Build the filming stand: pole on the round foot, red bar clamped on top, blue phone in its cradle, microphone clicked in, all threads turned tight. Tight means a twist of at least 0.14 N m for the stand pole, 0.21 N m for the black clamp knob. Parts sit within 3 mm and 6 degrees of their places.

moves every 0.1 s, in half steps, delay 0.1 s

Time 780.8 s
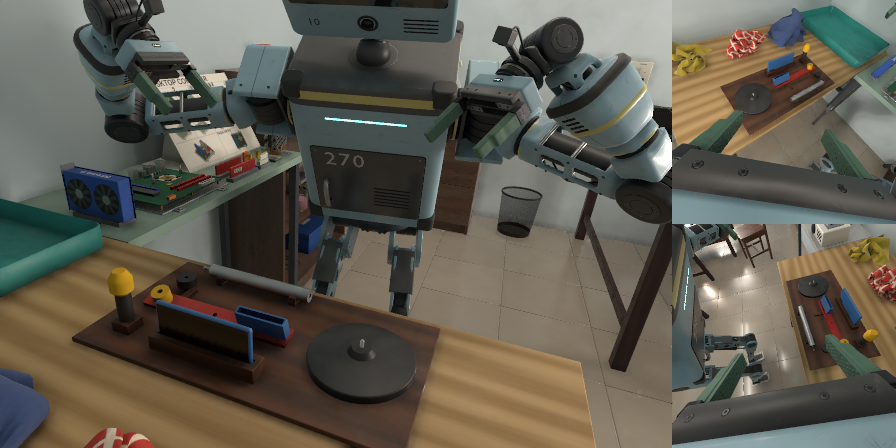C524 R437534446568567470461498408110e377551511 L544537416432566468461503592110e638553427

hold
B500502499
B501506497
B502512494
B503518492
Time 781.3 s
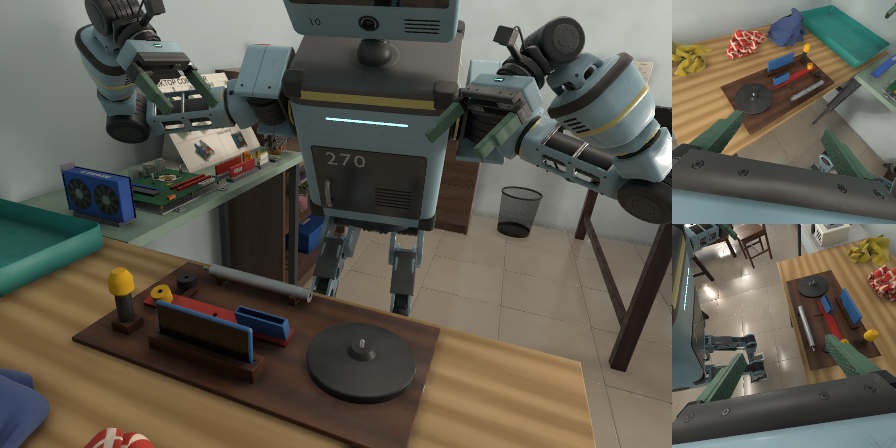C524 R438534446568567469461498408110e378551512 L544537416432566469461503592110e638553426

B504524489
B505528487
B506531485
B507533484
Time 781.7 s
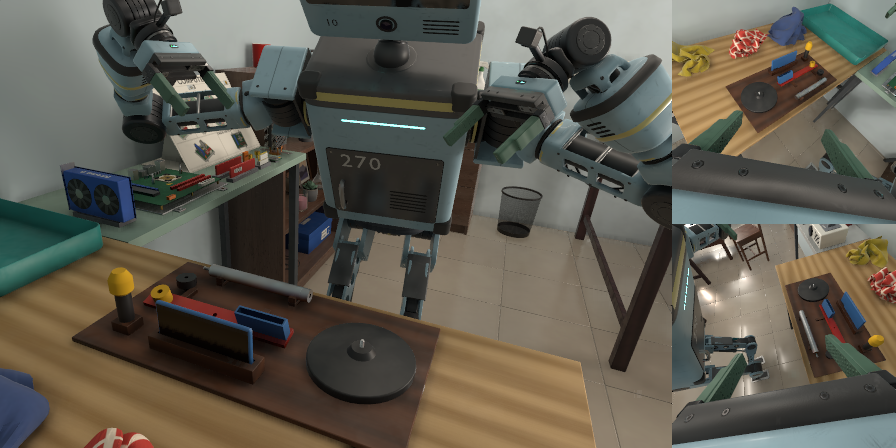C524 R446534444566567467457498410110e387551512 L551537410431566471465503593110e644553419

B507534483
B506534483
B506534484
B506532485
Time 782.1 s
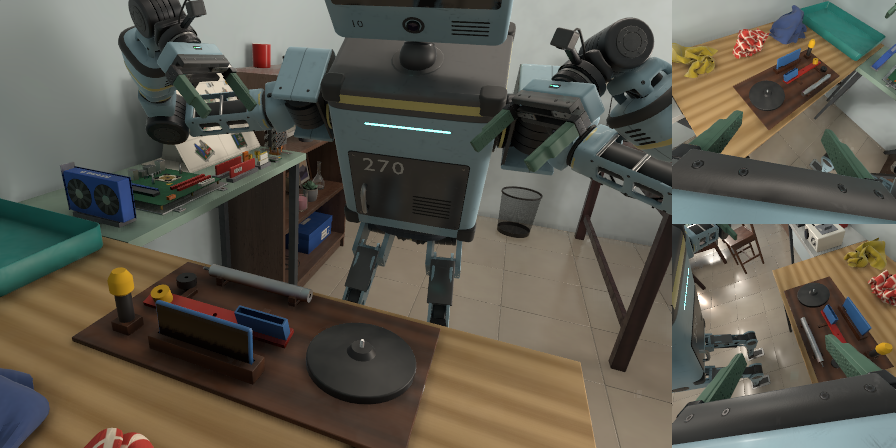C524 R456534442565567464453498412110e401551513 L559537403429566475469503595110e653553407

B505528487
B504524489
B504519491
B503514493
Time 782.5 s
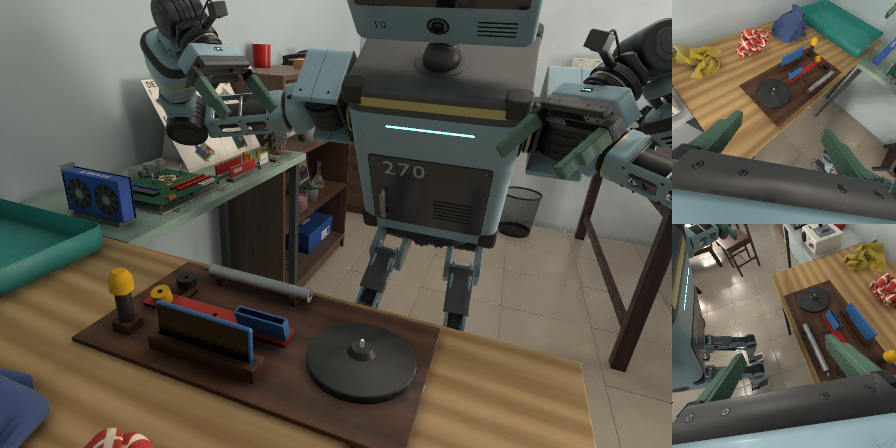C524 R465534440563567461449498414110e413551513 L566537397428566478473503596110e660553396

B501508496
hold
hold
hold
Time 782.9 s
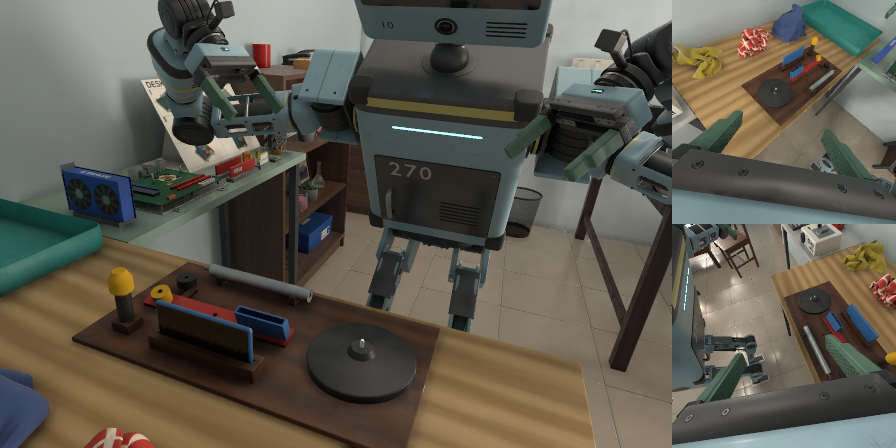C524 R466534439563567461449498414110e416551513 L568537395428566478474503597110e662553393

hold
hold
hold
hold
R496518491500500500460 L489514490500502500460
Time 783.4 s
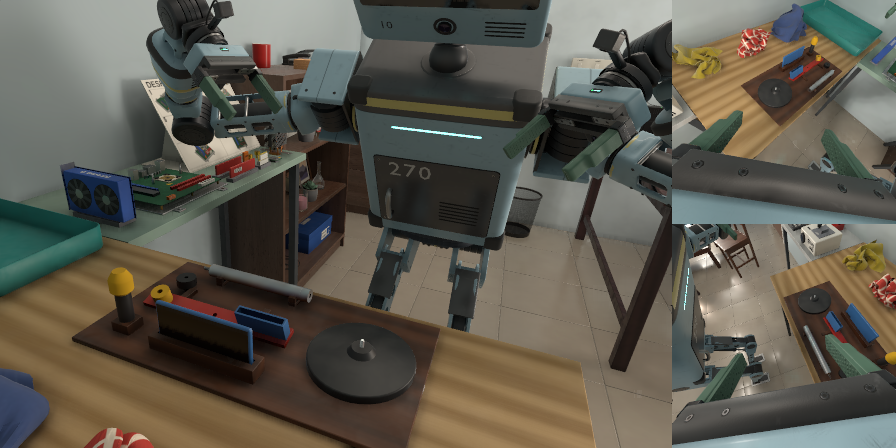C524 R466534439563567461449498414110e416551513 L567537395428566478474503597110e662553393

R491540480500498500460 L476530476500506500460
R482564466498494496460 L458548462502510499460
R476584454497492495460 L444564451502514499460
R475598446500490496469 L436576444501518497461
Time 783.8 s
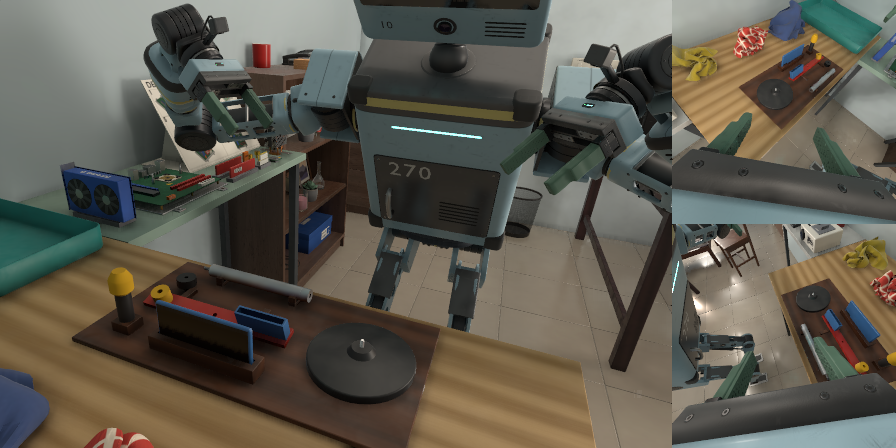C524 R464542435564566462450498413073e417556513 L562543391427566482478503598079e659558392

R477602440501488497500 L435578440501522497500
R482602438502486499500 L433580441500524500500
R487604440501488502500 L434582443500526500500
R498600448502490504500 L435582444501528502500
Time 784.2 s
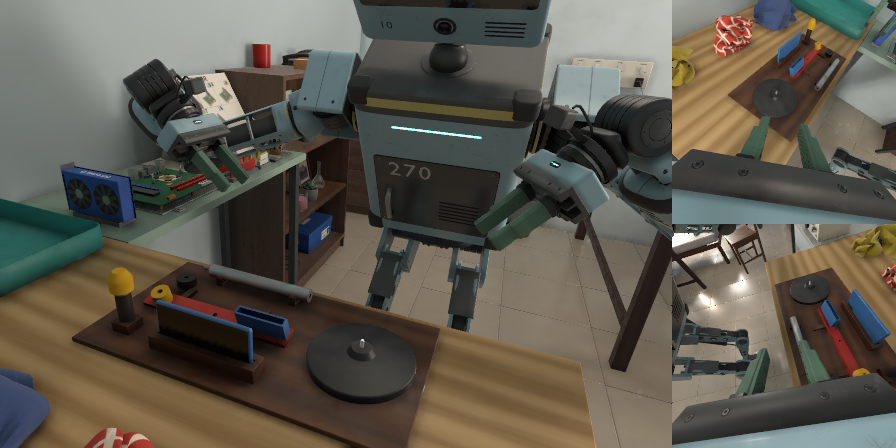C524 R459564423569565468459500409042e421569506 L548560378426567495495502600040e649570391

R507594459503494505500 L434582447502530504500
R511572475502498504500 L440580455502530504500
R510548489 L446576465503530505500
R507522497 L463560482502520504500
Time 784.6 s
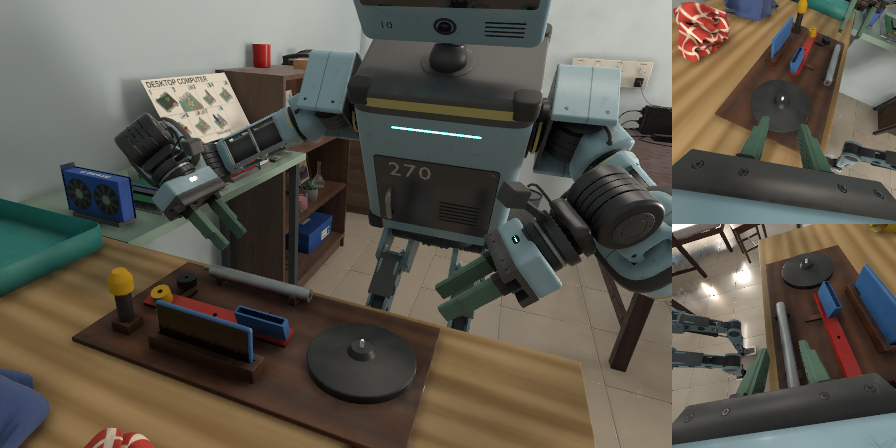C524 R460584414569567473464500407042e425577500 L533578367426566513517500599040e636577390

L478542495501508502500
R500498500 L491520500
hold
hold
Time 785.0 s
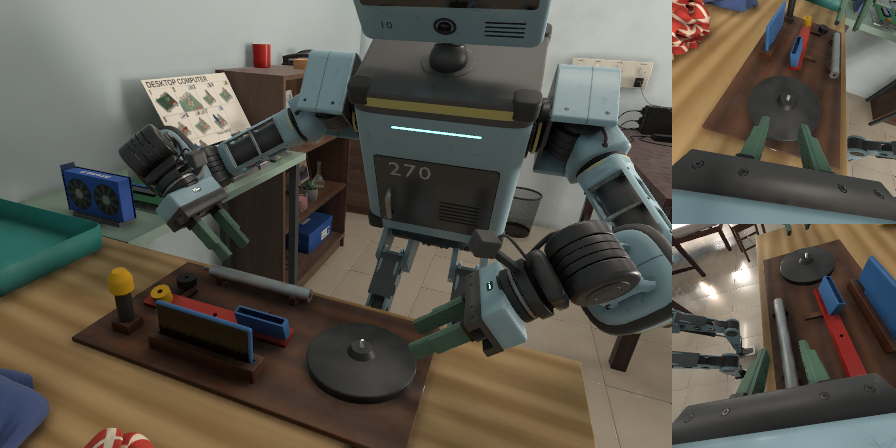C524 R461587414569567473463500407042e426578500 L528588365426564521527500596040e630580391

hold
hold
R506516499 L493510503
R512536497 L485520507
R517550494 L480528509500502500500
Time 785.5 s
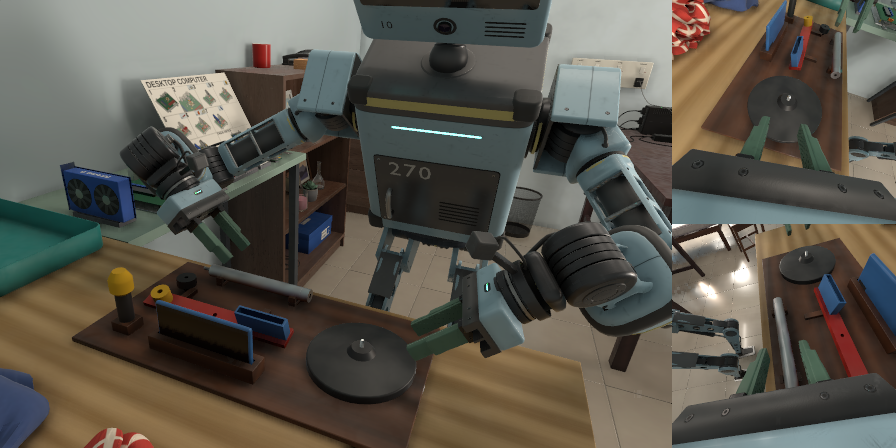C524 R462589413569567473463500407042e426578500 L527589365426564520526500596040e629581391

R517552494 L477530508
R515546495 L481530507
R511534495500500500469 L489526505
R507518497 L496520502
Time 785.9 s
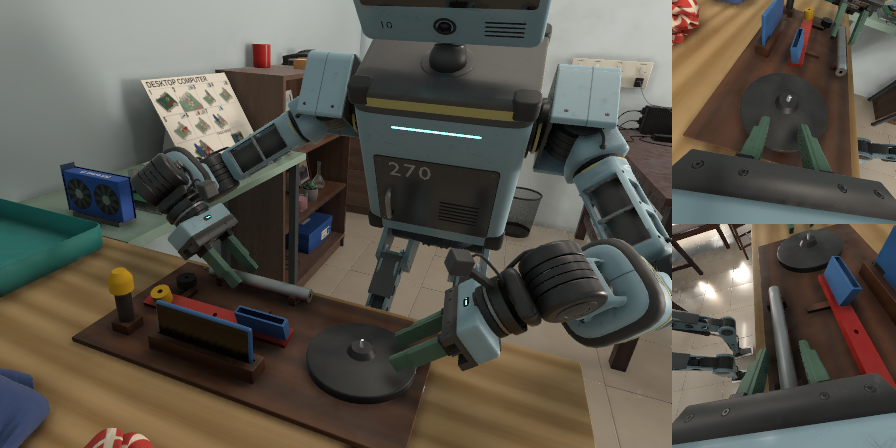C524 R466600412569567473463500407042e429583501 L522595367426564521527500596040e627583392

L500516500
hold
hold
hold
hold
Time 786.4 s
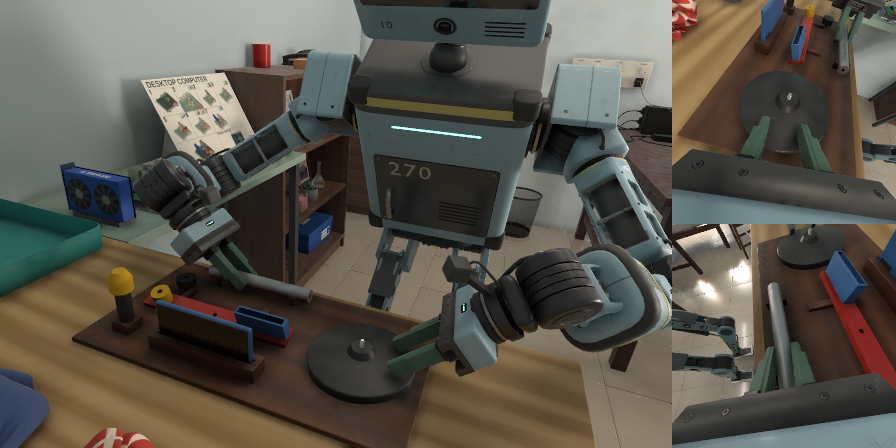C524 R466601412569567473464500407021e429584501 L522597367426564521527500596040e627585393

R499484498
R499466498501498502500
R505456497503490512500
R514454491506480523500
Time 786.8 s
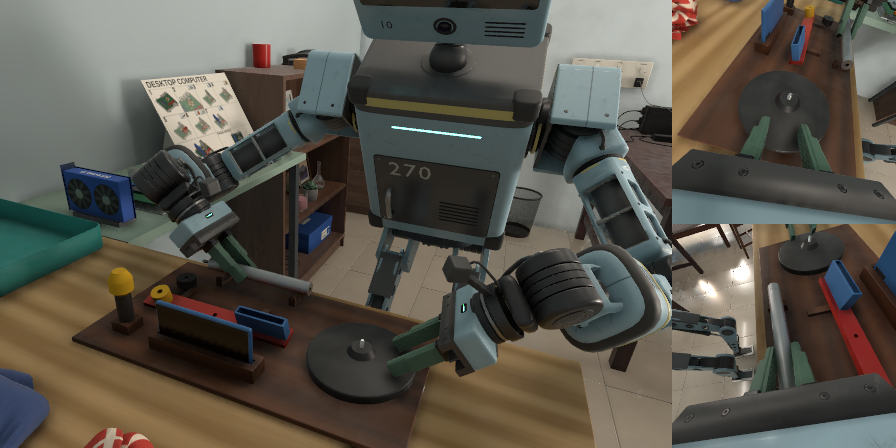C524 R466597412568568474465500406021e429583500 L522597367426564521527500596040e627585393

R527450478508466532500
R539450466508454536500
R550448455505450540500e526444360
R553448449500448542500e525418369
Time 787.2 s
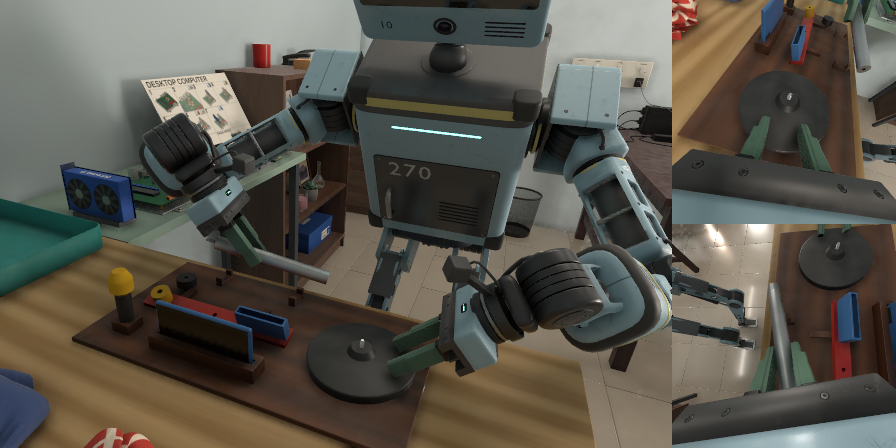C524 R474586406554584496493500400021e429575479 L522597367426564521527500596040e627585393

R556450445496446544500e528396384
R557450443491446542500e536388397
R556452441486446542500e545386411
R556454439481444540500e551386425
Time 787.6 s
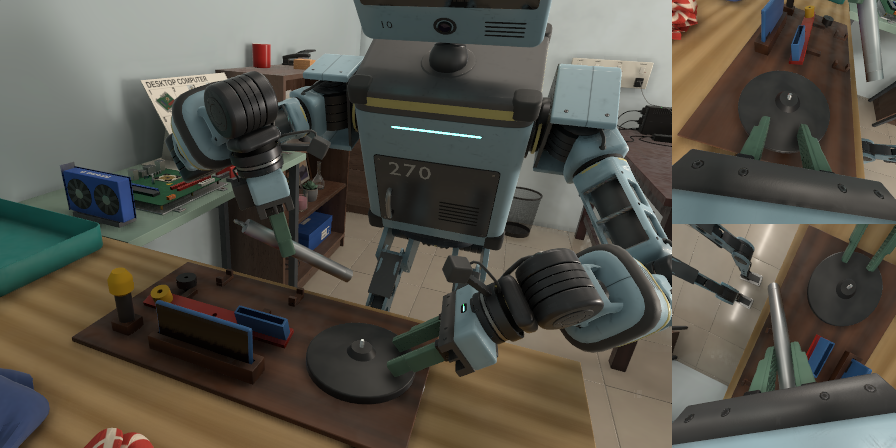C524 R486575394522597508534500406021e436554453 L522597367426564521527500596040e627585393

R554456440476444538500e553384443
R550460442472444535500e550384461
R547464445469444532500e543398478 Le501500502
R544466449467444529500e537430485
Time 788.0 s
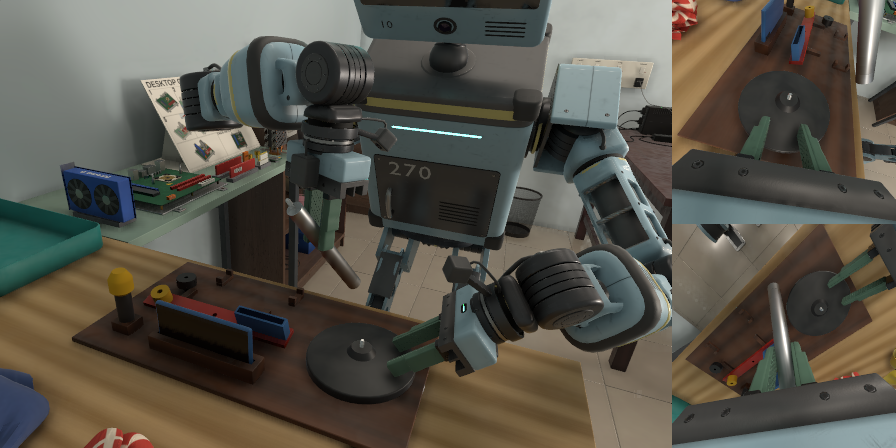C524 R498566381492599492571500430021e447529440 L522597367426564521527500596040e627584393

R543474454464444523500e523466492
R540476457463444519500e506486499
R533482463461444516500
R530484469461446511500e475514514
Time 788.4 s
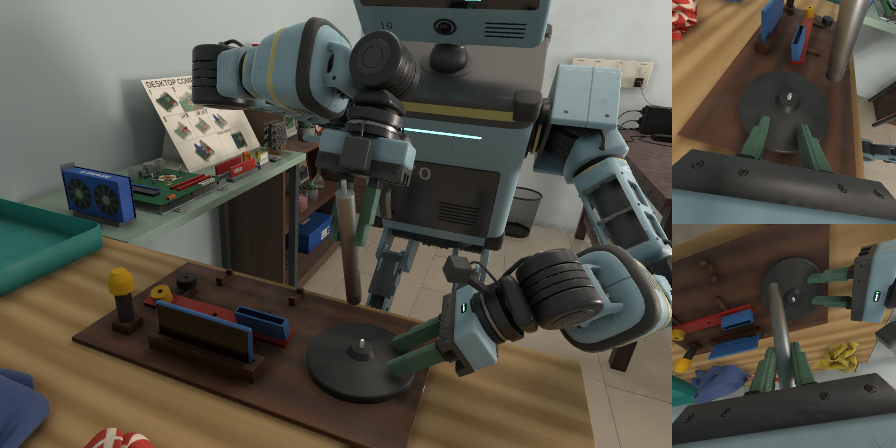C524 R507561372486591460594500466021e453519438 L522597367426564521527500596040e627585393

R523496478463450506500e466528518
R517502483466456503500
R510512489478470501500
R505520496491484500500
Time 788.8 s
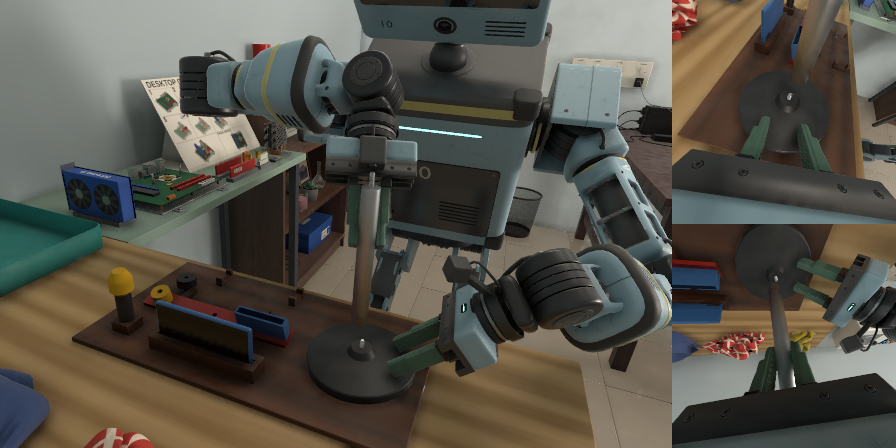C524 R512560367501576435600500501021e446524442 L522597367426564521527500596040e627584393

R501514497
hold
R500500500500500500500
hold
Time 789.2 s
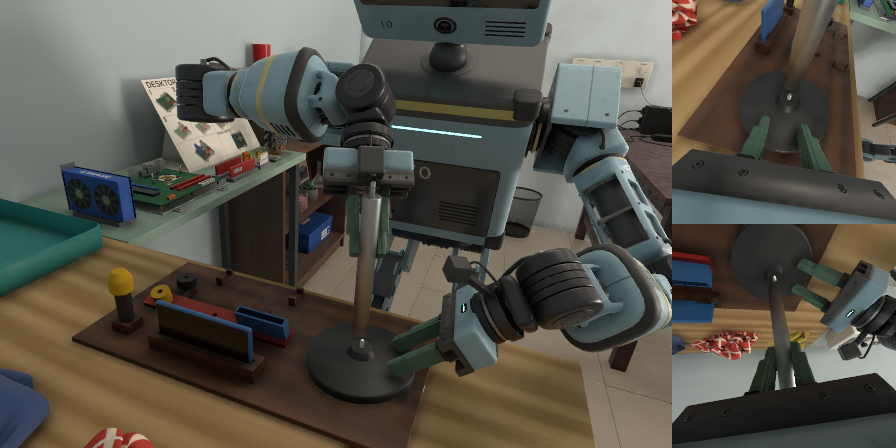C524 R512562367504574433600500506021e444526443 L522597367426564521527500596040e627584393

hold
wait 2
R503508501
R505518502
R504520500
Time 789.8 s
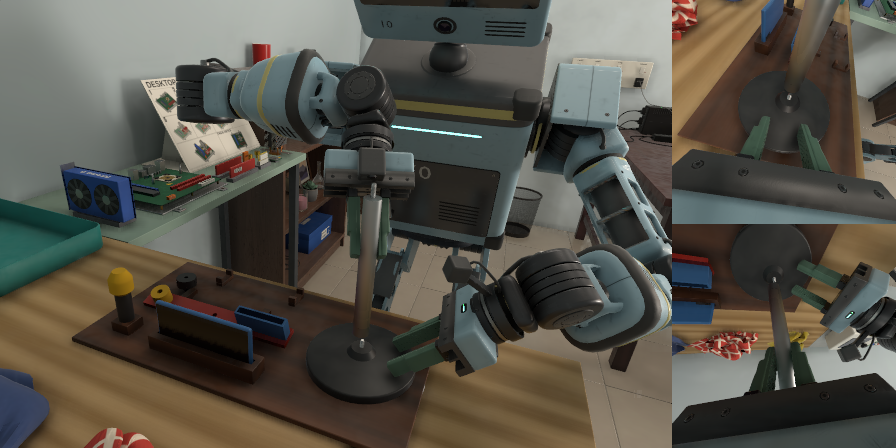C524 R513563367504574433600500506021e444527443 L522597367426564521527500596040e627584393

R502518499
R500516500
R500514500
hold
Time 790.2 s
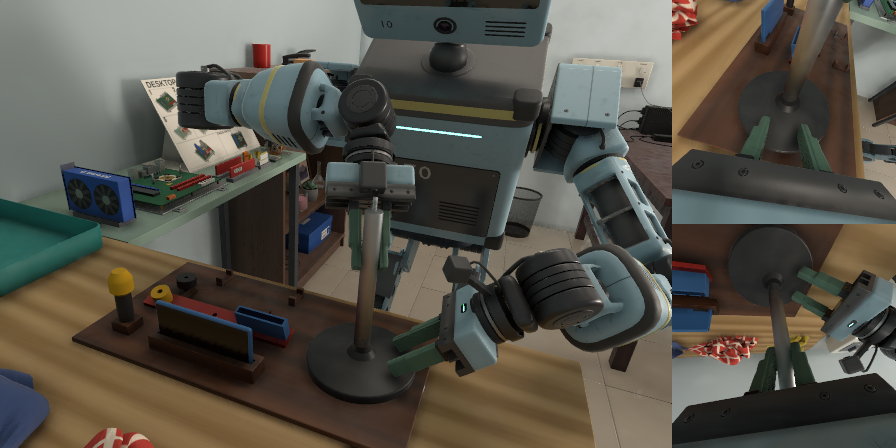C524 R514567368504574433600500506021e444529442 L522597367426564521527500596040e627584393

hold
R499504498500500500519
hold
hold
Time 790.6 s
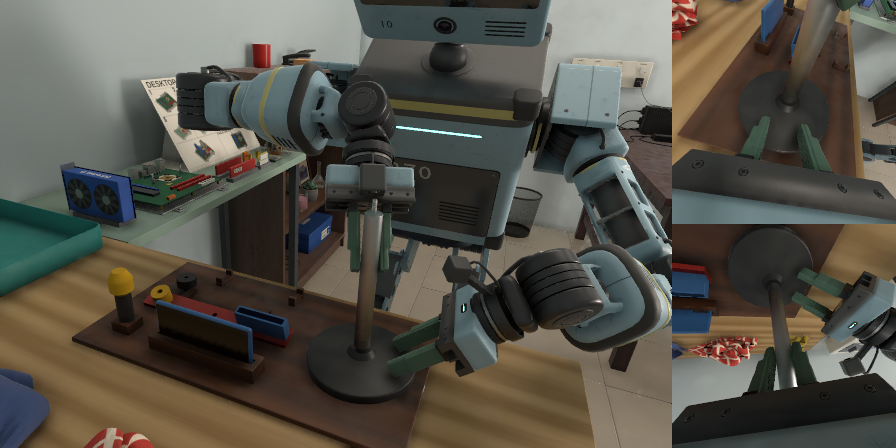C524 R513568368504574433600500506031e444529443 L522597367426564521527500596040e627584393

R500500500
hold
hold
R499498498502500499500
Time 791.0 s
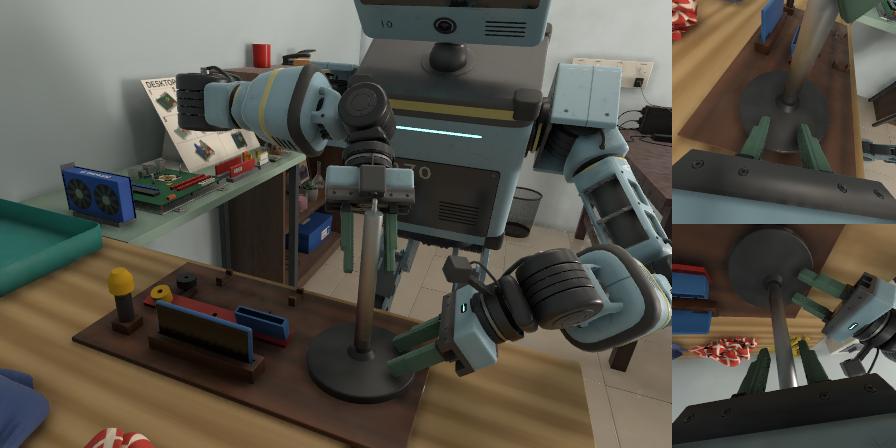C524 R513568368504574433600500506040e444530443 L522597367426564521527500596040e627584393

R499494503513498500500
R499490507525498502500
R500488509535496504500
R502486508541494503500
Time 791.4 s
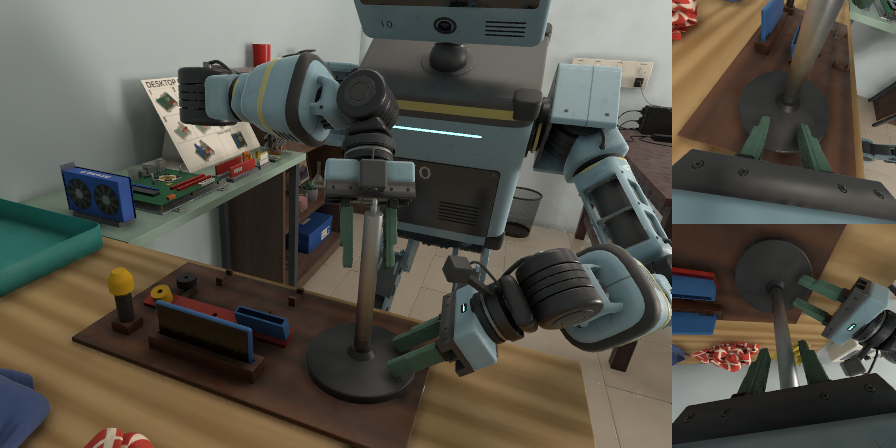C524 R513567368504582443600500507040e445527442 L522597367426564521527500596040e627584393

R501484506544494504500
R502482504546494503500
R503482501544494504500
R501484497542494505500
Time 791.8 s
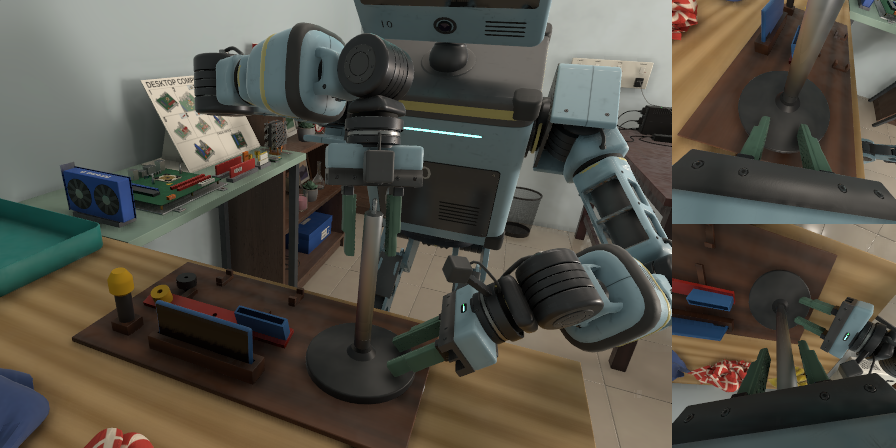C524 R513563369503596474599500512040e454522437 L522597367426564521527500596040e627584393

R500486496537494505500
R500490496531494505500
R501494497517496503500
hold
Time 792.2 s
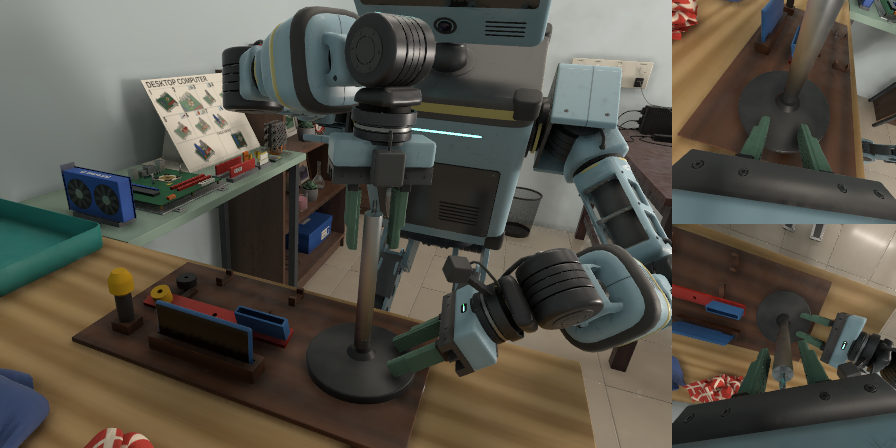C524 R514560369500600499599500516040e467519430 L522597367426564521527500596040e627584393

R497500499
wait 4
R499502498
hold
hold
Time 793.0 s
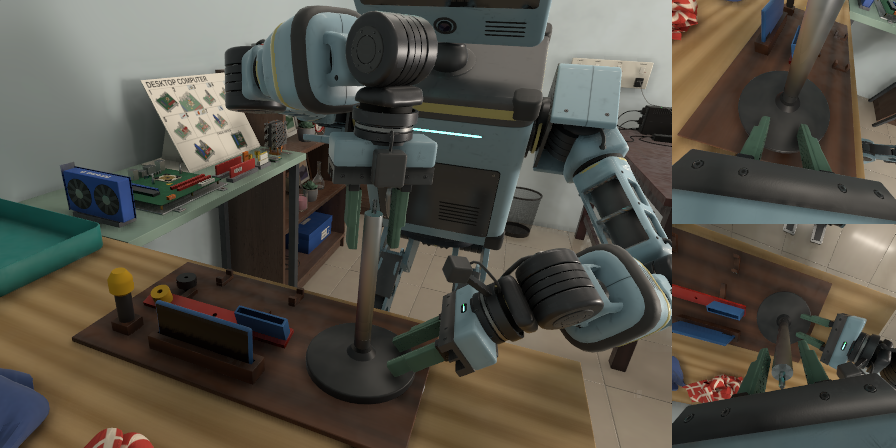C524 R513560369500600499599500516040e468519430 L522597367426564521527500596040e627584393

R499500498
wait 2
R499504498502500499500
R498506496504500498477
hold
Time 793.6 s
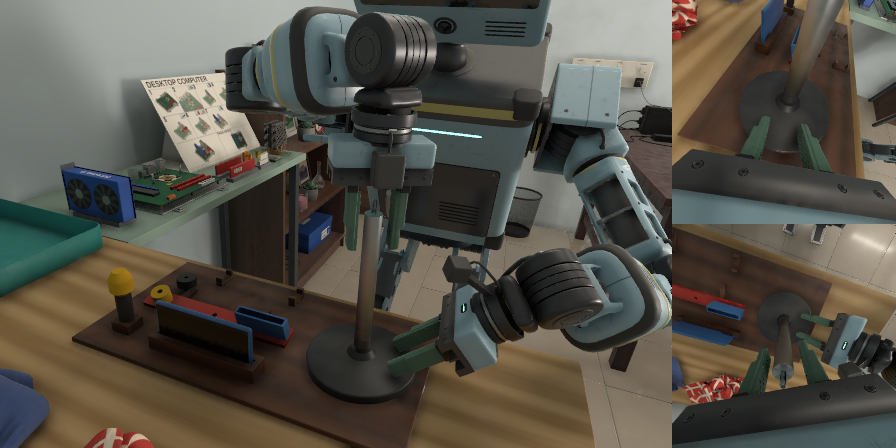C524 R513561368501600500599499516040e468519430 L522597367426564521527500596040e627584393

hold
hold
R499500498500508500500e501492502
R499500498500550500500e501474506
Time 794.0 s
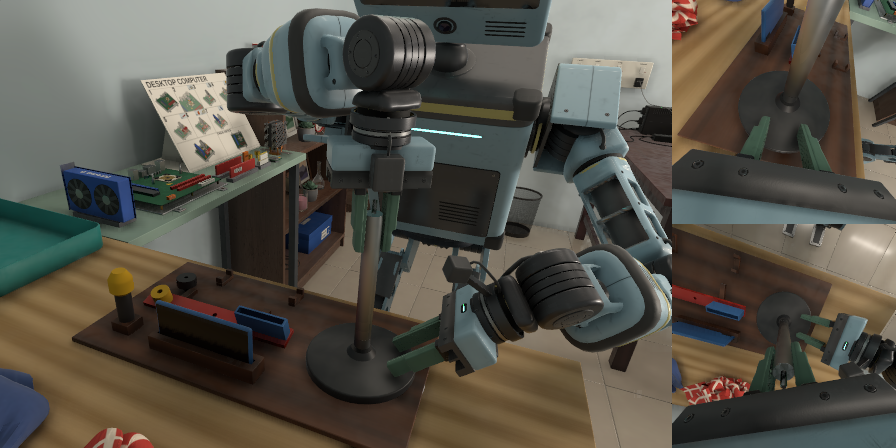C524 R513561368501600501599499516021e469519430 L522597367426564521527500596040e627584393

R499500498500594500495
R499500498501614502500
R500500500501618502500
R500500500501620502500
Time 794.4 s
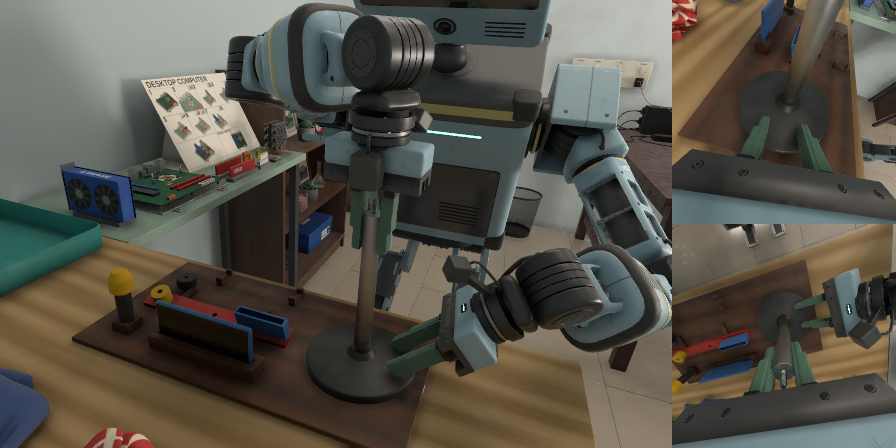C524 R513561368501600501586499449021e469516431 L522597367426564521527500596040e627585393

R500500500501618502500
R501500497501618502500
R501500497502620504500e508484503
R501500497502618504500
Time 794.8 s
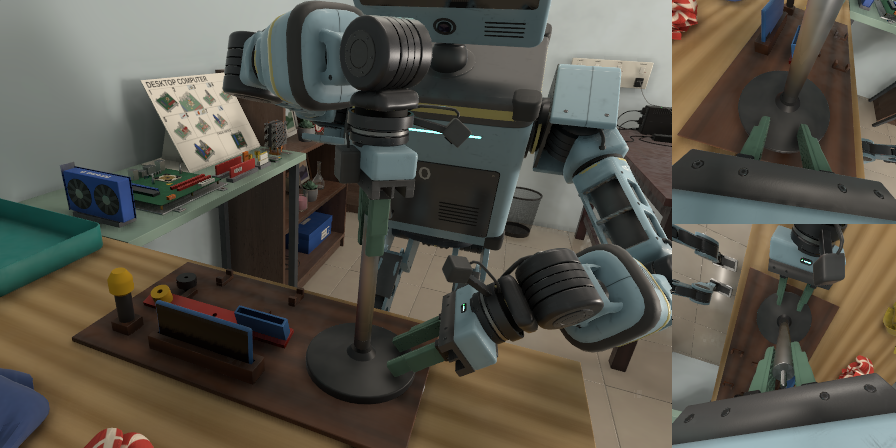C524 R513561368502600501513500401021e468514431 L522597367426564521527500596040e627585393

R501500497501618502500
R501500497501618502500
R501500497501618502500
R503500497501618502500e510482502
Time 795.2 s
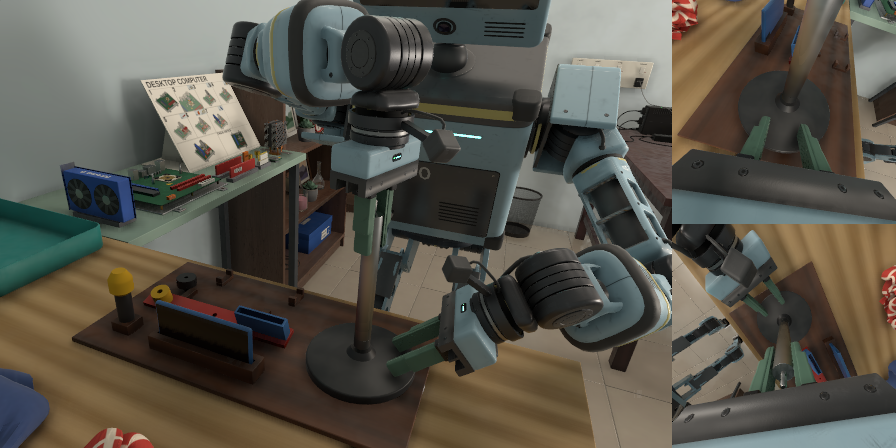C524 R513561369501600501431501428021e469511432 L522597367426564521527500596040e627585393

R502500495501618502500
R502500495501612502500
R501500497500606500500
R500500496500608500500
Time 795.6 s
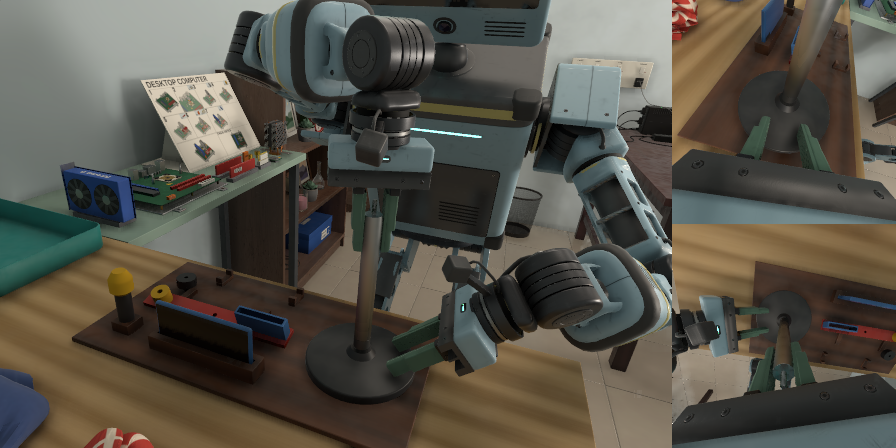C524 R513561369501600501400501505021e470508433 L522597367426564521527500596040e626584393

R500500496501614502500
R500500496501616502500
R500500496501618502500
R500500496501618502500
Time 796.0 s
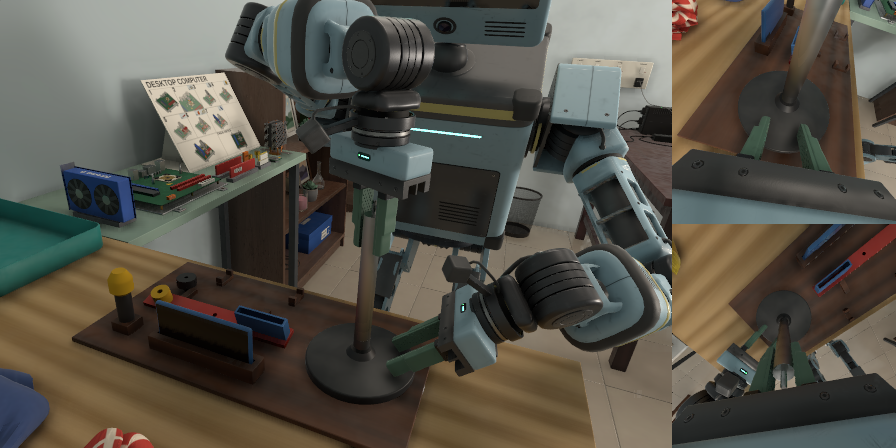C524 R513561368501600501439500579021e471505433 L522597367426564521527500596040e626585393

R499500498501618502500
R499500498501620502500
R499500498503618501500
R499500498503582501500
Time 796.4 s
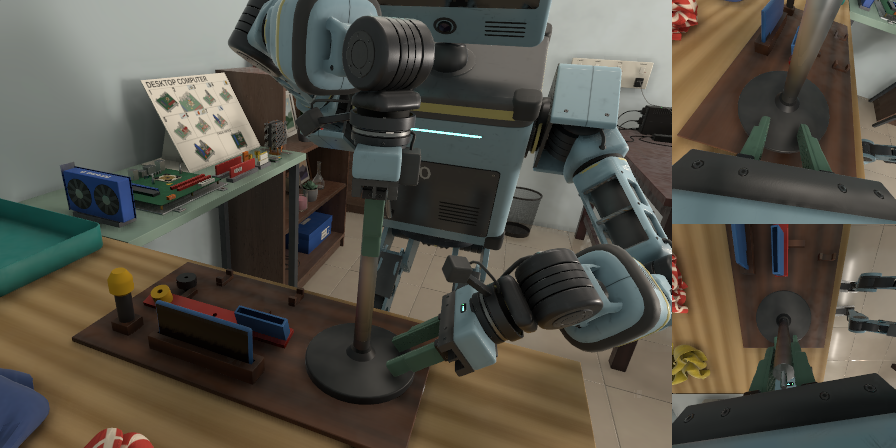C524 R513561368501600500524499597021e472502434 L522597367426564521527500596040e627585393

R499500498503534501510
R500500500503472501500
R500500500500416500500
R499502498500388500500
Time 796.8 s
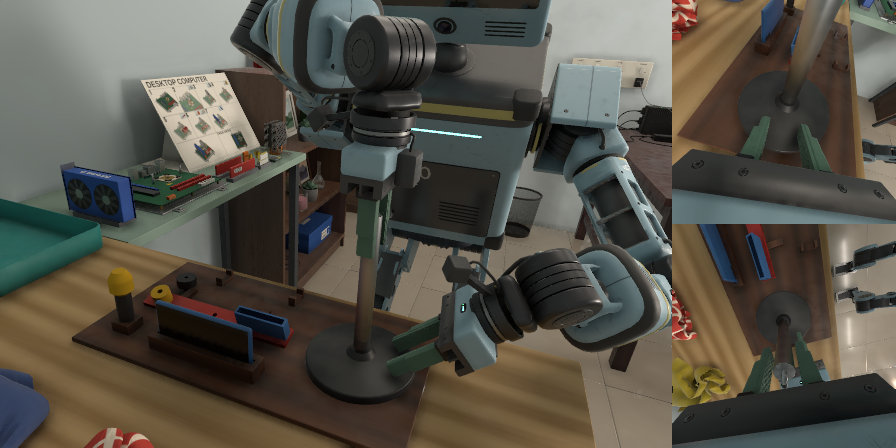C524 R513561368501600501530499595031e473501434 L522597367426564521527500596040e627585393

R499502498502382499500
R500502500502382499500
R500500500499382498500e493510499
R500500500499382498500
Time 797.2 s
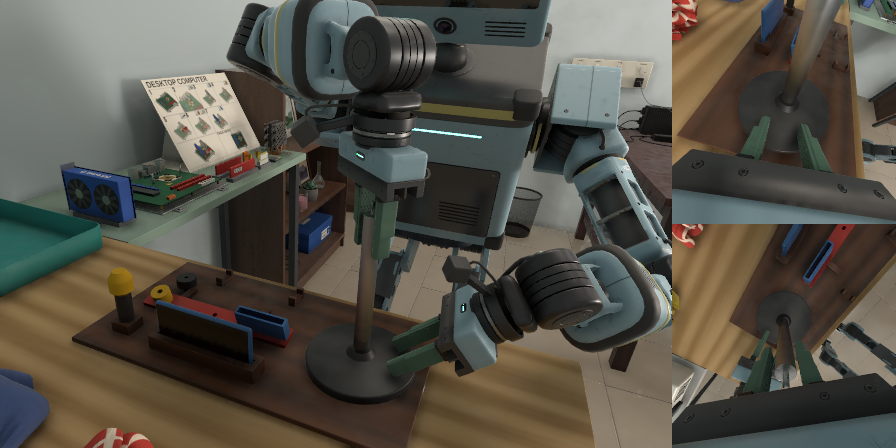C524 R513561368501600501445499584031e471506433 L522597367426563521527500596040e627585393

R499500498500382500500
R499502498500382500500
R500500500499382498500
R498500501499382498500
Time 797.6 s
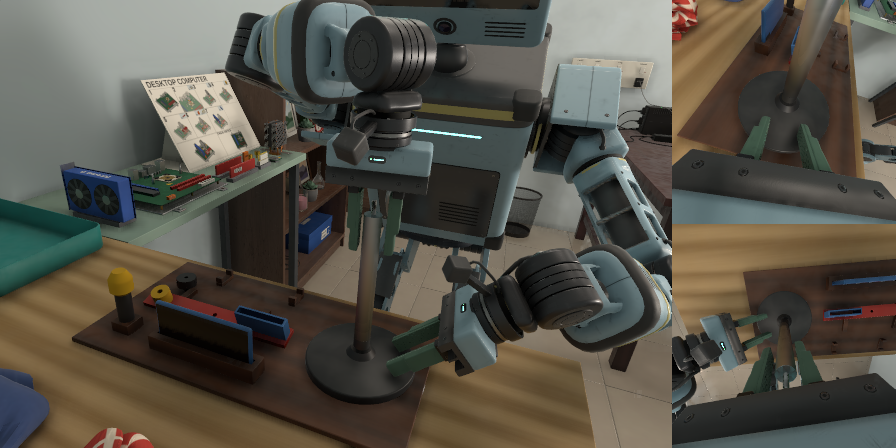C524 R513561368501600501400500509031e470509432 L522597367426564521527500596040e626585393

R499502498499382498500
R502502499500382500500e499508498
R500500500500382500500
R500500500502382499500
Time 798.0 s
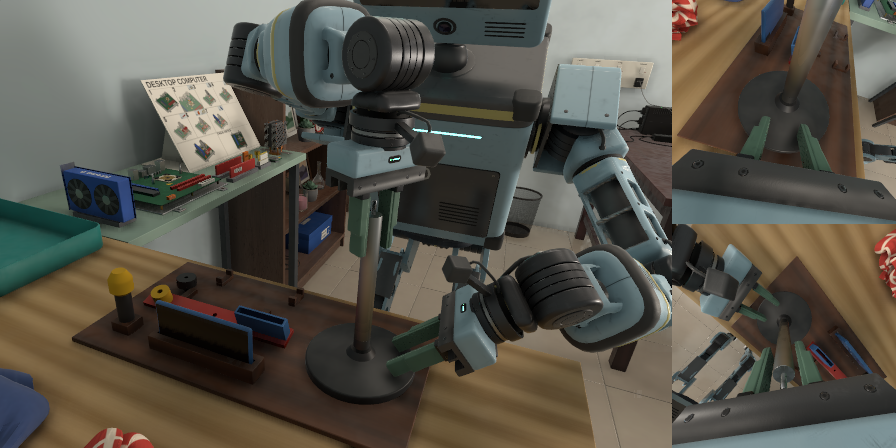C524 R513561368501600500430501428031e469511432 L522597367426564521527500596040e627585393

R499502498502382499500
R501502497499382498500
R502500499499382498500
R500500500500380500500
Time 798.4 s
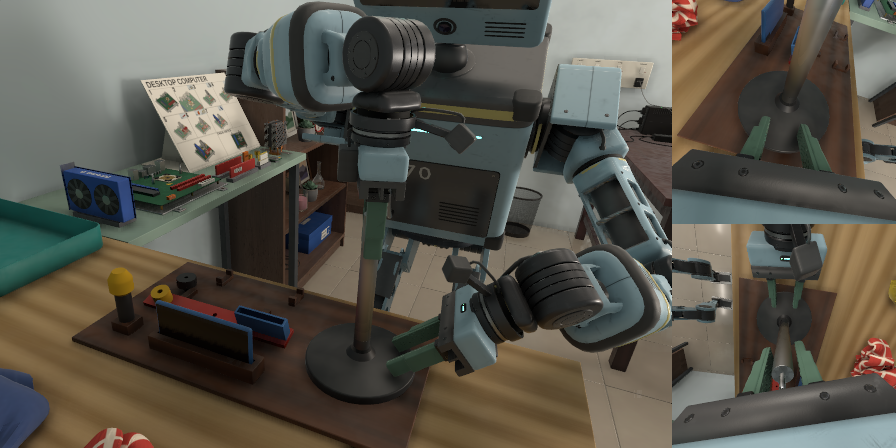C524 R513561368501600501512501401031e469514431 L522597367426564521527500596040e627585393

R500500500500382500500e498504501
R500502500501382497500
R499500498501382497500
R499500498500382500500
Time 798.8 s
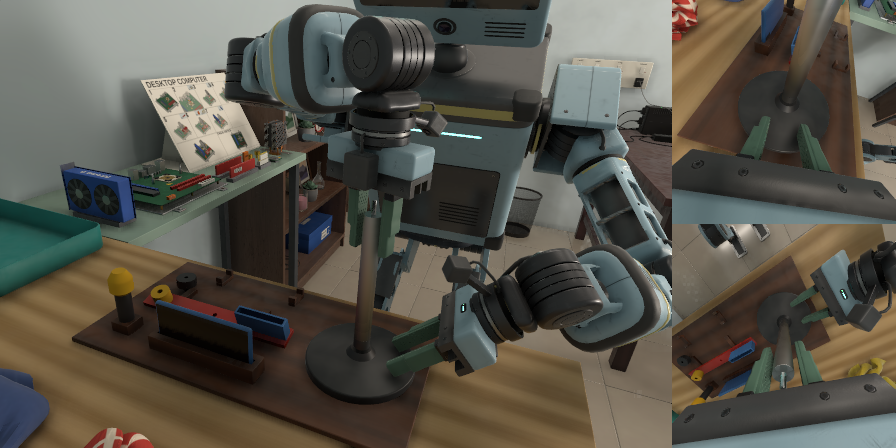C524 R513561368501600501585499448031e468516430 L522597367426564521527500596040e627585393

R500502500500384500485
R500500500500418500500
R499500498500466500500
hold
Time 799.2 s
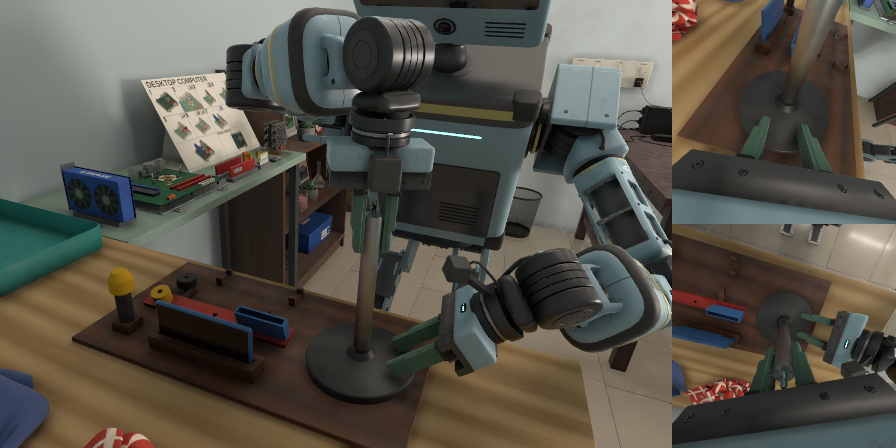C524 R513561368501600501599499515021e468518430 L522597367426564521527500596040e627585393

hold
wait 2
R501500497500550500500
R501500497500598500500e501490502
R502500499501616502500
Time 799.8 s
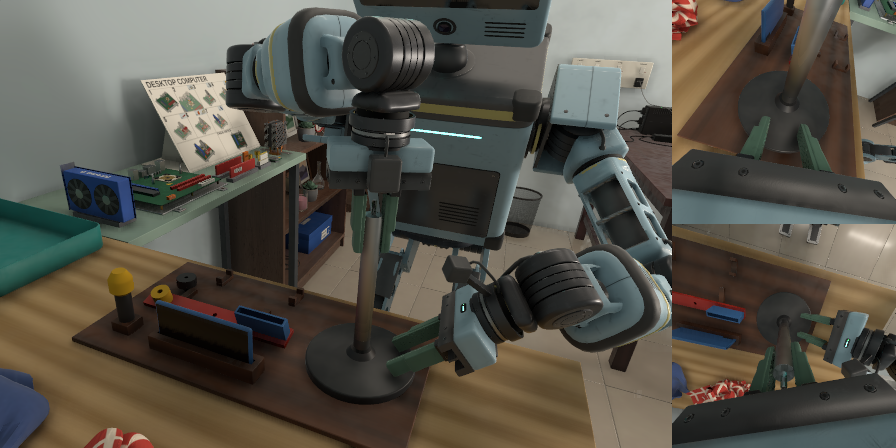C524 R513561368501600501600499501021e468518430 L522597367426564521527500596040e627585393

R502500499501618502500
R499500498501620502500
R501500497501620502500
R502500499501620502500e503486503
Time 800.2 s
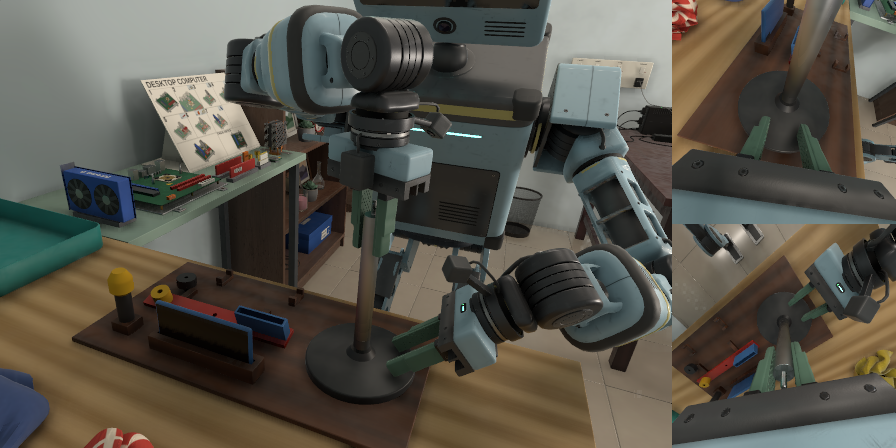C524 R513561368501600501564500423021e468516431 L522597367426564521527500596040e627584393

R502500499501620502500
R501500497502620504500
R501500497502618504500
R502500499501620502500
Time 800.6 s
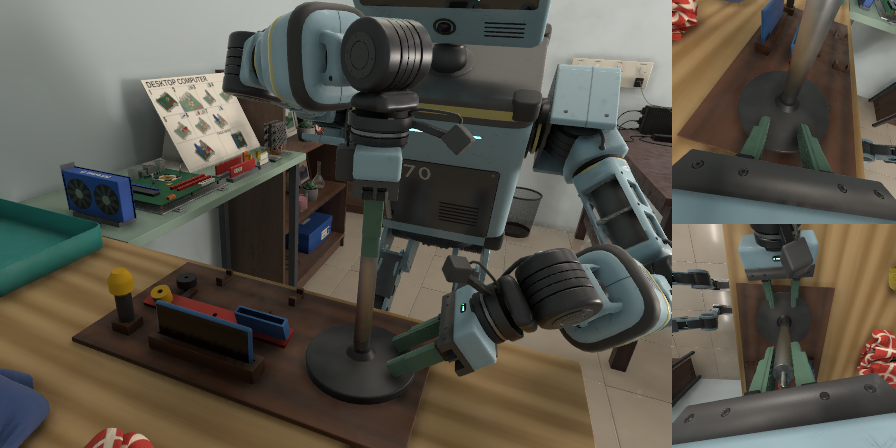C524 R513561368501600500480501402021e468514431 L522597367426564521527500596040e627585393

R502500499503620501500e506482504
R501500497503618501500
R501500497503620501500
R501500497503620501500
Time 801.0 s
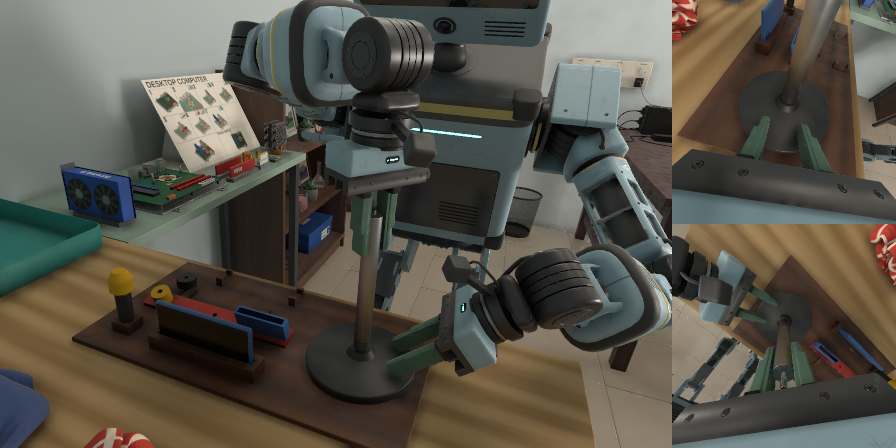C524 R513561368501600500411501454021e469511432 L522597367426564521527500596040e627584393

R501500497501620502500
R501500497501618502500
R501500497501618502500e508480507
R501500497501620502500
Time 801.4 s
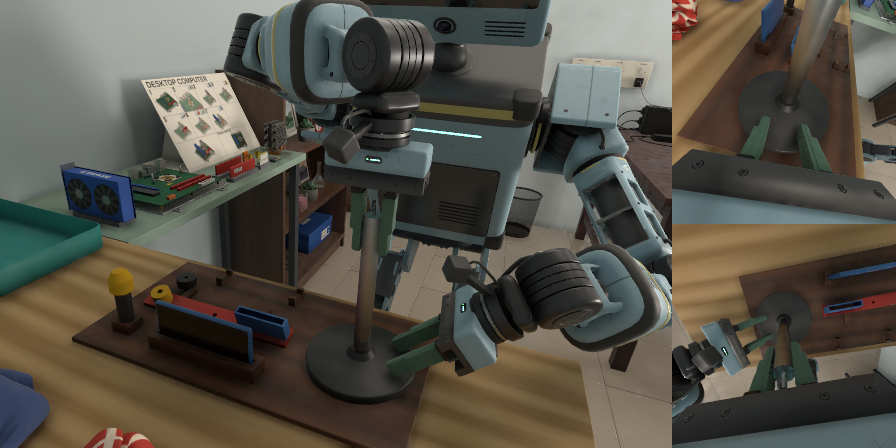C524 R513562368501600501409501541021e470508432 L522597367426564521527500596040e627584393

R501500497501620502500
R501500497501618502500
R501500497501618502500
R501500497503620501500
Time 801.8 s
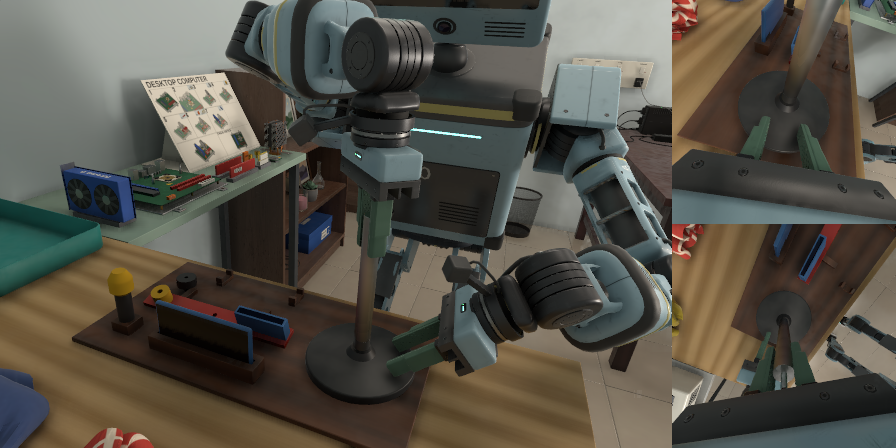C524 R513562368501600500474500597021e471504434 L522597367426564521527500596040e627585393

R501500497503612501500
R502500499503570501500
R502500499503516501510
R502500499503454501500
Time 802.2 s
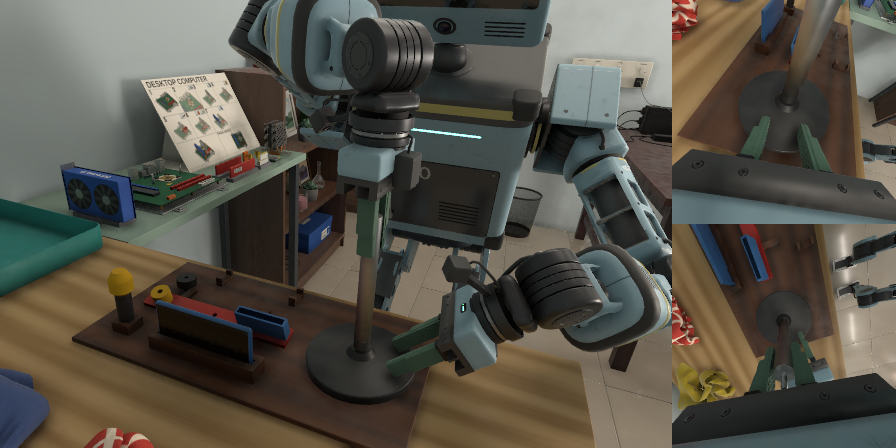C524 R513562368501600500547499588021e472502434 L522597367426564521527500596040e627585393

R500500500502406499500e497510497
R497502499500386500500
R499500498500382500500
R500502500500382500500
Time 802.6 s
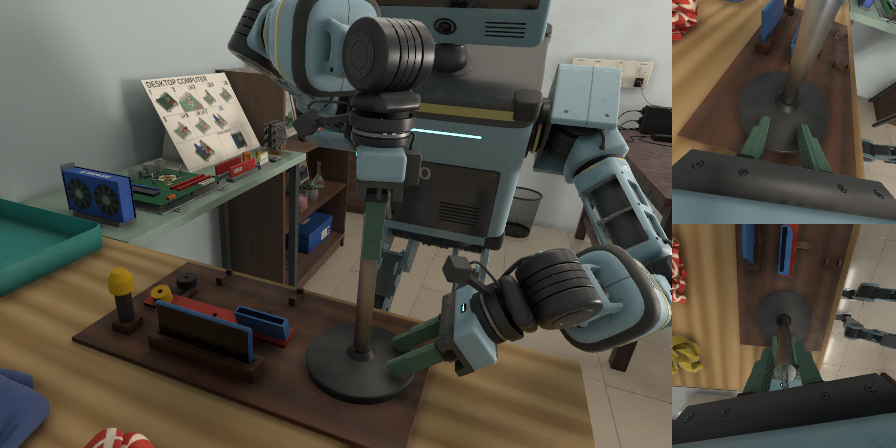C524 R513561368501600501491500600031e472503434 L522597367426564521527500596040e627585393

R500502500500382500500
R500502500500382500500
R499500498501380497500
R499500498501382497500
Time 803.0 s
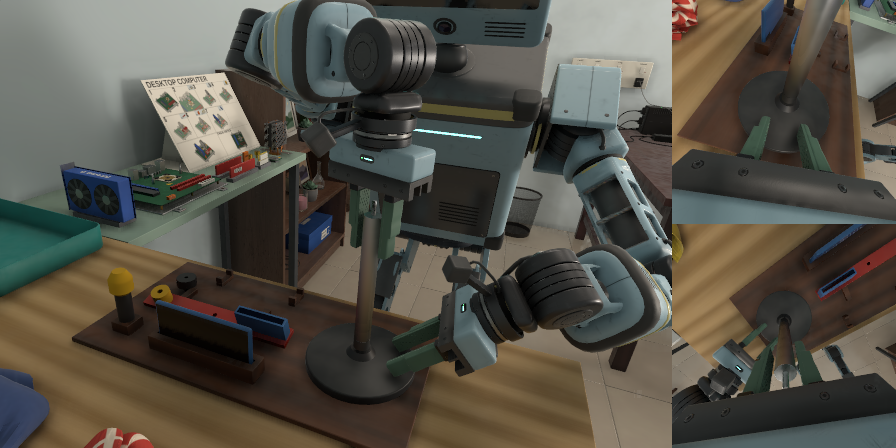C524 R513562368500600501417500555031e470508433 L522597367426564521527500596040e627585393

R499500498500382500500e497510499
R500502500500382500500
R500500500499382498500
R500502500499382498500
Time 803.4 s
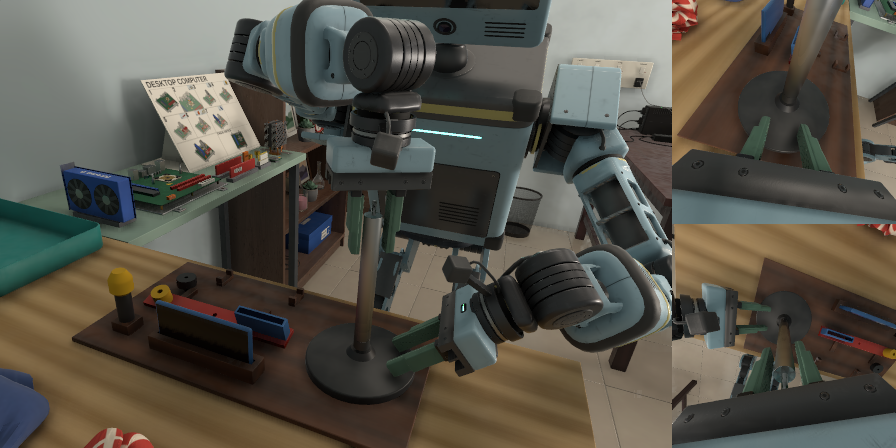C524 R513562368500600501405501469031e470511432 L522597367426564521527500596040e627585393

R500500500499382498500
R500500500500382500500e499506498
R499500498500382500500
R501502497502382499500
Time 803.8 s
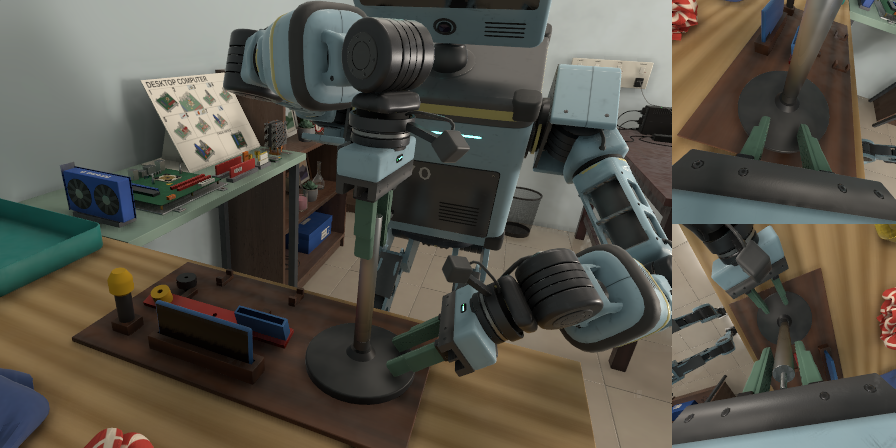C524 R513562368501600501464501407031e468513431 L522597367426564521527500596040e627585393

R500502500502382499500
R500502500499382498500
R499500498499382498500
R500500500502382499500e504500498
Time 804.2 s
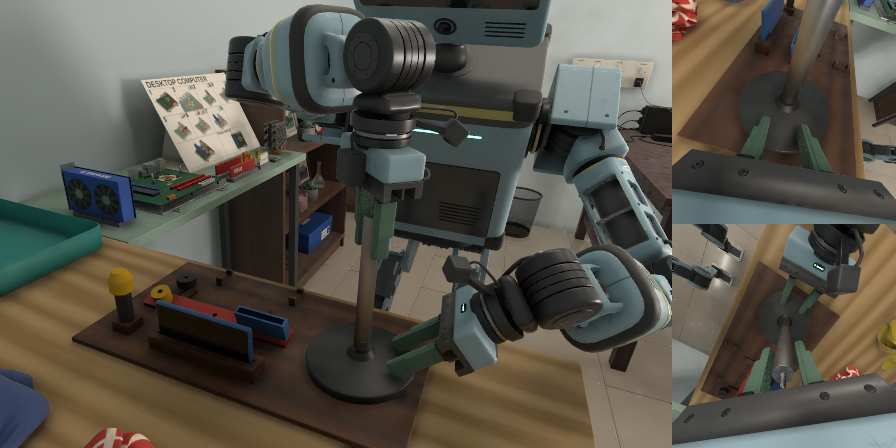C524 R513562368501600501550500414031e468516431 L522597367426564521527500596040e627585393

R500500500500382500500
R499500498499382498500
R499502498501388497500
R500502500500432500500
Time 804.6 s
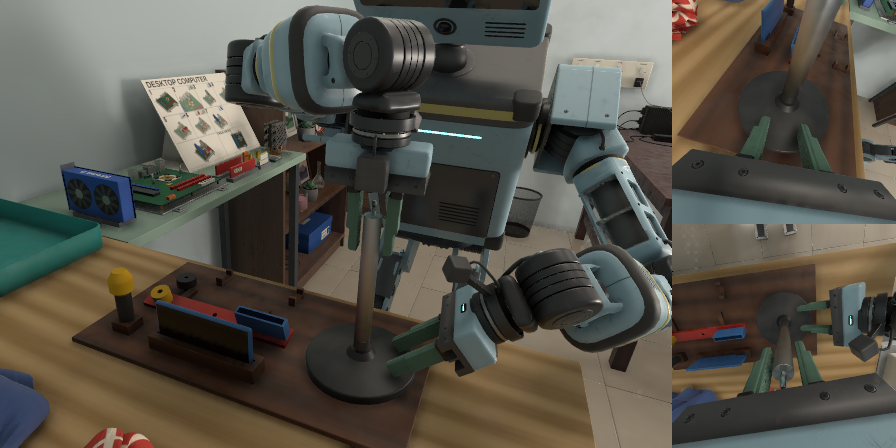C524 R513562368501600501599499485031e468517430 L522597367426564521527500596040e627585393

R502500499500484500486
R499500498500546500500
R500500500501594502500
R500500500501614502500
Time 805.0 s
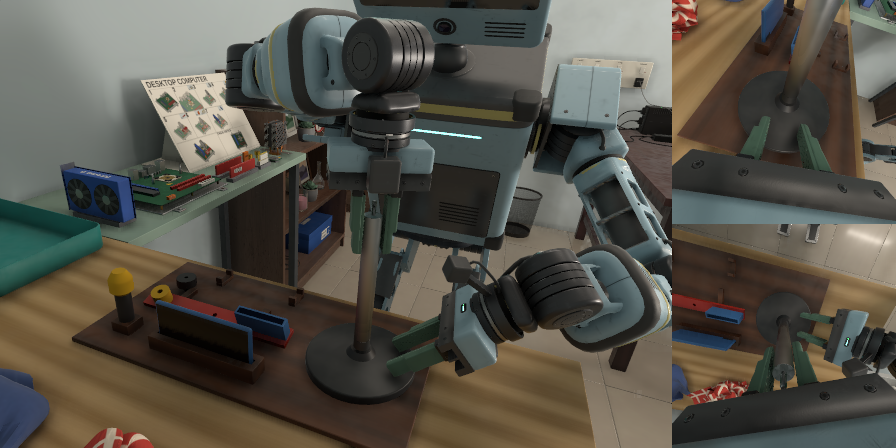C524 R513562368501600501600499500021e468518430 L522597367426564521527500596040e627585393

R500500500501618502500
R502500499501618502495
R502500499501620502500e501484506
R502500499501618502500
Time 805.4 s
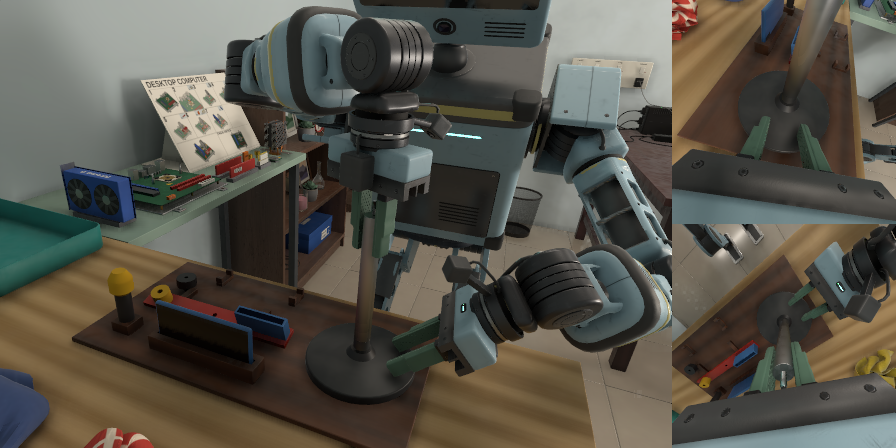C524 R513562368501600501564500423021e468517430 L522597367426564521527500596040e627585393

R502500499501618502500
R502500499502618504500
R502500499502618504500
R502502499503618501500
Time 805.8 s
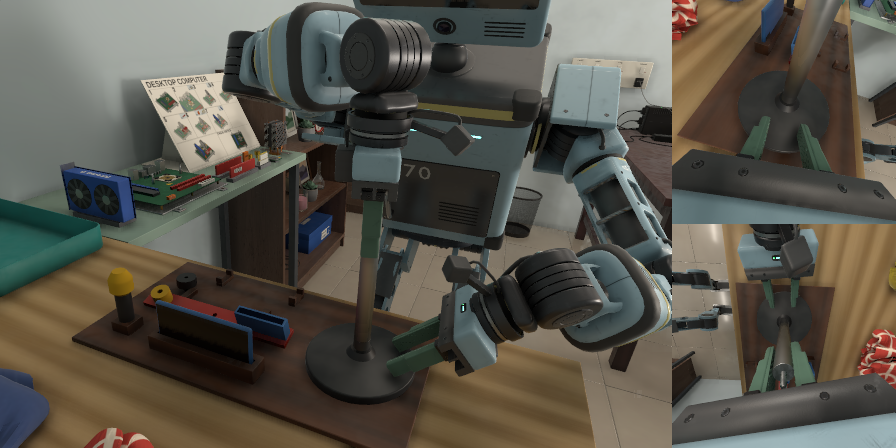C524 R513562368501600500480501402021e468514431 L522597367426564521527500596040e627585393

R501500497503618501500
R503500497503618501500
R503500497503618501500e509482505
R501502497501618502500
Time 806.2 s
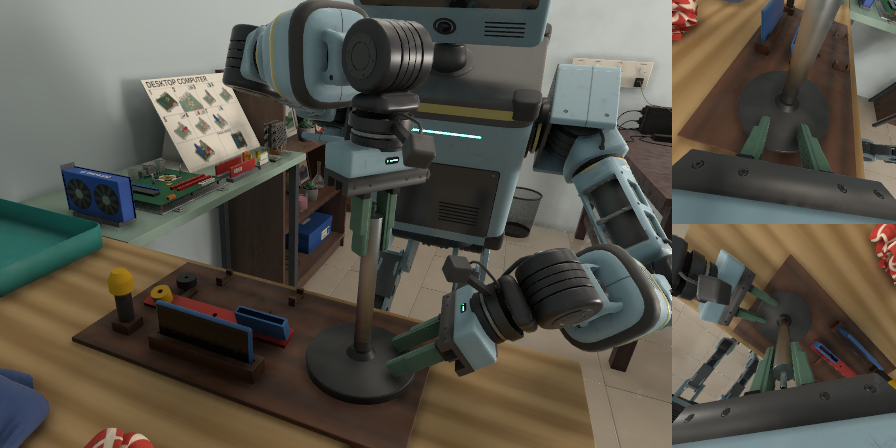C524 R513562368501600500411501454021e469512432 L522597367426564521527500596040e627585393

R501502497501618502500
R501500497501620502500
R501500497501620502500
R500500496501618502500
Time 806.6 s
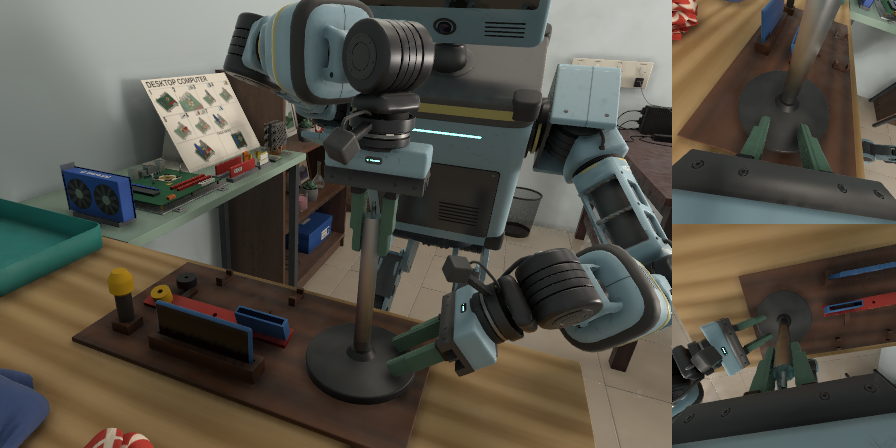C524 R513562368501600501409501541021e470508433 L522597367426564521527500596040e627585393

R500500496501618502500
R501500497501618502500
R499500498501618502500e513476505
R499500498503618501500
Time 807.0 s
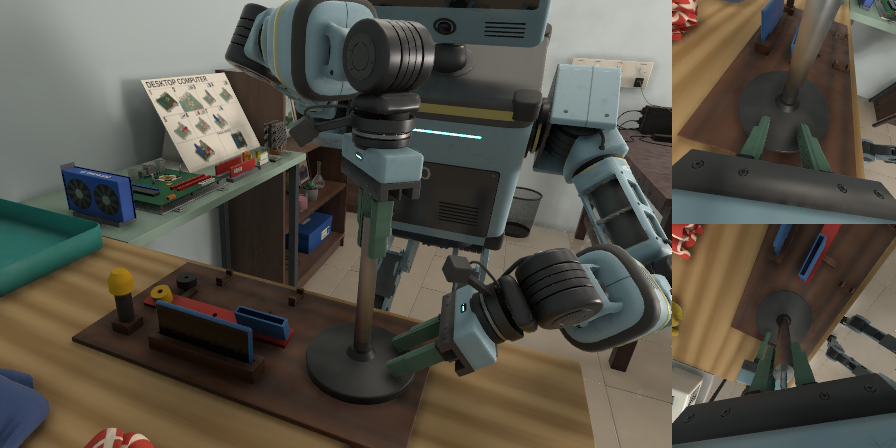C524 R513562368501600500475500597021e471505433 L522597367426564521527500596040e627585393

R499500498503610501510
R499500498503570501500
hold
hold
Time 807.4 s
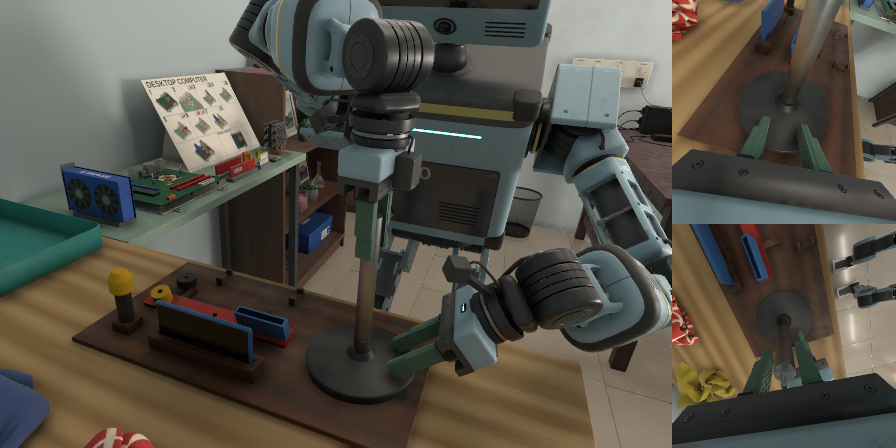C524 R513562368501600500547499588031e473501434 L522597367426564521527500596040e627585393

R500502500
hold
hold
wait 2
R500500500500452500500
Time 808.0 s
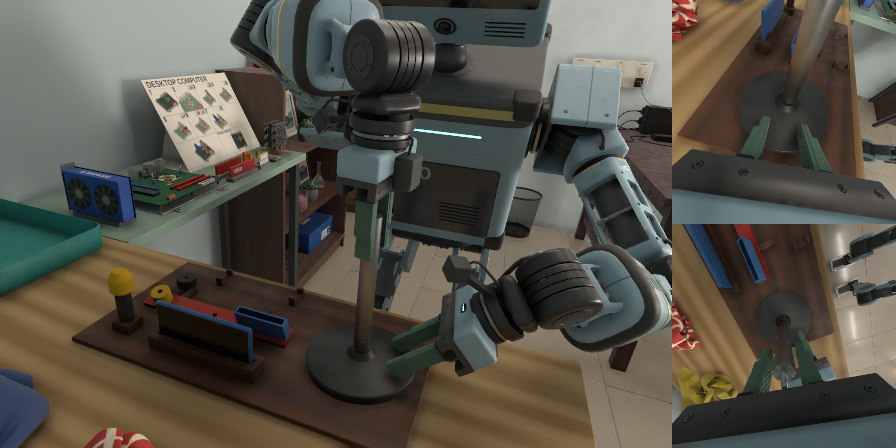C524 R513562368501600501548498588031e473502434 L522597367426564521527500596040e627585393

R500500500500402500500
R499500498499384498500
R499500498499382498500
R499502498499382498500
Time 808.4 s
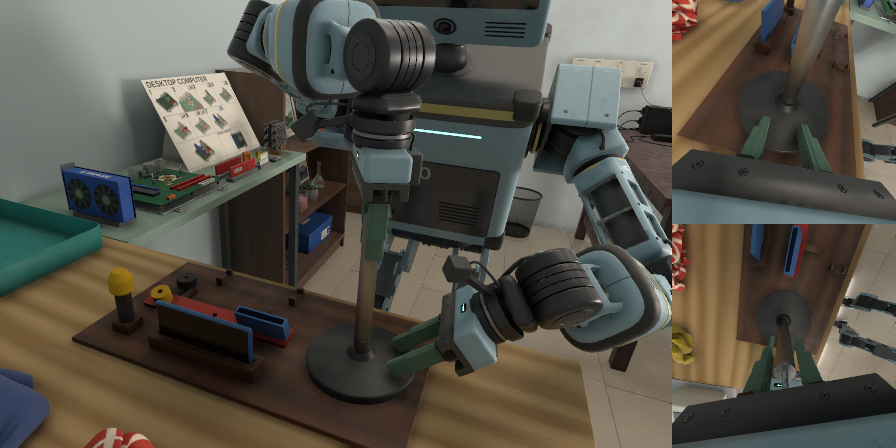C524 R513562368501600501481499598031e472504433 L522597367426564521527500596040e627585393

R500502500500380500500
R500500500500382500500e498510496
R500500500499382498500
R499500498499382498500
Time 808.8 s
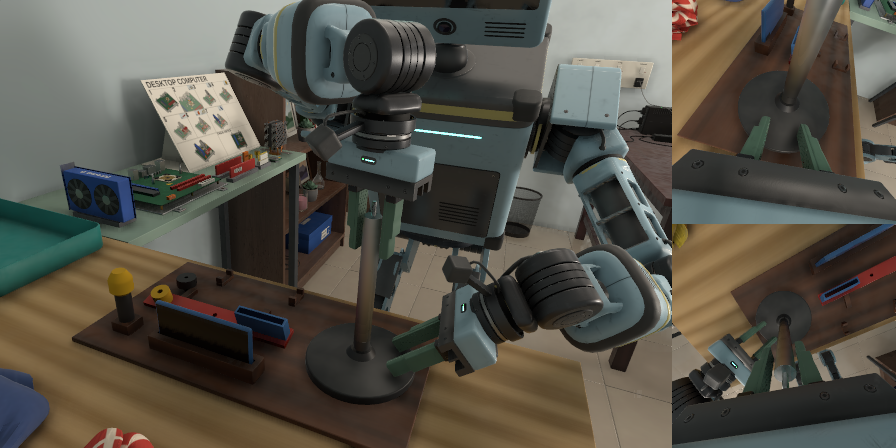C524 R513562368501600501411500546031e470508432 L522597367426564521527500596040e627585393

R497502499500382500500
R500502500500382500500
R502502499499382498500
R500500500499382498500e498506496
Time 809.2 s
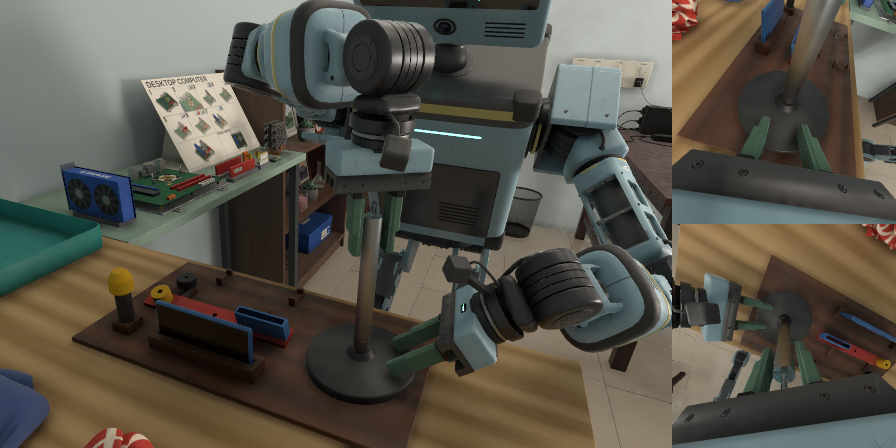C524 R513562368501600501409501459031e469511432 L522597367426564521527500596040e627585393

R500500500502382499500
R499500498500382500500
R499502498499382498500
R500500500499382498500
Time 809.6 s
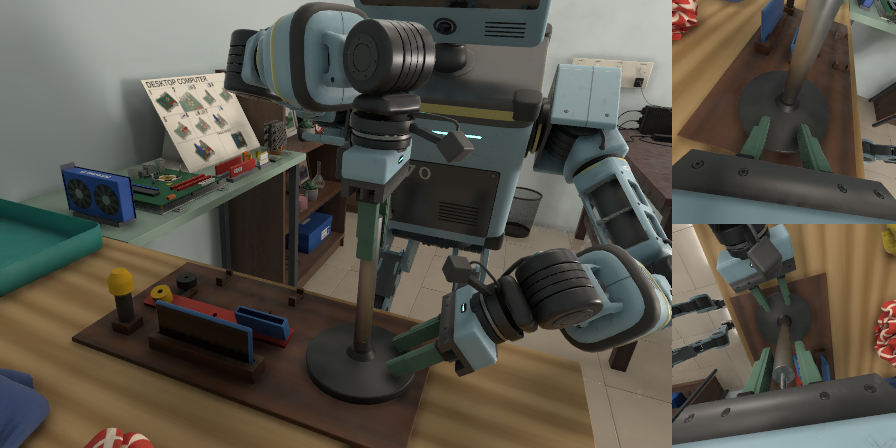C524 R513562368501600501475501403031e469514431 L522597367426564521527500596040e627585393

R500500500500382500500
R500500500500382500500
R499502498502382499500e502504499
R499502498502380499500
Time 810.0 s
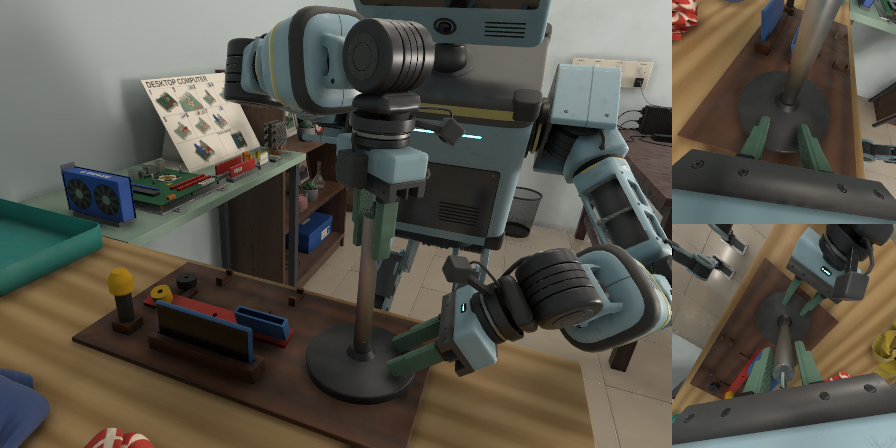C524 R513562368501600501559500420031e468516431 L522597367426564521527500596040e627585393

R502500499499380498500
R502500499499382498500
R499500498500390500500
R500502500500432500500
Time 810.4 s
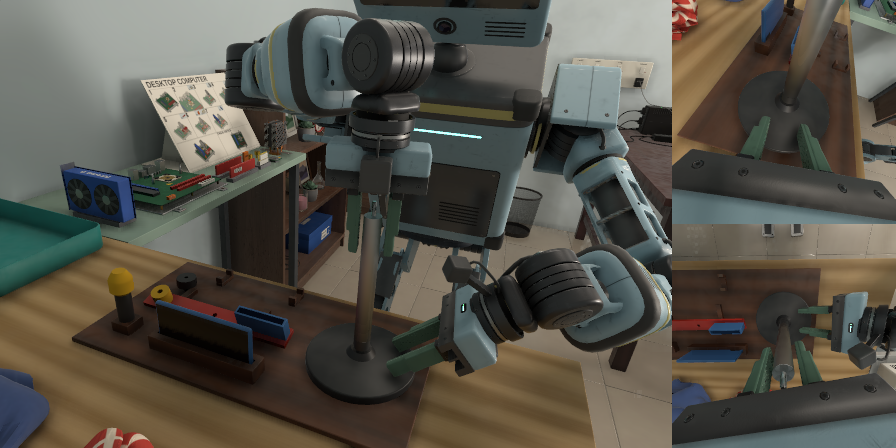C524 R513562368501600501600499496031e468518430 L522597367426564521527500596040e627585393

R500502500500484500486
R499500498500546500500
R499500498501594502500
R500500500501616502500
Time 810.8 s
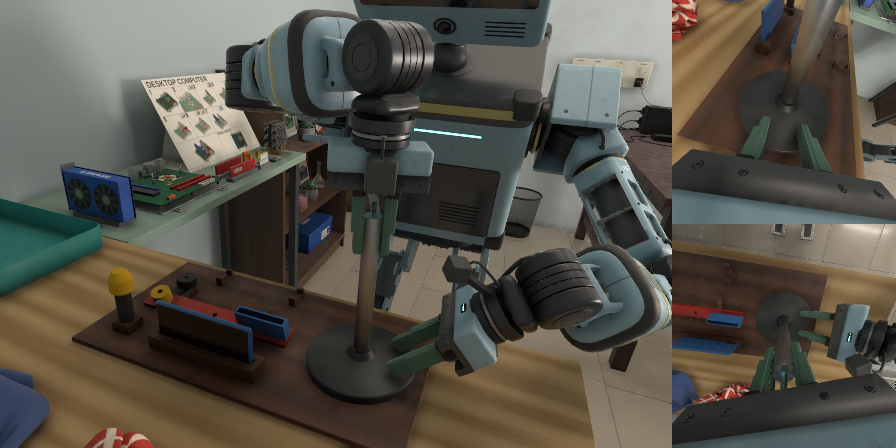C524 R513562368501600501600499491021e468518430 L522597367426564521527500596040e627585393

R500500500501618502500e500488504
R502500499501618502495
R502500499501618502500
R502500499501618502500
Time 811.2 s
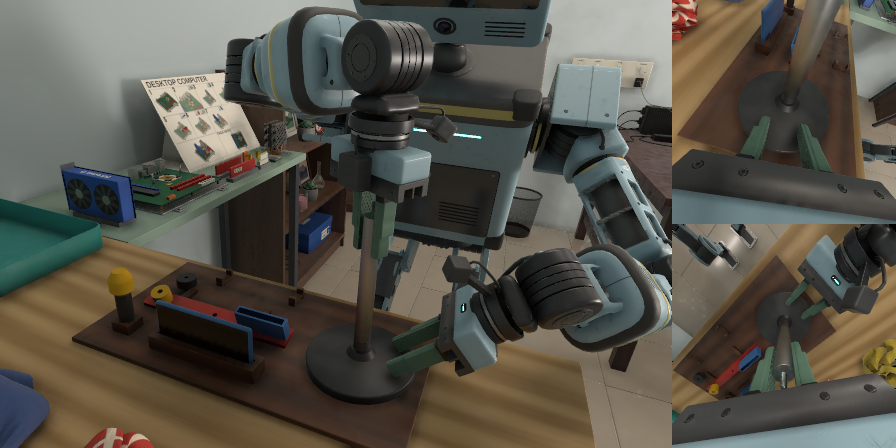C524 R513562368501600501555500417021e468516430 L522597367426564521527500596040e627585393

R502500499501618502500
R502500499501620502500e505484502
R501500497501618502500
R501500497501618502500
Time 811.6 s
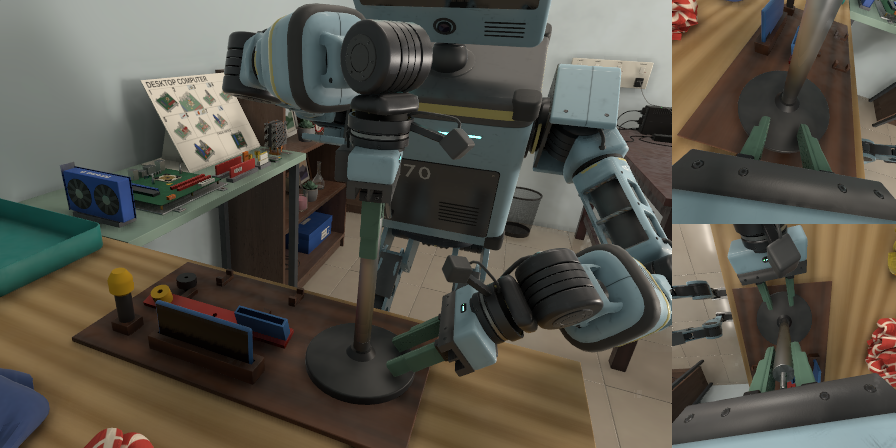C524 R513562368501600500469501405021e468514431 L522597367426564521527500596040e627585393

R501500497503618501500
R501500497503618501500
R501500497501618502500
R501500497501618502500e508482503
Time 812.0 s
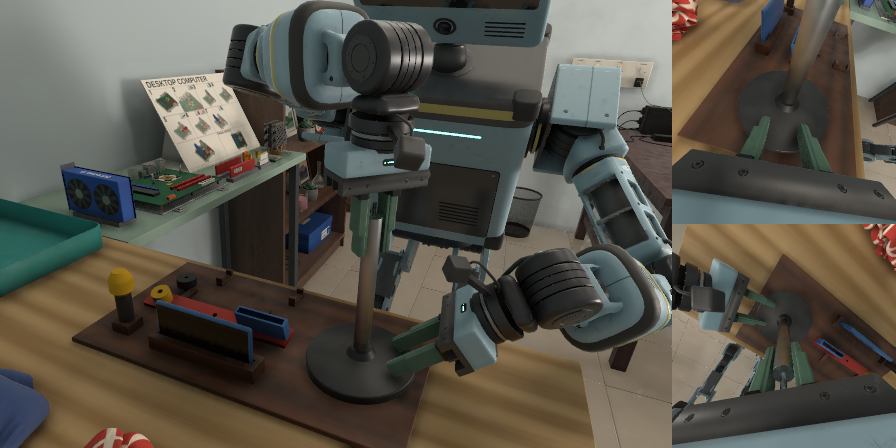C524 R513562368501600501407501465021e469512432 L522597367426564521527500596040e627585393

R501500497501618502500
R501500497501620502500
R501500497501618502500
R501500497501618502500
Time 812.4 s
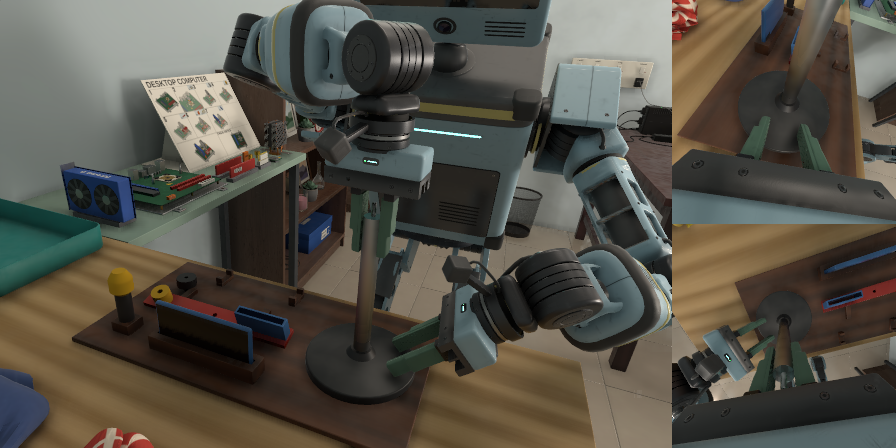C524 R513562368501600501414501551021e469509432 L522597367426564521527500596040e627585393

R501500497501620502500
R501500497501618502500e511480506
R501500497503618501500
R501500497503620501500
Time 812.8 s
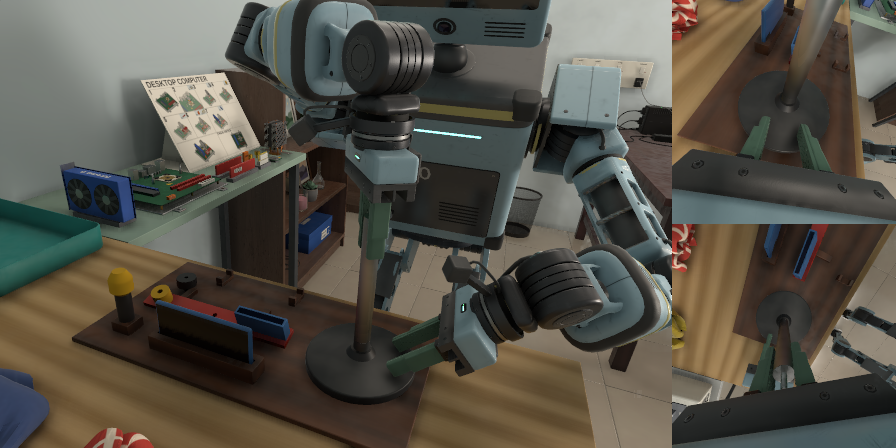C524 R513562368501600500486500599021e471505433 L522597367426564521527500596040e627585393

R501500497501610502500
R499500498503568501500
R500500500503516501510
R502500499502454499500
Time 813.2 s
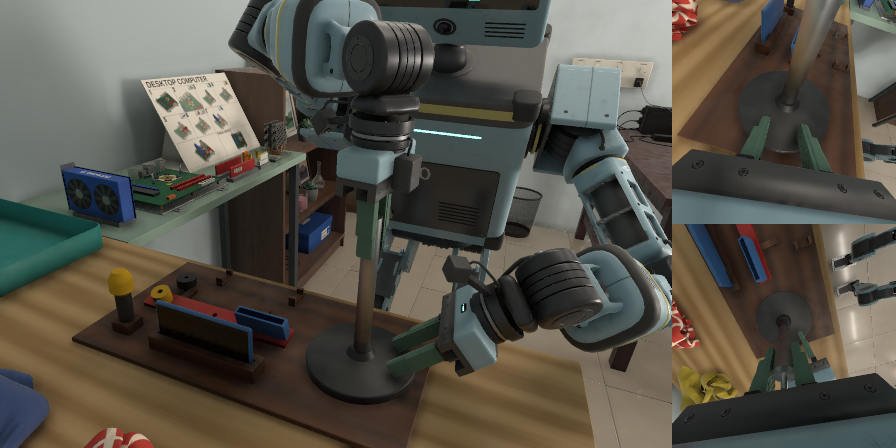C524 R513562368501600500547499588021e472502434 L522597367426564521527500596040e627585393

R501500497502406499500
R499502498500386500500
R498502501500384500500e494512496
R498500501500382500500
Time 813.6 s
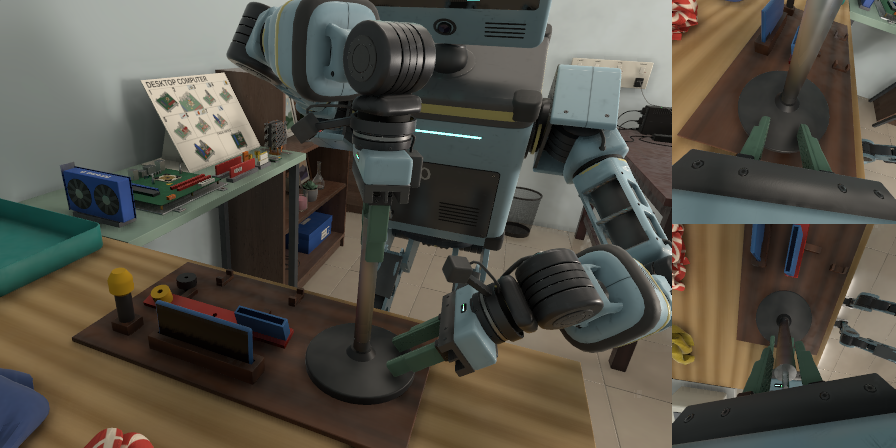C524 R513562368501600501481499598031e471505433 L522597367426564521527500596040e627585393

R500500500499382498500
R499502498501382497500
R499502498500382500500
R502502499500382500500
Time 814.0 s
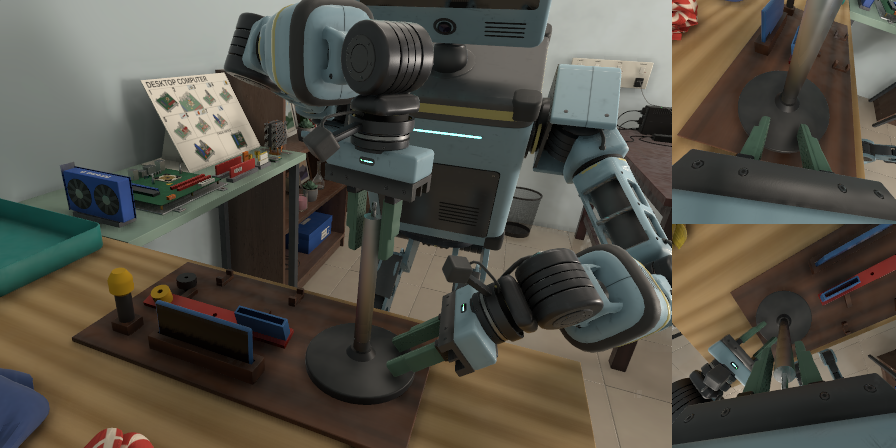C524 R513562368501600501411500546031e470509432 L522597367426564521527500596040e627585393

R500500500500384500500e497508499
R499500498499382498500
R499500498499382498500
R500502500500382500500
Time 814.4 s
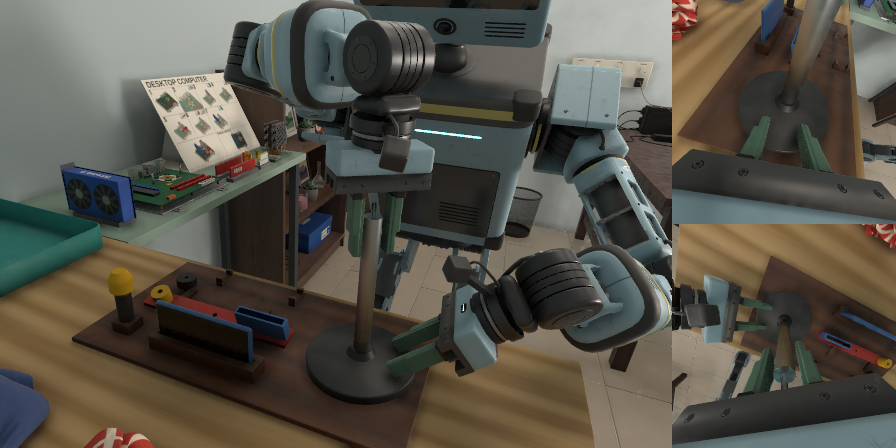C524 R513562368501600501408501460031e469511432 L522597367426564521527500596040e627585393

R500500500502384499500
R500500500501384497500
R500502500499382498500e496506500
R499502498499382498500
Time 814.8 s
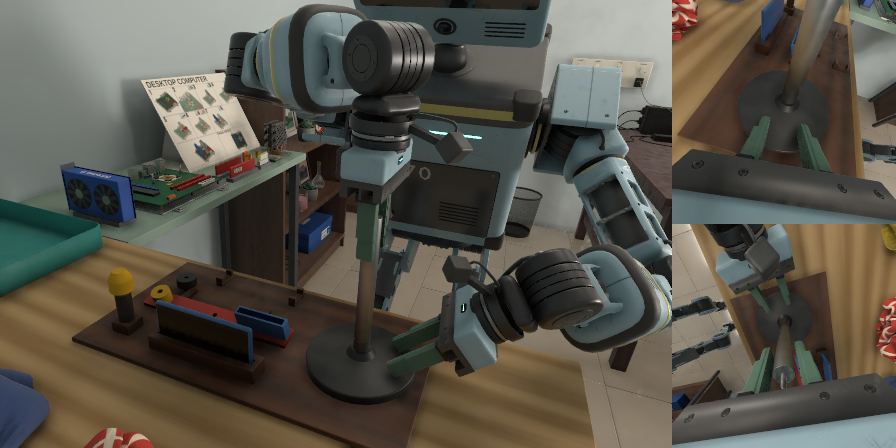C524 R513562368501600501472501404031e469514431 L522597367426564521527500596040e627585393

R499500498500382500500
R500500500500382500500
R500500500500382500500
R500502500502384499500
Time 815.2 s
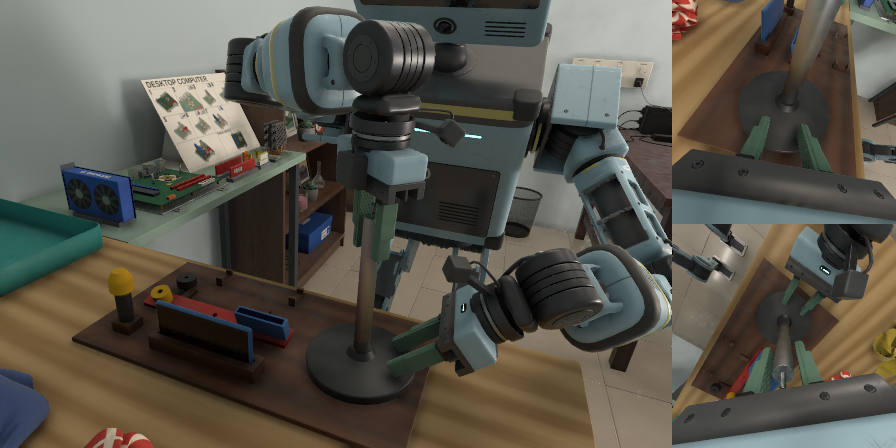C524 R513562368501600501558500419031e468516430 L522597367426564521527500596040e627585393

R499502498501384497500
R499500498499384498500
R500500500500390500485e502500499
R502500499500432500500
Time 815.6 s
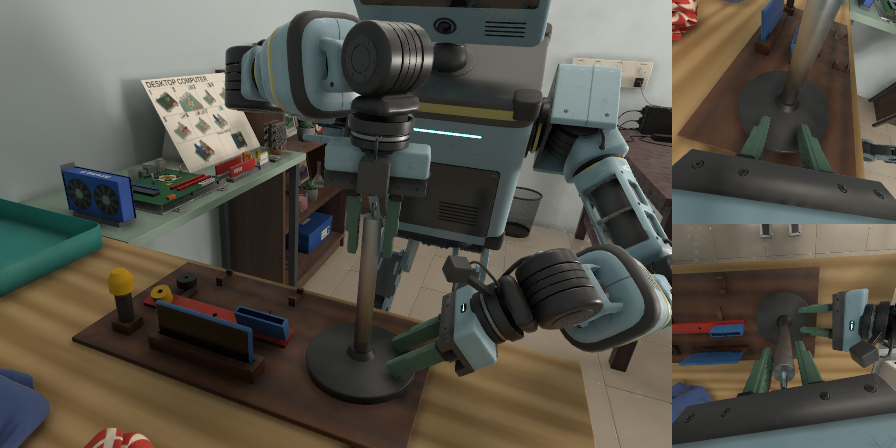C524 R513562368501600501600499492031e468519430 L522597367426564521527500596040e627585393

hold
hold
R499500498500500500500
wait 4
R502500499500546500500
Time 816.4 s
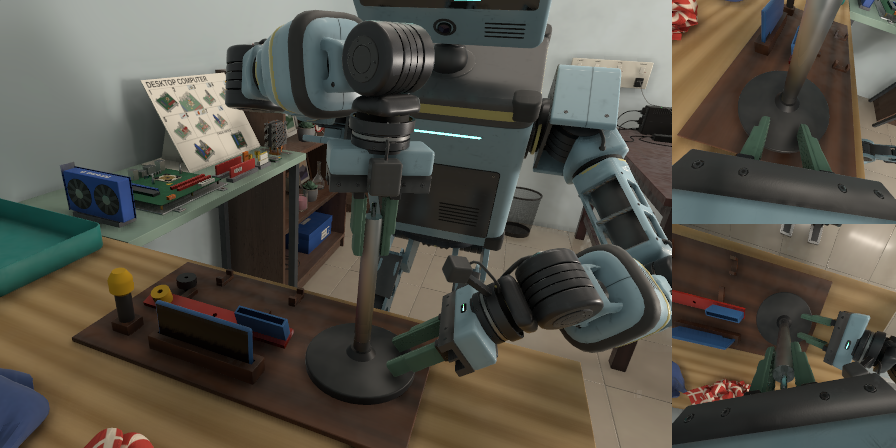C524 R513562368501600501599499512021e468518430 L522597367426564521527500596040e627585393

R502500499500592500500
R499500498500606500500
R499500498501608502500
R499500498501608502500
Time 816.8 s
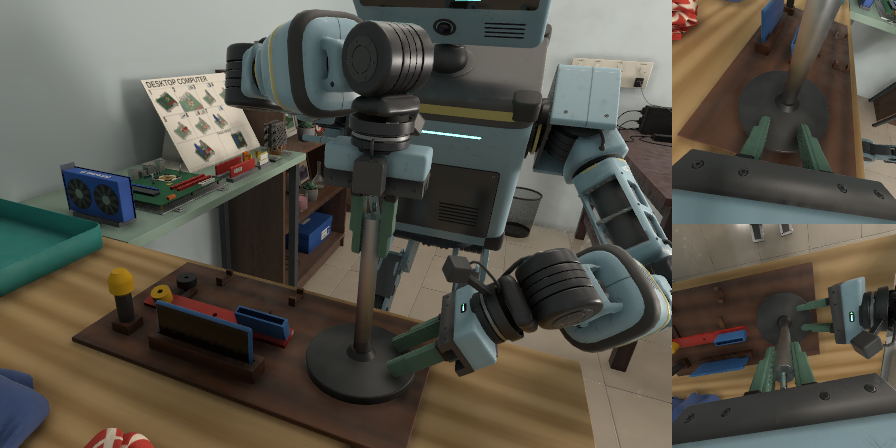C524 R513562368501600501591499459021e468518430 L522597367426564521527500596040e627585393

R499500498501608502500
R500500500501608502500e502484504
R500500500501610502500
R499500498502610504500
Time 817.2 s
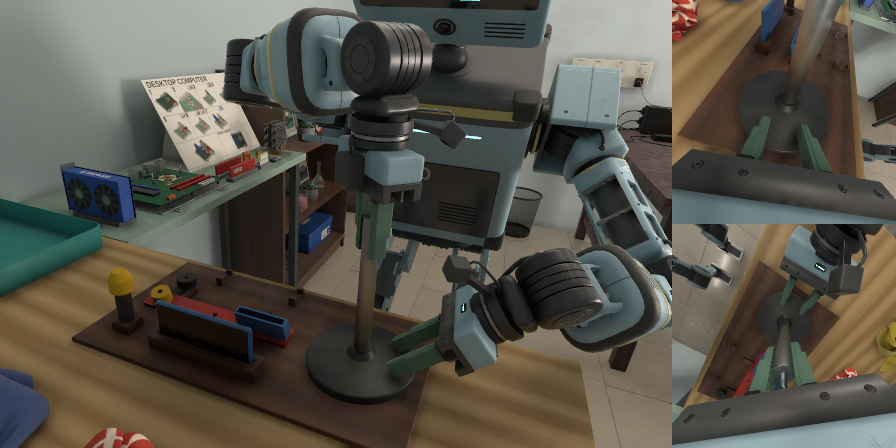C524 R513562368502600500533500405021e468516431 L522597367426564521527500596040e627585393

R499500498502610504500
R501500497501608502500
R502500499503608501500
R502500499503608501500
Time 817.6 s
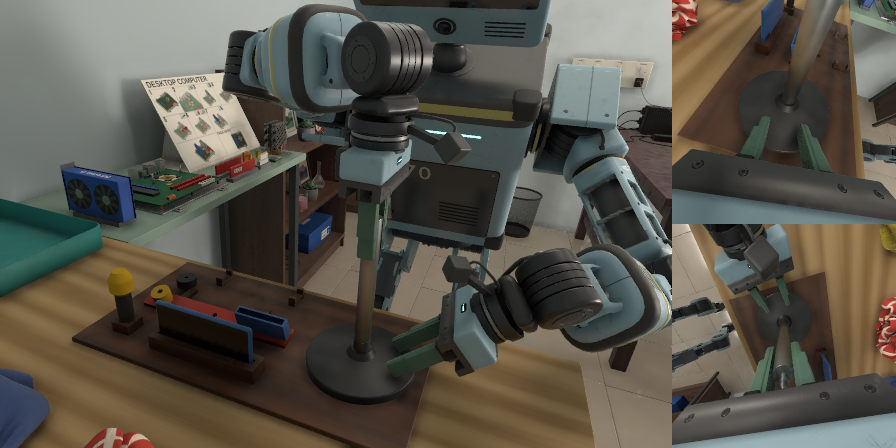C524 R513562368501600500452501412021e468514431 L522597367426564521527500596040e627585393

R502500499503608501500
R501500497503608501500
R501500497503608501500e508486503
R501500497503610501500
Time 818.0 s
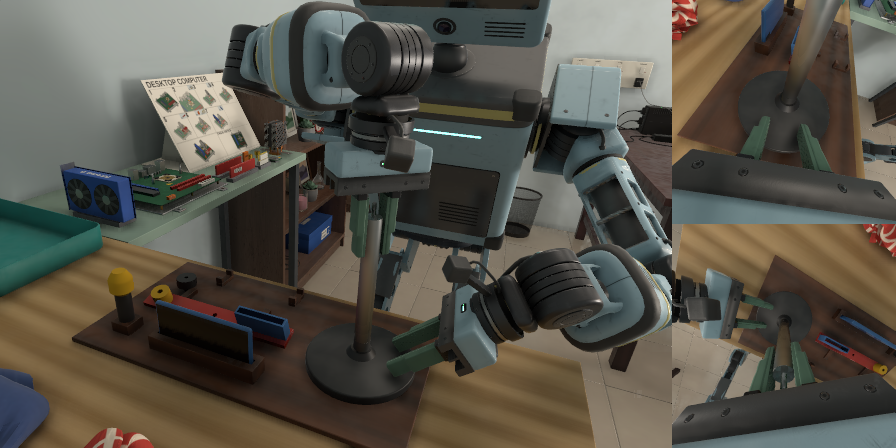C524 R513562368501600500403501474021e468512432 L522597367426564521527500596040e627585393

R501500497503610501500
R501500497501608502500
R501500497501608502500
R501500497501608502500e509482505
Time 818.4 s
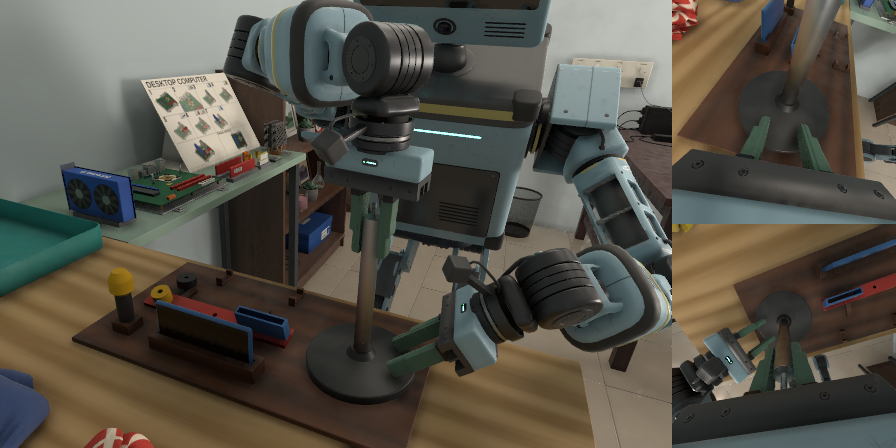C524 R513562368501600501416500554021e469509432 L522597367426564521527500596040e627585393

R499500498500458500500 L499500498500500500500
R502500499
hold
hold
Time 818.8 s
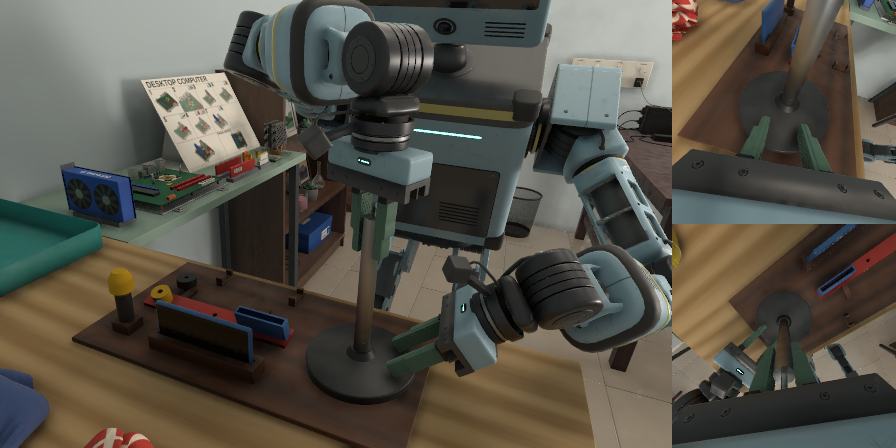C524 R513562368501600500421500561021e470508433 L522597367426563521527500596040e626585393

hold
R502500499500508500492 L502502499
R502500499500520500500 L502504499
R502500499500526500500 L503506501
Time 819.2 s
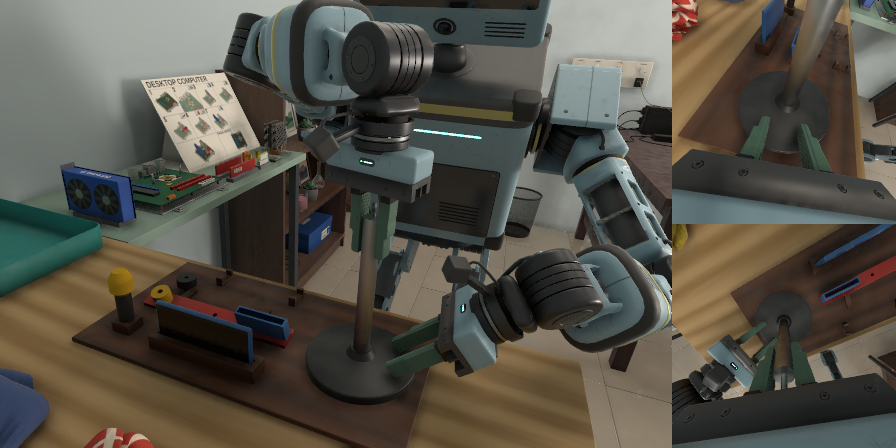C524 R513562368501600500418500557021e470509432 L522597367426564521527500596040e626585393

R502500499500526500500 L502508499
R502500499500516500500
hold
R502500499500504500500
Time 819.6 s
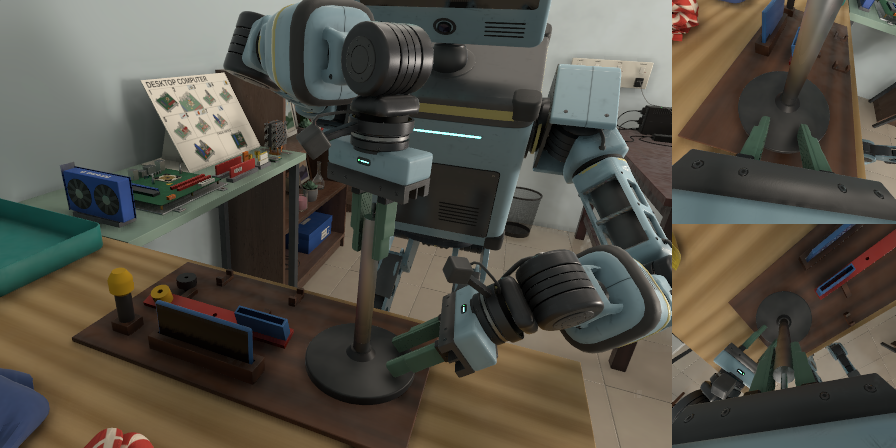C524 R513562368501600500428500569021e470508433 L522597367425563521527500596040e627585393

hold
hold
R502500499500502500521
R502500499500500500500
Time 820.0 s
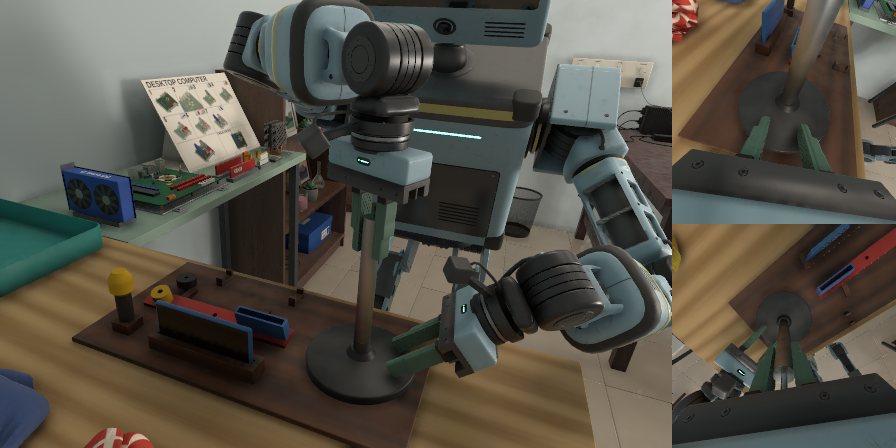C524 R513562368501600500428500569021e470508433 L522597367425563521527500596040e627585393

hold
R497500499
R488494488
R477488478
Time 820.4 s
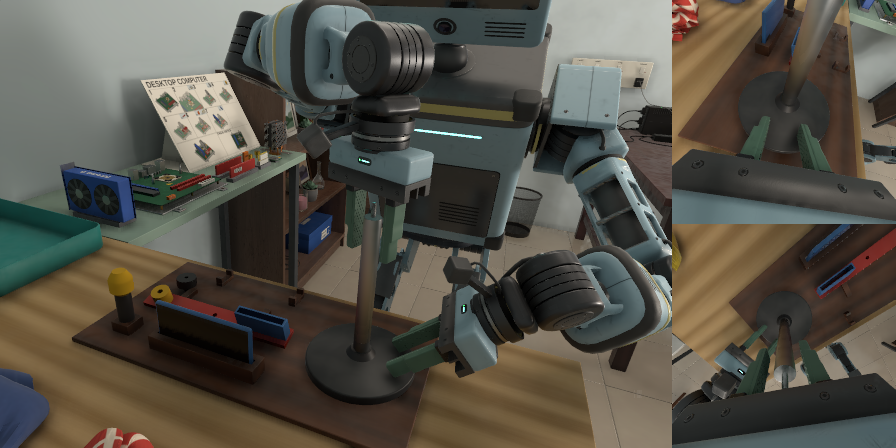C524 R512562368501600500428500569042e470508433 L522597367425563521527500596040e626585393

R464486475498500501500
R449488480495498504540
R425496495490492511540
R408508510482484517540
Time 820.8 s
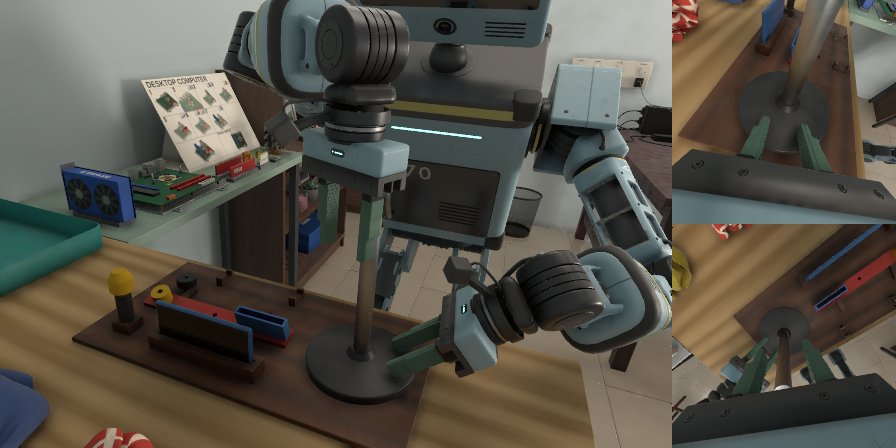C524 R503560363498600498427500568056e469508433 L522597367425563521527500596040e626585393

R404526527474478521533
R413540540473476522500
R430552548471474522500
R448564550468474521500
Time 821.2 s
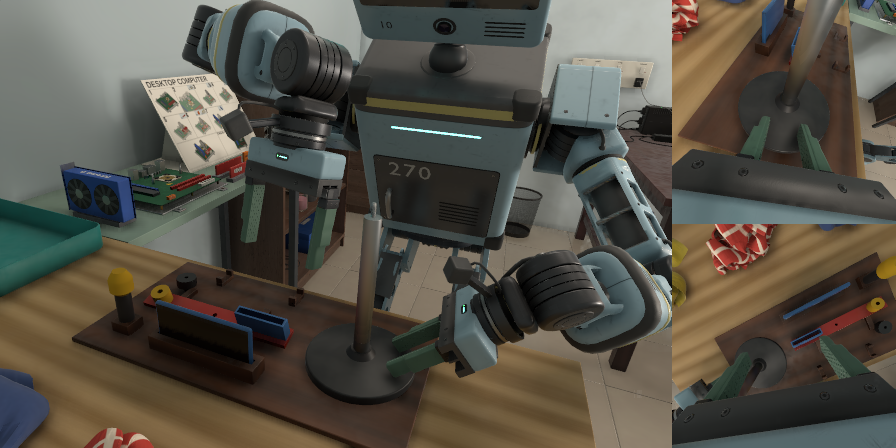C524 R483566370485596477416500555096e450506444 L522597367425563521527500596040e627585393

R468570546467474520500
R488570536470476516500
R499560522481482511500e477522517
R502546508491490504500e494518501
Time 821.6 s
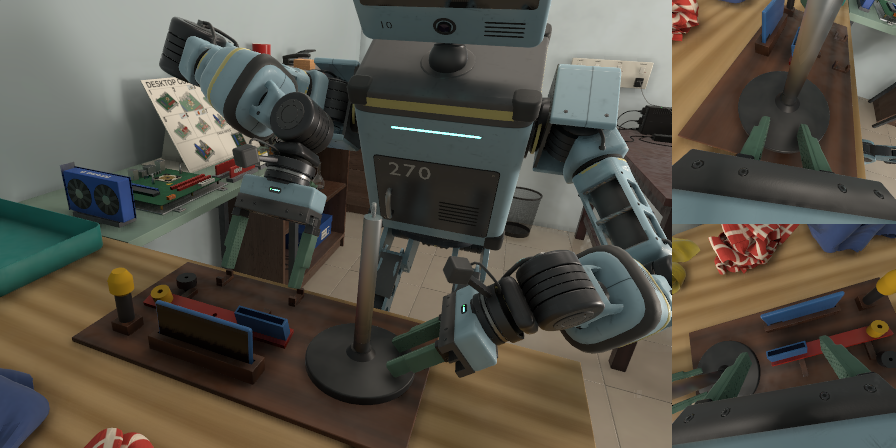C524 R478581380480586452408500538096e436511457 L522597367425563521527500596040e627585393

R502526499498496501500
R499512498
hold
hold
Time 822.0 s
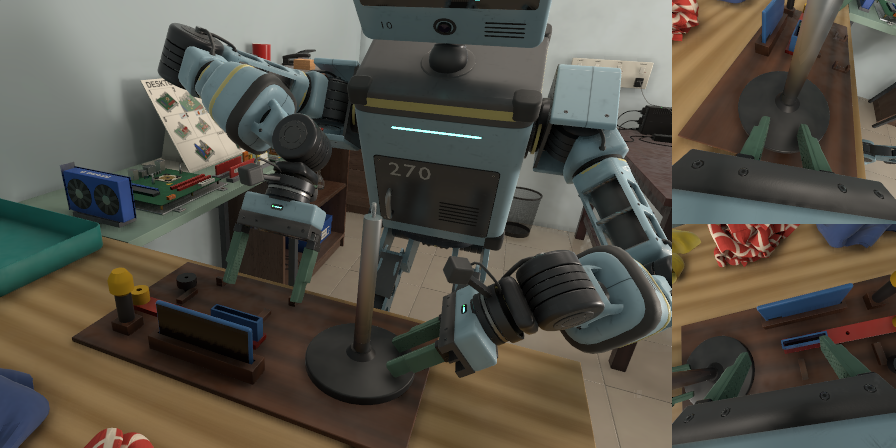C524 R478585380481584450406500535096e434513457 L522597367425563521527500596040e627585393

hold
R488494503495500503500
R474490505485502507500
R457490511476502509500
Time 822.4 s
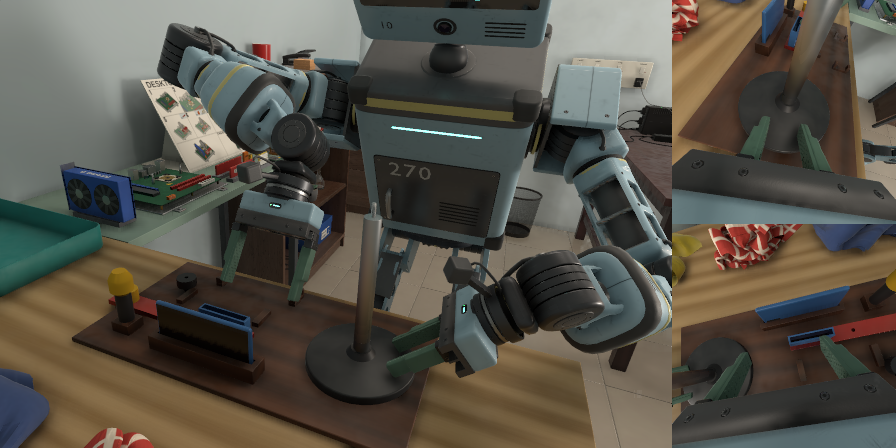C524 R476584380479583447407499536096e434513458 L522597367425563521527500596040e627585393

R448494511470502512500 L500508500
R453502508470502512500
R465510501476502509500e481524522
R479516497485502505500e491516509
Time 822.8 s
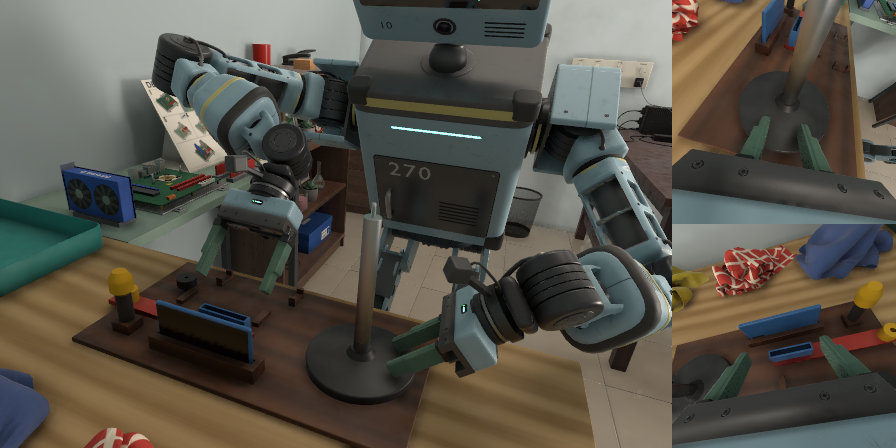C524 R467584383473568432407500537096e427517466 L522597367425563521527500596040e627585393

R490518493495500503500
R497514495
hold
hold
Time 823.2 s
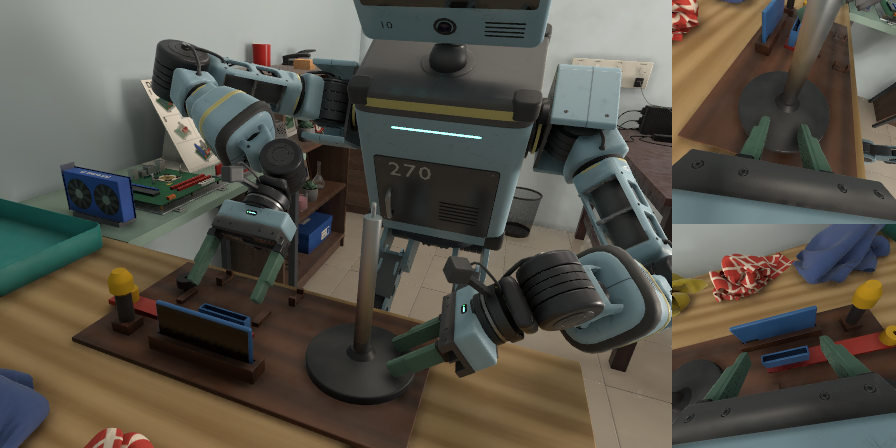C524 R465587382471565429407500537096e426520467 L522597367425563521527500596040e627585393

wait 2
R499514494
R499532489500498500500
R498546486
R497548484500498500500
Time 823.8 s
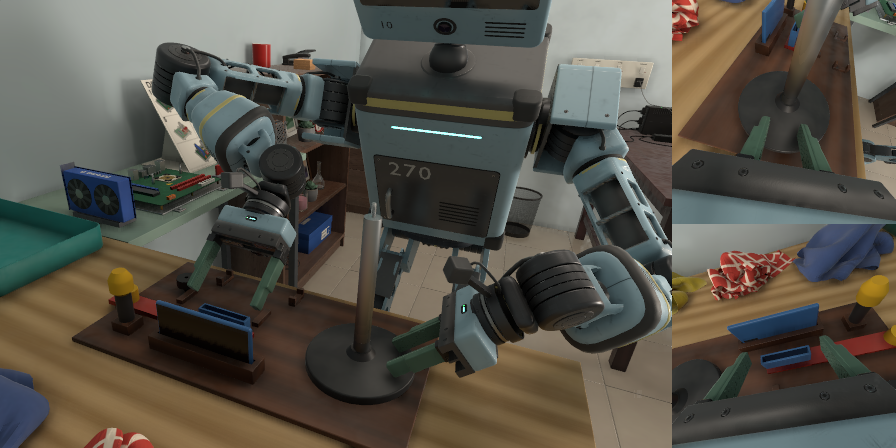C524 R465590381472565429407500537096e426522466 L522597367425563521527500596040e626585393

R498542486e506518484
R498532490
R497516495
hold
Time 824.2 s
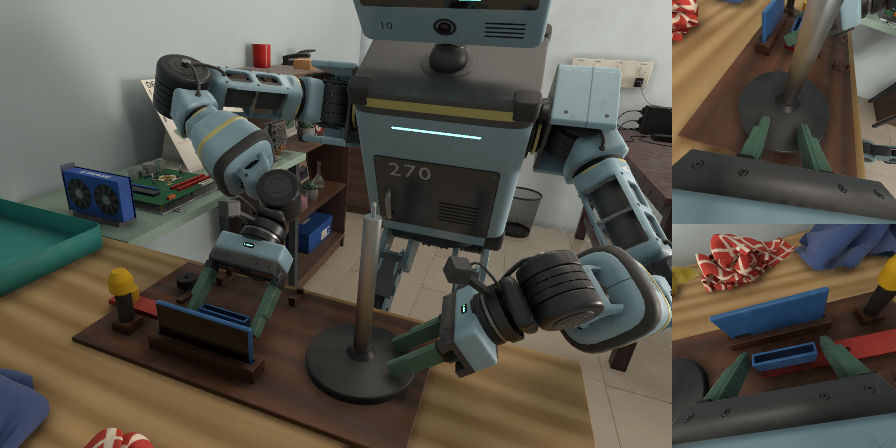C524 R464599378472565429407500536096e427527462 L522597367425563521527500596040e626585393

R500500500
R500500500502500499471
hold
hold
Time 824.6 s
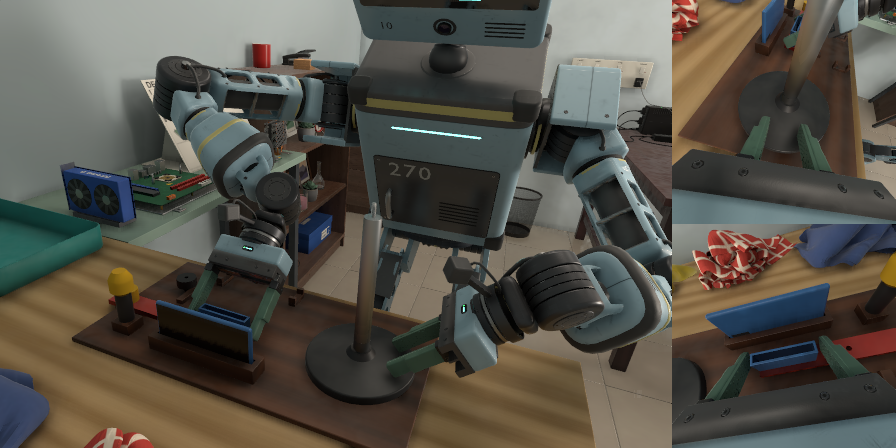C524 R464600378473565429407500536087e427528462 L522597367425563521527500596040e626585393

hold
hold
hold
R500484500
R501464502
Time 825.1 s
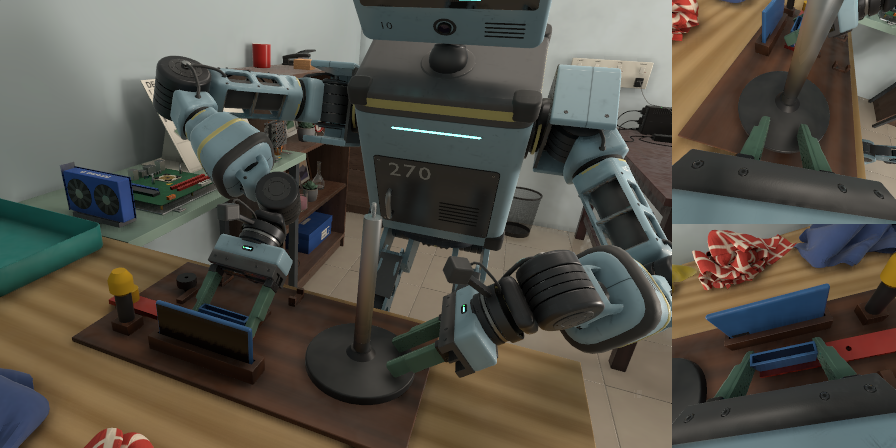C524 R464600378473565429407500536078e427527462 L522597367425563521527500596040e626585393

R501442506e495466518
R503426516500496500500e492454530
R512414530501482502500e483450554
R520414544501464502500e469470585
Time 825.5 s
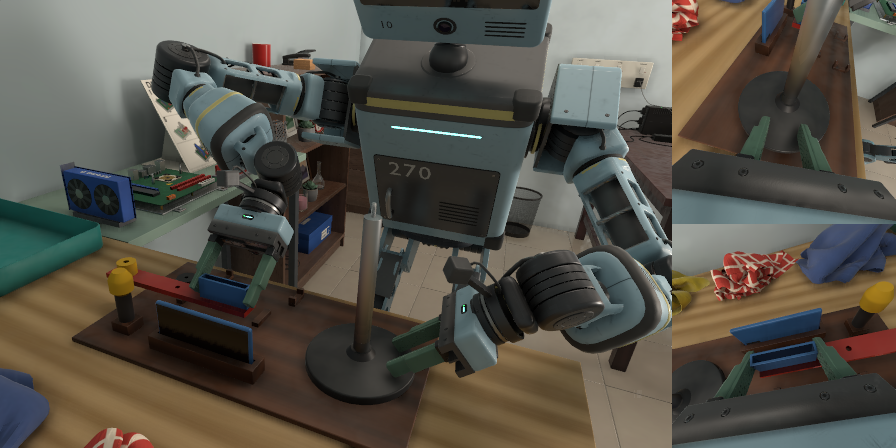C524 R465586380475565428406500533078e426521467 L522597367425563521527500596040e626585393

R527426549500450500500e460496604
R531440547502442499500e466512602
R534450539503438501500e477518583
R537454533501438502500e485516567
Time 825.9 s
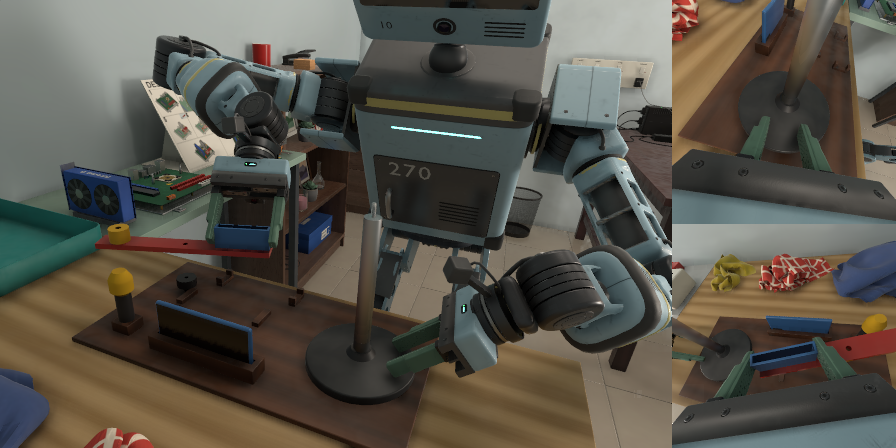C524 R471570391504565424400500495078e419518487 L522597367425563521527500596040e627585393

R536458525500442500500e492506545
R535460519500446500500
R535462513500446500500e497508508
R535462508500446500500e498518490
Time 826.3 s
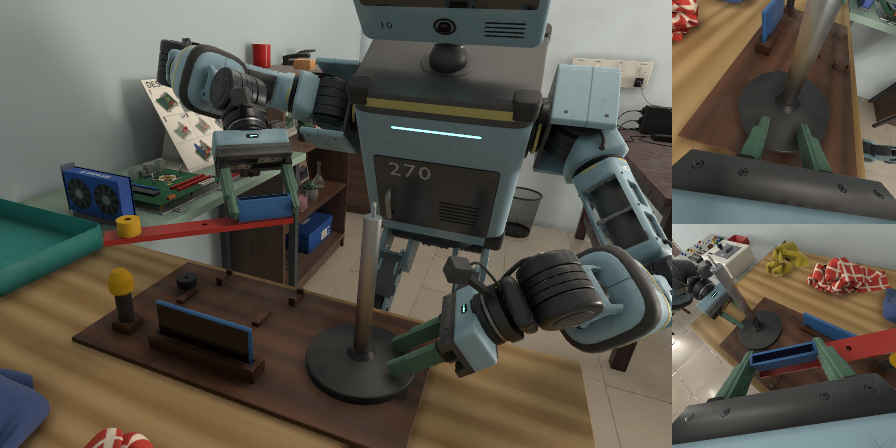C524 R478560396535565432411500454078e417520497 L522597367425563521527500596040e626585393

R537460505500444500500e501514473
R539456499500440500500
R541452494500436500500
R541450488498436501500
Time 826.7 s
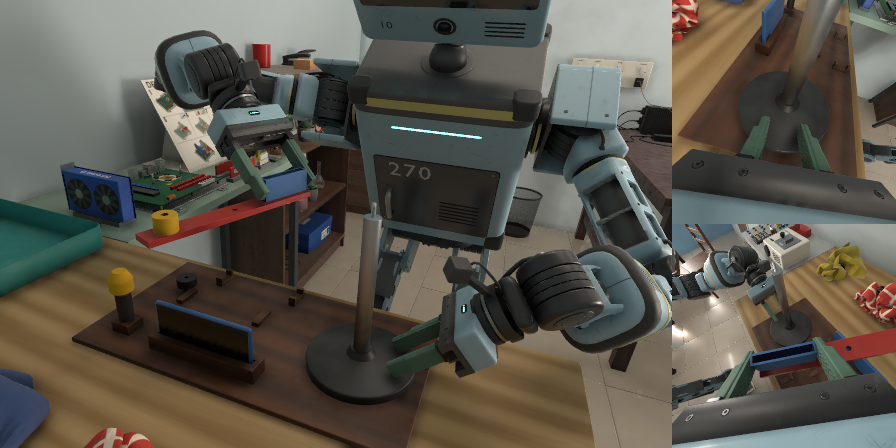C524 R486551396560565453438501421078e417522492 L522597367425563521527500596040e627585393

R540452482497438499500
R538454478499438498500
R534456473500438500500
R530462469498438501500e565480393
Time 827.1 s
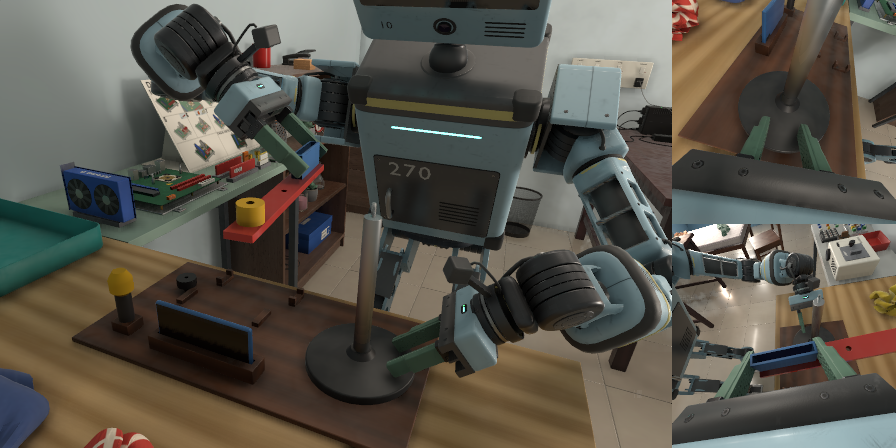C524 R495541392575564487482501402078e423522472 L522597367425563521527500596040e627585393

R524472471498440501500
R518484476498446501500
R510498484497458499500e557492438
R503514492500476500500
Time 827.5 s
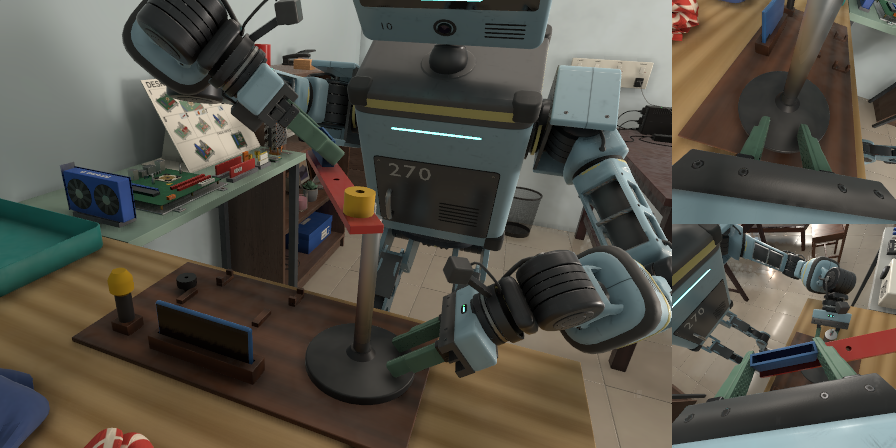C524 R500536386574564519525500403078e438519450 L522597367425563521527500596040e626585393

R499518498500490500500
R497514499
R497504499
hold
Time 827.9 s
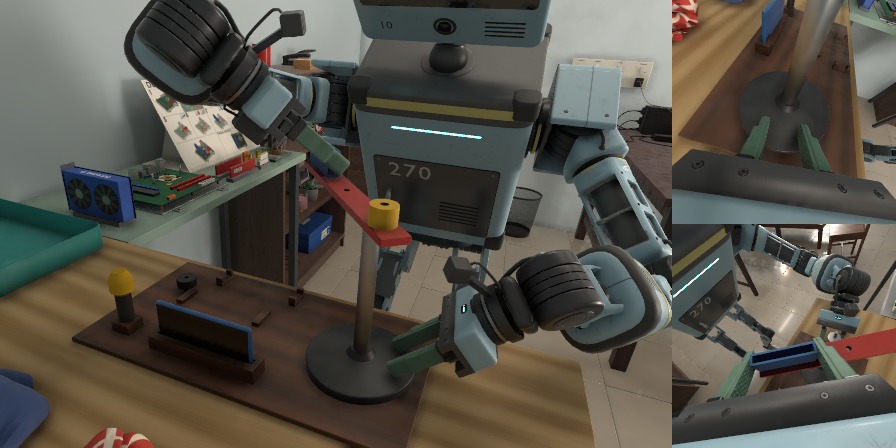C524 R500539386572564525532501405078e443519446 L522597367425563521527500596040e627585393

hold
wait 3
R512502501497500499500
R523504507
R530506508
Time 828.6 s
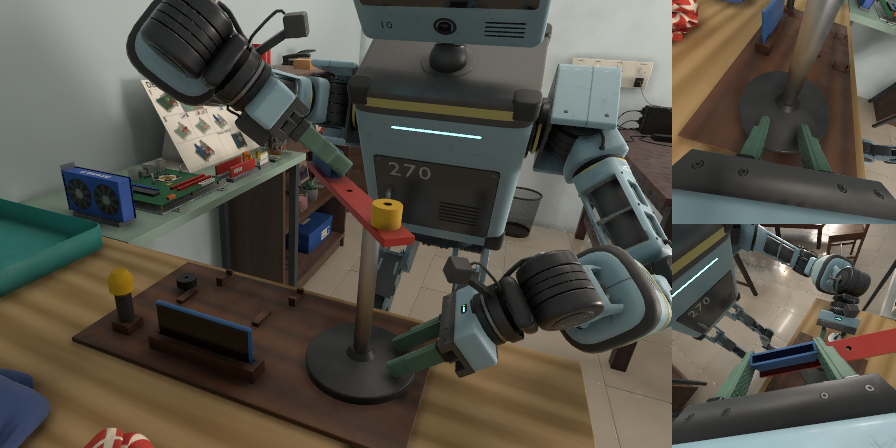C524 R502539387573564524532500405078e442519446 L522597367425563521527500596040e627585393

R533506509
R528510507
R517512503499500498500
R507512501
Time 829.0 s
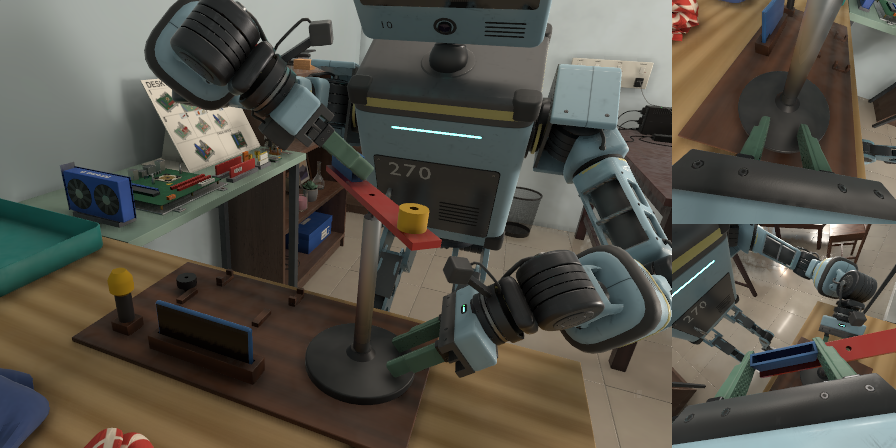C524 R508541389573564524532500405078e442520446 L522597367425563521527500596040e626585393

R502512499
R499508498
hold
hold
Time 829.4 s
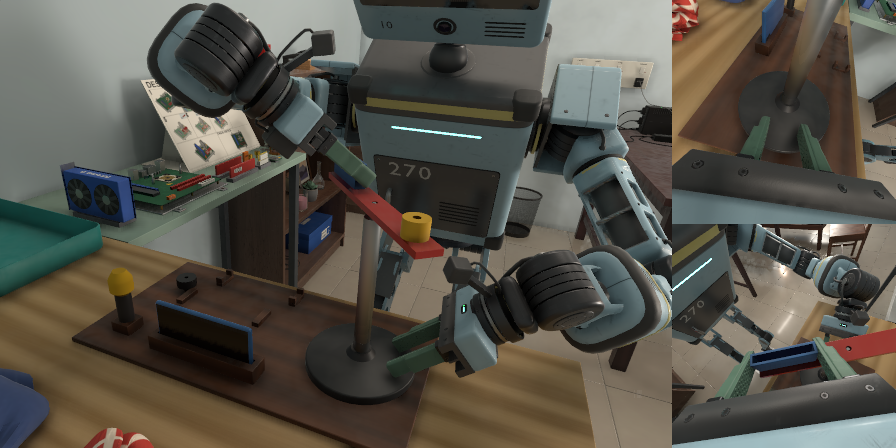C524 R508543389573564524532499405078e441521446 L522597367425563521527500596040e626585393

hold
R499504498
R499510498
R499514498
R499512498
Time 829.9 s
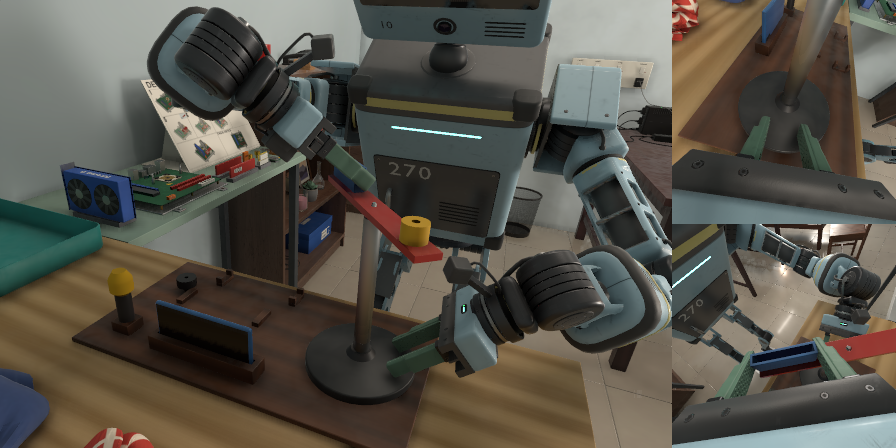C524 R508545389573564524532499405078e441522446 L522597367425563521527500596040e626585393

R502508499
R502504499500500500518
hold
hold
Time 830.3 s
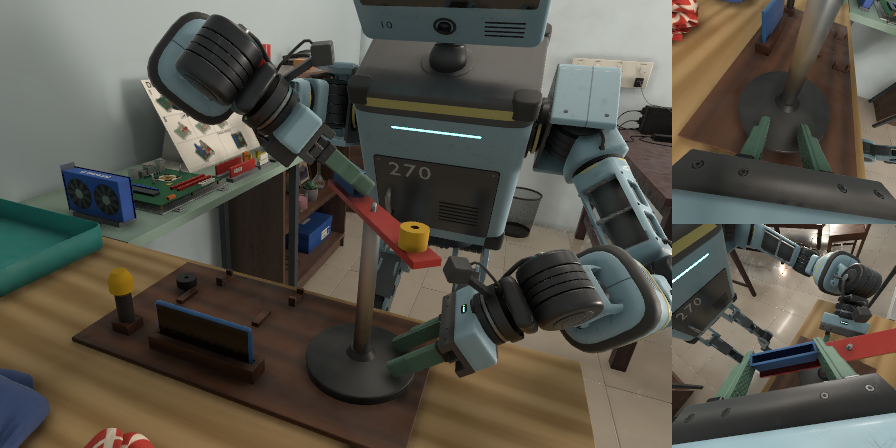C524 R508546389573564524532499405085e441523447 L522597367425563521527500596040e626585393

R499500498
hold
hold
R497498499
R490484498
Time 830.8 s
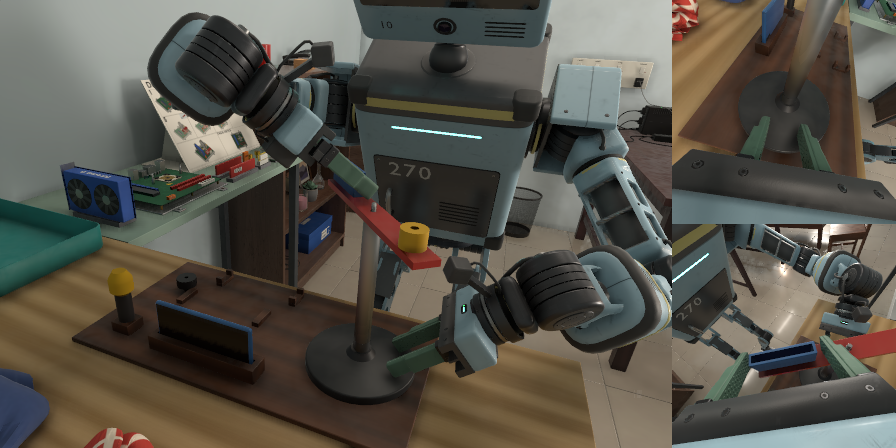C524 R508546388573564524532499405096e441523446 L522597367425563521527500596040e626585393

R482470495
R480466494500502500500e503476503
R477474493499504503500
R467494495496514511500
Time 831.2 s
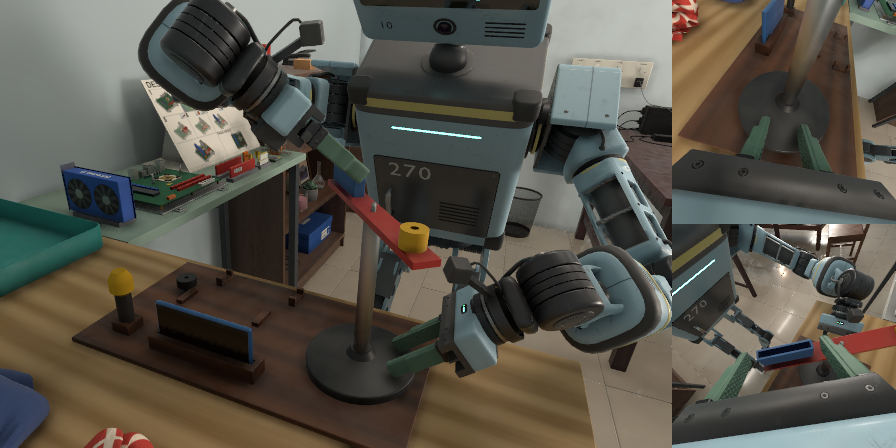C524 R505540387573564524531499405096e442520447 L522597367425563521527500596040e626585393

R455518499496526520460
R434542504497536528460
R416562508497544532462
R406572515498546534500
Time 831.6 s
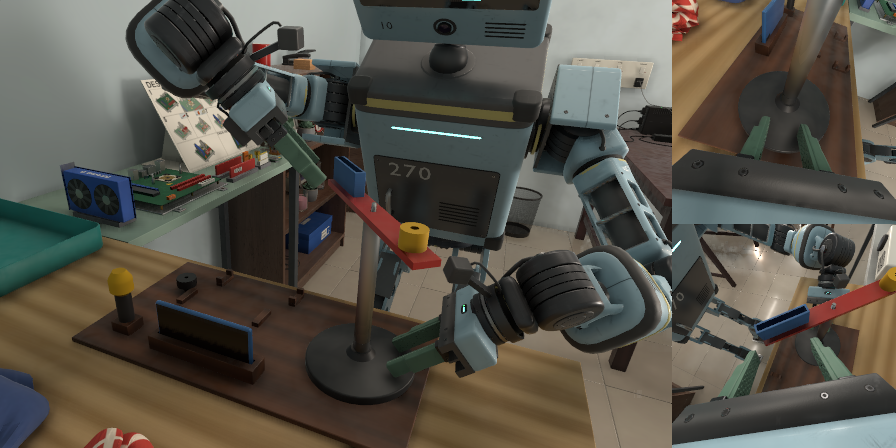C524 R493546388564576507510500401065e435517454 L522597367425563521527500596040e626585393

R404574520501544535500e457494573
R405574524504544533500e465494567
R406574530506544532500e470502560
R406574535511544533500e476506553
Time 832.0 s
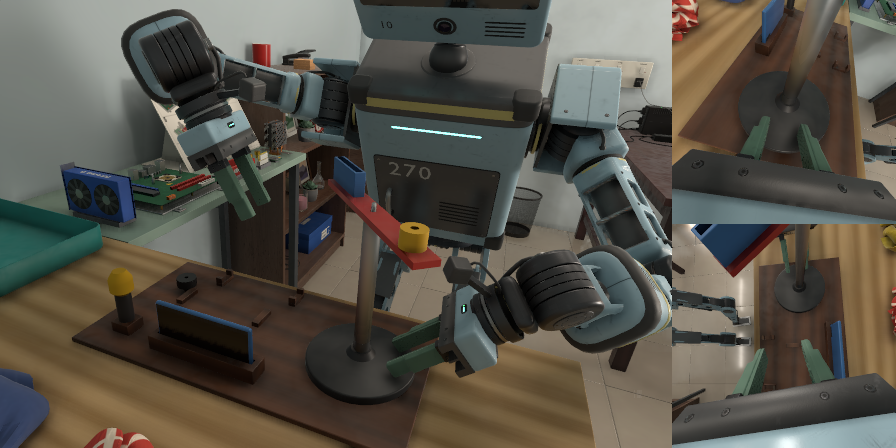C524 R472562393542590490476500403048e425517470 L522597367425563521527500596040e626585393

R405572537515546533500e482504546
R409572542517548532500e487502535
R414572547519550531500
R425566543522550527500
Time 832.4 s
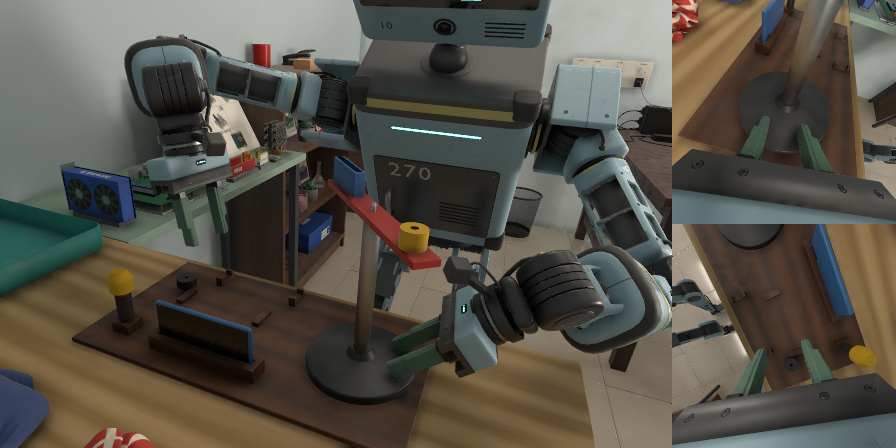C524 R449580403512599491440500420048e420518482 L522597367425563521527500596040e626585393

R441560538522546523500
R466548522513530514500
R488536508504516505500
R498520501
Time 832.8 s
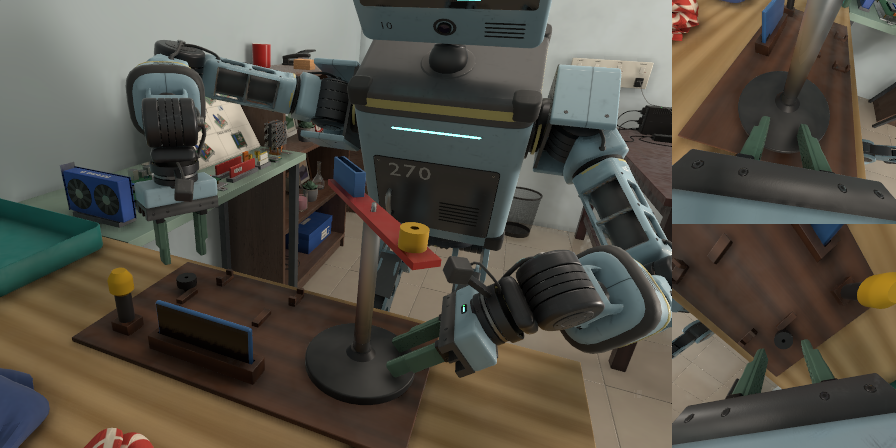C524 R441590409500600500423500436048e420520483 L522597367425563521527500596040e627585393

hold
hold
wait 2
R499512498
R500526500501502502500
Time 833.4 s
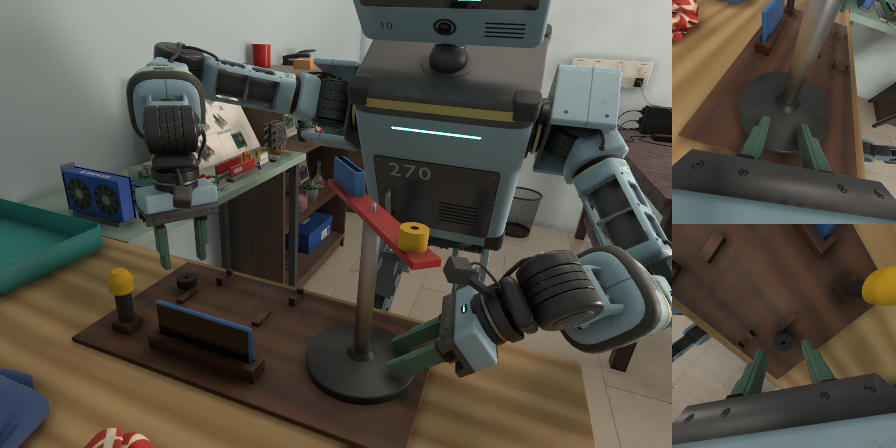C524 R441591409500600500422500437048e419521482 L522597367425563521527500596040e626585393

R500538500e502504490
R500542500
R500536500
R498528501
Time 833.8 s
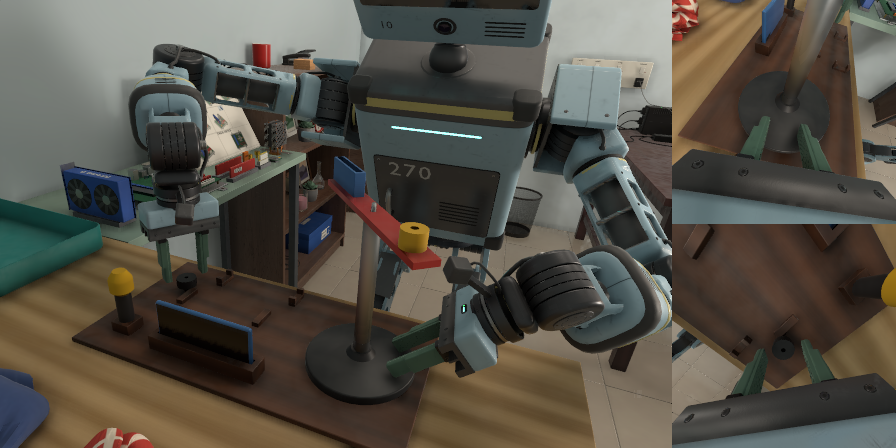C524 R441599409499600500422500438048e420523481 L522597367425563521527500596040e626585393

R500514500
hold
hold
R499500498502500499473
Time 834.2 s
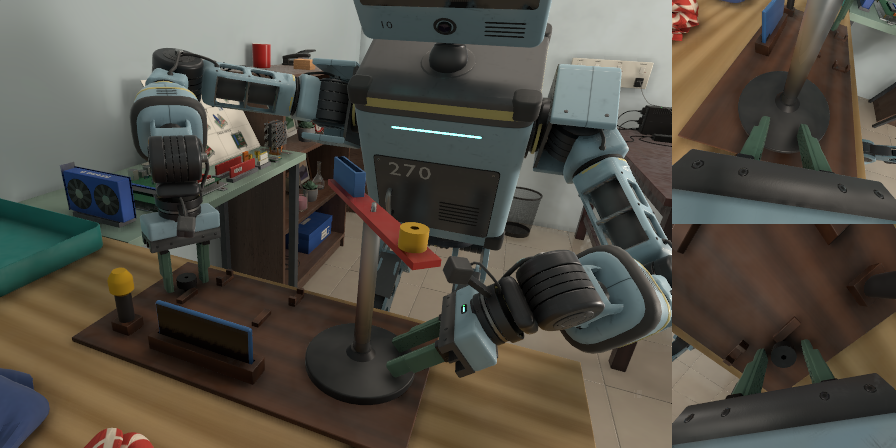C524 R441602409500600500422500438048e420524480 L522597367425563521527500596040e626585393

hold
R500500500500500500500
hold
hold
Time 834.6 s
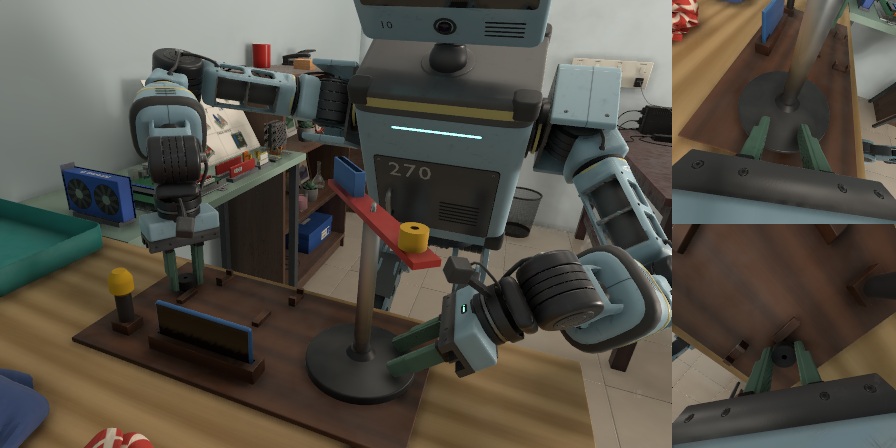C524 R441602409500600501422500438030e420524480 L522597367425563521527500596040e626585393

hold
R499484498
R502466495500496500500
R514450483500474500500
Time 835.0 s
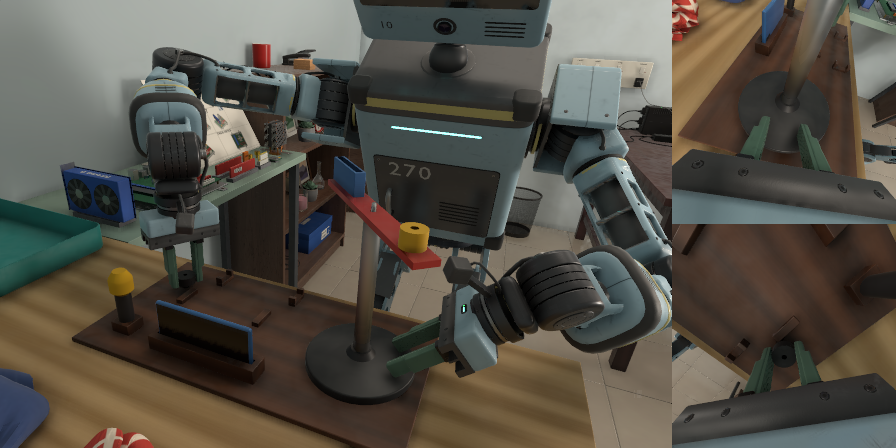C524 R441600409500600500422500438030e420524480 L522597367425563521527500596040e627585393

R526440466500450500500
R540428448500432500500
R554424440502424499500e534464440
R564422437502422499500e542460434
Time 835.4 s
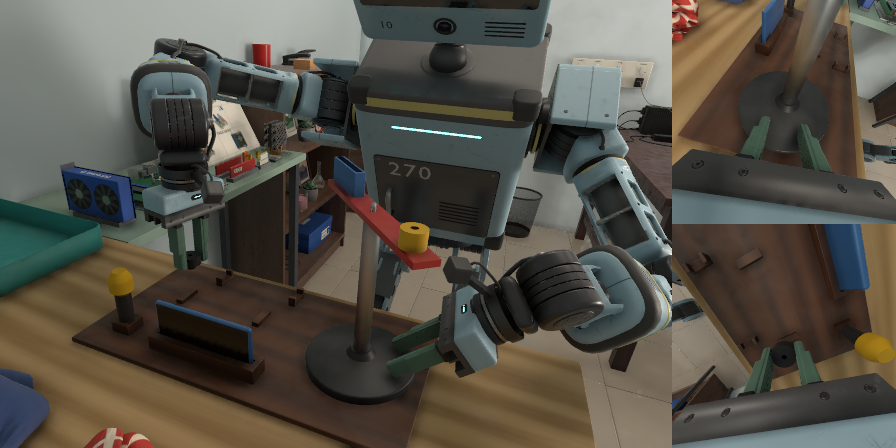C524 R448586401500600500453500412030e422519475 L522597367425563521527500596040e626585393

R571422439500422500500
R574424441498424501500
R577426447500426500500
R578428450500428500500
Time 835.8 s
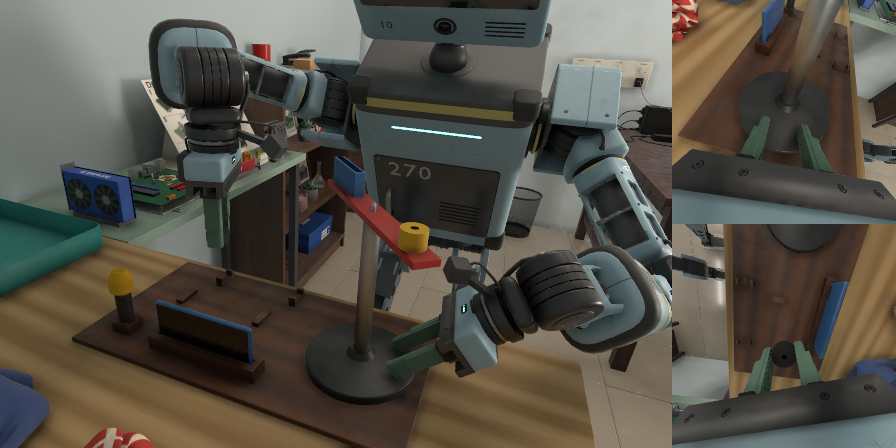C524 R463569388499600500509500400030e432512461 L522597367425563521527500596040e626585393

R581430451500428500500e563472445
R585430454500428500500e570470446
R589430459500428500500e575472448
R591432462500426500500e577476453
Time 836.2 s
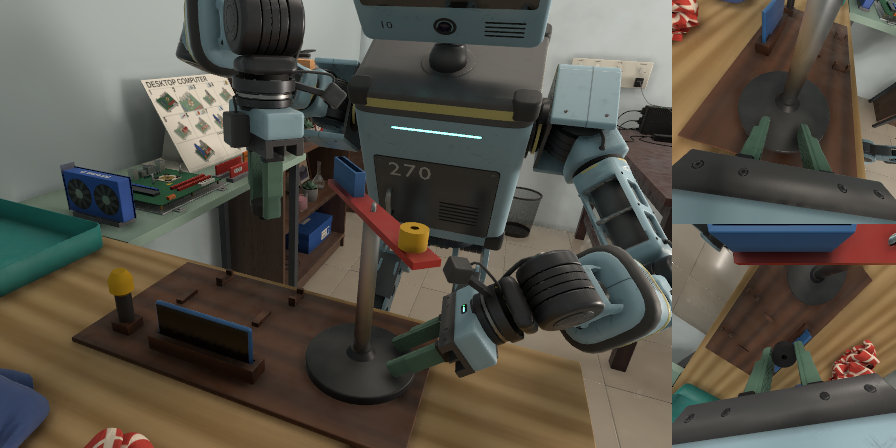C524 R482553377500600500560500420030e446506448 L522597367425563521527500596040e626585393

R592434466500422500500e585478454
R594438470500418500500e589480459
R594444474500414500500e591484464
R578462482500418500500
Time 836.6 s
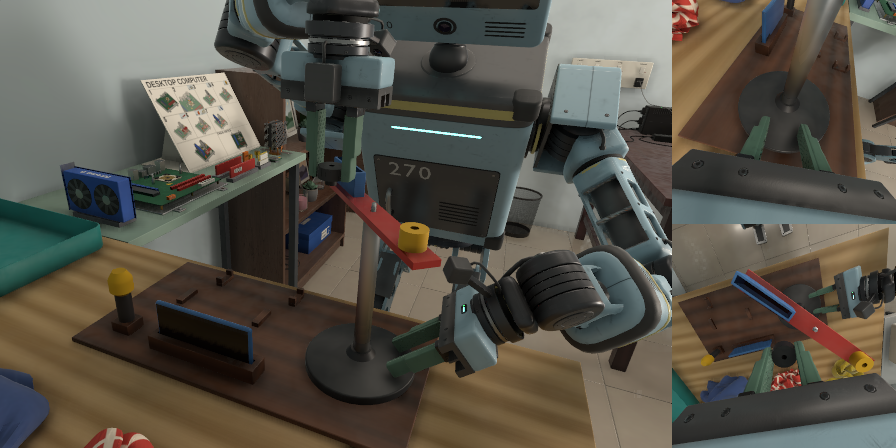C524 R502539370500600500595500468030e465501438 L522597367425563521527500596040e626585393

R556482487500428500500
R528504494500454500500
R510518498500480500500
R499514498499494498500
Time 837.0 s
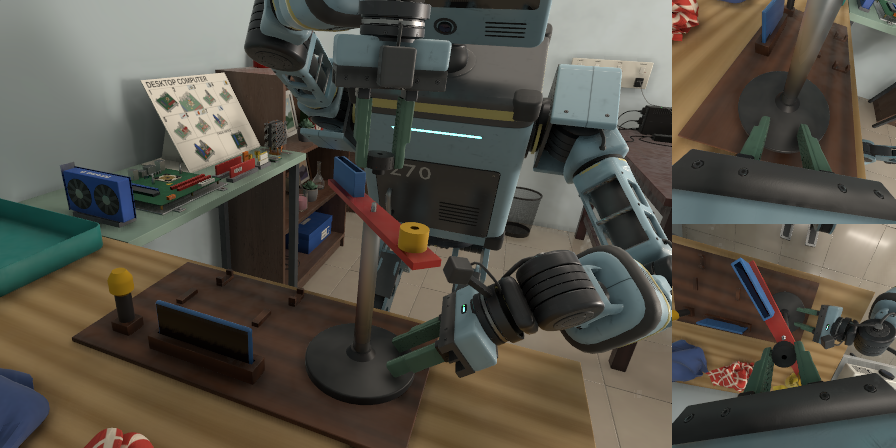C524 R513536368500600500599500512030e477500434 L522597367425563521527500596040e626585393

hold
R499500498500500500500
hold
hold
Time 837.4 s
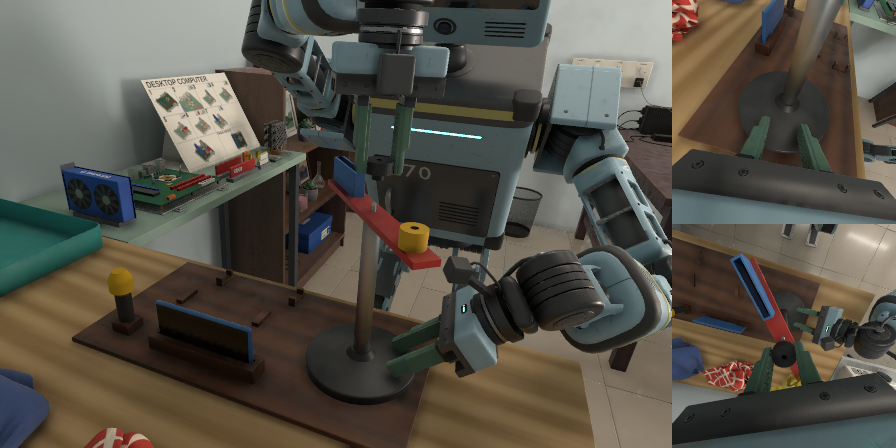C524 R513537368500600500599500513030e476501433 L522597367425563521527500596040e627585393

hold
hold
R498510501
R498520501
R497526499
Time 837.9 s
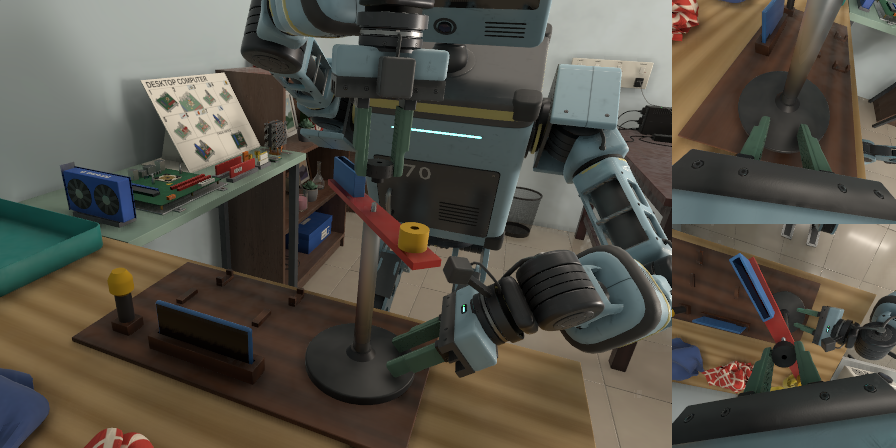C524 R513538368500600499599500513030e476501433 L522597367425563521527500596040e626585393

R497526499502500499500
R497522499
R499518498
R499518498
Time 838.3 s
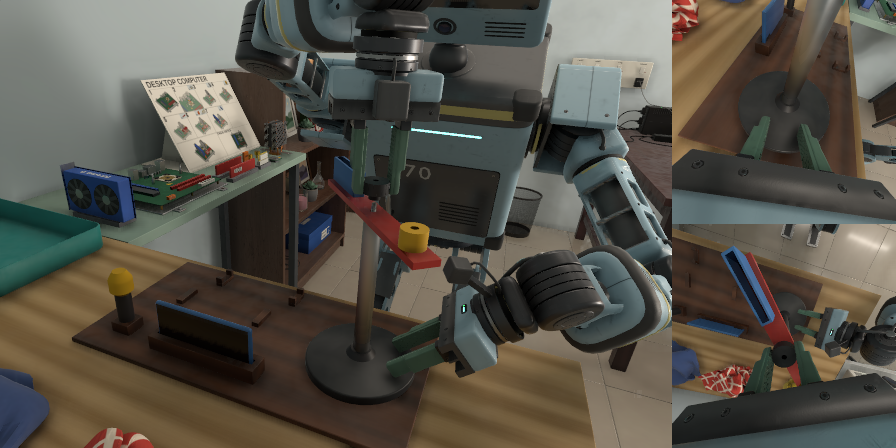C524 R512543368501600500599499513030e473504433 L522597367425563521527500596040e626585393

R500516500
hold
hold
R499504498
R499504498500508500507
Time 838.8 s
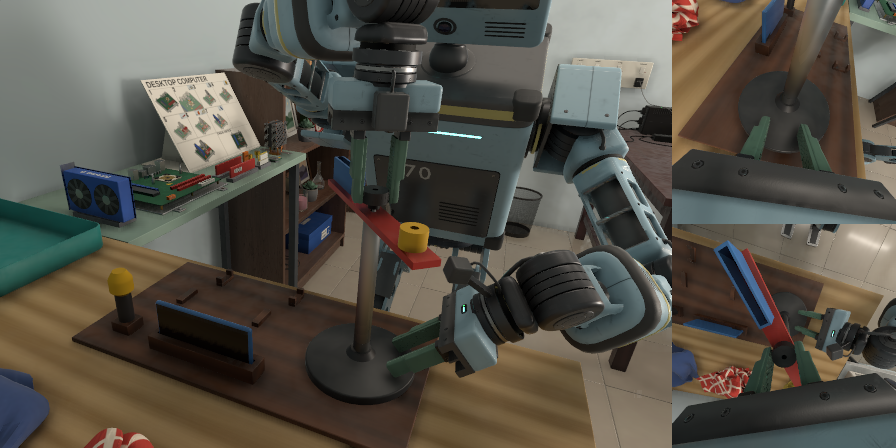C524 R513546368501600500599499513030e472505433 L522597367425563521527500596040e626585393

R499504498500550500500
R499504498500594500500e503486505
R499504498500614500500
R499504498500618500500
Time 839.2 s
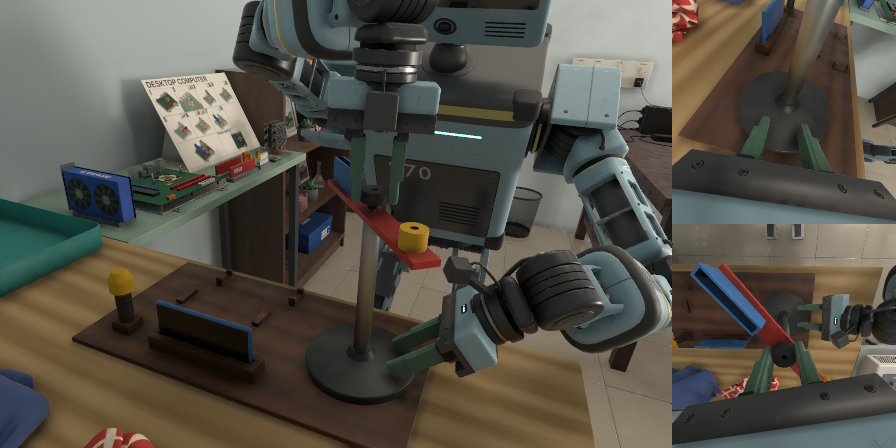C524 R513546368501600500594499467030e473503434 L522597367425563521527500596040e626585393

R499504498500620500500
R497504499500620500500
R497504499500620500500e505482506
R497504499500620500500
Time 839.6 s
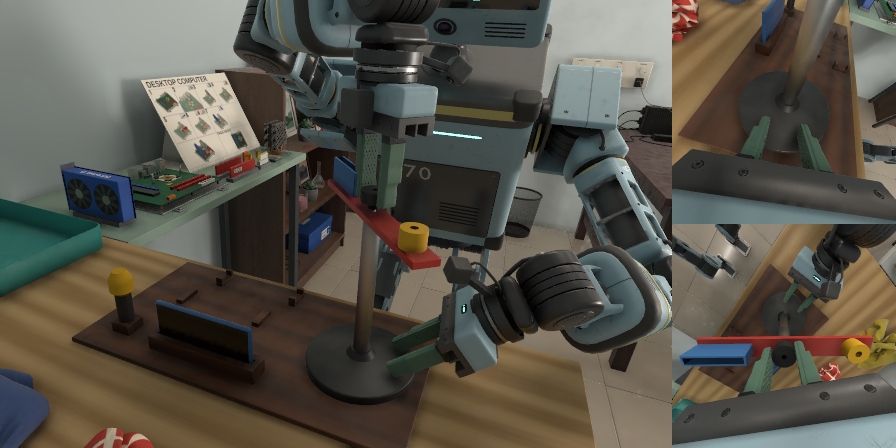C524 R513546368501600500543499410030e473501434 L522597367425563521527500596040e626585393

R497504499500620500500
R498504501500620500500
R498504501502620499500
R498504501502618499500e510482507
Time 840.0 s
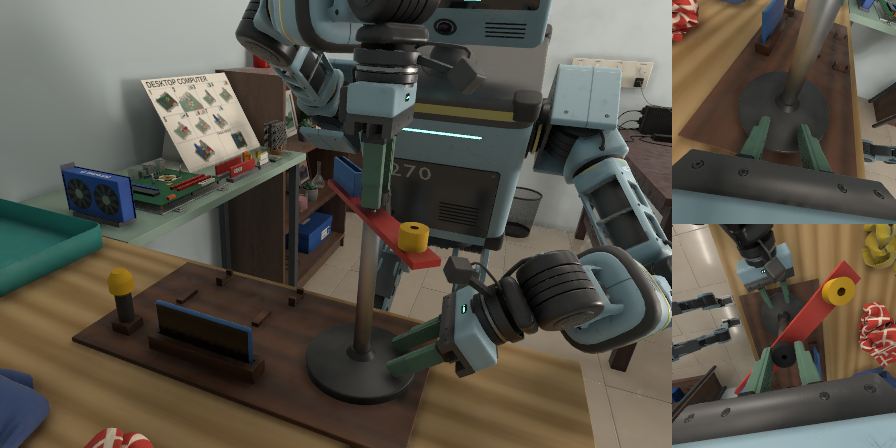C524 R513546368501600499447500415030e475497436 L522597367425563521527500596040e626585393

R498504501503618501500
R499504503503620501500
R501502502500620500500
R501502502500618500500e512480508
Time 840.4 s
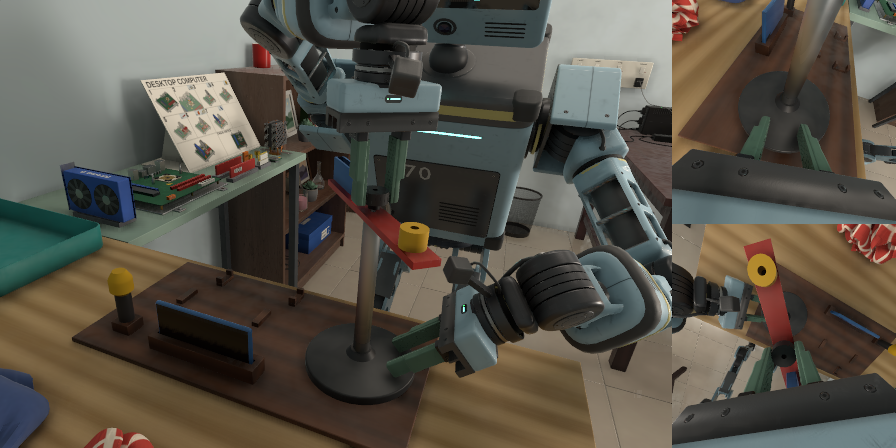C524 R512546368501600500403501478029e477494437 L522597367425563521527500596040e626585393

R501502502502618499500
R501502502502620499500
R501502502502620499500e521480508
R501502502502618499500
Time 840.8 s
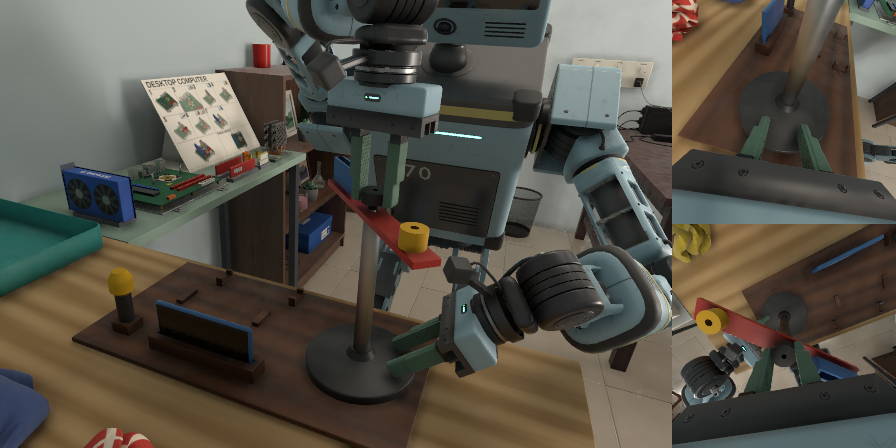C524 R512546368501600499422501562029e479491439 L522597367425563521527500596040e626585393

R503502501502618499500
R503502501502620499500
R503502501502620499500
R503502501502610499500
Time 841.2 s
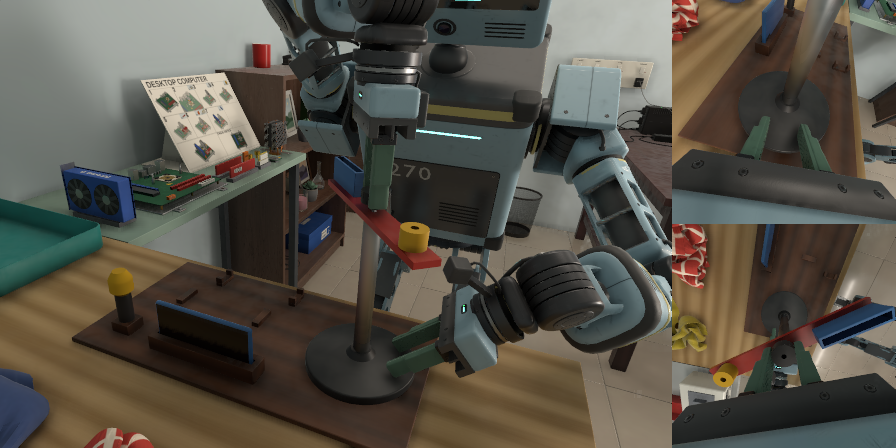C524 R512546368500600500500500600029e484487441 L522597367425563521527500596040e627585393

R502502499502568499500
R502502499500516500512
R503504501500454500500e471520489
R501504502502404499500e443548476
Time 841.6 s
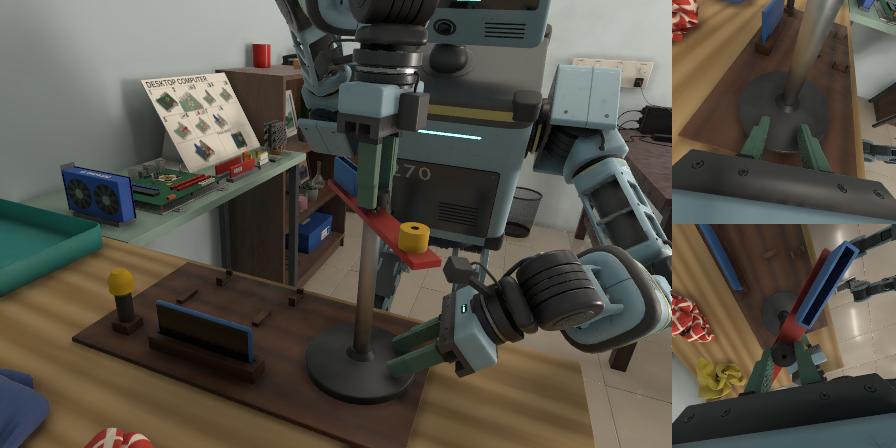C524 R512546368500600500549500587029e486485441 L522597367425563521527500596040e626585393

R495500498500384500500e450548477
R497500497500382500500
R500500500500384500500
R500500500500382500500
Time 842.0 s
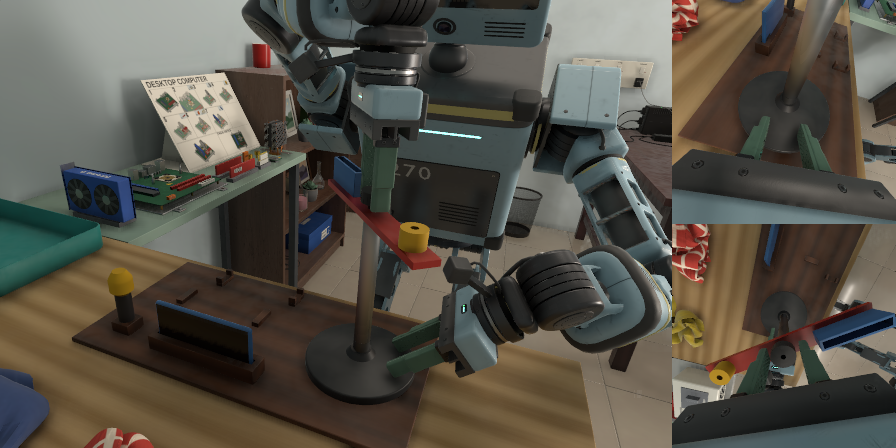C524 R512546368501600500472500596041e477494437 L522597367425563521527500596040e627585393

R499500498500382500500
R499502498500382500500
R499502498500382500500
R500500500500382500500
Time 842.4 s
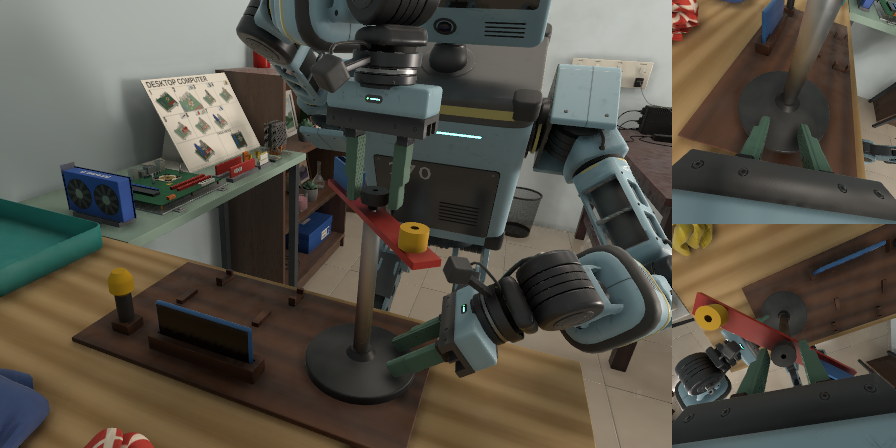C524 R512546368501600500408501538041e475498436 L522597367425563521527500596040e626585393

R500500500500382500500e496510495
R500502500500382500500
R500502500500388500500e497504499
R499502498500394500500
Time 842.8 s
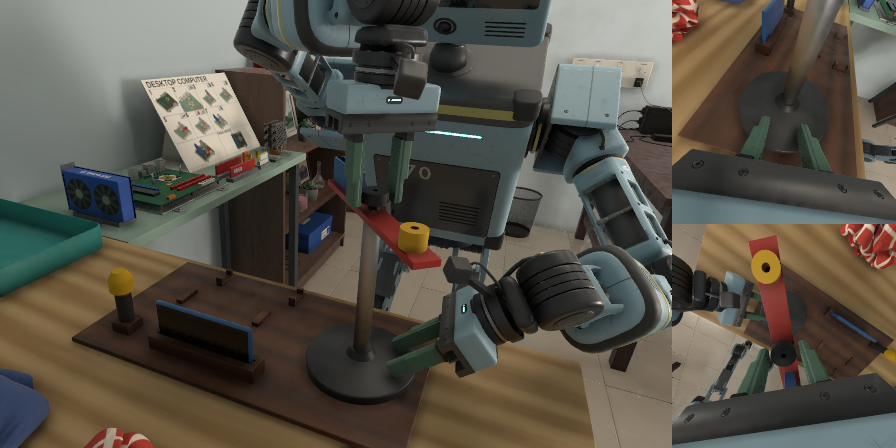C524 R512546368500600500413500451041e473501434 L522597367425563521527500596040e626585393

R499500498500392500500
R500500500500386500500
R500500500500384500500
R500500500500384500500e498508496
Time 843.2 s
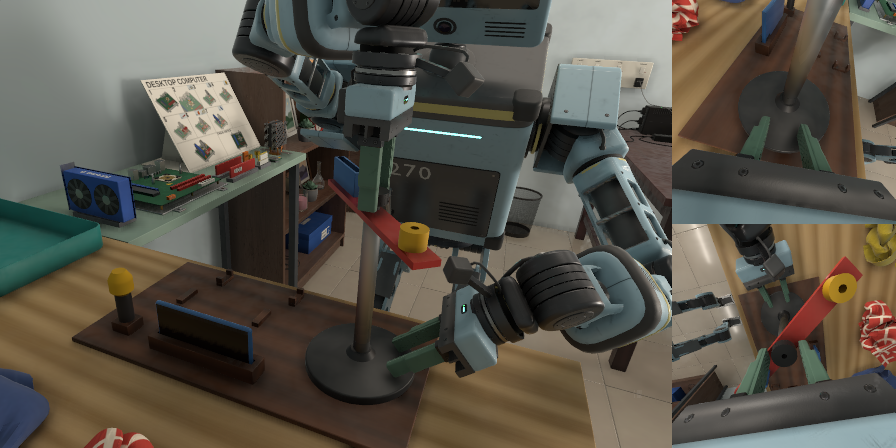C524 R512546368500600500477500403041e472503434 L522597367425563521527500596040e626585393

R499502498500382500500
R499502498500380500500
R499502498500382500500
R500500500501382502500
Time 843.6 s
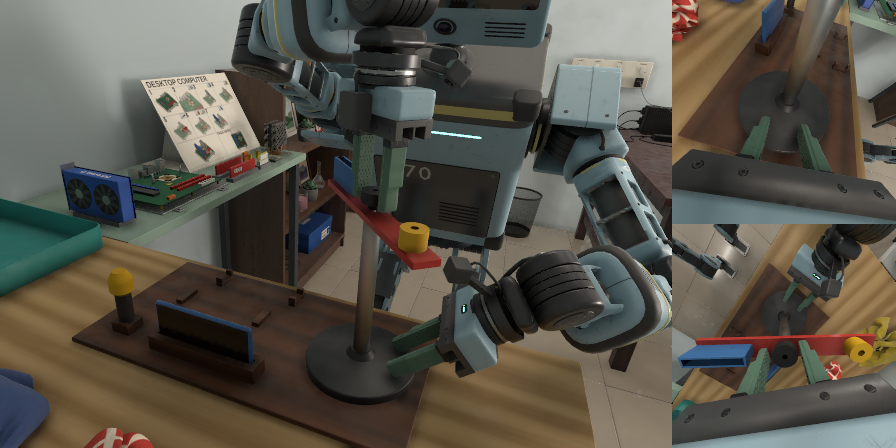C524 R512546368501600500561499421041e472506433 L522597367425563521527500596040e627585393

R500500500501382502500e503504497
R502500499500382500500
R500500500500418500500
R499502498502468499485
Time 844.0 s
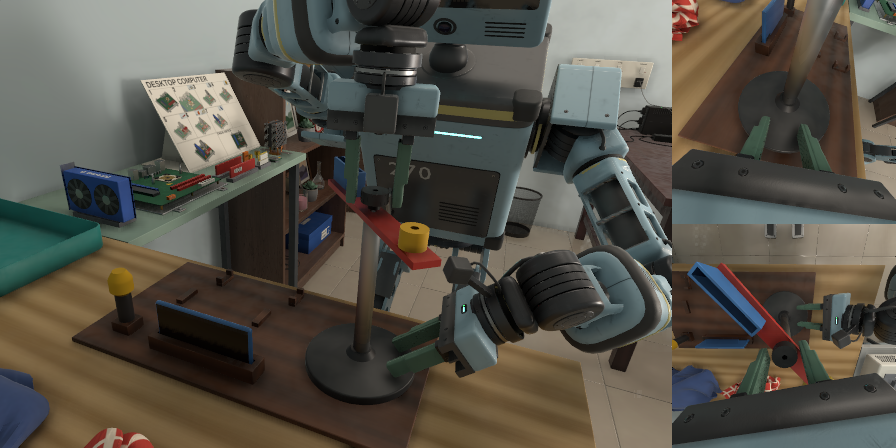C524 R513546368501600499600499498041e472508432 L522597367425563521527500596040e626585393

R499500498502528499500
R500500500500582500500
R500500500500612500500
R499500498500618500500
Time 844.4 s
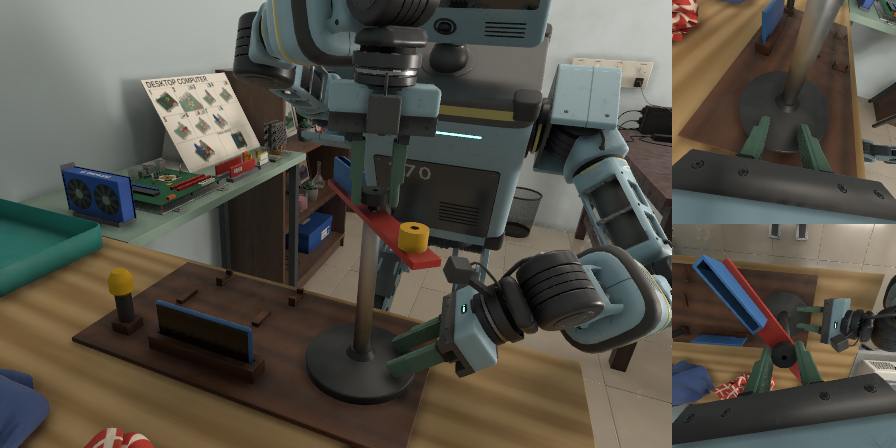C524 R513546368501600500596499473031e472507432 L522597367425563521527500596040e626585393

R499500498501618502500e505484506
R498500501500618500500
R498500501500618500500
R498500501501618502500
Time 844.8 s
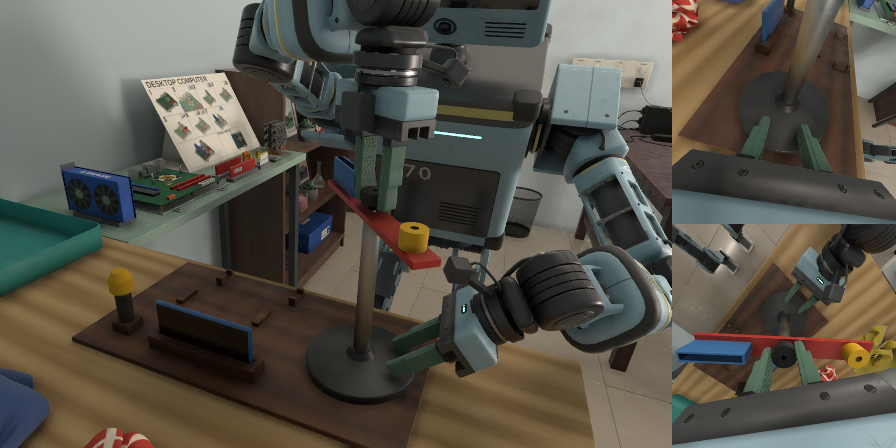C524 R513546368501600500549499413031e472505433 L522597367425563521527500596040e626585393

R498500501501620502500
R498500501500620500500
R498500501500618500500e505482506
R498500501500618500500
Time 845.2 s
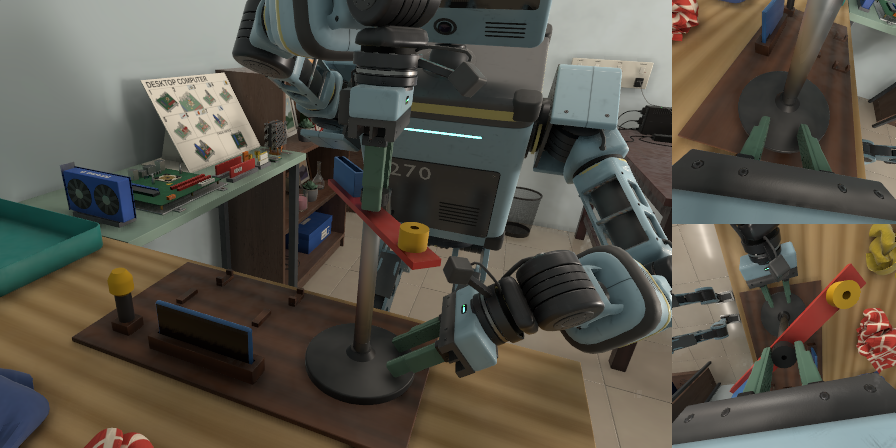C524 R513547368501600500462500407031e473503434 L522597367425563521527500596040e626585393

R498500501500620500500
R498500501502618499500
R498500501502618499500
R501500502500618500500e508480507
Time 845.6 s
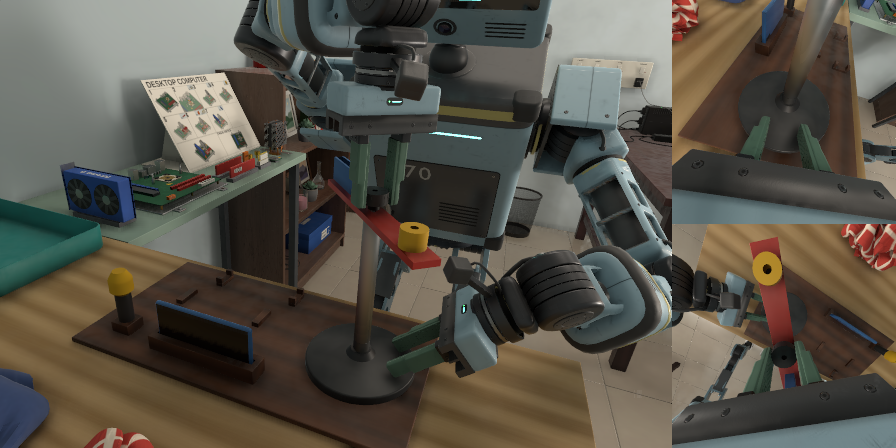C524 R513547368501600500404501471031e474500435 L522597367425563521527500596040e626585393

R501500502500618500500
R501500502502620499500
R501500502502618499500
R501500502500618500500
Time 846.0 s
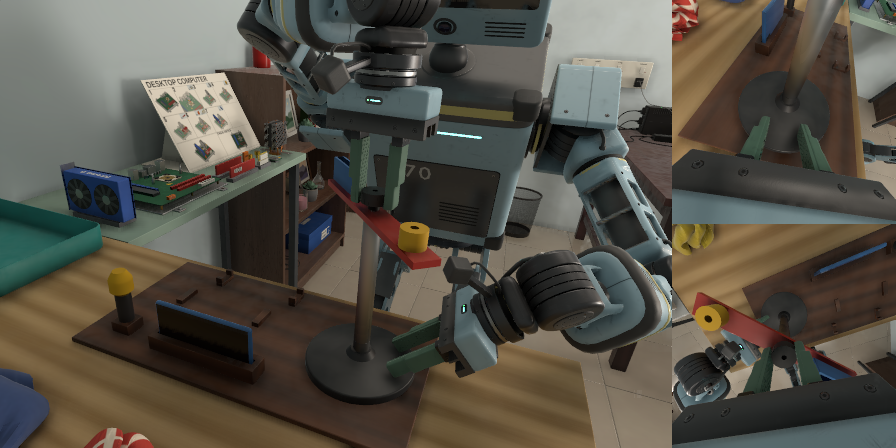C524 R512547368500600500418500557031e476496436 L522597367425563521527500596040e626585393

R501500502500618500500e515478509
R501500502500618500500
R503500501500618500500
R502500499500616500511
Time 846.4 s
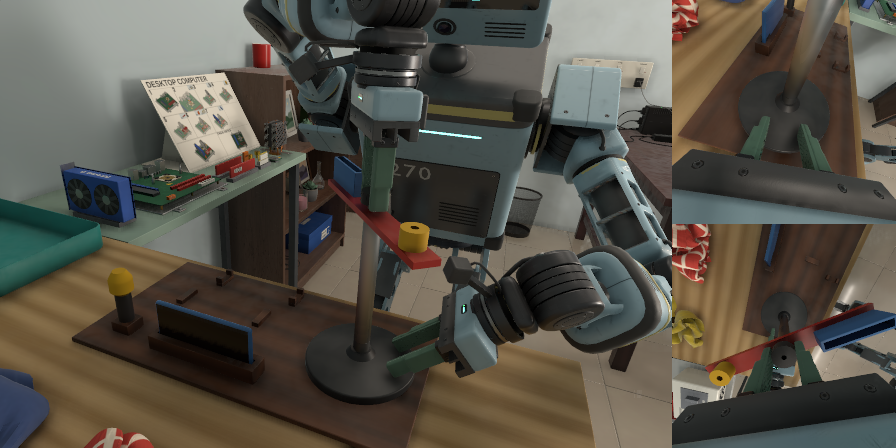C524 R512547368500600500493500600030e478492438 L522597367425563521527500596040e626585393

R502500499500582500500
R500500500500534500500
hold
hold
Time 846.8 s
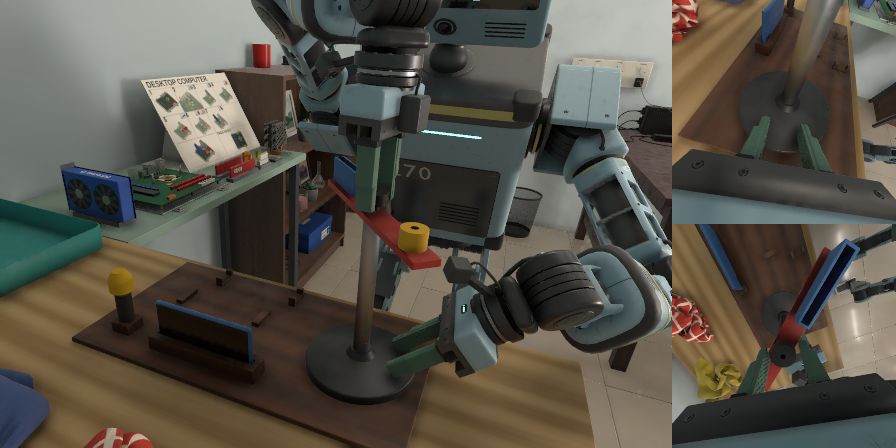C524 R513547368500600500550500587041e481490439 L522597367425563521527500596040e626585393

hold
R500502500500450500500e480522490
R500502500500402500500
R497502499500384500500
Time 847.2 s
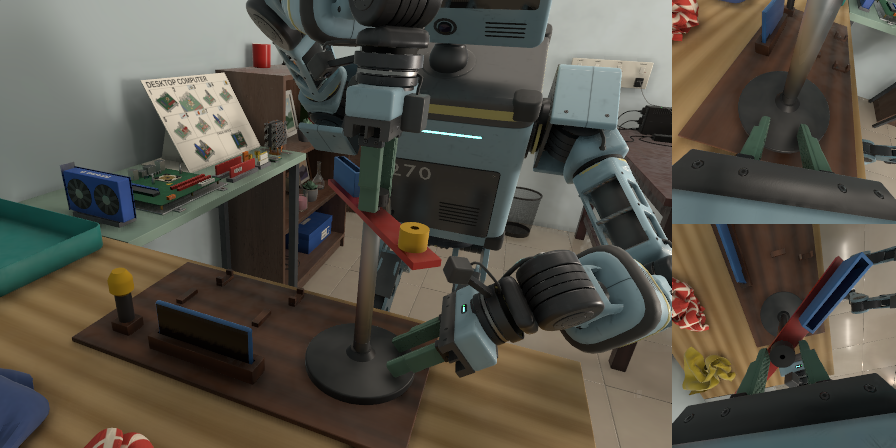C524 R513547368500600500527500596041e479492438 L522597367425563521527500596040e626585393

R499500498500382500500
R502500499500382500500
R499500498500382500500
R499500498500382500500
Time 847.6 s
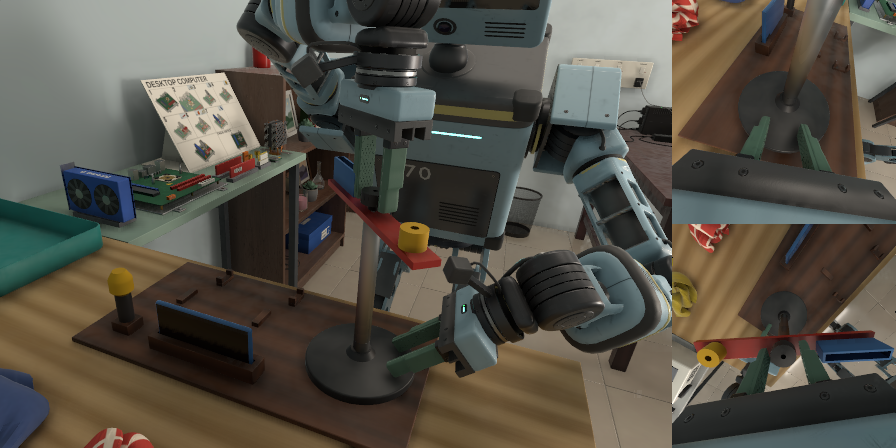C524 R513547368501600500442500581041e475496436 L522597367425563521527500596040e626585393

R499502498500382500500
R500502500500382500500e496510495
R500500500500382500500
R500500500500388500500e498506496
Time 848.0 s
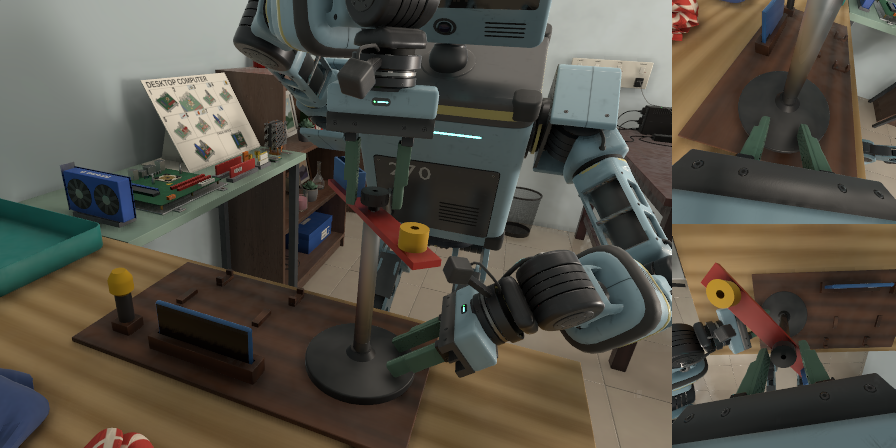C524 R512547368501600500400501505041e474500435 L522597367425563521527500596040e627585393

R499502498500394500500
R500500500500394500500
R500500500500388500500
R500502500500382500500e498508496
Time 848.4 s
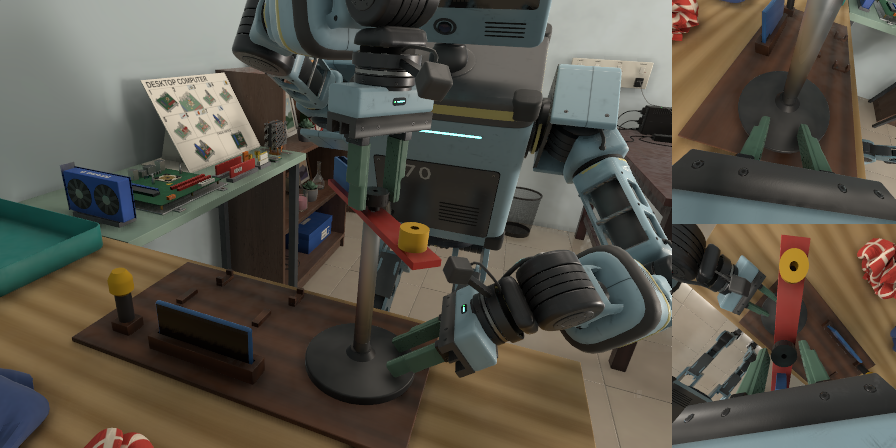C524 R512546368501600500429501430041e473502434 L522597367425563521527500596040e626585393

R499502498500382500500
R499500498500382500500
R499500498500382500500
R500502500500382500500
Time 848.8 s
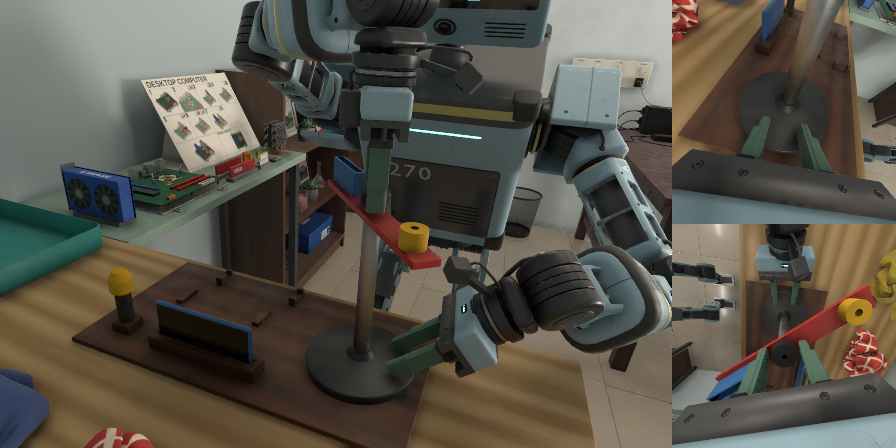C524 R512547368501600500510500401041e472505433 L522597367425563521527500596040e626585393

R500500500500382500500
R499500498500382500500
R499502498500382500500e501504497
R500502500501382502500
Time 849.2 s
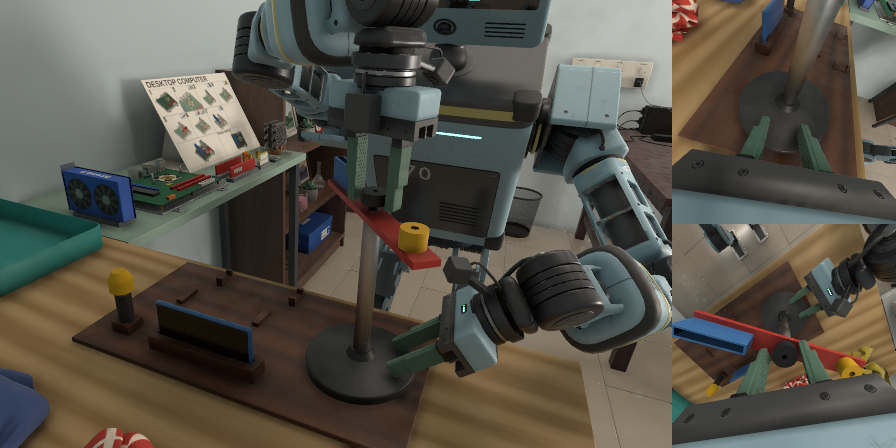C524 R512547368501600500584499446041e472508432 L522597367425563521527500596040e626585393

R500500500500384500500
R500500500500418500500
R499500498500466500485
R500502500500528500500e502484504
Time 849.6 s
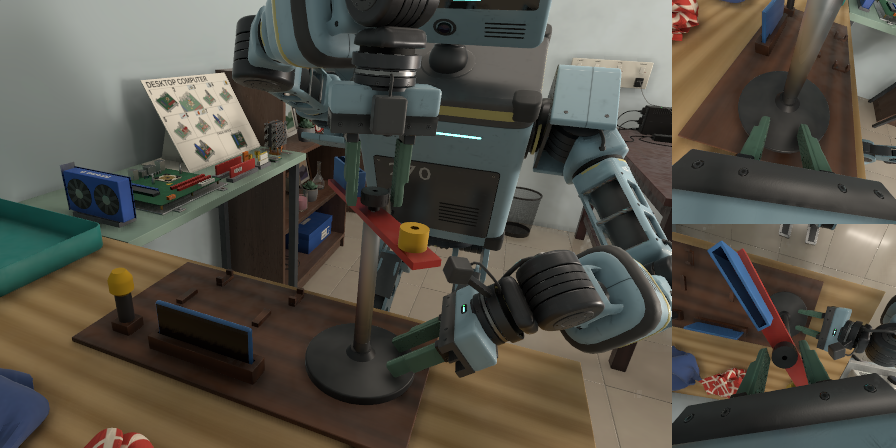C524 R512547368501600500599499512040e471509432 L522597367425563521527500596040e627585393

R500502500500584500500
R499502498500612500500e503480507
R499502498500618500500
R499502498500618500500
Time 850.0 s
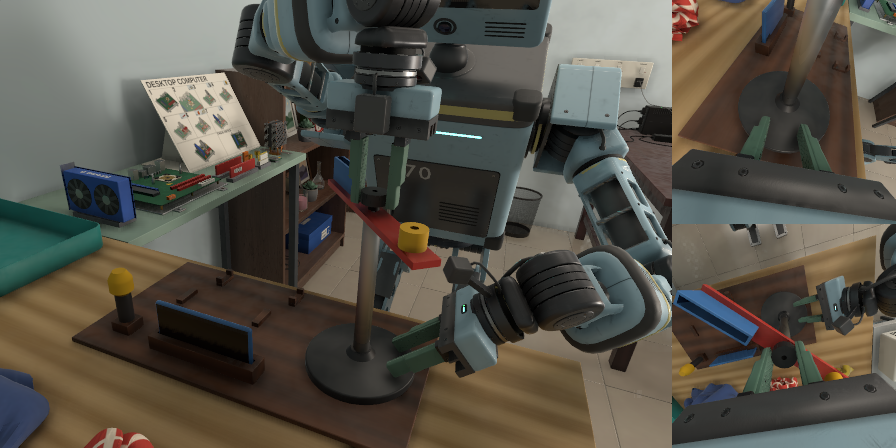C524 R513547368501600500588499452031e472506433 L522597367425563521527500596040e626585393

R497502499500620500500
R497502499500620500500
R497502499500618500500e503482507
R498502501500612500500
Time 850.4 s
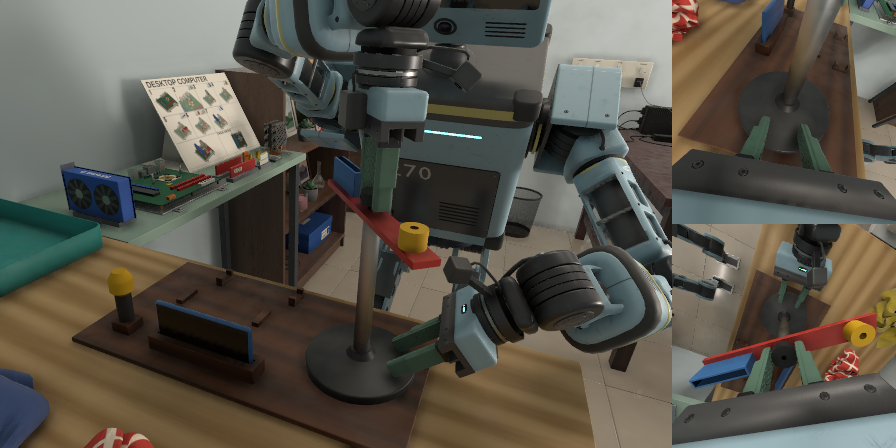C524 R513547368501600500517500402031e473503433 L522597367425563521527500596040e626585393

R498502501500608500500
R498502501500608500500
R498502501500612500500
R498502501500616500500
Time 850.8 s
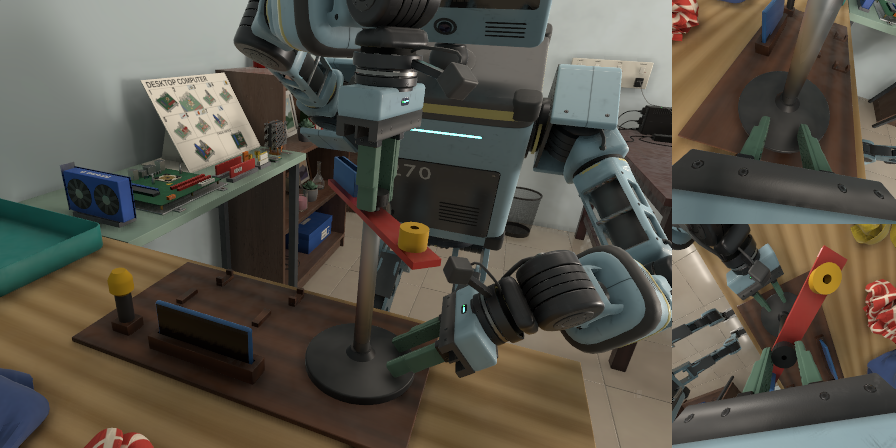C524 R513547368501600500439500421031e474500435 L522597367425563521527500596040e626585393

R498502501500618500500
R498502501500618500500
R499502503500618500500
R499502503502618499500
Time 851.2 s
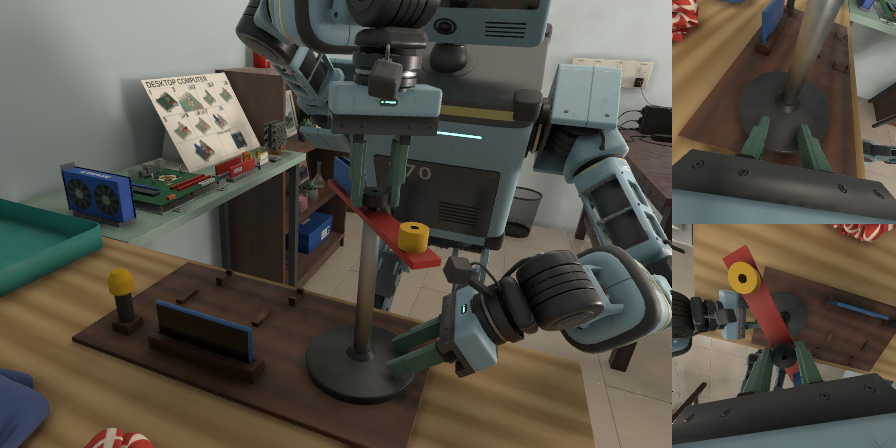C524 R512547368501600499400501498031e475497436 L522597367425563521527500596040e626585393

R501502502502618499500
R501502502502618499500
R501502502502618499500e515480509
R501502502502618499500
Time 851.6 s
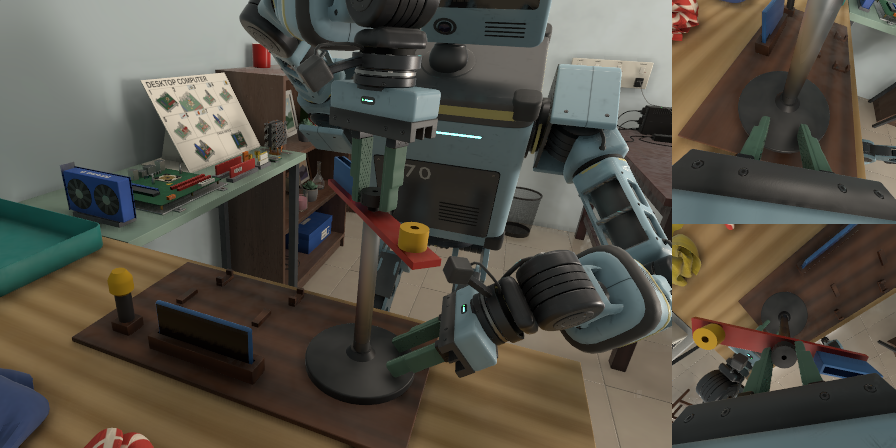C524 R512547368501600500436501577031e476494437 L522597367425563521527500596040e626585393

R503502501500618500500
R503502501500618500500
R503502501502618499500
R502500499502596499500
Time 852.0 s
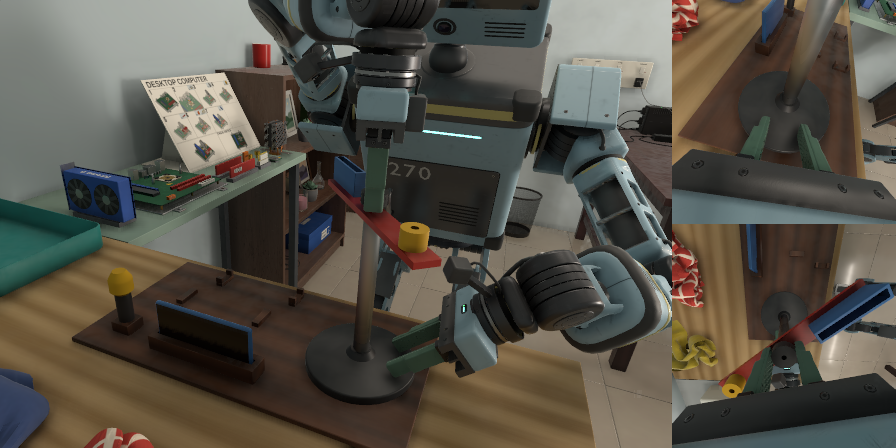C524 R512547368500600500520500598031e480490439 L522597367425563521527500596040e626585393

R502500499500550500500
R503502501500490500510
R502502499500430500500e472530487
R502502499500394500500
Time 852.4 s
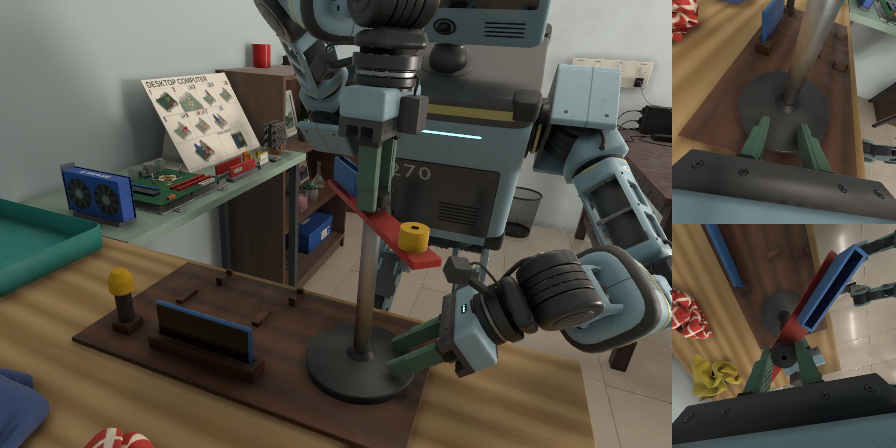C524 R513547368500600500538500592038e481489440 L522597367425563521527500596040e626585393

R495500498500384500500
R498500501500382500500
R500500500500382500500
R499502498500382500500
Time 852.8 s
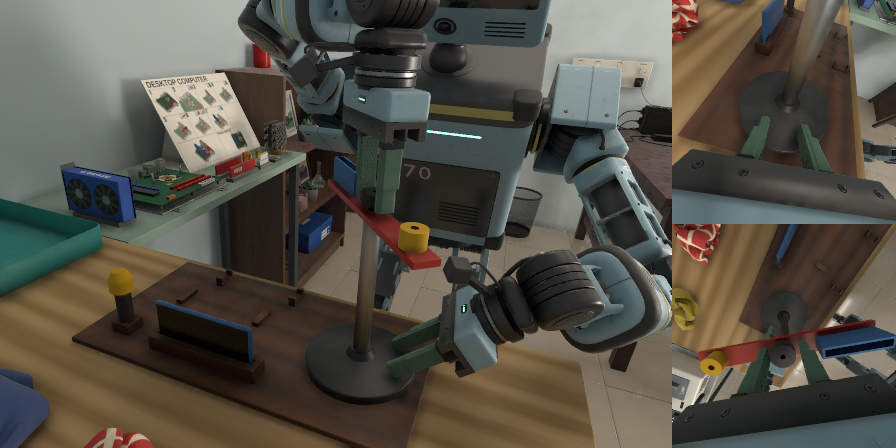C524 R512547368501600500453500588041e476495437 L522597367425563521527500596040e626585393

R499500498500382500500
R499500498500382500500
R500502500500382500500
R499502498500386500500e497510497
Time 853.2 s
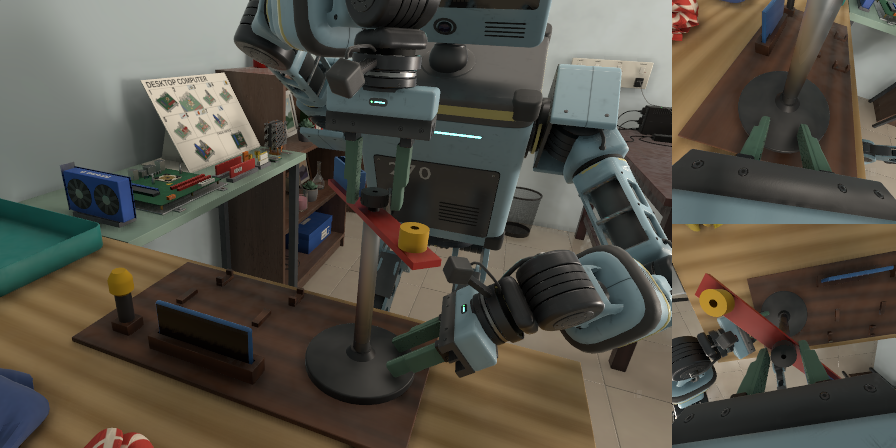C524 R512547368501600500402501518041e474500435 L522597367425563521527500596040e626585393

R499500498500392500500
R500500500500394500500e498502501
R500502500500390500500
R500500500500386500500
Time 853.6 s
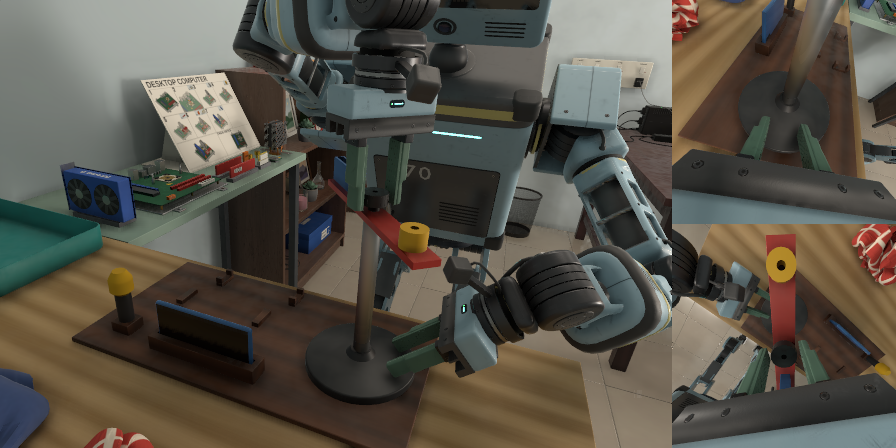C524 R512547368501600500420501440041e473501434 L522597367425563521527500596040e626585393

R499500498500382500500
R499502498500380500500
R500502500500382500500
R500500500500382500500e497506499
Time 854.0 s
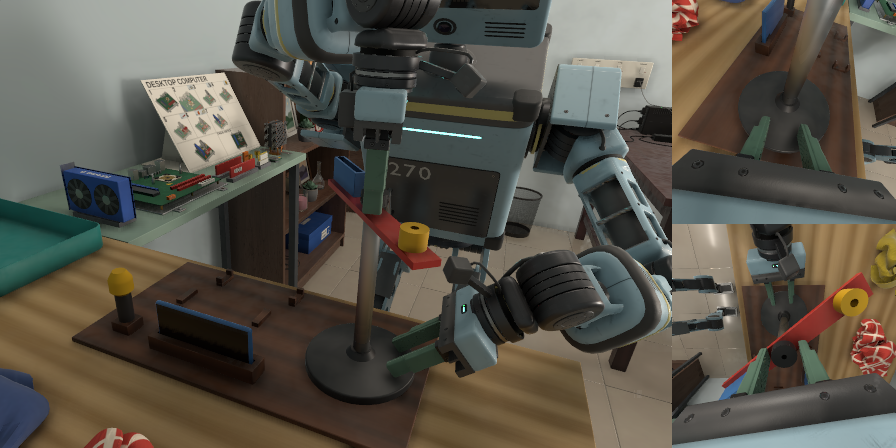C524 R513547368500600500497500400041e472505433 L522597367425563521527500596040e627585393

R499500498500382500500
R499500498500382500500
R500502500500382500500
R500502500500382500500
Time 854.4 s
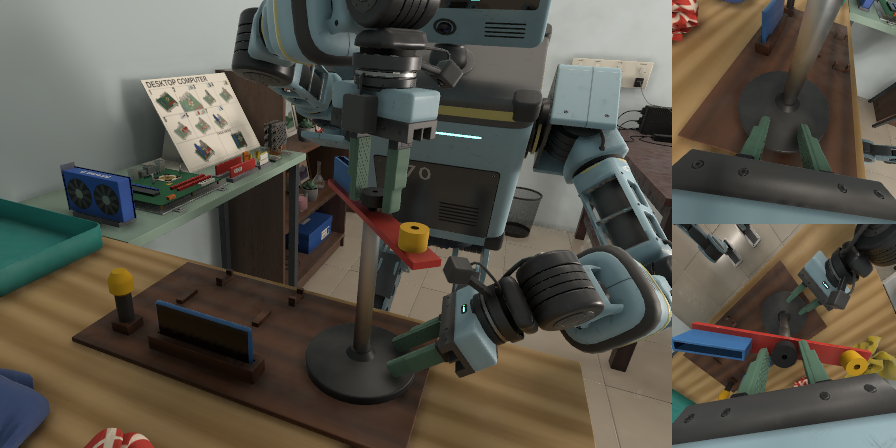C524 R512547368501600500583499444041e471507432 L522597367425563521527500596040e626585393

R499500498500382500500
R499500498501394502486
R500502500501436502500e504498498
hold
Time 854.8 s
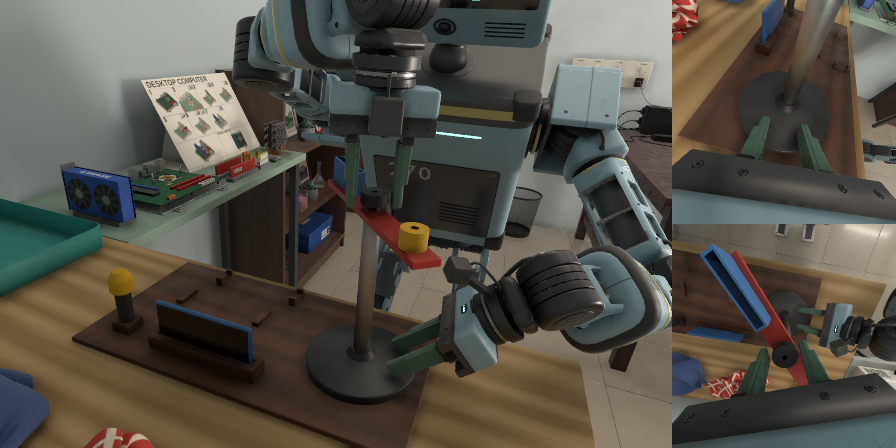C524 R512547368500600500600500510034e471509431 L522597367425563521527500596040e626585393

hold
hold
R500500500500500500496
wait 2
R499500498500550500500
R499500498500598500500
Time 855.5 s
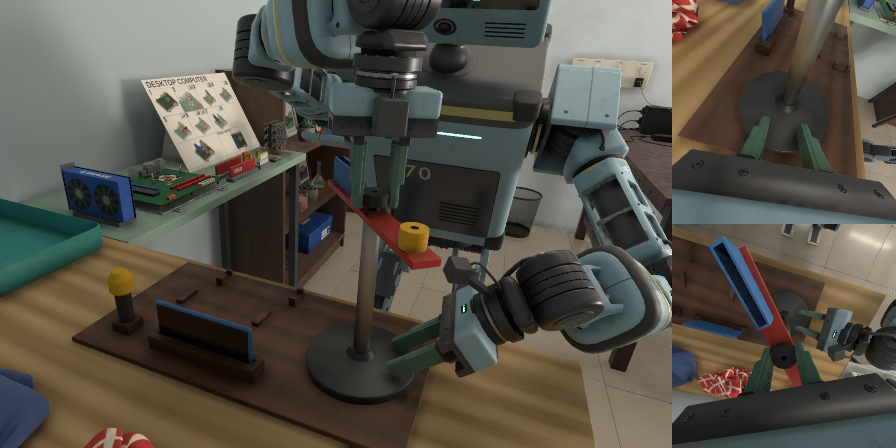C524 R513547368500600500600500508030e472509432 L522597367425563521527500596040e626585393

R500500500500616500500
R500500500500618500500
R497500499500618500500
R497500499500618500500e501484506
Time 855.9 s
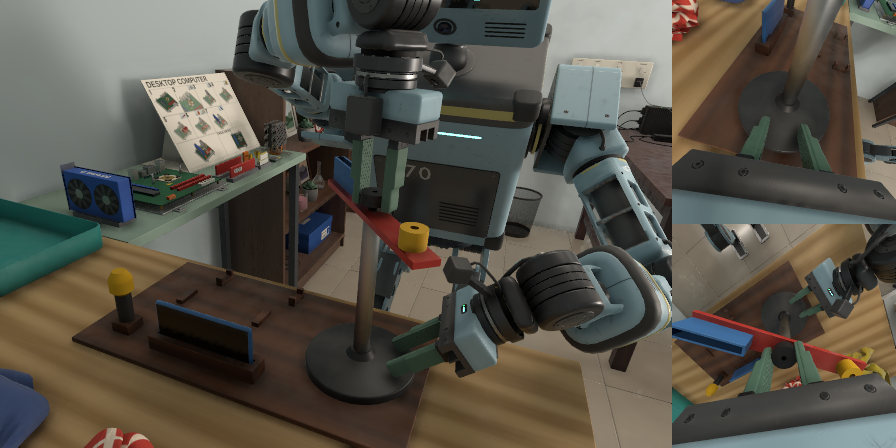C524 R513547368500600500570500429030e472507432 L522597367425563521527500596040e626585393

R498500501500620500500
R498500501498618501500
R498500501500618500500
R498500501500618500500
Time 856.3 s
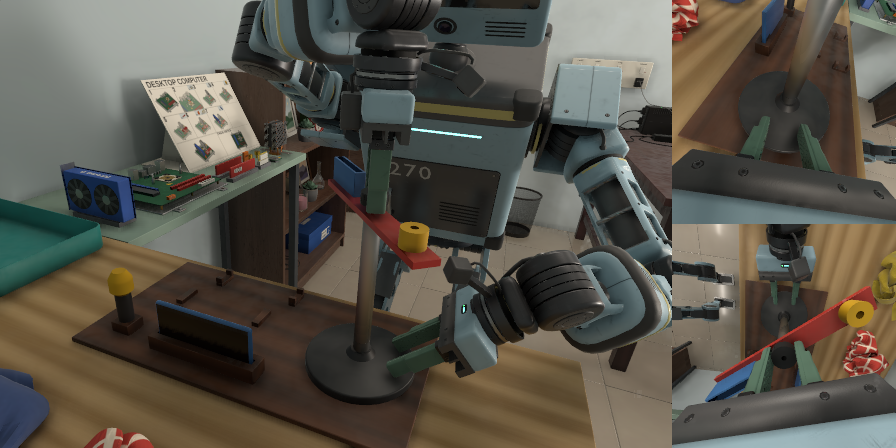C524 R513547368500600500489500401030e472505433 L522597367425563521527500596040e626585393

R498500501500618500500
R498500501500618500500e505482506
R498500501500618500500
R500500500500618500500
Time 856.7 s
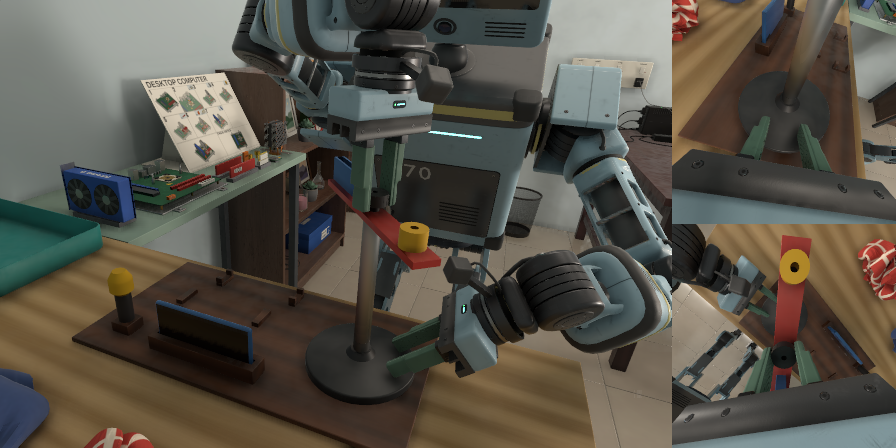C524 R513547368501600500415501447030e473502434 L522597367425563521527500596040e626585393

R500500500500618500500
R500500500500620500500
R500500500502620499500
R500500500502618499500e512480508
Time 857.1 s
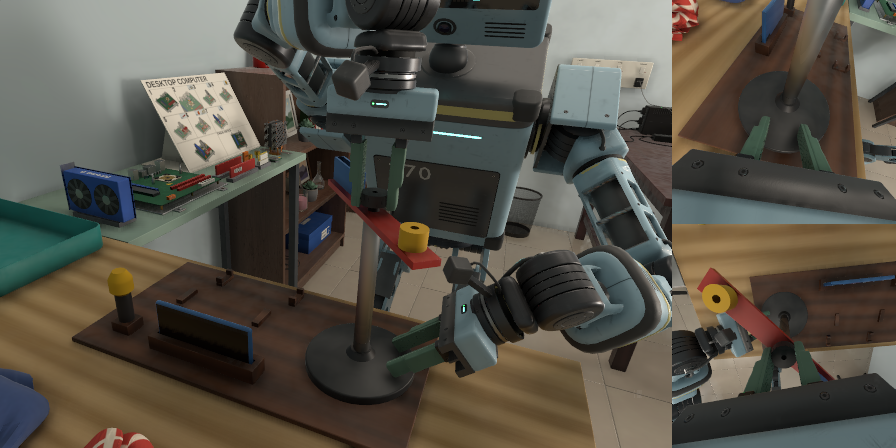C524 R513547368501600500406501533029e474499435 L522597367425563521527500596040e626585393

R500500500500618500500
R500500500500618500500
R500500500500618500500
R500500500502618499500
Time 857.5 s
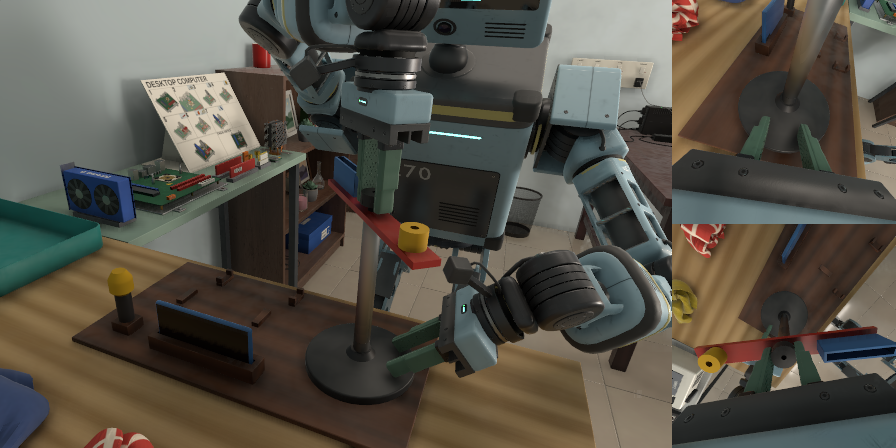C524 R512547368501600500467501594029e476495437 L522597367425563521527500596040e626585393

R500500500502618499500
R500500500500610500500
R500498500500568500500
R500498500500516500512
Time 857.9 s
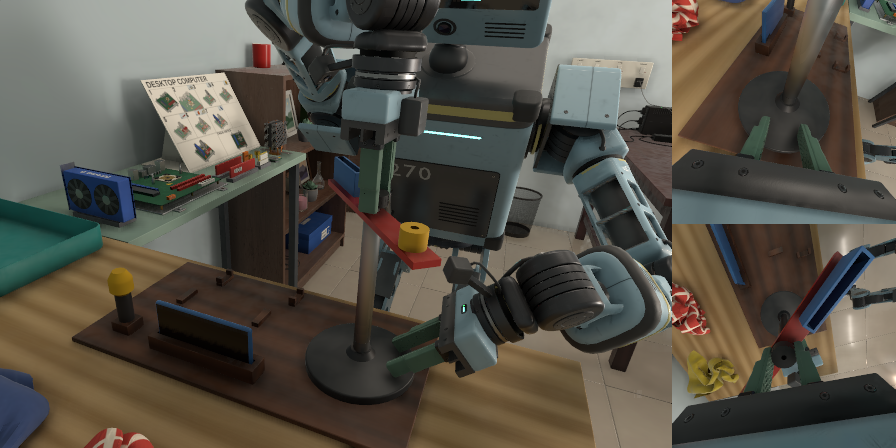C524 R512547368501600500546500589029e479492438 L522597367425563521527500596040e626585393

R500500500500454500500
R498500501501406502500
R497502499501386502500
R499500498500382500500
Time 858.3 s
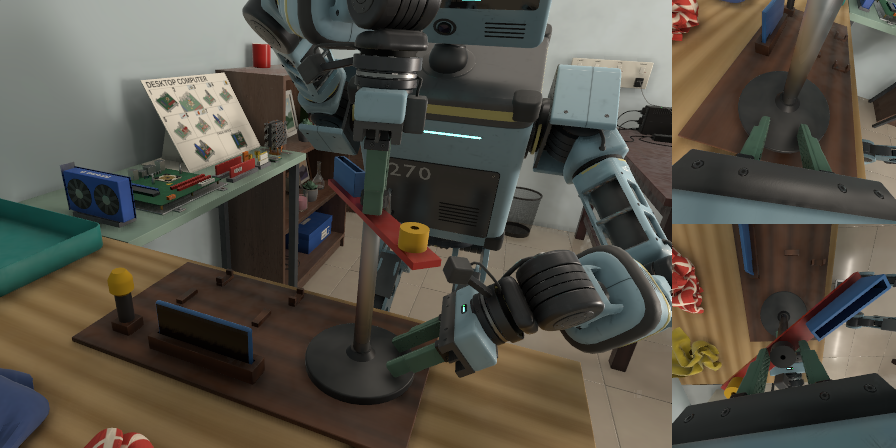C524 R512547368500600500505500600041e478493438 L522597367425563521527500596040e626585393

R499502498500382500500
R500502500500382500500
R500500500500382500500
R499500498500382500500
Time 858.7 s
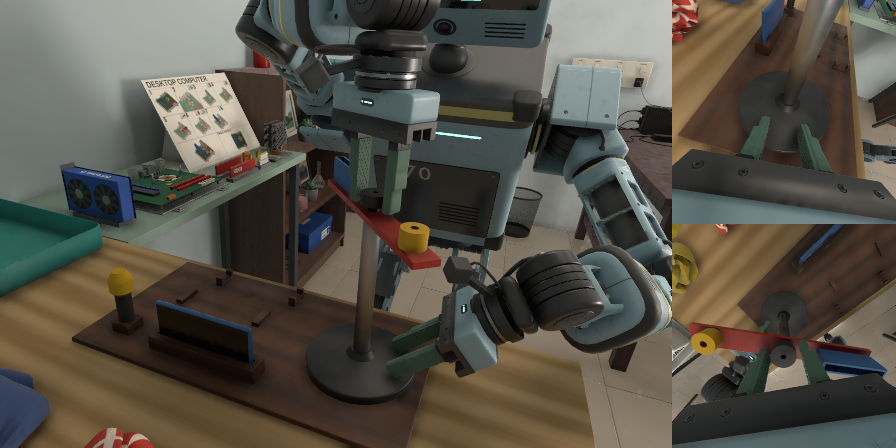C524 R513547368501600500425501566041e475497436 L522597367425563521527500596040e626585393

R499500498500382500500
R499502498500384500500
R500502500500388500500e499502498
R500502500500394500500
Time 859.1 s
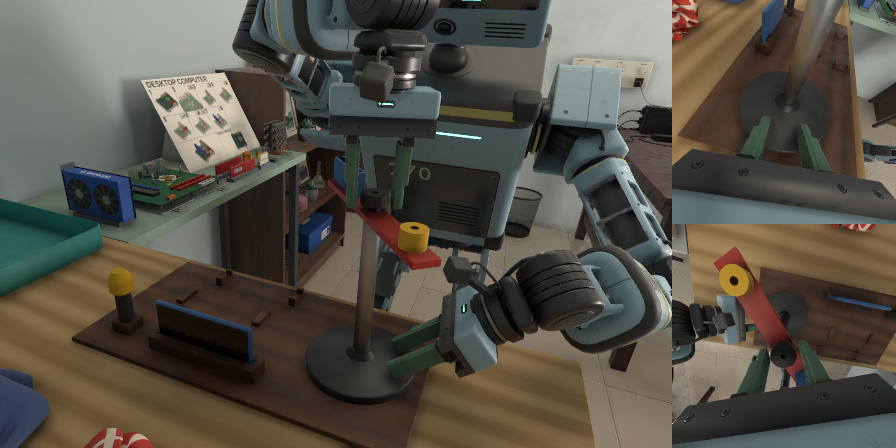C524 R512547368501600500401501484041e473501434 L522597367425563521527500596040e626585393

R500500500500392500500
R499502498500386500500
R499500498500384500500
R500500500500382500500
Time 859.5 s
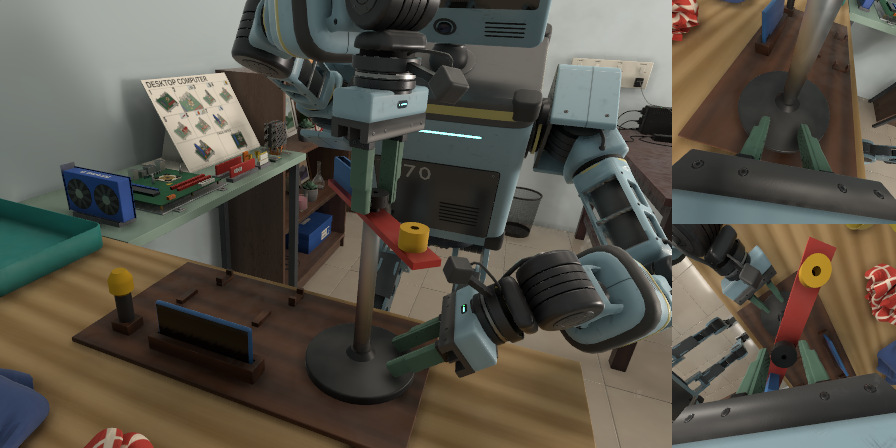C524 R512547368501600500446500416041e472503434 L522597367425563521527500596040e626585393

R500500500500382500500
R500502500500382500500e498508496
R499500498500382500500
R499500498500382500500
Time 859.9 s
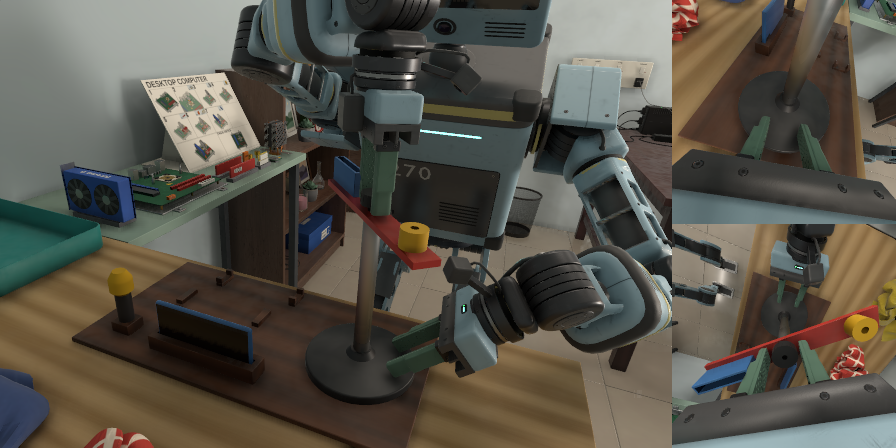C524 R512547368501600500531500405041e472506433 L522597367425563521527500596040e627585393

R500502500500380500500
R500502500500382500500
R499500498500382500500
R499500498501384502485e504502498
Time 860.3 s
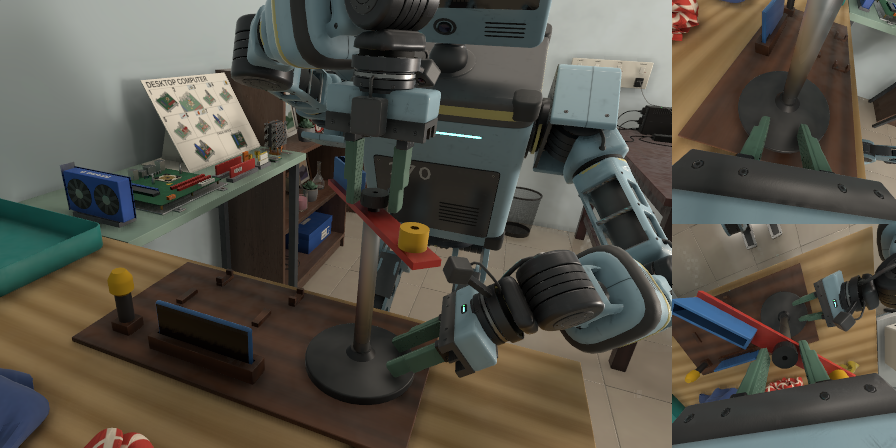C524 R512547368501600500594499465041e471509432 L522597367425563521527500596040e627585393

R500500500501418502500
R500500500500466500500
hold
hold
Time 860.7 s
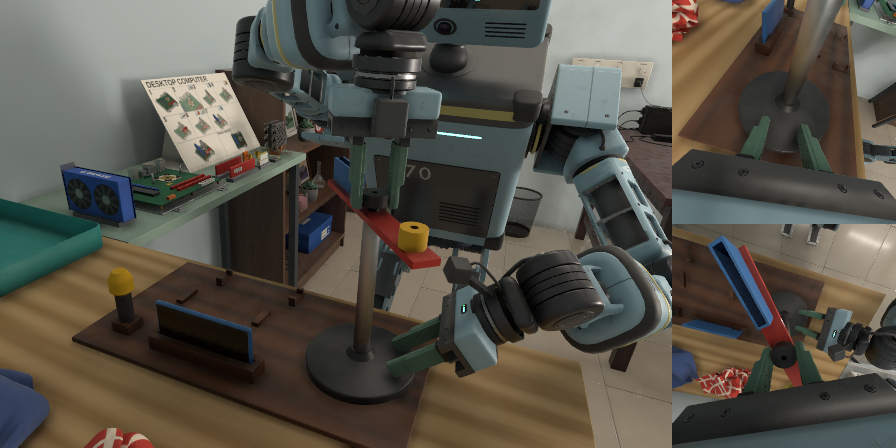C524 R513547368501600500599499513031e471509432 L522597367425563521527500596040e626585393

R500500500500546500500
R500500500500592500500
R500500500500608500500
R500500500500608500500
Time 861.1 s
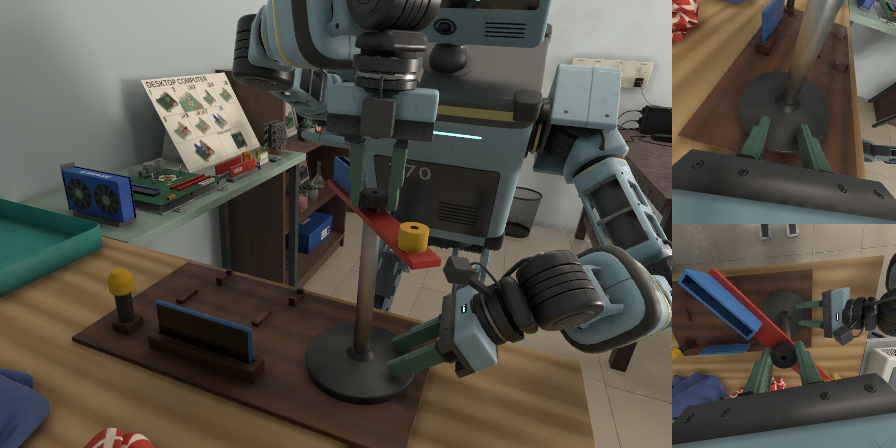C524 R513547368500600500595500469031e472509432 L522597367425563521527500596040e626585393

R498500501500610500500
R498500501500610500500
R500500500500610500500e503484505
R500500500500608500500
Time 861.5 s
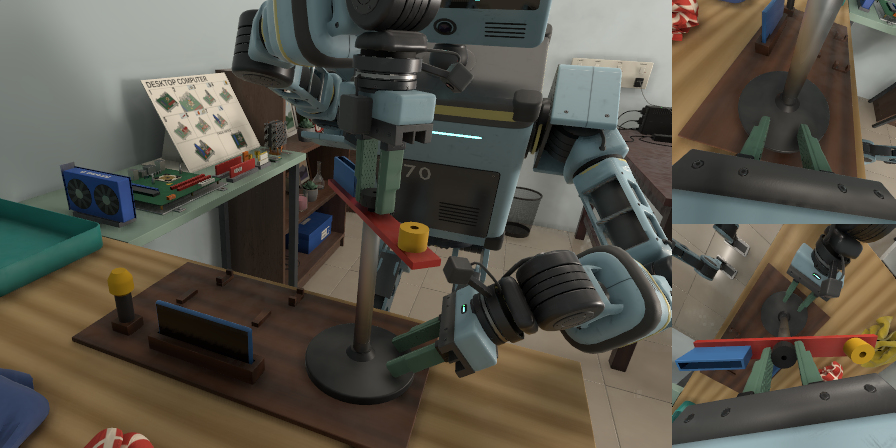C524 R513547368500600500542500409031e472507432 L522597367425563521527500596040e626585393

R498500501500608500500
R498500501500608500500
R500500500500610500500
R500500500500610500500
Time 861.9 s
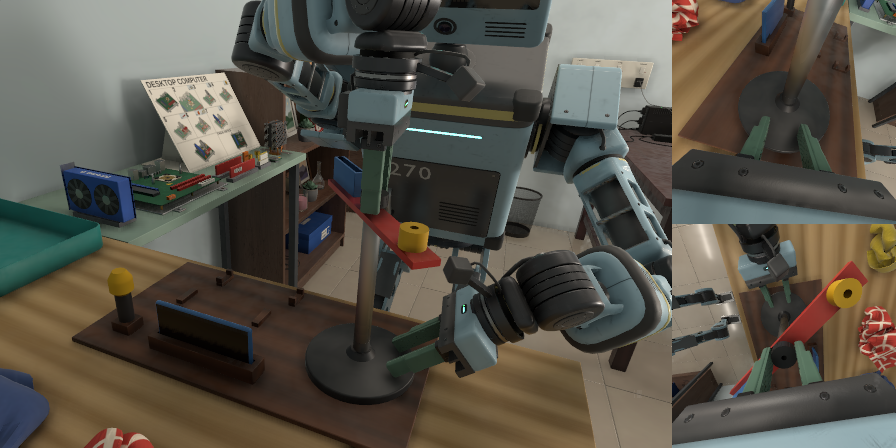C524 R513547368501600500462500408031e472505433 L522597367425563521527500596040e626585393

R500500500500610500500
R500500500500608500500e505482506
R500500500500608500500
R500500500500610500500
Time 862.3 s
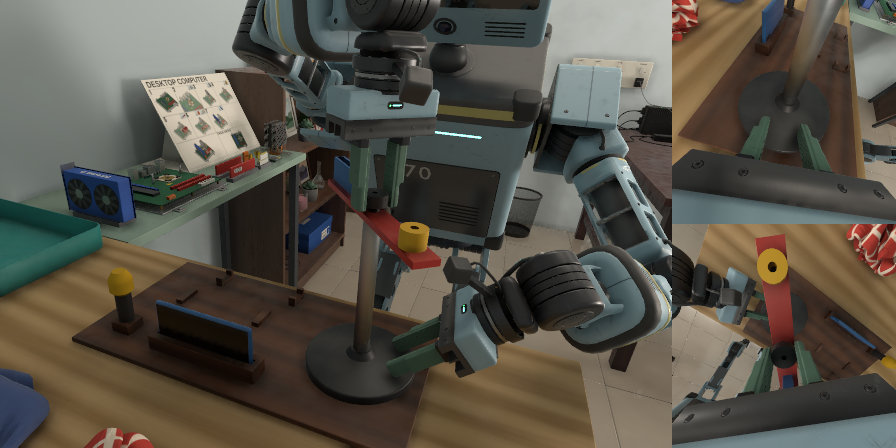C524 R513547368501600500406501465031e473502434 L522597367425563521527500596040e626585393

R500500500500610500500
R500500500500610500500
R500500500500610500500
R500500500500608500500e510480508
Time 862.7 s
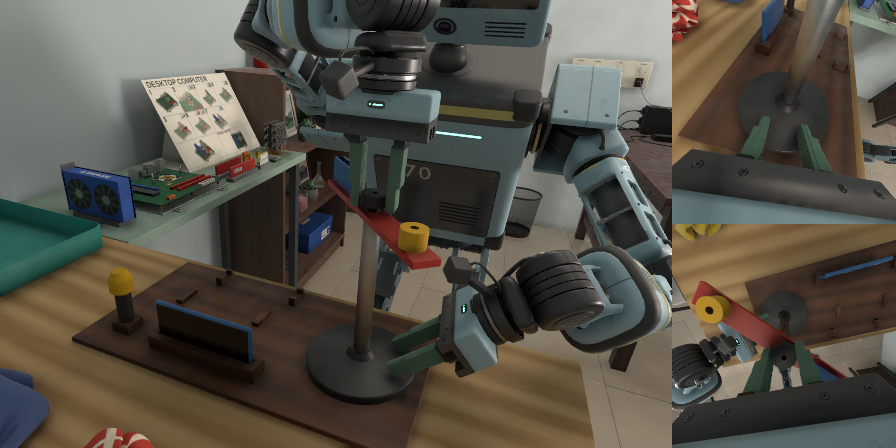C524 R513548368501600500411501546031e474499435 L522597367425563521527500596040e626585393

R500500500500608500500
R500500500500610500500
R500500500500490500500 L500500500500500500500
hold
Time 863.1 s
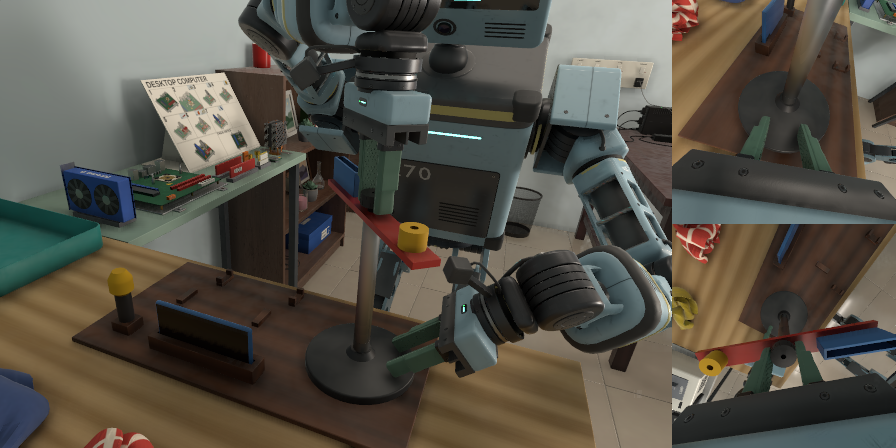C524 R513548368500600500462500593032e476495437 L522597367425563521527500596040e626585393

hold
hold
hold
R499500498500512500492 L499502498
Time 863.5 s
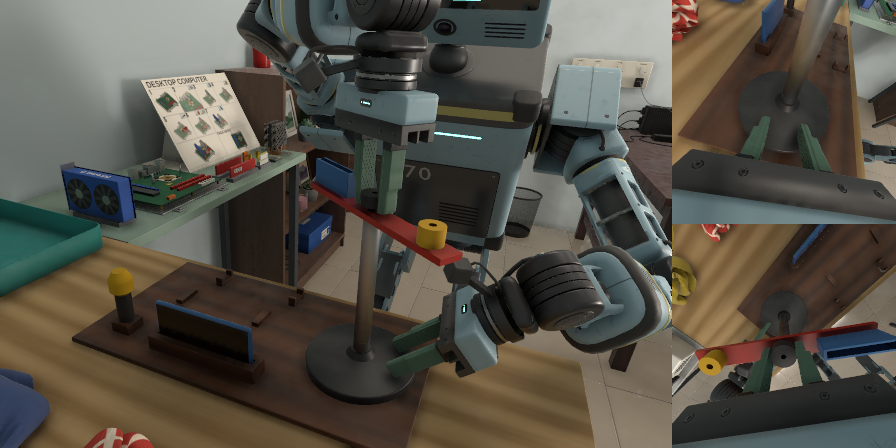C524 R513548368501600500441500581031e475497436 L522597367425563521527500596040e627585393

R499500498500524500500 L500504500
R499500498500528500500 L500506500
R499500498500528500500 L500508500
R497500499500528500500
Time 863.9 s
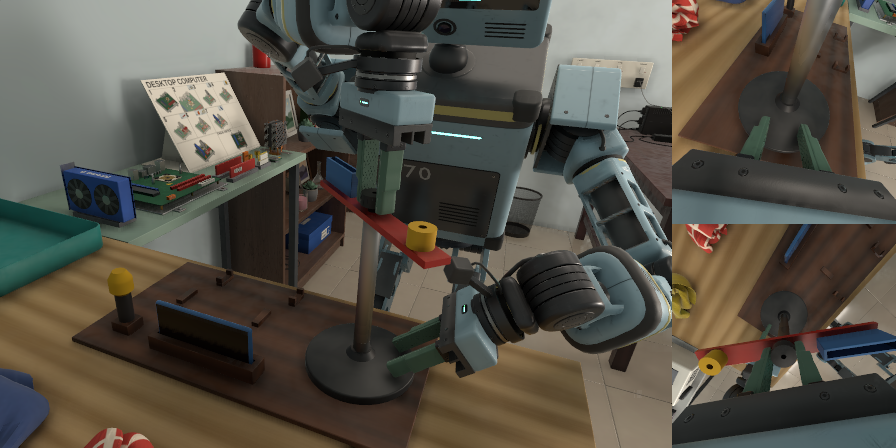C524 R513548368501600500455500589031e476496436 L522597367425563521527500596040e627585393

R497500499500528500500
R499500498500518500500
hold
hold
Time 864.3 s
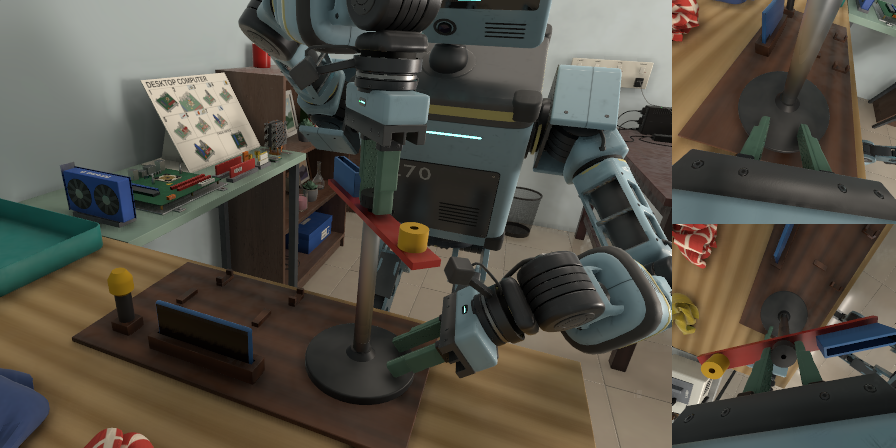C524 R513548368501600500468500595031e476496437 L522597367425563521527500596040e627585393

R497500499500502500515
hold
hold
R502498499
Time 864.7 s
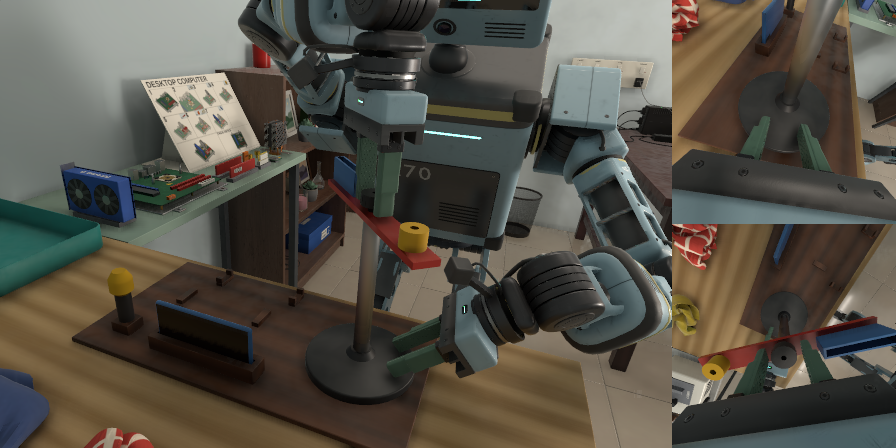C524 R512547368501600500468500595046e476496437 L522597367425563521527500596040e627585393

R502482499
R500466500500496500500
R493456499501474497500
R483456497501450497486
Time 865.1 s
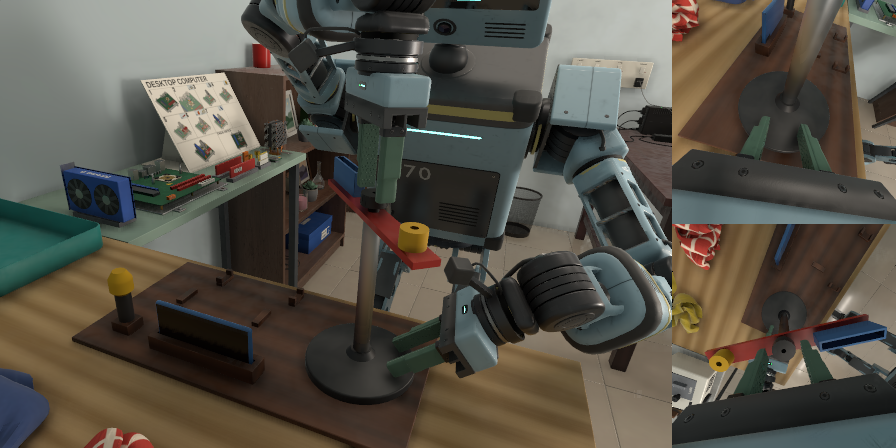C524 R512542368501600500465500594046e477494437 L522597367425563521527500596040e627585393

R464472493503426497500
R449492490505410496500
R440512488506406495500e490524487
R435524488509406496500
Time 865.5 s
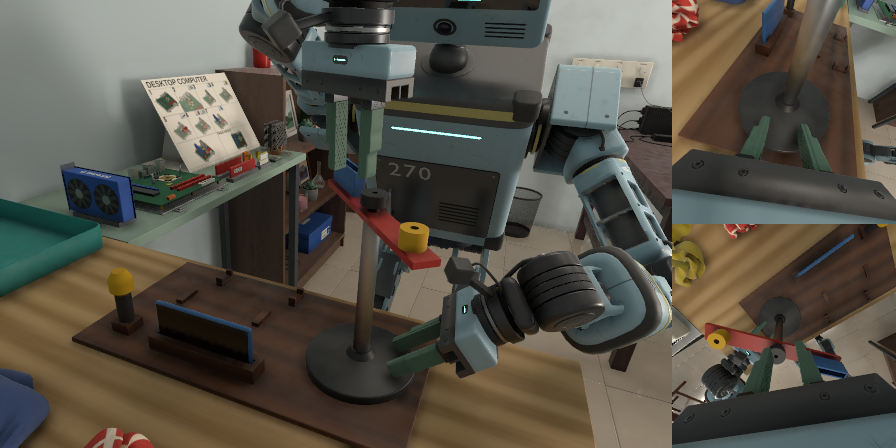C524 R502538366503600505414500552032e475498435 L522597367425563521527500596040e627585393

R430536493512406497500
R429548493514406498500
R428558496516408501500
R430564497518412505500
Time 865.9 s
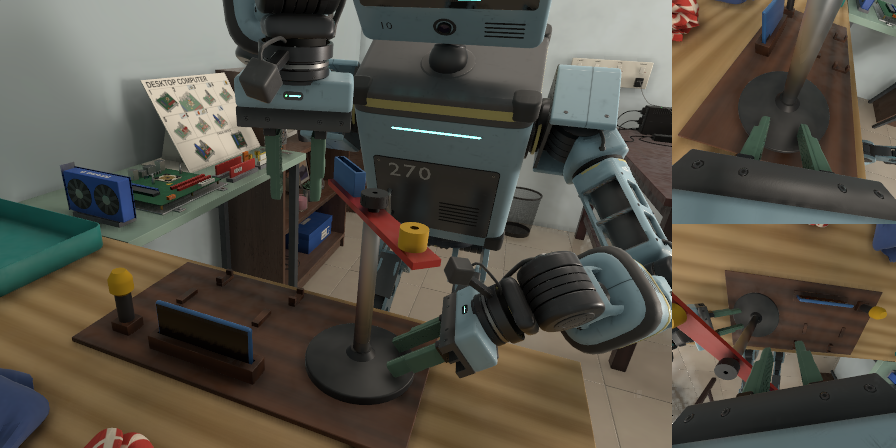C524 R488546365499599514400500493032e475504432 L522597367425563521527500596040e627585393

R433566498519416509500
R436570499520418510500
R436574501520420515500
R438576500517424518500
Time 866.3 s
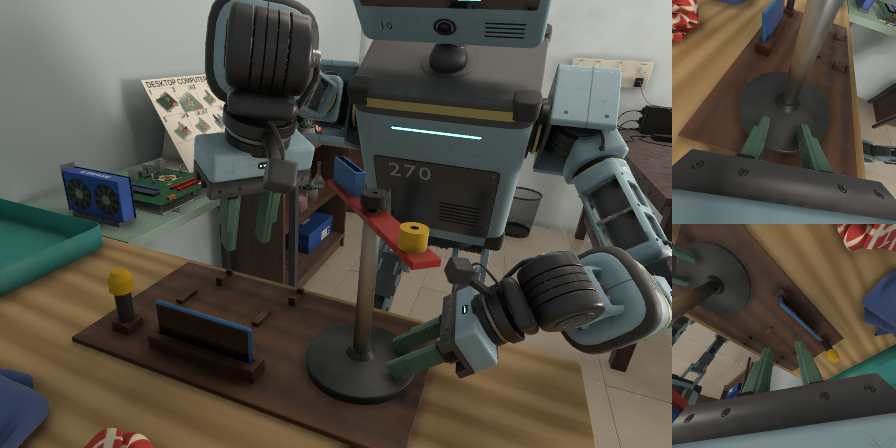C524 R473562365480595523424500435032e475513429 L522597367425562521527500596040e627585393

R449574499514434520500
R459572501511448519500e471512509
R474560501506470513500e482512504
R485542500502490504500e488512503
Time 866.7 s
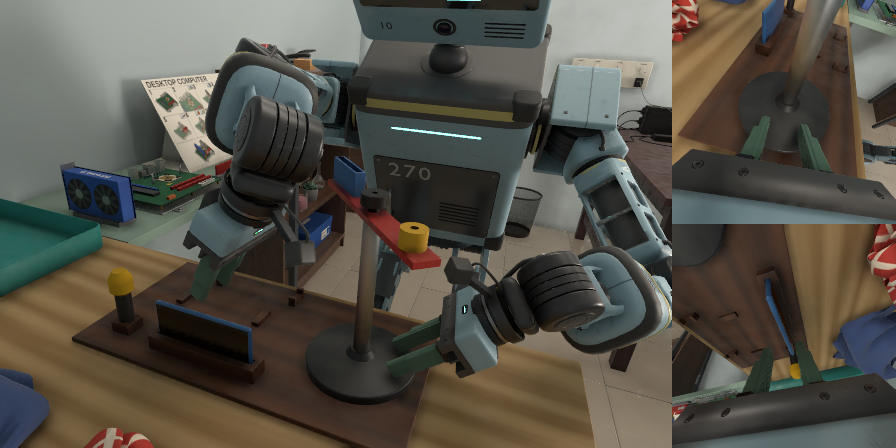C524 R463578366457589518461500408032e468518430 L522597367425562521527500596040e627585393

R496522500500498500500
hold
hold
hold
hold
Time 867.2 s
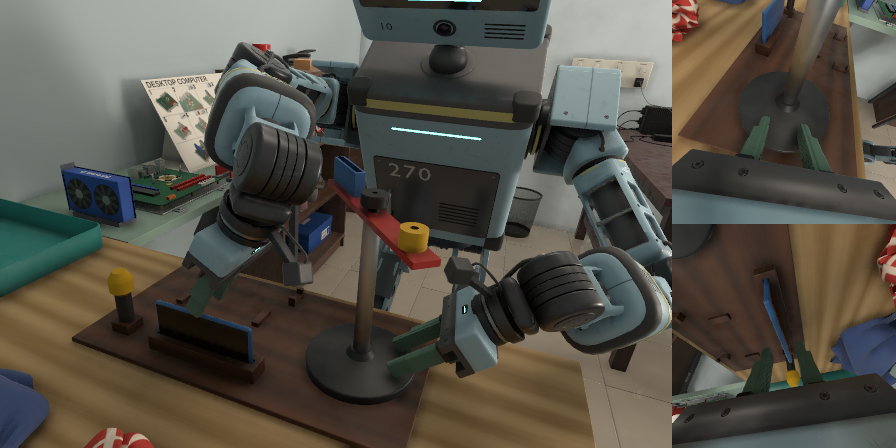C524 R462582366456588517463500407032e467519430 L522597367425563521527500596040e627585393

R497514499
R496530500500498500500
R495542503
R495546503500498500500
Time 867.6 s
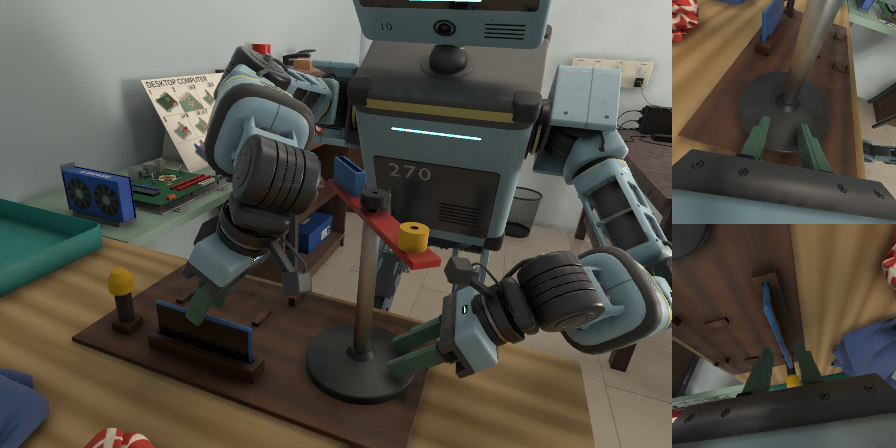C524 R462586366456588517464500407032e466521430 L522597367425563521527500596040e627585393

R496542500
R497532499
R500516500
R500504500
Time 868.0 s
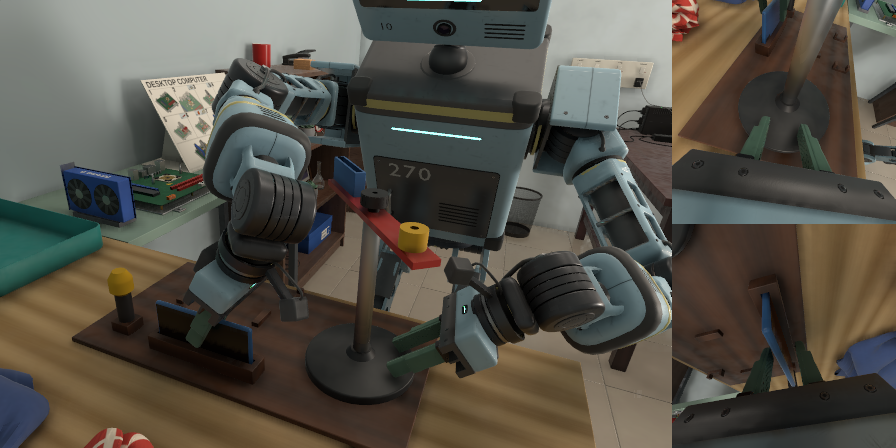C524 R461594366456588516465500406032e465525430 L522597367425563521527500596040e627585393

hold
R499500498500500500468
hold
hold
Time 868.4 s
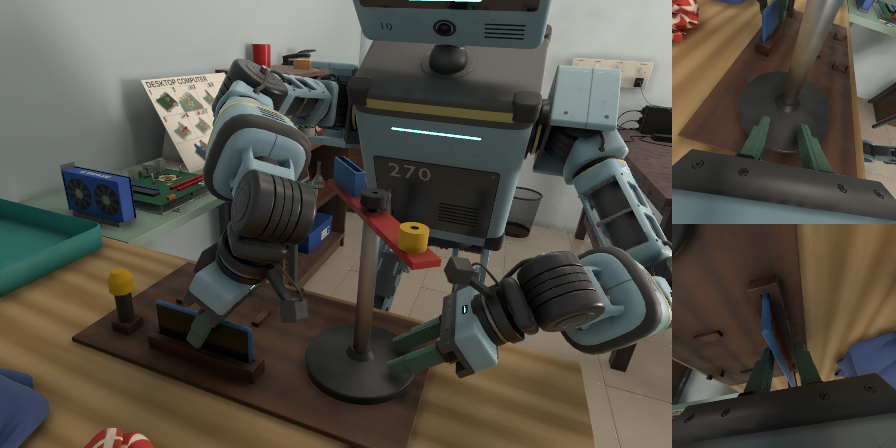C524 R461594366456588516465500406022e465525430 L522597367425563521527500596040e627585393

hold
R499500498500500500500
hold
hold
hold
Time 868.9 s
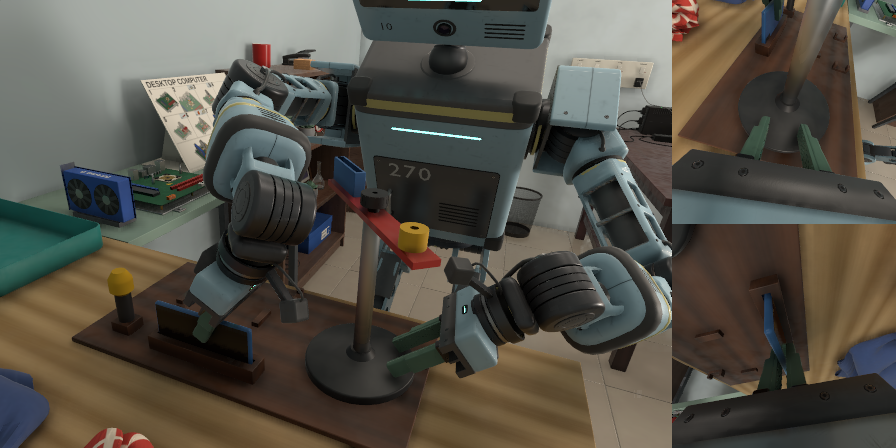C524 R461594366456588517465500406008e465526430 L522597367425563521527500596040e627585393

R499484498
R499468498
R501458497497500495500
R505454497494504487500
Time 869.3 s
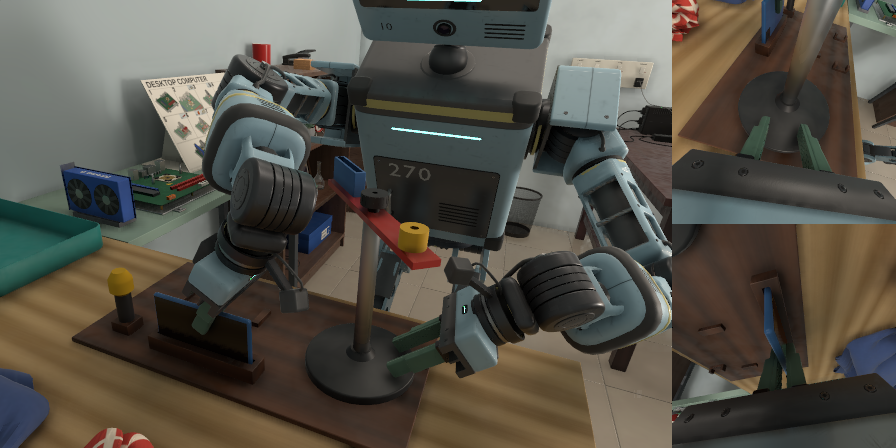C524 R461590366457589517465501406008e465524430 L522597367425563521527500596040e627585393

R516446497488514475500
R525436497483522464500
R534428497478526457500
R539420499475528456500
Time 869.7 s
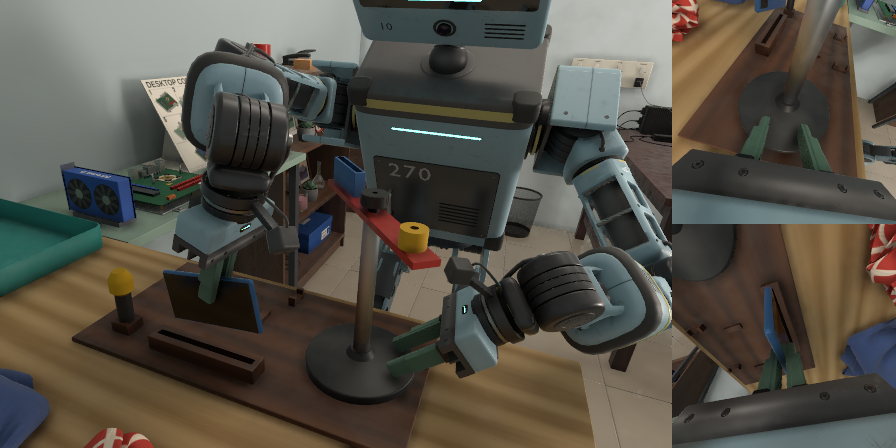C524 R465577366479597511454500411008e460518434 L522597367425563521527500596040e627585393

R545414506473528460500
R549410510471528461500
R551406516469528461500e444462561
R551402520467528462500
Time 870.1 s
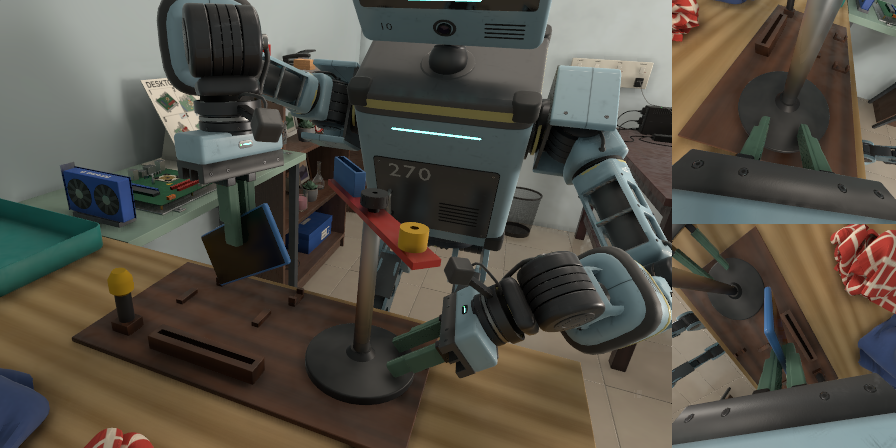C524 R475558367510599491435499424008e448511444 L522597367425563521527500596040e627585393

R554400526466528465500
R554402530463528468500
R555404534462528471500
R555406538461528472500
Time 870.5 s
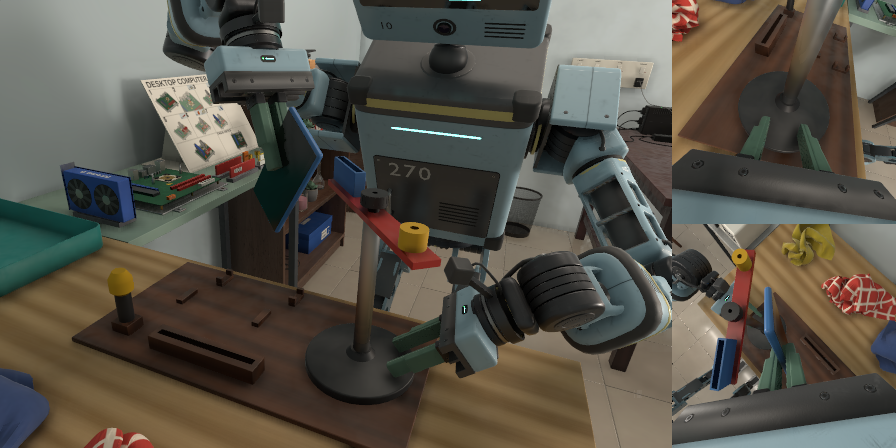C524 R487536373528587461420499440008e437504459 L522597367425563521527500596040e627585393

R554414541460528475500e466506551
R551422543460526476500e470516540
R545440541460526481500e477516531
R540456539461524483500e483510525
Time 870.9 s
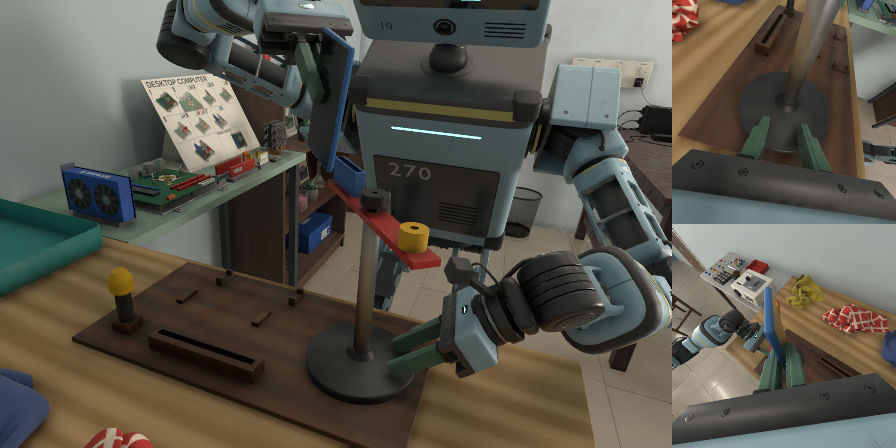C524 R498517382532565431409499458008e429504471 L522597367425563521527500596040e627585393

R530488530470516487500
R520514519481508491500
R510530508
R503532503
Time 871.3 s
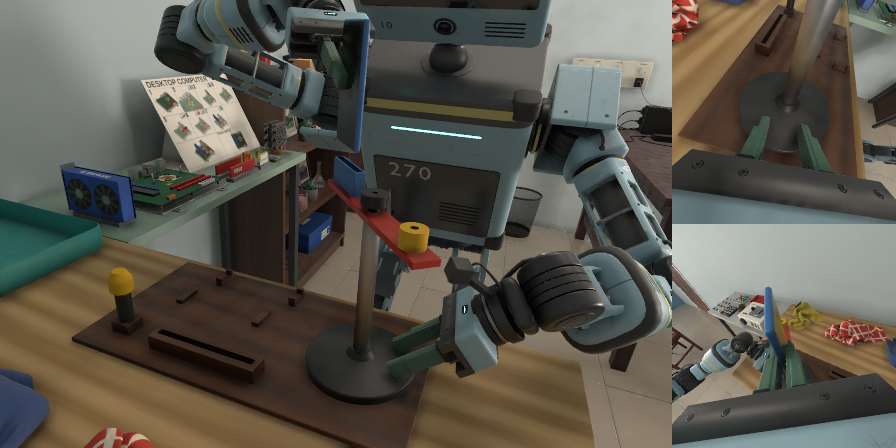C524 R505515389529547417405500467008e426507476 L522597367425563521527500596040e627585393

R500522500500500500500
R497508499
hold
hold
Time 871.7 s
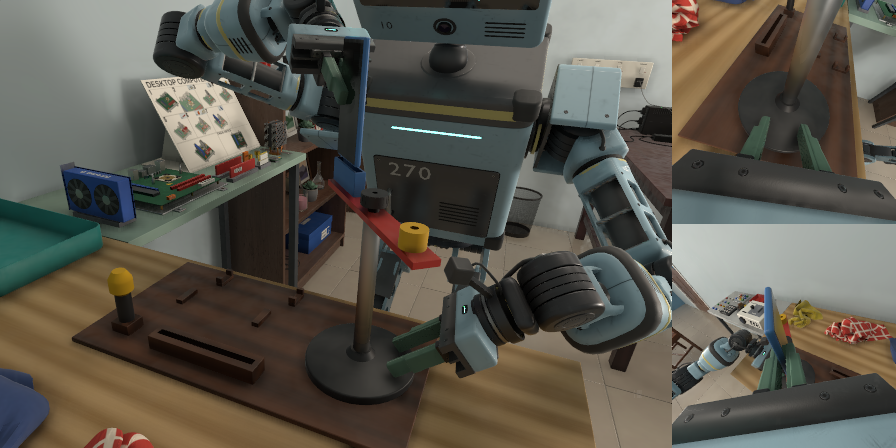C524 R505519389529547416405500467008e425509476 L522597367425563521527500596040e627585393

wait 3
R500502500
R501506502
R502510504499498498500
R502510504
R501510502499498498500
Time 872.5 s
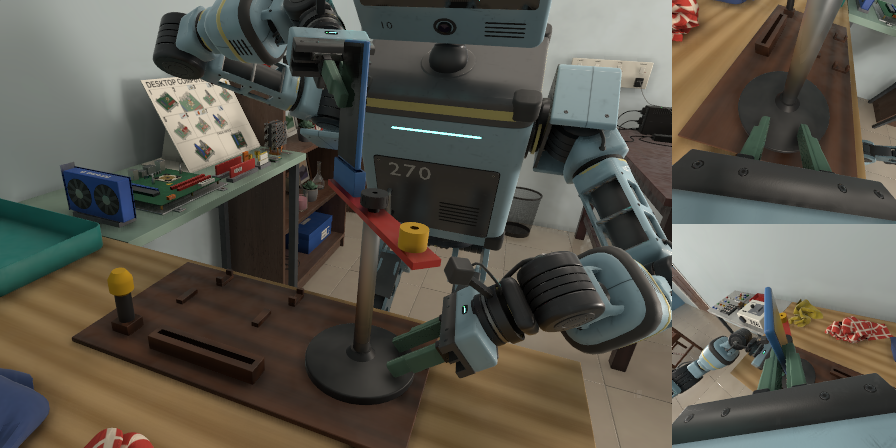C524 R505521389529547417406500467008e425510476 L522597367425562521527500596040e627585393

R502510499
R499512498
R500512500
R500510500
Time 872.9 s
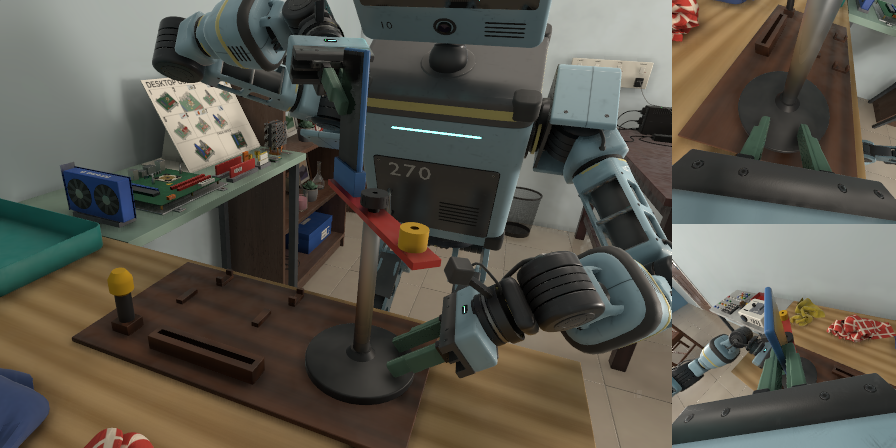C524 R505523390530547417406501466008e424511476 L522597367425563521527500596040e627585393

R499510498
R499512498
R499512498
R499510498
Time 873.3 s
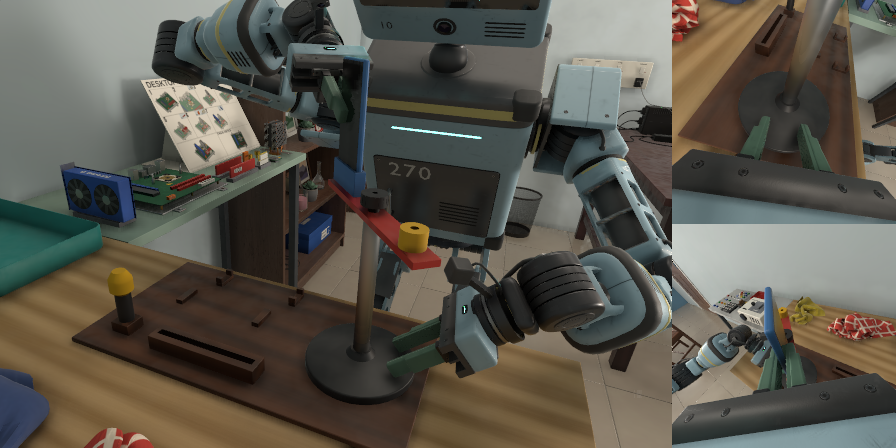C524 R505525390530547417406501466008e424513476 L522597367425563521527500596040e627585393

R499510498
R499512498e501500502
R500512500
R502506499
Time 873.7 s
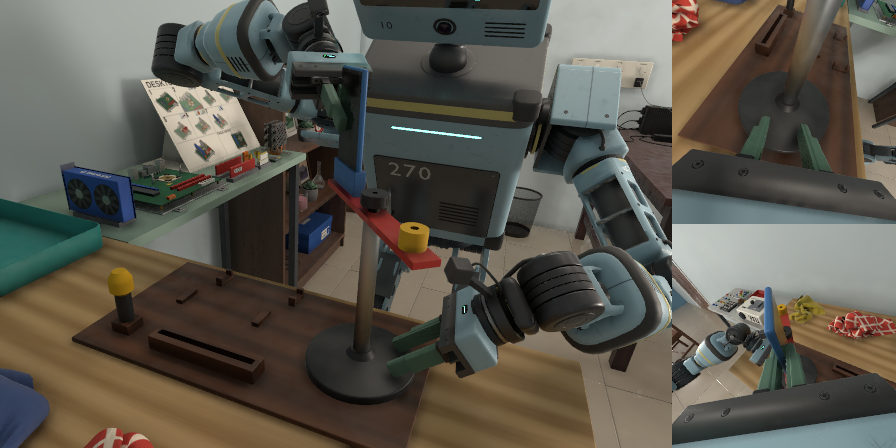C524 R505528390530547417406501466008e424513476 L522597367425563521527500596040e627585393

hold
hold
R499502498500500500526
hold
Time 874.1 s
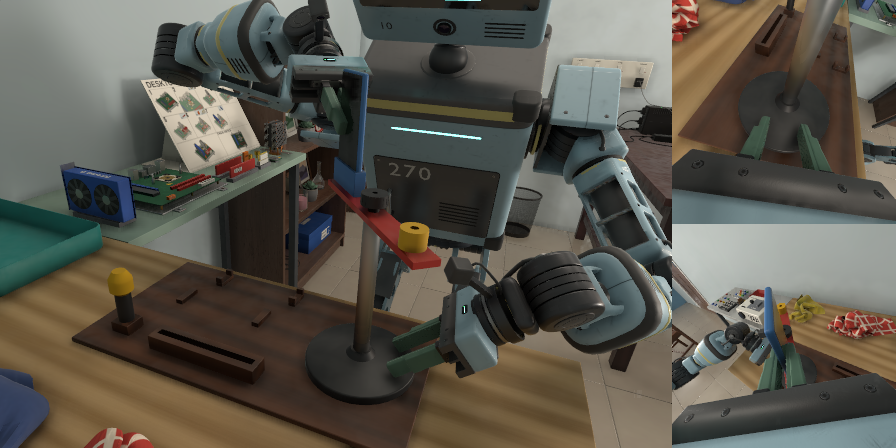C524 R505529390530547417406501466008e424513476 L522597367425563521527500596040e627585393

hold
hold
hold
hold
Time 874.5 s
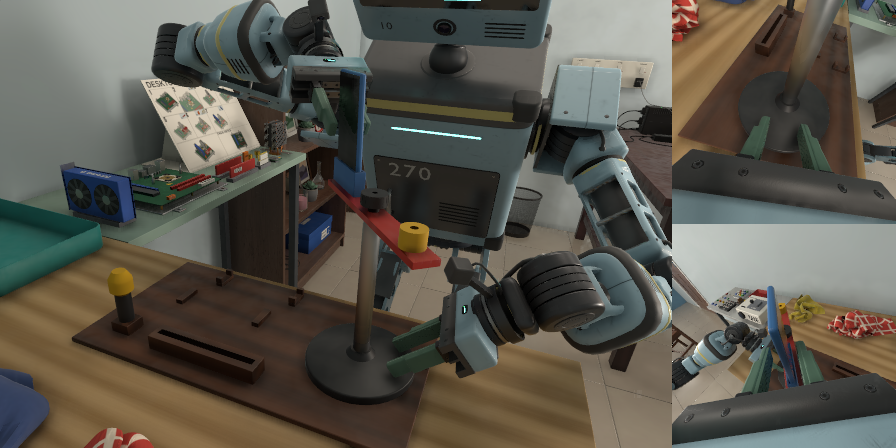C524 R505529390530547417406501466034e424514476 L522597367425563521527500596040e627585393

hold
R496494511
R490486527
R483480539
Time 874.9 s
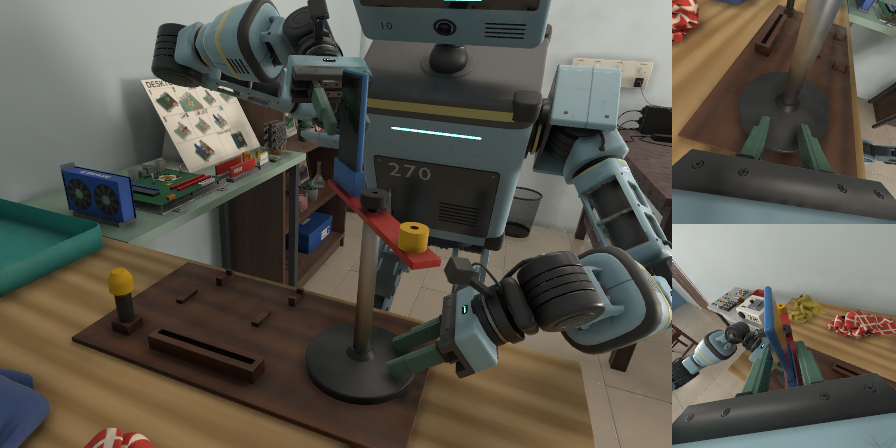C524 R505528391530547417406501466034e423514477 L522597367425562521527500596040e627585393

R477480546503496501520
R461496540510494502500
R444518526516492506500
R426542508519488509500e483526554
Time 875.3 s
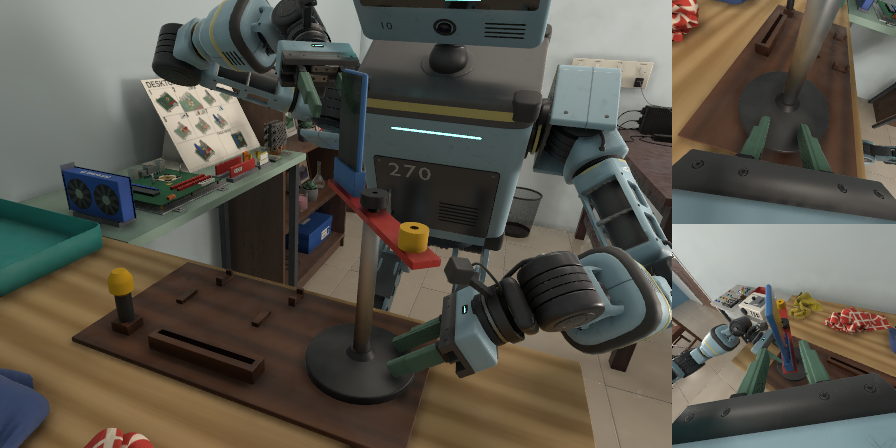C524 R499525400532549419407501464049e420515487 L522597367425562521527500596040e627585393

R412560495522488510500
R406566486522488510500
R405568480519488509500
R404570478514490507500
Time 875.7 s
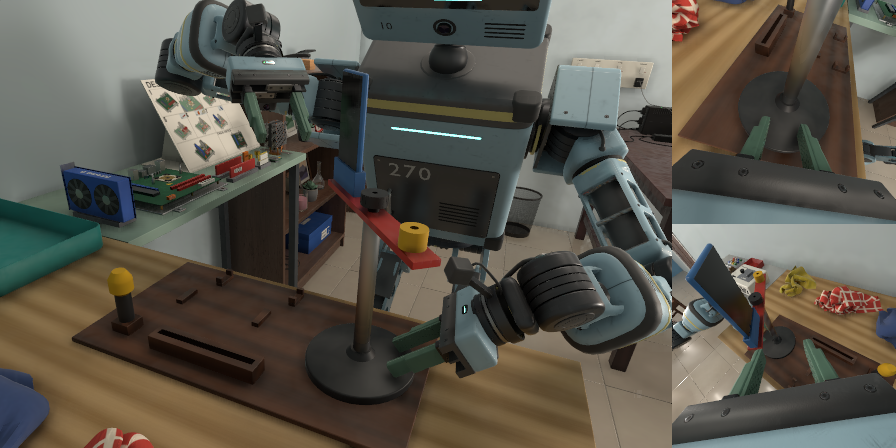C524 R481537399534563430410501457054e416522497 L522597367425563521527500596040e627585393

R404568478510490507500
R403564477507490506500
R405562476503490503500
R404562478498490501500e497522508
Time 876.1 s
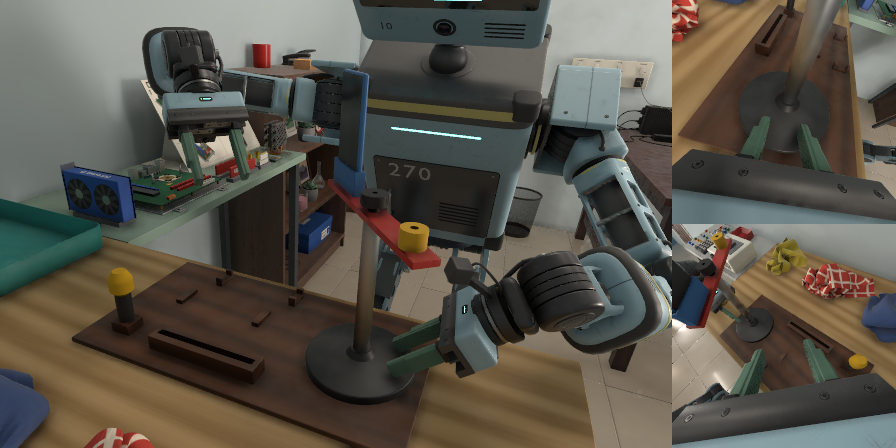C524 R460552395536570439413501450054e415529500 L522597367425563521527500596040e627585393

R404560478495490498500e498518501
R404558478494490496500
R406558477491490495500
R418552481491490495500
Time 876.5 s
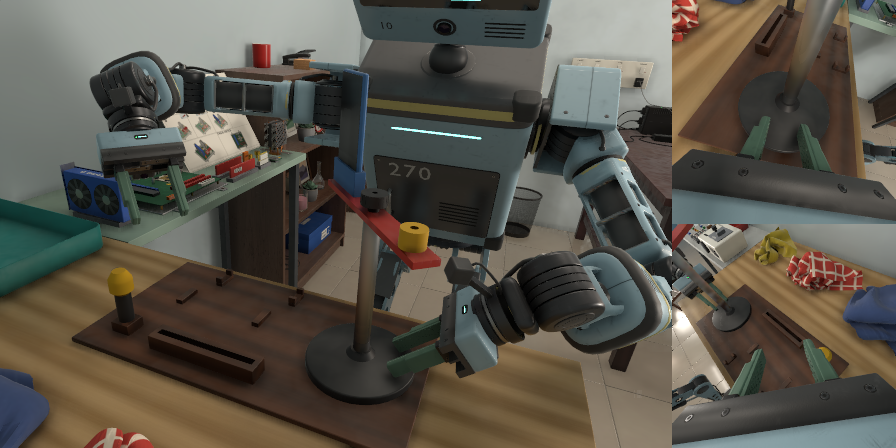C524 R438565390542568440417501444054e415534500 L522597367425562521527500596040e627585393

R437546483492490497500
R466536483
R491528485498498501500
R502514490
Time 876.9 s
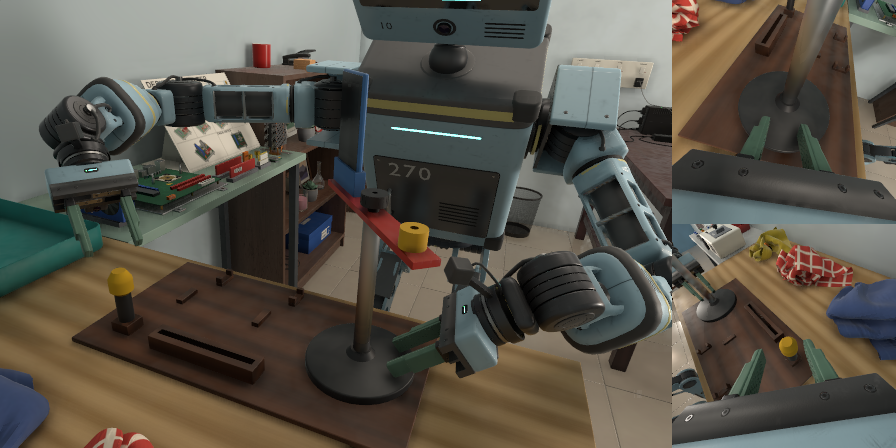C524 R424576386547564440421500438054e415539495 L522597367425563521527500596040e627585393

R503506497
hold
hold
hold
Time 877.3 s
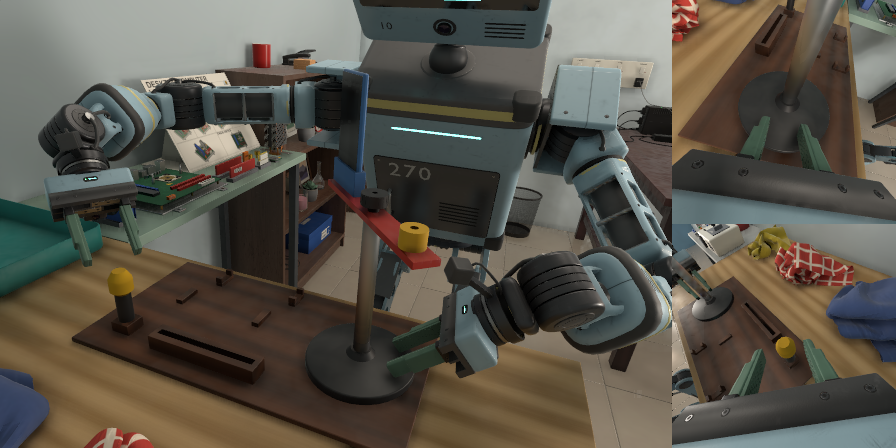C524 R425578385547564440421500438054e415540494 L522597367425563521527500596040e627585393

R505514491
R511528482
R516538477
R517542475
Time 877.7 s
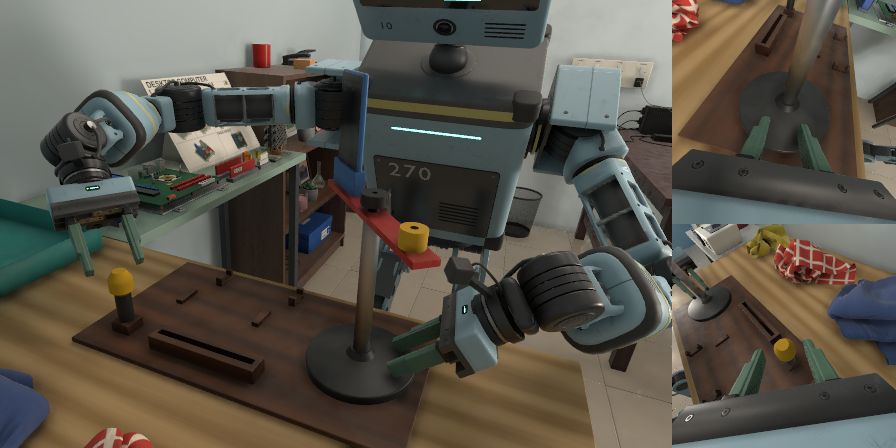C524 R426582383547564440421500438054e416541492 L522597367425563521527500596040e627585393

R516536477
R514528483
R507514490500500500500
hold
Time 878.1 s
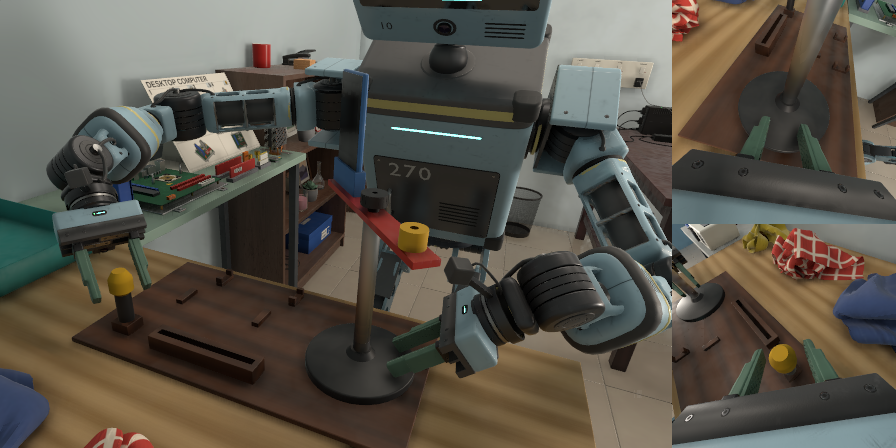C524 R430589379547564440421500438054e417544488 L522597367425562521527500596040e627585393

hold
R500502500500500500467
hold
hold
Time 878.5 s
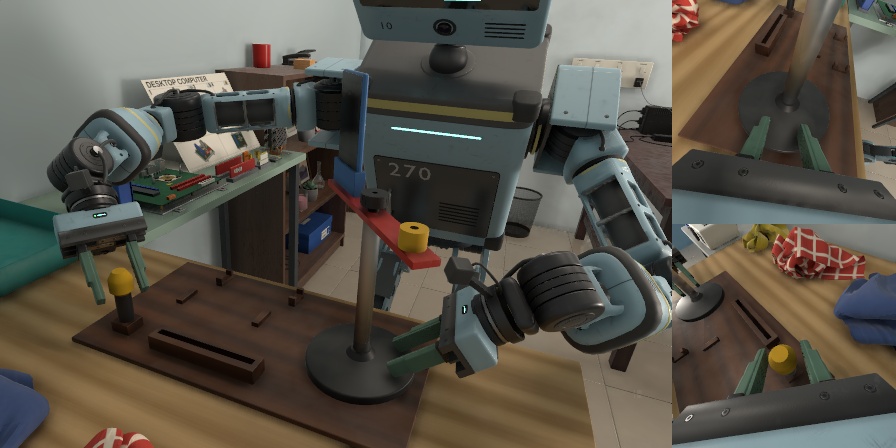C524 R430589379547564440421500438038e417544487 L522597367425563521527500596040e627585393

hold
hold
hold
R500482500
R500464500
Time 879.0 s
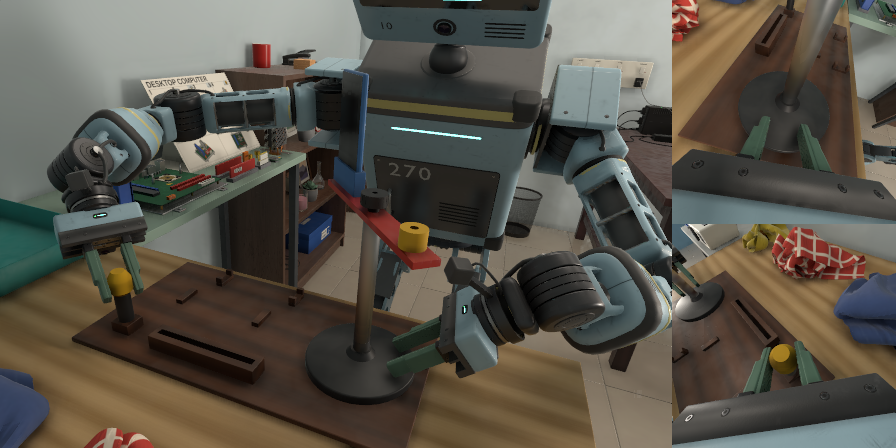C524 R430589379547564440421500438030e417544487 L522597367425563521527500596040e627585393

R510448498500498500500e498476496
R523436494500496500500e499470494
R549426486500494500500e502470486
R571422478500492500500e506468475
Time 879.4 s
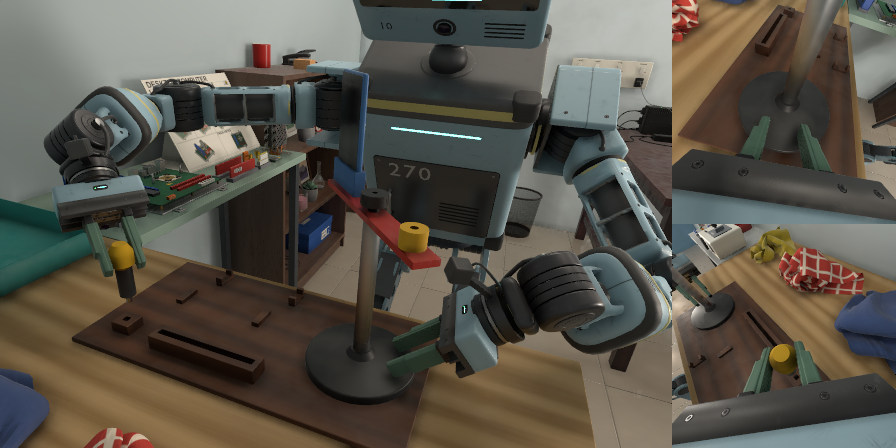C524 R433576378548564441423500437030e417540487 L522597367425562521527500596040e627585393

R584422472500492500500
R592428471500492500500
R594432470500492500500
R595432467500492500500
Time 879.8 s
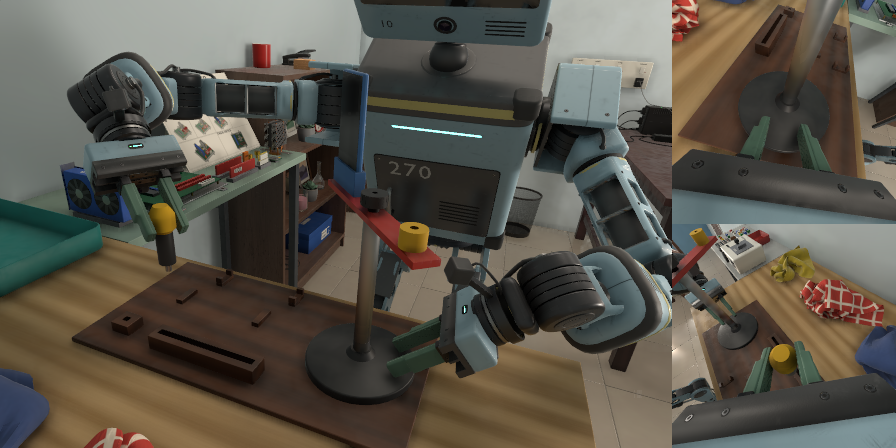C524 R453559372552564444427500432030e419533481 L522597367425562521527500596040e627585393

R599434465500492500500e527460444 Le500504500
R598436464500492500500e533458438
R598438464500492500500e538462438
R600440463499492498500e544460438
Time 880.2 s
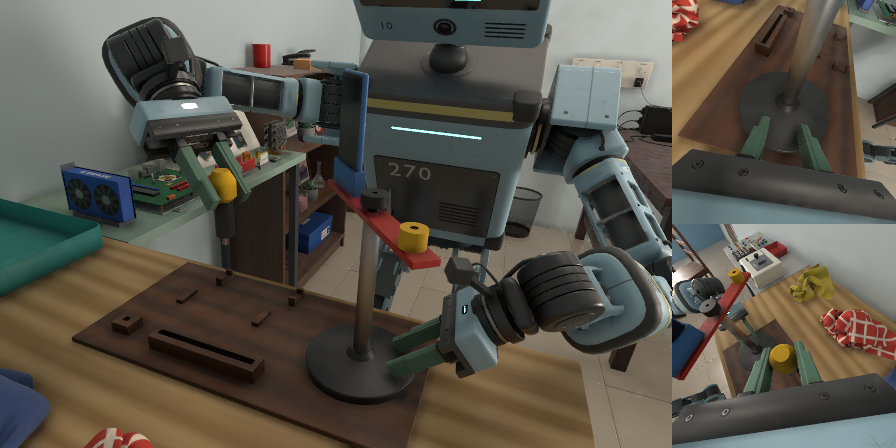C524 R474545364556564447431500427030e424525468 L522597367425562521527500596040e627585393

R599442461497492499500
R599444461500492500500
R601442460500492500500
R601448457500492500500
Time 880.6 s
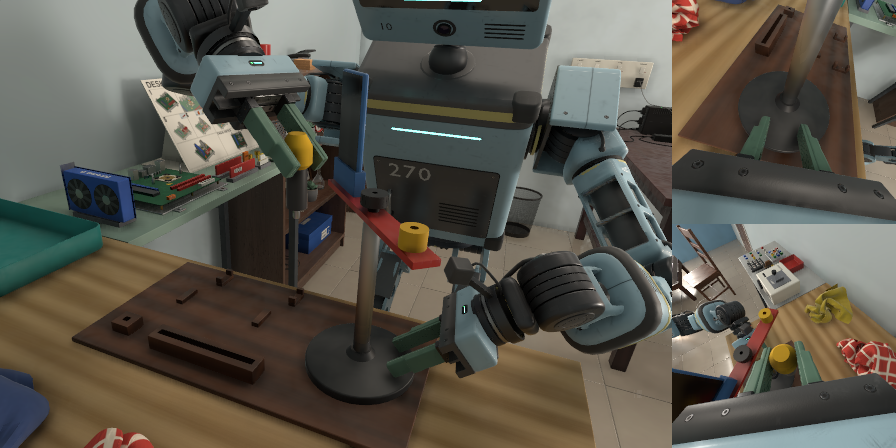C524 R496532355559564451436500423030e436516454 L522597367425563521527500596040e627585393

R601452457498492501500
R596458460497492499500
R579472466499492498500
R556490474500494500500
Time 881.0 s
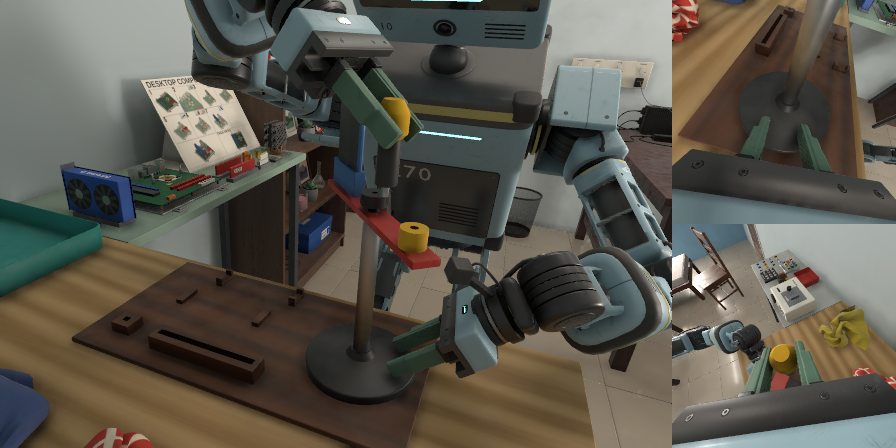C524 R518522347562564454441500419030e453510441 L522597367425562521527500596040e627585393

R530510484
R510520493
R501516497
R500506500
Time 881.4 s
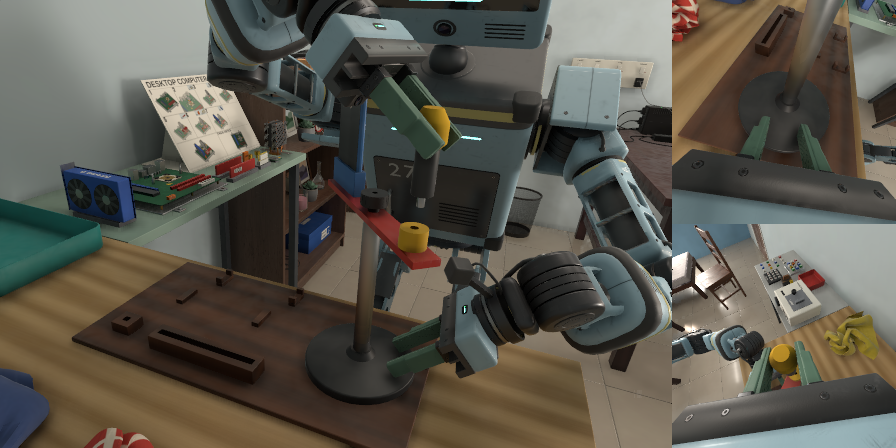C524 R524524344563564456443500418030e460510436 L522597367425563521527500596040e627585393

R500502500
hold
hold
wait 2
R496510495
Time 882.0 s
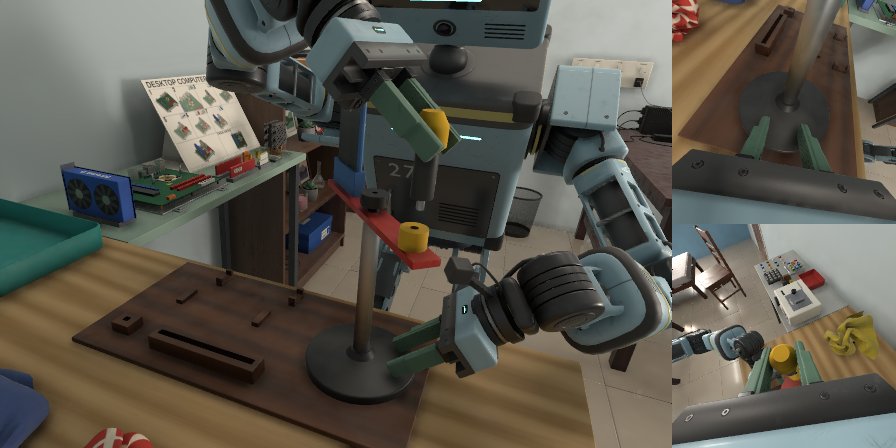C524 R524524344563564456443500418030e460511436 L522597367425563521527500596040e627585393

R492518493498500501500
R492522493
R497520497e494504501
R499518498e495502503
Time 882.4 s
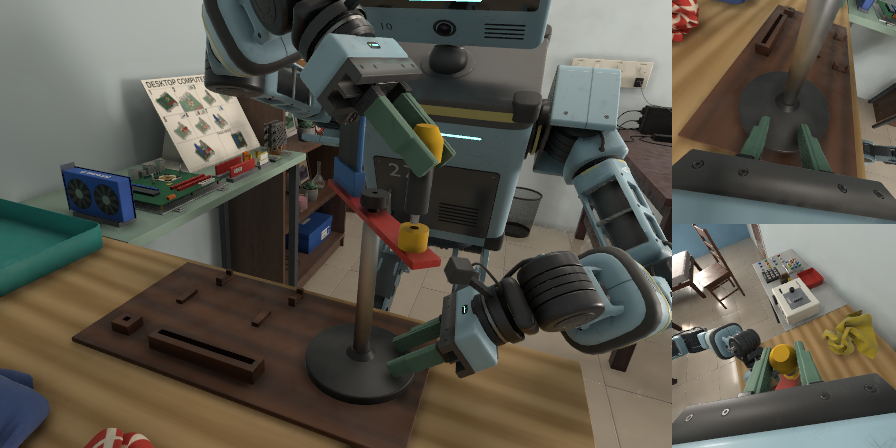C524 R523528343563564455443499418030e459513436 L522597367425563521527500596040e627585393

R499516498
R499512498
hold
hold
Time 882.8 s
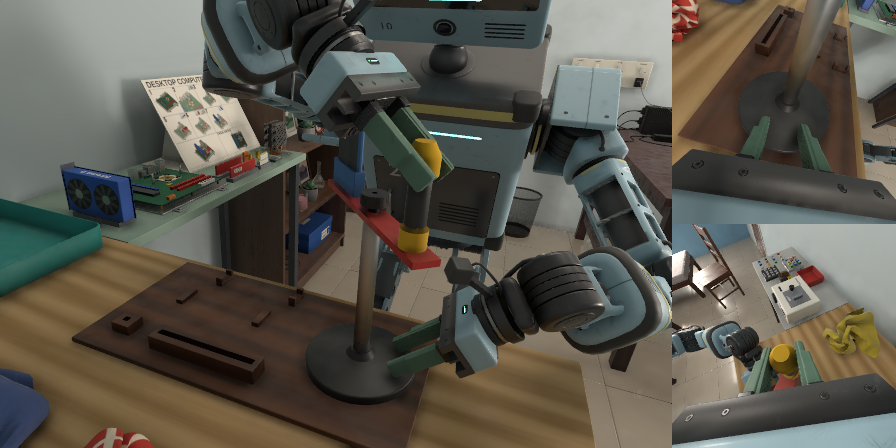C524 R523531343563563455443499418030e458513436 L522597367425562521527500596040e627585393

hold
R499508498
R497514499
R497518499
R499524498
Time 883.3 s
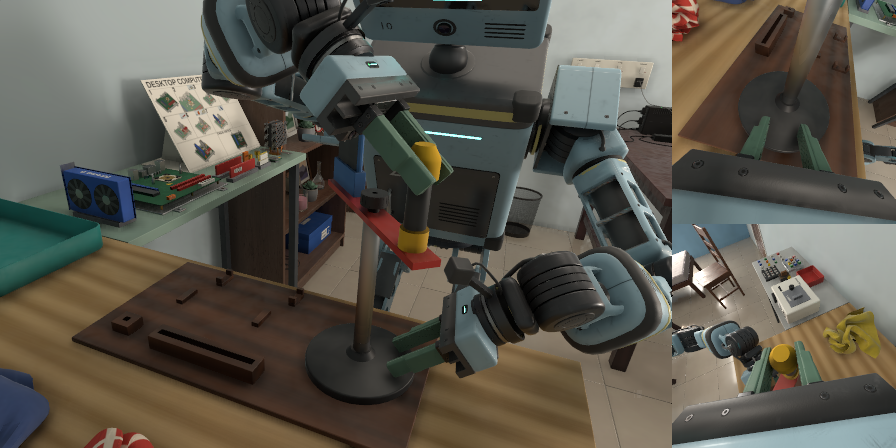C524 R523531343563563455443499418030e458514436 L522597367425563521527500596040e627585393

R499532498
R499538498
R498546496
R498550496
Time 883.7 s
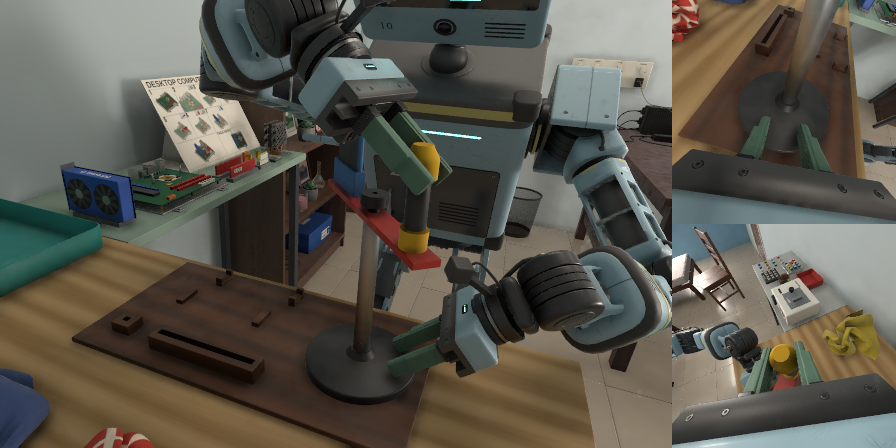C524 R523532343564561453442498418030e456515437 L522597367425563521527500596039e627585393

R497550497
hold
hold
R497542499
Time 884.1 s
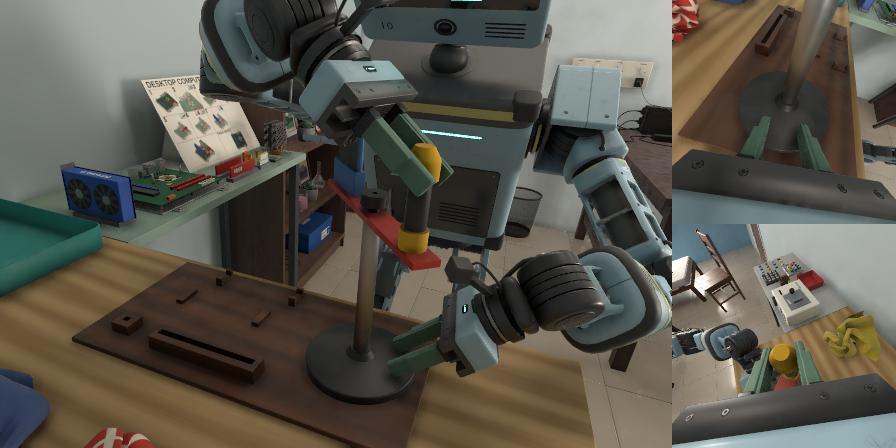C524 R523532343564560453442498418030e456516437 L522597367425563521527500596039e627585393

R497532499 L499510498
R497522499
R497510499
R497502499 L499512498
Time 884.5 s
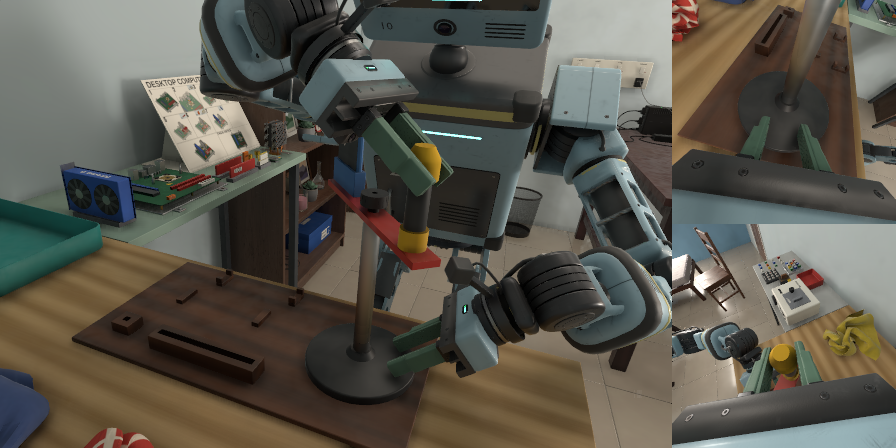C524 R523532343564562454442498418030e457515437 L522597367425562521527500596040e627585393

R497494499
R497492499
hold
hold
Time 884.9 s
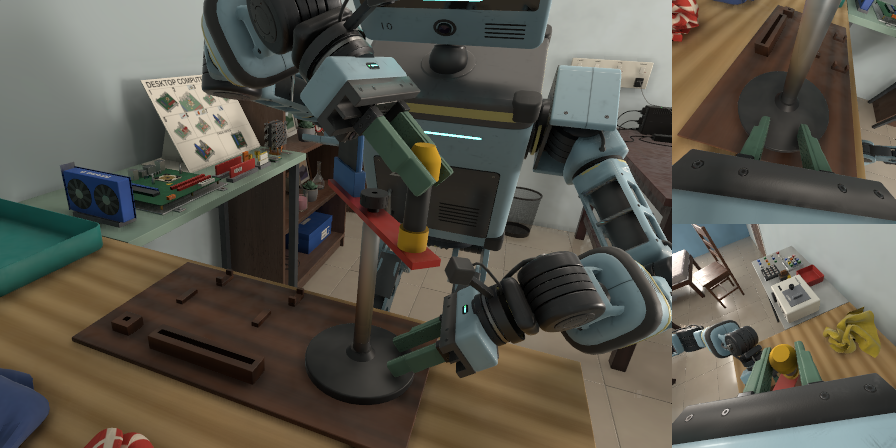C524 R523532343563564455443499418030e458514436 L522597367425562521527500596040e627585393

R497494499500500500530
R497496499 L499510498
R497498499 L503498497
R498502501 L509484496
R490490507 L521460493
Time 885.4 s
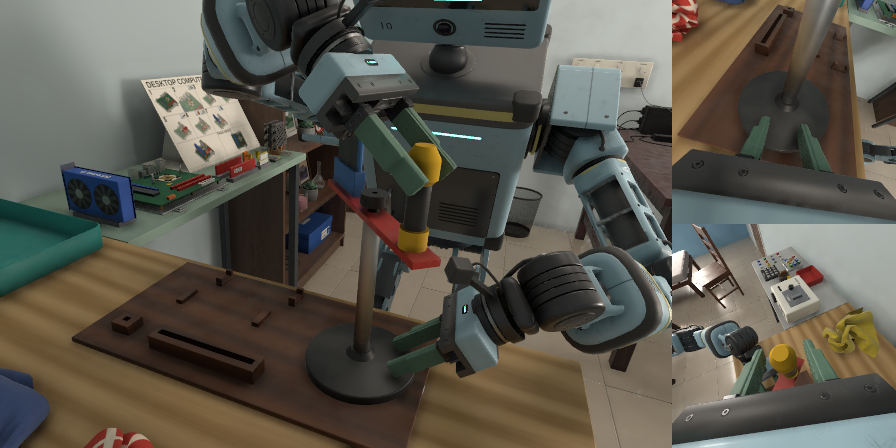C524 R523531343563564455442499418060e458514436 L522597366425563521527500596040e627585393

R477474517 L533446491
R454458528 L547440487
R433452531 L557442485
R420456528 L557448485
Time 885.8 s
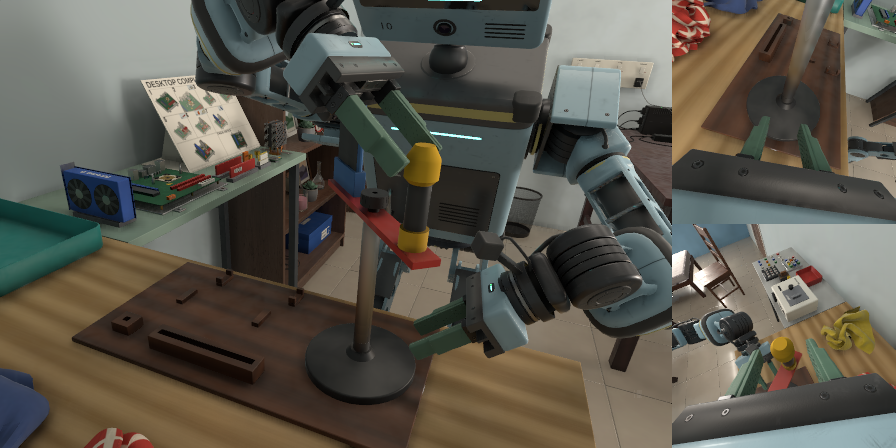C524 R517526346563564455442499418060e454512440 L529586364425563521527500596040e632580391

R420466522499498498500 L549456486
R436476514 L535468490
R457486507 L522480494
R479494503 L512490497
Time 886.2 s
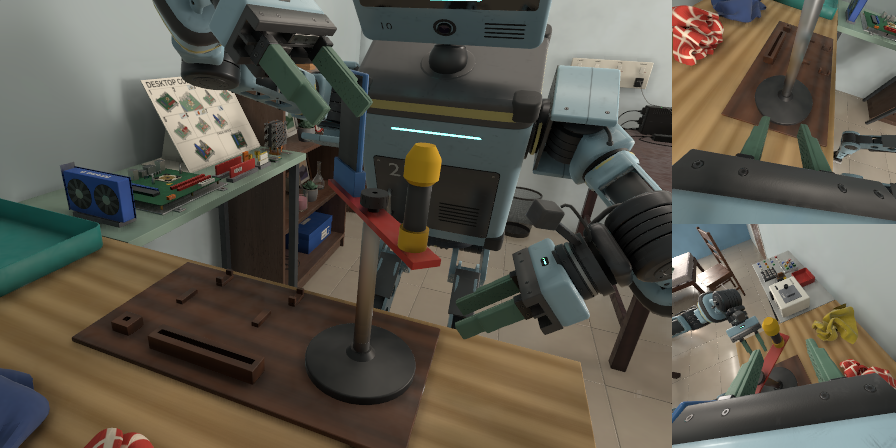C524 R501518351563563455443499418060e447511445 L540576361425563521527500596040e638576390

Re499492503
hold
hold
hold
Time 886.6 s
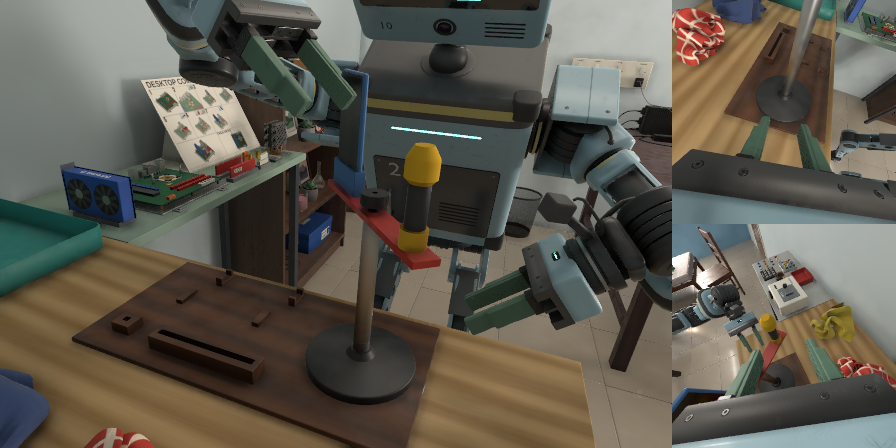C524 R498517351563563455443499418060e446510446 L542575361425563521527500596040e639575390

R500500500
hold
R503498501
hold
R500500500
hold
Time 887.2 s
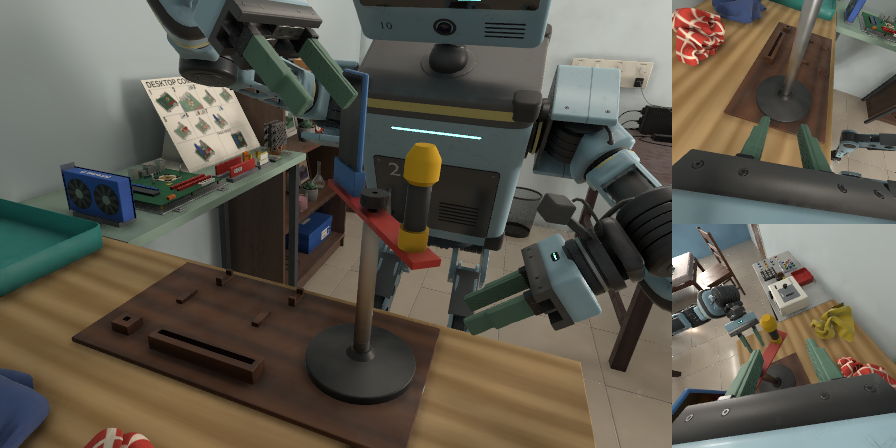C524 R498517351563563455443499418060e446510446 L542575361425563521527500596040e639575390

hold
hold
hold
hold
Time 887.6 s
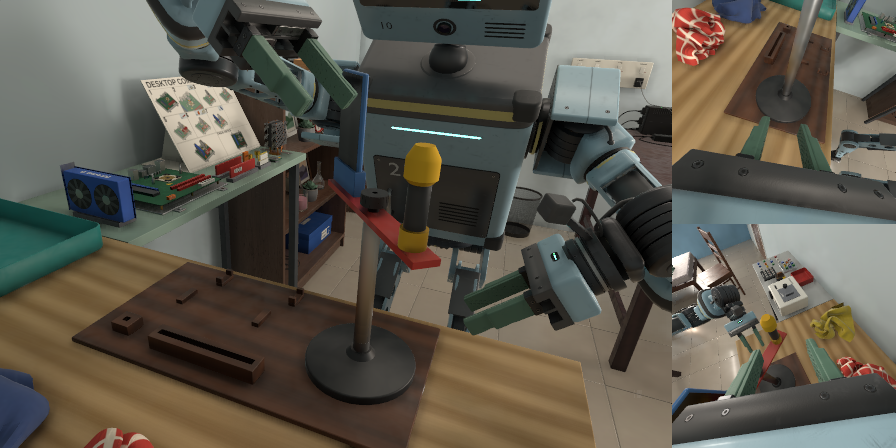C524 R498517351563563455443499418060e446510446 L541575361425563521527500596040e639575390

hold
hold
hold
hold
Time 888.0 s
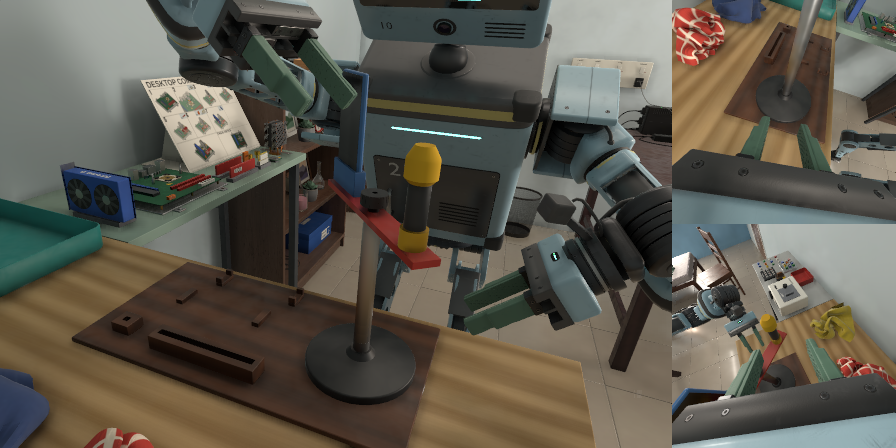C524 R498517351563563455443499418060e446510446 L541575361425563521527500596040e639575390

done
